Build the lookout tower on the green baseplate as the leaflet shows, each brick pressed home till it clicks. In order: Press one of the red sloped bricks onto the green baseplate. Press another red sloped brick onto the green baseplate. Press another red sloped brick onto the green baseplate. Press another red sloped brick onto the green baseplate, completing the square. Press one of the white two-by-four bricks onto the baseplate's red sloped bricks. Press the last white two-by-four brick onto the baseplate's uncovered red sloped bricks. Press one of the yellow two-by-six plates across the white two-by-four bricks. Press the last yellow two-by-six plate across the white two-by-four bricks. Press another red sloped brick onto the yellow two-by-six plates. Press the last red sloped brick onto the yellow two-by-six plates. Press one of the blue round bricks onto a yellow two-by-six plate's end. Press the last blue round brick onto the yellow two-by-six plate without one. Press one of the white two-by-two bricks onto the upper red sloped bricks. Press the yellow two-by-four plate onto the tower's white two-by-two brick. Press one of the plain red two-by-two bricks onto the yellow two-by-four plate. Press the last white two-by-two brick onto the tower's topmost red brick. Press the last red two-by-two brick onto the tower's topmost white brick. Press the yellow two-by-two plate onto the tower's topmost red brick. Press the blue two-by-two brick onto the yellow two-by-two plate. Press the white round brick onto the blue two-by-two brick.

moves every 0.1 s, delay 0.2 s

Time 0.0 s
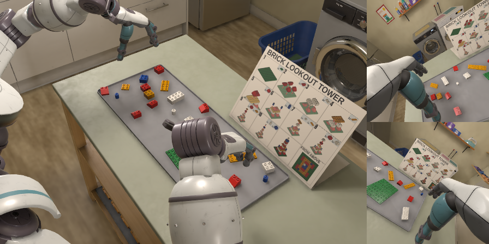C544 R526699409500600500577500564119t521486652i530630654m506630655e510707295 L460684531501600500423501436119t522514652i530370654m506370654e343681553

hold
R500498500 L500498500
R500493500e499491498 L500493500e506504499
R500487500e498483496 L499487499e509505498
R499482499e497478496 L499482499e509499497
R499478499e498476497 L499478499e508493497
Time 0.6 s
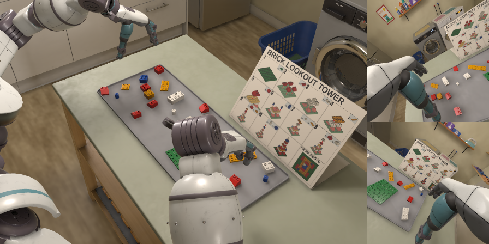C544 R526697409500600500577500564119t521486652i530630654m506630655e510706296 L460682531501600500423501436119t522514652i530370654m506370654e344682553

R500473500e499475500 L500472500e510489497
R500471500e500475502 L501471500501500500500e510487496
R500473501e500476501 L501473500e508486497
R500476500501500499500e499477499 L500477500e505485497
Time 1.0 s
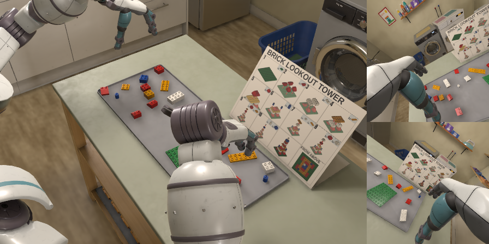C544 R526687408500600500577500564119t521486652i530630654m506630655e509696295 L459671531501600500423501436119t522514652i530370654m506370654e348679552

R500481500e498482499 L500481500500500500500e503487497
R500481500e498481499 L500481500e503487497
R500479500e498477499 L500479500e503485497
R500478500e499477499 L500478500e503484497
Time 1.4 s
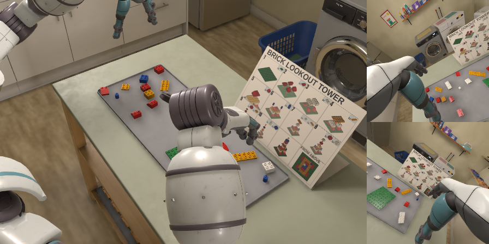C544 R526675408501600501577499564119t521486652i530630654m506630655e509684295 L459660531502600500423501436119t522514652i530370654m506370654e351672550

R500480500e499479500 L500480500e503485497
R500481500e498480499 L500481500e502486497
R500480500e498478499 L500480500e503485496
R500478500e498477499 L500477500e503484496
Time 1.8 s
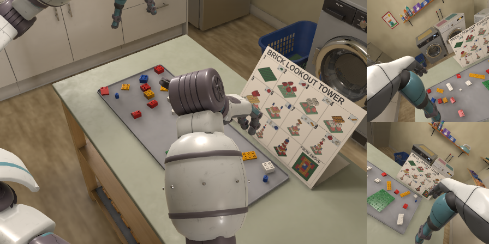C544 R526668408500600500577499564119t521486652i530630654m506630655e508677295 L459652531502600500423501436119t522514652i530370654m506370654e352667549

R500478500e498477499 L500479499e502484496
R500479500e497477498 L500480500e502484496
R500481500e497477498 L500481500e502486495
R500484500e496478497 L500483500e502488494
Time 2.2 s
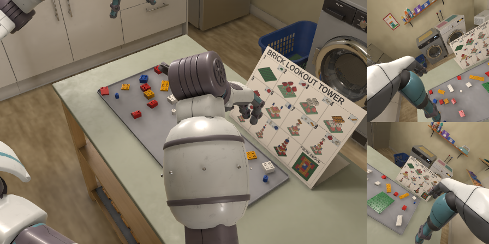C544 R526658408500600501577499564119t521486652i530630654m506630655e508667295 L459643531501600500423501436119t522514652i530370654m506370654e353660548

R500488500e494478495 L501489500e500490494
R501494500499500501500e495484495 L501496501e501497494
R501500500 L501501501e503504496
R500503501 L501503501500500501500
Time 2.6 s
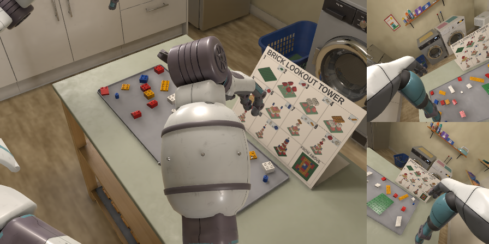C544 R526652408500600500577500564119t521486652i530630654m506630655e506658293 L459637531501600500423501436119t522514652i530370654m506370654e354654545

hold
L500497499500500500500
L499498499
hold
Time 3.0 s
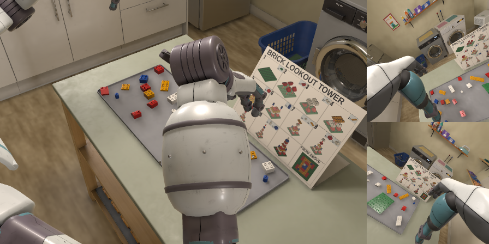C544 R526653409499600499577501564119t521486652i530630654m506630655e505656293 L460638531501600500423501436119t522514652i530370654m506370654e355655544

B502496500
B506490500
B509484500
B512479500
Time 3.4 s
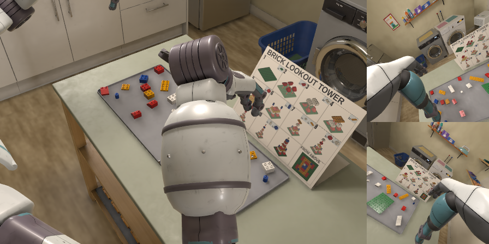C544 R526652408500600499577501564119t521486652i530630654m506630655e506656293 L460637531501600500423501436119t522514652i530370654m506370654e355655544

B515474500
R502500499 B518470501
B519467501
B520465501
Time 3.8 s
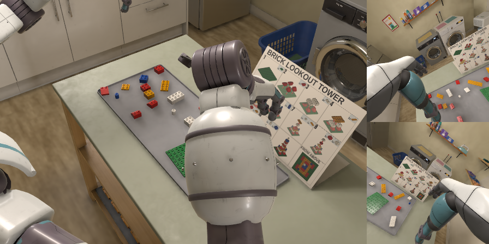C544 R538653404500600499577501564119t521486652i530630654m506630655e515656289 L471637527501600500423501436119t522514652i530370654m506370654e364655541

B521464500
B521464500
B520465500
B518468501
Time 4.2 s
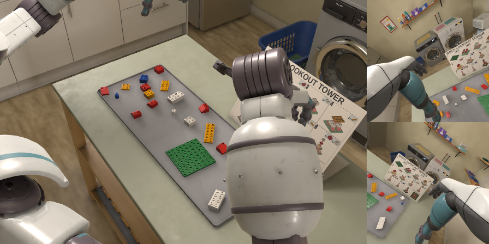C544 R554653399500600499577501564119t521486652i530630654m506630655e531656284 L487637521501600500423501436119t522514652i530370654m506370654e380655535

B516471501
B514475500
B512480500
B509486500
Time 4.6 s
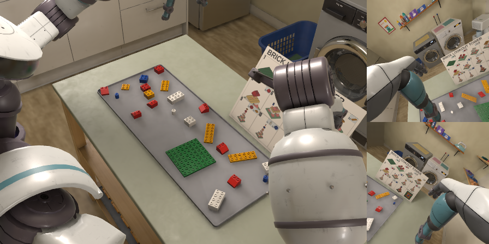C544 R569653393499600500576501564119t521486652i530630654m506630655e547656278 L502637516501600500424500436119t522514652i530370654m506370654e395655529

B505491500
hold
hold
hold
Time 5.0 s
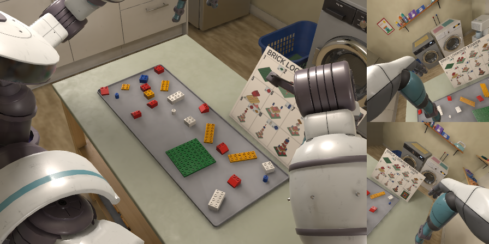C544 R575653391499600500576501564119t521486652i530630654m506630655e554656276 L508638514500600500424500436119t522514652i530370654m506370654e402655527

hold
hold
hold
hold
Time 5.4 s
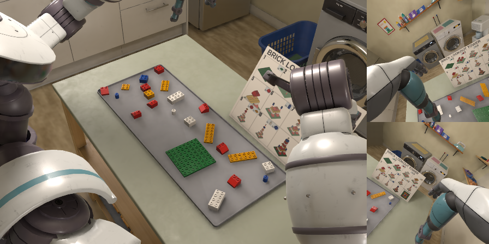C544 R574652391500600499576501564119t521486652i530630654m506630655e554656276 L507637514501600500424501436119t522514652i530370654m506370654e402655527

hold
hold
hold
hold
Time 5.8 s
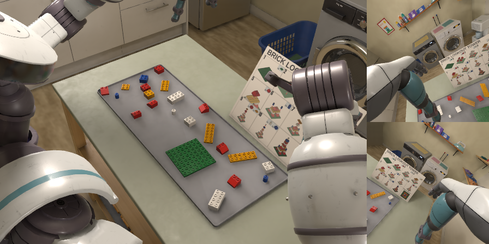C544 R575653391499600500576501564119t521486652i530630654m506630655e554656276 L507637514501600500424501436119t522514652i530370654m506370654e402655527

Li498500500m500512500
Li495500500m500542491
Li493500499m501566464
Li494500499m502557446
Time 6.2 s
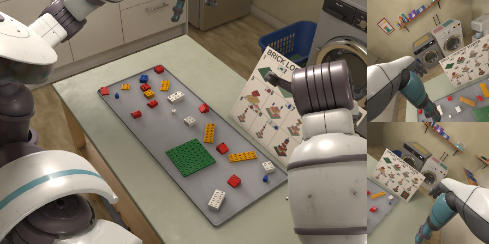C544 R575653391499600500576501564119t521486652i530630654m506630655e554656276 L507637514501600500424501436119t522514652i529370654m506379654e402655527

Lm501529456
Lm501508480
Lm501502490
hold
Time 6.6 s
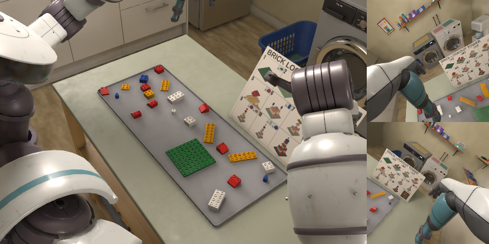C544 R575653391499600500576501564119t521486652i530630654m506630655e554656276 L507637514501600500424501436086t522514652i522371653m508445600e402655527

hold
hold
hold
Le497496501
Le489486504
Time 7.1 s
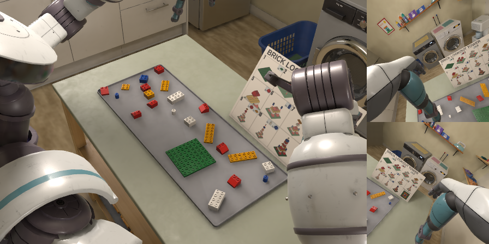C544 R575653391499600500576501564119t521486652i530630654m506630655e554656276 L507637514501600500424501436085t522514652i522371653m508446593e402655527

Le484477505
Le481473505
Le481472504
Le482473503
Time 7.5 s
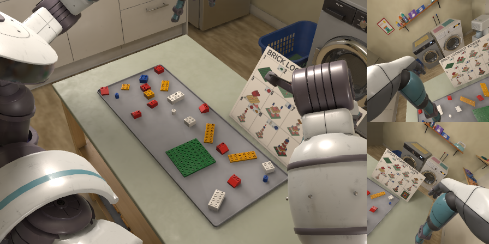C544 R575653391499600500576501564119t521486652i530630654m506630655e554656276 L508637514500600500424500435085t522514652i522371653m508446593e399650528

Le483473502
Le484473501
Le483476501
Le484476500
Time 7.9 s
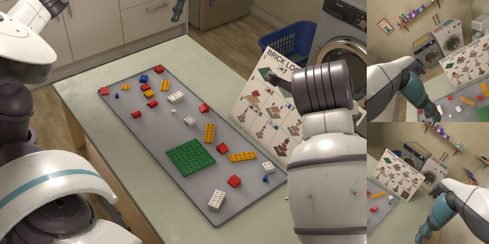C544 R575653391499600500576501564119t521486652i530630654m506630655e554656275 L507637514500600500424500435085t522514652i522371653m508446593e391638529

Le485475499
L500499500e487474498
Le489475497
Le488477497
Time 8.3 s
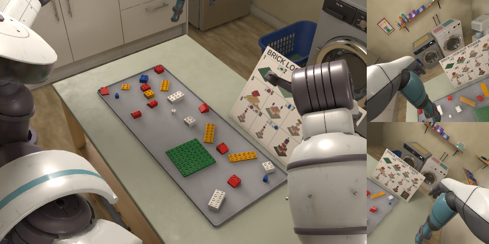C544 R575653391499600500576501564119t521486652i530630654m506630655e554656276 L507637514500600500424500436085t522514652i522371653m508446593e384625529

Le490475496
Re500500500 Le490475495
Le490474494
Le491476494
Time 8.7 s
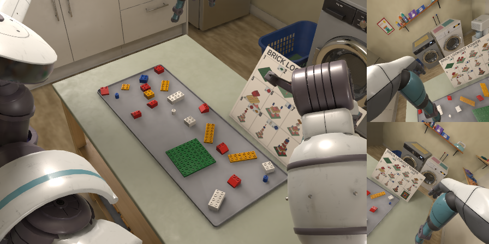C544 R575653391499600499576501564119t521486652i530630654m506630655e554656276 L507637514500600500424500435085t522514652i522371653m508446593e380617528

Le492478494
Le492476493
Le493476492
Le493474491
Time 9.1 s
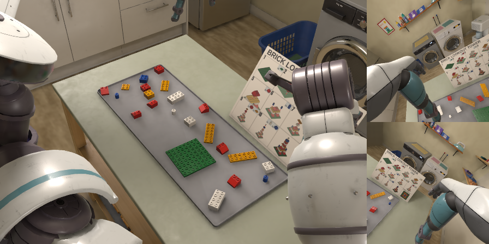C544 R575652391500600500576501564119t521486652i530630654m506630655e554656275 L508637514501600500424501436085t522514652i522371653m508446593e377606525

Le494474490
Le495480492
hold
hold
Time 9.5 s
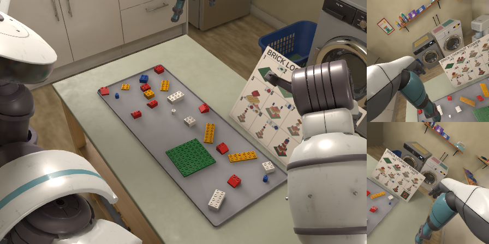C544 R575653391499600500576501564119t521486652i530630654m506630655e554656275 L507637514501600500424501436085t522514652i522371653m508446593e374595521

hold
hold
hold
hold
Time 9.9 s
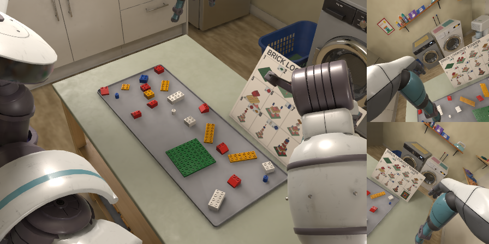C544 R575653391499600499576501564119t521486652i530630654m506630655e554656275 L507637514501600500424501436085t522514652i522371653m508446593e373593520

L500500500
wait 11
R500496498 L500501501t500497501i500510502
R501492495 L501504502500498500500t500494501i500513502
R503494484 L503517504500495500500t500491501i500514501
R504501473 L504532505500493500500t500490500i500511500
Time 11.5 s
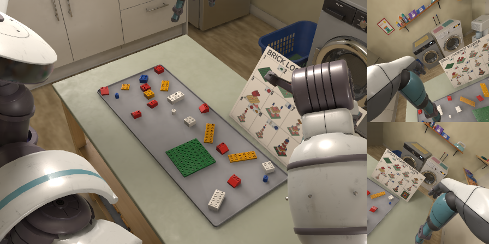C544 R575652391499600499576501564119t521486652i530630654m506630655e554656275 L508637514501600500424501436083t522513652i522373653m508446593e373593520

R506509462 L505542505501489500500t500490500i500510500e512507503
R507512457 L505543505501485500500t500490500i500510500e516505502
R507515456 L505542505501484500500t500490500i500511500e519505502
R506516460 L504540505501485500500t500489500i500511500e520506502
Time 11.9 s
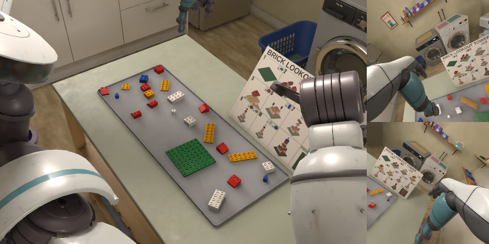C544 R576652381500600499576501565119t521486652i530630654m506630655e547651263 L509649516501600500431501428062t522501653i522391654m508446593e377596522

R506517463 L504540506501485500500t500489500i500511500e521507502
R506520463e448446460 L505546507501484500500t500489500i500505500e525511503
R506521463501500499500e451454468 L506550508501483500500t500489500i500504500e529514502
R506519468e461467478 L506550507501482500500t499490500i500504500e531515501
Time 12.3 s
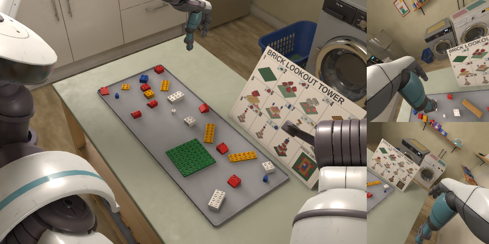C544 R579659363500600499576501565119t521486652i530630654m506630655e528632240 L511667518501600501450501414042t522488653i522405654m508446593e385599522

R505517476e473478487 L506550506502481500500t500499500i500504500m500500499e533517501
R503514486 L506552506502481500500t500502500i500499500e535520500
R502508494 L507551507501482500500t500499500i500501500e535520499
R501504499 L506550508501482500500t500495500e533523498
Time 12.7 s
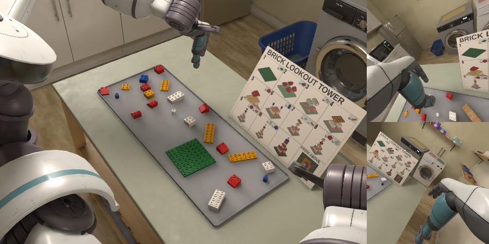C544 R581667350501600500576500565119t521486652i530630654m506630655e511617230 L513688522501600502475502403029t521477653i522410654m508446593e398606523

L506550507501482500500m500500501e534526497
R499500500 L505550507501481501500t500490499i501510499m500500499e535527495
L505550506501482501500t500501500i500499500e534529494
L506546506502483500500t500501500i500498500m500500501e529530494
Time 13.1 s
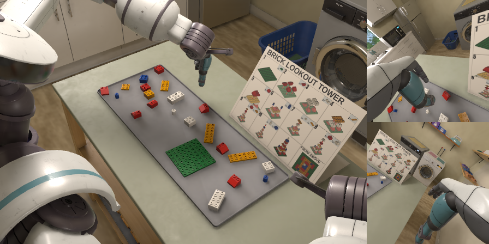C544 R582670348500600500576500565119t521486652i530630654m506630655e509616229 L516713525500600502505502400025t522474653i522410654m508446593e416619522

L504544505501486500500e525529494
L504535504501490500500e520523494
L503527503501494500500e512517496
L501518502e507513498
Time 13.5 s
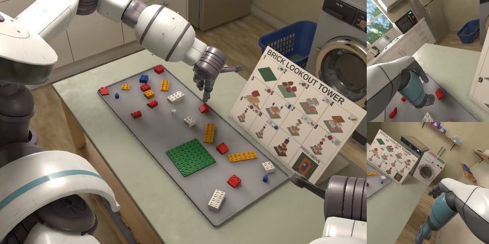C544 R582669348500600500576500564119t521486652i530630654m506630655e509616229 L518732528499600503528503404025t521473653i522411654m509446593e427630520

L500510502500499500500e503506499
hold
hold
hold
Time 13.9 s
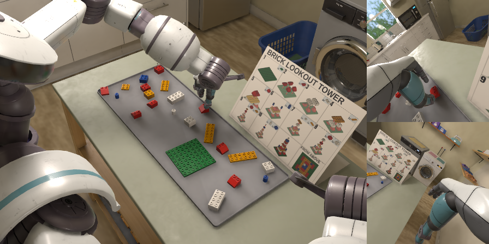C544 R582669348500600500576500565119t521486652i530630654m506630655e509616229 L519739529498600504532504405025t521473653i522410654m509446593e429634519

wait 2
L501504499500499499500
L502509498
L502513498500499499500
L502514499
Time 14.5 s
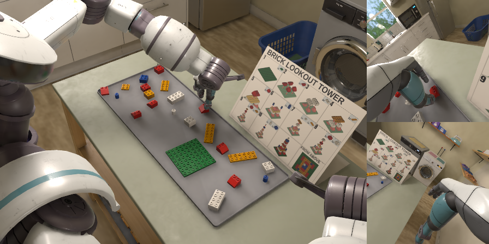C544 R582669348500600500576500565119t521486652i530630654m506630655e509616229 L519740529499600504533504406025t521473653i522410654m509446593e429634519

L501512500
L500508500
hold
hold
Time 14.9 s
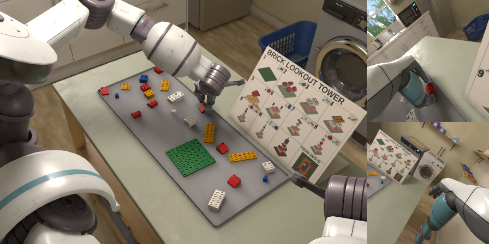C544 R582669348500600500576500564119t521486652i530630654m506630655e509616229 L520746528500600503534503406025t521473653i522410654m509446593e431638518

L500500500
hold
Lt500499500i500501500
Lt500495500i500504500
hold
Lt500496500i500504500
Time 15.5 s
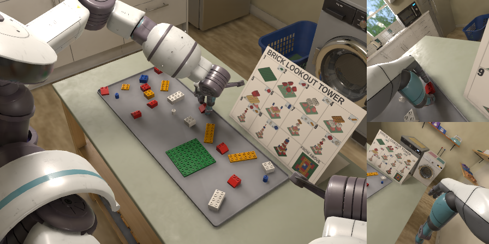C544 R582669348500600500576500564119t521486652i530630654m506630655e509616229 L520746528500600504534503406025t521473653i522411654m509446593e431639518

Lt500497500i500504500
Lt499497500i500504500
Lt500496500i501504500
Lt500496500i500501500
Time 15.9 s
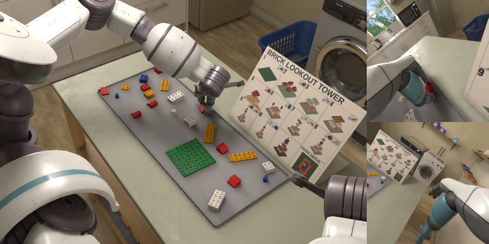C544 R582669348500600500576500564119t521486652i530630654m506630655e509616229 L520746528500600504534503406017t522468653i523415655m509446593e431639518

Lt501496499i501504499m500500499
Lt501490497i501511497m500500496
Lt501485496i502516496
Lm500500496
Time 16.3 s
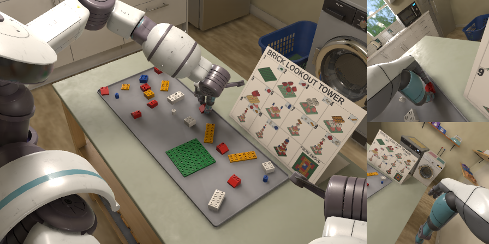C544 R582669348500600500576500564119t521486652i530630654m506630655e509616229 L520746528500600504534503406014t521466653i523417655m509446593e431639518

Lt501485496i502515496m500500496
Lm500500496
Lm500500496
hold
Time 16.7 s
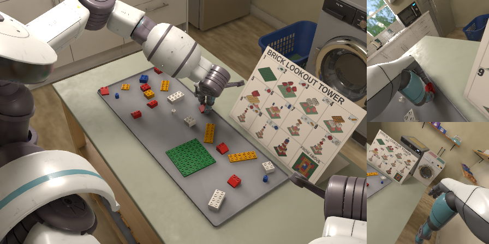C544 R582669348500600500576500564119t521486652i530630654m506630655e509616229 L520746528500600504534503406013t521465653i523419654m509446588e431639518

L500499500t502485496m500500496
L501495498500501500500
L502490495500503500500m500500496e500491500
L504488489500507500500e500488500
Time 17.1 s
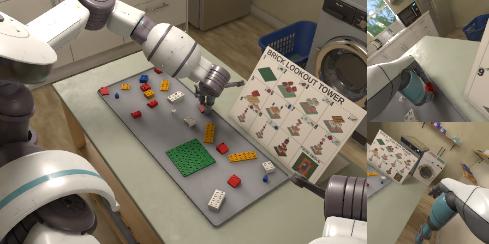C544 R582669348500600500576500564119t521486652i530630654m506630655e509616229 L520746528500600504534503406012t521465653i523419654m509446583e431639518

L506489483500511500500m500499498e499489500
L506492479500515500500e499491500
L507492477500517500500e496489501
L505495475500519500500e497492501
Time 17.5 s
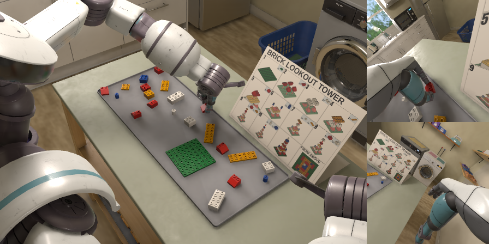C544 R582669348500600500576500565119t521486652i530630654m506630655e509616229 L522742524500600504524504403013t521465653i523419654m509446579e430635519

L505495475500519500500e494490502
L503496474499519500500e494491502
L502495474499520499500e492493503
L498498473499520499500e490495504
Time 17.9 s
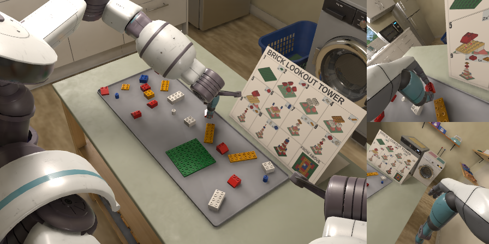C544 R582669348500600500576500565119t521486652i530630654m506630655e509616229 L524740513501600504497504400013t521465653i523419654m509445579e429631519

L496497474500519500500e491493503
L494497475500519500500e490493503
L492499475499520500500e481503508
L488501476499520500500e475512511
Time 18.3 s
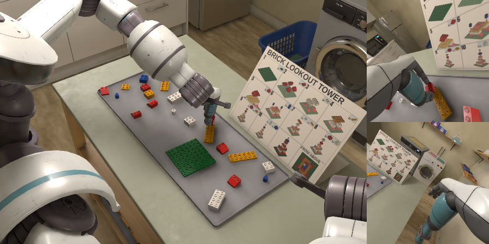C544 R582669348500600500576500565119t521486652i530630654m506630655e509616229 L524738502502600504469505405013t521465653i523419654m509445579e426627520

L486501477499519499500
L485500479499519499500
L484500479499519500500
L484501481499518500500e476506507
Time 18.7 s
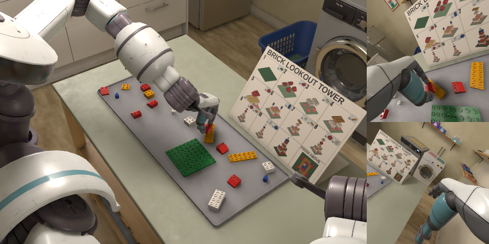C544 R582669349500600500576500565119t521486652i530630654m506630655e509616229 L519738490504600503440505420013t521465653i523419654m509445579e415629524

L485502483499516500500e473514508
L485504486499513500500e478512506
L486505488499510500500e485504504
L490506491499507499500
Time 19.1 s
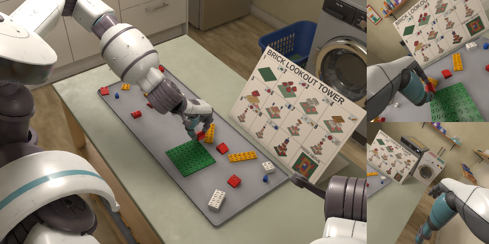C544 R582669348500600500576500565119t521486652i530630654m506630655e509616229 L513738483504600502423504437013t521465653i523419654m509445579e408632526

L494505494500505500500
L497504497
hold
hold
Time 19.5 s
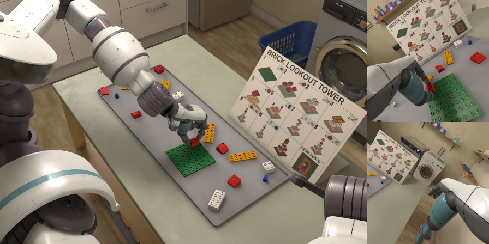C544 R582669348500600500576500565119t521486652i530630654m506630655e509616229 L509740479504600502416505446013t521465653i523419654m509445579e403634527

hold
hold
L501500500500499500500
L501501500
L502503499500499500500
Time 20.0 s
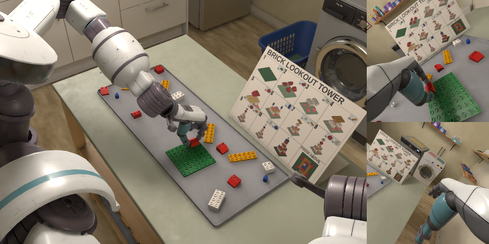C544 R582669348500600500576500564119t521486652i530630654m506630655e509616229 L508741479504600502416504447013t521465653i523419654m509445579e403634527

L502505499500498500500
L501507500
L500507500
L500506500
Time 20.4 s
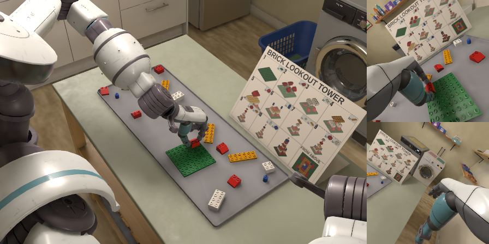C544 R582669348500600500576500564119t521486652i530630654m506630655e509616229 L509742478504600502417504445013t521465653i523419654m509445579e405635527

L500504500
hold
hold
hold
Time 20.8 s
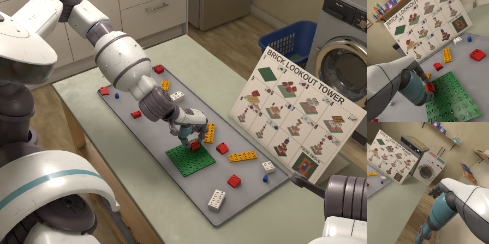C544 R582669348500600500576500565119t521486652i530630654m506630655e509616229 L509744478504600502417504444013t521465653i523419654m509445579e405637527

L500503500t503480494i503520494m500499500
L500505500t503479494i503521494
L500507500
L500510500t503479494e504503499
L500511500
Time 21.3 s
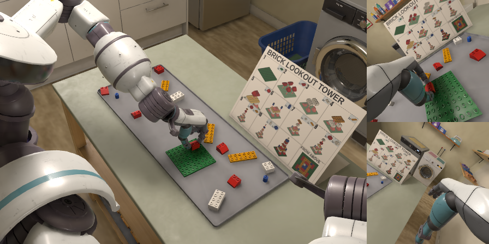C544 R582669348500600500576500564119t521486652i530630654m506630655e509616229 L509745478504600502417505444013t522464653i523419654m509444579e405637527

L499511500
L499512501
L500511501
L500509501
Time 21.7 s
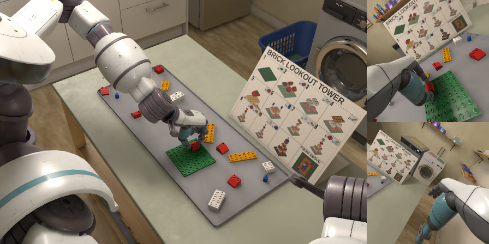C544 R581669348501600500576500565119t521486652i530630654m506630655e509616229 L509745478504600502417505444013t521464652i523419654m509444579e406637527

L500506501
R502500501 L500503500
L500501500
hold
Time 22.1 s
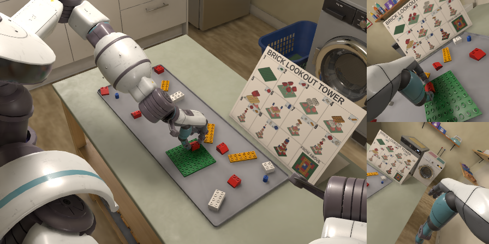C544 R581669348500600500576500564119t521486652i530630654m506630655e509616229 L509745478504600502417504444013t521464653i523419654m509444579e406637527

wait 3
L499503500
L499505500
L499508500499500500500
L499510501498500500500
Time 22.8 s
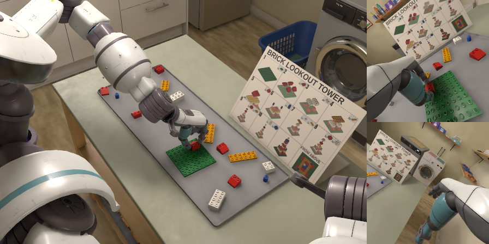C544 R582669348500600500576500564119t521486652i530630654m506630655e509616229 L509745478504600502417505444013t522464653i523419654m509444579e406637527

L499512501498500500500
L499514501498500499500
hold
hold
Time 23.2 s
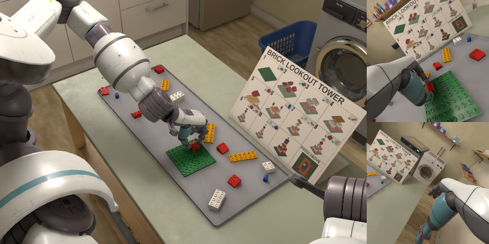C544 R581669348501600500576500565119t521486652i530630654m506630655e509615229 L509745478505600500417504444013t521464652i523419654m509444579e404638527

L499511501e504503499
L499508501
L500505500
L500502500
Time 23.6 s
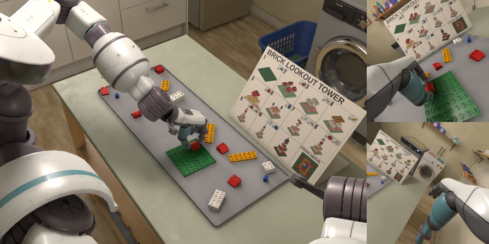C544 R581669348501600500576500564119t521486652i530630654m506630655e509616229 L509745478506600499417504444012t521464652i523418654m509444579e404638527

hold
L499502500
hold
hold
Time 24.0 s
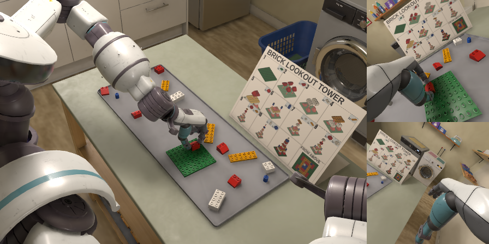C544 R582669348500600500576500564119t521486652i530630654m506630655e509616229 L509745478506600499417504444013t522464653i523419654m509444579e404638527

Lt501489497i502511497
Lt501500500i500501500
Lt500501500i500499500
hold
Lt500501500i500499500
hold
Lt500504500i500497500
Li499497500
hold
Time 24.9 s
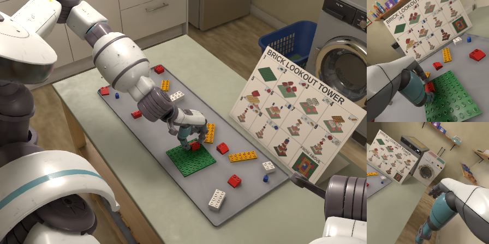C544 R582669348500600500576500564119t521486652i530630654m506630655e509616229 L509746478506600499417504444017t522467653i523415655m509444579e403638527

Lm500501506
Lt500501500m500500507
Lm500500507
L500498501m500501507
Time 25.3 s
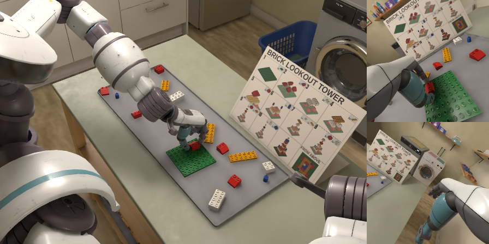C544 R582669348500600500576500564119t521486652i530630654m506630655e509616229 L509746478506600499417504444021t521470653i522413655m509445582e403638527

L499493502
L495487508500499500500m500501504
L487484518500498501500m500500503e477486504
L479485529500497501500t500501501e462494505
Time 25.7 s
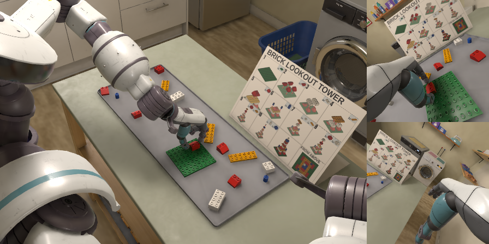C544 R582669348500600500576500565119t521486652i530630654m506630655e509616229 L509744479506600499417504444021t521470653i522413655m509446590e403637528

L473488538501496500500e447503506
L470491542501496500500
L470493543500496500500
L471495543500496501500
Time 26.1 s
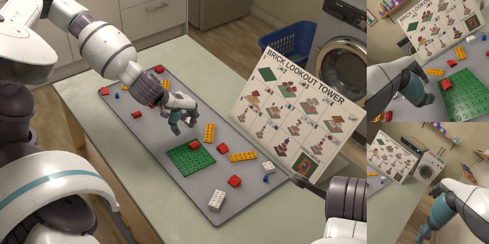C544 R582669348500600500576500565119t521486652i530630654m506630655e509616229 L499738492505600500420505440022t521471654i522413655m509446593e387635529

L470497543501495501500e450508496
L470498543501495501500e453509494
L469500543501496500500e456502493
L471502542501496500500
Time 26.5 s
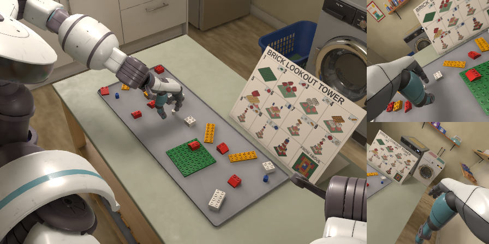C544 R582669348500600500576500565119t521486652i530630654m506630655e509615229 L484735513504600501424504435022t521471654i522413655m509446593e360637528

L472504539501496501500
L477504534500496501500
L481507527
L487508518e489502496
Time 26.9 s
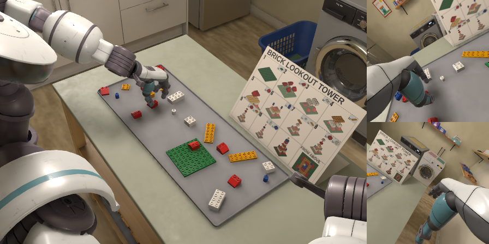C544 R582669348500600500576500565119t521486652i530630654m506630655e509616229 L474736528504600502428504431022t521471654i522413655m509446593e348638526

L493508511501499500500e496499499
L498505505
L499504501
hold
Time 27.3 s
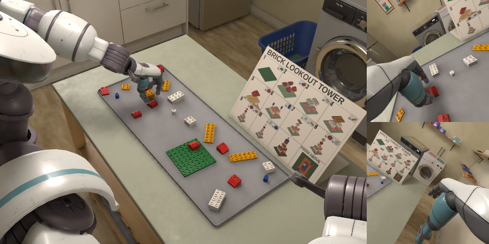C544 R582669348500600500576500564119t521486652i530630654m506630655e509615229 L469740535504600502429504430022t521471654i522413655m509446593e342638524

hold
hold
hold
L500504499t500501500i500499500
L500508498t500502500i500498500
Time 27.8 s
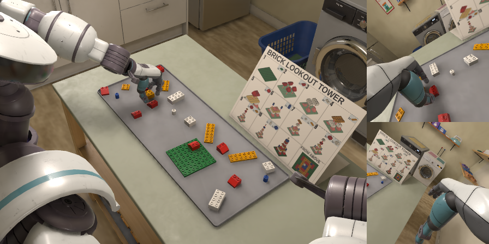C544 R582669348500600500576500564119t521486652i530630654m506630655e509616229 L468740536504600503429504429022t521471654i522413655m509446593e342639524

L500512498e503507501
L500514499501499500500e500513500
L499512500
L499507500
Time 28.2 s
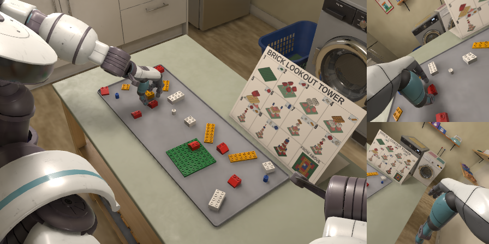C544 R582670348500600500576500565119t521486652i530630654m506630655e509616229 L469744535504600503429504429024t521473654i522411655m509446593e343642524

L500504500
hold
hold
hold
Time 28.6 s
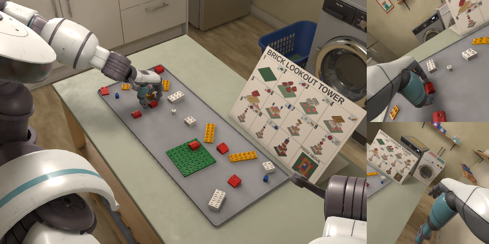C544 R582669348500600500576500564119t521486652i530630654m506630655e509615229 L468747535503600504430505429025t521473654i522411655m509446593e344643524

Lt500495500i500504500
Lt500493500i500505500
Li500505500
Lt500494500i501506500
Lt500495500i501506500
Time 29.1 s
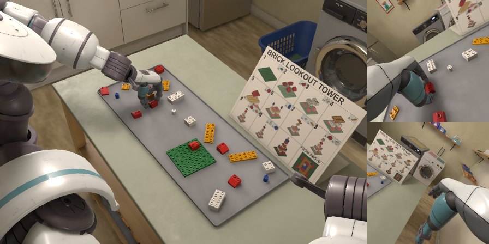C544 R582669348500600500576500565119t521486652i530630654m506630655e509615229 L468746535504600503430505429019t521469654i522414655m509446593e344643524

Lt500499499i500502499
Lt501494498i501507498m500500498
Lt501487496i502513496m500501496
Lt501483495i502516496
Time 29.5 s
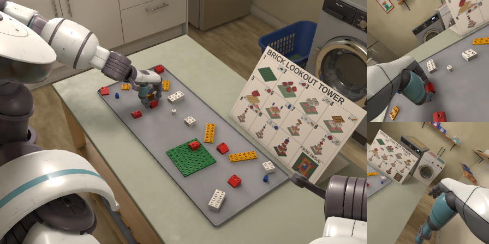C544 R582669348500600500576500564119t521486652i530630654m506630655e509615229 L468746535504600503430505429014t521466654i523417655m509446593e344643524

Li502515496m500500496
Lt502485496m500500496
Lm500500496
Lm500500496
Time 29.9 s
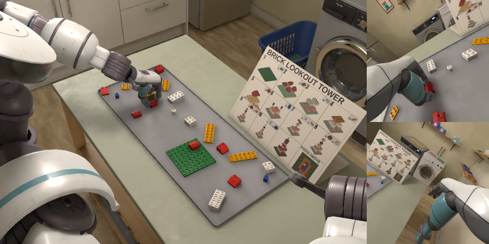C544 R582669348500600500576500564119t521486652i530630654m506630655e509615229 L468746535504600503430505429012t521464653i523418654m509446588e344643524

hold
L500497499m500500496
L500493498
L504488491500501500500
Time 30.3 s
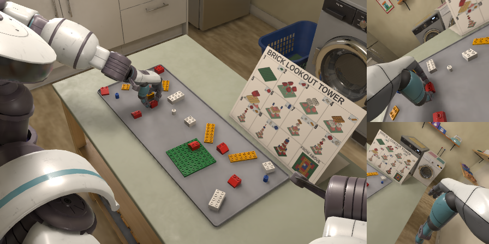C544 R582669348500600500576500564119t521486652i530630654m506630655e509615229 L468746535504600503430505429012t521464653i523418654m509446582e344643524

L509485479500502500500m500499498
L514485466500503500500e512495504
L518488457500504501500e521497506
L521491453500505501500e526497508
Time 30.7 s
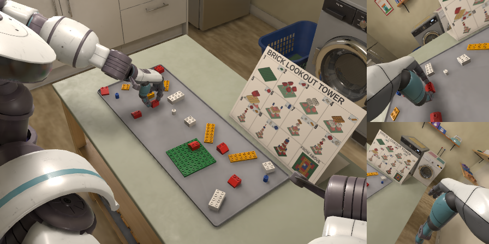C544 R582669348500600500576500564119t521486652i530630654m506630655e509615229 L472740526504600503428505431012t521464653i523418654m509445579e345642525

L521494451499505500500e530500507
L520496451499505500500e531501507
L520496451500505500500e536502506
L519501451500505501500e540503506
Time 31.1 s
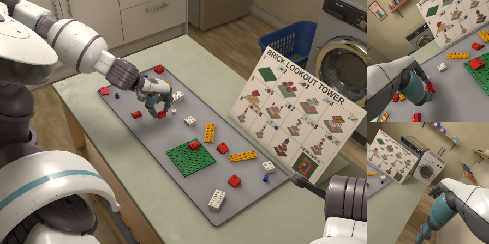C544 R582669348500600500576500565119t521486652i530630654m506630655e509616229 L480737508504600503424505435012t521464653i523418654m509445579e354642527

L521501451499505500500e543505504
L520503452499505500500e543505503
L519504455499505500500
L516505461500504500500
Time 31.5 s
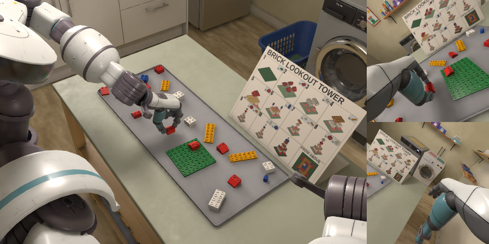C544 R582670348500600500576500564119t521486652i530630654m506630655e509616229 L489738485504600502419504442012t521464653i523418654m509445579e376644530

L512507469500503500500
L508508479e524507498
L505508489
L502506496
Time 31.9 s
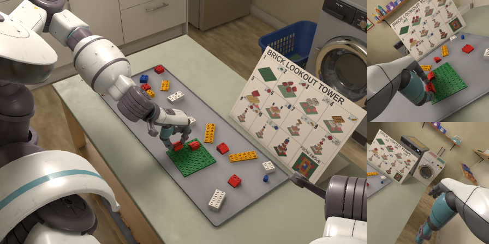C544 R582669348500600500576500564119t521486652i530630654m506630655e509616229 L495740472504600502416504446012t521464653i523418654m509445579e387647529

hold
hold
L500500500
hold
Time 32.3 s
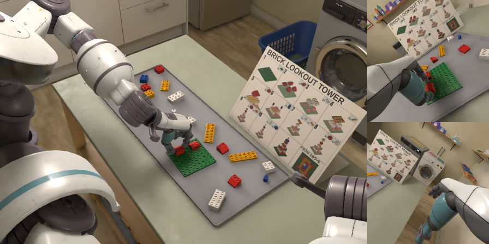C544 R582669348500600500576500565119t521486652i530630654m506630655e509616229 L495742470504600502416504446012t521464653i523418654m509445579e392649529

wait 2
L500502499501500500500
L500504499
L500505499501499500500
L500505499
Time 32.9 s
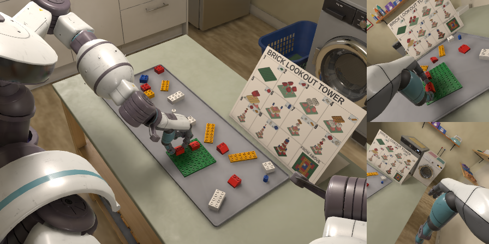C544 R582669348500600500576500564119t521486652i530630654m506630655e509616229 L496742470504600502416504446012t521464653i523418654m509445579e392649529

L500504499
hold
L499501500
hold
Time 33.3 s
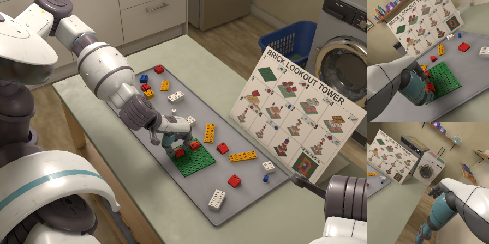C544 R582669348500600500576500564119t521486652i530630654m506630655e509616229 L496744470504600503417505445012t521464653i523418654m509445579e393651529

hold
L500501500
hold
hold
L500501501
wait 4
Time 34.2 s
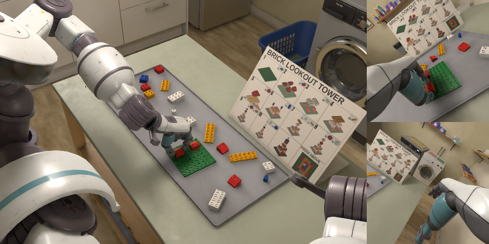C544 R582669348500600500576500564119t521486652i530630654m506630655e509616229 L495744470504600503417505445012t521464653i523418654m509445579e393651529

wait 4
L500503501t503480494i503521494m500499499
L500506501t503479494i503522494
L500509500t503478494
L500511500i504522493
L500512501e503504499
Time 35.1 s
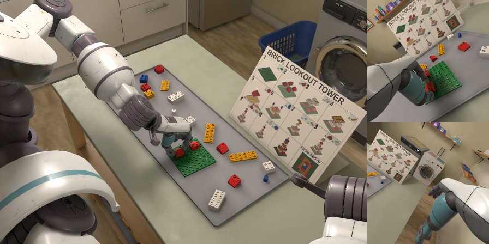C544 R582669348500600500576500564119t521486652i530630654m506630655e509616229 L495745470504600503417505445013t522464653i523419654m509444578e393651529

L500514501
L500515501
L499514501
L500511501
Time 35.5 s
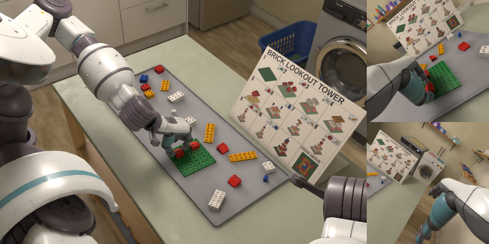C544 R581669348501600500576500565119t521486652i530630654m506630655e509616229 L496745470504600503417505445012t521464653i524419654m509444578e393651528

L500508501
L500505501
L500503501
L500502500
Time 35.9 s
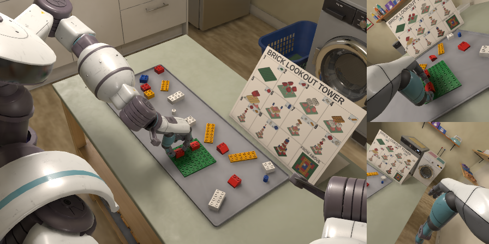C544 R582670348500600500576500565119t521486652i530630654m506630655e509616229 L495745470503600503417504445012t522464653i524418654m509444578e393651529

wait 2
Lt500489497i501511497
Lt499500500i500501500
Lt500501500i500499500
hold
Lt501500500i500499500
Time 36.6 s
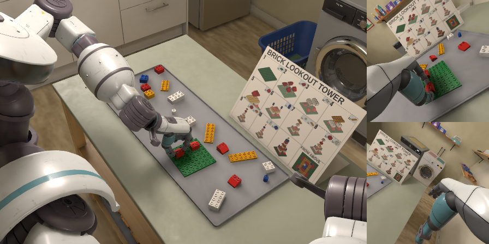C544 R582669348500600500576500564119t521486652i530630654m506630655e509616229 L496745470504600503417505445014t522465653i523418655m509444578e393651529

Lt500501500
Lt501504500i500497500
hold
Lt500503500m500500501
Lt499502500i499500500m500501506
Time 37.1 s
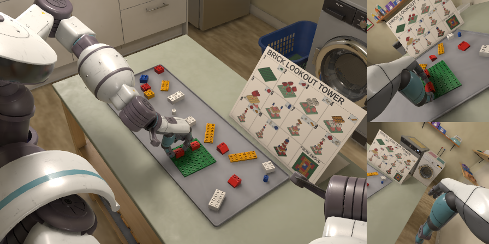C544 R582669348500600500576500564119t521486652i530630654m506630655e509616229 L495746470503600503417505445017t522467653i523415655m509444578e393651529

Li499500500m500502509
Lm500502509
L500499500m500500507
L500496500i500499500m500499505
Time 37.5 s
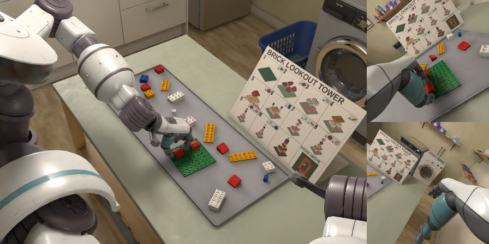C544 R582669348500600500576500564119t521486652i530630654m506630655e509616229 L495746470504600503417505445021t522471653i523414655m509446584e393652528

L500492500m500500503
L500489500m500500502e499491501
L500489500e499491501
L500491500e499493501
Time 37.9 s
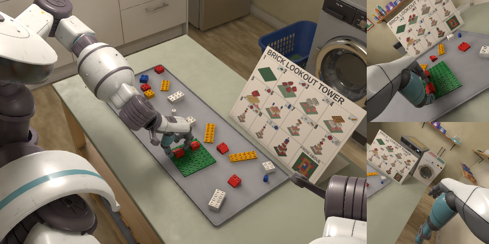C544 R582669348500600500576500565119t521486652i530630654m506630655e509616229 L495743470504600503417505445021t522471653i523413655m509446592e392650529

L500495500
hold
L500500501
hold
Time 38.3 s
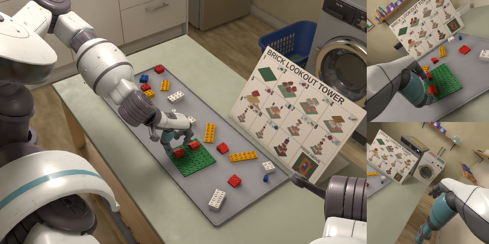C544 R582669348500600500576500565119t521486652i530630654m506630655e509616229 L495740470504600503417505445021t522471653i523412655m509446592e392648529

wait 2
Lt500497500i500503500
L501500499t500496500i500505500
Lt500496500
L501500499t500496500i501505500
Li501505500
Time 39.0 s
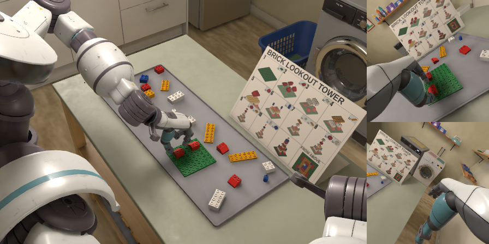C544 R582669348500600500576500564119t521486652i530630654m506630655e509616229 L496740470504600503417505445018t522469653i523415655m509446592e392648529

Lt500497500i501505500
Lt499497500i500505500
Lt499497500i500505500
Lt500496500i500505500
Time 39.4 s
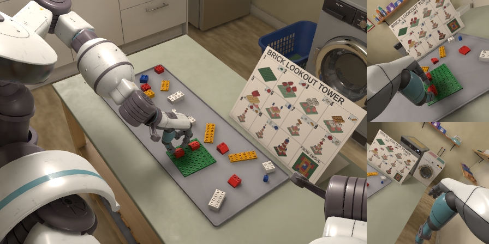C544 R582669348500600500576500564119t521486652i530630654m506630655e509616229 L496740470504600503417505445010t522464653i524422655m509446593e393648529

Lt500496500i500505500
Lt500496500i500505500
Lt500496500i501505500
Lt500496500i501505500
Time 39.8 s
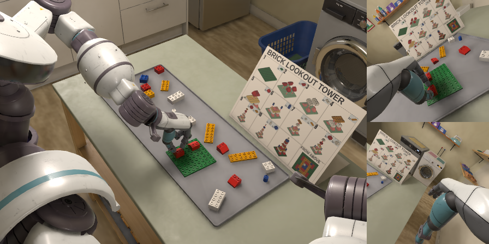C544 R582669348500600500576500564119t521486652i530630654m506630655e509616229 L496740470504600503417505445004t521460653i524427655m509446593e393648529

Lt500496500i501505500
Lt500496500
L500501500t500496500
L500504500t500496500
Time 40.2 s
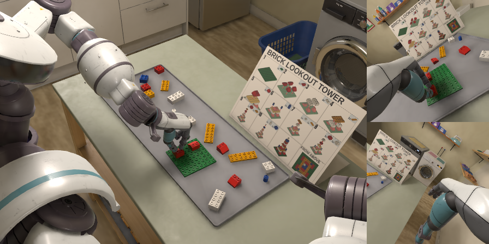C544 R582669348500600500576500564119t521486652i530630654m506630655e509616229 L496740470504600503417505445000t522456653i525433655m509446593e393648529

L500507500t500496500
L499508500t500498499i500504499
L499509500t501495498i501508497m500500498
L499511500t501494498i502509497m500500497
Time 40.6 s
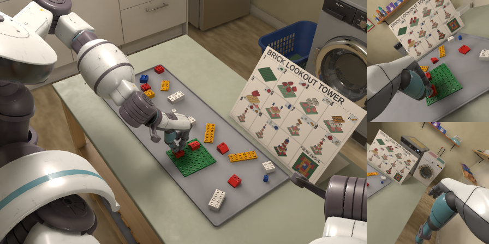C544 R582669348500600500576500565119t521486652i530630654m506630655e509616229 L496741470504600503417505445000t521452653i525434656m509446593e393649529

L499512500t501493498i502510497m500500496
Lt501492497i502511496m500500497
Lt502491497i502512496m500500497
L499508500
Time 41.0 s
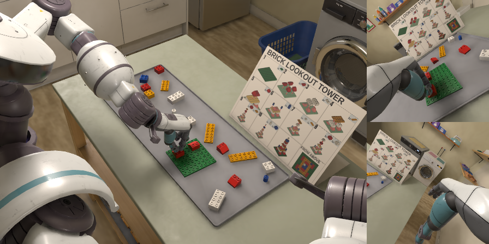C544 R581669348501600500576500565119t521486652i530630654m506630655e509616229 L496742470504600504417506445000t521451653i525434655m509446590e393650529

L498503500t502489496i502514495m500500498e501498500
L499499500e501495500
L499495499t502488496i503516494m500500498
L499493499t502486496i503516494
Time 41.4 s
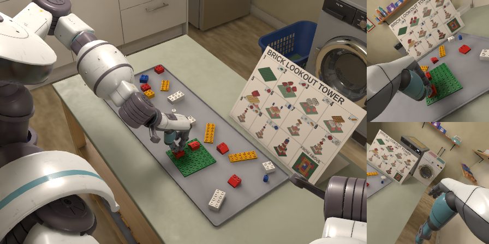C544 R582670348500600500576500564119t521486652i530630654m506630655e509616229 L496742470504600503417505445000t521451652i525434655m509446586e393649529

Lt502486495i502515494m500499498
L500498500t502485495i502516494
Lt503484494i503517493m500500499
Lt503484494i504518493m500500499
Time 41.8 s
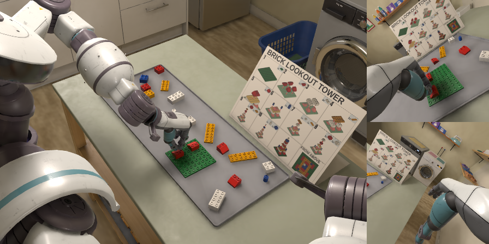C544 R582669348500600500576500564119t521486652i530630654m506630655e509616229 L495740470504600503417505445000t521451652i525437655m509446584e392648529

Lt503481493i503519492m500500499
L500499500
L499495501t501492497i496509496m500500502
L497490504t502511501i498486502m500501506
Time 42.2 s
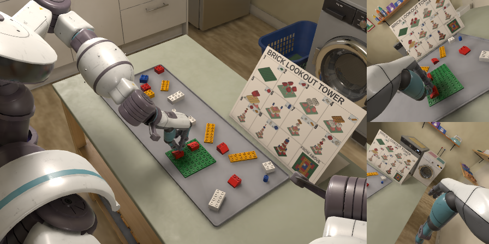C544 R582669348500600500576500564119t521486652i530630654m506630655e509616229 L496740470504600503417505445000t522450652i532438655m509445583e392648529

L489485512500501500500t502522502i497475501m499500508
L480483522500502500500t501523501m499500507e460484503
L472485531500503500500i498484499e444483502
L467489537500504500500i499493499m500500502e434487498
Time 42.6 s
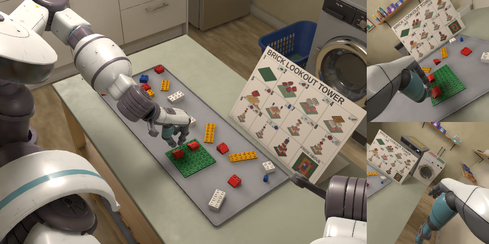C544 R582670348500600500576500565119t521486652i530630654m506630655e509616229 L493735473504600503416505446011t521464653i524420656m508446590e383643530

L464493539499504500500e429491493
L464495539499504500500i499499500e430495488
L465496540500505500500e432497484
L465497540500505500500e436498481
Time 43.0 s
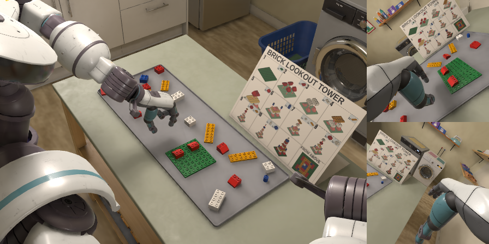C544 R582669348500600500576500565119t521486652i530630654m506630655e509616229 L478730489504600503413505450026t521474653i523410655m508446593e353639527

L464499540499504500500t501499500
L464500540499504500500
L464501540500504501500
L464502539500505501500
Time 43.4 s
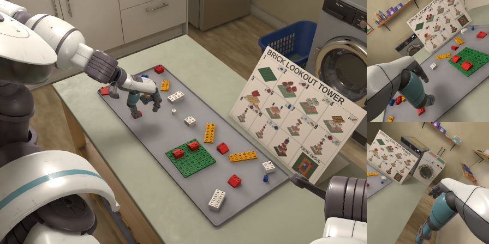C544 R582670348500600500576500565119t521486652i530630654m506630655e509616229 L465729503504600502410505456026t521474653i522410655m508446593e333639520

L465503539500505500500
L465503540500504500500
L465504540500504500500
L465505540500505500500
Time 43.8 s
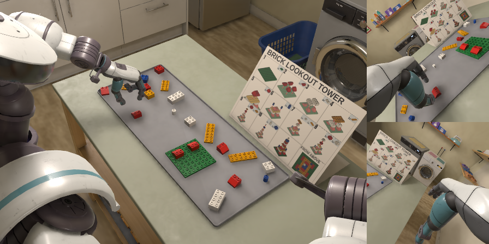C544 R582669348500600500576500565119t521486652i530630654m506630655e509616229 L449730520504600502407505462026t521474653i522410655m508446593e313642509

L464507540500505501500
L465508539500504501500e485506485
L467509536500504500500e488507489
L471510533500504500500e492504492
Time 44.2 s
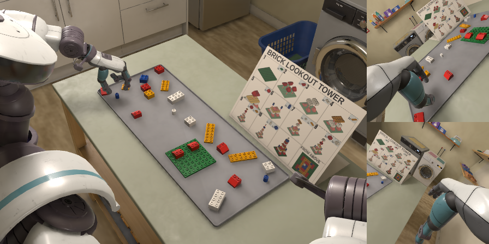C544 R582669348500600500576500565119t521486652i530630654m506630655e509616229 L434732538505600502405505469026t521474653i522410655m508446593e302644501

L475513527
L482512521500502500500
L489512511
L496508505
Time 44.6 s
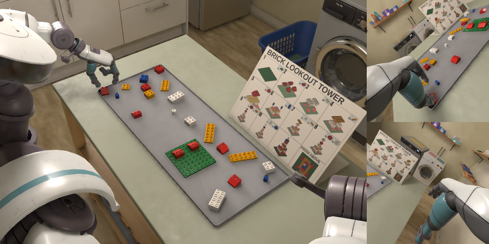C544 R582669348501600500576499564119t521486652i530630654m506630655e509615229 L421736552505600501404505473026t521474653i522410655m508446593e298646497

L499505502
hold
hold
hold
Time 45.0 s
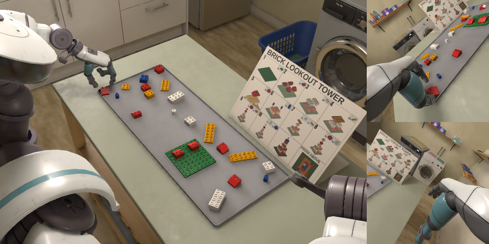C544 R582669348500600500576500564119t521486652i530630654m506630655e509616229 L418740555505600501403505474026t521474653i522410655m508446593e299646498

hold
L499503499501500500500
L499508499
L499512499
L500513500
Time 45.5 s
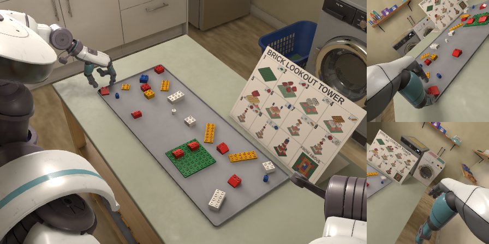C544 R582669348500600500576500565119t521486652i530630654m506630655e509616229 L418741555505600502403505474026t521474653i522410655m508446593e299646498

L500511500
L500507501
L500504500
hold
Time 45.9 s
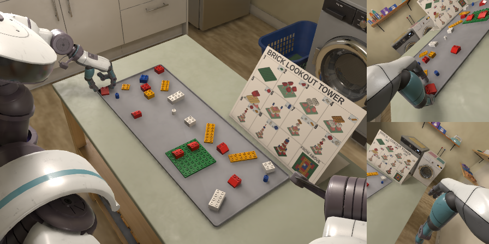C544 R582669348500600500576500564119t521486652i530630654m506630655e509616229 L418745555505600502404505474026t521474653i522410655m508446593e300645499

hold
hold
Lt500497500i500504500
Lt500496500i500505500
Li500505500
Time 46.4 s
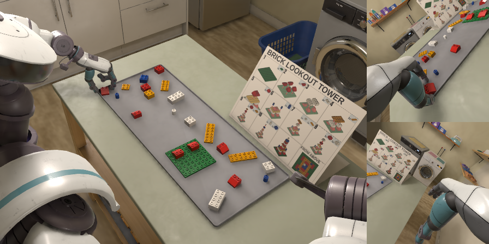C544 R582669348500600500576500564119t521486652i530630654m506630655e509616229 L418746555505600502404505474026t521473653i522410655m508446593e300645500

Lt500497500i501505500
Lt500502500i501505500
Li501505500
L500500500t499500500i500501500
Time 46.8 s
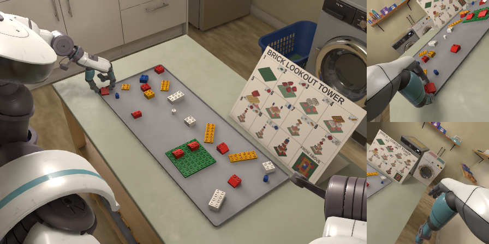C544 R582669348500600500576500565119t521486652i530630654m506630655e509616229 L418746555505600502404505474020t522470653i523415655m508446593e300645500

Lt500495500i500504499m500500499
Lt501489498i501510497m500500496
Lt501484497i502515496
L500500500t501484496i502514496m500500496
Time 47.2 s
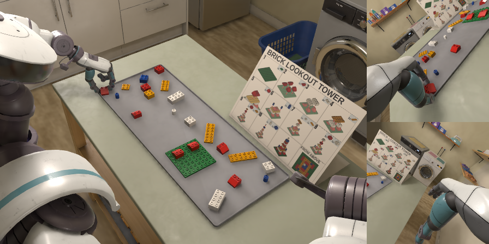C544 R582669348500600500576500564119t521486652i530630654m506630655e509616229 L418746555505600502404505474018t521470653i523419655m508446592e300645499

Lt501483496i502514496m500500496
Lm500500496
Lt500483496i502514496m500500496
L501500499500500500500i502515496m500500496
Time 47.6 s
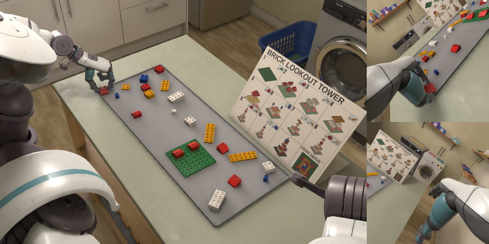C544 R582669348500600500576500565119t521486652i530630654m506630655e509616229 L418746555505600502404505474016t522469653i523421654m508445587e300645499

hold
Lm500500496
hold
L500497499
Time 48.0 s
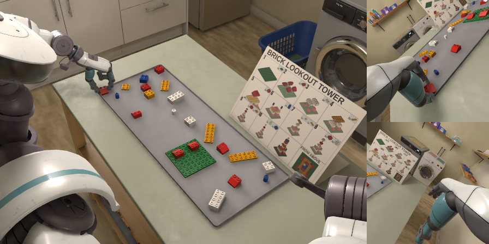C544 R582669348500600500576500565119t521486652i530630654m506630655e509616229 L418746555505600502404505473016t522469653i523422654m509445582e300645499

L501492499i502514496m500499499
L506484493500500500500
L514477484500499500500t502489498i502510498m500499499
L523476474500498500500t502493499i501506499
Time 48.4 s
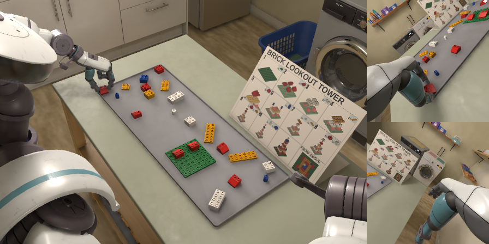C544 R582669348500600500576500564119t521486652i530630654m506630655e509616229 L418745555505600502404505474015t521468653i523422654m509445579e300645499

L530480466500497500500i501507498
L534484461500496500500t501491498i501509497
L536487459500496500500t501489498i501511497
L537490458500496500500t502487497i502512497
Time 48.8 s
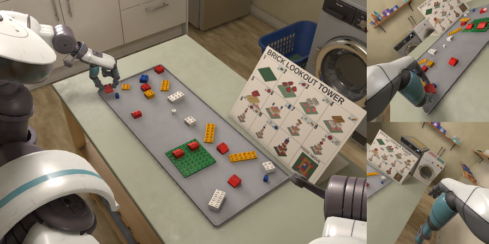C544 R582669348500600500576500564119t521486652i530630654m506630655e509616229 L427735544505600502404505471016t521469653i524421655m509444578e299645499

L536493458500496500500t502485496i502513496
L536494458500496500500t502484496i502515495
L536495458499496499500
L537497458499496499500
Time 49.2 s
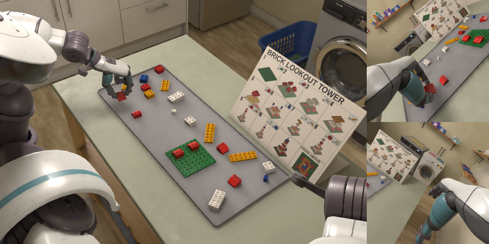C544 R582669348500600500576500564119t521486652i530630654m506630655e509616229 L442731527504600503406505465015t521468653i524421655m509444578e307643505

L537498458500496500500e545493527
L536499458500496500500
L536499458500496500500
L536501457499496500500
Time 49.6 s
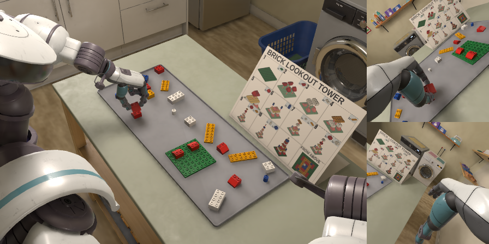C544 R582669348500600500576500564119t521486652i530630654m506630655e509616229 L458730508504600502409505460015t521468653i523421654m509444578e323641516

L537502458500496500500e566501521
L537503458500496500500e570502518
L536504458500496500500e572505513
L536507457500496500500e574510508
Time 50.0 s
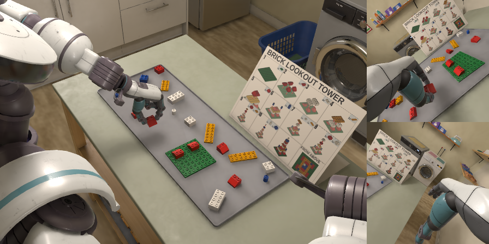C544 R582669348500600500576500564119t521486652i530630654m506630655e509616229 L474730491504600502411505454015t521468653i523421654m509444578e349641526

L536507458500496500500e575512503
L534510459500496500500e573514498
L533512462500496500500e568516494
L529514467e557517491
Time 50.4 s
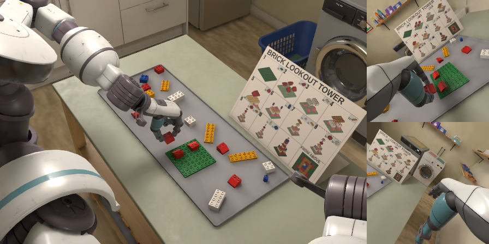C544 R582669348501600500576500564119t521486652i530630654m506630655e509616229 L489732472503600502414504449015t521468653i523421654m509444578e380644530

L521517474500498500500e543517491
L513515484e526514493
L506513492t503490498i502510498e513510496
L502508498t503494499i501506499
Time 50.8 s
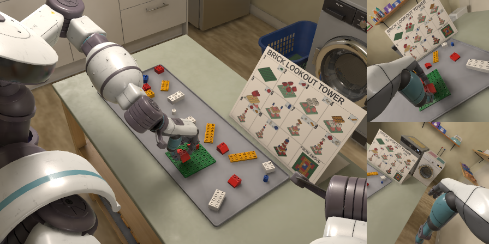C544 R582669348500600500576500564119t521486652i530630654m506630655e509616229 L503739457503600502417504445015t521468653i523421654m509444578e407653526

Lt502494499
hold
hold
hold
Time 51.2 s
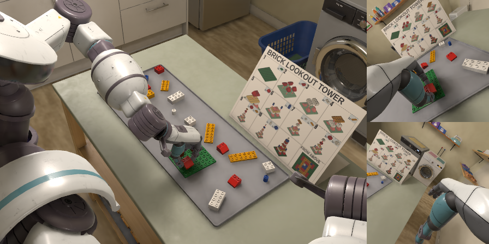C544 R582669348500600500576500565119t521486652i530630654m506630655e509616229 L504742456503600502417504445016t522468653i523420655m509444578e409654525

hold
L501501500498502502500
L502501501497504503500
L503502502496505504500t500493499i501508498
L502503501496505503500i501507498
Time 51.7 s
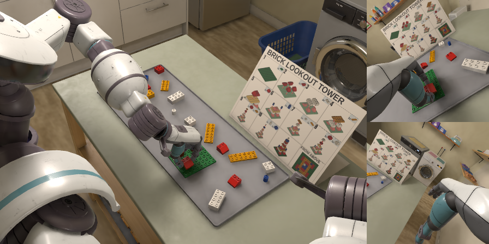C544 R582669348500600500576500564119t521486652i530630654m506630655e509616229 L504742456502600501416502446016t522468653i523420655m509444578e408654525

L501503501498504502500
L500504501499502501500
L501504500
L500503500
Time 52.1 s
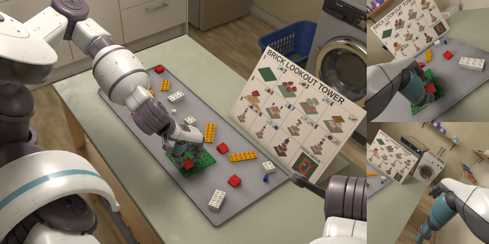C544 R582669348500600500576500564119t521486652i530630654m506630655e509616229 L504743456498600497413496451016t521469653i524421655m509444578e407652526

L500501500
hold
hold
L500503500t501490498i501509498
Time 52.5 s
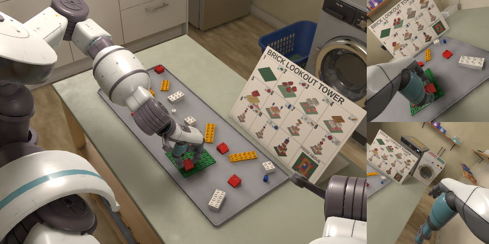C544 R582669348500600500576500565119t521486652i530630654m506630655e509616229 L504744456497600496412496452016t522469653i524421655m509444578e407653526

L500506500
L500508500t502487497i502512497e503502499
L500511500t501485496i502514496
L499512500t502483496i503516495
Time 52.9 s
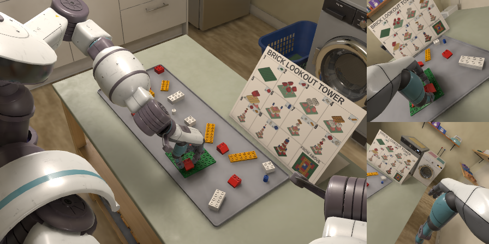C544 R582669348500600500576500564119t521486652i530630654m506630655e509616229 L505745457498600496412496452015t522468653i523421654m509444578e407653526

L499514500t501480495i503518494
Lt501478495i503520494
Lt502477494
L498511499i503520494
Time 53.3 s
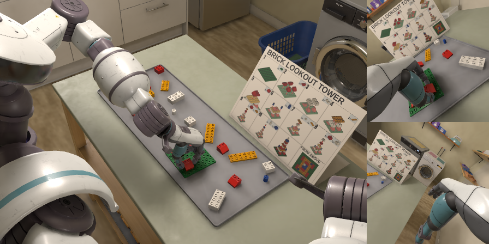C544 R581669348501600500576500565119t521486652i530630654m506630655e509616229 L505746457499600497413497452015t522469653i524423654m509444578e407654526

L498507499
L499504500
L499502500
hold
hold
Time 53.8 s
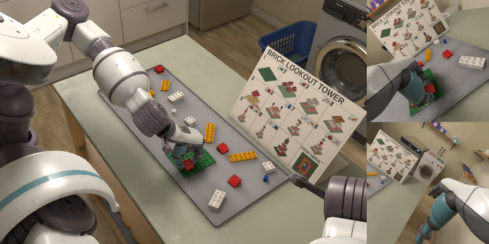C544 R582670348500600500576500564119t521486652i530630654m506630655e509616229 L505745457499600496413497452015t522468653i523422654m509444578e407654526

Lt501483496i502516495
Lt501494499i501505499
Lt500501500i500499500
hold
Li500499500
Lt500501500i500499500
Lt500503500i499497500
Lt500504500i499495500
hold
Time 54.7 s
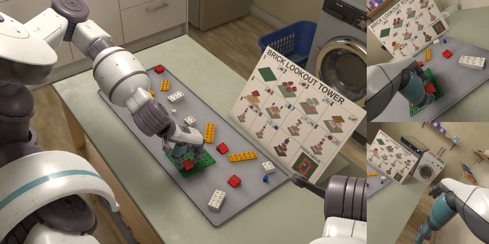C544 R582669348500600500576500564119t521486652i530630654m506630655e509616229 L504745457498600496412496452018t522471653i523421654m509444578e407653526

Lt500500499i499494501
L500501500t500498500
Li499495501
hold
L500498500i500498500m500501505
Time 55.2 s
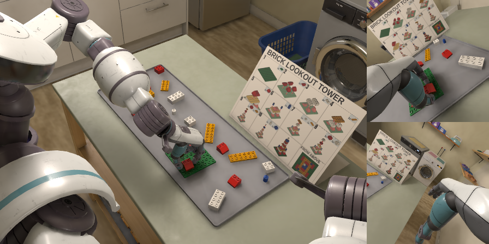C544 R582669348500600500576500564119t521486652i530630654m506630655e509616229 L504745456498600496412496452022t522473653i523417654m509444578e407653526

L500494500i500499500m500502509
L500490500m500502509e501491500
L500489500m500500508
L500490500m500500503
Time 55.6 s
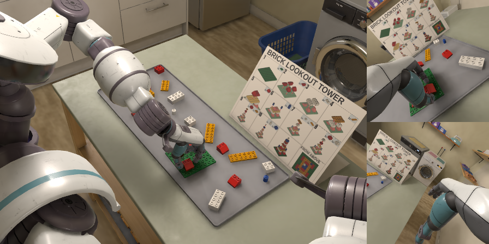C544 R582669348500600500576500565119t521486652i530630654m506630655e509616229 L504744457497600496412496452022t522472653i522413655m509445583e407653526

L499494500m500500503
L500496500m500500503
hold
hold
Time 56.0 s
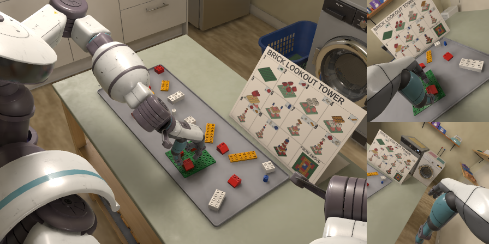C544 R582669348500600500576500564119t521486652i530630654m506630655e509616229 L504740456497600496412496452022t522472653i522413655m509446590e406650526

L500499500t500499500i500501500
L499499501t500495500i501505500
L499499501
L499499501i500505500
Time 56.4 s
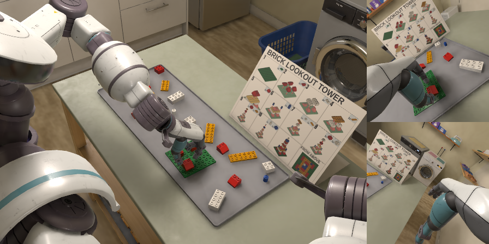C544 R582669348500600500576500564119t521486652i530630654m506630655e509616229 L504740457497600496412496452020t522470653i523414655m509446593e406650526

Lt500496500i500504500
Li500505500
Lt499496500i500505500
Lt499496500i500505500
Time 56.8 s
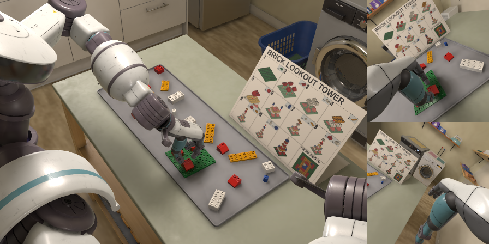C544 R582669348500600500576500564119t521486652i530630654m506630655e509616229 L504739457497600496412496452013t522466653i523420655m509446593e405649527

Lt500496500i501505500
Lt500496500i501505500
Lt500496500i501505500
Lt500496500i500505500
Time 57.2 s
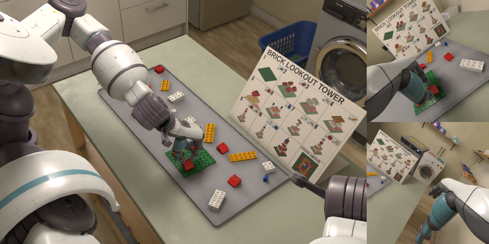C544 R582669348500600500576500564119t521486652i530630654m506630655e509616229 L504739457497600496412496452005t521461653i524426655m509446593e406649527

Lt500496500i500505500
Lt500496500i501505500
Lt500496500
Lt500496500i500503500
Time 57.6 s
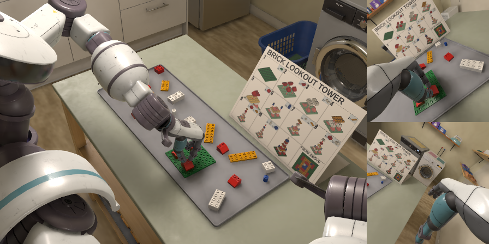C544 R582669348500600500576500564119t521486652i530630654m506630655e509616229 L504739457497600496412496452000t522456653i525432655m509446593e406649527

L500503500t500496500
L500507500t500495500
L499509500t500496499i501504499
L499508500i500503499m500500498
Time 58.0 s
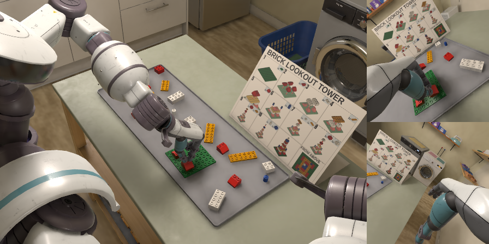C544 R582669348500600500576500564119t521486652i530630654m506630655e509616229 L504740457497600496412496452000t522453654i525435655m509446593e406650527

L498510499t502486495i503515494m500500497
L498512499t503476490i505525489m500501496
Lt503470488i505528487m500500496e502503499
L498510500m500500496
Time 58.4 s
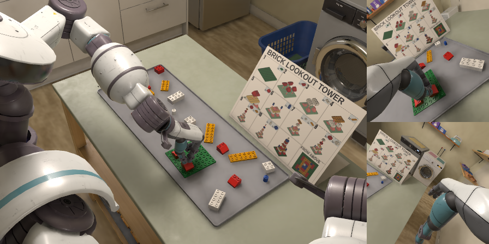C544 R581669348500600500576500564119t521486652i530630654m506630655e509616229 L504741457498600497412497452000t521453654i526439654m509446590e406651526

L498506500m500500496
L498502500m500500496
L499497501m500500496
L499493501t502493498i500501499m500499498
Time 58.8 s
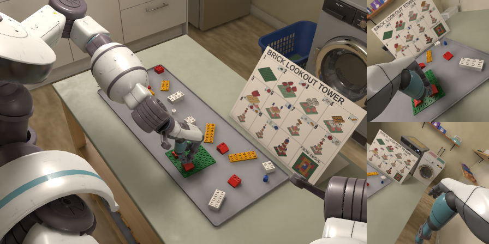C544 R582670348500600500576500564119t521486652i530630654m506630655e509616229 L504741457498600497412497452000t520452653i526440654m509446585e406651526

L500492500m500499502
L500495499t504474490i504522490m500500503
Lt504471488i505527487m500499500
Li505527488m500500497
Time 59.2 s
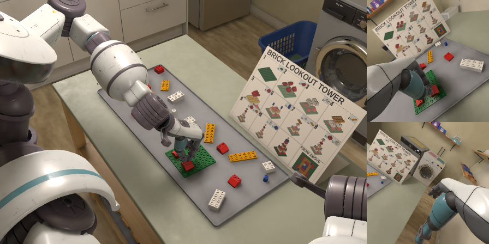C544 R582669348500600500576500565119t521486652i530630654m506630655e509616229 L504739457498600496412496452000t521451653i526436655m509445584e405650527

Lm500500496
Lm500500496
L500499500t504477490i504523490
L501495501t503488494i502511495m500500502
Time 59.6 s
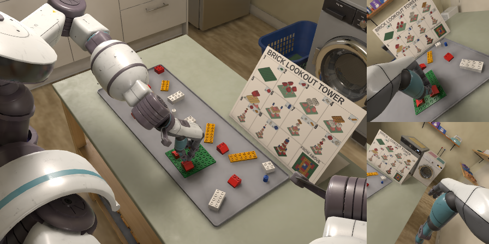C544 R582669348500600500576500564119t521486652i530630654m506630655e509616229 L504739457497600496412496452000t519450653i526437655m509445581e405649527

L504491503500499500500t502509499i499489501m500500507e502492500
L514490509501497499500t501522501i497473501m500498509e508490499
L525492516501495499500t501525501i497474501m500500508e512494498
L535497522502494498500t500517501i498482500m500501506e516499496
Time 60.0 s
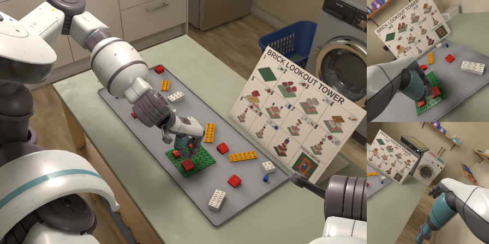C544 R582669348500600500576500564119t521486652i530630654m506630655e509616229 L506736459498600497413497450002t521458652i525427655m509445586e406647527

L541501526502492497500m500500502e520502494
L541505526503492497500t500501500i499498500m500500502e523504493
L537509524503493498500i499500500e522507493
L531509520502494498500e518507494
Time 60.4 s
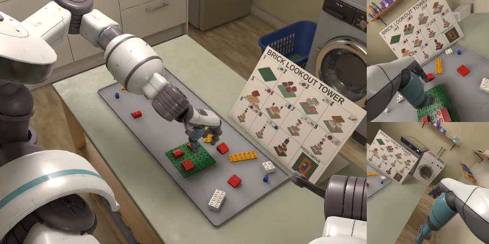C544 R582669348501600500576500564119t521486652i530630654m506630655e509616229 L520735468501600499418500442028t521475653i523409655m509445591e412646525

L524509515502495498500t500499500i500501499e514507495
L514508509e509507496
L507507504501499498500e504505498
L503504502
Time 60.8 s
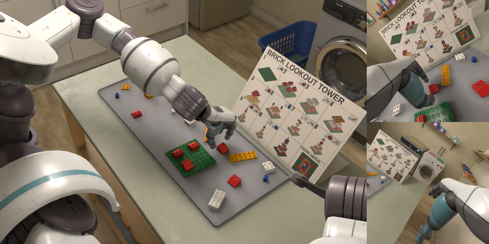C544 R582669348500600500576500564119t521486652i530630654m506630655e509616229 L533739476503600502423503436026t521474653i522410655m509445593e420649522

Lt501499500i500501500
L500500500500500500500
hold
hold
hold
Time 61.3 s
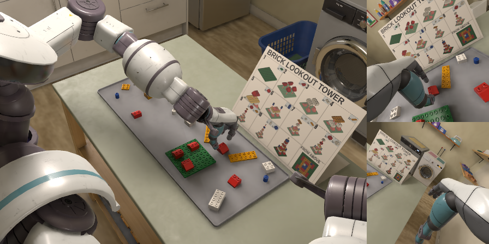C544 R582669348500600500576500564119t521486652i530630654m506630655e509616229 L534740476504600502424504436025t521473653i522411654m509445593e422650522

L500503501
L500507501
L500511500
L500513500
L500511500
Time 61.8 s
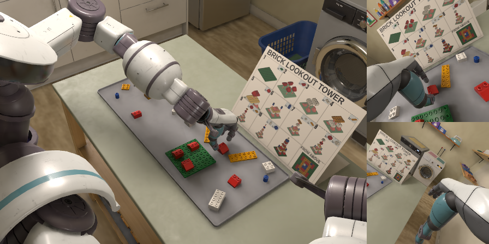C544 R582669348500600500576500564119t521486652i530630654m506630655e509616229 L534742477504600502424504436025t522473653i522411654m509445593e421651522

L500507500501500500500
L500503500
hold
hold
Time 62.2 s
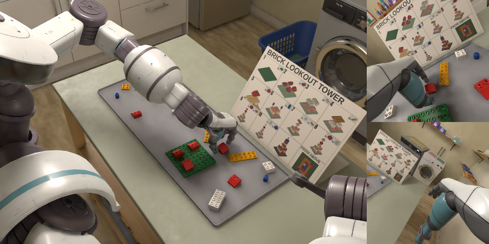C544 R582669348500600500576500564119t521486652i530630654m506630655e509616229 L534746477504600503424505436025t522473653i522411654m509445593e422654521

Lt500499500
Lt500496500i500504500
hold
Lt500496500i500504500
Lt499497500i500504500
Lt500497500
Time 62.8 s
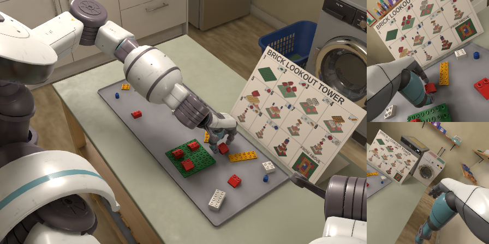C544 R582669348500600500576500564119t521486652i530630654m506630655e509616229 L534746477504600503424505436021t522470653i522414654m509445593e422654521

Lt500497500i501504500
Lt500496500i500504500
Lt500498500i500502500
Lt501493498i501507498m500500497
L500501500t501486496i502513496m500501496
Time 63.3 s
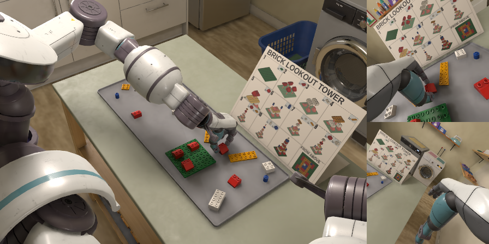C544 R582669348500600500576500564119t521486652i530630654m506630655e509616229 L534746477504600503424505436015t521467653i523418655m509445593e422654521

Lt501485496i502515496m500500496
Lt501484496i502515496m500500496
Lm500500496
Lm500500496
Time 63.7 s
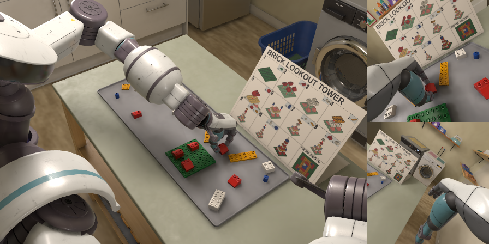C544 R582669348500600500576500564119t521486652i530630654m506630655e509616229 L534746477504600503424505436013t521465653i523419654m509445588e422654521

Lm500500496
hold
Lm500500496
L500499500
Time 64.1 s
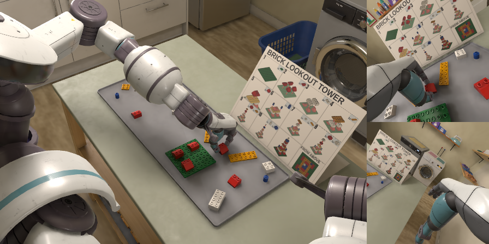C544 R582669348500600500576500564119t521486652i530630654m506630655e509616229 L534746477504600503424505436013t521465653i523419654m509445583e422654521

L499495500
L498490499t502485496m500499498e498491502
L490484494500502500500e494489503
L481481488500504500500e487488506
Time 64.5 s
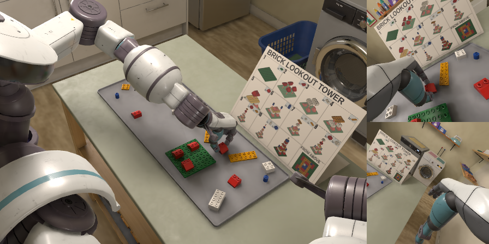C544 R582669348500600500576500565119t521486652i530630654m506630655e509616229 L534745476504600503424505436013t521465653i523419654m509445580e422654521

L473487482500505500500e483492507
L469494480500506500500e483496506
L472501482500505501500e485501505
L479505486499504501500e489504503
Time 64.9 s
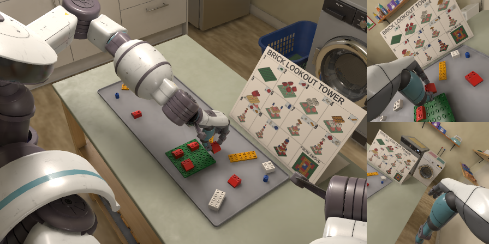C544 R582669348500600500576500565119t521486652i530630654m506630655e509616229 L525739470504600503420505440013t521465653i523419654m509444578e417650523

L488507492e494504501
L495508496e499504500
L498505498
hold
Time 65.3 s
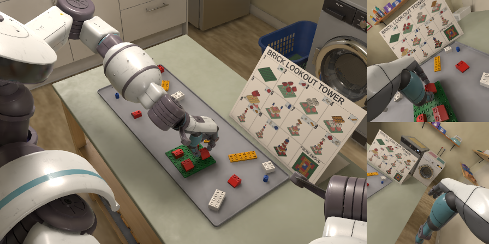C544 R582669348500600500576500564119t521486652i530630654m506630655e509616229 L517741465504600502417504444013t521465653i523419654m509444578e412651525

hold
hold
hold
L501502500501500499500
L501504500501499499500
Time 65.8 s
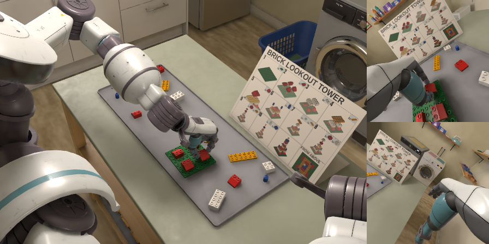C544 R582669348500600500576500564119t521486652i530630654m506630655e509616229 L517742465504600502417504444013t521465653i523419654m509444578e412651525

L500505500501498500500
L500505500
L500504500
hold
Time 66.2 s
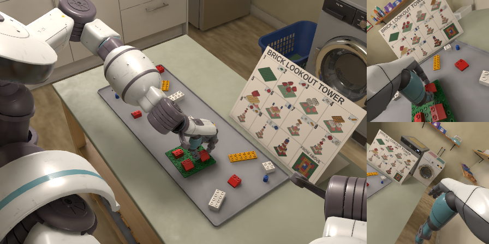C544 R582669348500600500576500564119t521486652i530630654m506630655e509616229 L517743465504600503418505443013t521465653i523419654m509444578e413653524

L500501500
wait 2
L500503500t503482495i503517495
L500506500t503479494i503521494
L500509500t503478494
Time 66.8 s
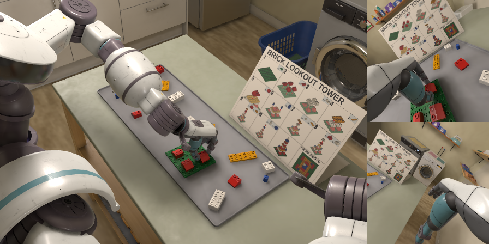C544 R582669348500600500576500564119t521486652i530630654m506630655e509616229 L517744465504600503418505443013t521465653i523419654m509444578e413654524

L500511501
L500512501500500500500
L500513500e502504499
L500513501
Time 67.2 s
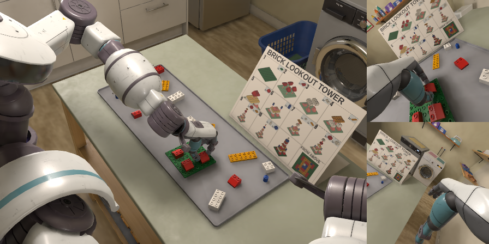C544 R581669348501600500576500565119t521486652i530630654m506630655e509616229 L517745465505600504418506443013t521465653i523419654m509444578e413655524

hold
L500510501
L500506501
L500503501
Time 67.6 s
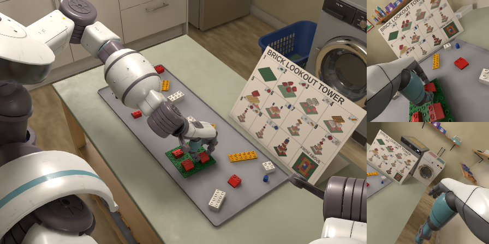C544 R581669348501600500576500564119t521486652i530630654m506630655e509616229 L517745465505600504418506443013t521465652i523419654m509444578e414654524

L500501501
hold
L500501500
hold
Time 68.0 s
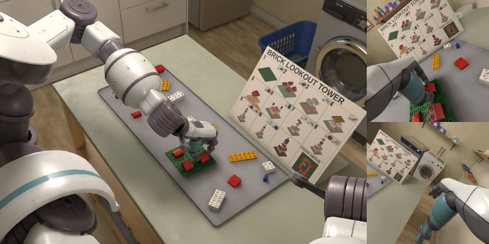C544 R582669348500600500576500564119t521486652i530630654m506630655e509616229 L517745465504600504418506443013t521465653i523419654m509444578e413654524

hold
Lt501489497i502511497
Lt500501500i500501500
Li500499500
hold
Lt501500500i500499500
Lt500501500
Lt500504500i499497500
Lt500504500i499496500
Li500497500m500500502
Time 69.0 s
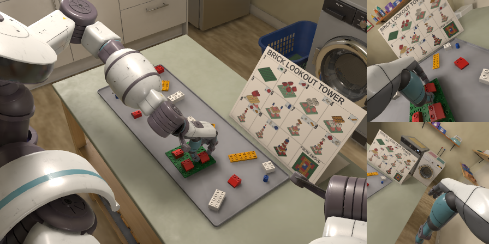C544 R582669348500600500576500564119t521486652i530630654m506630655e509616229 L517745465504600504418506443017t522468653i523416655m509444578e413654524

Lt500501500i500499500m500501507
Lm500500507
Lm500500507
L501498500m500500507
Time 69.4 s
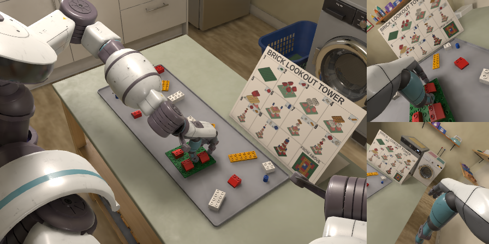C544 R582669348500600500576500564119t521486652i530630654m506630655e509616229 L517745465504600504418506443022t521471653i522413655m509445584e413654524

L501495500m500502505
L500490500m500501504
L499485500e499489502
L500484500e499488502
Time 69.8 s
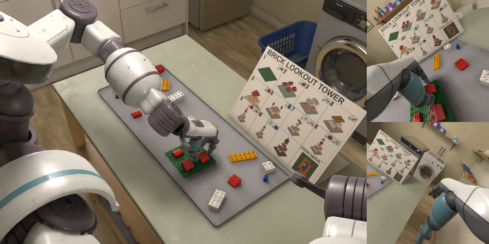C544 R582669348500600500576500564119t521486652i530630654m506630655e509616229 L517744465504600504418506443021t521471653i522413655m509446591e413654524

L501487500e500491501
L500492500
hold
hold
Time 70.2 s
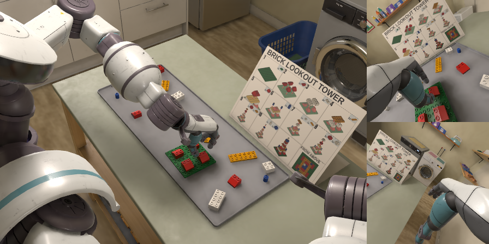C544 R582669348500600500576500564119t521486652i530630654m506630655e509616229 L517738465505600504418506443021t521471653i522413655m509446592e413650525

hold
Lt500501501i500497501m499499502
Lt500510502i500487502m499501512
Lt500523502i505473502m498485539
Lt500535499i509466499m498450556
Lt501528498i509476498m500434546
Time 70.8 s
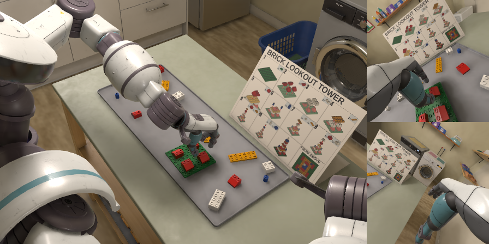C544 R582669348500600500576500565119t521486652i530630654m506630655e509616229 L517737465504600504418506443027t521474654i522408656m508447596e413649525

Lt500520497i507485497m502448519
Lm503472501
Lm502485499
hold
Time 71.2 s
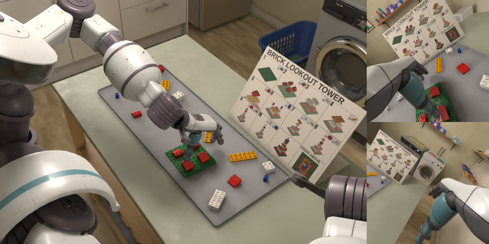C544 R582669348500600500576500564119t521486652i530630654m506630655e509616229 L517737465504600504418506443110t522509653i532374655m507384656e413649525

hold
hold
hold
L501495499500501500500t500492502i500504501m500503500
L501491497500502500500t500489502i500507501m500507500
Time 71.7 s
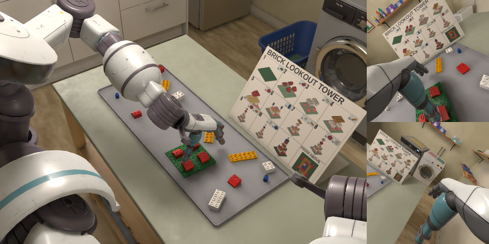C544 R582669348500600500576500564119t521486652i530630654m506630655e509616229 L517737465504600504418506443119t521513652i534372654m509370655e413649525

L502490492500505500500t500487501i500509500m500510500
L502493486500508500500t500489500i500505499m500511500
L504495482500511500500t500491499i500503498m500511500e505493499
L505498479500515500500t500491500i500504499m500510500e506492499
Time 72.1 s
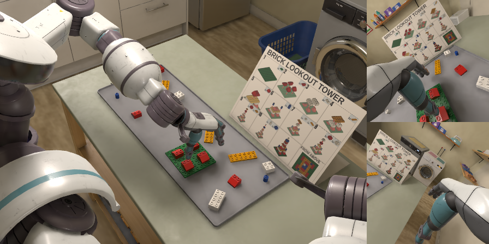C544 R582669348500600500576500565119t521486652i530630654m506630655e509616229 L518734463505600503415506447100t521501654i534383657m509378655e413648525

L505499477500517500500t500491500i500507499m500510500
L504501476500517500500t500490500i500509500m500511500
L505501476499518500500t500491500i500510500m500511500
L505502475499518501500t500491500i500510500m500511500e509494497
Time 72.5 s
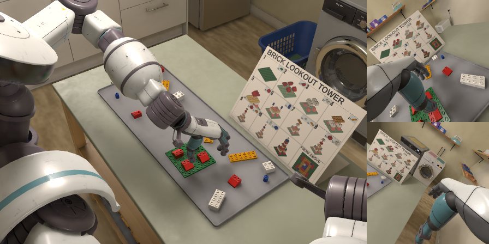C544 R582670348500600500576500565119t521486652i530630654m506630655e509616229 L520733453505600503406506467078t521489654i533390655m509392655e416645524

L505502475499518500500t500491500i500511500m500511500e511492496
L506503475499518500500t500492500i500511500m500505500
L505505476499518500500t500499500i500505500m500505500
L505504476499518500500t500498500i500505500m500504500
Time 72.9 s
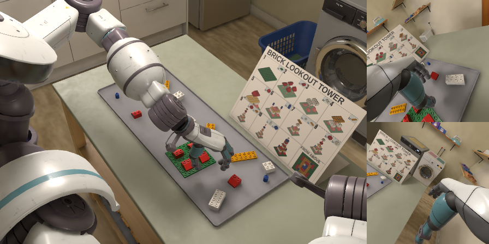C544 R582669348500600500576500564119t521486652i530630654m506630655e509616229 L522734443505600501400505494053t521478653i533403655m509406655e420643523

L505505476500518500500t500500499i500502500m500501500
L505505477500517501500t501491499i500506499m500504499e519489492
L504506479499515501500t500498500i500502500m500501500e518488492
L504505481499513500500t500496499i500503499m500503499
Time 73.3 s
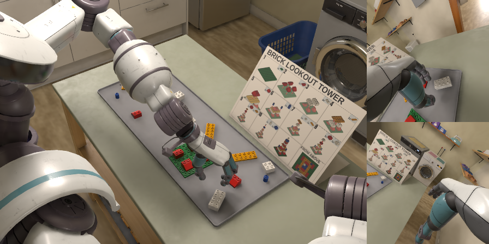C544 R582669348500600500576500564119t521486652i530630654m506630655e509616229 L524737431505600500403504523044t522474653i533410655m509410654e428640520

L503507484499511500500t499502500i500499500m500499500
L503506487500508500500
L502506491500505500500t500502501
L501506494500504500500
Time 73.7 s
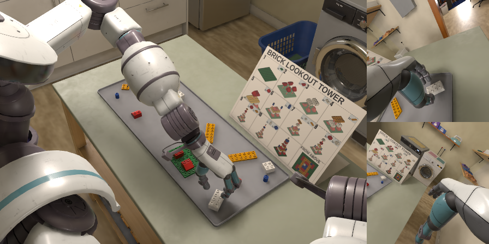C544 R582669348500600500576500564119t521486652i530630654m506630655e509616229 L526739424504600499408504539041t521472653i533411654m509411654e435637516

hold
L500501499
hold
hold
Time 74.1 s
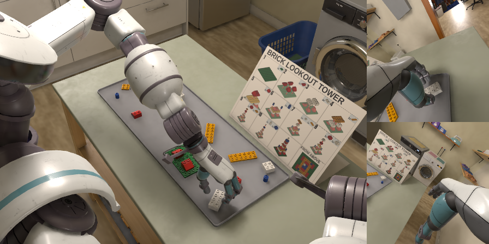C544 R582669348500600500576500565119t521486652i530630654m506630655e509616229 L526741422504600499409504542042t521473653i533411654m509411654e436637516

hold
L501504500499500500500
L502508500
L501512500
L501513500
L500511500500499500500
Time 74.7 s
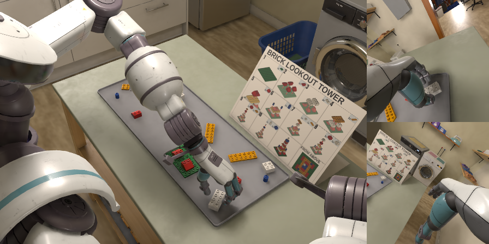C544 R582669348500600500576500564119t521486652i530630654m506630655e509616229 L527743422504600498409505542042t521473653i533411654m509411654e436639516

L500507500
hold
hold
L500500500
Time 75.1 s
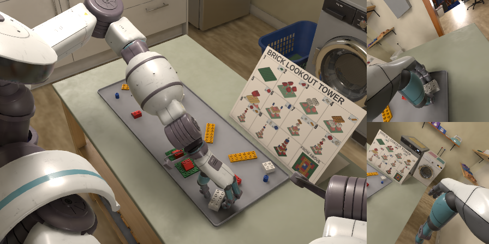C544 R582669348500600500576500565119t521486652i530630654m506630655e509616229 L527747422504600498409505541042t521473653i533411654m509411654e437644515

hold
Lt500497500i500501500m500501500
Lt500494500i500504500m500504500
hold
Lt500495500i500504500m500504500
Lt500496500i500504500m500504500
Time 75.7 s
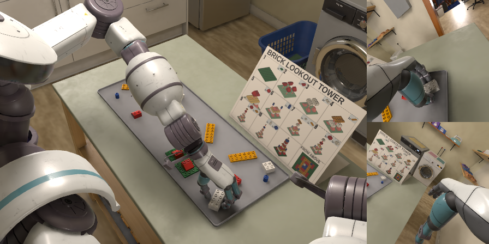C544 R582669348500600500576500564119t521486652i530630654m506630655e509616229 L527747422504600498409505541038t521470653i533412654m509412654e436644515

Lt500496500i500504500m500504500
Lt500500499i500499500m500499500
Lt501490497i500503499m500503499
Lt502480494i499509498m499508497
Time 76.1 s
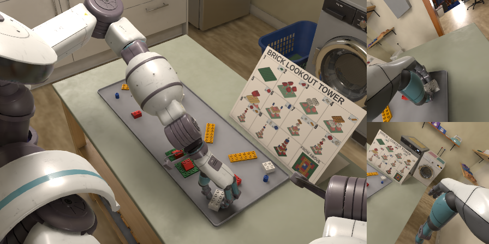C544 R582669348500600500576500564119t521486652i530630654m506630655e509616229 L527747422504600498409505541029t522466654i534417655m509416654e436644515

Lt502473491i498513496m499513495
Lt502475492i498513496
Li499514496m499513495
Li499513497
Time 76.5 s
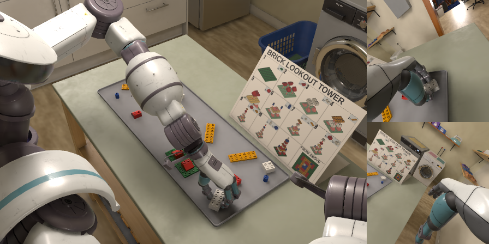C544 R582669348500600500576500564119t521486652i530630654m506630655e509616229 L527747422504600498409505541026t522463652i533417654m509417654e436644515

Lm500512496
L500499500
L499494501500499500500e500493500
L498489504500497500500
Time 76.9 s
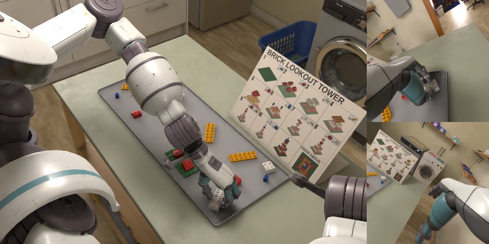C544 R582669348500600500576500564119t521486652i530630654m506630655e509616229 L527747422504600498409505541026t522463652i533417654m509417654e436644515

L494487509500494500500
L490488515500490500500
L486489520500485500500
L484490524500482500500e472509512
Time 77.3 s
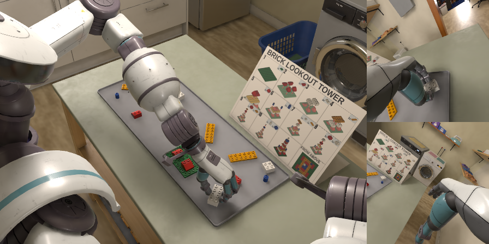C544 R582670348500600500576500565119t521486652i530630654m506630655e509616229 L525743425504600499407505535026t522463653i534418654m509417654e434642517

L483492525500481500500e472508511
L484492525500481500500e474508509
L483494525500480500500e476508508
L483495525500480500500e478507507
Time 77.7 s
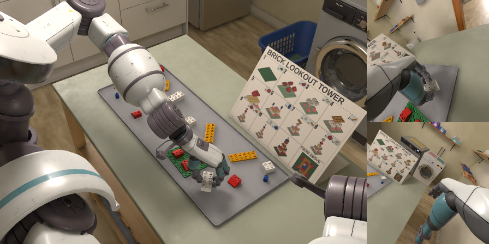C544 R582669348500600500576500565119t521486652i530630654m506630655e509616229 L518738435505600499401505510026t522463653i534418654m509417654e422645522

L483496526501481500500e479506506
L483497526501481501500e481505505
L483498525501481501500e483505504
L483498525501481500500e484505503
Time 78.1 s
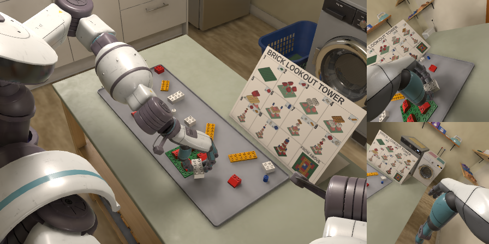C544 R582669348500600500576500565119t521486652i530630654m506630655e509616229 L511736446505600500402505481026t522463653i534418654m509417654e411649525

L485499523501482500500e486504503
L486501520500485501500e489504501
L489502517500488501500e490503502
L490503514501491501500e493503501
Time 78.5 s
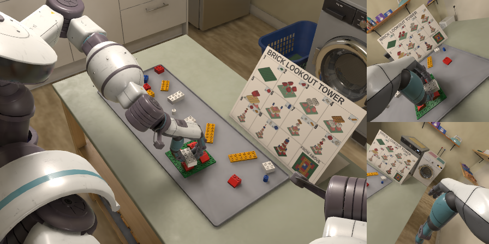C544 R582669348500600500576500565119t521486652i530630654m506630655e509616229 L504736456505600501411505455026t522463653i534418654m509417654e403651527

L493504510501494500500e494503501
L496505507
L498504504500499500500
hold
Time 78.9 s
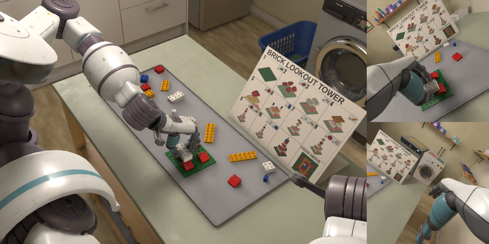C544 R582669348500600500576500565119t521486652i530630654m506630655e509616229 L500737462504600502417505445026t522463653i534418654m509417654e399652528

hold
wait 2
L499502499501499499500
L499504499
L499506498500500499500
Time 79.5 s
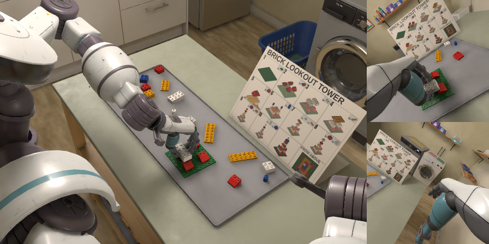C544 R582669348500600500576500564119t521486652i530630654m506630655e509616229 L499738462504600502417505444026t522463653i534418654m509417654e398653528

L500506499
L499505500500500499500
hold
hold
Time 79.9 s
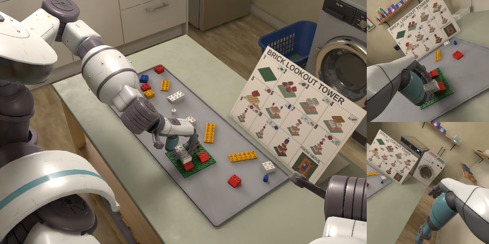C544 R582669348500600500576500565119t521486652i530630654m506630655e509616229 L499740462506600503417506444026t522463653i534418654m509417654e398655527

L500501500
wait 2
L500503500
L500506500
L500508500
L500511500
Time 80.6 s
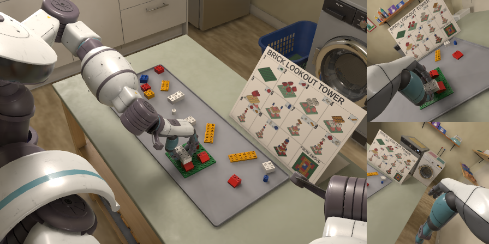C544 R582669348500600500576500565119t521486652i530630654m506630655e509616229 L499740462507600503418507444026t522463652i534418654m509417654e398656527

L500511501
L500512501e503503499
L500513501500500501500
L500512501
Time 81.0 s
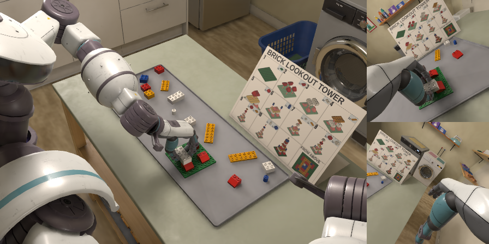C544 R581669348501600500576500565119t521486652i530630654m506630655e509616229 L499741462507600503418508444026t521463652i533418654m509417654e398657527

L500509501
L500506501
L500504501
L500501501
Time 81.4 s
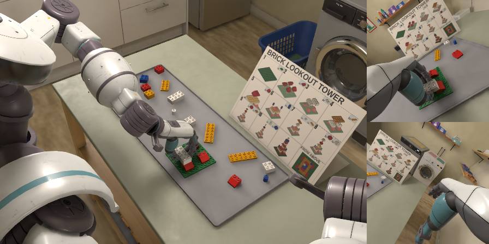C544 R581669348500600500576500565119t521486652i530630654m506630655e509616229 L499741462507600503418508444026t521463652i533418654m509417653e398656527

hold
hold
Lt502481494i499509497m499509497
Lt501493498i500503499m500503499
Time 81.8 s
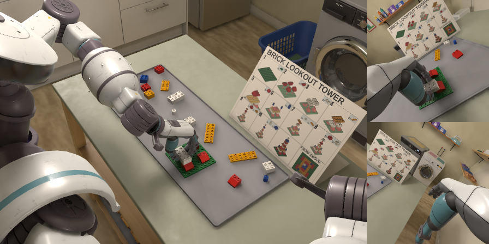C544 R582669348500600500576500564119t521486652i530630654m506630655e509616229 L499741462506600503417507444026t522464652i534417654m509417654e398656527

Lt500501500i500499500m500499500
hold
Li500499500
L500501500t500501500i500499500m500499500
Lt500503500i500497500m500497500
Lt500507500i500495500m500494500
Lt500507500i500496500
Li500498500m500498500
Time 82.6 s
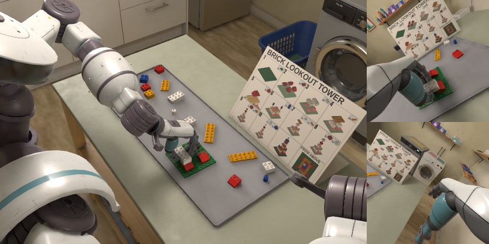C544 R582669348500600500576500564119t521486652i530630654m506630655e509616229 L499741462506600503418507444032t522467653i534415654m510414654e398656527

hold
hold
hold
L500495501500501500500
L499489503500502500500
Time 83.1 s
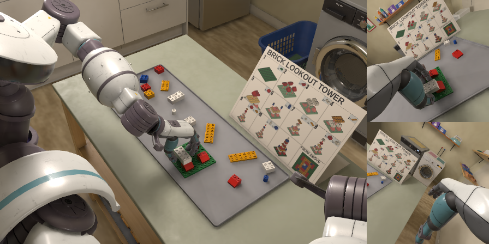C544 R582669348500600500576500564119t521486652i530630654m506630655e509616229 L499741462506600503418507444043t521473653i534411654m510410654e398656527

L495483510500505500500e482483504
L491481517500508500500e469477506
L487482524500512500500e455476506
L486486529499515500500e446478504
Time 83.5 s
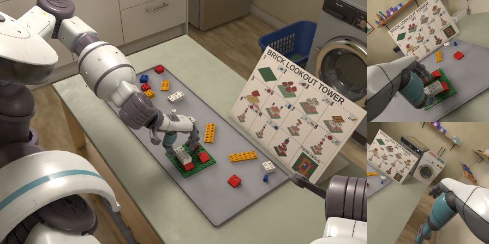C544 R582669348500600500576500565119t521486652i530630654m506630655e509616229 L498736465506600503415507448043t521473653i534411654m510410654e395652528

L486489533499517501500e445479501
L486491535499518501500e448480498
L487493535499519500500e453481496
L488495536499519500500e461481495
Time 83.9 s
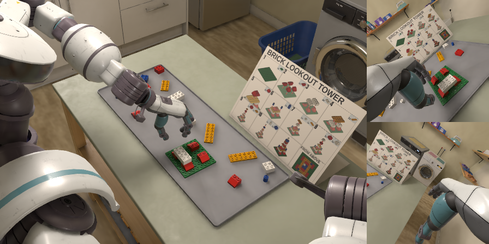C544 R582669348500600500576500564119t521486652i530630654m506630655e509615229 L492730477506600502405506469043t521473653i534411654m510410654e374643530

L490496537500518500500e471480495
L492497537500518501500
L495498534499516501500
L497500530499514501500
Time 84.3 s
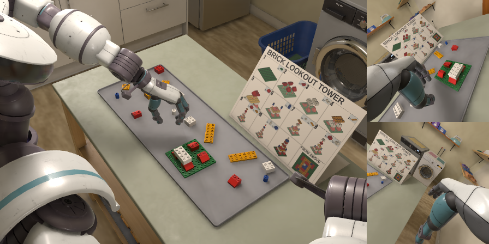C544 R582669348500600500576500565119t521486652i530630654m506630655e509616229 L487728492506600500400506496043t521473653i534411654m510410654e358635528

L498500529500514500500
L499500528500514500500e499500500
L500501527500513501500e497515501
L500503529500514501500e497526501
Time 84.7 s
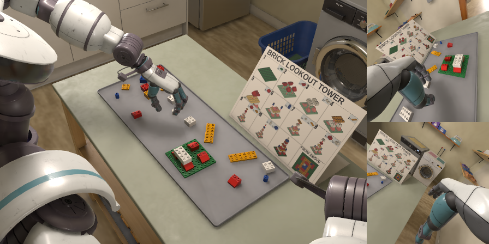C544 R582669348500600500576500564119t521486652i530630654m506630655e509616229 L486727507506600498402506520043t521473653i534411654m510410654e355627527

L503501534500516500500
L503506536500518500500
L505508536500519500500
L508507536500519500500
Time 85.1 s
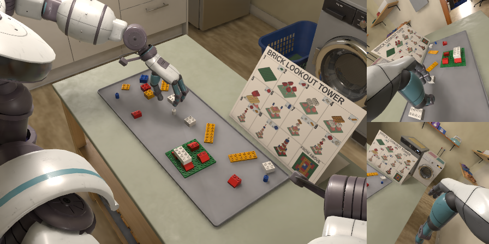C544 R582669348501600500576500564119t521486652i530630654m506630655e509615228 L486728519505600498408505539043t521473653i534411654m510410654e355635527

L509508535500518500500
L509510531500517500500e533511504
L508511526501514500500
L507513521501511501500
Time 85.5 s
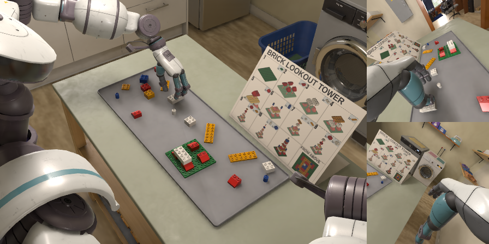C544 R582669348501600500576500564119t521486652i530630654m506630655e509615229 L489732534504600496422506562043t521473653i534411654m510410654e365643529

L506515518501508500500
L504516513501506500500
L502513507
L501507503500502501500
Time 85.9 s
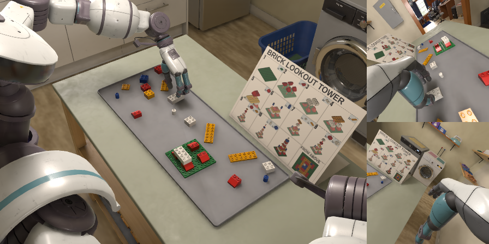C544 R582669348500600500576500564119t521486652i530630654m506630655e509616229 L492738543504600496433506574043t521473653i534411654m510410654e377647530

hold
L500501500501500500500
hold
hold
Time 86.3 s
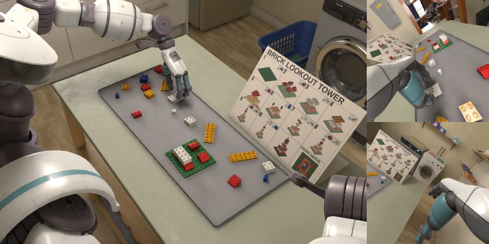C544 R582669348500600500576500565119t521486652i530630654m506630655e509616229 L492741544503600496435505576043t521473653i534411654m510410654e380650529

hold
hold
L500503501
L499507501501499499500
L499511501e500502500
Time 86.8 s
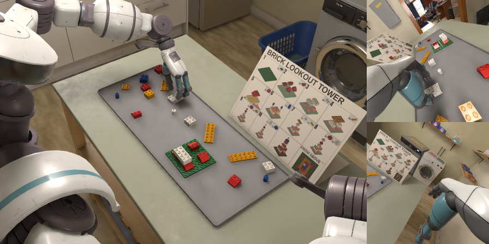C544 R582669348500600500576500564119t521486652i530630654m506630655e509616229 L492741544503600496435505575043t521473653i534411654m510410654e380650529

L498513501e503502500
L500511500
L500508500
hold
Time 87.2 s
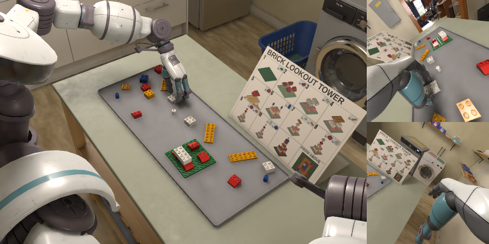C544 R582669348500600500576500564119t521486652i530630654m506630655e509616229 L491745545504600497434505575043t521473653i534411654m510410654e380651529

hold
hold
Lt500497500i500503500m500503500
Lt500496500i500504500m500504500
Li500504500
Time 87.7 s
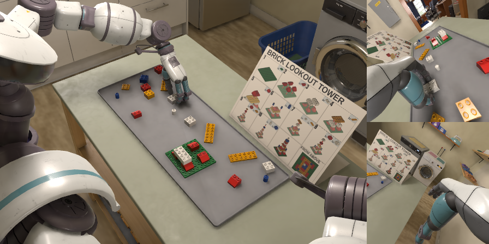C544 R582669348500600500576500564119t521486652i530630654m506630655e509616229 L492747545504600497434505575043t521473653i534411654m510410654e381652529

Lt500497500i500504500m500504500
Li500504500m500504500
Lt500498500i500504500m500504500
Lt500497500i500504500m500504500
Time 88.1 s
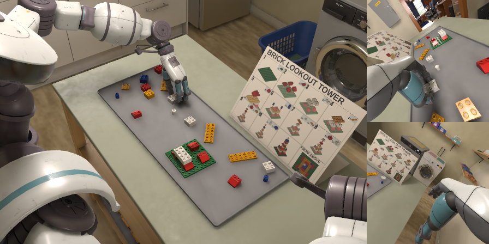C544 R582669348500600500576500564119t521486652i530630654m506630655e509616229 L492747545504600497434505575034t522469653i534415654m509414654e381652529

Lt500501500i500505500m500504500
Lt500497500i499502500m499501500
Lt501486497i499506498m499505498
Lt502475493i498510496m499509496
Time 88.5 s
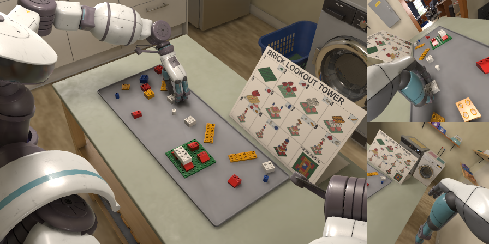C544 R582669348500600500576500564119t521486652i530630654m506630655e509616229 L492747545504600497434505575029t522469653i534420655m510419654e381652529

Lt503473492i498512496m499511495
Lt502473492i498514496m499512495
hold
Lm500512496
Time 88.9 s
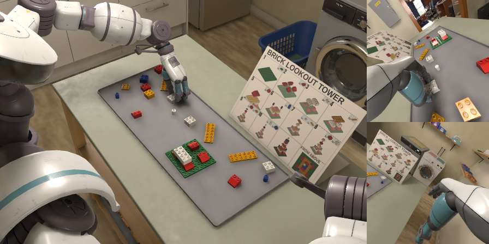C544 R582669348500600500576500565119t521486652i530630654m506630655e509616229 L492747545504600497434505575026t522466652i533420654m509420654e381652529

hold
hold
hold
L500497499
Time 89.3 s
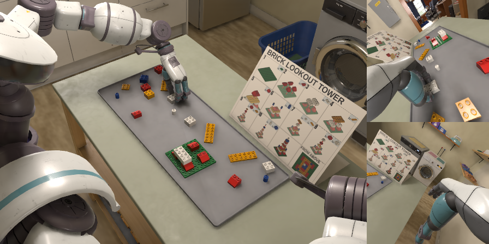C544 R582669348500600500576500564119t521486652i530630654m506630655e509616229 L492747545504600497434505575026t521466653i533420654m509420654e381652529

L500493499500499500500
L502487494500496500500
L504484485500493500500
L506483478500489500500
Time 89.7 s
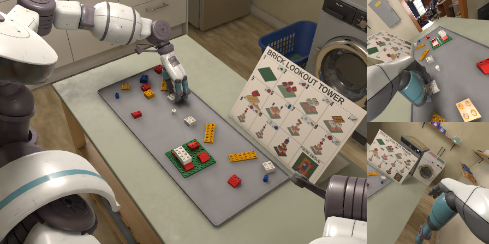C544 R582669348500600500576500565119t521486652i530630654m506630655e509616229 L492745545504600497434505575026t521466653i533420654m509420654e380651529

L507486474500486500500e483485500
L508489471500483500500e484483500
L508491470500482499500e486483500
L508493470499482499500e491483500
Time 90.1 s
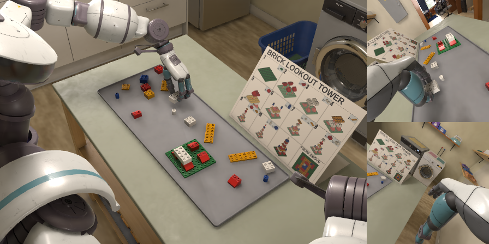C544 R582669348500600500576500564119t521486652i530630654m506630655e509616229 L494738535504600498421504561026t521466653i533420654m509420654e373644529

L509493470500482499500
L508495470500482500500
L507496471500483500500e502482499
L507497473500485500500e506486499
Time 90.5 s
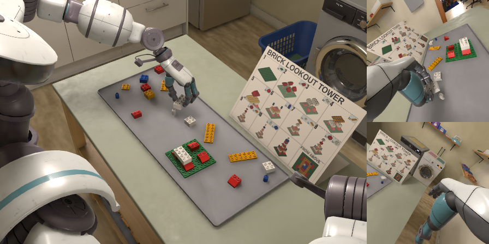C544 R582669348500600500576500564119t521486652i530630654m506630655e509616229 L498736524505600499409505541026t521466653i533420654m509420654e370637529

L507498475499486499500e505491500
L506499476499486500500e502501501
L507498475500485500500e498516501
R500498500500500500500 L509496473500483500500e499522501
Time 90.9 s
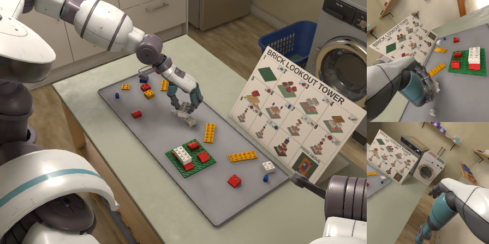C544 R582670348500600500576500564119t521486652i530630654m506630655e509616229 L501735510505600499401505516026t521466653i533420654m509420654e373631529

L509498471500482499500e504522501
L509501469500482499500
L510498469501481499500
L509500469501481500500
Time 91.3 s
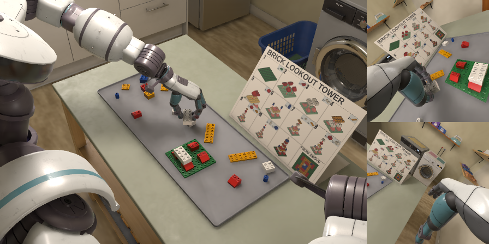C544 R582669348500600500576500565119t521486652i530630654m506630655e509616229 L504734500505600500400505495026t521466653i533420654m509420654e373638530

L509501469500482500500
L509502470500483500500e532513498
L508502473500484500500e533511497
L507503476500486500500e531511496
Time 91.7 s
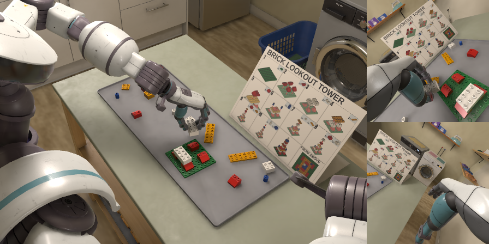C544 R582669348500600500576500565119t521486652i530630654m506630655e509616229 L508733487505600501405505468026t521466653i533420654m509420654e382647530

L506506478500489500500e529512496
L506506479501492500500e528511495
L504507483501494500500e522510495
L503506489500496500500
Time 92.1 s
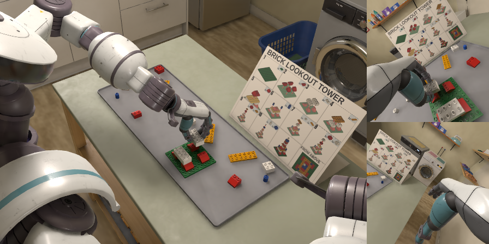C544 R582670348500600500576500565119t521486652i530630654m506630655e510616229 L512735475505600502415505448026t521466653i533420654m509420654e398653528

L501506495
L500504498
hold
hold
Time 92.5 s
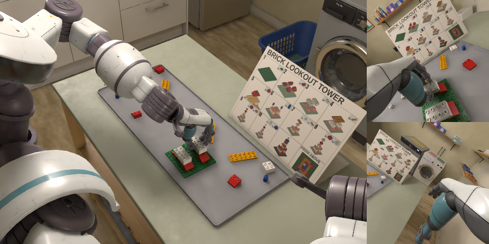C544 R582670348500600500576500565119t521486652i530630654m506630655e509616229 L513738471505600502418505444026t521466653i533420654m509420654e402655527

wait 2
L501501500500499501500
L501503501
L501504500501499501500
L501505500
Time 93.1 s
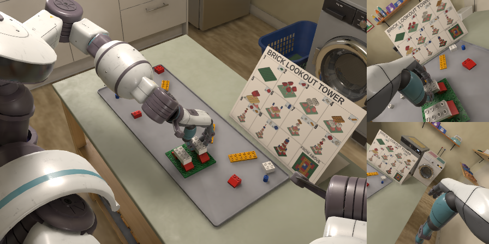C544 R582669348500600500576500565119t521486652i530630654m506630655e509616229 L513738471504600502418505443026t521466653i533420654m509420654e403655526

L501504500
hold
hold
hold
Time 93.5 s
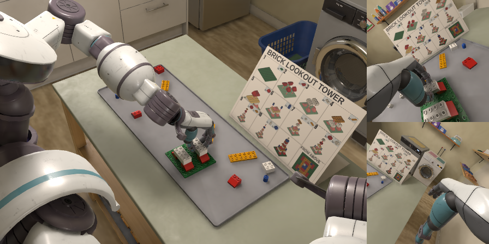C544 R582669348500600500576500565119t521486652i530630654m506630655e509616229 L513740471503600503418505443026t521466653i533421654m509420654e404656526

hold
L500503500
L500506500
L499508500
L499510501
L500510500
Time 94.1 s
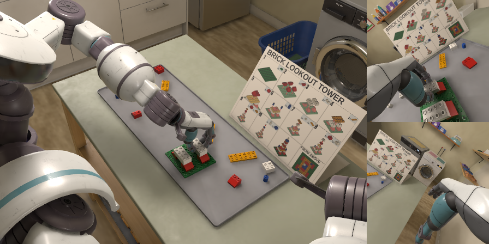C544 R582669348500600500576500565119t521486652i530630654m506630655e509616229 L513740471504600503418505443026t521466653i533420654m509420654e404657526

L500512500
hold
hold
L499509501
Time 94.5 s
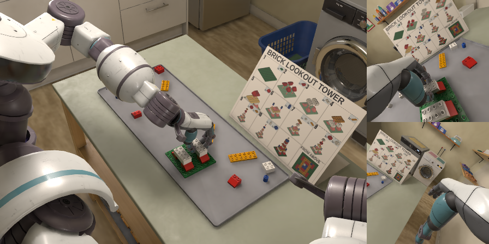C544 R581669348500600500576500565119t521486652i530630654m506630655e509616229 L513741471504600504418505443025t521466653i533421654m509420654e403658526

L499506501e501499500
L500504501
L500501500
hold
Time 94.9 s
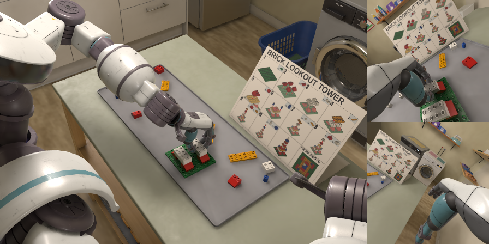C544 R582670348500600500576500565119t521486652i530630654m506630655e510616229 L513741471504600503418505443026t521466653i533421654m509420654e404657526

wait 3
Lt501487497i499507498m500506498
Lt501500500i500501500m500501500
Lt500501500i500499500m500499500
hold
Lt500500499i500499500m500499500
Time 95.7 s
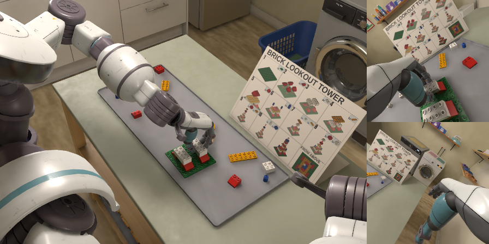C544 R582669348500600500576500565119t521486652i530630654m506630655e509616229 L513741471504600503418505443028t521468653i533420655m509419654e404657526

Lt500501500i500499500m500499500
Lt500504500i500496500m500496500
Lt500504500i500496499m500496499
Lt500502500i500496500m500497500
hold
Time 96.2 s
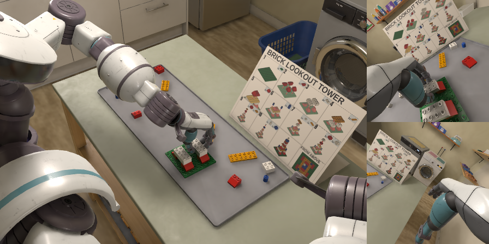C544 R582669348500600500576500565119t521486652i530630654m506630655e509616229 L513741471503600503418505443035t521470653i533416655m509415654e404657526

hold
hold
L500498500
L500494500t500500501
L500489500
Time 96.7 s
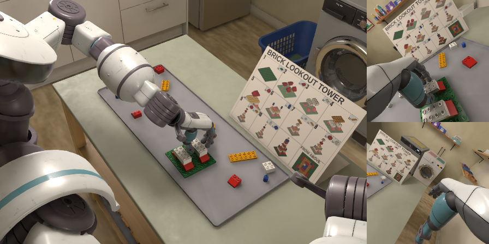C544 R582669348500600500576500565119t521486652i530630654m506630655e509616229 L513741471503600503418505443038t521472653i533413655m509413654e404657526

L500485500
L500485500e499490502
L500487500e499490502
L500492500
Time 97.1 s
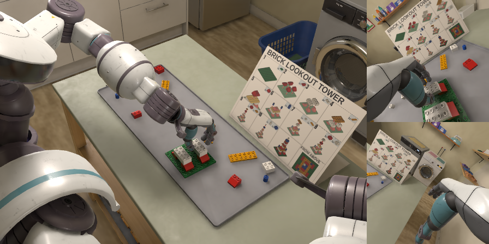C544 R582669348500600500576500565119t521486652i530630654m506630655e509616229 L513737471503600503418505443038t521472654i533413655m509413654e403655526

hold
L500500500
hold
hold
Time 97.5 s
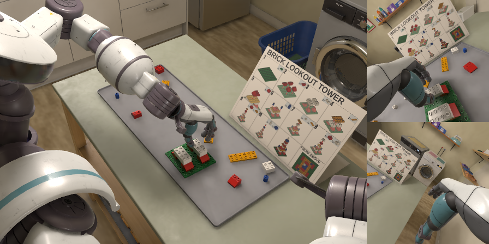C544 R582669348500600500576500565119t521486652i530630654m506630655e509616229 L513733471503600503418505443038t521472654i533413655m509413654e403652527

Lt500501500i500498501
Lt500510501i498487502m499509496
Lt500524502i495477502m498526474
Lt500533500i493470500m498528455
Lt501527498i492475497m499520450
Lt501519496i495483496m500505472
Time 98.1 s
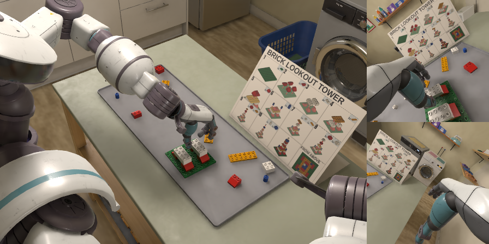C544 R582669348500600500576500565119t521486652i530630654m506630655e509616229 L513733471503600503418505443054t521489656i530394657m508434636e403652527

Li496492497m501501487
Lm501500494
hold
Li499497499
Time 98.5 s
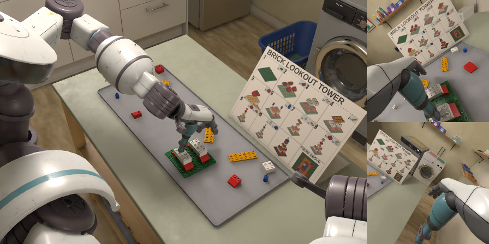C544 R582669348500600500576500565119t521486652i530630654m506630655e509616229 L513733471503600503418505443084t522513652i523374654m508445596e403652527

hold
hold
hold
hold
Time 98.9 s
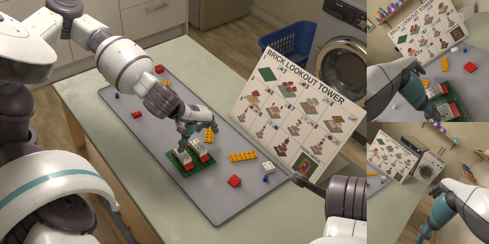C544 R582669348500600500576500565119t521486652i530630654m506630655e509616229 L513733471503600503418505443086t522514652i522371653m508445593e403652527

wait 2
L500497501t500491502i500503501
L501493502500501500500t500488502i500507502
L503494506500504500500t500486501i500509502
L504497510500506500500t500488500i500510501
L505501513500508500500t500490500i500510500
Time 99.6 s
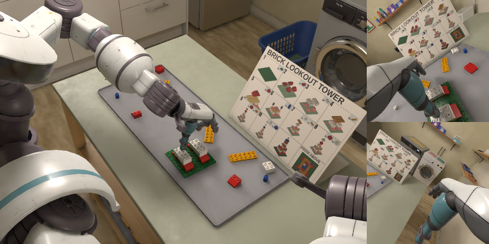C544 R582669348500600500576500565119t521486652i530630654m506630655e509616229 L514731472504600503417505444073t522504654i522376654m508445593e403652527

L506504515499511499500t500490500i500510500
L507507517499513499500t500491497i500510500e485494503
L508509519499515500500t501490490i500510496
L508510519500515500500t502489483i501510491
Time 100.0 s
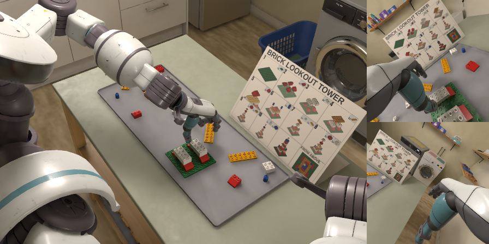C544 R582669348500600500576500565119t521486652i530630654m506630655e509616229 L516732478504600503410505456053t522490653i522389655m508445593e398650528

L508510519500515499500t502492483i502509486
L507511518499516499500t501493490i502508485
L507511518499516500500t500495496i502508490e497491501
L507511518499515500500t500496498i499500502m500500499e502489500
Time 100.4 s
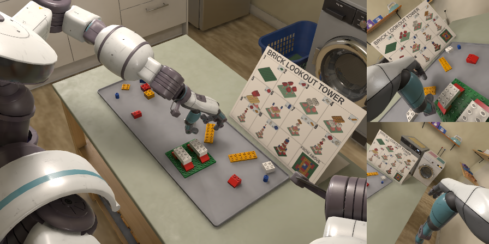C544 R582669348500600500576500565119t521486652i530630654m506630655e509616229 L519736485505600502403505477032t524477635i523404643m508445593e394648529

L507511517499514499500t500491497i500505501m500501497e504488500
L506511514499512499500t500502500i501501497m500501500
L505510511500510500500t500502501i501501495m500500501
L504508510500508500500t500503501i500500498
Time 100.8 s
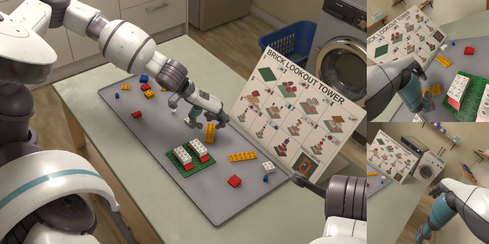C544 R582670348500600500576500565119t521486652i530630654m506630655e509616229 L522741493505600500400505499021t524469632i524410639m508446591e394643529

L503508509499506500500
L502507506499504500500
L502505503500503500500
L501503502
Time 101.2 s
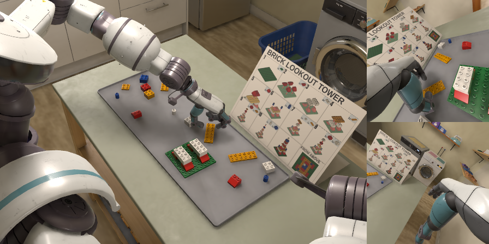C544 R582669348500600500576500565119t521486652i530630654m506630655e509616229 L524745497506600499401506511024t524472633i525411635m508446593e398639528

hold
hold
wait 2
L499504500
L499509499
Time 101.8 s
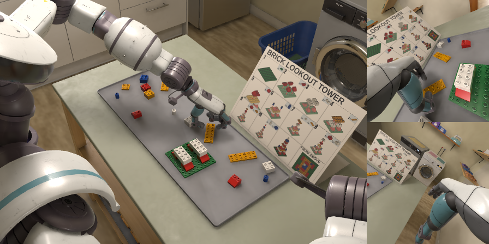C544 R582669348500600500576500565119t521486652i530630654m506630655e509616229 L524746497505600499401506512024t524472633i525411635m508446593e399639528

L499513499500500499500
L500515500
L500513501
L500508500
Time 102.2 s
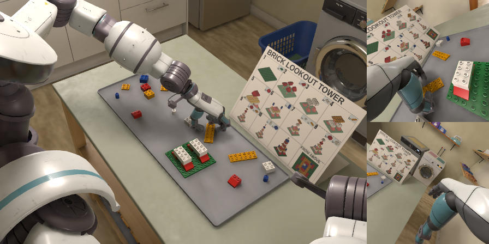C544 R582669348500600500576500565119t521486652i530630654m506630655e509616229 L524750497506600499401506512024t524472633i525411635m508446593e399642528

R500500500 L500504499
hold
hold
hold
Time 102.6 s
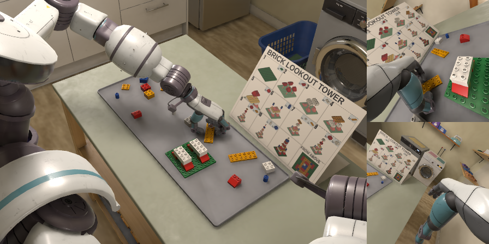C544 R582669348500600500576500565119t521486652i530630654m506630655e509616229 L524753497506600499401506512024t524472633i525411635m508446593e399645528

Lt500497500i500504500
Lt500495500i501505500
Li501505500
Li501505500
Li500505500
Lt500498500i500505500
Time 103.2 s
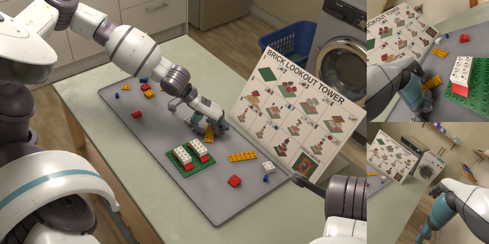C544 R582669348500600500576500565119t521486652i530630654m506630655e509616229 L524753497506600499401506512017t524468633i526416635m508446593e399645528

Lt500497500i500505500
Lt500501500i500501499
Lt500499499i500503498m500500498
Lt500498499m500501496
Lt500497499i500504499
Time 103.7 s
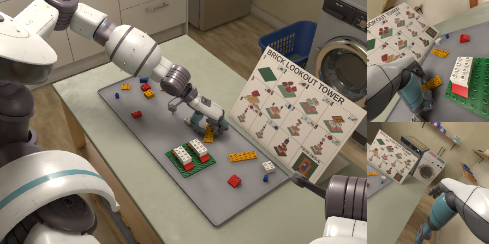C544 R582669348500600500576500565119t521486652i530630654m506630655e509616229 L524753497506600499401506512014t524467633i526420635m508446593e399645528

Lt500496499m500500496
Lm501500496
Li501505498m501500496
Lm500500496
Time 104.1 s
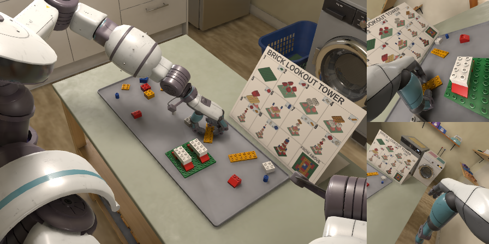C544 R582669348500600500576500565119t521486652i530630654m506630655e509616229 L524753497506600499401506512013t524466633i526420636m508446588e399645528

L500498500e501495500
L500492500501501500500m500500496
L500484499501504500500e500486500
L498478496500508500500m500499497e499484500
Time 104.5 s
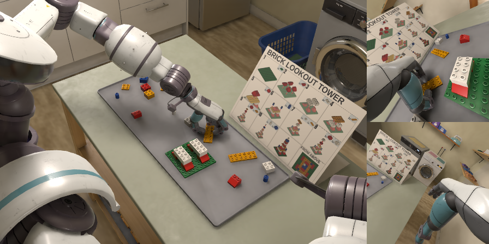C544 R582669348500600500576500565119t521486652i530630654m506630655e509616229 L524752497506600499401506512013t524466634i526420636m509446583e399644528

L497473492499513500500e495482501
L493473486499517501500
L491474480500518501500m500499499
L490477475500519501500
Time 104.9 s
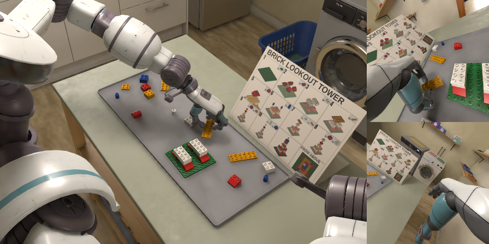C544 R582670348500600500576500565119t521486652i530630654m506630655e509616229 L523742495506600499404507526013t524466634i526420636m509445580e398638528

L488483471499520501500
L487488470499520501500
L486492469499519500500e499508500
L486497468499519501500
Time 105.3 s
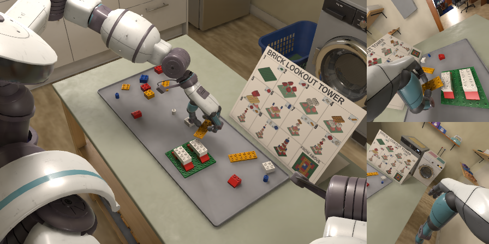C544 R582669348500600500576500565119t521486652i530630654m506630655e509616229 L518733484505600498415506552014t524466634i526420636m509444579e395637529

L487500469499518501500
L488505472499516501500
L490508477499513500500
L492511483499511500500e507509499
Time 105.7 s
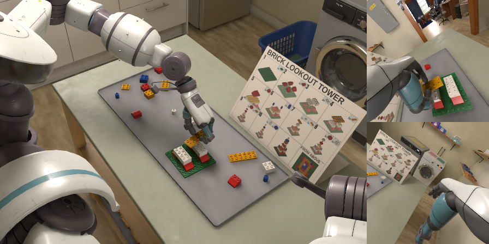C544 R582669348500600500576500565119t521486652i530630654m506630655e509616229 L513732471504600496432505573014t524466634i526420636m509444579e395640529

L494511489500507501500e507506499
L497510494500504501500e505506499
L499507497
L500504499499501500500
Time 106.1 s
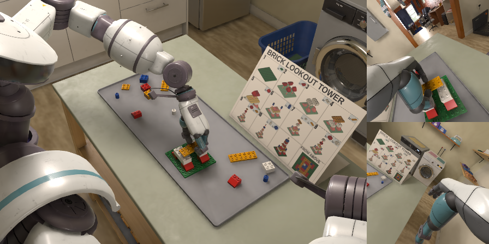C544 R582669348500600500576500565119t521486652i530630654m506630655e509616229 L509737464503600496442505582014t524466634i526420636m509444579e398644528

hold
L500500500500500500500
hold
hold
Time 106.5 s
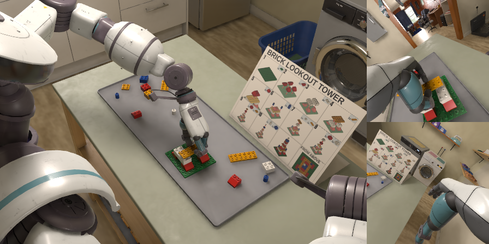C544 R582669348500600500576500565119t521486652i530630654m506630655e509616229 L509738464503600495444506582014t524466634i526420636m509444579e398646528

L500500500501500502500
L500500500501500504500
L501501500501499505500
L501503500502499505500
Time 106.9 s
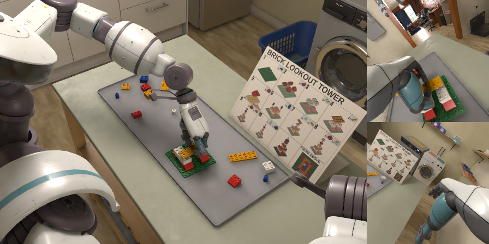C544 R582669348500600500576500565119t521486652i530630654m506630655e509616229 L509738464501600496444504582014t524466634i526420636m509444579e399646528

L501505500501500504500
L500505499
L499505500
L499503500
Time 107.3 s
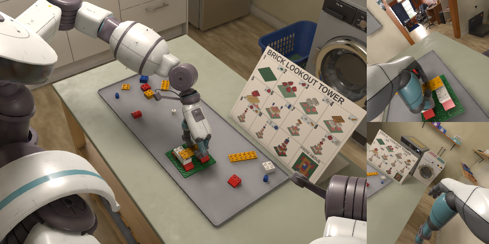C544 R582669348500600500576500565119t521486652i530630654m506630655e509616229 L510740464495600497443499582014t524466634i526420636m509444579e403644527

hold
L500501500
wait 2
Lt500498499i500502499
Lt501500500i500501500
Lt500501500i500499500
hold
Lt500502500i500498500
Lt500502500i500498500
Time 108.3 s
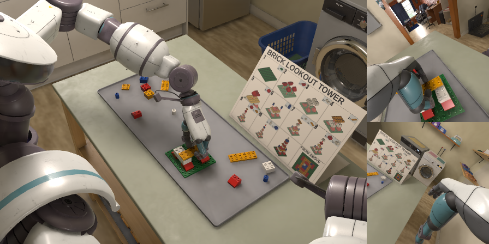C544 R582669348500600500576500565119t521486652i530630654m506630655e509616229 L509741464495600497443499582014t524466634i526420635m509444579e403645527

Lt500504500i500496500m500500501
Lt500502500i499496500m500501506
Lm500502509
Lt500499500m500502509
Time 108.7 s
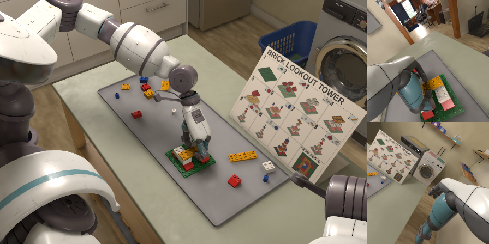C544 R582669348500600500576500565119t521486652i530630654m506630655e509616229 L509741464495600497443499582020t524470634i526416635m509444580e403645527

Lm500500507
Lm500499505
L500498500
L500495500
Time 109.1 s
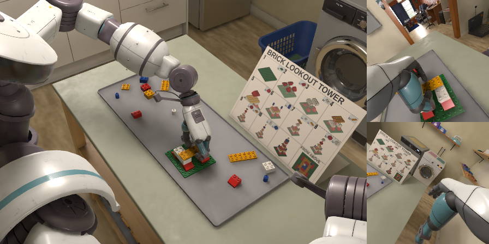C544 R582669348500600500576500565119t521486652i530630654m506630655e509616229 L509741464495600497443500582019t524470634i525414636m509446591e403645527

L500493500
L500493500
L500495500
Le501495500
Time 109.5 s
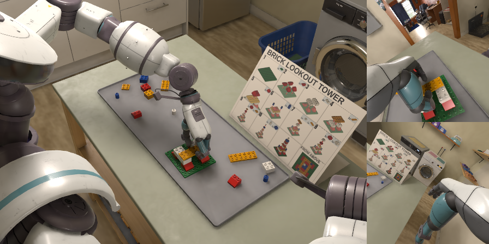C544 R582669348500600500576500565119t521486652i530630654m506630655e509616229 L509739464495600497443500582019t524470634i525414636m509445593e403645527

hold
hold
hold
Lt500496500i501504500
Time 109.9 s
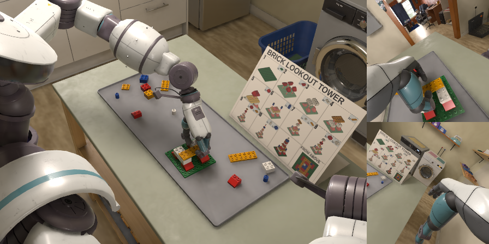C544 R582669348500600500576500565119t521486652i530630654m506630655e509616229 L509738464495600497443500582019t524470634i525414636m509445593e403643527

Lt500495500i501505500
Li501505500
Li501505500
Lt500498500i500505500
Li500505500
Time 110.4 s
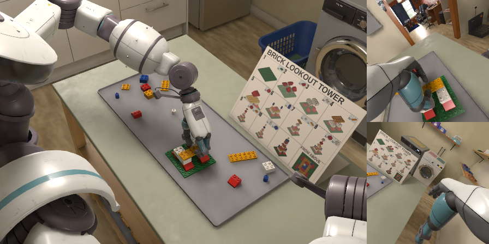C544 R582669348500600500576500565119t521486652i530630654m506630655e509616229 L509738464495600497443500582013t524465634i526419635m509445593e403643527

Lt500497500i500505500
Lt500497500i501505500
Lt500497500
Lt500496500
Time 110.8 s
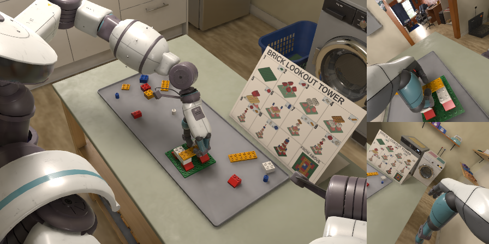C544 R582669348500600500576500565119t521486652i530630654m506630655e509616229 L509738464495600497443500582007t524463634i527425636m509445593e403643527

Lt500496500i500501500
Lt500495500
Lt500499499i500501499
Lt500496498i500504498m500500498
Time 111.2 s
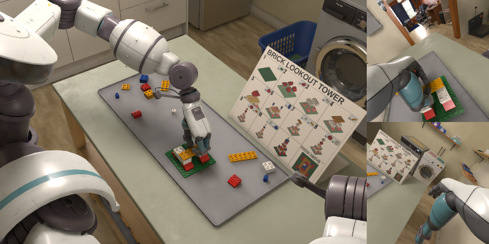C544 R582669348500600500576500565119t521486652i530630654m506630655e509616229 L509738464495600497443500582001t524458634i527429636m509445593e403643527

Lt500498500i499500500m500500501
L500500501t500498499i500502499m500501500
Lt500500501i500498501m500500501
hold
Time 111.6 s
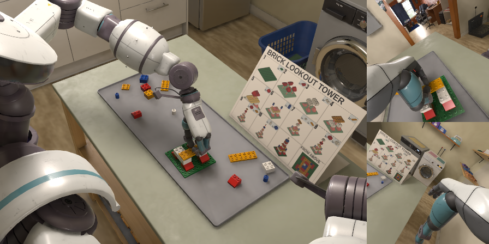C544 R582669348500600500576500565119t521486652i530630654m506630655e509616229 L509738464495600497443500582000t524455633i527431634m509445592e403643527

hold
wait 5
L500502500
L500506500
L500508500
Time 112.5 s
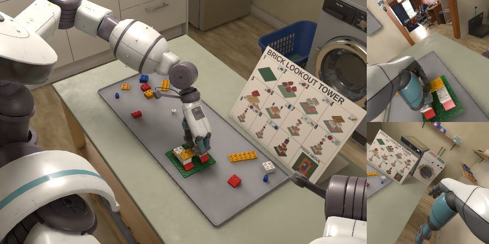C544 R582669348500600500576500565119t521486652i530630654m506630655e509616229 L509738464495600497443500582000t524455634i527429635m509445593e403643528

L500509500
L499512500
L499514500i499499501
L499513500t500500501i500500501
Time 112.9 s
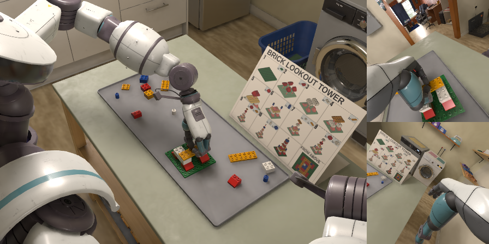C544 R581669348500600500576500565119t521486652i530630654m506630655e509616229 L510739464495600497443500582000t524454632i528430634m509445593e403645527

L499512501t500498500i500501501m500500497
L499509501t501495499i501504500m500501496
L499504501t501494498i501505499m500500496
L499498501m500500496
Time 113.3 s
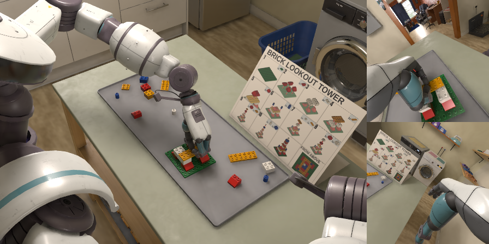C544 R581669348500600500576500565119t521486652i530630654m506630655e509616229 L510740464495600497443500582000t524453631i528431633m509445591e403645527

L499492501t500498500m500500496e498492501
L499490501t499504503i498496503m500500505
L499493500t499504502
L500497499i499496502
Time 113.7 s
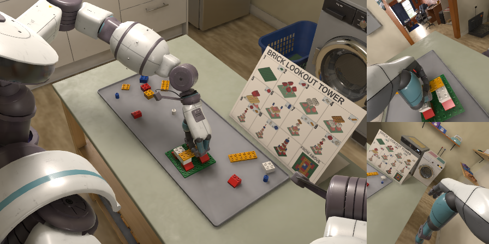C544 R582670349500600500576500565119t521486652i530630654m506630655e509616229 L509739464495600497443500582000t525450631i529434633m509446586e403644528

hold
hold
hold
hold
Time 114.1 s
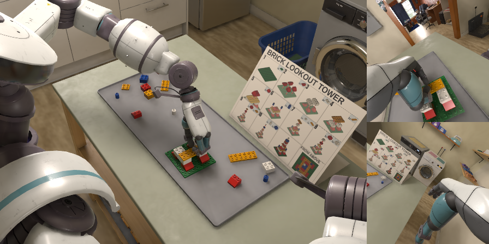C544 R582669348500600500576500565119t521486652i530630654m506630655e509616229 L509737464495600497443500582000t524454633i527429636m509446593e403643528

L501496500t500504500i499497499
L504492501500501500500t500507500i499494499
L515491502500503499500t500510501i499491500
L527494502500506499500t500510501i499491500
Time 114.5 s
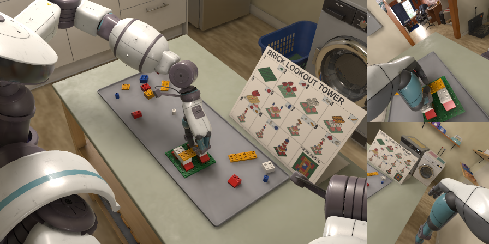C544 R582669348500600500576500565119t521486652i530630654m506630655e509616229 L510735464495600497443500582001t524457633i527426635m509446593e403642528

L539500503500509498500e536509490
L547505504500512498500t500503499e544513486
L550509504500513497500e548519482
L549511504500513497500e547521480
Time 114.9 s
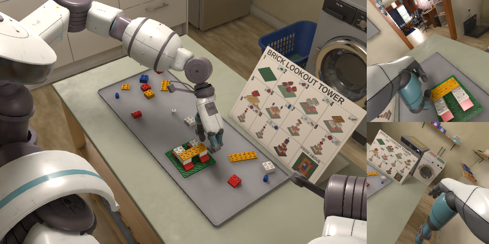C544 R582669348500600500576500564119t521486652i530630654m506630655e509616229 L525734466497600498454501589015t524467634i526417635m509446593e417646524

L545512504500512497500e545520478
L540513504500511497500e540519478
L533512503501509498500e534515479
L524512502501506498500e526512483
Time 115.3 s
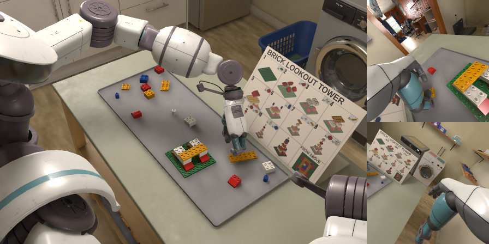C544 R582669348500600500576500565119t521486652i530630654m506630655e510616229 L545739467501600497472503596015t524467633i526417635m509446593e436655515

L515510502501503499500e516507489
L507508501501502499500
L503504500
hold
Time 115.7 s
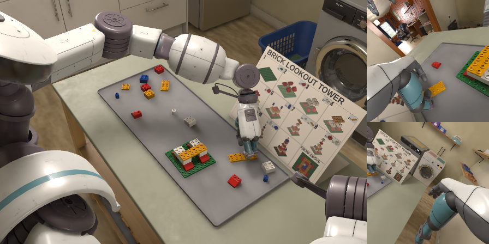C544 R582670348500600500576500565119t521486652i530630654m506630655e510616229 L552744468501600497478503597015t524467633i526417635m509446593e443659510

L500500501500499500500
hold
hold
hold
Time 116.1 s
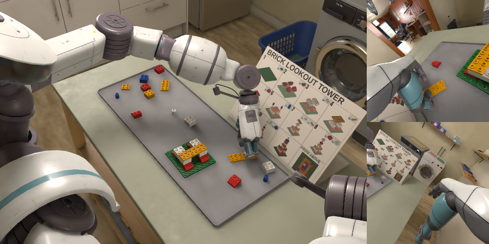C544 R582669348500600500576500565119t521486652i530630654m506630655e509616229 L552744468502600497478503598015t524467633i526417635m509446593e444660509

L499504500
L499509501
L500514501
L500515500
L500513499
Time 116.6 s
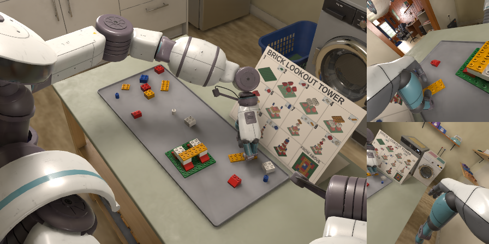C544 R582669348500600500576500565119t521486652i530630654m506630655e509616229 L552747469502600497478503597015t524467633i526417635m509446593e444661509

L500508500
L500503500500500500500
hold
hold
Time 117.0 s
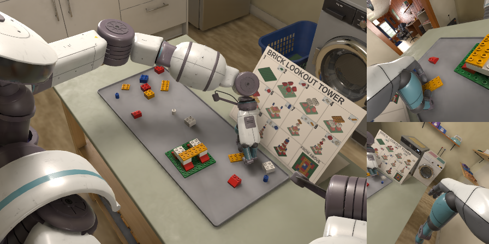C544 R582669348500600500576500565119t521486652i530630654m506630655e509616229 L552751469502600497478503597015t524467633i526417635m509446593e445664508

hold
Lt500497500i500503500
Lt500496500i500505500
hold
Lt500497500i500505500
Li500505500
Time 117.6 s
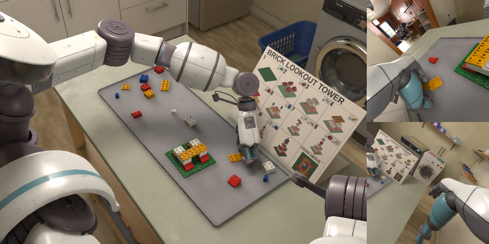C544 R582669348500600500576500565119t521486652i530630654m506630655e509616229 L552751468502600497478503597010t524464633i526421635m509446593e445665508

Li500505500
Lt500502500i500501500
Lt500500499i500502498m500500499
Lt501498499i501502498m500501496
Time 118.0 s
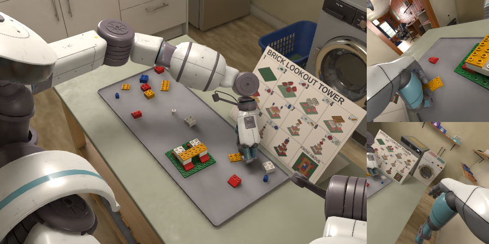C544 R582669348500600500576500565119t521486652i530630654m506630655e509616229 L552751468502600497478503597007t524462633i526425636m509446593e445665508

Lt501496499i501504499
Lm500500496
Lm500500496
Lm500500496
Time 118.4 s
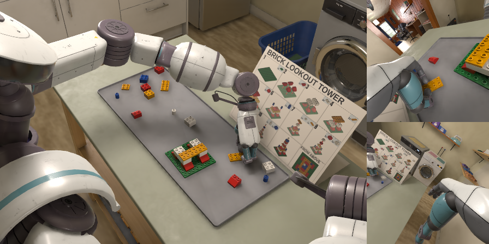C544 R582669348500600500576500565119t521486652i530630654m506630655e509616229 L552751469502600497478503597007t524463633i527425635m509446589e445665508

Lm500500496
hold
L500498500m500499497e500496501
L500493500500499500500e499493502
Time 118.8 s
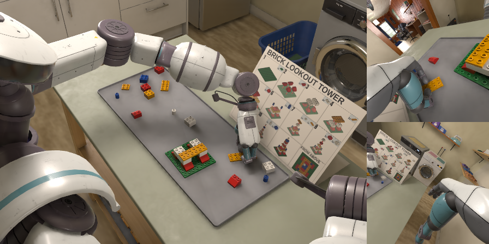C544 R582669348500600500576500565119t521486652i530630654m506630655e509616229 L552751468502600497478503597007t524463633i527425636m509446584e445665508

L497483500500498500500e494488506
L492473501500496500500e486482512
L481468502500494500500e475478520
L469467502500492500500e463475525
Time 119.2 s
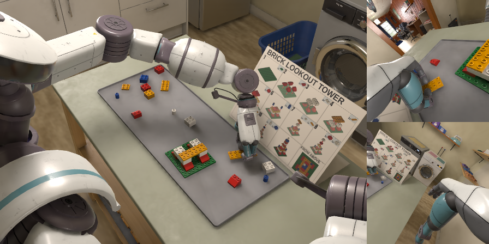C544 R582669348500600500576500565119t521486652i530630654m506630655e509616229 L552746468502600497476503597007t524463633i527425636m509445582e444662509

L460471502499490500500e453476527
L454477503499490500500e449478525
L450487502499490500500e447483522
L450492503500490500500e446486519
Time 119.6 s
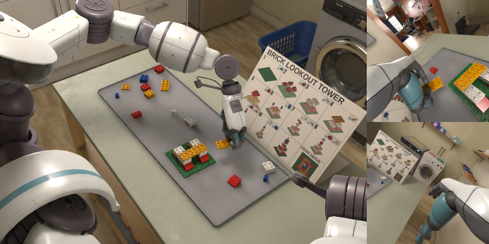C544 R582669348500600500576500565119t521486652i530630654m506630655e509616229 L538733469503600498463503593007t524463633i527425636m509445582e429651519

L450498503500491501500e448490515
L453503502499492501500e453493511
L461506502499493500500e459495508
L470512501499495500500
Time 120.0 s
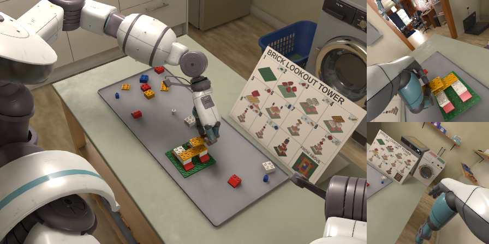C544 R582669348500600500576500565119t521486652i530630654m506630655e509616229 L516731470503600499451502587007t524463633i527425636m509445582e406645527

L481513501500497500500
L492510501500498501500
L497507500
L500504500
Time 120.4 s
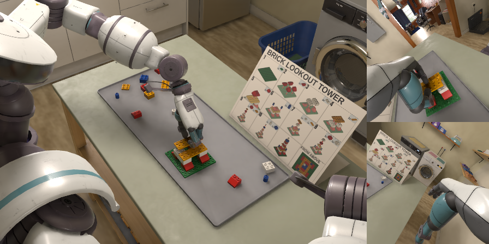C544 R582669348500600500576500565119t521486652i530630654m506630655e509616229 L505736471503600499444503583007t524463633i527425636m509445582e392644529

hold
hold
hold
hold
L500502499500499499500
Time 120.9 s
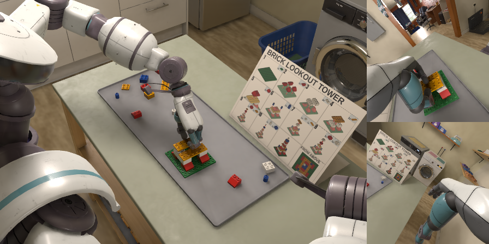C544 R582669348500600500576500565119t521486652i530630654m506630655e509616229 L505737471503600498444503583007t524463633i527425636m509445582e392645529

L500504499500498499500
L499505499
L500505499501499499500
L500505500
L501503500
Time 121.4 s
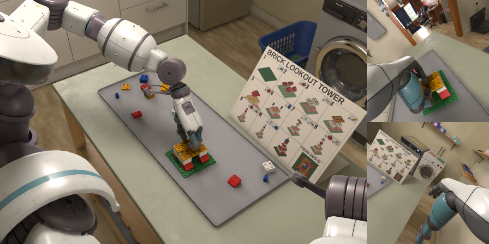C544 R582669348500600500576500565119t521486652i530630654m506630655e509616229 L505738470504600498443503582007t524463633i527425636m509445582e392646529

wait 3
Lt500498500i500502499
Lt499500500i500501500
Lt500501500i500499500
hold
Lt500502500i500498500
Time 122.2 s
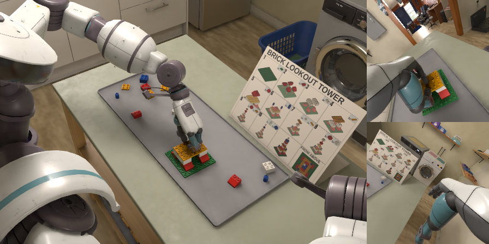C544 R582669348500600500576500565119t521486652i530630654m506630655e509616229 L505739470504600499442503582008t524464633i527425636m509445582e392646529

Lt500502500i500497500
Lt500503500i499495500
Lt500501500i499495500
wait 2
Li500499501
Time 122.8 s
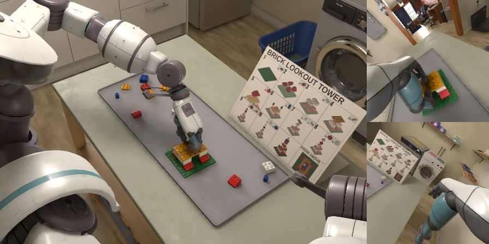C544 R582669348500600500576500565119t521486652i530630654m506630655e509616229 L505739470504600499442503582013t524466633i526421635m509445582e392646529

hold
L500499500
L500498500i500500501
L500497500
L500496500t500499500i500500499m500501505
L500497500m500500507
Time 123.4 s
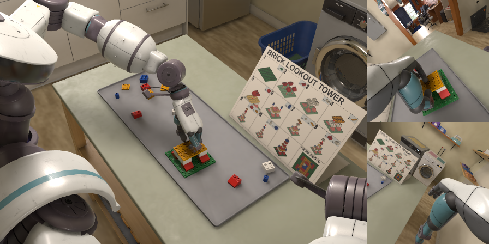C544 R582669348500600500576500565119t521486652i530630654m506630655e509616229 L505739470504600499442503582013t524466633i526419636m509445582e392646529

Lm500500508
Lt500499500m500500506
hold
Lm500500502
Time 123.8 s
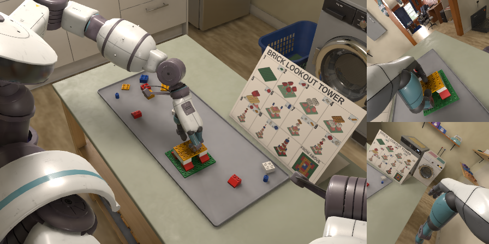C544 R582669348500600500576500565119t521486652i530630654m506630655e509616229 L505738470504600499442503582012t524465633i526419635m509446590e391645529

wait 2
Lt500497500i500503500
L499500501t500496500i500505500
L499500502t500496500
Li501505500
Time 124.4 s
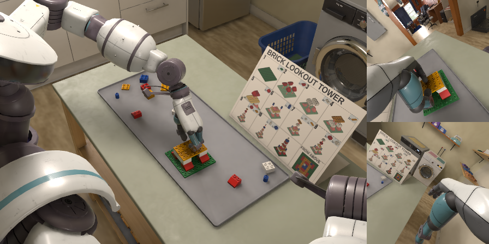C544 R582669348500600500576500565119t521486652i530630654m506630655e509616229 L505738470504600499442503582010t524463633i526421635m509446592e391645529

Li501505500
Lt500498500i501505500
Lt500497500i500503500
Lt500496500
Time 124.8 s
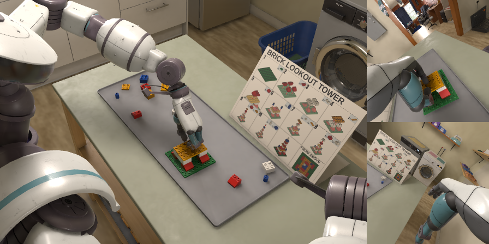C544 R582669348500600500576500565119t521486652i530630654m506630655e509616229 L505738471504600499442503582002t524460633i527428635m509446592e391645529

L500504500t500496500e502498500
L500507500t500498499i500502499
L500509500t500499500i500499500
L499511501i500500501
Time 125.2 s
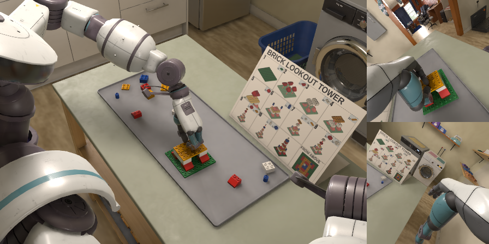C544 R582669348500600500576500565119t521486652i530630654m506630655e509616229 L505739471505600499442503582000t524456633i527430635m509446592e391645529

L499513501t500498499i500502500m500500499
L499514501t501496498i501504499m500501496
L499512501500500501500t501494498i501506499
Lm500500496
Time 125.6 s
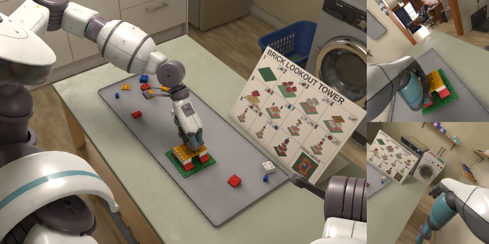C544 R581669348500600500576500565119t521486652i530630654m506630655e509616229 L505740470505600499442504582000t524453631i528432632m509446592e392646529

L497505502i500502501m500500496
L497500502t500498501m500500496
L498495502t500499501i500500502m500500496
L499491501t500500501i500499502m500500496
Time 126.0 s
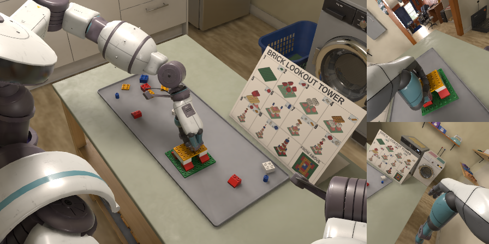C544 R582670348500600500576500565119t521486652i530630654m506630655e509616229 L505740470504600499442503581000t525451631i528434632m509446585e392646529

L500491500t500503502i499495503m500499508e499493500
L500494499i499496502m500500508e500494500
Li499497501m500499508
L500501500
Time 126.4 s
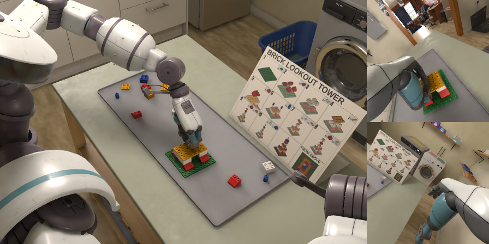C544 R582669348500600500576500565119t521486652i530630654m506630655e509616229 L505737471504600499442503582000t524453633i527430635m509446590e391644529

Lt500501500
hold
L500499500
L500497500
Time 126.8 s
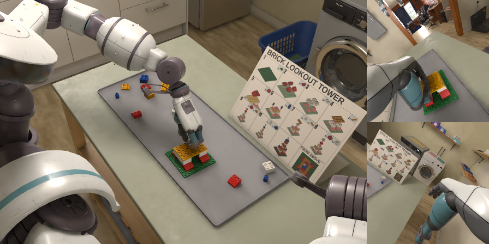C544 R582669348500600500576500565119t521486652i530630654m506630655e509616229 L505737471504600499442503582000t524454633i527429635m509445592e391644529

L500495500
L500492500
L500490500
L500491500
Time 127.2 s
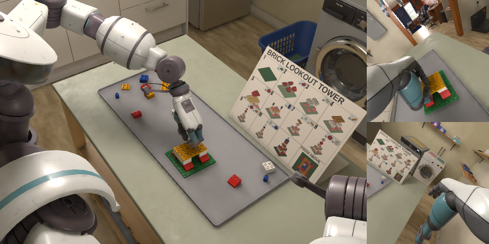C544 R582669348500600500576500565119t521486652i530630654m506630655e509616229 L505735471504600499442503582000t524454633i527429635m509445592e391643529

L500494500
L500497500
hold
hold
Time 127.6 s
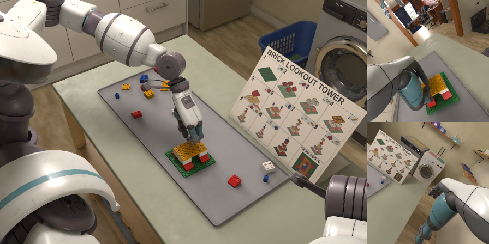C544 R582669348500600500576500565119t521486652i530630654m506630655e509616229 L505732471504600499442503582000t524454633i527429635m509445592e390642529

hold
Lt500505506i499496505
Lt500519516i496476518
Lt499540520i495455519
Lt498547512i497454509
Lt500534504
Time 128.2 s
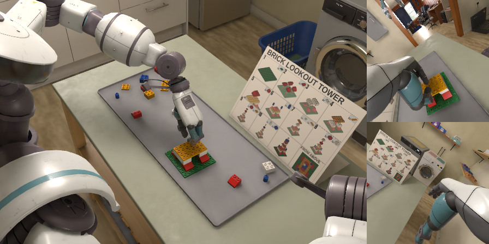C544 R582669348500600500576500565119t521486652i530630654m506630655e509616229 L505732471504600499442503582017t524467645i524413650m509445592e390642529

Lt498521498i500485497
hold
hold
hold
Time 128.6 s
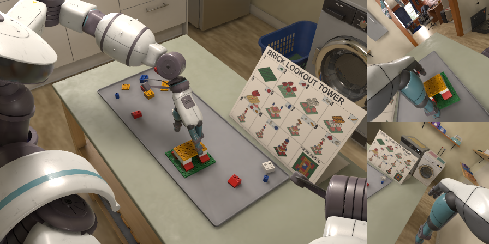C544 R582669348500600500576500565119t521486652i530630654m506630655e509616229 L505732471504600499442503582079t523509653i522374654m509445592e390642529

L499495501500499500500t500495501i500502500
L497490503500497500500t500491501i500505501
L491489508500494500500t500489501i500507502e484490501
L485491515500491500500t500489500i500509501e476490501
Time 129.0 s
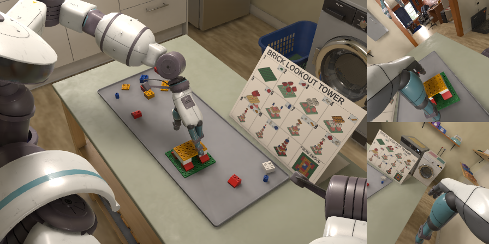C544 R582669348500600500576500565119t521486652i530630654m506630655e509616229 L504731471504600499442503581083t522512652i522371653m509445592e390642529

L481494519500487500500t499490500i499510501e468490501
L480498519499484500500t499490500i499510500e466491500
L480499519499482500500t500490500i500510500
L480500520500482500500t500489500i500511500
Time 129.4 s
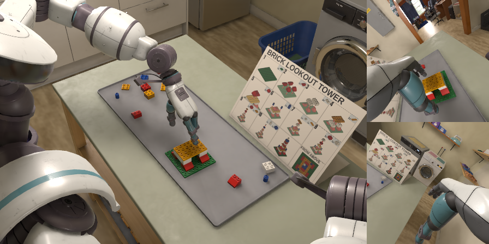C544 R582670348500600500576500565119t521486652i530630654m506630655e509616229 L498728477504600500429503571061t521496653i521384655m509445592e376637530

L479501520500482500500t500489500i500511500
L479501520500481500500t500490500i500510500
L480502520500481500500t500491500i500510500e469497495
L480503520500482500500t500492500i501510500e470499494
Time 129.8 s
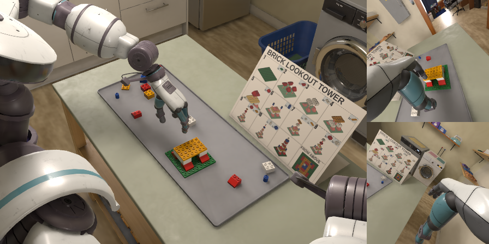C544 R582670348500600500576500565119t521486652i530630654m506630655e509616229 L490727485504600500415504552043t521484653i521396655m509445592e365635529

L480504520500482500500t500499500i500504500e468502494
L480503520500481500500t501490498i502512498m500500498
L479505519500481500500t500500499i500503500m499500501
L481502521501482500500t500499500i500502500
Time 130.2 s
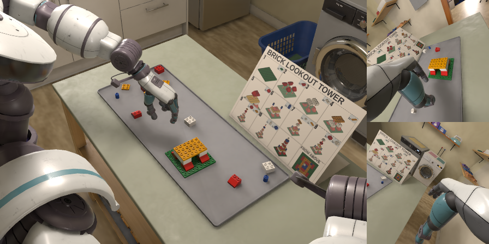C544 R582669348500600500576500564119t521486652i530630654m506630655e509616229 L482728494505600500404505527028t521475653i522408655m509445592e351635526

L479506520500482500500t500492499i501509499m500500498
L480506520500482500500t500501501i500499500m500500501
L480506519500481500500m500500501
L480506519500481500500t500505501e480504491
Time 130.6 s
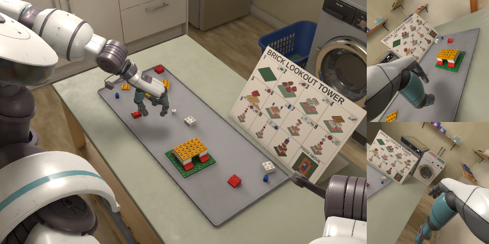C544 R582669348500600500576500565119t521486652i530630654m506630655e509616229 L473731502505600501400505499021t521471653i523414654m508446592e338639522

L480507519500482500500e482501492
L481507519501482500500
L482509517501483500500
L484508515500485500500
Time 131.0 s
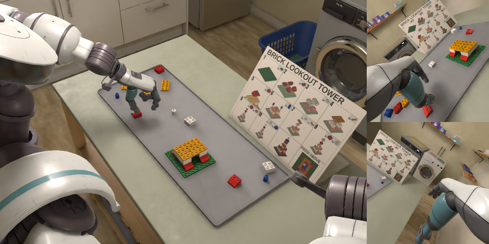C544 R582669348500600500576500565119t521486652i530630654m506630655e509616229 L464733510505600501404505472024t521473653i522411654m508446593e329641518

L485510514500488500500
L487510513501491500500
L490509510501495500500
L495508505500497501500
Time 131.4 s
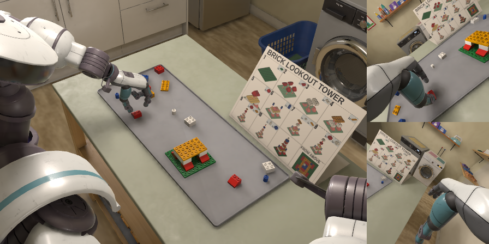C544 R582669348500600500576500565119t521486652i530630654m506630655e509616229 L457737517505600502413505451025t521473653i522411655m508446593e323643516

L498505502
hold
L500500500
hold
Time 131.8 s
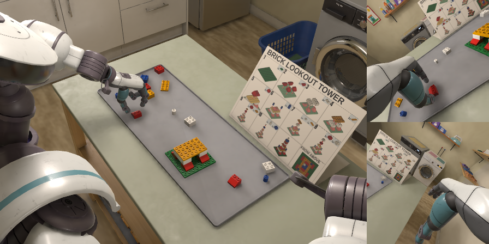C544 R582669348500600500576500565119t521486652i530630654m506630655e509616229 L454740520504600502416504447025t521473653i522411655m508446593e322644515

hold
L500504500500500499500
L501508500
L500511499500499499500
L500512500
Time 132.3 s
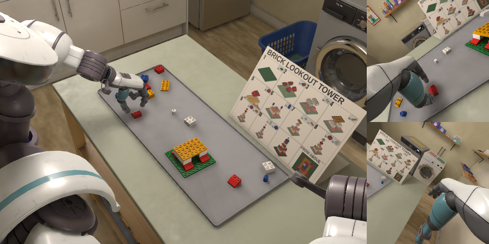C544 R582669348500600500576500565119t521486652i530630654m506630655e509616229 L454741520504600502416505446025t521473653i522411655m508446593e323644515

L500511500
L500508500
hold
hold
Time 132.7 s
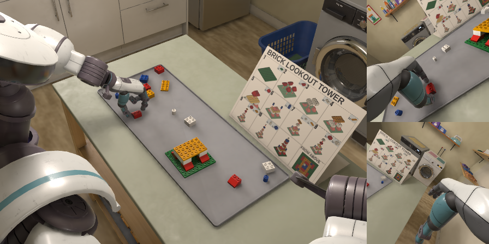C544 R582669348500600500576500565119t521486652i530630654m506630655e509616229 L454746520505600502416505446025t521473653i522411655m508446593e324645516

hold
Lt500495500i500503500
Lt500493500i500504500
Li500504500
Lt500495500i500504500
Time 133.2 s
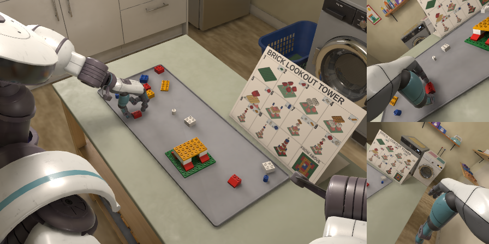C544 R582669348500600500576500565119t521486652i530630654m506630655e509616229 L454746520505600503416506446023t521472653i522412655m508446593e324646516

Lt500496500i501504500
Lt500496500i501504500
Lt500497499i500503499m500500499
Lt501491498i501509498m500500496
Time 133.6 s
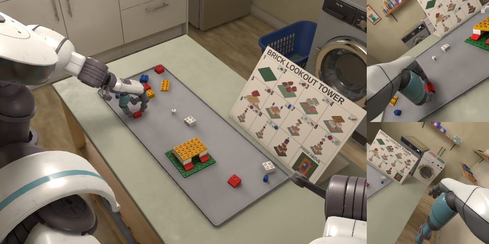C544 R582669348500600500576500565119t521486652i530630654m506630655e509616229 L454746520505600503416506446015t522466654i523416655m508446593e324646516

Lt501485495i502515496
Li502515496m500500496
Lt501484496i502516496m500500496
Lm500500496
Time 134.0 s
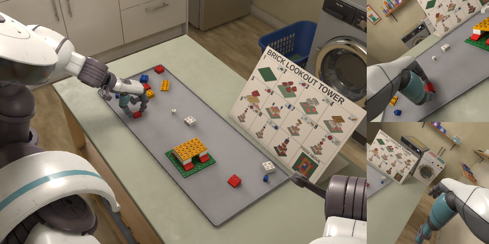C544 R582669348500600500576500565119t521486652i530630654m506630655e509616229 L454746520505600503416506446012t522464653i523417654m508445590e324646516

Lm500500496
Lm500500496
L501497500500501500500
L502492499500502500500m500500496
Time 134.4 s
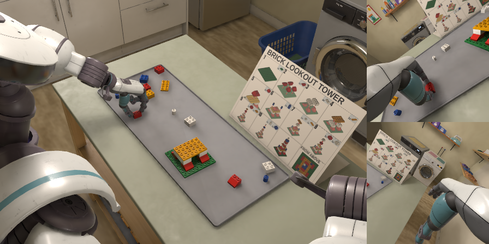C544 R582669348500600500576500565119t521486652i530630654m506630655e509616229 L454746520505600503416506446012t521464653i523418654m509445584e324646516

L505487495500504500500
L511485490500507500500
L516485486500511500500t502484496m500499498
L519487483500515500500e512494506
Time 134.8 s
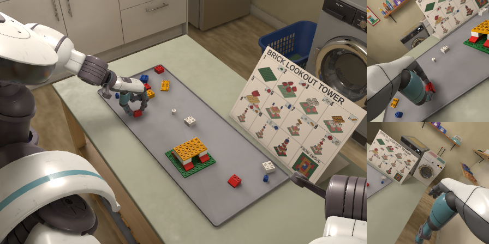C544 R582669348500600500576500565119t521486652i530630654m506630655e509616229 L455743519505600502414506448012t521464653i523418654m509445580e324645516

L520489482500517500500e514493507
L521490481500518500500e517494508
L521492480500519500500e520493509
L522492480499519500500
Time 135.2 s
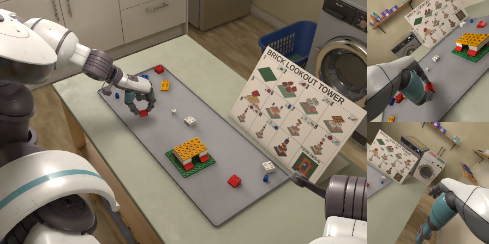C544 R582669348500600500576500564119t521486652i530630654m506630655e509616229 L463737512505600502406506467013t521464653i523417654m509444578e328643518

L522492480499519500500
L522493480499519500500
L522493480500519500500
L522494480500519500500e534488509
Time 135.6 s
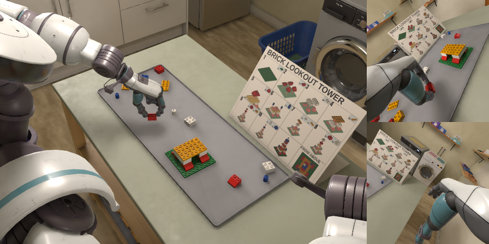C544 R582669348500600500576500565119t521486652i530630654m506630655e510616229 L473734502506600501400506498013t521464653i523417654m509444578e341639523

L523494479499519500500e535486509
L523494480499519500500e536487508
L522495479500519500500e534490507
L522495479500519500500
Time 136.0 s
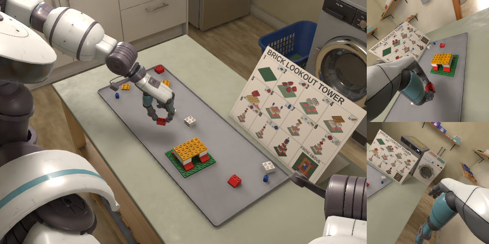C544 R582669348500600500576500565119t521486652i530630654m506630655e510616229 L482731495506600499403506523013t521464653i523417654m509444578e352635526

L523496479500519500500
L523497479499519500500
L522498479499519500500
L522498479500519500500
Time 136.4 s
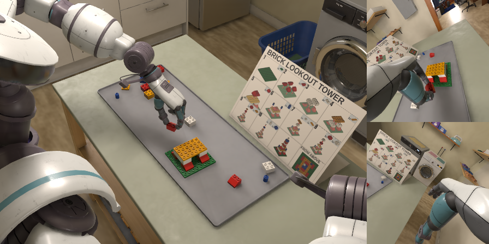C544 R582669348500600500576500565119t521486652i530630654m506630655e509616229 L491729486505600499413505549013t521464653i523417654m509444578e367632529

L522498481500517500500e535507500
L520500483500515500500e533506499
L518501484500513500500e531507498
L516504484499510500500e527508498
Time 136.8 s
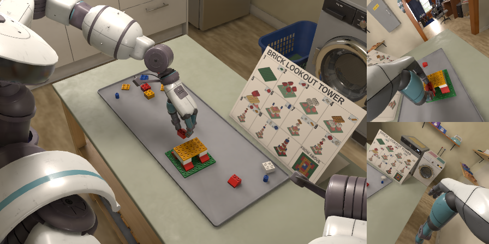C544 R582669348500600500576500565119t521486652i530630654m506630655e509616229 L502728476504600497431505573013t521464653i523417654m509444578e385637530

L514504487499507500500
L509506492500505500500
L503506496
hold
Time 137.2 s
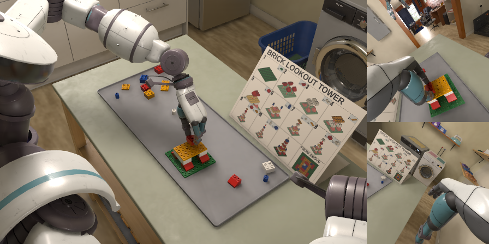C544 R582669348500600500576500565119t521486652i530630654m506630655e509616229 L509730470503600496442505581013t521464653i523417654m509444578e395640529

L500500500
hold
hold
hold
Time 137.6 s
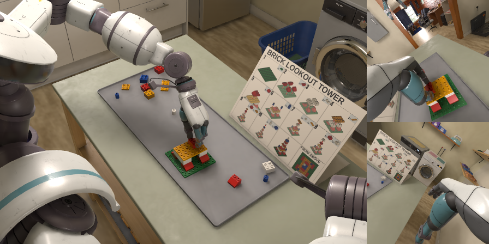C544 R582669348500600500576500565119t521486652i530630654m506630655e509616229 L509731469503600496443505582013t521464653i523417654m509444578e396640529

L500502500
L499503500500499500500
L499504500
L500504500
L500504500
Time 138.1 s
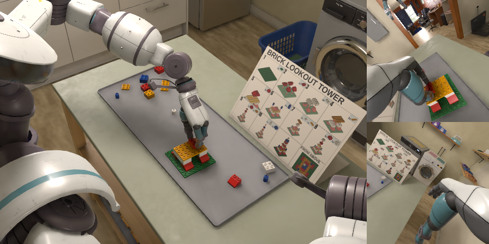C544 R582669348500600500576500565119t521486652i530630654m506630655e509616229 L509731469503600496443505582013t521464653i523417654m509444578e396640529

hold
L500501500
hold
hold
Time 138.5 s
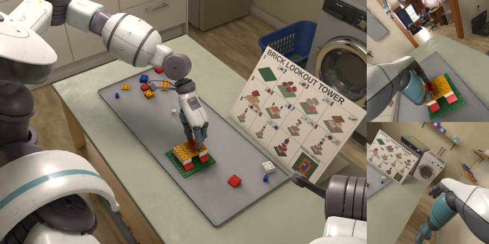C544 R582669348500600500576500565119t521486652i530630654m506630655e509616229 L509733469503600496443505582013t522464653i523418654m509444578e396641529

L500503500t503479494i503521494
L500506500t503478493i503522493
L500509500
L500511501
L500512501
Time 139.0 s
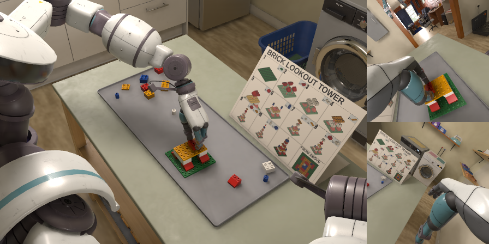C544 R582669348500600500576500565119t521486652i530630654m506630655e509616229 L509734469503600496442505582012t522463653i523418654m509444578e396642529

L500513500
hold
hold
L500510501
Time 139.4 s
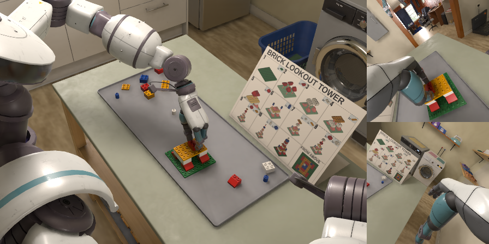C544 R581669348500600500576500565119t521486652i530630654m506630655e510616229 L509734469503600497442505582012t522464653i523418654m509444578e396642529

L499507501
L499504501e499500500
L500501501
hold
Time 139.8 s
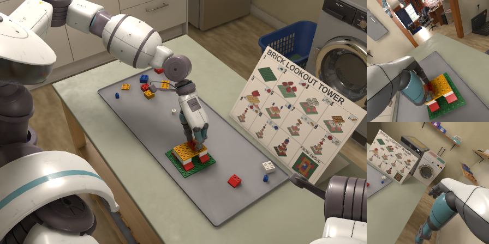C544 R582670348500600500576500565119t521486652i530630654m506630655e510616229 L509734469503600497443505582012t522464653i523418654m509444578e396642529

hold
Lt501483496i502517496
Lt501494499i501506499
Lt500501500i500500499
Li500500499
Lt500501500i500499500
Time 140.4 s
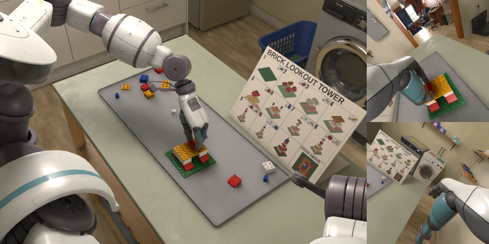C544 R582669348500600500576500565119t521486652i530630654m506630655e509616229 L509734469503600496443505582013t522464653i523417655m509444578e396641529

L500501500t500501500
Lt500503500i500498500
Lt500507500i499495500m500501504
Li499494500m500502508
Li500497500m500501510
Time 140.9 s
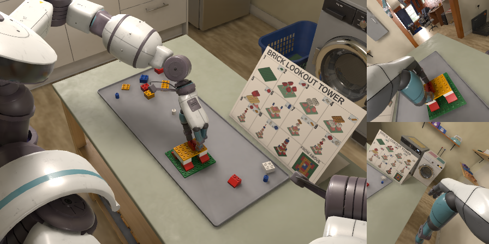C544 R582669348500600500576500565119t521486652i530630654m506630655e509616229 L509734469503600496443505582017t522466653i523415654m509444578e396642529

Lt500502500m500500508
Li500501500m500500506
L500499500m500500504
L500495500
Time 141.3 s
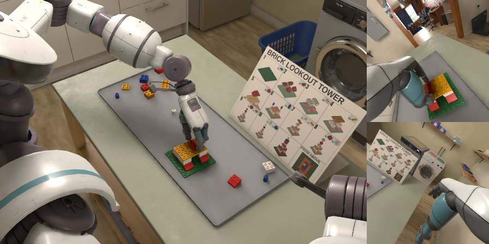C544 R582669348500600500576500565119t521486652i530630654m506630655e509616229 L509734469503600496442505582024t522472653i522410654m509446589e396642529

L501490500
L506488500
L513488499500499500500
L526492497500498500500e523494496
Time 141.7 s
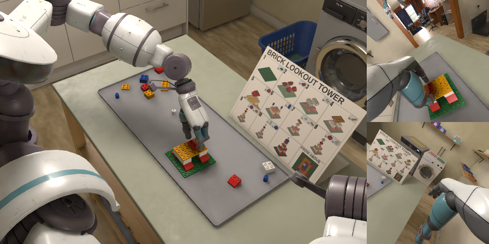C544 R582669348500600500576500565119t521486652i530630654m506630655e509616229 L509732469503600496443505582025t522473653i522410654m509446592e396641529

L538498495500497500500e536496493
L545504488500496500500e544500490
L545509481500495500500e545502488
L540511472501495500500e544500486
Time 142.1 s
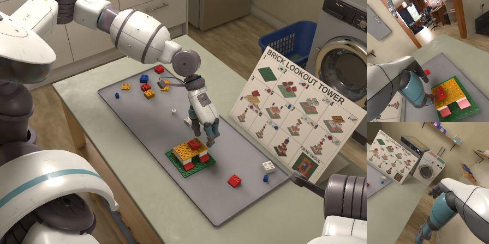C544 R581669348500600500576500564119t521486652i530630654m506630655e509616229 L519728468503600496440505580025t522473653i522410654m509446592e405639527

L532512465501496499500e542498485
L523513462500496499500e537495485
L516514463500496499500
L510512468501497499500
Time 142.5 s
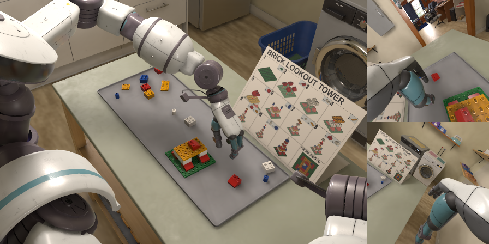C544 R582669348500600500576500564119t521486652i530630654m506630655e510616229 L537733458503600496435504576025t522473653i522410654m509446592e424639521

L505512474500498499500
L503509484500498499500
L501507492
L500503497
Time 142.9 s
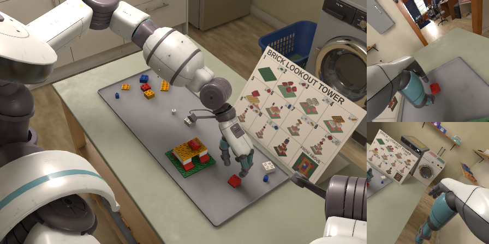C544 R582670348500600500576500565119t521486652i530630654m506630655e510616229 L542739443503600497432505573025t522473653i522410654m509446592e437637515

hold
L500500500
hold
hold
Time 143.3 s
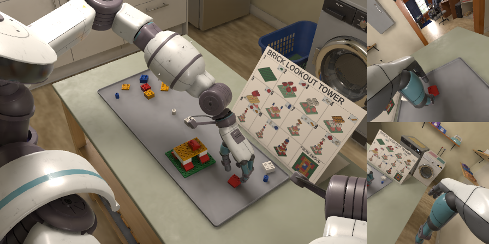C544 R582669348500600500576500565119t521486652i530630654m506630655e509616229 L542740442504600497431505572025t522473653i522410654m509446592e437637515

hold
L500504500
L501508500
L501512500e504506498
L501513500e504505498
L500511500
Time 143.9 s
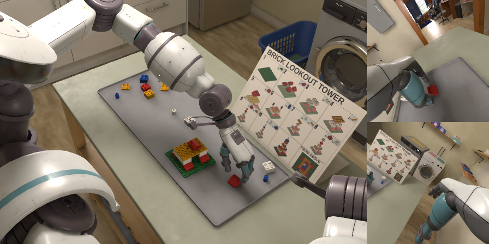C544 R582669348500600500576500565119t521486652i530630654m506630655e509616229 L543742442504600497431505572025t522473653i522410654m509446592e438639515

L500507500
L500503500
hold
hold
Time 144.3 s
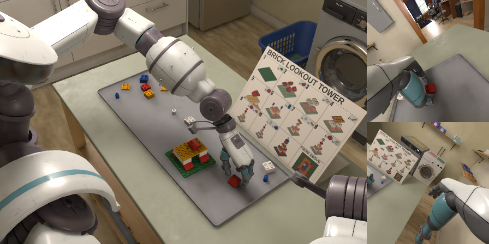C544 R582669348500600500576500565119t521486652i530630654m506630655e509616229 L543746442504600497431505572025t522473653i522410654m509446592e439640514

Lt500499500
Lt500496500i500504500
hold
Lt499496500
Lt499497500i500504500
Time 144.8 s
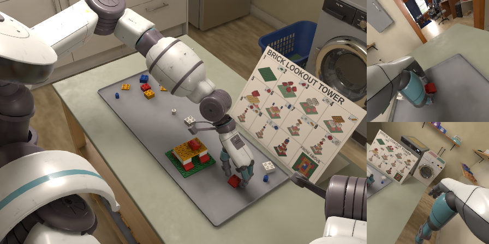C544 R582669348500600500576500565119t521486652i530630654m506630655e509616229 L543746442504600497431505572021t522471653i522412654m509446592e439640514

Lt500497500
Lt500497500i500504500
Lt500496500i500504500
Lt500501500i500499500
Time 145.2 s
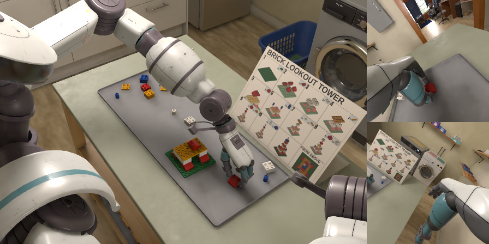C544 R582669348500600500576500565119t521486652i530630654m506630655e509616229 L543746442504600497431505572015t521467653i523416655m509446592e439640514

Lt501495499i501505499m500500499
Lt501489497i502511497m500500496
Lt501484496i502515496
Lm500500496
Lt502485496i502515496m500500496
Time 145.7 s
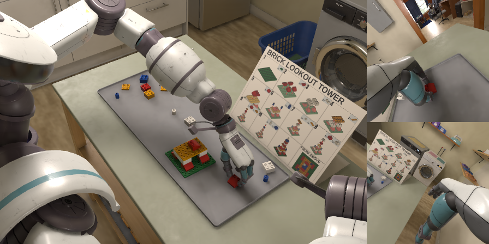C544 R582669348500600500576500565119t521486652i530630654m506630655e509616229 L543746442504600497431505572013t521465653i523418654m509446590e439640514

Lm500500496
Lm500500496
Lm500500496
hold
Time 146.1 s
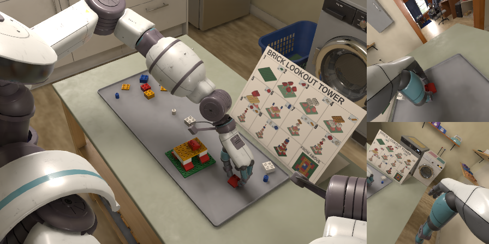C544 R582669348500600500576500565119t521486652i530630654m506630655e509616229 L543746442504600497431505572012t521465653i523418654m509446585e439640514

Lm500500497
L498495500500501500500
L495489500m500499498
L484483499500501500500
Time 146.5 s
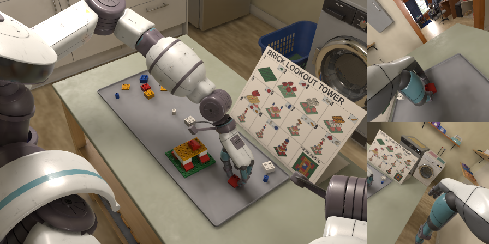C544 R582669348500600500576500565119t521486652i530630654m506630655e509616229 L543746442504600497431505572012t521465653i523418654m509446581e439640514

L471480498500502500500e480479510
L459478501500504500500e470478514
L453477505500505500500e460483517
L452479513499505501500e452491519
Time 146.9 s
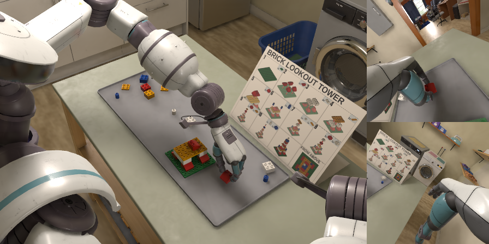C544 R582670348500600500576500565119t521486652i530630654m506630655e509616229 L534739441504600497433505574013t521465653i523418654m509445579e434635517

L454481521499505501500
L459485530499505501500
L466486536500505501500e448507513
L474491537500504501500e457506509
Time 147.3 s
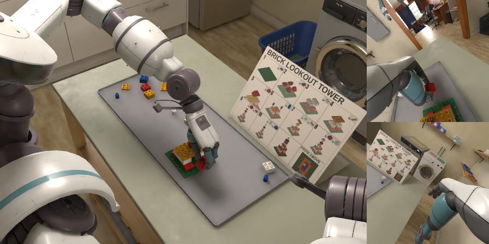C544 R582670348500600500576500565119t521486652i530630654m506630655e509616229 L514730447505600497439505579013t521465653i523418654m509445579e414630524

L481495533500503501500e466507506
L488504524500502502500e478510504
L494507516500501501500e491507501
L497511508
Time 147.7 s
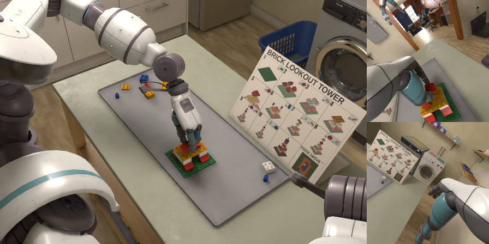C544 R582669348500600500576500565119t521486652i530630654m506630655e509616229 L503727462504600497443505582013t521465653i523418654m509445579e394633529

L499511503
hold
hold
L500500500
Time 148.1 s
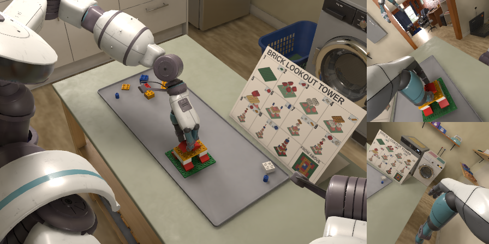C544 R582669348500600500576500565119t521486652i530630654m506630655e509616229 L502731465503600496443505582013t521465653i523418654m509445579e392636529

hold
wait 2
L502500500
L503500501
L503502501
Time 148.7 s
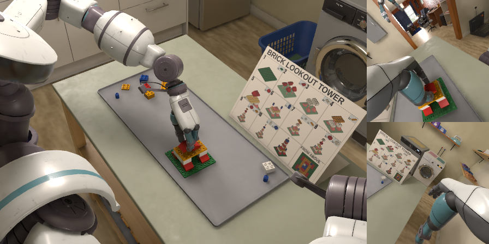C544 R582669348500600500576500565119t521486652i530630654m506630655e509616229 L502731465503600497443505582013t521465653i523418654m509445579e392636529

L503503501
L502504501501499500500
L501504500
L500504499
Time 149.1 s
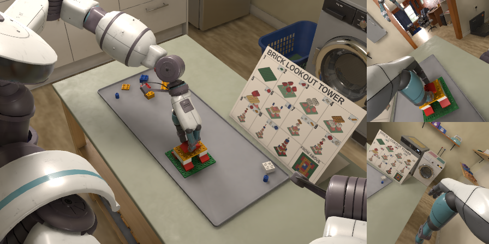C544 R582669348500600500576500565119t521486652i530630654m506630655e509616229 L504732466503600497443504582013t522465653i523418654m509445579e393637529

hold
L500502500
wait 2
L500502501499501501500
L501501501498501502500
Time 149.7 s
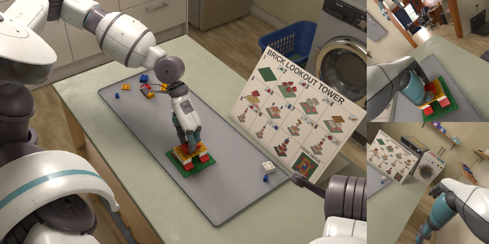C544 R582669348500600500576500565119t521486652i530630654m506630655e509616229 L504733465503600498443504582013t522465653i523419654m509445579e394637529

L501501500498500502500
hold
L500500500
hold
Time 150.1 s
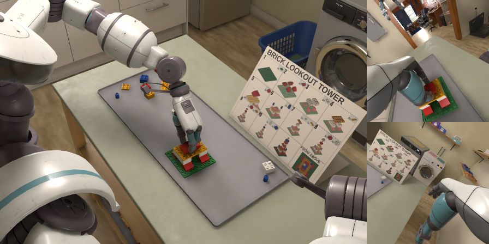C544 R582669348500600500576500565119t521486652i530630654m506630655e509616229 L504733465501600495443505582013t522465653i523419654m509445579e394638529

hold
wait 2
L500503500t502480494i503520494m500499499
L500506500t502479494i503521494
L500508500e505502499
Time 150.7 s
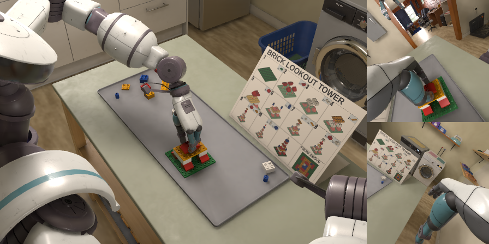C544 R582669348500600500576500565119t521486652i530630654m506630655e509616229 L504733465501600495443505582013t522465653i523419654m509445579e394638529

L500511500t502479494
L500512500
L500512500
L500513500
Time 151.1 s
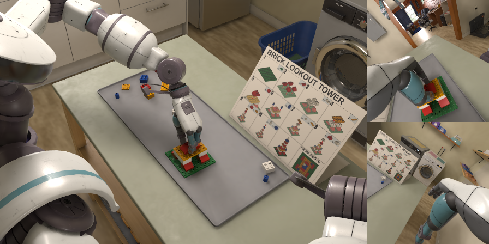C544 R581669348500600500576500565119t521486652i530630654m506630655e510616229 L504734465502600495443505582013t522464653i523419654m509444578e394638529

L500512500
L500510500
L500506500
L500503500
L500501500
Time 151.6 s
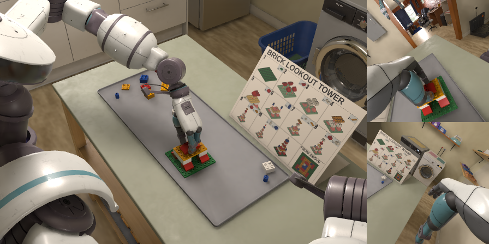C544 R581669348500600500576500565119t521486652i530630654m506630655e510616229 L504734465502600496443504582013t522464652i523419654m509444578e395638529

L501501500
L501501500
hold
hold
Lt501483496i502516496
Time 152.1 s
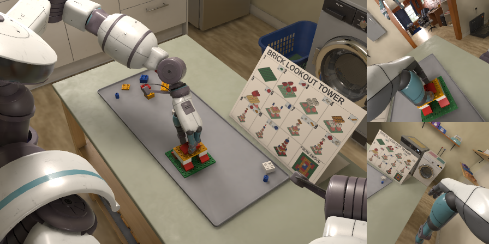C544 R582669348500600500576500565119t521486652i530630654m506630655e509616229 L504734465501600495443505582013t522465653i523419654m509444578e394639529

Lt501494499i501505499
Lt500501500i500499500
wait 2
Lt500501500i500499500
Lt500502500i499497500
Lt500503500
hold
Lt500502500m500501505
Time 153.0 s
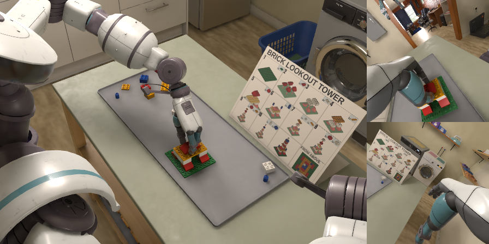C544 R582669348500600500576500565119t521486652i530630654m506630655e509616229 L504734465501600495443505582018t521468653i523415655m509444578e394639529

Li500499500m500502509
Lt500501500m500502509
Lm500500507
L500497500m500500506
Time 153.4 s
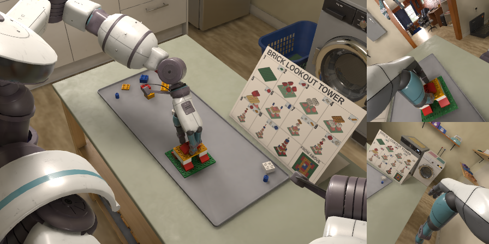C544 R582669348500600500576500565119t521486652i530630654m506630655e509616229 L504734465501600495443505582020t521470653i522414655m509446585e394639529

L500494500m500500503
L500490500m500500502e499493500
L500488500e499492500
L500489500e498493500
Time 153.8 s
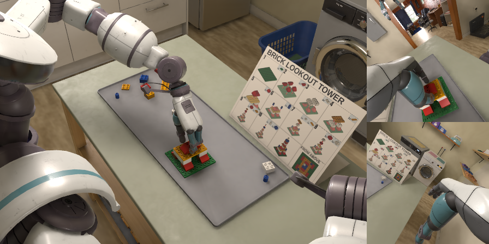C544 R582669348500600500576500565119t521486652i530630654m506630655e509616229 L504732465501600495443505582021t521471653i522413655m509446592e394638529

L499493500
L500496500
Lm500500501
hold
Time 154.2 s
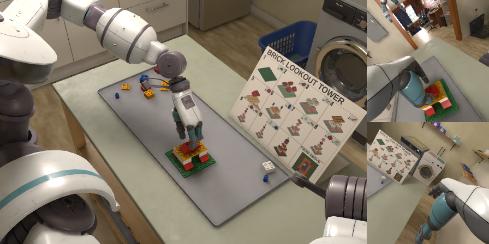C544 R582669348500600500576500565119t521486652i530630654m506630655e509616229 L504728465501600495443505582021t521471653i522413655m509446592e393635529

hold
Lt500502501i500497501
Lt500511502i501489502m499498514
Lt500523502i505473502m498488538
Lt500535499i509465499m497455555
Lt501528498i508475498m501431544
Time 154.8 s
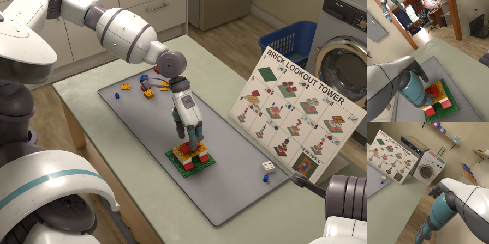C544 R582669348500600500576500565119t521486652i530630654m506630655e509616229 L504728465501600495443505582032t521477655i523405656m508446602e393635529

Lt500520497i506485497m502439520
Lt500509498i503494498m503471502
Lm501488499
hold
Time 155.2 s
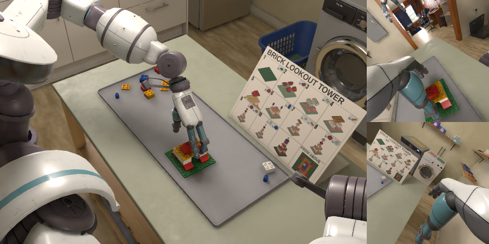C544 R582669348500600500576500565119t521486652i530630654m506630655e509616229 L504728465501600495443505582117t521512652i532373655m508376655e393635529

L500498501t500495501i501502500m500504500
L499493501t500492501i501505500m500510500
L495489506t500489501i500507499m500512500
L489487513t500490500i500504498m500511500
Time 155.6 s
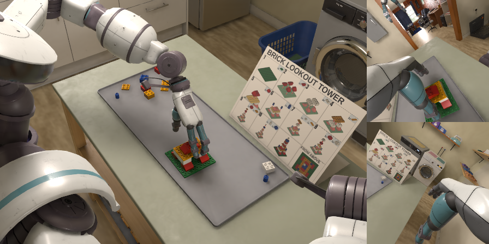C544 R582669348500600500576500565119t521486652i530630654m506630655e509616229 L504727466501600495443505582110t521508653i534380657m509376654e393635529

L480488522500498500500t500490500m500510500e470496502
L473492530500497500500t500490500i500503499m500510500e463496501
L470496535500497500500t500489500i500507500m500511500e459500500
L469498536500497500500t500489500i500510500m500511500e457502499
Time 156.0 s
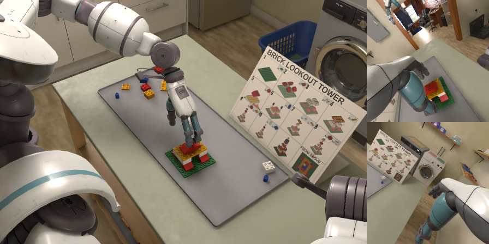C544 R582670348500600500576500565119t521486652i530630654m506630655e509616229 L498722472502600496442505581090t522497653i533385655m509388654e385634530

L468501536500497501500t500489500i500511500m500511500e459505497
L469502536500497501500t500490500i500510500m500511500e459505496
L470502536500496500500t500491500i500510500m500511500e461504494
L469506535501496500500t500491500i500510500m500511500e463505494
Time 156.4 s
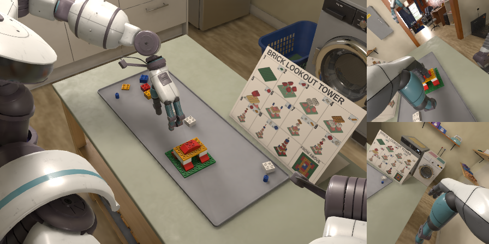C544 R582669348500600500576500564119t521486652i530630654m506630655e509615229 L482722490502600496438505578060t521482653i533398655m509404654e362635528

L470503536501497500500t500491500i500511500m500510500e466502493
L468507535500497501500t500491500i500511500m500505500
L470504537501496500500t500491500i500511500m500505500
L468509535501496500500t500499499i500502499
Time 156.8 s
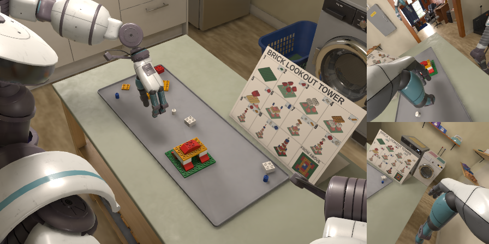C544 R582670348500600500576500565119t521486652i530630654m506630655e510616229 L471724503503600496434505575039t521472653i533410655m509416655e350637526

L469507535501497500500t501492498i500504499m500507498e474502491
L470508535500497500500t500499500i500503500m500501500
L470509535500497500500t500499500i500501500m500501500
L469511535501496501500t500491498i500504499m500503499
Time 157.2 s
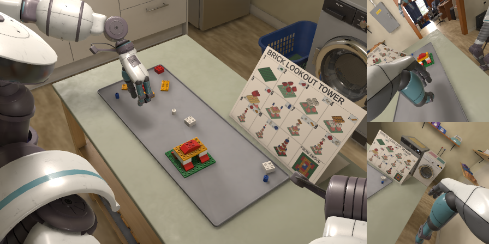C544 R582669348500600500576500565119t521486652i530630654m506630655e509616229 L455727520504600497430505571023t522464652i533418654m509422654e335639521

L470511536501496501500t499500500i500501500m500498500
L470512535501497500500t500497500i500502500m500501500
L472513532501497500500t500505502i500498501m500497501e490502495
L475513529t500500501i500499500m501500500e492499496
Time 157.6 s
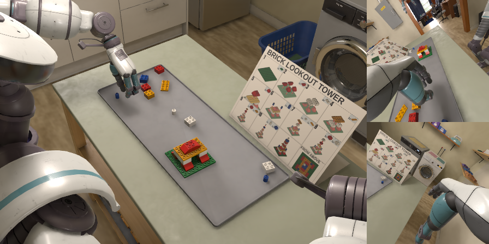C544 R582669348500600500576500565119t521486652i530630654m506630655e509616229 L444731534504600497426505568020t522461652i533420654m509422654e328641518

L480513524500498500500t500502501m500498501
L485514517t500501500
L490512511m500499500
L494510506501499501500
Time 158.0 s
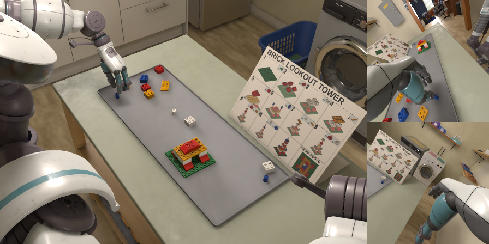C544 R582669348500600500576500565119t521486652i530630654m506630655e509616229 L433738546505600497424505565023t521464653i533419654m509420655e325642516

L498506502
L500502501501500500500
hold
hold
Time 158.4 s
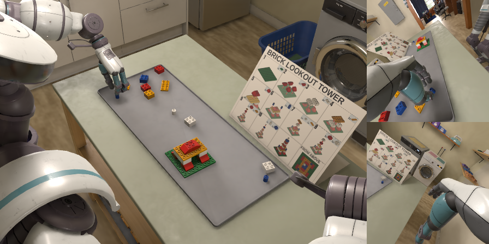C544 R582669348500600500576500565119t521486652i530630654m506630655e509616229 L431740548504600498424504564024t521464653i533419654m509420654e325643516

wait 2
L500503499
L500508499
L500512499
L500513499
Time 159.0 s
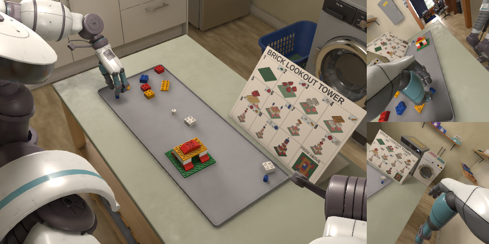C544 R582669348500600500576500565119t521486652i530630654m506630655e509616229 L432742547504600499424504565024t521464653i533419654m509420654e325643517

L500511500
L500507500
L499503500
hold
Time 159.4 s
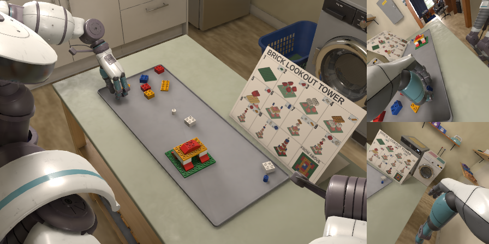C544 R582669348500600500576500565119t521486652i530630654m506630655e509616229 L432746547504600498424504565024t521464653i533419654m509420654e327644517

L500500500
hold
Lt500498500m500501500
Lt500495500i500503500m500505500
hold
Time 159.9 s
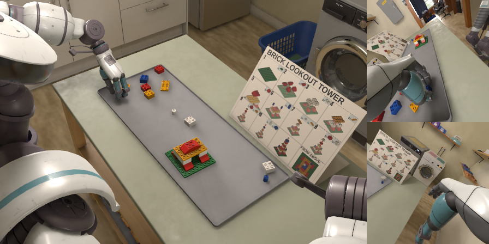C544 R582669348500600500576500565119t521486652i530630654m506630655e509616229 L431747547504600499424504565024t521464653i533419654m509420654e327644517

Lt500495500i500503500m500505500
Lt500496500i500503500m500505500
Lt500496500i500503500m500505500
Lt500496500i500503500m500505500
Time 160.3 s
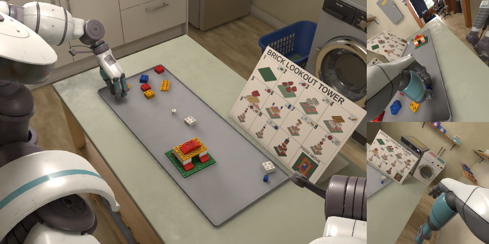C544 R582669348500600500576500565119t521486652i530630654m506630655e509616229 L431747547504600499424504565014t522459653i533423654m509426654e327644517

Lt500501500i500503501m499500500
Li500503501m500499500
Li500505500
Li500507500
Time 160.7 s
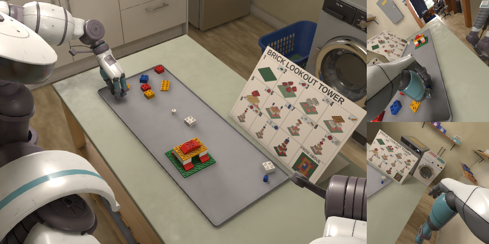C544 R582669348500600500576500565119t521486652i530630654m506630655e509616229 L432747547504600499424504565010t522457654i533426655m509428655e327644517

Li500506500
Lt500495499i500501499m500502499
Lt501492498i499500498m500503498
Lt501493498
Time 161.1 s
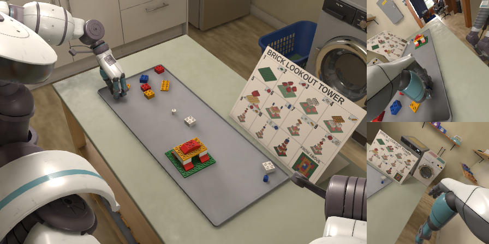C544 R582669348500600500576500565119t521486652i530630654m506630655e509616229 L431747547504600498424504565008t521458653i534432655m509428655e327644517

Lt501494498i499502499m499503499
Lt500494498i500504499m499504499
hold
hold
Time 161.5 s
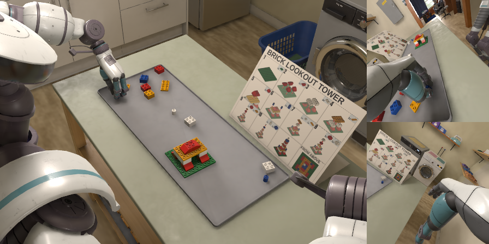C544 R582669348500600500576500565119t521486652i530630654m506630655e509616229 L431747547504600499424504565006t522455653i534430654m509428654e327644517

L501495499499501500500t500494498
L503489497i499502499
L509483489500503500500
L516480478500506500500
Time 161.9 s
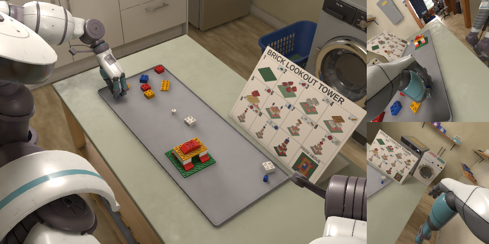C544 R582669348500600500576500565119t521486652i530630654m506630655e509616229 L432745547504600498424505565005t522455652i534432654m509429654e327644517

L524480469500510500500e512493506
L529483464500514500500
L532485461500516500500
L532488460500516501500
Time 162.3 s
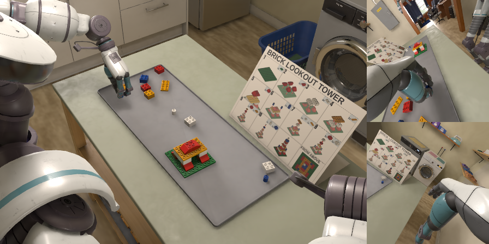C544 R582669348500600500576500565119t521486652i530630654m506630655e509616229 L440737537504600498432505573005t522455652i534431654m509429654e328642518

L532489460500515500500e532495512
L532490460500515500500e535494512
L532490459499515500500e536495511
L532492458499515500500e541496511
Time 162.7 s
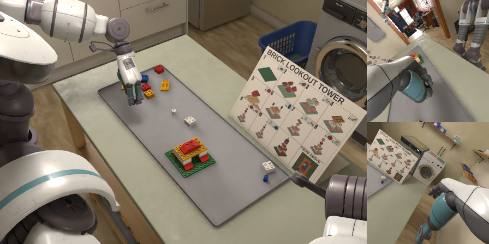C544 R582669348500600500576500565119t521486652i530630654m506630655e510616229 L453732520503600498451503587005t522455652i534431654m509429654e339640523

L532493459499516500500e544496510
L532495459500516500500e545499508
L533494460500515500500e547497506
L532496459500515500500t499494499m500504498e550497505
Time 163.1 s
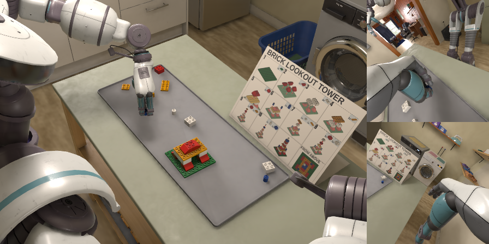C544 R582670348500600500576500565119t521486652i530630654m506630655e510616229 L467729502502600497472504596005t522455652i534431654m509429654e357638528

L532498458499515500500e552499503
L532499458499515500500e554500500
L531499461500514500500e551500498
L528503465500513500500t499493498i499503499m500505498e548502496
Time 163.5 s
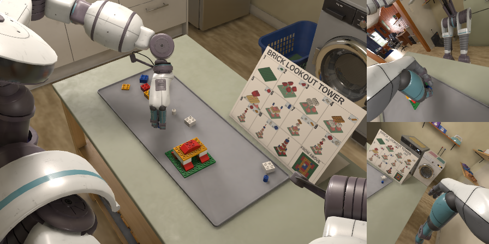C544 R582670348500600500576500565119t521486652i530630654m506630655e510616229 L481727484501600497495504600005t522455653i534431654m509429654e378637530

L522506471500509499500t499492497e539504495
L518506478500505499500t499490497i499504499m500506497e528503495
L510508487
L504507494500501500500t499495498i500502499m500504498
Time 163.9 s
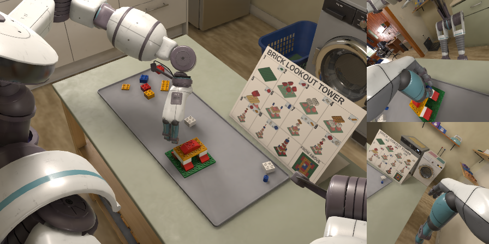C544 R582669348500600500576500565119t521486652i530630654m506630655e509616229 L493729470500600497511503599005t522455653i533431654m509429654e399638528

L500505498
Lt499494498
hold
hold
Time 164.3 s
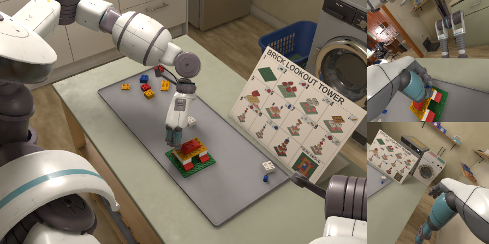C544 R582669348500600500576500565119t521486652i530630654m506630655e510616229 L494731467500600497513503599005t521456653i534431654m509429654e404639527

hold
L500502500499500499500
L500504500
L500505500499500499500
L500504500
L500504500
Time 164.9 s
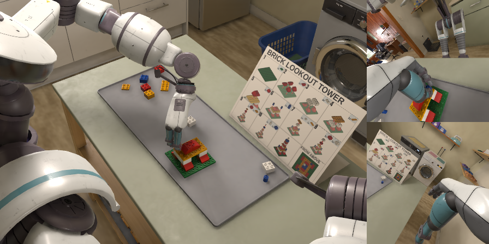C544 R582669348500600500576500565119t521486652i530630654m506630655e509616229 L494732467501600496513504599005t521456653i534431654m509429654e403641527

hold
hold
hold
L500501500
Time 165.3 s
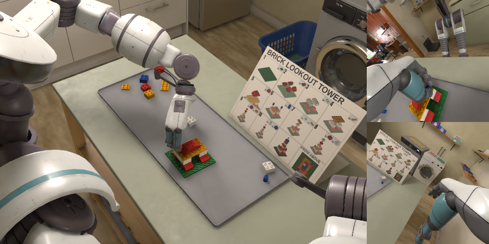C544 R582669348500600500576500565119t521486652i530630654m506630655e509616229 L494733467502600496513504599005t521456653i534432654m509429654e403641527

hold
hold
Lt500491498i499502500m500506498
L500501499t500490497i499503499
hold
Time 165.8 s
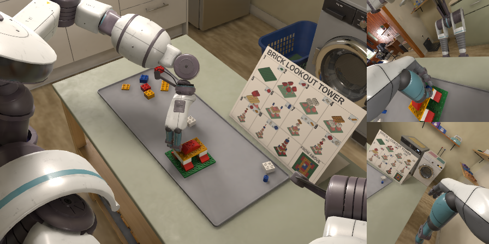C544 R582669348500600500576500565119t521486652i530630654m506630655e509616229 L494733467502600496513504599005t521456653i534432654m509429654e403641527

L500502499500500499500m499506497
L500501500t500492498i499502500
Lt499494499m500505498
Lt499493498i499503499m500506498
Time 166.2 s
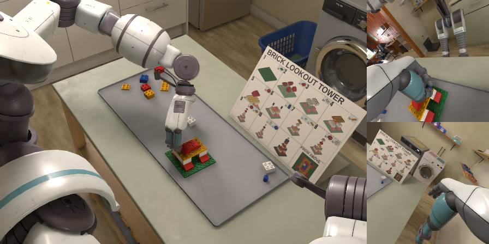C544 R582669348500600500576500565119t521486652i530630654m506630655e509616229 L494734467502600496513504599005t522455653i534431654m509429654e403642527

Lt500491497
Lt500490497m499506497
hold
hold
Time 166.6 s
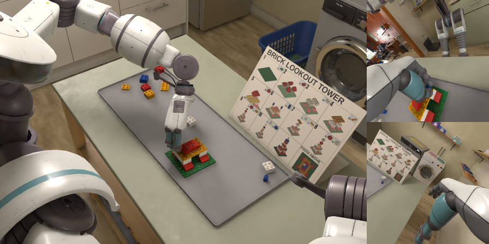C544 R582669348500600500576500565119t521486652i530630654m506630655e509616229 L494733467503600496513504599005t521455653i533431654m509429654e402642528

L500502500
L500503500t499494498i500502500m500505498
L500505500
L500506500t499492498i499503499
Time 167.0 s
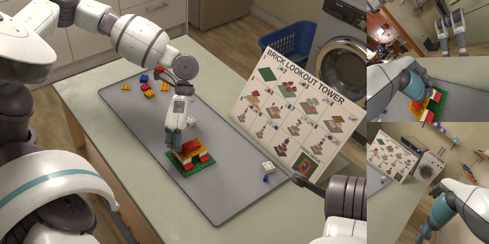C544 R582669348500600500576500565119t521486652i530630654m506630655e509616229 L494734467503600496513504599005t521455653i533431654m508429654e402642528

L501506500t500491497m500506497
L500506500t500490497
L500506500
hold
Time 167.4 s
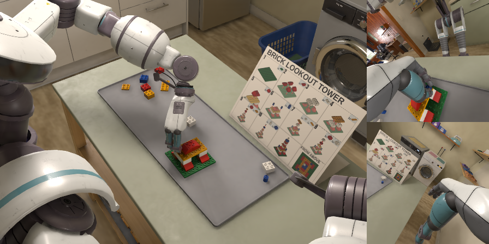C544 R582669348500600500576500565119t521486652i530630654m506630655e510616229 L494735467503600496513504599005t521456653i533432654m509430654e403642527

L500504500m500505498
L500503500
L501501500
L500500500e502496500
L500500500
hold
Lt500491497
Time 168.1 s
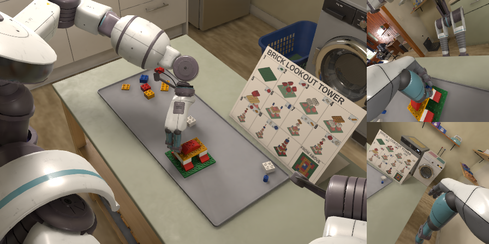C544 R582669348500600500576500565119t521486652i530630654m506630655e509616229 L494735467503600496513504599005t521455653i533431654m509429654e403642528

Lt499492498m500504499
Lt499495499i500501500m500503499
Lt500498500m500501500
Lt500500499i500500499m500500499
Lt500501500i500499500m500499500
hold
Lt500501500i500498500m500499500
Lt500503500i499497500m500497500
Lt500507500i500490500m500492500
Lm500490500
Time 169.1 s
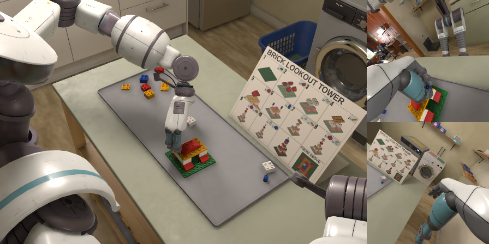C544 R582669348500600500576500565119t521486652i530630654m506630655e509616229 L494735467503600496513504599009t521458653i534430654m509428654e403642528

Lm500495500
Lt500501500m500499501
hold
hold
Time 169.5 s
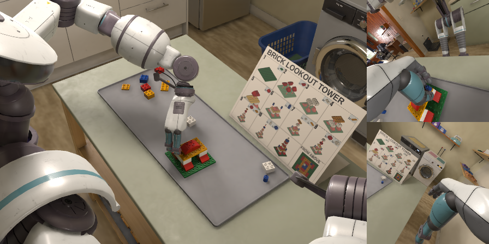C544 R582669348500600500576500565119t521486652i530630654m506630655e509616229 L494735467503600496513504599025t521464653i534420654m509419654e403642528

hold
L500499500
L501494500
L504488499500499500500
L514482496500497500500
L526478492500495500500e518489496
L539479488500492501500e529489493
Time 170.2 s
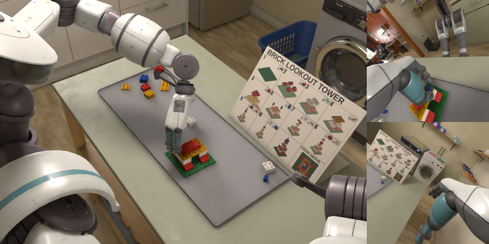C544 R582669348500600500576500565119t521486652i530630654m506630655e509616229 L495732467503600496512504599025t521464653i534420654m509419655e403641528

L547484485500490501500e535493490
L551490483500489500500e538497488
L552494484500489500500e537498487
L552499483500489500500e539501485
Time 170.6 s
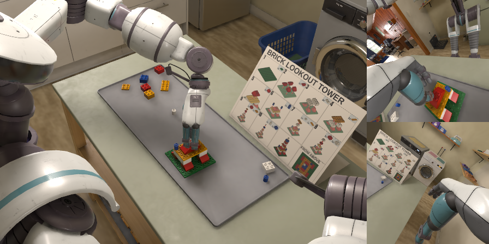C544 R582669348500600500576500565119t521486652i530630654m506630655e509616229 L510724462502600496501504600025t521464653i534420654m509419655e414637525

L552500483500489499500e539502483
L552504483500489499500e537503482
L552507484500489499500e537505480
L551512484500488499500e537509479
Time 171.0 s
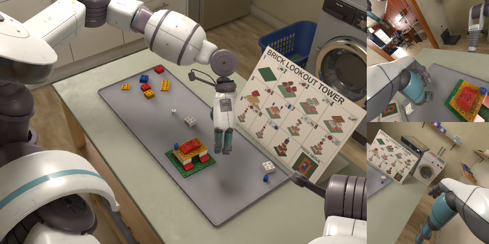C544 R582669348500600500576500565119t521486652i530630654m506630655e510616229 L532722455501600496485504599025t521464653i534420654m509419655e431637518

L550515484501488499500e536510477
L545522485501489499500e532514477
L539524488500490499500e528516479
L527528492500493499500e520518484
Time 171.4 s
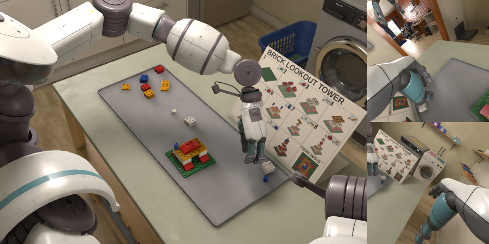C544 R582670348500600500576500565119t521486652i530630654m506630655e510616229 L554726448501600496469504595025t521464653i534420654m509419655e448640509

L517526495500495499500e512516489
L508519498
L502513500
L500507500
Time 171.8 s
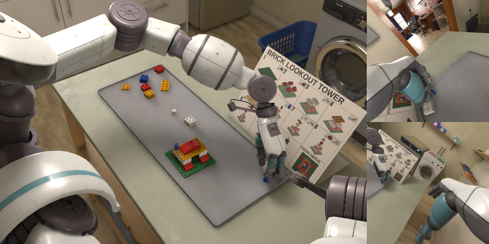C544 R582669348500600500576500565119t521486652i530630654m506630655e509616229 L567737444501600496459505591025t521464653i534420654m509419655e457647501

hold
hold
hold
hold
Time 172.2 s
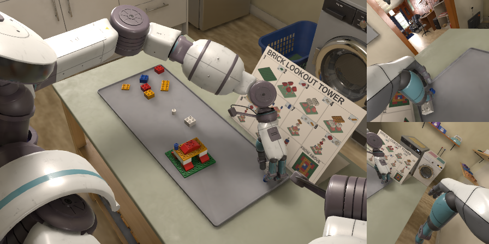C544 R582669348500600500576500565119t521486652i530630654m506630655e509616229 L568740444502600496458505591025t521464653i534420654m509419655e458650500

L499504501501499499500
L499508501
L499511500
L500512500
L500511500
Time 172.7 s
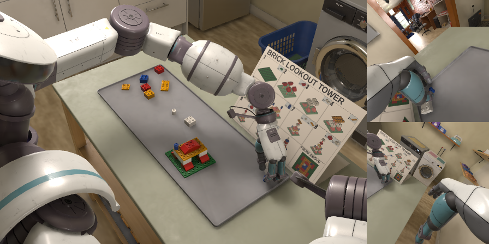C544 R582669348500600500576500565119t521486652i530630654m506630655e509616229 L567742444503600497457504590025t521464653i534420654m509419655e458651500

L500508500
Le502499499
hold
hold
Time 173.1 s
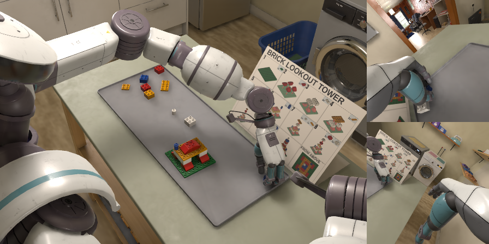C544 R582669348500600500576500565119t521486652i530630654m506630655e509616229 L567746444503600497457504590025t521464653i534420654m509419655e458653500

hold
Lt500496500i500503500m500504500
Lt500495500i500504500m500506500
Lt500495500i500504500m500506500
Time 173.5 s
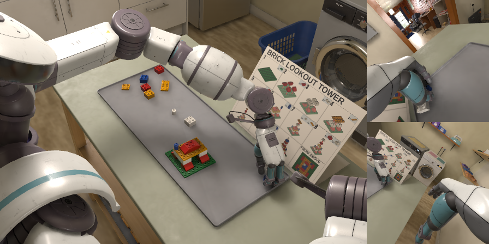C544 R582669348500600500576500565119t521486652i530630654m506630655e509616229 L567746444503600497457504590024t521464653i534420654m509420655e458652500

Lt500496500i500504500m500506500
Lt500496500i500504500m500506500
Lt500496500i500505500m500506500
Lt500501500i500505500m500501499
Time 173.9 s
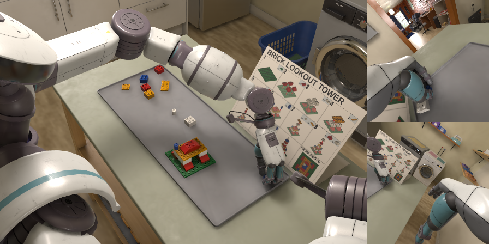C544 R582669348500600500576500565119t521486652i530630654m506630655e509616229 L567746444503600497457504590012t521458653i534425654m509427655e458652500

Lt500501500i500505500
Li500505500
Lt500494498i500500499m500503499
Lt501490498i499501499m499505499
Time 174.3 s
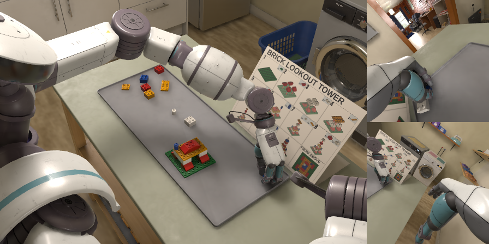C544 R582669348500600500576500565119t521486652i530630654m506630655e509616229 L567746444503600497457504590009t521459654i534430655m509429654e458652500

Lt501490498m499505499
Li499503499
Lt500493498i499504498m500505498
hold
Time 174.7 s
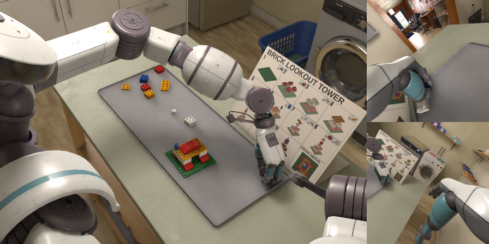C544 R582669348500600500576500565119t521486652i530630654m506630655e509616229 L567746444503600497457504590006t522455653i534429655m509430655e458652500

hold
L499495500
L497490502
L488484506500503500500
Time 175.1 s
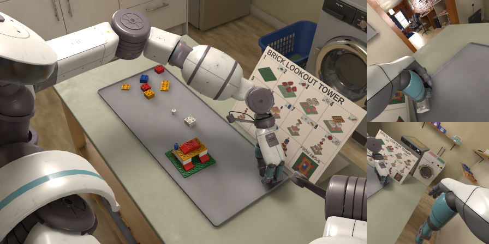C544 R582669348500600500576500565119t521486652i530630654m506630655e509616229 L567746444503600497457504590006t522456653i533430654m509430655e458652500

L477482511500506500500
L467480517500508500500e474486521
L460482520500510501500t500491498i499505499m500505498e471486522
L457484522500511501500t500490497m500506498e468488522
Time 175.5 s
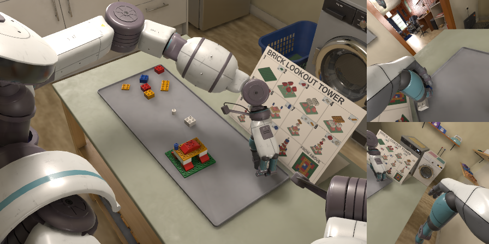C544 R582670348500600500576500565119t521486652i530630654m506630655e509616229 L561739447503600497462504593006t522456653i533430654m509430655e454649504

L455487522499511501500m499506497e466492522
L455487522499511501500e466493520
L455490521500511501500e467494518
L458491520500511501500e469494515
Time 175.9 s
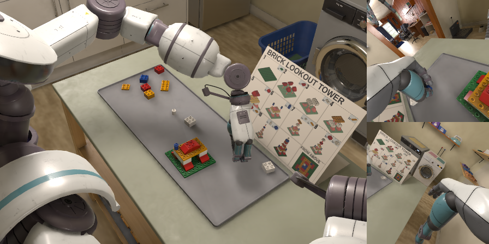C544 R582670348500600500576500565119t521486652i530630654m506630655e509616229 L542733456503600497477504597005t522455653i533430655m509430655e440644514

L461495519500510501500e472497513
L469497516499507501500e477498510
L476502512499505502500
L485503507
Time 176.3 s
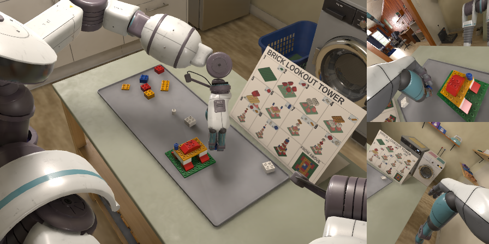C544 R582669348500600500576500565119t521486652i530630654m506630655e509616229 L525729465503600497492504600005t522455653i533430655m508431654e425641521

L492505504500501501500t499492497m500505498
L497504501t499494498i499504499m500504499
hold
L500500500
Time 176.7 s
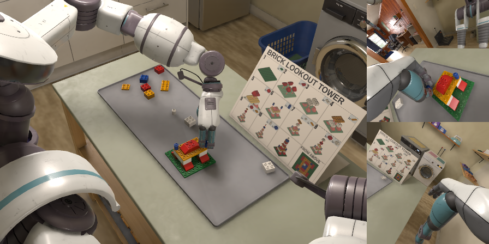C544 R582669348500600500576500565119t521486652i530630654m506630655e509616229 L519731467502600496495504600005t521456653i533430655m508431655e420642523

hold
hold
L499500500501500501500
L498500501502500502500
L498501501503500502500
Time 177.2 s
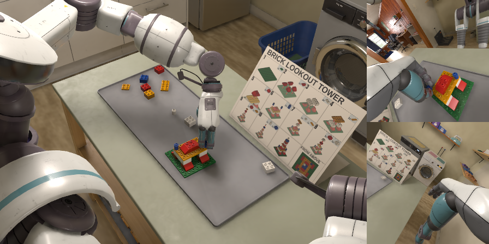C544 R582669348500600500576500565119t521486652i530630654m506630655e509616229 L519731467501600496495504600005t521456653i533430655m508431655e420642523

L499503501503500502500
L499504500
L500504500
L500503501
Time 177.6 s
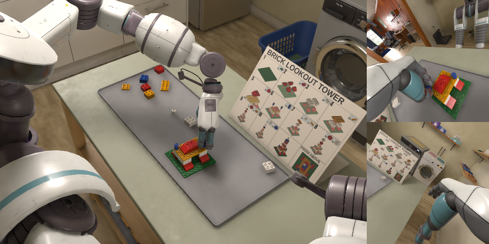C544 R582669348500600500576500565119t521486652i530630654m506630655e509616229 L518732468498600500495500600005t521456653i533430655m508431655e421641522

L500502501
hold
hold
hold
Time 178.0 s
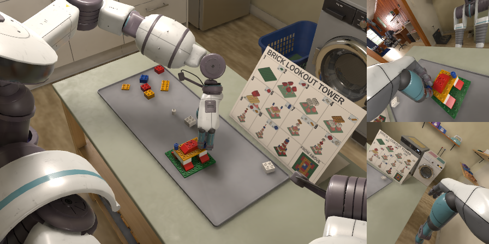C544 R582669348500600500576500565119t521486652i530630654m506630655e509616229 L518733468498600500495500600005t521456653i533430655m508431655e421641522

L500501499
hold
hold
Lt499493498i500504498
hold
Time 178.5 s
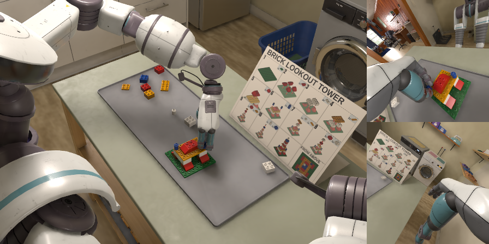C544 R582669348500600500576500565119t521486652i530630654m506630655e509616229 L518733468498600500495500600005t521456653i533430655m508431655e421641522

hold
Li499503499
hold
hold
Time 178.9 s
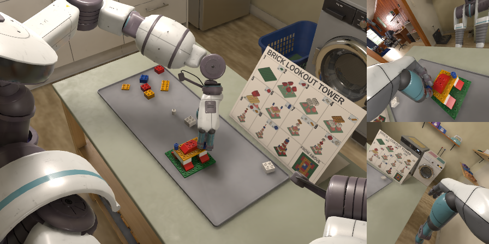C544 R582669348500600500576500565119t521486652i530630654m506630655e509616229 L518733468498600500495500600005t521456653i534431654m508431655e421641522

L500502500
L500503500
L500505500e503500499
L500506500t500491498i499504499m500504498
L500505500t500490497i499505498m500505497
L500506500
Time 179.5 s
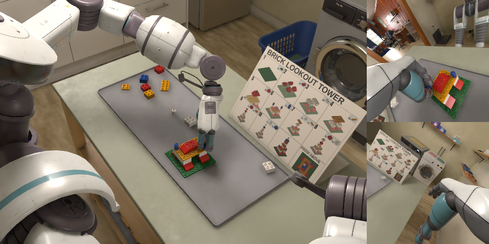C544 R582669348500600500576500565119t521486652i530630654m506630655e509616229 L518734468498600500495500600005t521456653i534431654m508431655e422641522

L500506500
hold
L500504500
L500502500
L500501500
L500500500
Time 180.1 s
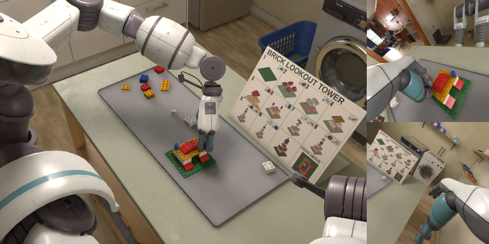C544 R582669348500600500576500565119t521486652i530630654m506630655e509616229 L518734468499600500495500600004t521456653i534432654m509431654e422642522

hold
L500500500
Lt500493498i499502499m500503499
hold
Lt500494498m500502499
Lt500498500i500501500m500501500
Lt500501500m500500499
Li501500500
Lt500501500i500499500m500499500
Lm500499500
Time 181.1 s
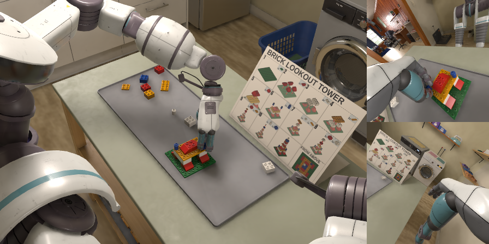C544 R582669348500600500576500565119t521486652i530630654m506630655e509616229 L518734468498600500495500600007t521458653i534430654m509430654e422642522

Lt500503500i500496500m500496500
Lt500507500i500492500m500490500
Lt500509500i500488500m500485500
Lt501510500i500488500m500487500
Lt501510500i500489501m500491501
Lt501506500
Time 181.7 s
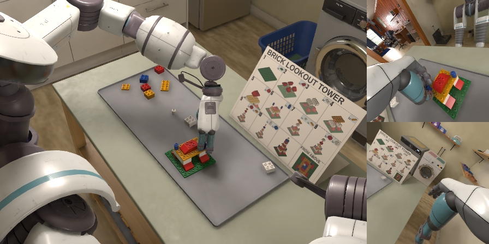C544 R582669348500600500576500565119t521486652i530630654m506630655e509616229 L518734468498600500495500600023t521464653i534422654m509420654e422642522

Lt500503500m500498500
Li500499500
hold
hold
hold
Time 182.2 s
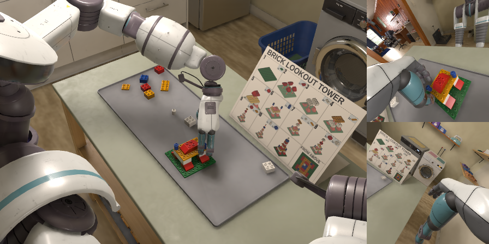C544 R582669348500600500576500565119t521486652i530630654m506630655e509616229 L518734468498600500495500600042t521473653i534411655m509411654e422642522

hold
L500499500
L501495500
L504491499
L515490496499498500500e512495495
L527492494499496500500
L539496491500494500500
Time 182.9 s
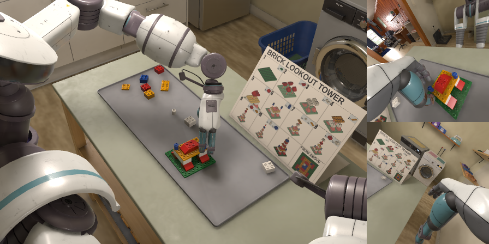C544 R582669348500600500576500565119t521486652i530630654m506630655e509616229 L519732467498600499494500600042t521473653i534411655m509411654e422641522

L546502489500492499500e533506485
L550504488499491499500e535506482
L550506489499491498500e534508481
L549508489500491498500e533511479
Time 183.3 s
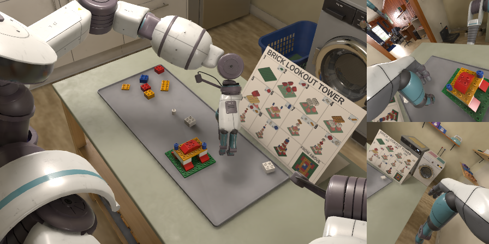C544 R582670348500600500576500565119t521486652i530630654m506630655e510616229 L536731464499600498485502599042t521473653i534411655m509411654e433642517

L548510489500491498500e532512478
L546510489500491498500e530512478
L541513490500492498500e526513479
L533512493500494498500e521511482
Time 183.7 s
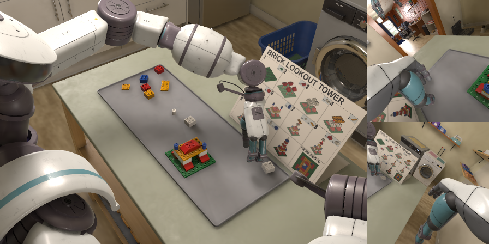C544 R582669348500600500576500564119t521486652i530630654m506630655e510616229 L557734459500600497472503596042t521473653i534411655m509411654e448646508

L524511495500496498500e516510485
L514510497
L508507498
L503505499500499499500
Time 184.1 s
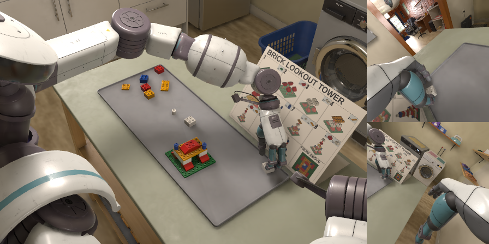C544 R582669348500600500576500565119t521486652i530630654m506630655e510616229 L570739456501600496465504593042t521473653i534411655m509411654e458651500

hold
hold
hold
hold
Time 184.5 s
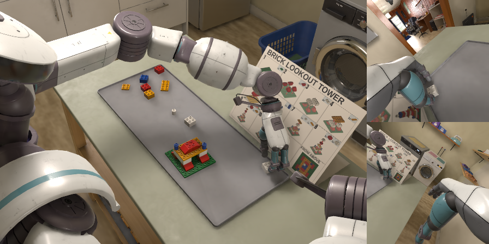C544 R582669348500600500576500565119t521486652i530630654m506630655e509616229 L571740456502600496464505593042t521473653i534411655m509411654e460653498

L500504501501501500500
L500508501
L500512500
L500512500
L500510500
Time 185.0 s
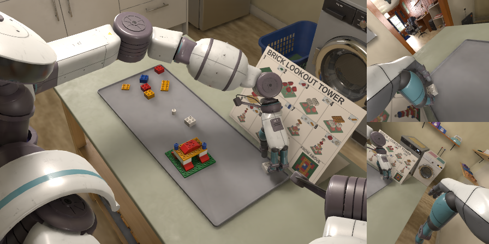C544 R582669348500600500576500565119t521486652i530630654m506630655e509616229 L571742456502600497465504593042t521473653i534411655m509411654e460654498

L500507500
L500504500
hold
hold
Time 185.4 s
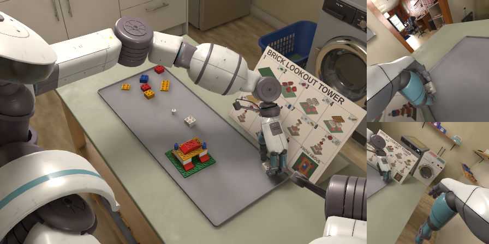C544 R582669348500600500576500565119t521486652i530630654m506630655e509616229 L571746456502600497464504593042t521473653i534411655m509411654e460657497

hold
Lt500496500i500504500m500503500
Lt500495500i500506500m500505500
Lt500495500i500506500
Lt500496500i500506500m500505500
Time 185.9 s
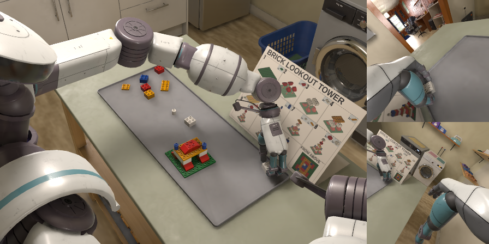C544 R582669348500600500576500565119t521486652i530630654m506630655e509616229 L571747456502600497464504593038t521471653i534413655m509412654e460657497

Lt500496500i500506500m500505500
Lt500499500i500506500m500505500
Lt500495499i499503499m500501499
Lt501484495i498507497m500505497
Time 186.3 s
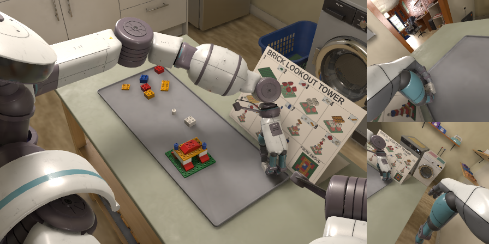C544 R582669348500600500576500565119t521486652i530630654m506630655e509616229 L571747456502600497464504593029t522468654i534419655m509418655e460657497

Lt502473492i498511496m500510496
Lt503472492i498513496m499512496
Lt503473492i498515496
hold
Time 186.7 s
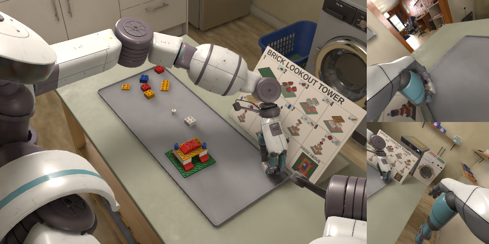C544 R582669348500600500576500565119t521486652i530630654m506630655e509616229 L571747456502600497464504593026t521465653i533420655m509418654e460657497

Lm500513495
hold
L500497500
L499491500e499491503
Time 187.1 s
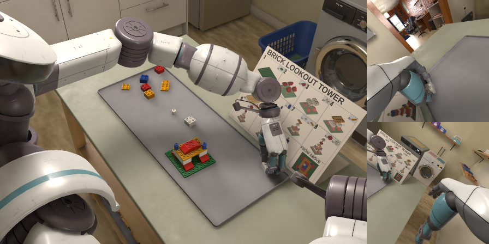C544 R582669348500600500576500565119t521486652i530630654m506630655e509616229 L571747456502600497464504593026t521465653i533420655m509419654e460657497

L494483501500499500500e493484509
L485475502500498500500e484478517
L474470506500497500500e473474526
L462471507499496500500e463472531
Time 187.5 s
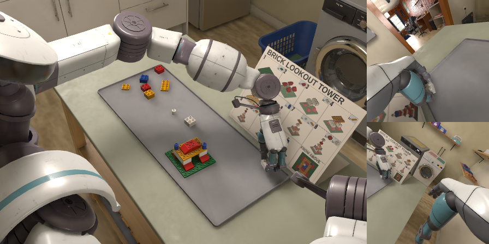C544 R582670348500600500576500565119t521486652i530630654m506630655e509616229 L570742456502600497464504593026t521465653i533420655m509419654e459654499

L454476509499495500500e456473533
L451479510499495500500e454473530
L448485509499495501500e452479527
L449486509500495501500e451480524
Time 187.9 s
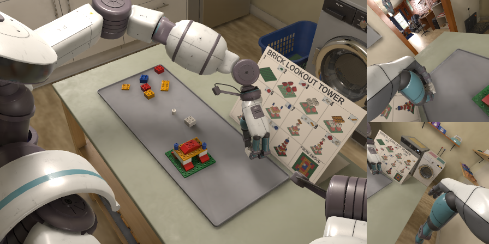C544 R582670348500600500576500565119t521486652i530630654m506630655e509616229 L550730460503600497457504590026t521465653i533420655m509419654e439639514

L448490509500495501500e451483521
L448493509499495501500e449484519
L449494510499495501500e450487516
L451498509499495501500e452490513
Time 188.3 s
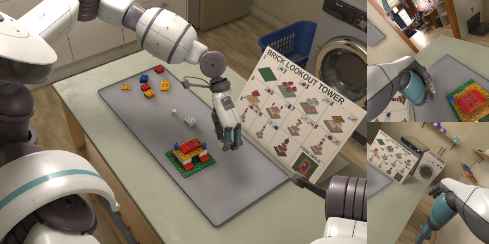C544 R582670348500600500576500565119t521486652i530630654m506630655e509616229 L531725463504600498451504587026t521465653i533420655m509419654e423633521

L458500508500496501500e460492509
L466503506500498501500e469496506
L476505504499499501500e478500504
L487506503e489502502
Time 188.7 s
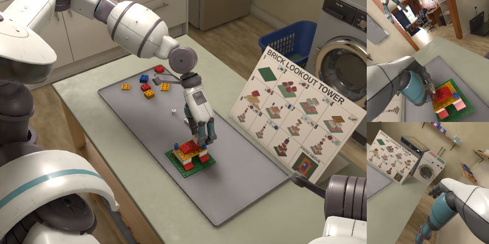C544 R582669348500600500576500565119t521486652i530630654m506630655e509616229 L511724466504600498445504583026t521465653i533420655m509419654e403627527

L495505502e496502501
Le500501500
L500501500
hold
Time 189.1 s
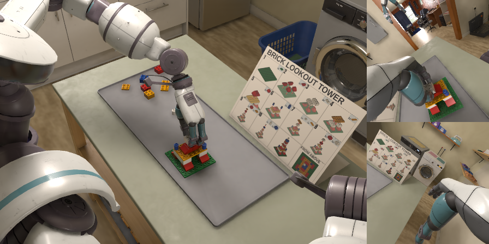C544 R582669348500600500576500565119t521486652i530630654m506630655e509616229 L506727467503600497444504583026t521465653i533420655m509419654e397628528

hold
hold
L500501499500498501500
L500503498500496501500
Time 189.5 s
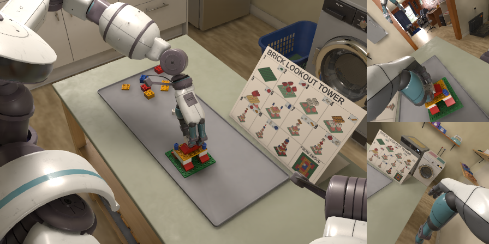C544 R582669348500600500576500565119t521486652i530630654m506630655e510616229 L506727467503600497444504583026t521465653i533420655m509419654e397628528

L500504498
L500505499500498500500
L500504500
hold
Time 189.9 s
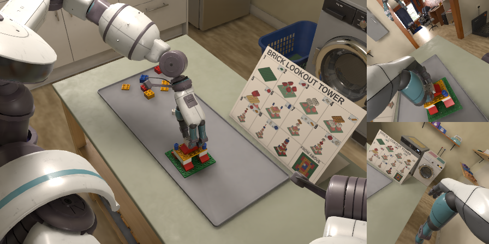C544 R582669348500600500576500565119t521486652i530630654m506630655e509616229 L506728467502600497441504581026t521465653i533420655m509419654e397627528

hold
hold
L500502500
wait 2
L500502501499500501500
L501501501
L501501501
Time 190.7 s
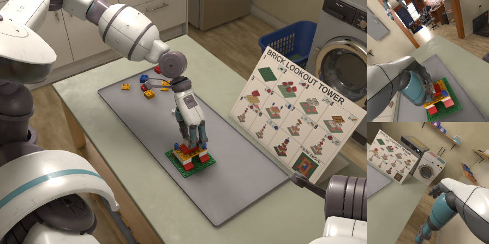C544 R582669348500600500576500565119t521486652i530630654m506630655e510616229 L506728467502600497441504580026t521465653i533420655m509419654e397628528

L501501501
hold
hold
hold
hold
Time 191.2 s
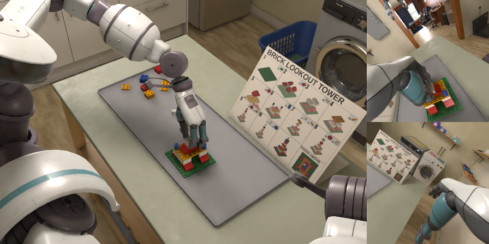C544 R582669348500600500576500565119t521486652i530630654m506630655e510616229 L506729467501600496441504580026t521465653i533420655m509419654e398628528

hold
L500502500
L500505500
L500507500
L500509501
L500511501
L500510500
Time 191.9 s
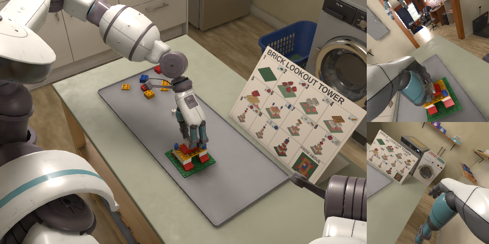C544 R581669348500600500576500565119t521486652i530630654m506630655e509616229 L506730467502600496441504580026t521465653i533420655m509419654e398629528

L500510501
L500510501499500501500
L500508501
L500505501
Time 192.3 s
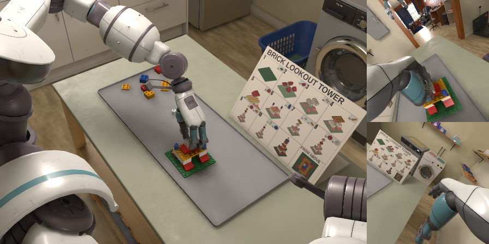C544 R581669348500600500576500565119t521486652i530630654m506630655e510616229 L506730467502600496441504580026t521465653i533420655m509419653e398630528

L500503500500500500500
L500501500
L500500501
hold
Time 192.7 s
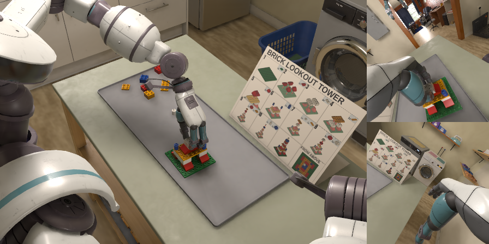C544 R582669348500600500576500565119t521486652i530630654m506630655e510616229 L506729467501600495441504580026t522465653i533420655m509419654e397630528

L500501500
hold
Lt502480494i499511497m499509497
Lt501493498i500504499m500503499
Lt500501500i500499500m501500500
Lm500499500
Li500499500
Lt500501500i500499500m500499500
Lt500502500i500497500m500497500
Lt500505500i499493500m500495500
Lt500504500i500495499
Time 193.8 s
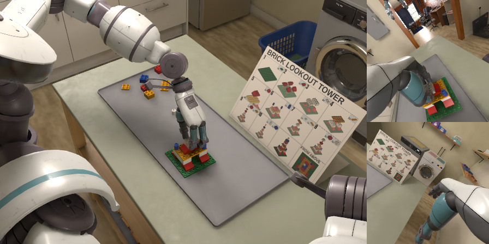C544 R582669348500600500576500565119t521486652i530630654m506630655e509616229 L506730467501600495441505580031t521468653i534417655m510416654e397630528

Lt500502500m500498500
hold
Li500501500m500501500
L500499500t500499500
L500497500
L500494500e499493500
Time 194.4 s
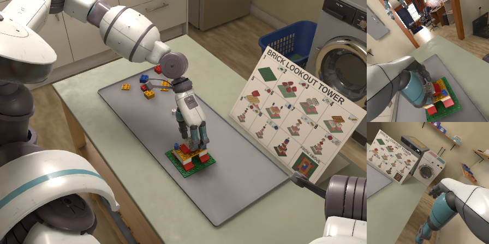C544 R582669348500600500576500565119t521486652i530630654m506630655e509616229 L506730467501600495441505580039t521472653i534413654m509413654e397630528

L500490500
L500488500
L501489500
L500493500
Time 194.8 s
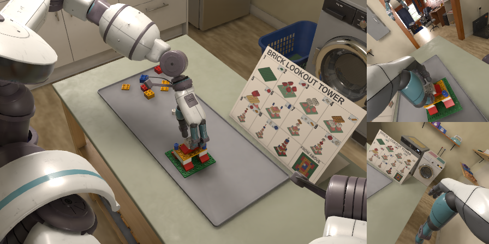C544 R582670348500600500576500565119t521486652i530630654m506630655e509616229 L506727467501600495441505580038t521471653i533413654m509413654e397628528

L500497501
L500499501
hold
hold
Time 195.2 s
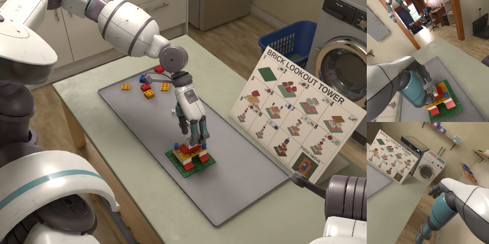C544 R582669348500600500576500565119t521486652i530630654m506630655e509616229 L506724467501600495441505580038t521471653i533413654m509413654e396627528

Lt500501501i500497501
Lt500510502i498487503m498509495
Lt500524502i496475502m498523475
Lt500534499i490466498m499531453
Lt501527498i491476497m500520451
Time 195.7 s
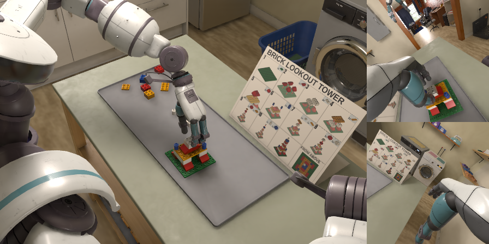C544 R582669348500600500576500565119t521486652i530630654m506630655e509616229 L506724467501600495441505580045t521477655i532404657m508419650e396627528

Lt500520497i493484496m501505472
Lm501502489
Lm501501494
hold
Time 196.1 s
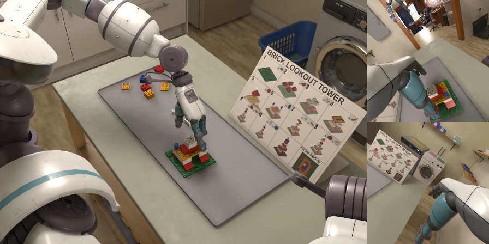C544 R582669348500600500576500565119t521486652i530630654m506630655e509616229 L506724467501600495441505580083t521511653i522372653m508444598e396627528

Lm500500497
L500497501t501492501i500503501
L500492502500499500500t500489502i499506502
L497489510500498500500t500487501i500509502e492494500
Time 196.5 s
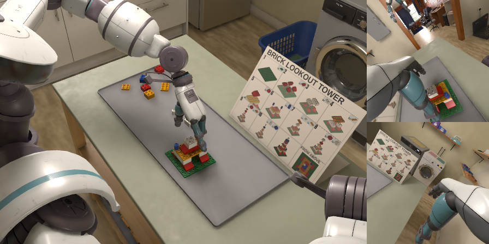C544 R582669348500600500576500565119t521486652i530630654m506630655e509616229 L506723467501600495441505580083t521512652i522371653m509446593e396627528

L494489523500496500500t500489500i500510501e483493501
L491493537500493500500t500490500i500510500
L488499547500489500500t500490500
L486504551500487500500t500491498i500506499e466504502
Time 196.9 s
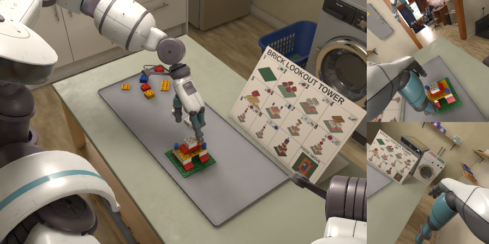C544 R582669348500600500576500565119t521486652i530630654m506630655e509616229 L504719476502600496436505576060t522496653i522385656m508446593e389625529

L486506552500486499500t501490492i500508499e466503501
L487508551501486499500t502489484i500510495e469504500
L487510551501486500500t502491482i501510490e474505499
L488509551501486500500t501494488i502509486e477504499
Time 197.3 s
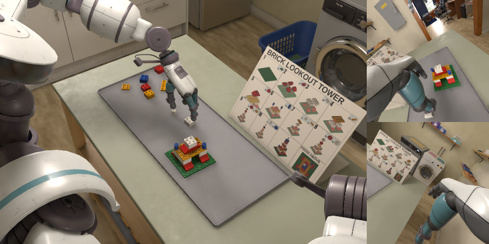C544 R582670348500600500576500565119t521486652i530630654m506630655e509616229 L499721496503600495423506564044t522484648i521394654m508446593e377626529

L486513550501486500500t501494495i503508486e480507499
L486514550501486500500t500497499i501502495e482508499
L489509552501486499500t500495498i500502501m500500499e483504498
L486517549500486500500t500503500i500500498m500499500e485516499
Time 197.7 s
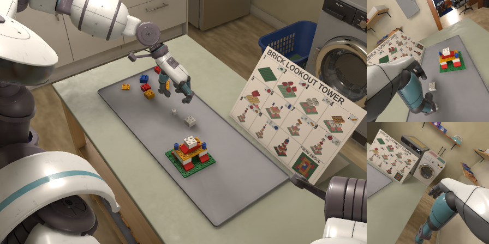C544 R582670348500600500576500565119t521486652i530630654m506630655e510616229 L493726518504600497412505547027t524474634i524407638m508446593e367630529

L487516549501486500500t500500501i501504496m500500501
L487518549501486500500t500500501m500500501
L488517549501486500500t500499500i500501499
L488519547501486500500t501493498i501507498m500500497e498507500
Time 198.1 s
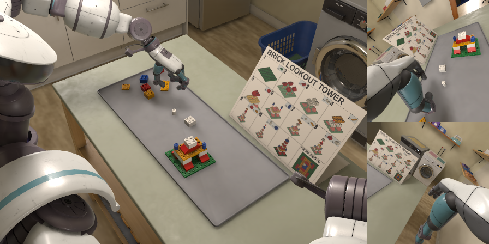C544 R582669348500600500576500565119t521486652i530630654m506630655e509616229 L487732539505600497404506527026t524474634i525409636m508446593e360634528

L488519544502487500500t500499500i500501500m500500499e500504500
L490519537502490500500t500498499i500503499m500500499e501506500
L493518529501493499500t500503501i500498501m500500501e502508500
L495516519501496500500m500500501
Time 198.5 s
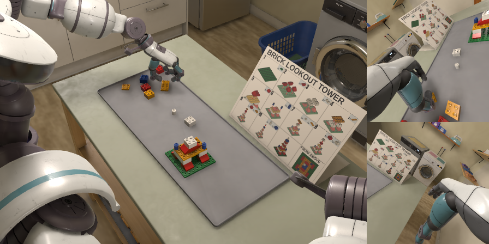C544 R582669348500600500576500565119t521486652i530630654m506630655e509616229 L482739559505600499400506508020t524470633i525413635m508446592e359638528

L498512511501498500500
L500507504
hold
hold
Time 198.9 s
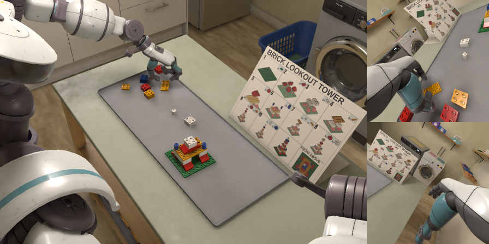C544 R582669348500600500576500565119t521486652i530630654m506630655e509616229 L480746566506600500400506503023t524472634i525412635m508446593e360642528

hold
hold
hold
L500505500
L499509500
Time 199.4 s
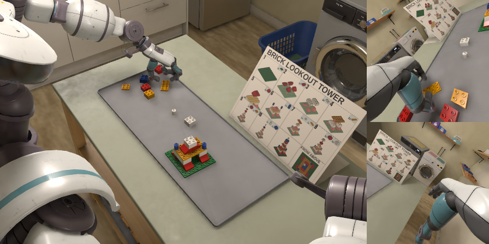C544 R582669348500600500576500565119t521486652i530630654m506630655e509616229 L480746566506600500400506503023t524472634i525412635m508446593e360642528

L499513500
L500514500
L500513500
L500509500
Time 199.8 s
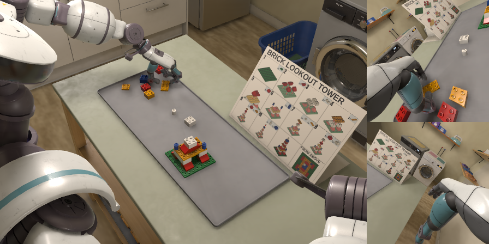C544 R582669348500600500576500565119t521486652i530630654m506630655e509616229 L480750566506600500400506503023t524472634i525412635m508446593e361645528

hold
L500501500
hold
hold
Lt500498500i500502500
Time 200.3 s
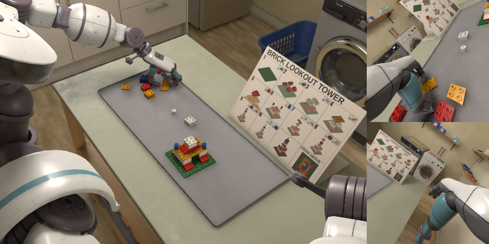C544 R582669348500600500576500565119t521486652i530630654m506630655e509616229 L480753566506600500400506503023t524472633i525412635m508446593e362646528

Lt500495500i500505500
hold
Lt500496500i501505500
Li501505500
Lt500498500i501505500
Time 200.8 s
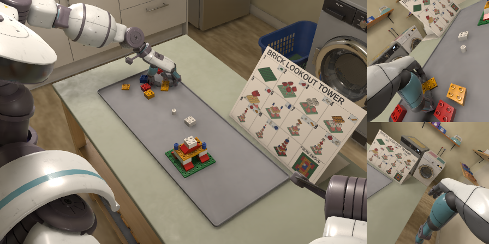C544 R582669348500600500576500565119t521486652i530630654m506630655e509616229 L480753566506600500400506503017t524469633i525416635m508446593e362646528

Lt500497500i500505500
Lt500501500i500501500
Lt500499499i500502499m500500498
Lt500498498m500501496
Lt500496499i500504499
Li501504499m500500496
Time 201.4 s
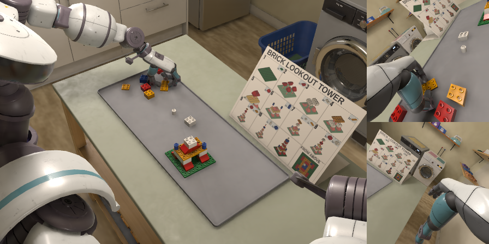C544 R582669348500600500576500565119t521486652i530630654m506630655e509616229 L480753566506600500400506503014t524467633i526421635m508446592e362646528

Li501505498m500500496
Lt500497499m500500496
Lm500500496
L500500500
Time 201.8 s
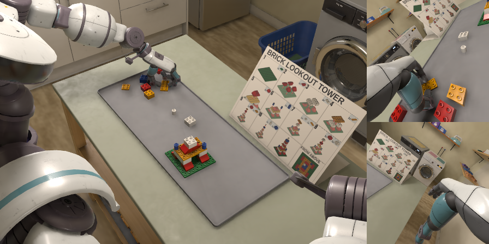C544 R582669348500600500576500565119t521486652i530630654m506630655e509616229 L480753566506600500400506503013t524466633i526420636m509446587e362646528

L501496499m500500496
L501490496
L504482486500498500500e496481500
L506478475500496500500m500499498e493475499
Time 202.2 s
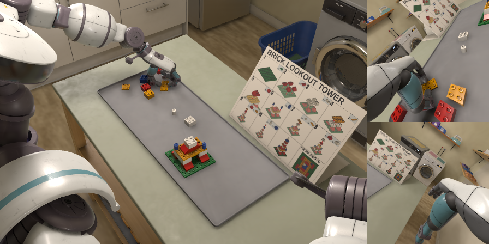C544 R582669348500600500576500565119t521486652i530630654m506630655e509616229 L480752566506600500400506503013t524466634i526420636m509446582e361646528

L509476465500494500500e494475499
L510479459500492501500e499471499
L510483459500492501500e503471499
L511485462500492500500e501484499
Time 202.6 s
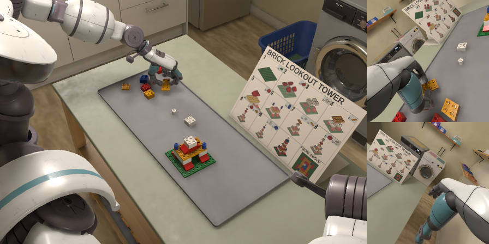C544 R582669348500600500576500565119t521486652i530630654m506630655e509616229 L482743557506600501400506497013t524466634i526421635m509445579e359637528

L510487462499492500500e494502499
L510488458499492500500e489517499
L512486454500491500500
L513486451500490500500
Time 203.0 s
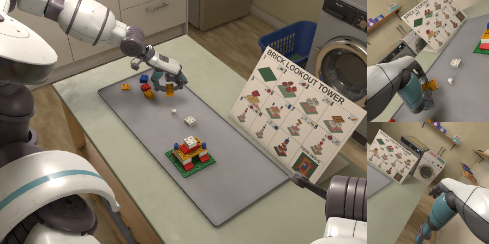C544 R582670348500600500576500565119t521486652i530630654m506630655e510616229 L487737539506600501401506486013t524466634i526421635m509445579e358630527

L514486450500490500500
L514487450500490500500e516505503
L513488450499490500500e521502504
L513490449499490500500e528503504
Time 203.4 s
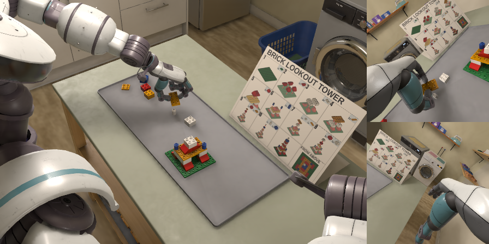C544 R582669348500600500576500565119t521486652i530630654m506630655e510616229 L492731519505600502404505472013t524466634i526421635m509445579e359636528

L513491449500490500500e533504504
L514491448500491500500e542503502
L513494449500491500500e545505501
L513496451500491500500e549505499
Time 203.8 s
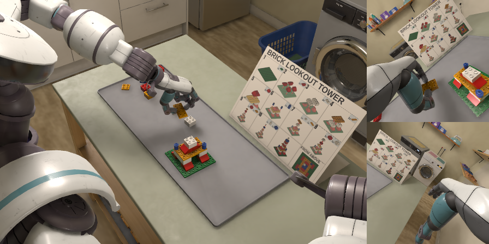C544 R582669348500600500576500565119t521486652i530630654m506630655e510616229 L499726494505600502410505457013t524466634i526421635m509445579e375638530

L511499455500492500500e549505497
L510501464500495500500e541505496
L507505473500497501500
L504507483
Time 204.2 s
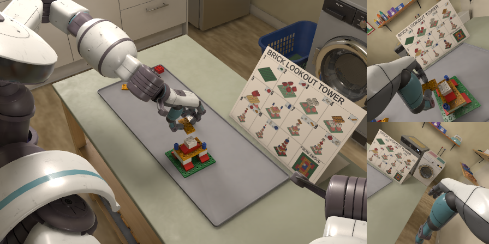C544 R582670348500600500576500565119t521486652i530630654m506630655e510616229 L504724476505600502416506447013t524466634i526421635m509445579e390639529

L501507492500499500500
L500504498
hold
hold
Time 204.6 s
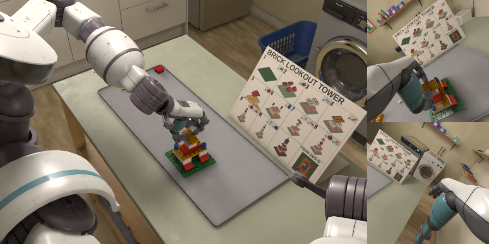C544 R582670348500600500576500565119t521486652i530630654m506630655e510616229 L506727468505600502418505444013t524466634i526421635m509445579e399642528

hold
hold
L501501500496500500500
L501501501492499499500
L500502502491498499500
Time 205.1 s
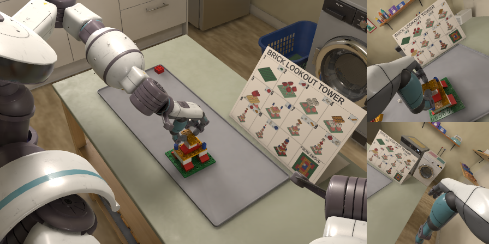C544 R582669348500600500576500565119t521486652i530630654m506630655e509616229 L506727468505600502418505444013t524466634i526421635m509445579e399643528

L500503501492498499500
L501504500
L501505500498500500500
L500504500
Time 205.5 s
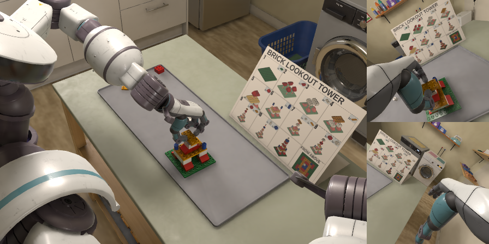C544 R582669348500600500576500565119t521486652i530630654m506630655e509616229 L506728468506599491419500442013t524466634i526421635m509445579e395644529

L500503500e499499501
Le501498500
hold
hold
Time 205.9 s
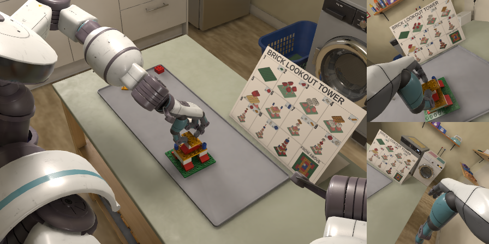C544 R582669348500600500576500565119t521486652i530630654m506630655e509616229 L506730468506599489419499442013t524466634i526421635m509445579e394645529

hold
Lt500498499i500502499
Lt501500500i500501500
Lt500501500i500499500
hold
Lt500502500i500498500
Lt500502500i500498500
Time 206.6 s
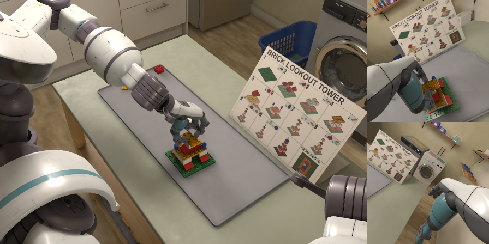C544 R582669348500600500576500565119t521486652i530630654m506630655e509616229 L506730468506599489419499442014t525467634i526420635m509445579e394645529

Lt500504500i500496500m500500501
Lt499502500i499496500m500501507
Lt499500500m500502509
Lm500501509
Lm500499507
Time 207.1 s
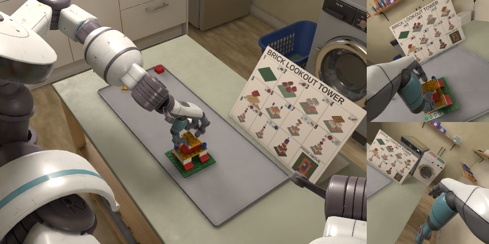C544 R582669348500600500576500565119t521486652i530630654m506630655e509616229 L506730468506599489419499442020t524471634i526415635m509446583e394645529

hold
L500498500
L500495500m500500501
L500493500m500500501
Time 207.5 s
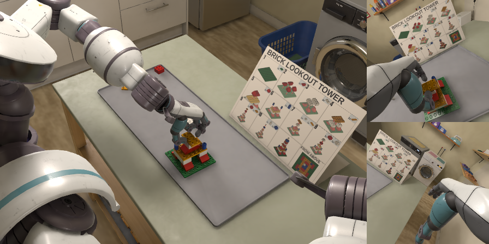C544 R582669348500600500576500565119t521486652i530630654m506630655e509616229 L506730468506599489419499442019t524470634i525415635m509446592e394645529

L500493500
L500495500
hold
hold
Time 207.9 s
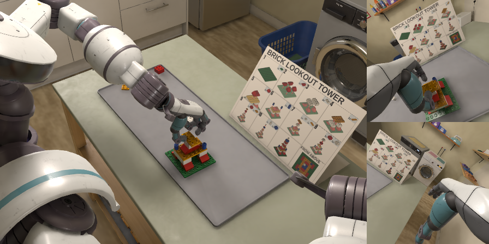C544 R582669348500600500576500565119t521486652i530630654m506630655e509616229 L506727468506599489419499442019t524470634i525415635m509446593e394644529

hold
L499500500t501496500i501504500
Lt501495500i501505500
L499499500i500505500
L499499500i500505500
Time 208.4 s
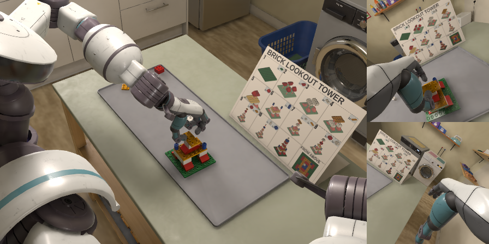C544 R582669348500600500576500565119t521486652i530630654m506630655e509616229 L506727468506599489419499442015t524467634i526418635m509446593e394643529

Lt500498499i501505500
Li501505500
Lt500497500i501505500
Lt499497500i500505500
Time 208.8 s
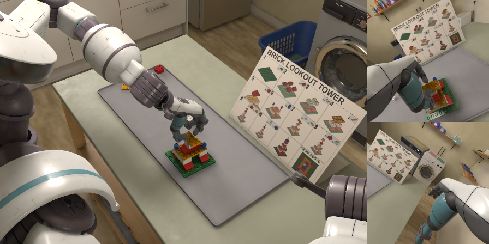C544 R582669348500600500576500565119t521486652i530630654m506630655e509616229 L506726468506599489419499442008t525464633i527424636m509446593e393643529

Lt500497500
Lt500496500
Lt500496500
Lt500495500
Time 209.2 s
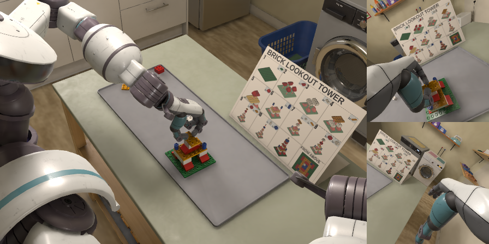C544 R582669348500600500576500565119t521486652i530630654m506630655e509616229 L506726468506599489419499442003t524460633i527429636m509446593e393643529

L500503500t500500499
L499507500t500498499i500503499m500500499
L499509500t500499500i500501500m500499500
L500509500t500499500i500501500m500499500e502503500
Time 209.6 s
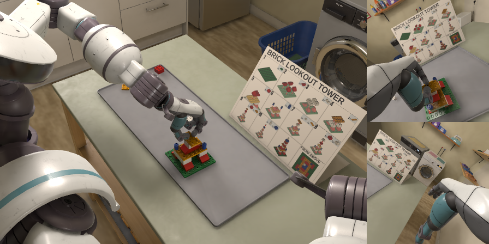C544 R582669348500600500576500565119t521486652i530630654m506630655e509616229 L505728468506599489419499442000t524457633i527430635m509446593e393644529

L500511500t500497499i500503499m500500498e502503500
L500511500t501495499i501505498m500501496e502504500
Lt501495499
Li500502500m500500496
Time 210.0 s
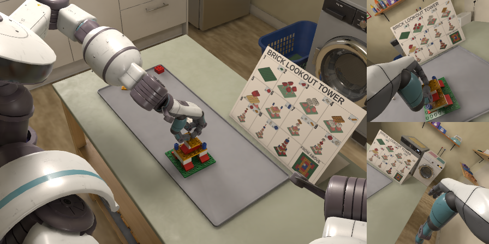C544 R582669348500600500576500565119t521486652i530630654m506630655e509616229 L506729468507599489419499442000t524454631i528433633m509445591e394645529

L499504499t500499501i500500501m500500496
L499499499t500500501i500499501m500500496
L499494499i500498502m500500496
L500490500t500501501m500500496
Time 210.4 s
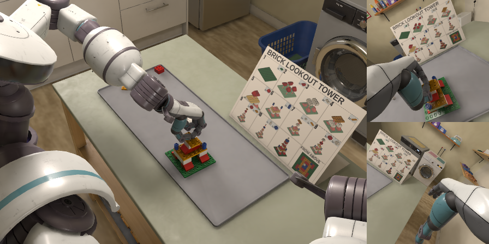C544 R582670348500600500576500565119t521486652i530630654m506630655e509616229 L506729468506599489419499442000t525451631i528434633m509446585e394645529

L500490500t500503502i499496502m500499508
Lm500501509
L500498500m500499508
Lm500500503
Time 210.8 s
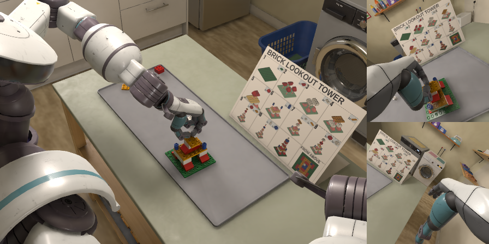C544 R582669348500600500576500565119t521486652i530630654m506630655e509616229 L505726467506599489419499442000t525453632i528431635m509446588e393643529

hold
hold
L500498500
L500495500
L500492500
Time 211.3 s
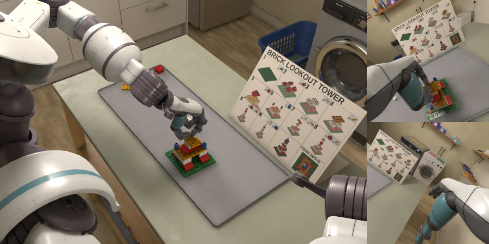C544 R582669348500600500576500565119t521486652i530630654m506630655e509616229 L505726468506599489419499442000t525454633i527429635m509446593e393643529

L500490500e499492500
L500491500e500492500
L500494500e500495500
L500498500e499498501
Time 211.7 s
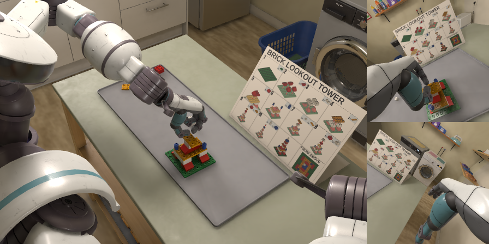C544 R582669348500600500576500565119t521486652i530630654m506630655e509616229 L505722468506599489419499442000t525454633i527429635m509446593e393641529

hold
hold
hold
hold
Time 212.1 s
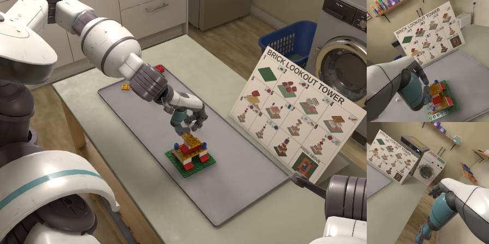C544 R582669348500600500576500565119t521486652i530630654m506630655e509616229 L506721468506599489419499442000t525454633i527429635m509446593e393639529

Lt500504505i499494507m499500505
Lt499519516i497476518m499497523
Lt501542520i502456519m498472550
Lt497546513i505454509m500433553
Lt498537502i507469499m502437533
Lt497520498i506486498m503460509
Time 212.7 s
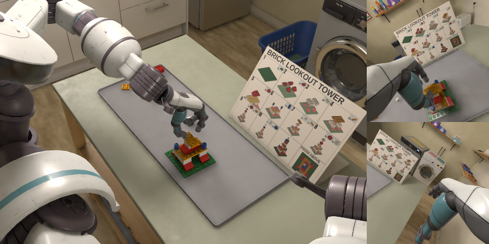C544 R582669348500600500576500565119t521486652i530630654m506630655e509616229 L506721468506599489419499442033t524475650i525402655m507441621e393639529

Lt499510498i504494499m501481500
hold
hold
Lm500498500
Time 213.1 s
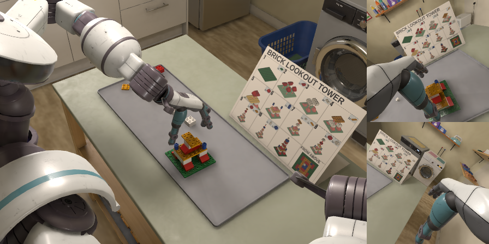C544 R582669348500600500576500565119t521486652i530630654m506630655e509616229 L506721468506599489419499442119t521513652i534371654m509373655e393639529

hold
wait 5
L499495501t500492502i500507501m500503500
L498490504t500488502i500510501m500507500
L492488516t500486501i500512501m500510500
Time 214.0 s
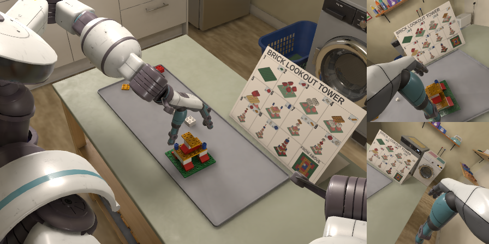C544 R582669348500600500576500565119t521486652i530630654m506630655e509616229 L506721468506599489419499442119t521514652i534370654m509370655e393639529

L486490528t500489500i500510500m500510500e466493502
L480494539501500500500t500491500i500510500m500510500e457493501
L477499545502500500500t500491500i500510500m500511500e454497499
L476504547502499500500t500490500i500511500m500511500e452500498
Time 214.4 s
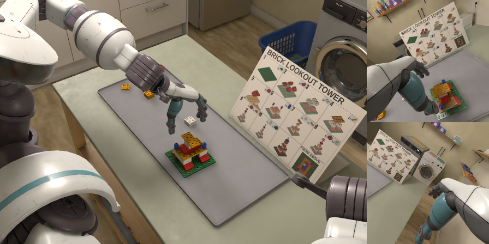C544 R582670348500600500576500565119t521486652i530630654m506630655e509616229 L502716476506599490419499442093t522497654i534386655m509382655e384637530

L477506547502499500500t500490500i500511500m500511500e455501496
L477508547503500501500t500491500i500511500m500511500e458502495
L477509547t500491500i500510500m500511500e460502494
L477510547502499500500t500492500i500505500m500511500e462502493
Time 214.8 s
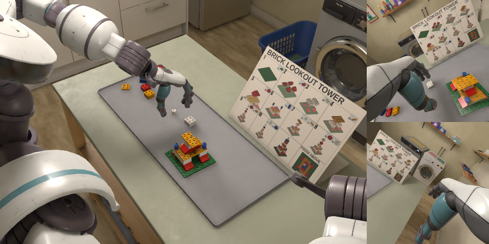C544 R582669348500600500576500565119t521486652i530630654m506630655e509616229 L491718496506600493419500441068t522486654i534400655m509396655e364636529

L477511547502499500500t500492500i500505500m500505500
L477511547503500501500t500498500i500504500m500505500
L477513546503500501500t500497500m500504500
L477514546502499500500t500498499m500503499
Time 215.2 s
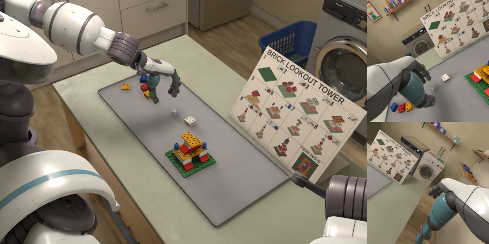C544 R582669348500600500576500565119t521486652i530630654m506630655e509616229 L481722517505600496419502441048t522476654i534408655m509407655e349638526

L477514546502499500500t500490498i499505499m500505499e480501493
L478515545503500500500t500499500i500501500m500501500
L479516544503500500500i500499500
L479517542
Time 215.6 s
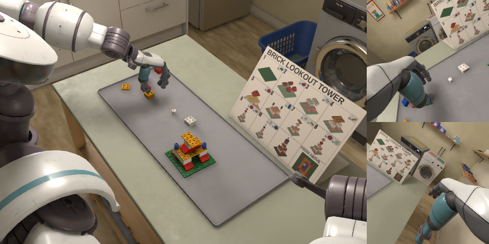C544 R582670348500600500576500565119t521486652i530630654m506630655e509616229 L471728537504600499420503441037t522470652i533413654m509412654e338639522

L481518538502499500500
L484518531
L488516523
L493513513e503498501
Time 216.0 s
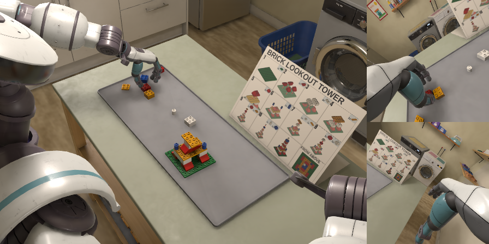C544 R582669348500600500576500565119t521486652i530630654m506630655e509616229 L462735554504600502420505440042t522473653i534411655m509412654e333641520

L498509506501500500500e503499501
L500504502e503500501
Le500501500
hold
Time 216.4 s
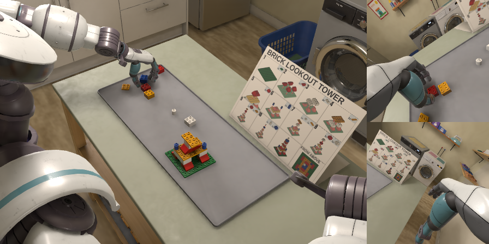C544 R582669348500600500576500564119t521486652i530630654m506630655e509616229 L460741559504600503420505440042t522473653i534411655m509411654e333642520

hold
hold
hold
L500504500
L500508500
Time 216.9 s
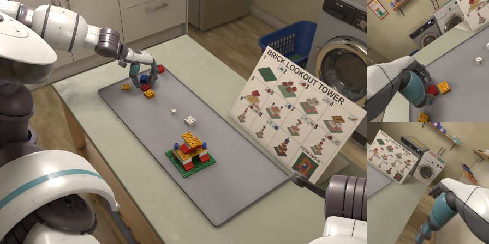C544 R582669348500600500576500565119t521486652i530630654m506630655e509616229 L460741559504600503420505440042t522473653i534411655m509411654e333642520

L500512500
L500513500
L500510500
L500507500
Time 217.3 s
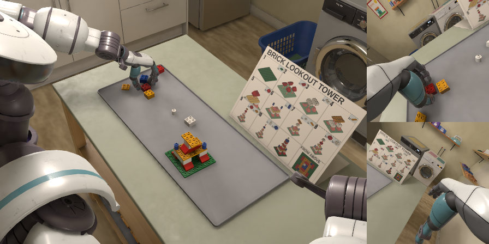C544 R582669348500600500576500565119t521486652i530630654m506630655e509616229 L460744559504600503420505440042t522473653i534411655m509411654e334643521

hold
L500501500
hold
hold
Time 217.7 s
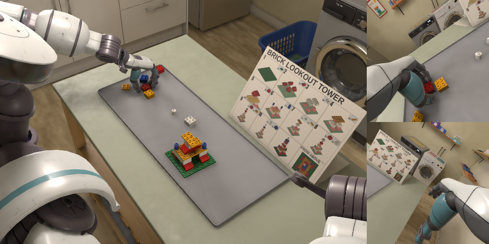C544 R582669348500600500576500565119t521486652i530630654m506630655e509616229 L460747559504600503420505440042t522473653i534411655m509411654e335644521

Lt500496500i500503500m500503500
Lt500495500i500505500m500505500
Lt500495500i500505500
Lt500495500i500505500m500505500
Lt500496500i500505500m500505500
Lt500499500i500505500m500505500
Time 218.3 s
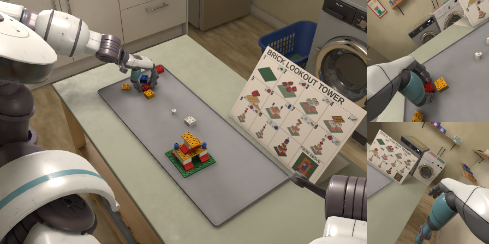C544 R582669348500600500576500565119t521486652i530630654m506630655e509616229 L460747559504600503420505440032t522468653i534416655m509416654e335644521

Lt500495498i500502499m500502499
Lt501483495i499506498m500506497
Lt502473492i498510497m500510496
Lt502473491i498512496m500512495
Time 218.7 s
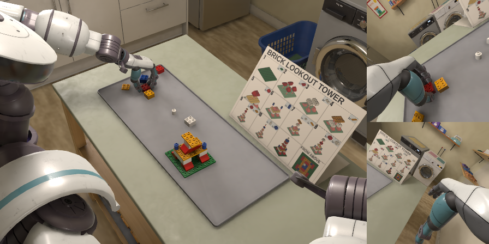C544 R582669348500600500576500565119t521486652i530630654m506630655e509616229 L460747559504600503420505440028t522467653i534418654m509419655e335644521

Lt502473492i498514496m499513495
hold
hold
hold
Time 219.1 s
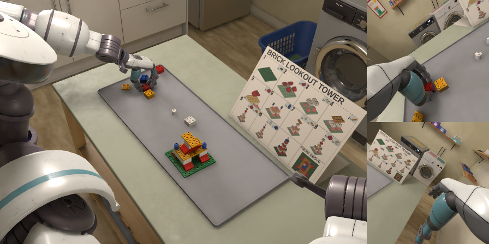C544 R582669348500600500576500565119t521486652i530630654m506630655e509616229 L460747559504600503420505440026t522465653i533419654m509419654e335644521

L500497500
L500491499
L503482495
L507472487
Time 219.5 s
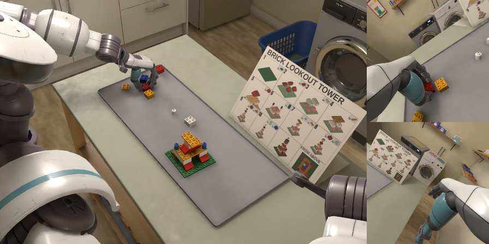C544 R582669348500600500576500565119t521486652i530630654m506630655e509616229 L460746559504600503420505440026t522465653i533418654m508419654e335644521

L512467476
L517468466500501501500e501492501
L521472458e509491504
L523476455e512494505
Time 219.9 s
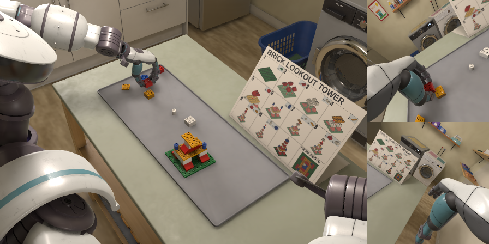C544 R582669348500600500576500565119t521486652i530630654m506630655e509616229 L463734552505600503420506440026t521465653i533418654m508419654e332642520

L523481454499501500500e516496506
L524484453e522494508
L524486452
L525486452500501500500
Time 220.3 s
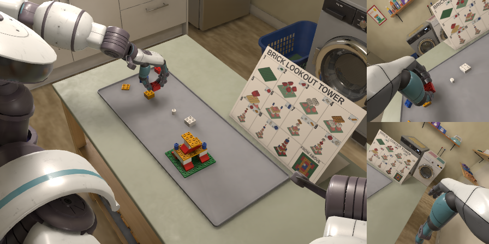C544 R582670348500600500576500565119t521486652i530630654m506630655e510616229 L474724530504600503419505441026t521465653i533418654m508419654e340639523

L524488451
L524491451e538495509
L524492450500501501500e543493509
L525493451e547495508
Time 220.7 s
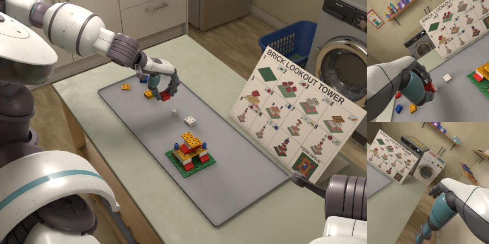C544 R582669348500600500576500565119t521486652i530630654m506630655e510616229 L484719511504600503419505442026t521465653i533418654m508419654e349638526

L525496450499501500500e549498506
L525496450499502500500e550498504
L524498452e553500501
L523501453e554502499
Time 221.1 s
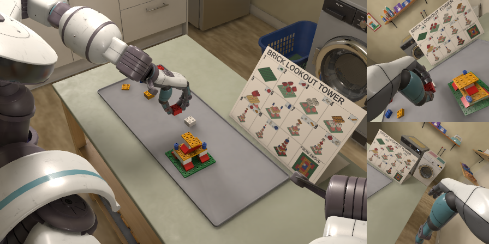C544 R582670348500600500576500565119t521486652i530630654m506630655e510616229 L494717490504600502418505443026t522465653i533418654m508419654e369636529

L520504459e549504497
L516507467e541505496
L511507478
L506508488
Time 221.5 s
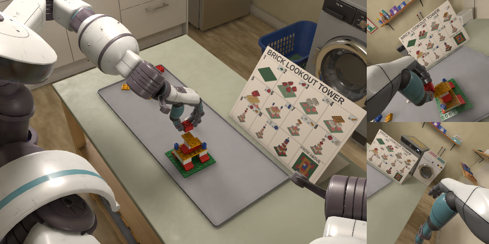C544 R582670348500600500576500565119t521486652i530630654m506630655e510616229 L504717471503600502417504444026t522465653i533418654m508419654e392637529

L502506495500501499500
hold
hold
hold
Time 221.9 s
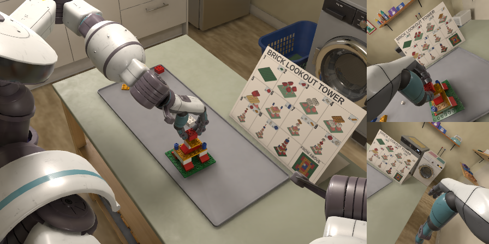C544 R582669348500600500576500565119t521486652i530630654m506630655e509616229 L506720466504600502417505445026t522465653i533418654m508419654e400639528

hold
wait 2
L500502500
L500503500501501500500
L500504500501502500500
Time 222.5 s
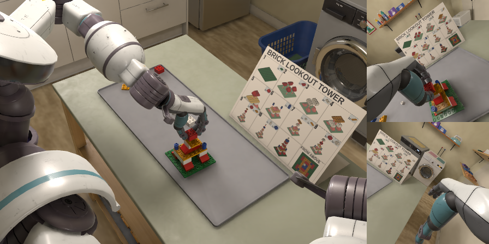C544 R582669348500600500576500565119t521486652i530630654m506630655e509616229 L506720467504600502417505445026t522465653i533418654m508419654e400639528

L500505500
hold
L500502500
hold
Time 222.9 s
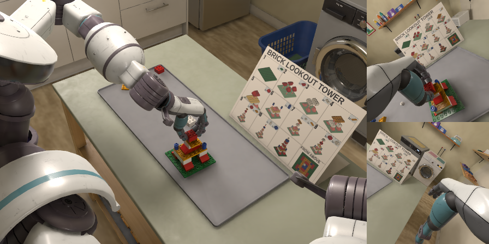C544 R582669348500600500576500565119t521486652i530630654m506630655e509616229 L506722467504600503416505446026t522465653i533418654m508419654e400640528

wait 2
L500503500
L500505500
L500507500
L500510500
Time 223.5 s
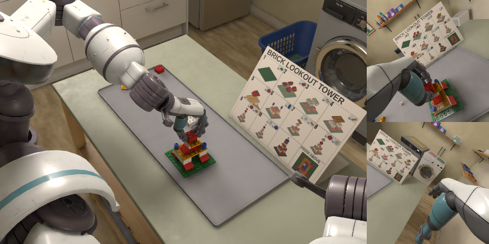C544 R582669348500600500576500565119t521486652i530630654m506630655e509616229 L506723467504600503416505446026t521465653i533419654m508419654e400641528

L500511500
L499510500
L499511500
Le503501499
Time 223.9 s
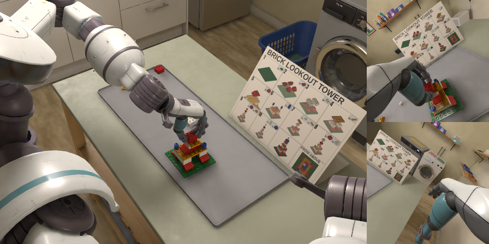C544 R581669348500600500576500565119t521486652i530630654m506630655e509616229 L506724467505600503416506446026t521465653i533419654m508419654e400642528

L500508500
L500506500
L500503500
L500501500
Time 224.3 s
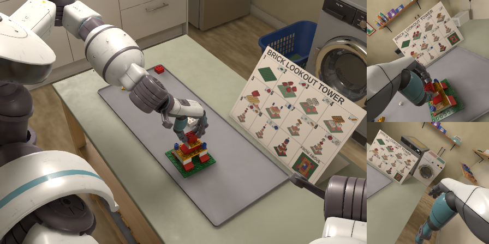C544 R581669348500600500576500565119t521486652i530630654m506630655e510616229 L506724467505600503416506446026t521465653i533419654m508419654e400641528

hold
hold
Lt502480494i499510497m500510496
Lt501493498i500503499m500503499
Lt500501500i500499500m499500500
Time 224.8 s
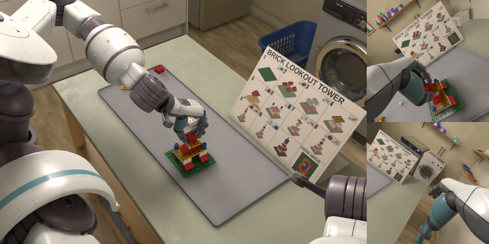C544 R582669348500600500576500565119t521486652i530630654m506630655e509616229 L506723467504600503416505446026t521465653i533419654m508419654e400641528

Lm500499500
Li500499500
Lt500501500i500499500m500499500
Lt500502500i500497500m500497500
Lt500507500i500493500m500493500
Li500495500
Lt500504500m501497500
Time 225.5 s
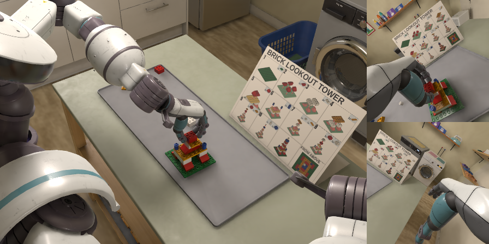C544 R582669348500600500576500565119t521486652i530630654m506630655e509616229 L506724467504600503416505446036t521470653i533413654m508414654e400641528

hold
hold
L500499500
L500494500
L499489501
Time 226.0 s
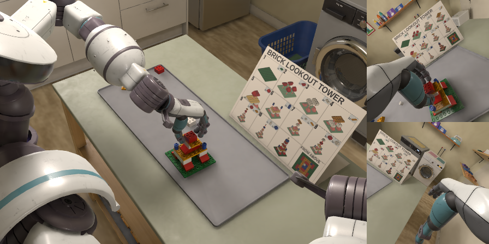C544 R582669348500600500576500565119t521486652i530630654m506630655e509616229 L506724467504600503416505446043t521473653i533411654m509411654e400641528

L495486507
L489486515500499500500
L482491528500498500500e466491503
L478498539500497500500e454494504
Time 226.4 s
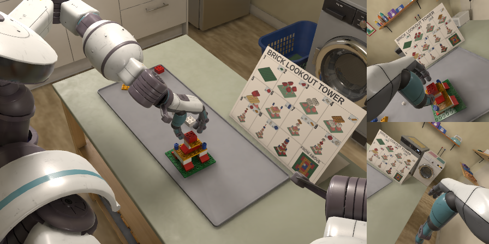C544 R582670348500600500576500565119t521486652i530630654m506630655e509616229 L505719468504600503416505446043t521473653i533411654m509411654e398639528

L482505548499496500500e454499502
L490512551499496500500e461503501
L502518551500496500500e478506500
L513523547500496500500e495508500
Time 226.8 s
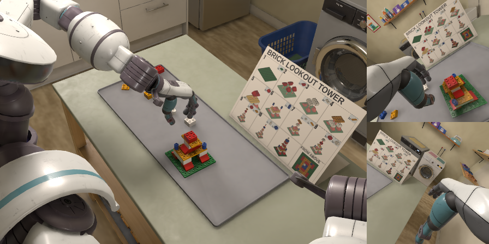C544 R581669348500600500576500565119t521486652i530630654m506630655e509616229 L497719486504600503419505442043t521473653i533411654m509411654e380637530

L519528540500496500500e508511500
L520531532500497500500e514513500
L515531521500498500500e515514500
L509528512501498500500e512514500
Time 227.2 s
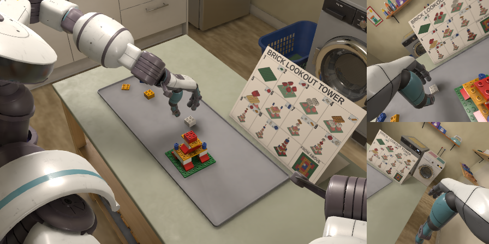C544 R582669348500600500576500565119t521486652i530630654m506630655e509616229 L502729505504600502422504438043t521473653i533411654m509411654e376640530

L505521505e508510500
L503512501500499499500
L500507500
hold
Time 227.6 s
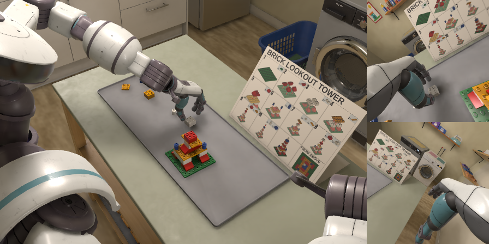C544 R582669348500600500576500565119t521486652i530630654m506630655e509616229 L506740510503600502423504436043t521473653i533411654m509411654e381645530

hold
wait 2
L500503499501500500500
L501507499
L501511499501501499500
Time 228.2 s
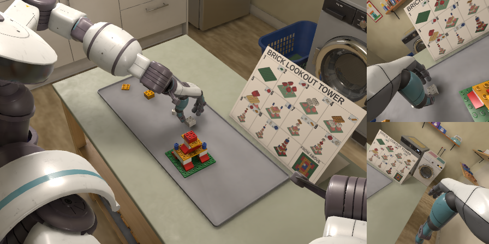C544 R582669348500600500576500565119t521486652i530630654m506630655e509616229 L506741510504600502424504435043t521473653i533411654m509411654e382646530

L500513500
L499511500
L500507500
hold
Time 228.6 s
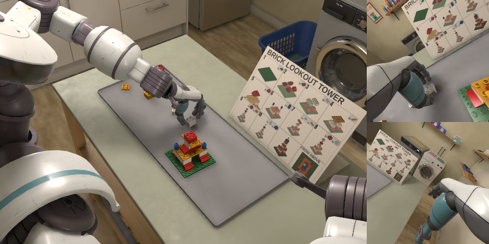C544 R582669348500600500576500565119t521486652i530630654m506630655e509616229 L506745510504600503423506436043t521473653i533411654m509411654e382649529

hold
hold
Lt501496500i500503500m500503500
Lt501495500i500504500m500505500
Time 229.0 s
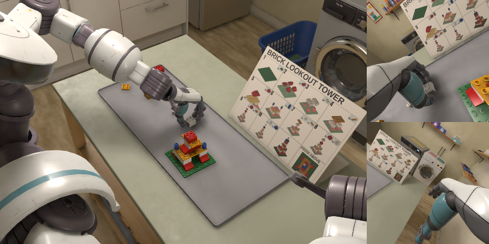C544 R582669348500600500576500565119t521486652i530630654m506630655e509616229 L506747510505600503423506436043t521473653i533411654m509411654e382650529

Lt500495500i500504500m500505500
Lt500496500i500504500m500505500
Lt500497500i500504500m500505500
Lt500497500i500504500m500505500
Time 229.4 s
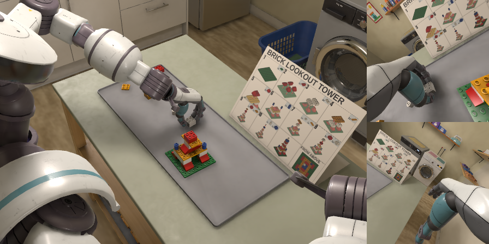C544 R582669348500600500576500565119t521486652i530630654m506630655e509616229 L506747510505600503423506436033t521468653i533415654m509416654e382650529

Lt500501500i500504500m499500500
Lt501491498i500503499m499504498
Lt502480495i499507498m499509497
Lt503472491i499511496m500513495
hold
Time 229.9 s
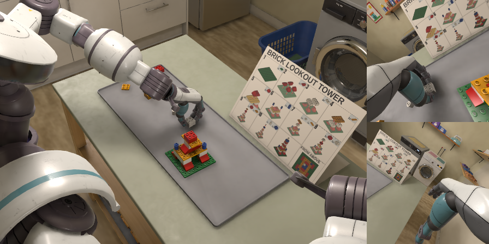C544 R582669348500600500576500565119t521486652i530630654m506630655e509616229 L506747510505600503423506436029t521468653i533419655m509419654e382650529

Lt502474492i498513497m499514495
Li498513497
hold
L500497500
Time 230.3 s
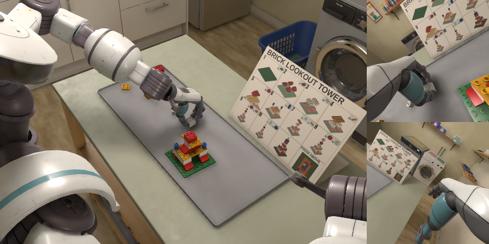C544 R582669348500600500576500565119t521486652i530630654m506630655e509616229 L506747510505600503423506436026t522465653i534418654m509419654e382650529

L500492500
L500483498e498489501
L500473495500501501500e498483501
L501463489500502501500e497480501
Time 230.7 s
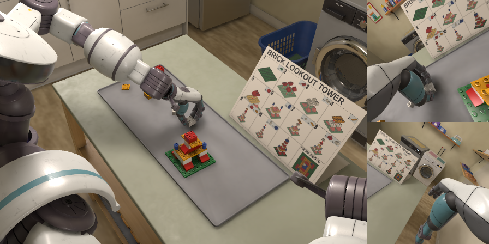C544 R582669348500600500576500565119t521486652i530630654m506630655e509616229 L506745510505600503423506436026t522465653i533419654m508420654e382649529

L500458481500502500500e497480501
L500460471500502500500e502482501
L500464465500503501500e508484500
L501469459500503501500e515486499
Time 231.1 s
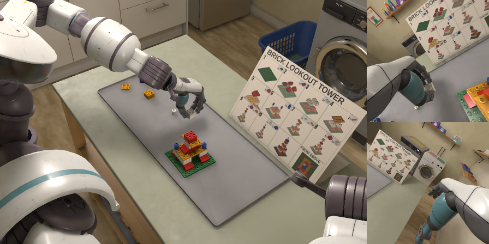C544 R582669348500600500576500565119t521486652i530630654m506630655e509616229 L506731505505600503422506438026t522465653i533419654m508420654e381642530

L500475454500503501500e519488499
L500482453499503501500e523492498
L500488455499503501500e524496498
L500493460e526498497
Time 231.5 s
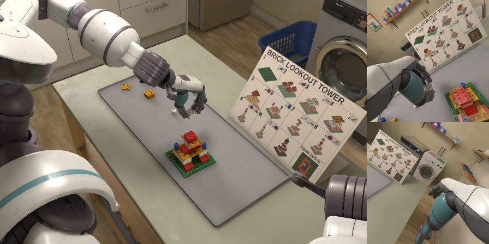C544 R582669348500600500576500565119t521486652i530630654m506630655e509616229 L506717488504600503419506441026t522465653i533419654m508420654e386636530

L500498467500501500500e524499497
L500502477500501500500
L500505487
L500504494
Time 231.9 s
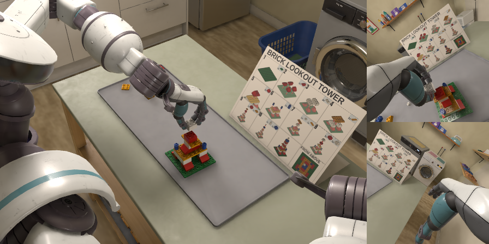C544 R582669348500600500576500565119t521486652i530630654m506630655e510616229 L506714470504600503418505444026t522465653i533419654m508420654e396635529

L500502498t501474492m500513495
hold
hold
hold
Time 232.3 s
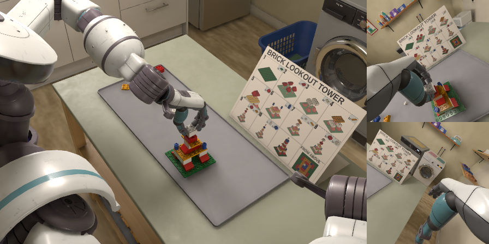C544 R582669348500600500576500565119t521486652i530630654m506630655e509616229 L506715467504600503417505444026t522465653i533419654m509419654e399636528

hold
L500502500500502500500
L500503500500503499500
L500505501500503499500
L500505501
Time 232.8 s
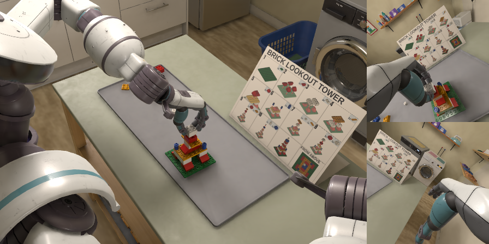C544 R582669348500600500576500565119t521486652i530630654m506630655e509616229 L506716467504600503417505445026t521465653i533419654m509419654e399636528

L500504500499501500500
hold
hold
hold
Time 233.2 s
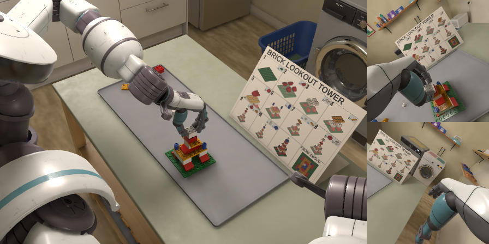C544 R582669348500600500576500565119t521486652i530630654m506630655e509616229 L506717467505600502415505448026t521465653i533419654m509419654e398637528

hold
L500503500
L500505500
L500507500
L500510500500500500500
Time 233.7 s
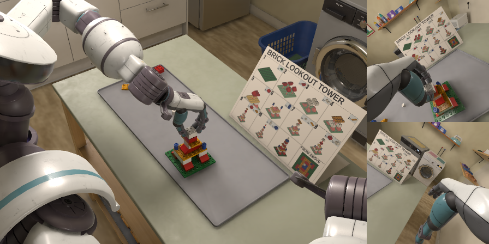C544 R582669348500600500576500565119t521486652i530630654m506630655e509616229 L506717467505600502415505448026t521465653i533419654m509420654e398637528

L500510500
L500510500t503473491
hold
hold
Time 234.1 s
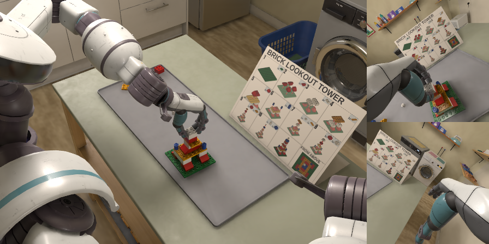C544 R581669348500600500576500565119t521486652i530630654m506630655e509616229 L506718467506600502415506448026t521465653i533419654m509420654e398638528

L500508500
L500505500e501500500
L500503500e501498500
L500501500e502497499
hold
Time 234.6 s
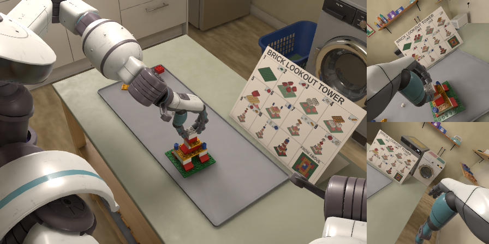C544 R581669348500600500576500565119t521486652i530630654m506630655e510616229 L506718467506600502415506448026t521465653i533419654m509420654e398638528

L500501500
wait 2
Lt501486497i499506499m499507498
Lt500499500i500501500m500501500
Lt500501500i500499500m500499500
hold
Lt500500499i500499500m500499500
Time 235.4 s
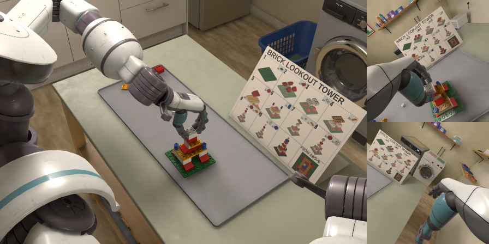C544 R582669348500600500576500565119t521486652i530630654m506630655e509616229 L506718467505600502415506448029t521467653i533418655m509418655e398637528

Lt500501500i500499500
Lt500505500i500495500m500495500
Lt500507500i500493499m500492499
Lt500505501i500495500m500494500
Li500498500
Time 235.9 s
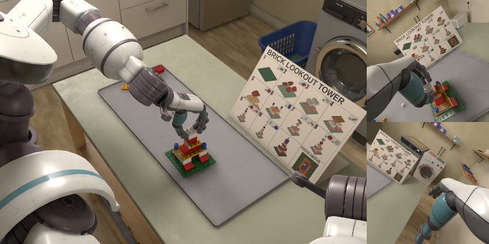C544 R582669348500600500576500565119t521486652i530630654m506630655e509616229 L506718467505600502415505448039t521472653i533413654m509413654e398637528

hold
Lt500499500m500501500
L501497500
L501492500
L499486504
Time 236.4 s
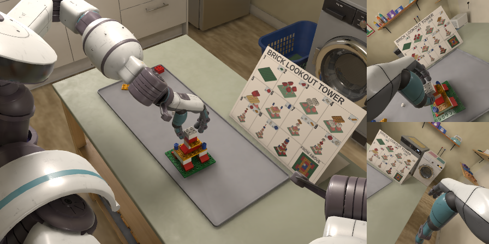C544 R582669348500600500576500565119t521486652i530630654m506630655e509616229 L506718467505600502415505448043t521474654i534410655m509411655e398637528

L497483511
L493484523
L490490536500499500500e465491503
L488495546500498500500e459495502
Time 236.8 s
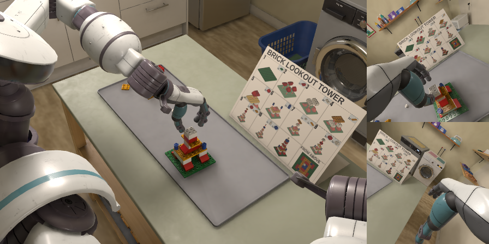C544 R582669348500600500576500565119t521486652i530630654m506630655e509616229 L505712470505600502415506448042t521473653i534410655m509411655e395635529

L486500550500498500500e456499501
L486502551500498500500e459500499
L486506551500498500500e462503498
L487506551500498500500e466503497
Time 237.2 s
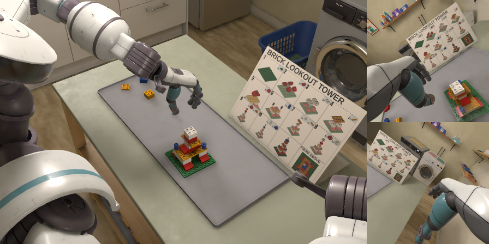C544 R582669348500600500576500565119t521486652i530630654m506630655e509616229 L500711489505600502416505446042t521473653i534410655m509411655e378632530

L486508551500498500500e470504496
L487508551500497500500
L487508550
L487510550500498500500
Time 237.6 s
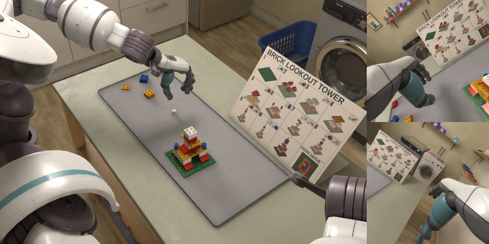C544 R582669348500600500576500565119t521486652i530630654m506630655e509616229 L494713511505600502418505443042t521473653i534410655m509411655e363634528

L487510550501498500500e482503496
L487511550501498500500e486500497
L487511550500497500500e489501498
L486514549e491504498
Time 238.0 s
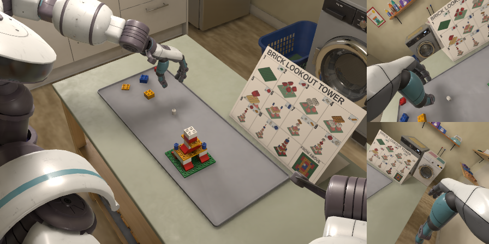C544 R582669348500600500576500564119t521486652i530630654m506630655e509615229 L488717536504600503420505440042t521473653i534410655m509411655e352635526

L487511550501498500500e492503498
L487512550501498500500e497502499
L486518548500498501500e499505500
L488515549501497500500e500504500
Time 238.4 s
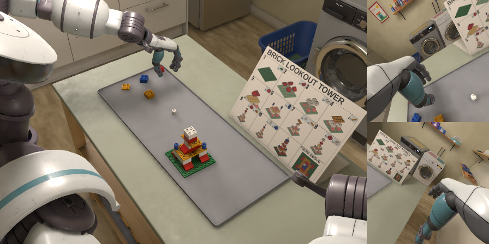C544 R582669348500600500576500564119t521486652i530630654m506630655e509616229 L482722555504600502422505438042t521473653i534410655m509411655e349636526

L488517548e504504501
L488518545500498500500e505504501
L488519542500498500500e508505502
L490519537
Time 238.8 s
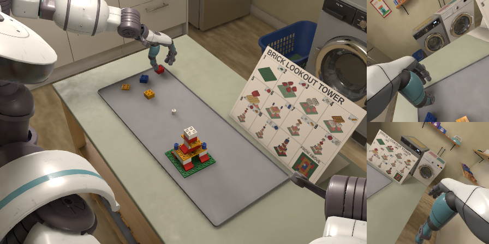C544 R582669348500600500576500565119t521486652i530630654m506630655e509616229 L477729575503600502423504436042t521473653i534410655m509411655e350638526

L492519528501499500500
L495514518
L497511509
L499507503
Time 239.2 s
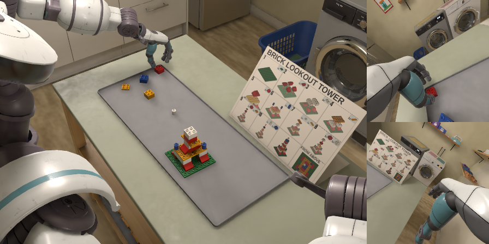C544 R582669348500600500576500565119t521486652i530630654m506630655e509616229 L473737590503600502425504434042t521473653i534410655m509411655e354641527

hold
L500500500
hold
hold
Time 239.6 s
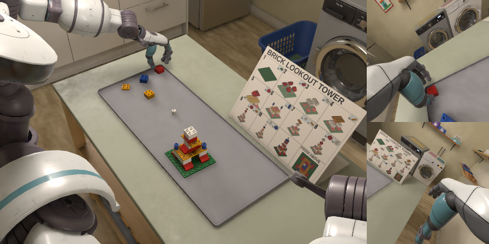C544 R582669348500600500576500565119t521486652i530630654m506630655e509616229 L472740591503600503425504434042t521473653i534410655m509411655e355642527

hold
L500503500
L499507500500499500500
L499511500
L499513500
L499511499
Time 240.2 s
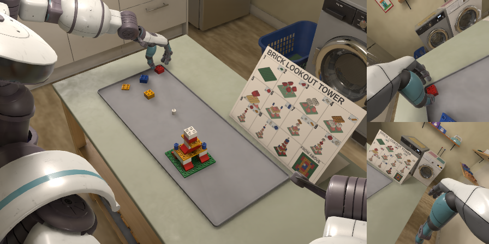C544 R582669348500600500576500565119t521486652i530630654m506630655e509616229 L472741591503600503425504434042t521473653i534410655m509411655e355643527

L500507499
L501503500
hold
hold
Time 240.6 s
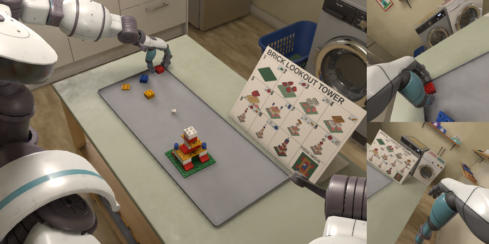C544 R582669348500600500576500565119t521486652i530630654m506630655e509616229 L472745591503600503425504434042t521473653i534410655m509411655e356644527

hold
Lt500496500i500503500m500504500
Lt500494500i500505500m500505500
Lm500505500
Lt500495500i500505500m500505500
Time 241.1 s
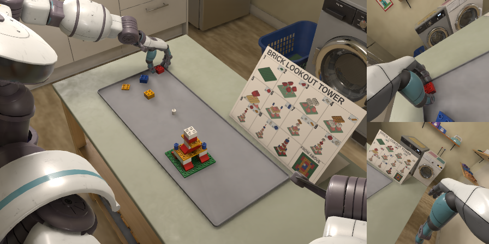C544 R582669348500600500576500565119t521486652i530630654m506630655e509616229 L472746591503600503425504434036t521470653i534413655m509414655e357644527

Lt500495500i500505500m500505500
Lt500499500i500505500m500501500
Lt500495499i500502500m500503499
Lt501484496i499506498m499508497
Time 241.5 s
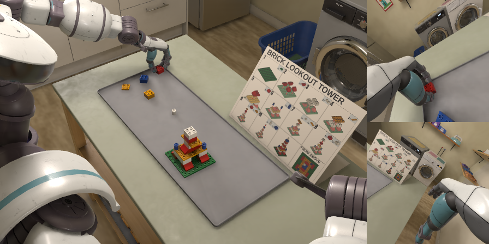C544 R582669348500600500576500565119t521486652i530630654m506630655e509616229 L472746591503600503425505434029t521467654i534418655m509418655e357644527

Lt503474492i498510497m499512495
Lt503472491i498512496m499513495
Lt503472491i499514496m499514495
Li499514496
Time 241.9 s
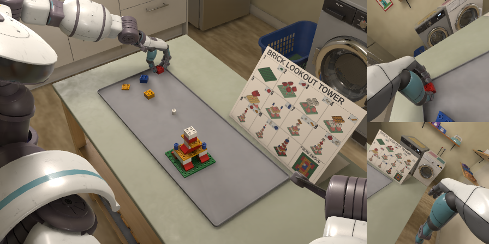C544 R582669348500600500576500565119t521486652i530630654m506630655e509616229 L472746591503600503425504434026t521465653i533418655m509419654e357644527

hold
hold
L500497499
L500491498e496494499
L502484491e494491499
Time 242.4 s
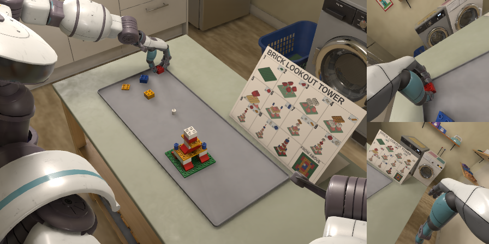C544 R582669348500600500576500565119t521486652i530630654m506630655e509616229 L472746591503600503425504434026t521465653i534418654m509419655e357644527

L506477480e490490498
L509474467500501500500e486493497
L512472458e487492497
L512476453500502500500e492492498
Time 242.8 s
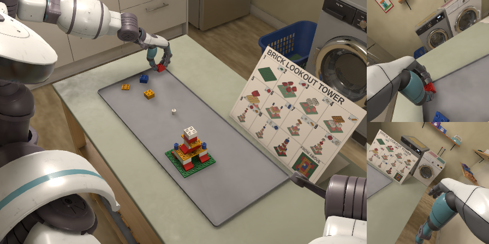C544 R582670348500600500576500565119t521486652i530630654m506630655e509616229 L474738585504600503425505434026t521465653i534418654m509419655e354642527

L513478451
L514481450499502501500
L514482450499502501500
L514482450499502500500e504494501
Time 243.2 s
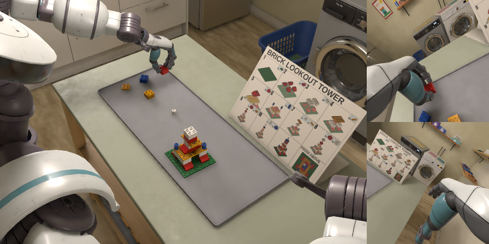C544 R582669348500600500576500565119t521486652i530630654m506630655e510616229 L480727562504600503424505436026t521465653i534418654m509419655e349639526

L514483449499502500500e506494501
L514483448e510495502
L515484448500502500500e513494503
L513489448499502501500e515494504
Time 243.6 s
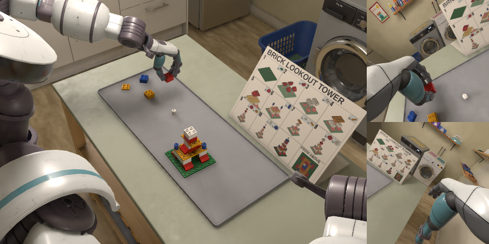C544 R582669348500600500576500565119t521486652i530630654m506630655e510616229 L485720543504600503422505437026t521465653i534418654m509419655e350637526

L515485449499502501500
L514486448499502501500
L514487448500502500500
L514488448500502500500e530493503
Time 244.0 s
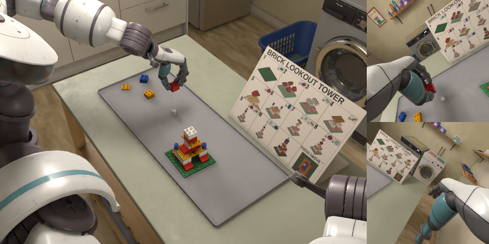C544 R582669348500600500576500565119t521486652i530630654m506630655e510616229 L491714520503600503421504439026t521465653i534418654m509419655e357635527

L514490447e535491503
L515490447499502500500e537492502
L514493447499502501500e539495502
L515492449500502501500e544495500
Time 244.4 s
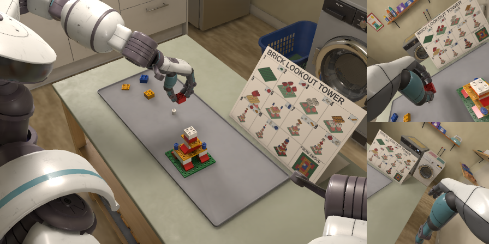C544 R582669348500600500576500564119t521486652i530630654m506630655e509616229 L497709498503600503419504441026t521465653i534418654m509419655e369632529

L514496450500502500500e545496498
L512499456e539498498
L509503464499501500500e535501496
L506507475
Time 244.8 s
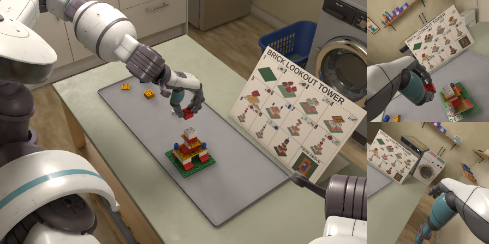C544 R582669348500600500576500564119t521486652i530630654m506630655e510616229 L504707474504600503418504444026t521465653i534418654m509419655e391630529

L504507487
L501506495
Lt502473491
hold
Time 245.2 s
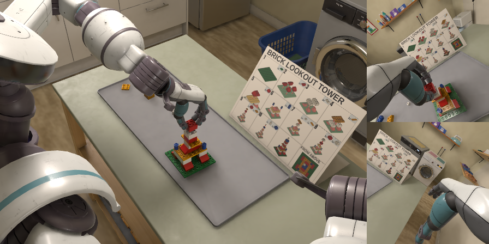C544 R582669348500600500576500565119t521486652i530630654m506630655e509616229 L506709467503600502417504444026t521465653i534418654m509419655e398631528

hold
hold
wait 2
L500502500501502500500
L500503499502503499500
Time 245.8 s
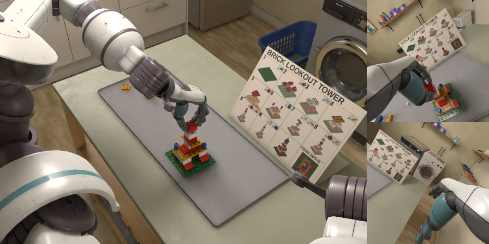C544 R582669348500600500576500565119t521486652i530630654m506630655e509616229 L506710467503600502417504444026t521465653i534418654m509419655e399632528

L500504499
L500505500500501499500
L500504500500501500500
L500503500
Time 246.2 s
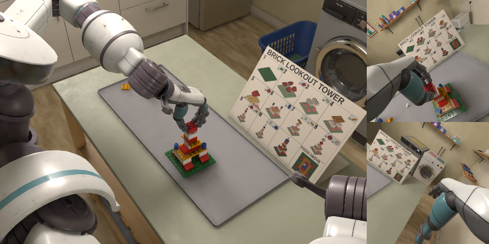C544 R582669348500600500576500565119t521486652i530630654m506630655e509616229 L506711466504600503416505447026t521465653i534418654m509419655e398633528

L500501500
hold
hold
L500503500
L500505500
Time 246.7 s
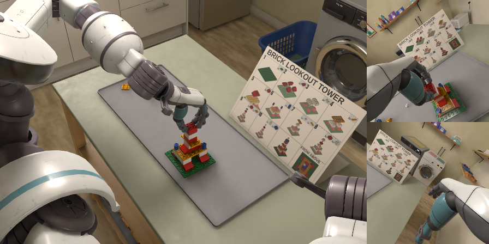C544 R582669348500600500576500565119t521486652i530630654m506630655e509616229 L506712467504600503415505447026t521465653i534418654m509419655e398633528

L500507500
L500510500
L500511500
L500511500e502502500
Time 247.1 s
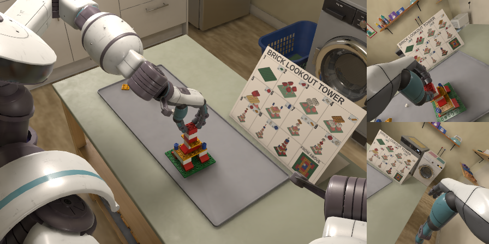C544 R581669348500600500576500565119t521486652i530630654m506630655e509616229 L506713466504600504415506447026t521464653i534418654m509419655e398634528

hold
hold
L500508500
L500506500
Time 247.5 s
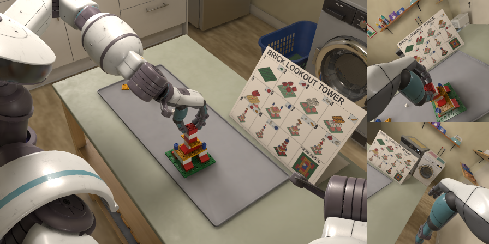C544 R581669348500600500576500565119t521486652i530630654m506630655e509616229 L506713466505600504415506447025t521464653i534419654m508419654e399634528

L500503500
L500501500
hold
hold
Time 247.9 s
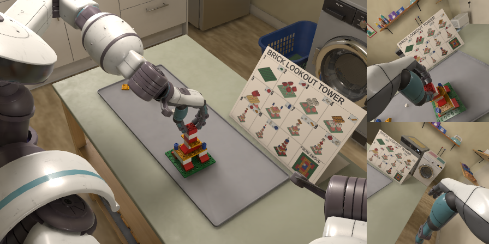C544 R582670348500600500576500565119t521486652i530630654m506630655e510616229 L506713466504600504415506447026t521465653i534419654m508419654e399634528

Lt502486496i499507498m500507497
Lt499500500i500501500m500501500
Lt500501500i500499500m500499500
hold
Lt500500499i500499500m500499500
Li500499500m500499500
Lt500504500i500495500m500495500
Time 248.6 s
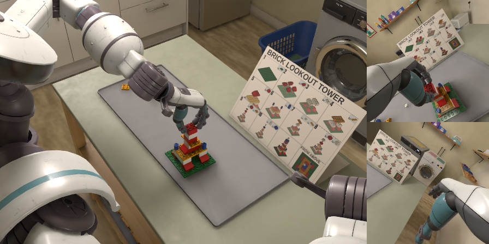C544 R582669348500600500576500565119t521486652i530630654m506630655e509616229 L506713467504600504415505447030t521467653i534417655m509417655e399634528

Lt500505501i500495500
Lt501504501i500497500
Li500501500
Li500501500m500501500
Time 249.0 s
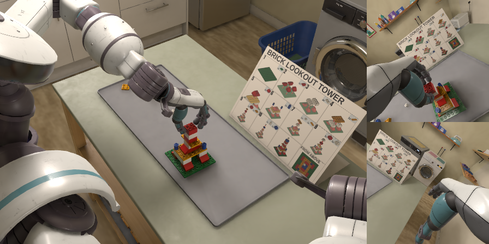C544 R582669348500600500576500565119t521486652i530630654m506630655e509616229 L506713466504600503415505447039t521472653i534412655m509412655e399634528

hold
L500498500t500499500
L500496500
L500492500
L500489500
L500488500
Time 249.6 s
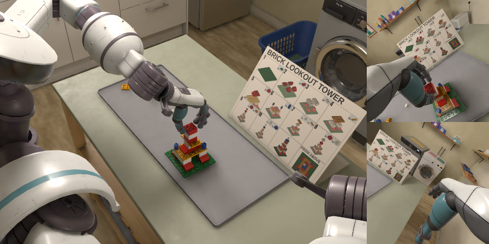C544 R582669348500600500576500565119t521486652i530630654m506630655e509616229 L506712466504600503415505447038t521471653i534413655m509413655e398633528

L500491500
L500494500
hold
hold
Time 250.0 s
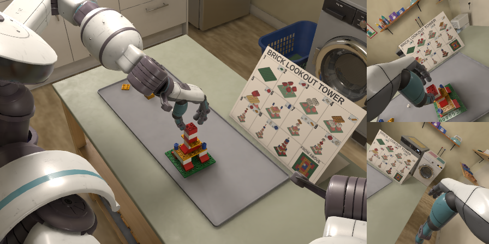C544 R582669348500600500576500565119t521486652i530630654m506630655e509616229 L506708466504600503415505447038t521471653i534413655m509413655e398631528

hold
Lt500501500i500498501m500500499
Lt500510502i498487503m499510493
Lt499525502i494477502m498527473
Lt500534499i491467498m499527456
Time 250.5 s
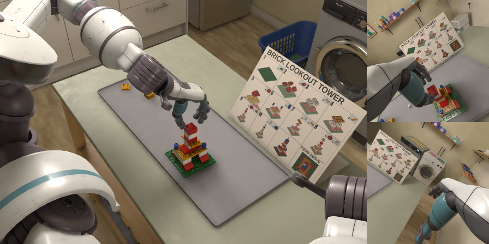C544 R582669348500600500576500565119t521486652i530630654m506630655e509616229 L506707466504600503415505447039t521472654i534411655m509414654e398631528

Lt501527498i493475497m503518452
Lt501520497i494483496m502506472
Lm500503489
Li498497499m500501494
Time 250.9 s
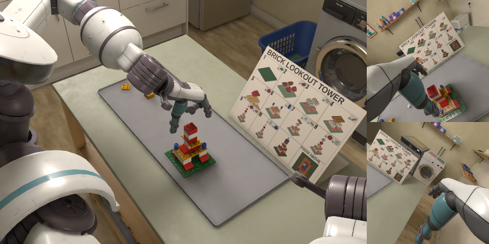C544 R582669348500600500576500565119t521486652i530630654m506630655e509616229 L506707466504600503415505447077t522507654i525375655m508445602e398631528

hold
L500497501t499496501i499504501e499495500
L499492502t499492501i499509501e498492499
L494490508500498500500t500490501i500511501e489493501
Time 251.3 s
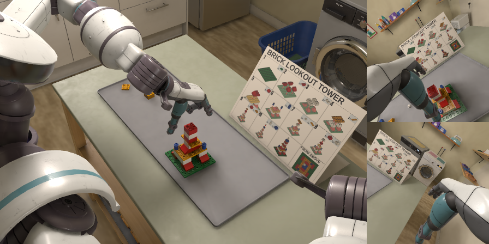C544 R582669348500600500576500565119t521486652i530630654m506630655e509616229 L506707466504600503415505447085t522514652i522371653m508446593e398631528

L487491518500497500500t500490500i500510500e477496502
L480496530500495500500t500490500i500509500e463500504
L474501538500491500500t500490500i500509500e458504503
L470507542500488500500t500489500i500510498e455507502
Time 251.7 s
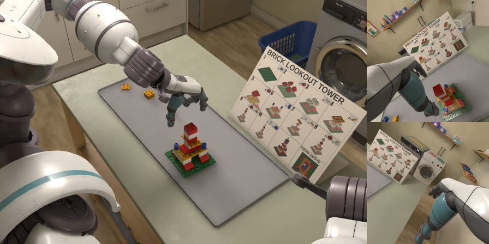C544 R582670348500600500576500565119t521486652i530630654m506630655e509616229 L501703474504600504418506443063t521499653i521387654m508446593e388628529

L470511542500487500500t500490498i500511493e455508501
L471513541500487500500t501490491i502510487e458510499
L471514541500488500500t502489484i502509484e462509496
L471514542501488500500t502491483i502508488e464508495
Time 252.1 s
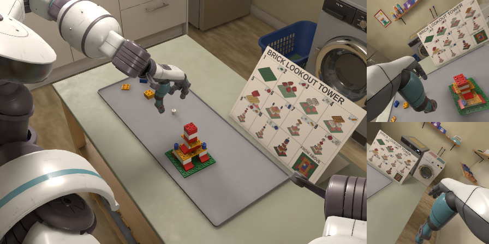C544 R582669348500600500576500565119t521486652i530630654m506630655e509616229 L490707490504600504428505431044t522487652i522400649m508446593e373631529

L471515542501487500500t501496490i501504495e465509495
L471516541500487500500t501495495i501504498e466508494
L471517540500487501500t500497498i500501499
L472517540500487501500t501493498i501505498m500500497
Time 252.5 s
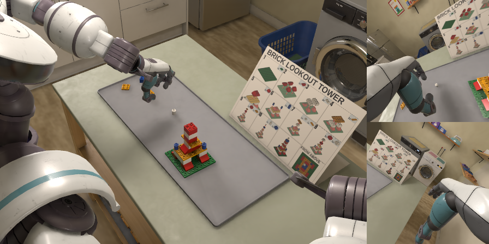C544 R582669348500600500576500565119t521486652i530630654m506630655e509616229 L477713507504600504442506419029t524477635i525409635m508446593e357635527

L472519541500487500500t500500499i500501501m500499500
L472518541501488500500t500499500i500500501m500500501e476507492
L472519540501488500500e480504493
L473520539501487500500e483505494
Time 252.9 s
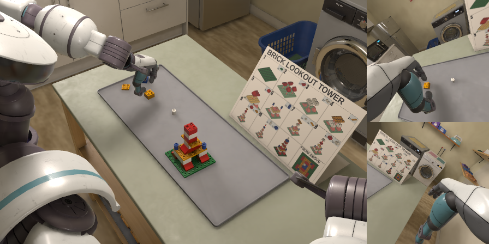C544 R582669348500600500576500565119t521486652i530630654m506630655e509616229 L465721525502600504459505409023t524472633i525413635m508445592e344639524

L472522539500487500500e484507494
L473520539500487500500e487504495
L473523539501487500500e489505496
L475522537501488500500e492504497
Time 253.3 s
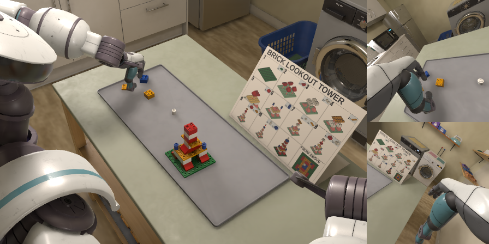C544 R582669348500600500576500565119t521486652i530630654m506630655e509615229 L453729542502600504476504403023t524472633i525412635m508446593e335641521

L476523534501490500500e495503498
L480523529501492500500
L485520522501495500500
L490516514500497500500
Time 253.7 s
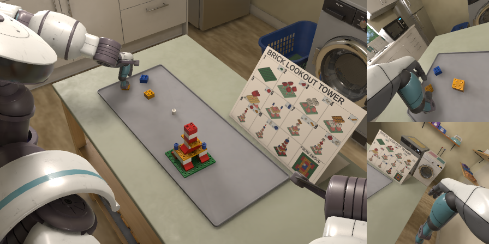C544 R582669348500600500576500565119t521486652i530630654m506630655e509616229 L441741559501600505494505400023t524472633i525412635m508446593e332643520

L495512507500498500500
L498506503
hold
L500501500
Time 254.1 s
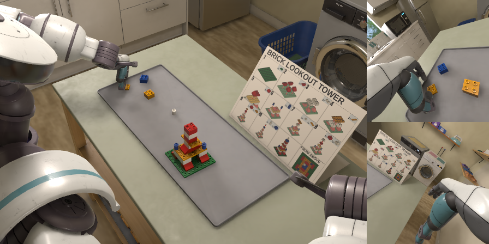C544 R582669348500600500576500565119t521486652i530630654m506630655e509616229 L438746563501600505497505400023t524472633i525412635m508446593e332644520

hold
L500500500
hold
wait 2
L500504500
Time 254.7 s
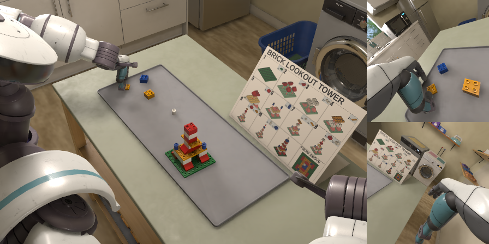C544 R582669348500600500576500565119t521486652i530630654m506630655e509616229 L438746563501600505497505400023t524472633i525412635m508446593e332645520

L500509500
L500513500
L500515500
L500513500
L500508500501500500500
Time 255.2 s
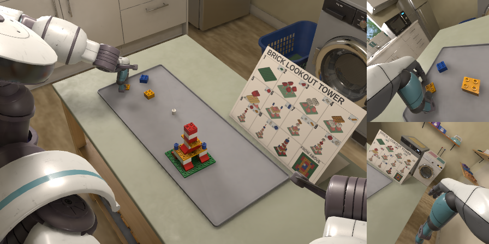C544 R582669348500600500576500565119t521486652i530630654m506630655e509616229 L438750563501600505497505400023t524472633i525412635m508446593e334646521

L500503500
hold
hold
hold
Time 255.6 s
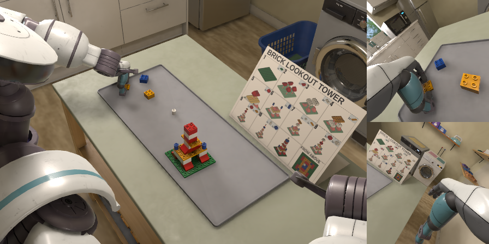C544 R582669348500600500576500565119t521486652i530630654m506630655e509616229 L438753563501600506497506400023t524472633i525412635m508446593e335647521

Lt500497500i500504500
Lt500495500i501505500
Li501505500
Li501505500
Li500505500
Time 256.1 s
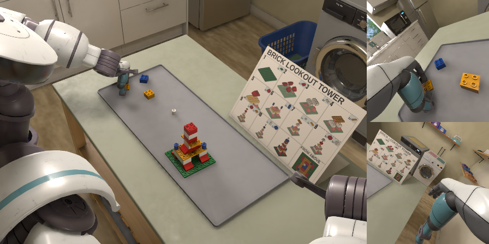C544 R582669348500600500576500565119t521486652i530630654m506630655e509616229 L438753563501600506497506400018t524469633i526416635m508446593e335647521

Lt500498500i500505500
Lt500499500i499500500
Li500502499m500500499
Lt500498499i500503498m500500496
Lt500499499
Lt500497499i501505499m500500496
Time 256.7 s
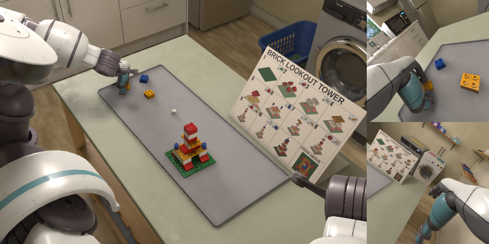C544 R582669348500600500576500565119t521486652i530630654m506630655e509616229 L438753563501600506497506400013t524466633i526420635m508446593e335647521

Lm500500496
Li501506498m500500496
Lm500500496
hold
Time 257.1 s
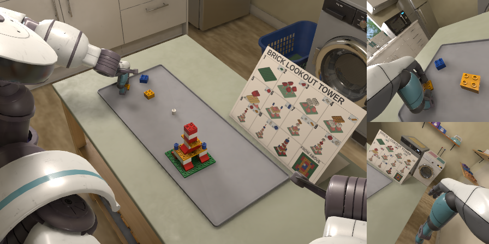C544 R582669348500600500576500565119t521486652i530630654m506630655e509616229 L438753563501600506497506400013t524466633i526420636m508446587e335647521

L501498499m500500496
L501493499
L504486494500502500500m500500496
L510478486500503500500e499491500
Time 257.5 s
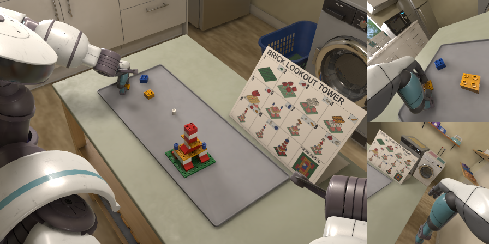C544 R582669348500600500576500565119t521486652i530630654m506630655e509616229 L438753563501600506497506400013t524466634i526420636m508446583e335647521

L517474477500505500500i501505498m500499498e502492501
L523473469500509500500e503495501
L525476463500512501500e505496502
L527475462500512501500e508494504
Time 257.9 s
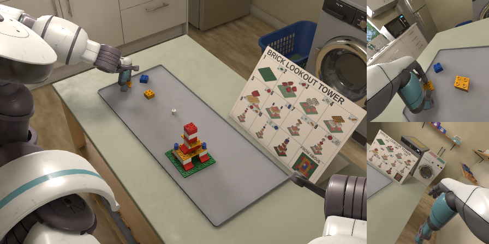C544 R582669348500600500576500565119t521486652i530630654m506630655e509616229 L442744557501600506493506400013t524466634i526420636m508445579e334644521

L528478462499512500500e510496504
L528479462499512500500e513496505
L527480461499512500500e516493506
L527482460499513500500
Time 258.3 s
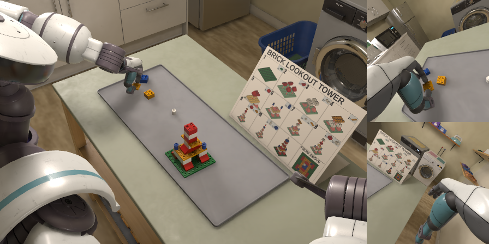C544 R582670348500600500576500565119t521486652i530630654m506630655e510616229 L453734541502600506475506403014t524466634i526420636m508445579e337642522

L529480461500512500500
L528483460500512500500
L528484460499512500500e526492507
L528484459499513500500e530490506
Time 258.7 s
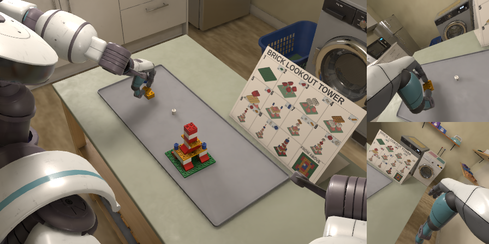C544 R582669348500600500576500565119t521486652i530630654m506630655e509616229 L465725524502600506458506409014t524466634i526420636m508445579e345640525

L529483460500513500500e532491506
L529485459499512500500e534492506
L529486459499512500500
L529486459500512500500
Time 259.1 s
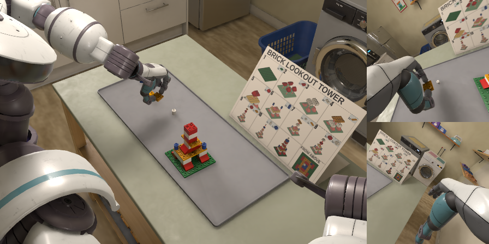C544 R582669348500600500576500564119t521486652i530630654m506630655e510616229 L478718507503600506442506419014t524466634i526420636m508445579e358637528

L529487459500512500500e539492503
L530488459499512500500e541490501
L529490460499512500500e541493499
L527493462499510500500e540496498
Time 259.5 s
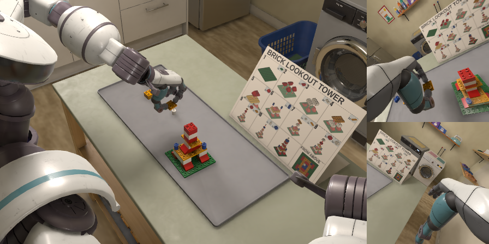C544 R582669348500600500576500565119t521486652i530630654m506630655e510616229 L492712487504600505427506432014t524466634i526420636m508445579e379633530

L523497467499508500500e535497498
L518500474500505499500e530498497
L512504482500503499500
L507506490
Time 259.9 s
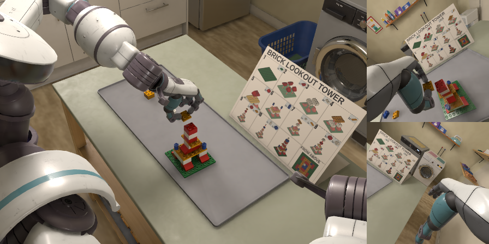C544 R582670348500600500576500565119t521486652i530630654m506630655e510616229 L503709471504600504418505443013t524466634i526420636m508445579e395631529

L503506496499501500500
hold
hold
hold
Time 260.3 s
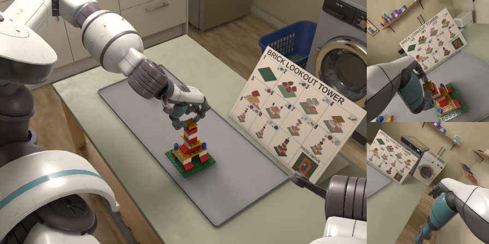C544 R582670348500600500576500565119t521486652i530630654m506630655e510616229 L506711468504600503417505444013t524466634i526420636m508445579e398632528

hold
hold
L499500501498500499500
L499500501495500497500
L499500502494500497500
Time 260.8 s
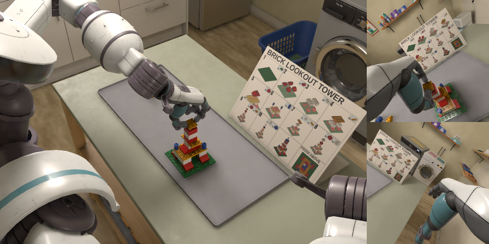C544 R582669348500600500576500565119t521486652i530630654m506630655e509616229 L506711467504600503417505444013t524466634i526420636m508445579e398632528

L499500502494500497500
L500500501494500497500
L500501501493500496500
L500501501493500496500
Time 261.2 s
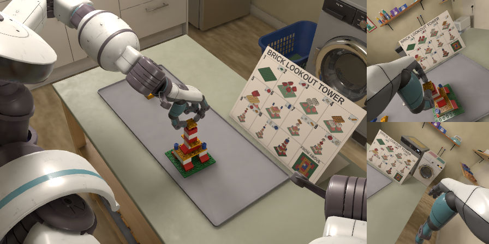C544 R582669348500600500576500565119t521486652i530630654m506630655e509616229 L506711468508600496417504444013t524466634i526420636m508445579e392635529

L499501502494500497500
hold
hold
hold
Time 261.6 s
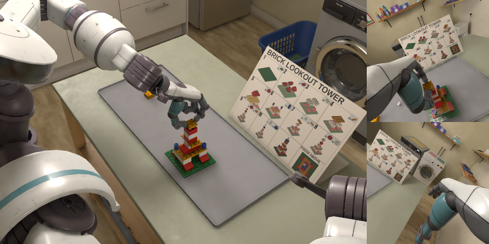C544 R582669348500600500576500565119t521486652i530630654m506630655e509616229 L506712468513598486417503444013t524466634i526420636m508445579e386638530

hold
hold
hold
L500501500499500500500e500497500
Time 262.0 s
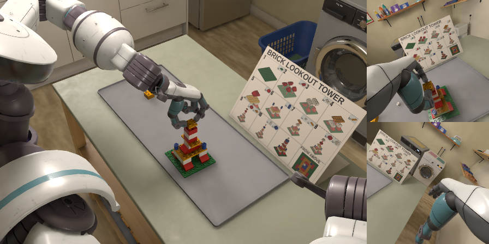C544 R582669348500600500576500565119t521486652i530630654m506630655e509616229 L506712468513598486417503444013t524466634i526420636m508445579e385638530

L500503499
L500504499499499500500
L500504500
L500503500
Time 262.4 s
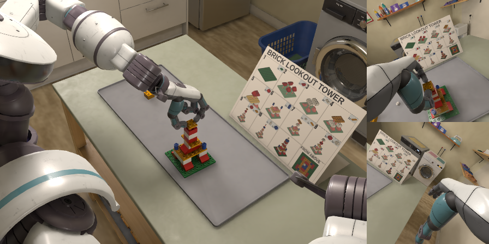C544 R582669348500600500576500565119t521486652i530630654m506630655e509616229 L506712468513598485417502444013t524466634i526420636m508445579e385637530

hold
L500501500
hold
hold
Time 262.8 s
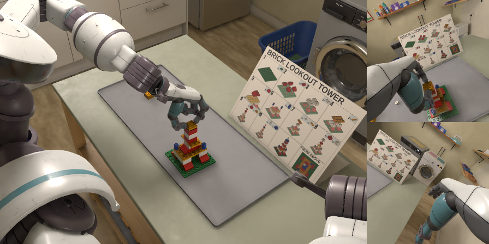C544 R582669348500600500576500565119t521486652i530630654m506630655e509616229 L506713468514598484418502443013t524466634i526420636m508445579e385638530

Lt500498499i500502499
Lt500501500i500501500
Li500499500
hold
Lt500501500i500498500
Lt500503500i499496500m500501503
Lt500503500i499495500m500500507
Lt500501500m500502509
Lm500501509
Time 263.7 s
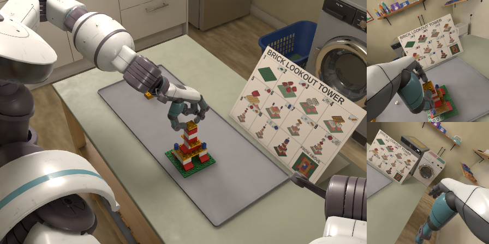C544 R582669348500600500576500565119t521486652i530630654m506630655e509616229 L506714468514598484418502443016t524468634i526418636m508445579e385638530

Lm500500506
Lm500499504
hold
L500498500
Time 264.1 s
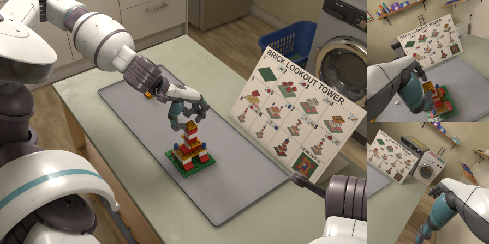C544 R582669348500600500576500565119t521486652i530630654m506630655e509616229 L506714468514598484418502443019t524469634i525414636m508446591e385638530

L500495500m500500501
L500493500
L500494500
L500496500
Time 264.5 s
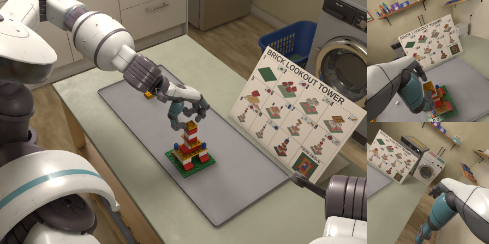C544 R582669348500600500576500565119t521486652i530630654m506630655e509616229 L506712468514598484418502443019t524469634i525414636m508446593e385638530

L500498500
hold
hold
Lt500496500i500504500
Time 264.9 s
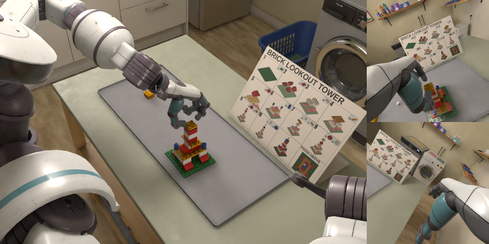C544 R582669348500600500576500565119t521486652i530630654m506630655e509616229 L506711468514598484418502443019t524469634i525414636m508446593e385637530

Lt500495500i501506500
L499499500
Li501506500
L500500500t500499500i500506500
Lt500498500i500506500
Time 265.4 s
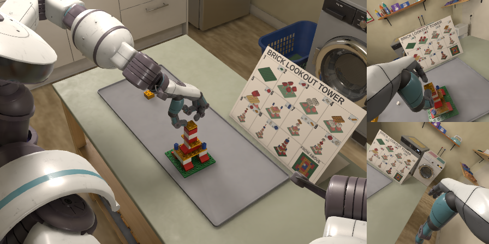C544 R582669348500600500576500565119t521486652i530630654m506630655e509616229 L505711468514598484418502443012t524465634i526420636m508446593e385637530

Lt500497500i501506500
Lt500497500
Lt500496499
Lt500496499
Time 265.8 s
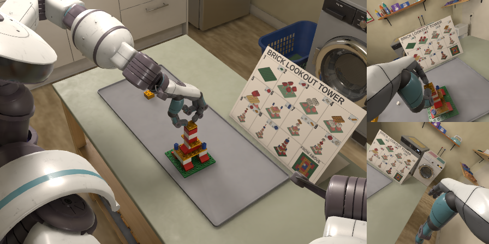C544 R582669348500600500576500565119t521486652i530630654m506630655e509616229 L506711468514598484418502443005t524462634i527428636m508446593e385637530

Lt500495500
Lt500496500
Lt500500499i500501499
Lt500498498i500504498m500500498
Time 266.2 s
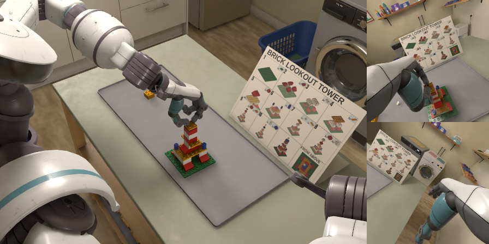C544 R582669348500600500576500565119t521486652i530630654m506630655e509616229 L506711468514598484418502443000t524457633i527429636m508446593e385637530

Lt500498500i499500500m500499500
Lt500498500i500501499m500500499
L499500499t500499501i500498501m500500501
hold
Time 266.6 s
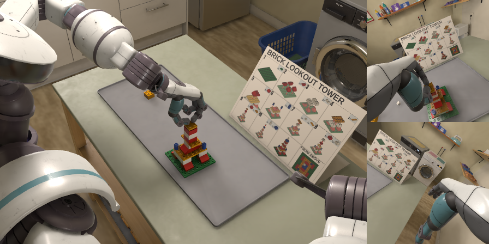C544 R582669348500600500576500565119t521486652i530630654m506630655e509616229 L506711468514598484418502443000t524455632i527430635m508445592e385637530

L500500500
hold
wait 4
L500502500
L500505500
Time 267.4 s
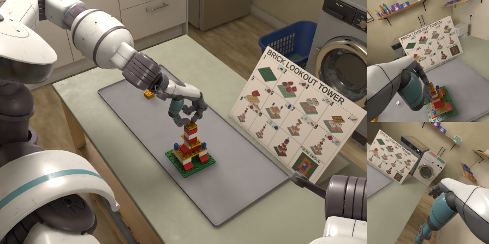C544 R582669348500600500576500565119t521486652i530630654m506630655e509616229 L505711467514598484418502443000t524454633i527429636m508446593e385637530

L500508500
L500509500
L499511500e502503500
L500512500
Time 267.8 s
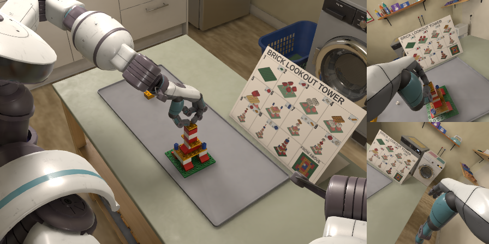C544 R582669348500600500576500565119t521486652i530630654m506630655e509616229 L505712467514598484418503443000t524454632i528430635m508446593e385638530

L500512500t500501502i499499501
Lt500501502i500500501
L500508501t500499500i500503499m500500497
L500503501t501496499i501505498m500501496
L501498501i501505498m500500496
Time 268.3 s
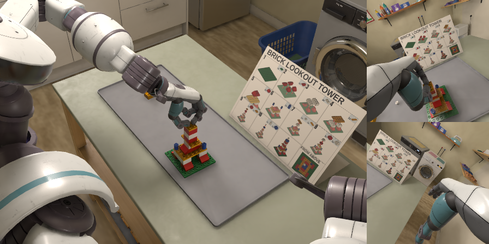C544 R581669348500600500576500565119t521486652i530630654m506630655e509616229 L505713467514598485418503443000t524453631i528430634m509446593e385638530

L501492500t500497500m500500496
L500490500t499504503i499496503m500500503
L499493500m500500505
L500497500
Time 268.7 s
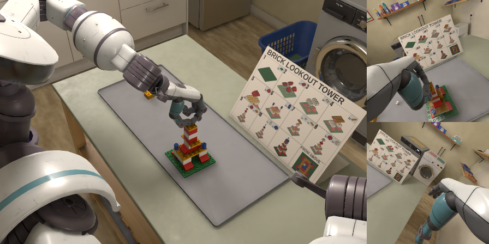C544 R582670349500600500576500565119t521486652i530630654m506630655e509616229 L506712468513598484418502443000t525450631i528434633m509446588e385638530

L500499500
hold
hold
hold
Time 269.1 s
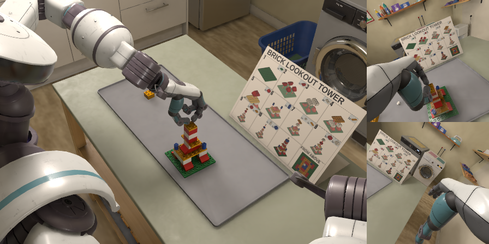C544 R582669348500600500576500565119t521486652i530630654m506630655e509616229 L505710467514598484418502443000t524454633i527429636m509446593e385637530

L500497500
L500495500
L500492500e499491500
L500491500e499490500
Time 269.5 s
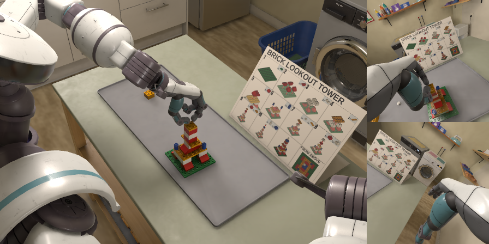C544 R582669348500600500576500565119t521486652i530630654m506630655e509616229 L505709468514598484418502443000t524454633i527429636m509446593e385637530

L500491500e500494499
L500494500
L500496500
hold
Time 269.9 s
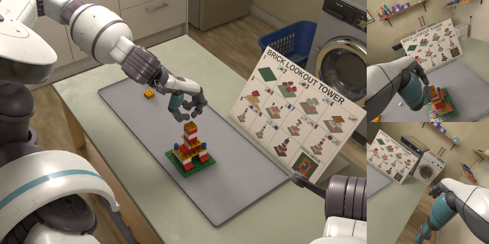C544 R582669348500600500576500565119t521486652i530630654m506630655e509616229 L505705467514598484418502443000t524454633i527429636m509446593e384634530

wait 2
Lt500504505i499494505m500500505
Lt500516515i497475517m499498523
Lt500538520i502456519m498473550
Lt496550513i506452510m500434553
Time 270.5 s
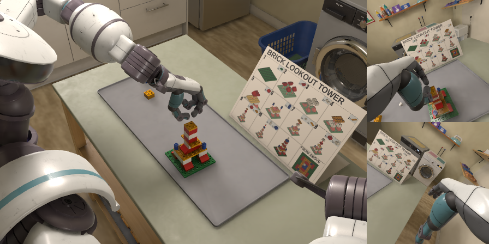C544 R582669348500600500576500565119t521486652i530630654m506630655e509616229 L505705467514598484418502443001t524457637i526425640m509446596e384633530

Lt500540503i508469500m502437533
Lt498522498m502458509
Li503496499m501480500
Lt499503499
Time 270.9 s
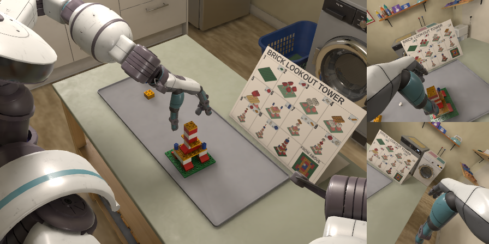C544 R582669348500600500576500565119t521486652i530630654m506630655e509616229 L505705467514598484418502443103t522505654i531374655m508390654e384633530

hold
hold
Lm500499500
hold
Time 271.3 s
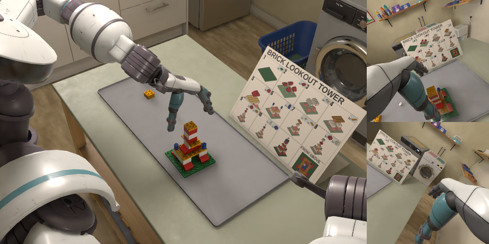C544 R582669348500600500576500565119t521486652i530630654m506630655e509616229 L505705467514598484418502443119t522513652i534370654m509370654e384633530

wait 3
L500495501500501500500t500493502i500504501m500502500
L499491504t500489502i500508501m500505500
L494489514501502500500t500487501i500510501m500508500
L488492526501503500500t500488500i500510500m500510500
L483497538501505501500t499490500i500509500m500511500e456497499
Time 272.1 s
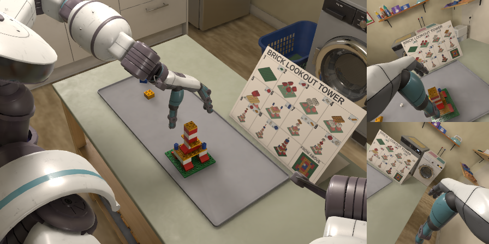C544 R582669348500600500576500565119t521486652i530630654m506630655e509616229 L505702469513598484417502444110t522505654i534377655m509373654e383632530

L480503545501508501500t499490500i500509500m500511500e453499496
L479508548502509501500t500490500i500510500m500511500e452502495
L479510547503509501500t500489500i500511500m500510500e456504494
L480511546503509501500t500490500i500510500m500510500e462505493
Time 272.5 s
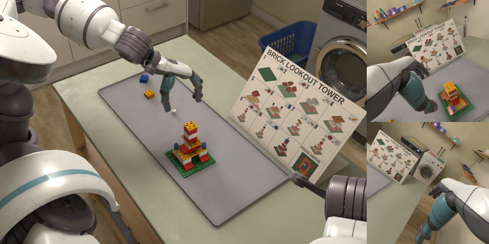C544 R582669348500600500576500565119t521486652i530630654m506630655e509616229 L497702485511598485412503452083t521491653i534389655m509387654e366631529

L480513546502510501500t500491500i500510500m500511500e465504493
L479515546502510501500t500492500i500510500m500511500e470505493
L479514546503509500500t500493500i500505500m500511500e474506492
L480513546503509500500t500498500i500505500m500505500e478504493
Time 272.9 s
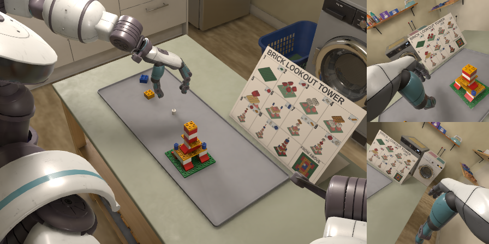C544 R582670348500600500576500565119t521486652i530630654m506630655e509616229 L488707505508599488406503465057t521479653i534403655m509401655e350633526

L480516545503510501500t500498500i500504500m500504500e484503495
L479521544503510501500t500498499i500504499e487507496
L481515545503509500500t501490498i499506499m500505499
L480517545503509500500t500499500i500501500m500501500
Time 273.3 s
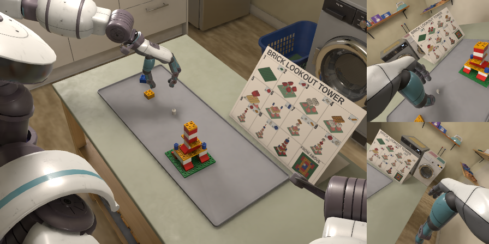C544 R582670348500600500576500565119t521486652i530630654m506630655e509616229 L478715527505599492402504481044t521474653i534410655m509410654e338636522

L480519544503510500500i500499500
L480519544503510500500
L480520543503510500500
L481522543503510500500e505507502
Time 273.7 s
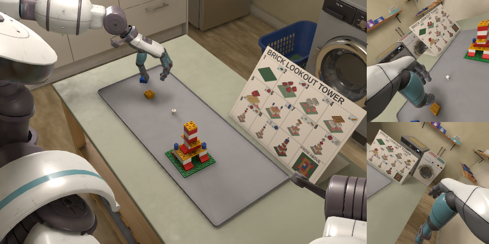C544 R582669348500600500576500565119t521486652i530630654m506630655e509616229 L470722547505600495400505495041t521472653i533411654m509411654e336639522

L481522542503510500500e508507503
L483522540503509500500e509508503
L484522535503507500500e510508503
L488521528502505500500
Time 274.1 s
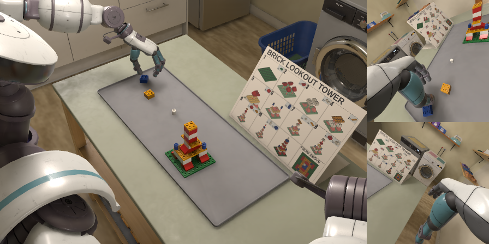C544 R582669348500600500576500565119t521486652i530630654m506630655e509616229 L462730563505600498400505508041t521473653i533411654m509411654e338642522

L491519520501503500500
L494515511
L497509505501501500500
L499504502
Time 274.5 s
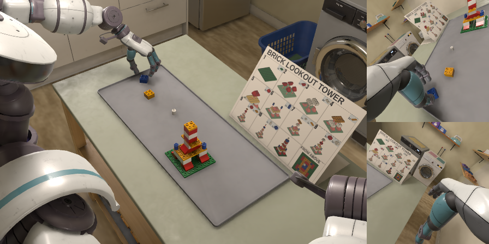C544 R582670348500600500576500565119t521486652i530630654m506630655e509616229 L457739574505600499401505514041t521473653i533411654m509411654e342646523

hold
hold
hold
hold
L500504500
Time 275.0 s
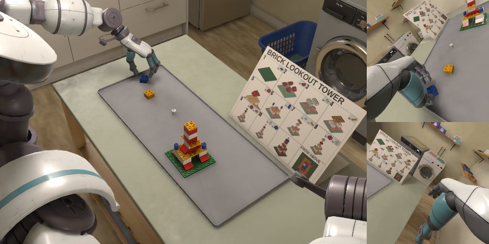C544 R582669348500600500576500565119t521486652i530630654m506630655e509616229 L457741575505600500401505515041t521473653i533411654m509411654e343647524

L500507500
L500511500
L500512501
L500511500
L500508500
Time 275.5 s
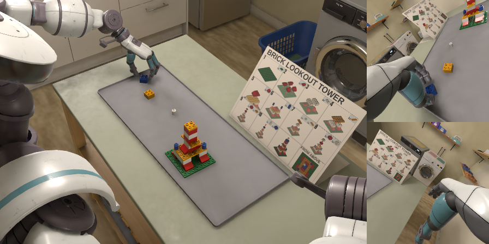C544 R582669348500600500576500565119t521486652i530630654m506630655e509616229 L457744575505600500401505515041t521473653i533411654m509411654e344649524

hold
hold
hold
Lt500496500i500502500m500503500
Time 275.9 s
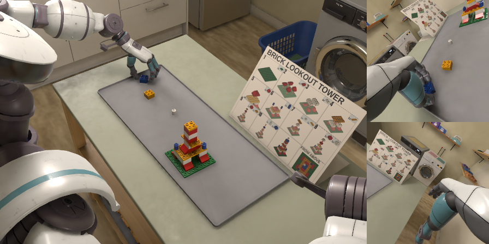C544 R582669348500600500576500565119t521486652i530630654m506630655e509616229 L457747575505600500401505515041t521473653i533411654m509411654e344650524

Lt500495500i500504500m500505500
Lt500495500
Lt500496500i500504500m500505500
Lt500496500i500504500m500505500
Lt500496500i500504500m500505500
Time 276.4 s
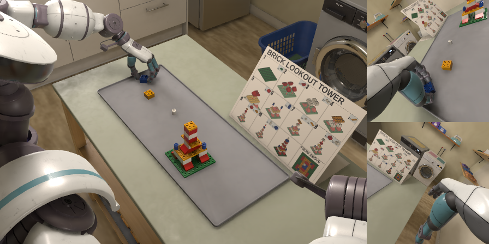C544 R582669348500600500576500565119t521486652i530630654m506630655e509616229 L457747575505600500401505515033t521468653i533414654m509415654e344650524

Lt500501500i500501500m500499500
Lt501490497i500503499m500505498
Lt502479494i499508498m500510496
Lt503472491i498512497m499514495
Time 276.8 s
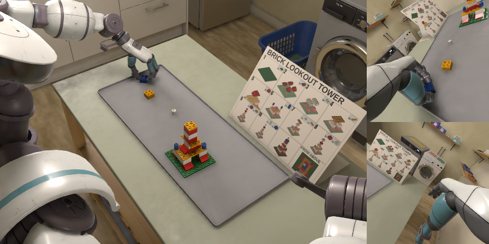C544 R582669348500600500576500565119t521486652i530630654m506630655e509616229 L457747575505600500401505515029t522467654i534417655m509418655e344649524

Lt502474492
Lt502474491i499513496m499514494
hold
hold
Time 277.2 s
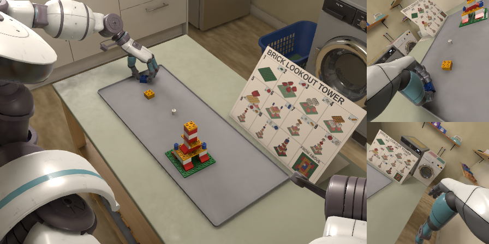C544 R582669348500600500576500565119t521486652i530630654m506630655e509616229 L457747575505600500401505515026t522464653i533418654m508419654e344650524

L500497499
L500492498
L503485493500499500500
L508478484500497500500e491487498
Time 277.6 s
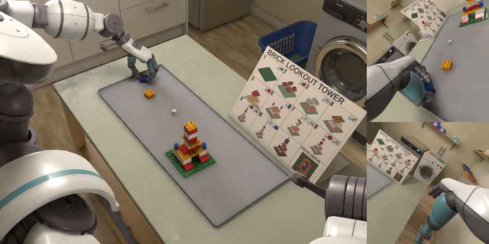C544 R582669348500600500576500565119t521486652i530630654m506630655e509616229 L457746574505600500401505515026t522465653i534418654m509419654e344649524

L512474473500495500500e488484497
L516472464500493500500e486485496
L518474459500492500500e487486496
L519475457500491500500
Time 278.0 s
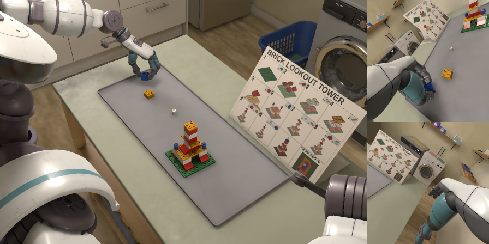C544 R582669348500600500576500565119t521486652i530630654m506630655e509616229 L460738568505600500401505511026t522465653i534418654m509419654e340645523

L520477457499490500500
L520478457499490500500
L520480456499491500500
L520480455500491500500e507492502
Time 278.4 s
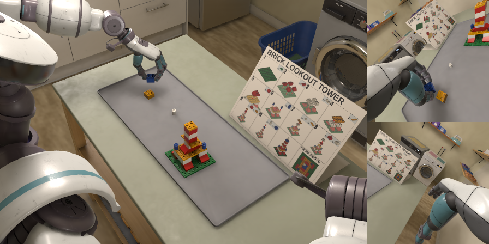C544 R582669348500600500576500565119t521486652i530630654m506630655e509616229 L468727550505600501400505498026t522465653i534418654m509419654e336640522

L520481455500490500500e509492503
L521481455500490499500e512493504
L521484454499490500500e518496506
L521483455499490500500e524496507
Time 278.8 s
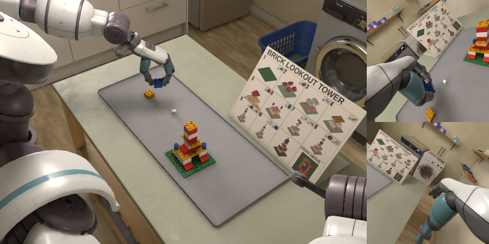C544 R582669348500600500576500565119t521486652i530630654m506630655e510616229 L478718528505600501402505482026t522465653i534418654m509419654e339636523

L520485455499490500500e526494508
L521484454500491500500
L521485453500491500500
L521485453500490500500
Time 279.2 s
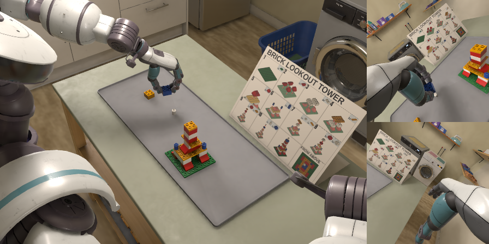C544 R582670348500600500576500565119t521486652i530630654m506630655e510616229 L485712511505600501405505470026t522465653i534418654m509419654e347634525

L521487453500490500500e548491507
L522488453500491500500e554489505
L521490455500492500500e556490502
L519494456500492501500e556494501
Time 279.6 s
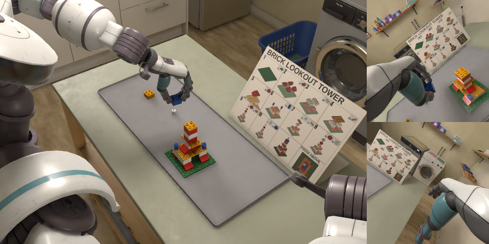C544 R582669348500600500576500565119t521486652i530630654m506630655e510616229 L494705491504600502410505456026t522465653i534418654m509419654e365632529

L517495462500494500500e552495497
L514501469500496500500e543498496
L509504479500498500500
L505506488500499500500
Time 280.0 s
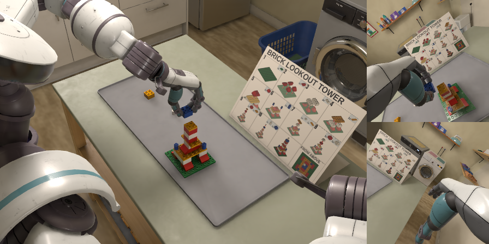C544 R582670348500600500576500564119t521486652i530630654m506630655e510616229 L503702473504600502416504446026t522465653i534418654m509419654e389628529

L502506495t501474491m500513495
hold
hold
hold
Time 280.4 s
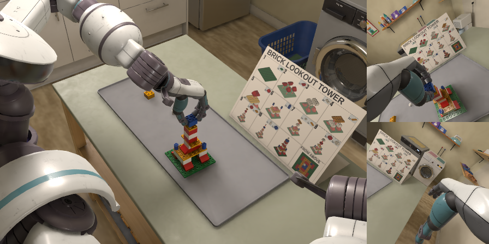C544 R582670348500600500576500565119t521486652i530630654m506630655e510616229 L506704466504600502417505444026t522465653i534418654m509419654e397629528

hold
hold
L500502500
L500503500500501499500
L500504500500502499500
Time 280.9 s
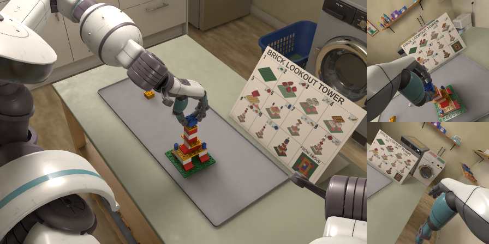C544 R582669348500600500576500565119t521486652i530630654m506630655e509616229 L506704466504600502417505444026t522465653i534419654m510419654e397629528

L499505501
L500504501
L500502500
hold
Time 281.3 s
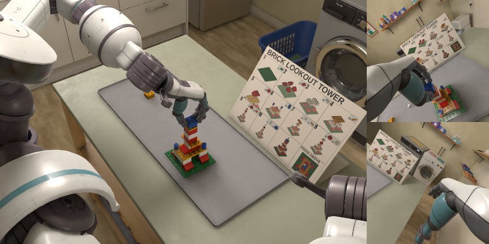C544 R582669348500600500576500565119t521486652i530630654m506630655e509616229 L506706467505600502416505446026t522465653i534419654m510419654e397631528

L500501500
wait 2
L500503500
L500505500
L500507500
L500510500t503474492
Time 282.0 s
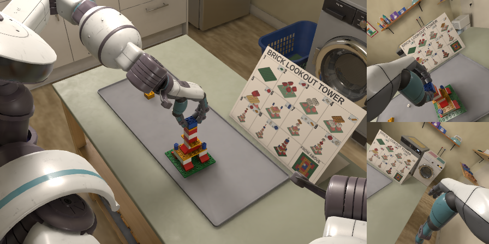C544 R582669348500600500576500565119t521486652i530630654m506630655e509616229 L506707467505600502416505446026t521465652i534419654m510419654e397631528

L500511500
L500511500
hold
hold
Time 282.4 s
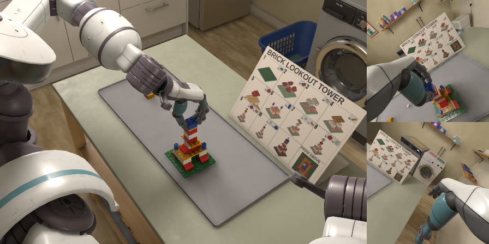C544 R581669348500600500576500565119t521486652i530630654m506630655e510616229 L506708467506600502416506446025t521465652i534419654m509419654e397632528

L500508500
L500506500e500499501
L500503500e501497500
L500501500
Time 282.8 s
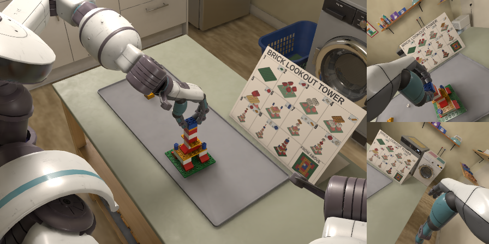C544 R581669348500600500576500565119t521486652i530630654m506630655e510616229 L506708467505600502416506446026t521465652i534419654m510419654e397632528

hold
hold
Lt502479494i499509498m499510497
Lt501493498i499503499m500504499
Lt500501500i500500499m500500499
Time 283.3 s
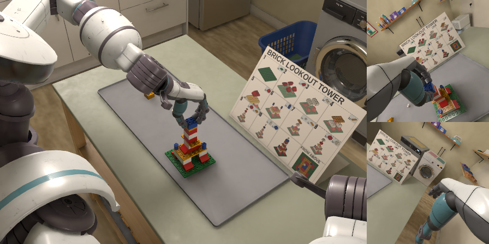C544 R582669348500600500576500565119t521486652i530630654m506630655e509616229 L506707467505600502416505446026t521465653i534418654m509419654e397631528

Li500499500m500499500
Lt500501500
Li500499500m500499500
Lt500503500i500497500m500497500
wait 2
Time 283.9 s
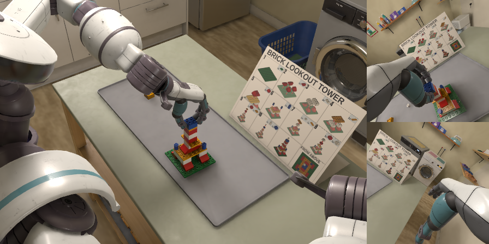C544 R582669348500600500576500565119t521486652i530630654m506630655e509616229 L506708467505600502416505446032t521468653i534416654m510416654e397631528

Lt500502500m500499500
Lm500499500
hold
L500499500t500501501i500499501
L500494500
L500488500
L500483501
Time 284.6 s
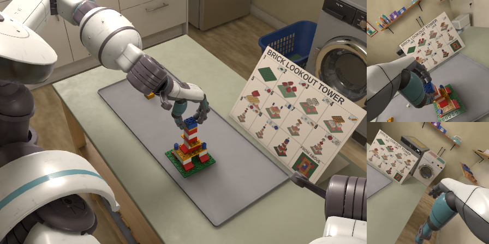C544 R582669348500600500576500565119t521486652i530630654m506630655e509616229 L506708467505600502416505446037t521471653i534413654m510413654e397631528

L499481504
L496490513e485493501
L493502524e475499503
L490515535e466508504
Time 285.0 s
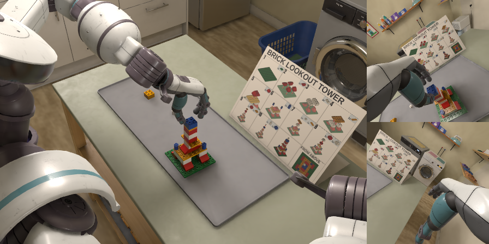C544 R582669348500600500576500565119t521486652i530630654m506630655e509616229 L506701467505600502416505446038t521471654i534413655m510413654e395628528

L488523542e462514503
L487528544e461516502
L488529544500500500500e466516500
L488531542e470515499
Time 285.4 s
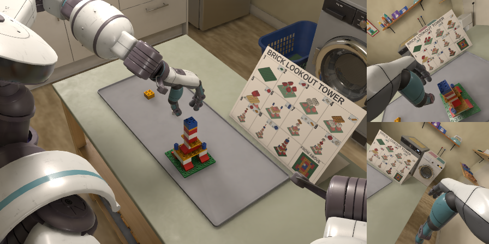C544 R582669348500600500576500565119t521486652i530630654m506630655e509616229 L501707483505600502416505446038t521471654i534413655m510413654e378632530

L488532542e473513498
L488533541e475512498
L488532541e477511498
L488533538
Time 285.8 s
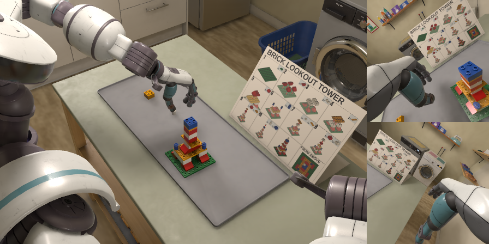C544 R582669348500600500576500565119t521486652i530630654m506630655e509616229 L496719499504600502416505446038t521471654i534413655m510413654e369637529

L490531535
L492527528
L494523520
L497516512
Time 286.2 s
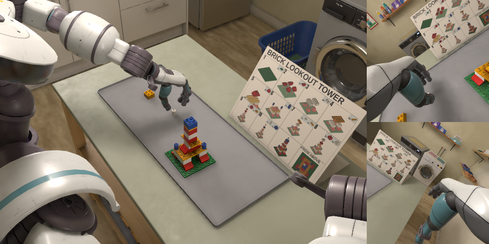C544 R582669348500600500576500565119t521486652i530630654m506630655e509616229 L492732516505600502416505446038t521471654i534413655m510413654e361642528

L499510507
L499505502
hold
hold
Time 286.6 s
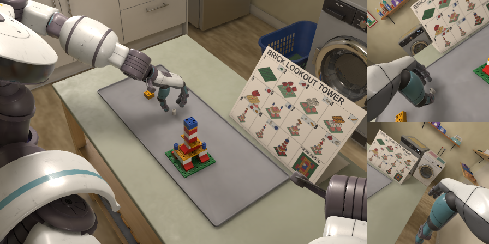C544 R582669348500600500576500565119t521486652i530630654m506630655e509616229 L490740522505600502416505446038t521471654i534413655m510413654e359645528

hold
hold
Lt500495500i500505500m499503500
L500502500500501501500t500494500i500506500m499505500
L500505500t500494500i500506500m500505500e503497501
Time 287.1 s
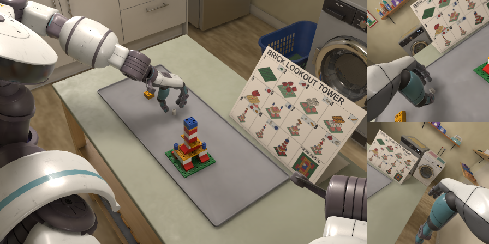C544 R582669348500600500576500565119t521486652i530630654m506630655e509616229 L490740522505600502416505446038t521471654i534413655m510413654e359645528

L500507501t500497499i499502499m500501500
L500510500t501490498i499505499m500504499
L500512500t500499500i500501500m500501500
L500510500t500495499i500503499m500503499
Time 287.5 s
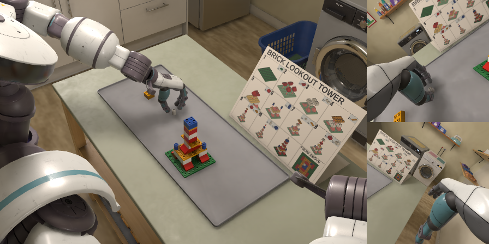C544 R582669348500600500576500565119t521486652i530630654m506630655e509616229 L490743522504600502416505447025t521464653i534420654m509418654e360645528

L501506500t500504501i500498501m500500501
hold
L500501500t500504501i500498501
hold
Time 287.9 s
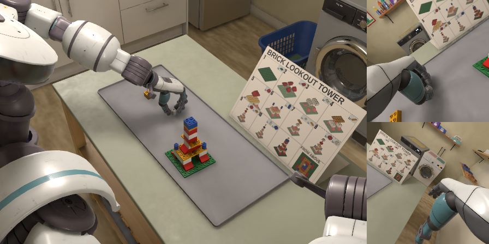C544 R582669348500600500576500565119t521486652i530630654m506630655e509616229 L490746522504600502416504447021t522462653i533421655m509420654e361647528

hold
Lt500496500i500505500m500504500
Lt500494500i500506500m500506500
Li500507500m500506500
Lt500495500i500507500m500506500
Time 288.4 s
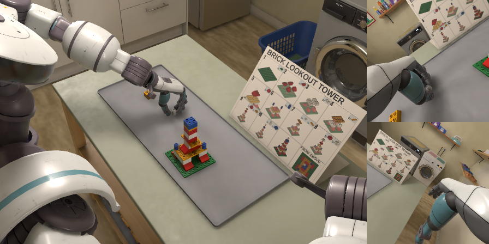C544 R582669348500600500576500565119t521486652i530630654m506630655e509616229 L490746522504600502416505447017t522461653i533424655m509423655e361647528

Lt500495500i500507500m500506500
Lt500495500i500507500m500506500
Lt500498499i500503499m500502499
Lt500493498i499504498m500503498
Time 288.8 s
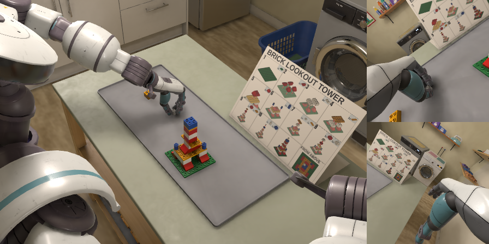C544 R582669348500600500576500565119t521486652i530630654m506630655e509616229 L490746522504600502416505447007t522457654i534430656m509429655e361647528

Lt501488496i499504497m500505497
Lt501487496i499505498
Lt501487496i499506498m499507497
hold
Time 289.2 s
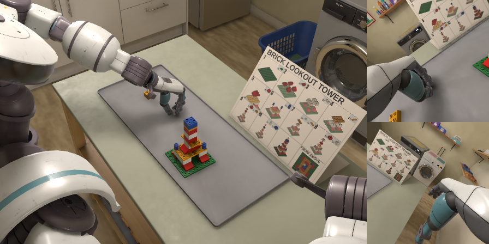C544 R582669348500600500576500565119t521486652i530630654m506630655e509616229 L490746522504600502416505447005t522456653i534431655m509429655e361647528

Li498507498
hold
hold
L500495499
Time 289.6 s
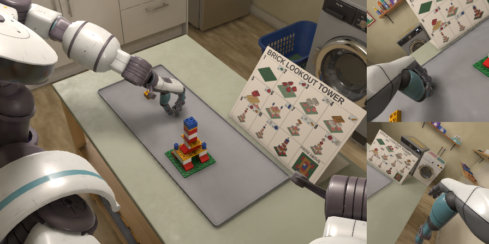C544 R582669348500600500576500565119t521486652i530630654m506630655e509616229 L490746522504600502416505447004t522455653i534432655m509429655e361647528

L501489497500501500500
L503479490500503500500
L506471481500505500500e502487500
L508465474500508500500e502481501
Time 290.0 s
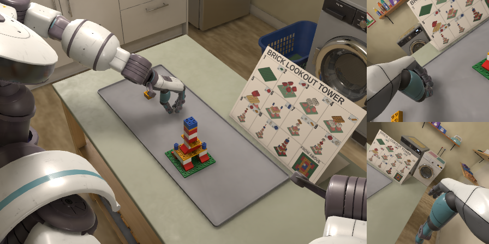C544 R582669348500600500576500565119t521486652i530630654m506630655e509616229 L490743521504600502415505447004t522455653i534432655m508430655e361646528

L510463468500511501500
L510464464500511501500
L511462464500511500500
L511464464499511500500e510481501
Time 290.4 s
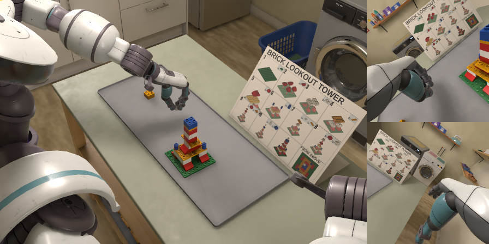C544 R582669348500600500576500565119t521486652i530630654m506630654e509616229 L494726507504600502408505461004t522455653i534432655m508430655e362638529

L512465463499512500500
L512466462499512501500
L512466462499511501500
L512467462500511500500e518481500
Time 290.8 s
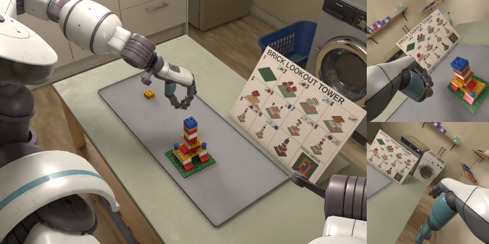C544 R582669348500600500576500565119t521486652i530630654m506630655e509616229 L499711491504600501403504477004t522455653i534432655m508430655e368631529

L511470464500510500500e520480499
L510474467499509500500e520482498
L508481472499507500500
L506491479
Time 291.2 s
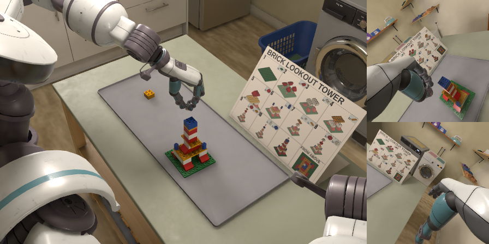C544 R582670348500600500576500565119t521486652i530630654m506630655e510616229 L504698476504600501400504491004t522455653i534432655m508430655e376623529

L504503487499502500500
L502508494
L500508498500500500500
L499506500
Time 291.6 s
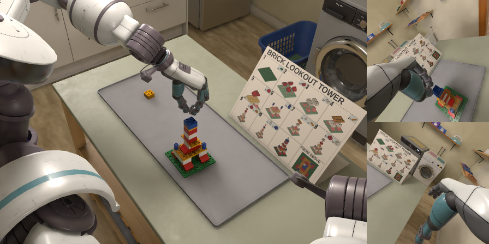C544 R582670348500600500576500565119t521486652i530630654m506630655e510616229 L506697469504600500400504496004t522455653i534432655m508430655e380622528

L500502500
hold
hold
hold
L500502500500500501500
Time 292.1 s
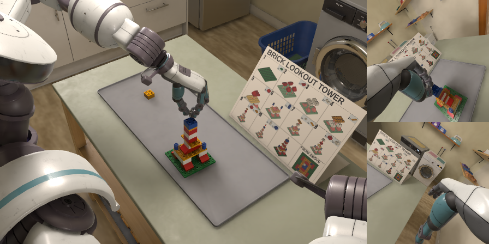C544 R582669348500600500576500565119t521486652i530630654m506630655e509616229 L506699469504600500400504495004t522455653i534432655m508430655e381623529

L500503500
L501504499
L501505499
L500504500500500501500
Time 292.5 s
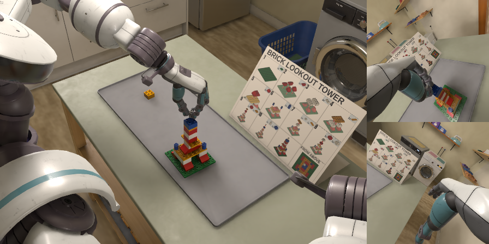C544 R582669348500600500576500565119t521486652i530630654m506630655e509616229 L506700469503600500400503495004t522455653i534432655m508430655e382623529

L500503500
hold
hold
hold
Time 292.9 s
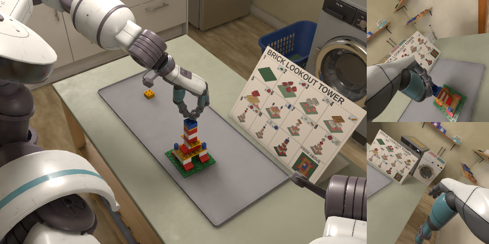C544 R582669348500600500576500565119t521486652i530630654m506630655e509616229 L506701469503600500400503495004t522455653i534432655m508430655e383624529

L500502500
L500503500
L500505500
L500506500
L500506500
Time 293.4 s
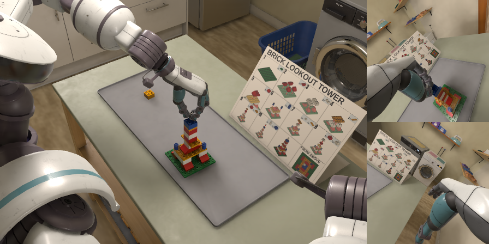C544 R582669348500600500576500565119t521486652i530630654m506630655e509616229 L506701469503600500400503495003t522455653i534433655m508430655e383624529

L500507500
hold
hold
L500505500
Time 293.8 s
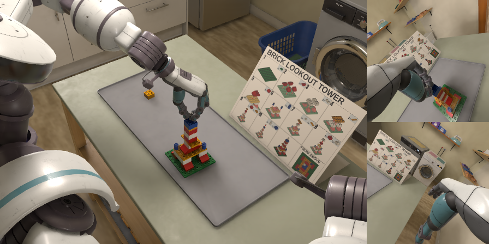C544 R581669348500600500576500565119t521486652i530630654m506630655e510616229 L506702469503600500400503495003t522455653i534433655m508430654e383625529

L500504500
L500503500e501498500
L500501500e500496500
hold
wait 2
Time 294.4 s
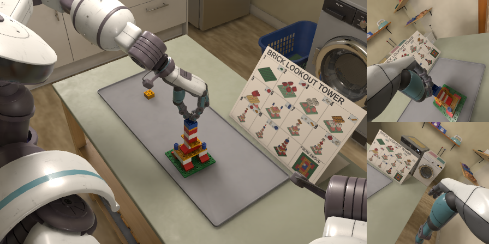C544 R582669348500600500576500565119t521486652i530630654m506630655e509616229 L506702469503600500400503495003t522455653i534433655m508430655e383624529

Lt500489497i499505498m500507497
Lt500492498i499504499m500505498
Lt500497499i500501499m500502499
Lt500500499i500499500m500499500
Lt500501500
Li500499500m500499500
Lt500501500i500499500m500499500
Lt500503500i500496500m500497500
Lt500505500i500492500m500494500
Lt500504500i500490500m500494500
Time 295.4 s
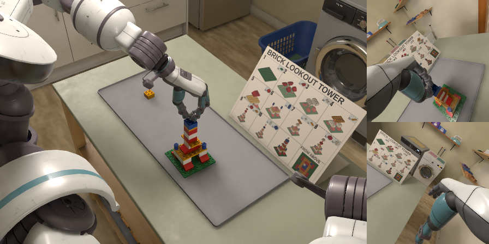C544 R582669348500600500576500565119t521486652i530630654m506630655e509616229 L506702469503600500400503495007t522457653i534431654m508428655e383624529

Lt500501500i499491500m501497500
Lt500499500i500498500m501500500
Li500502500
Lm500501500
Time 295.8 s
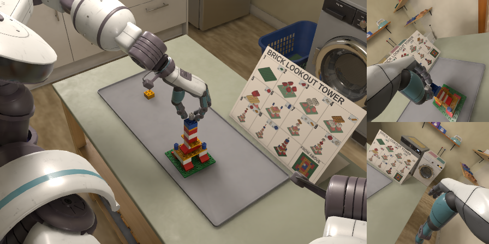C544 R582669348500600500576500565119t521486652i530630654m506630655e509616229 L506702469503600500400503495019t521461653i533421654m509422655e383624529

L500497500
L500493500
L500489500
L500487500
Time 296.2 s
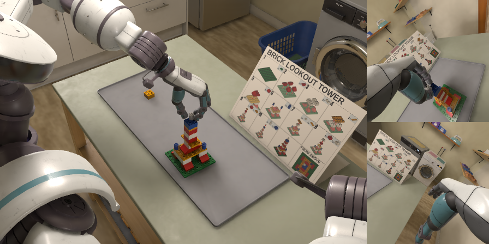C544 R582669348500600500576500565119t521486652i530630654m506630655e509616229 L506702469503600500400503495017t521460653i534424654m509423655e383624529

L500487500
L500490500
L500495500
L500498500
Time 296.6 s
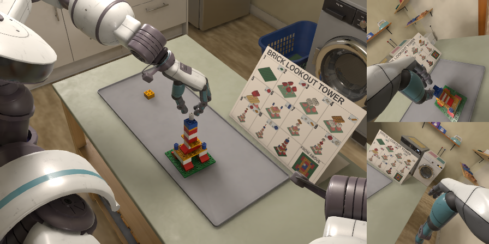C544 R582669348500600500576500565119t521486652i530630654m506630655e509616229 L506696469503600500400503495017t521460653i534424654m509423655e382621528

hold
hold
L500496501t500502500i500498500m500498500
L498492503t500506500i500494500m500495500
L491489510t500509500i500491500m500491500e484494499
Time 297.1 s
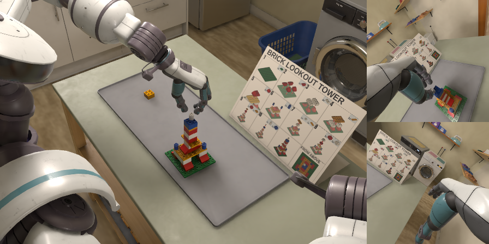C544 R582669348500600500576500565119t521486652i530630654m506630655e509616229 L506695469503600500400503495017t522460653i534424654m509423655e381621528

L483489517t500511500i500490500m500490500e472496499
L475490526t500511500i500489500m500489500e460500498
L470494532500499501500t500511500i500489500m500489500e455504497
L468497535t500511500i500489500m500489500e453508495
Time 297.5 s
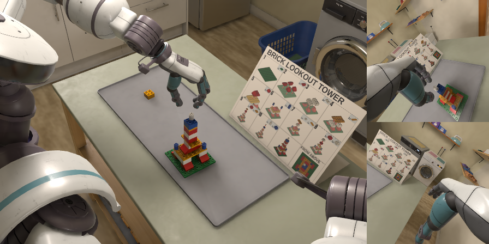C544 R582670348500600500576500565119t521486652i530630654m506630655e509616229 L502691473503600500400503495034t521469653i534415654m509415655e375619528

L469501535t500511500i500489500m500489500e453511494
L472502532500499501500t500511500i500489500m500490500e458511493
L474504528t500511500i500490500m500490500e465510493
L479506522t500511500i500490500m500489500
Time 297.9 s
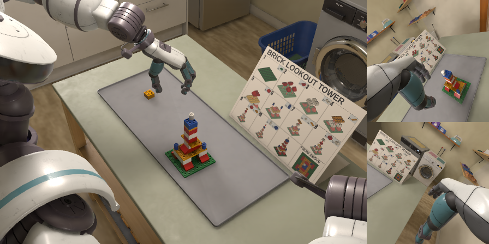C544 R582669348500600500576500565119t521486652i530630654m506630655e509616229 L489690487502600500400502494062t521483653i534401654m509400655e355622526

L484507516500500501500t500511500i500490500m500489500
L491506510t500511500i500489500m500489500
L496505506t500511500i500489500m500489500
L499503502500500501500t500511499i500489500m500489500
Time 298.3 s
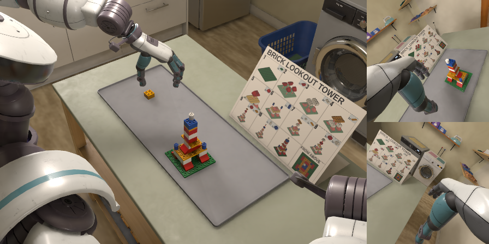C544 R582669348500600500576500565119t521486652i530630654m506630655e509616229 L480692497502600500400502494090t521497653i534387654m509387655e342627523

Lt500510498i500494500m500490499
Li500496500
Li500498499
hold
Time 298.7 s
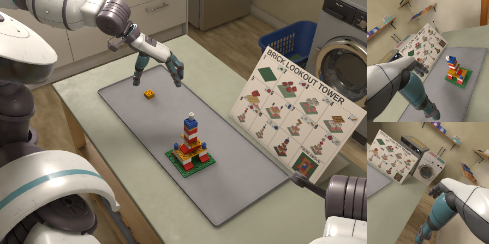C544 R582669348500600500576500565119t521486652i530630654m506630655e509616229 L478693498501600500400501494118t521511652i534372654m509372655e341627523

hold
hold
hold
hold
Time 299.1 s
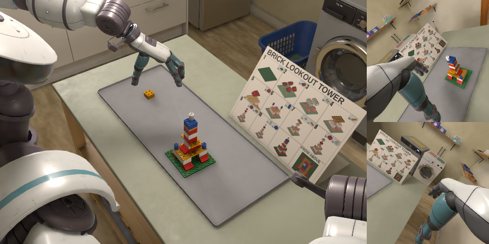C544 R582669348500600500576500565119t521486652i530630654m506630655e509616229 L478693498501600500400501494119t521514651i534370653m510370654e341627523

hold
hold
hold
hold
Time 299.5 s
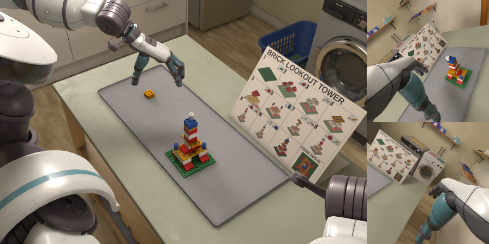C544 R582669348500600500576500565119t521486652i530630654m506630655e509616229 L478693498501600500400501494119t521514651i534370653m510370654e341627523

hold
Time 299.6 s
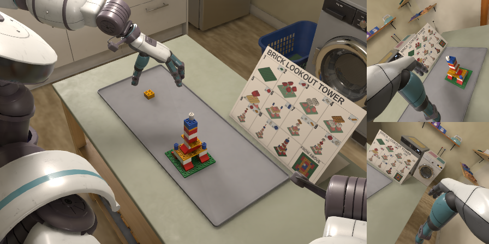C544 R582669348500600500576500565119t521486652i530630654m506630655e509616229 L478693498501600500400501494119t521514651i534370653m510370654e341627523

hold
hold
hold
hold
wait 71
done
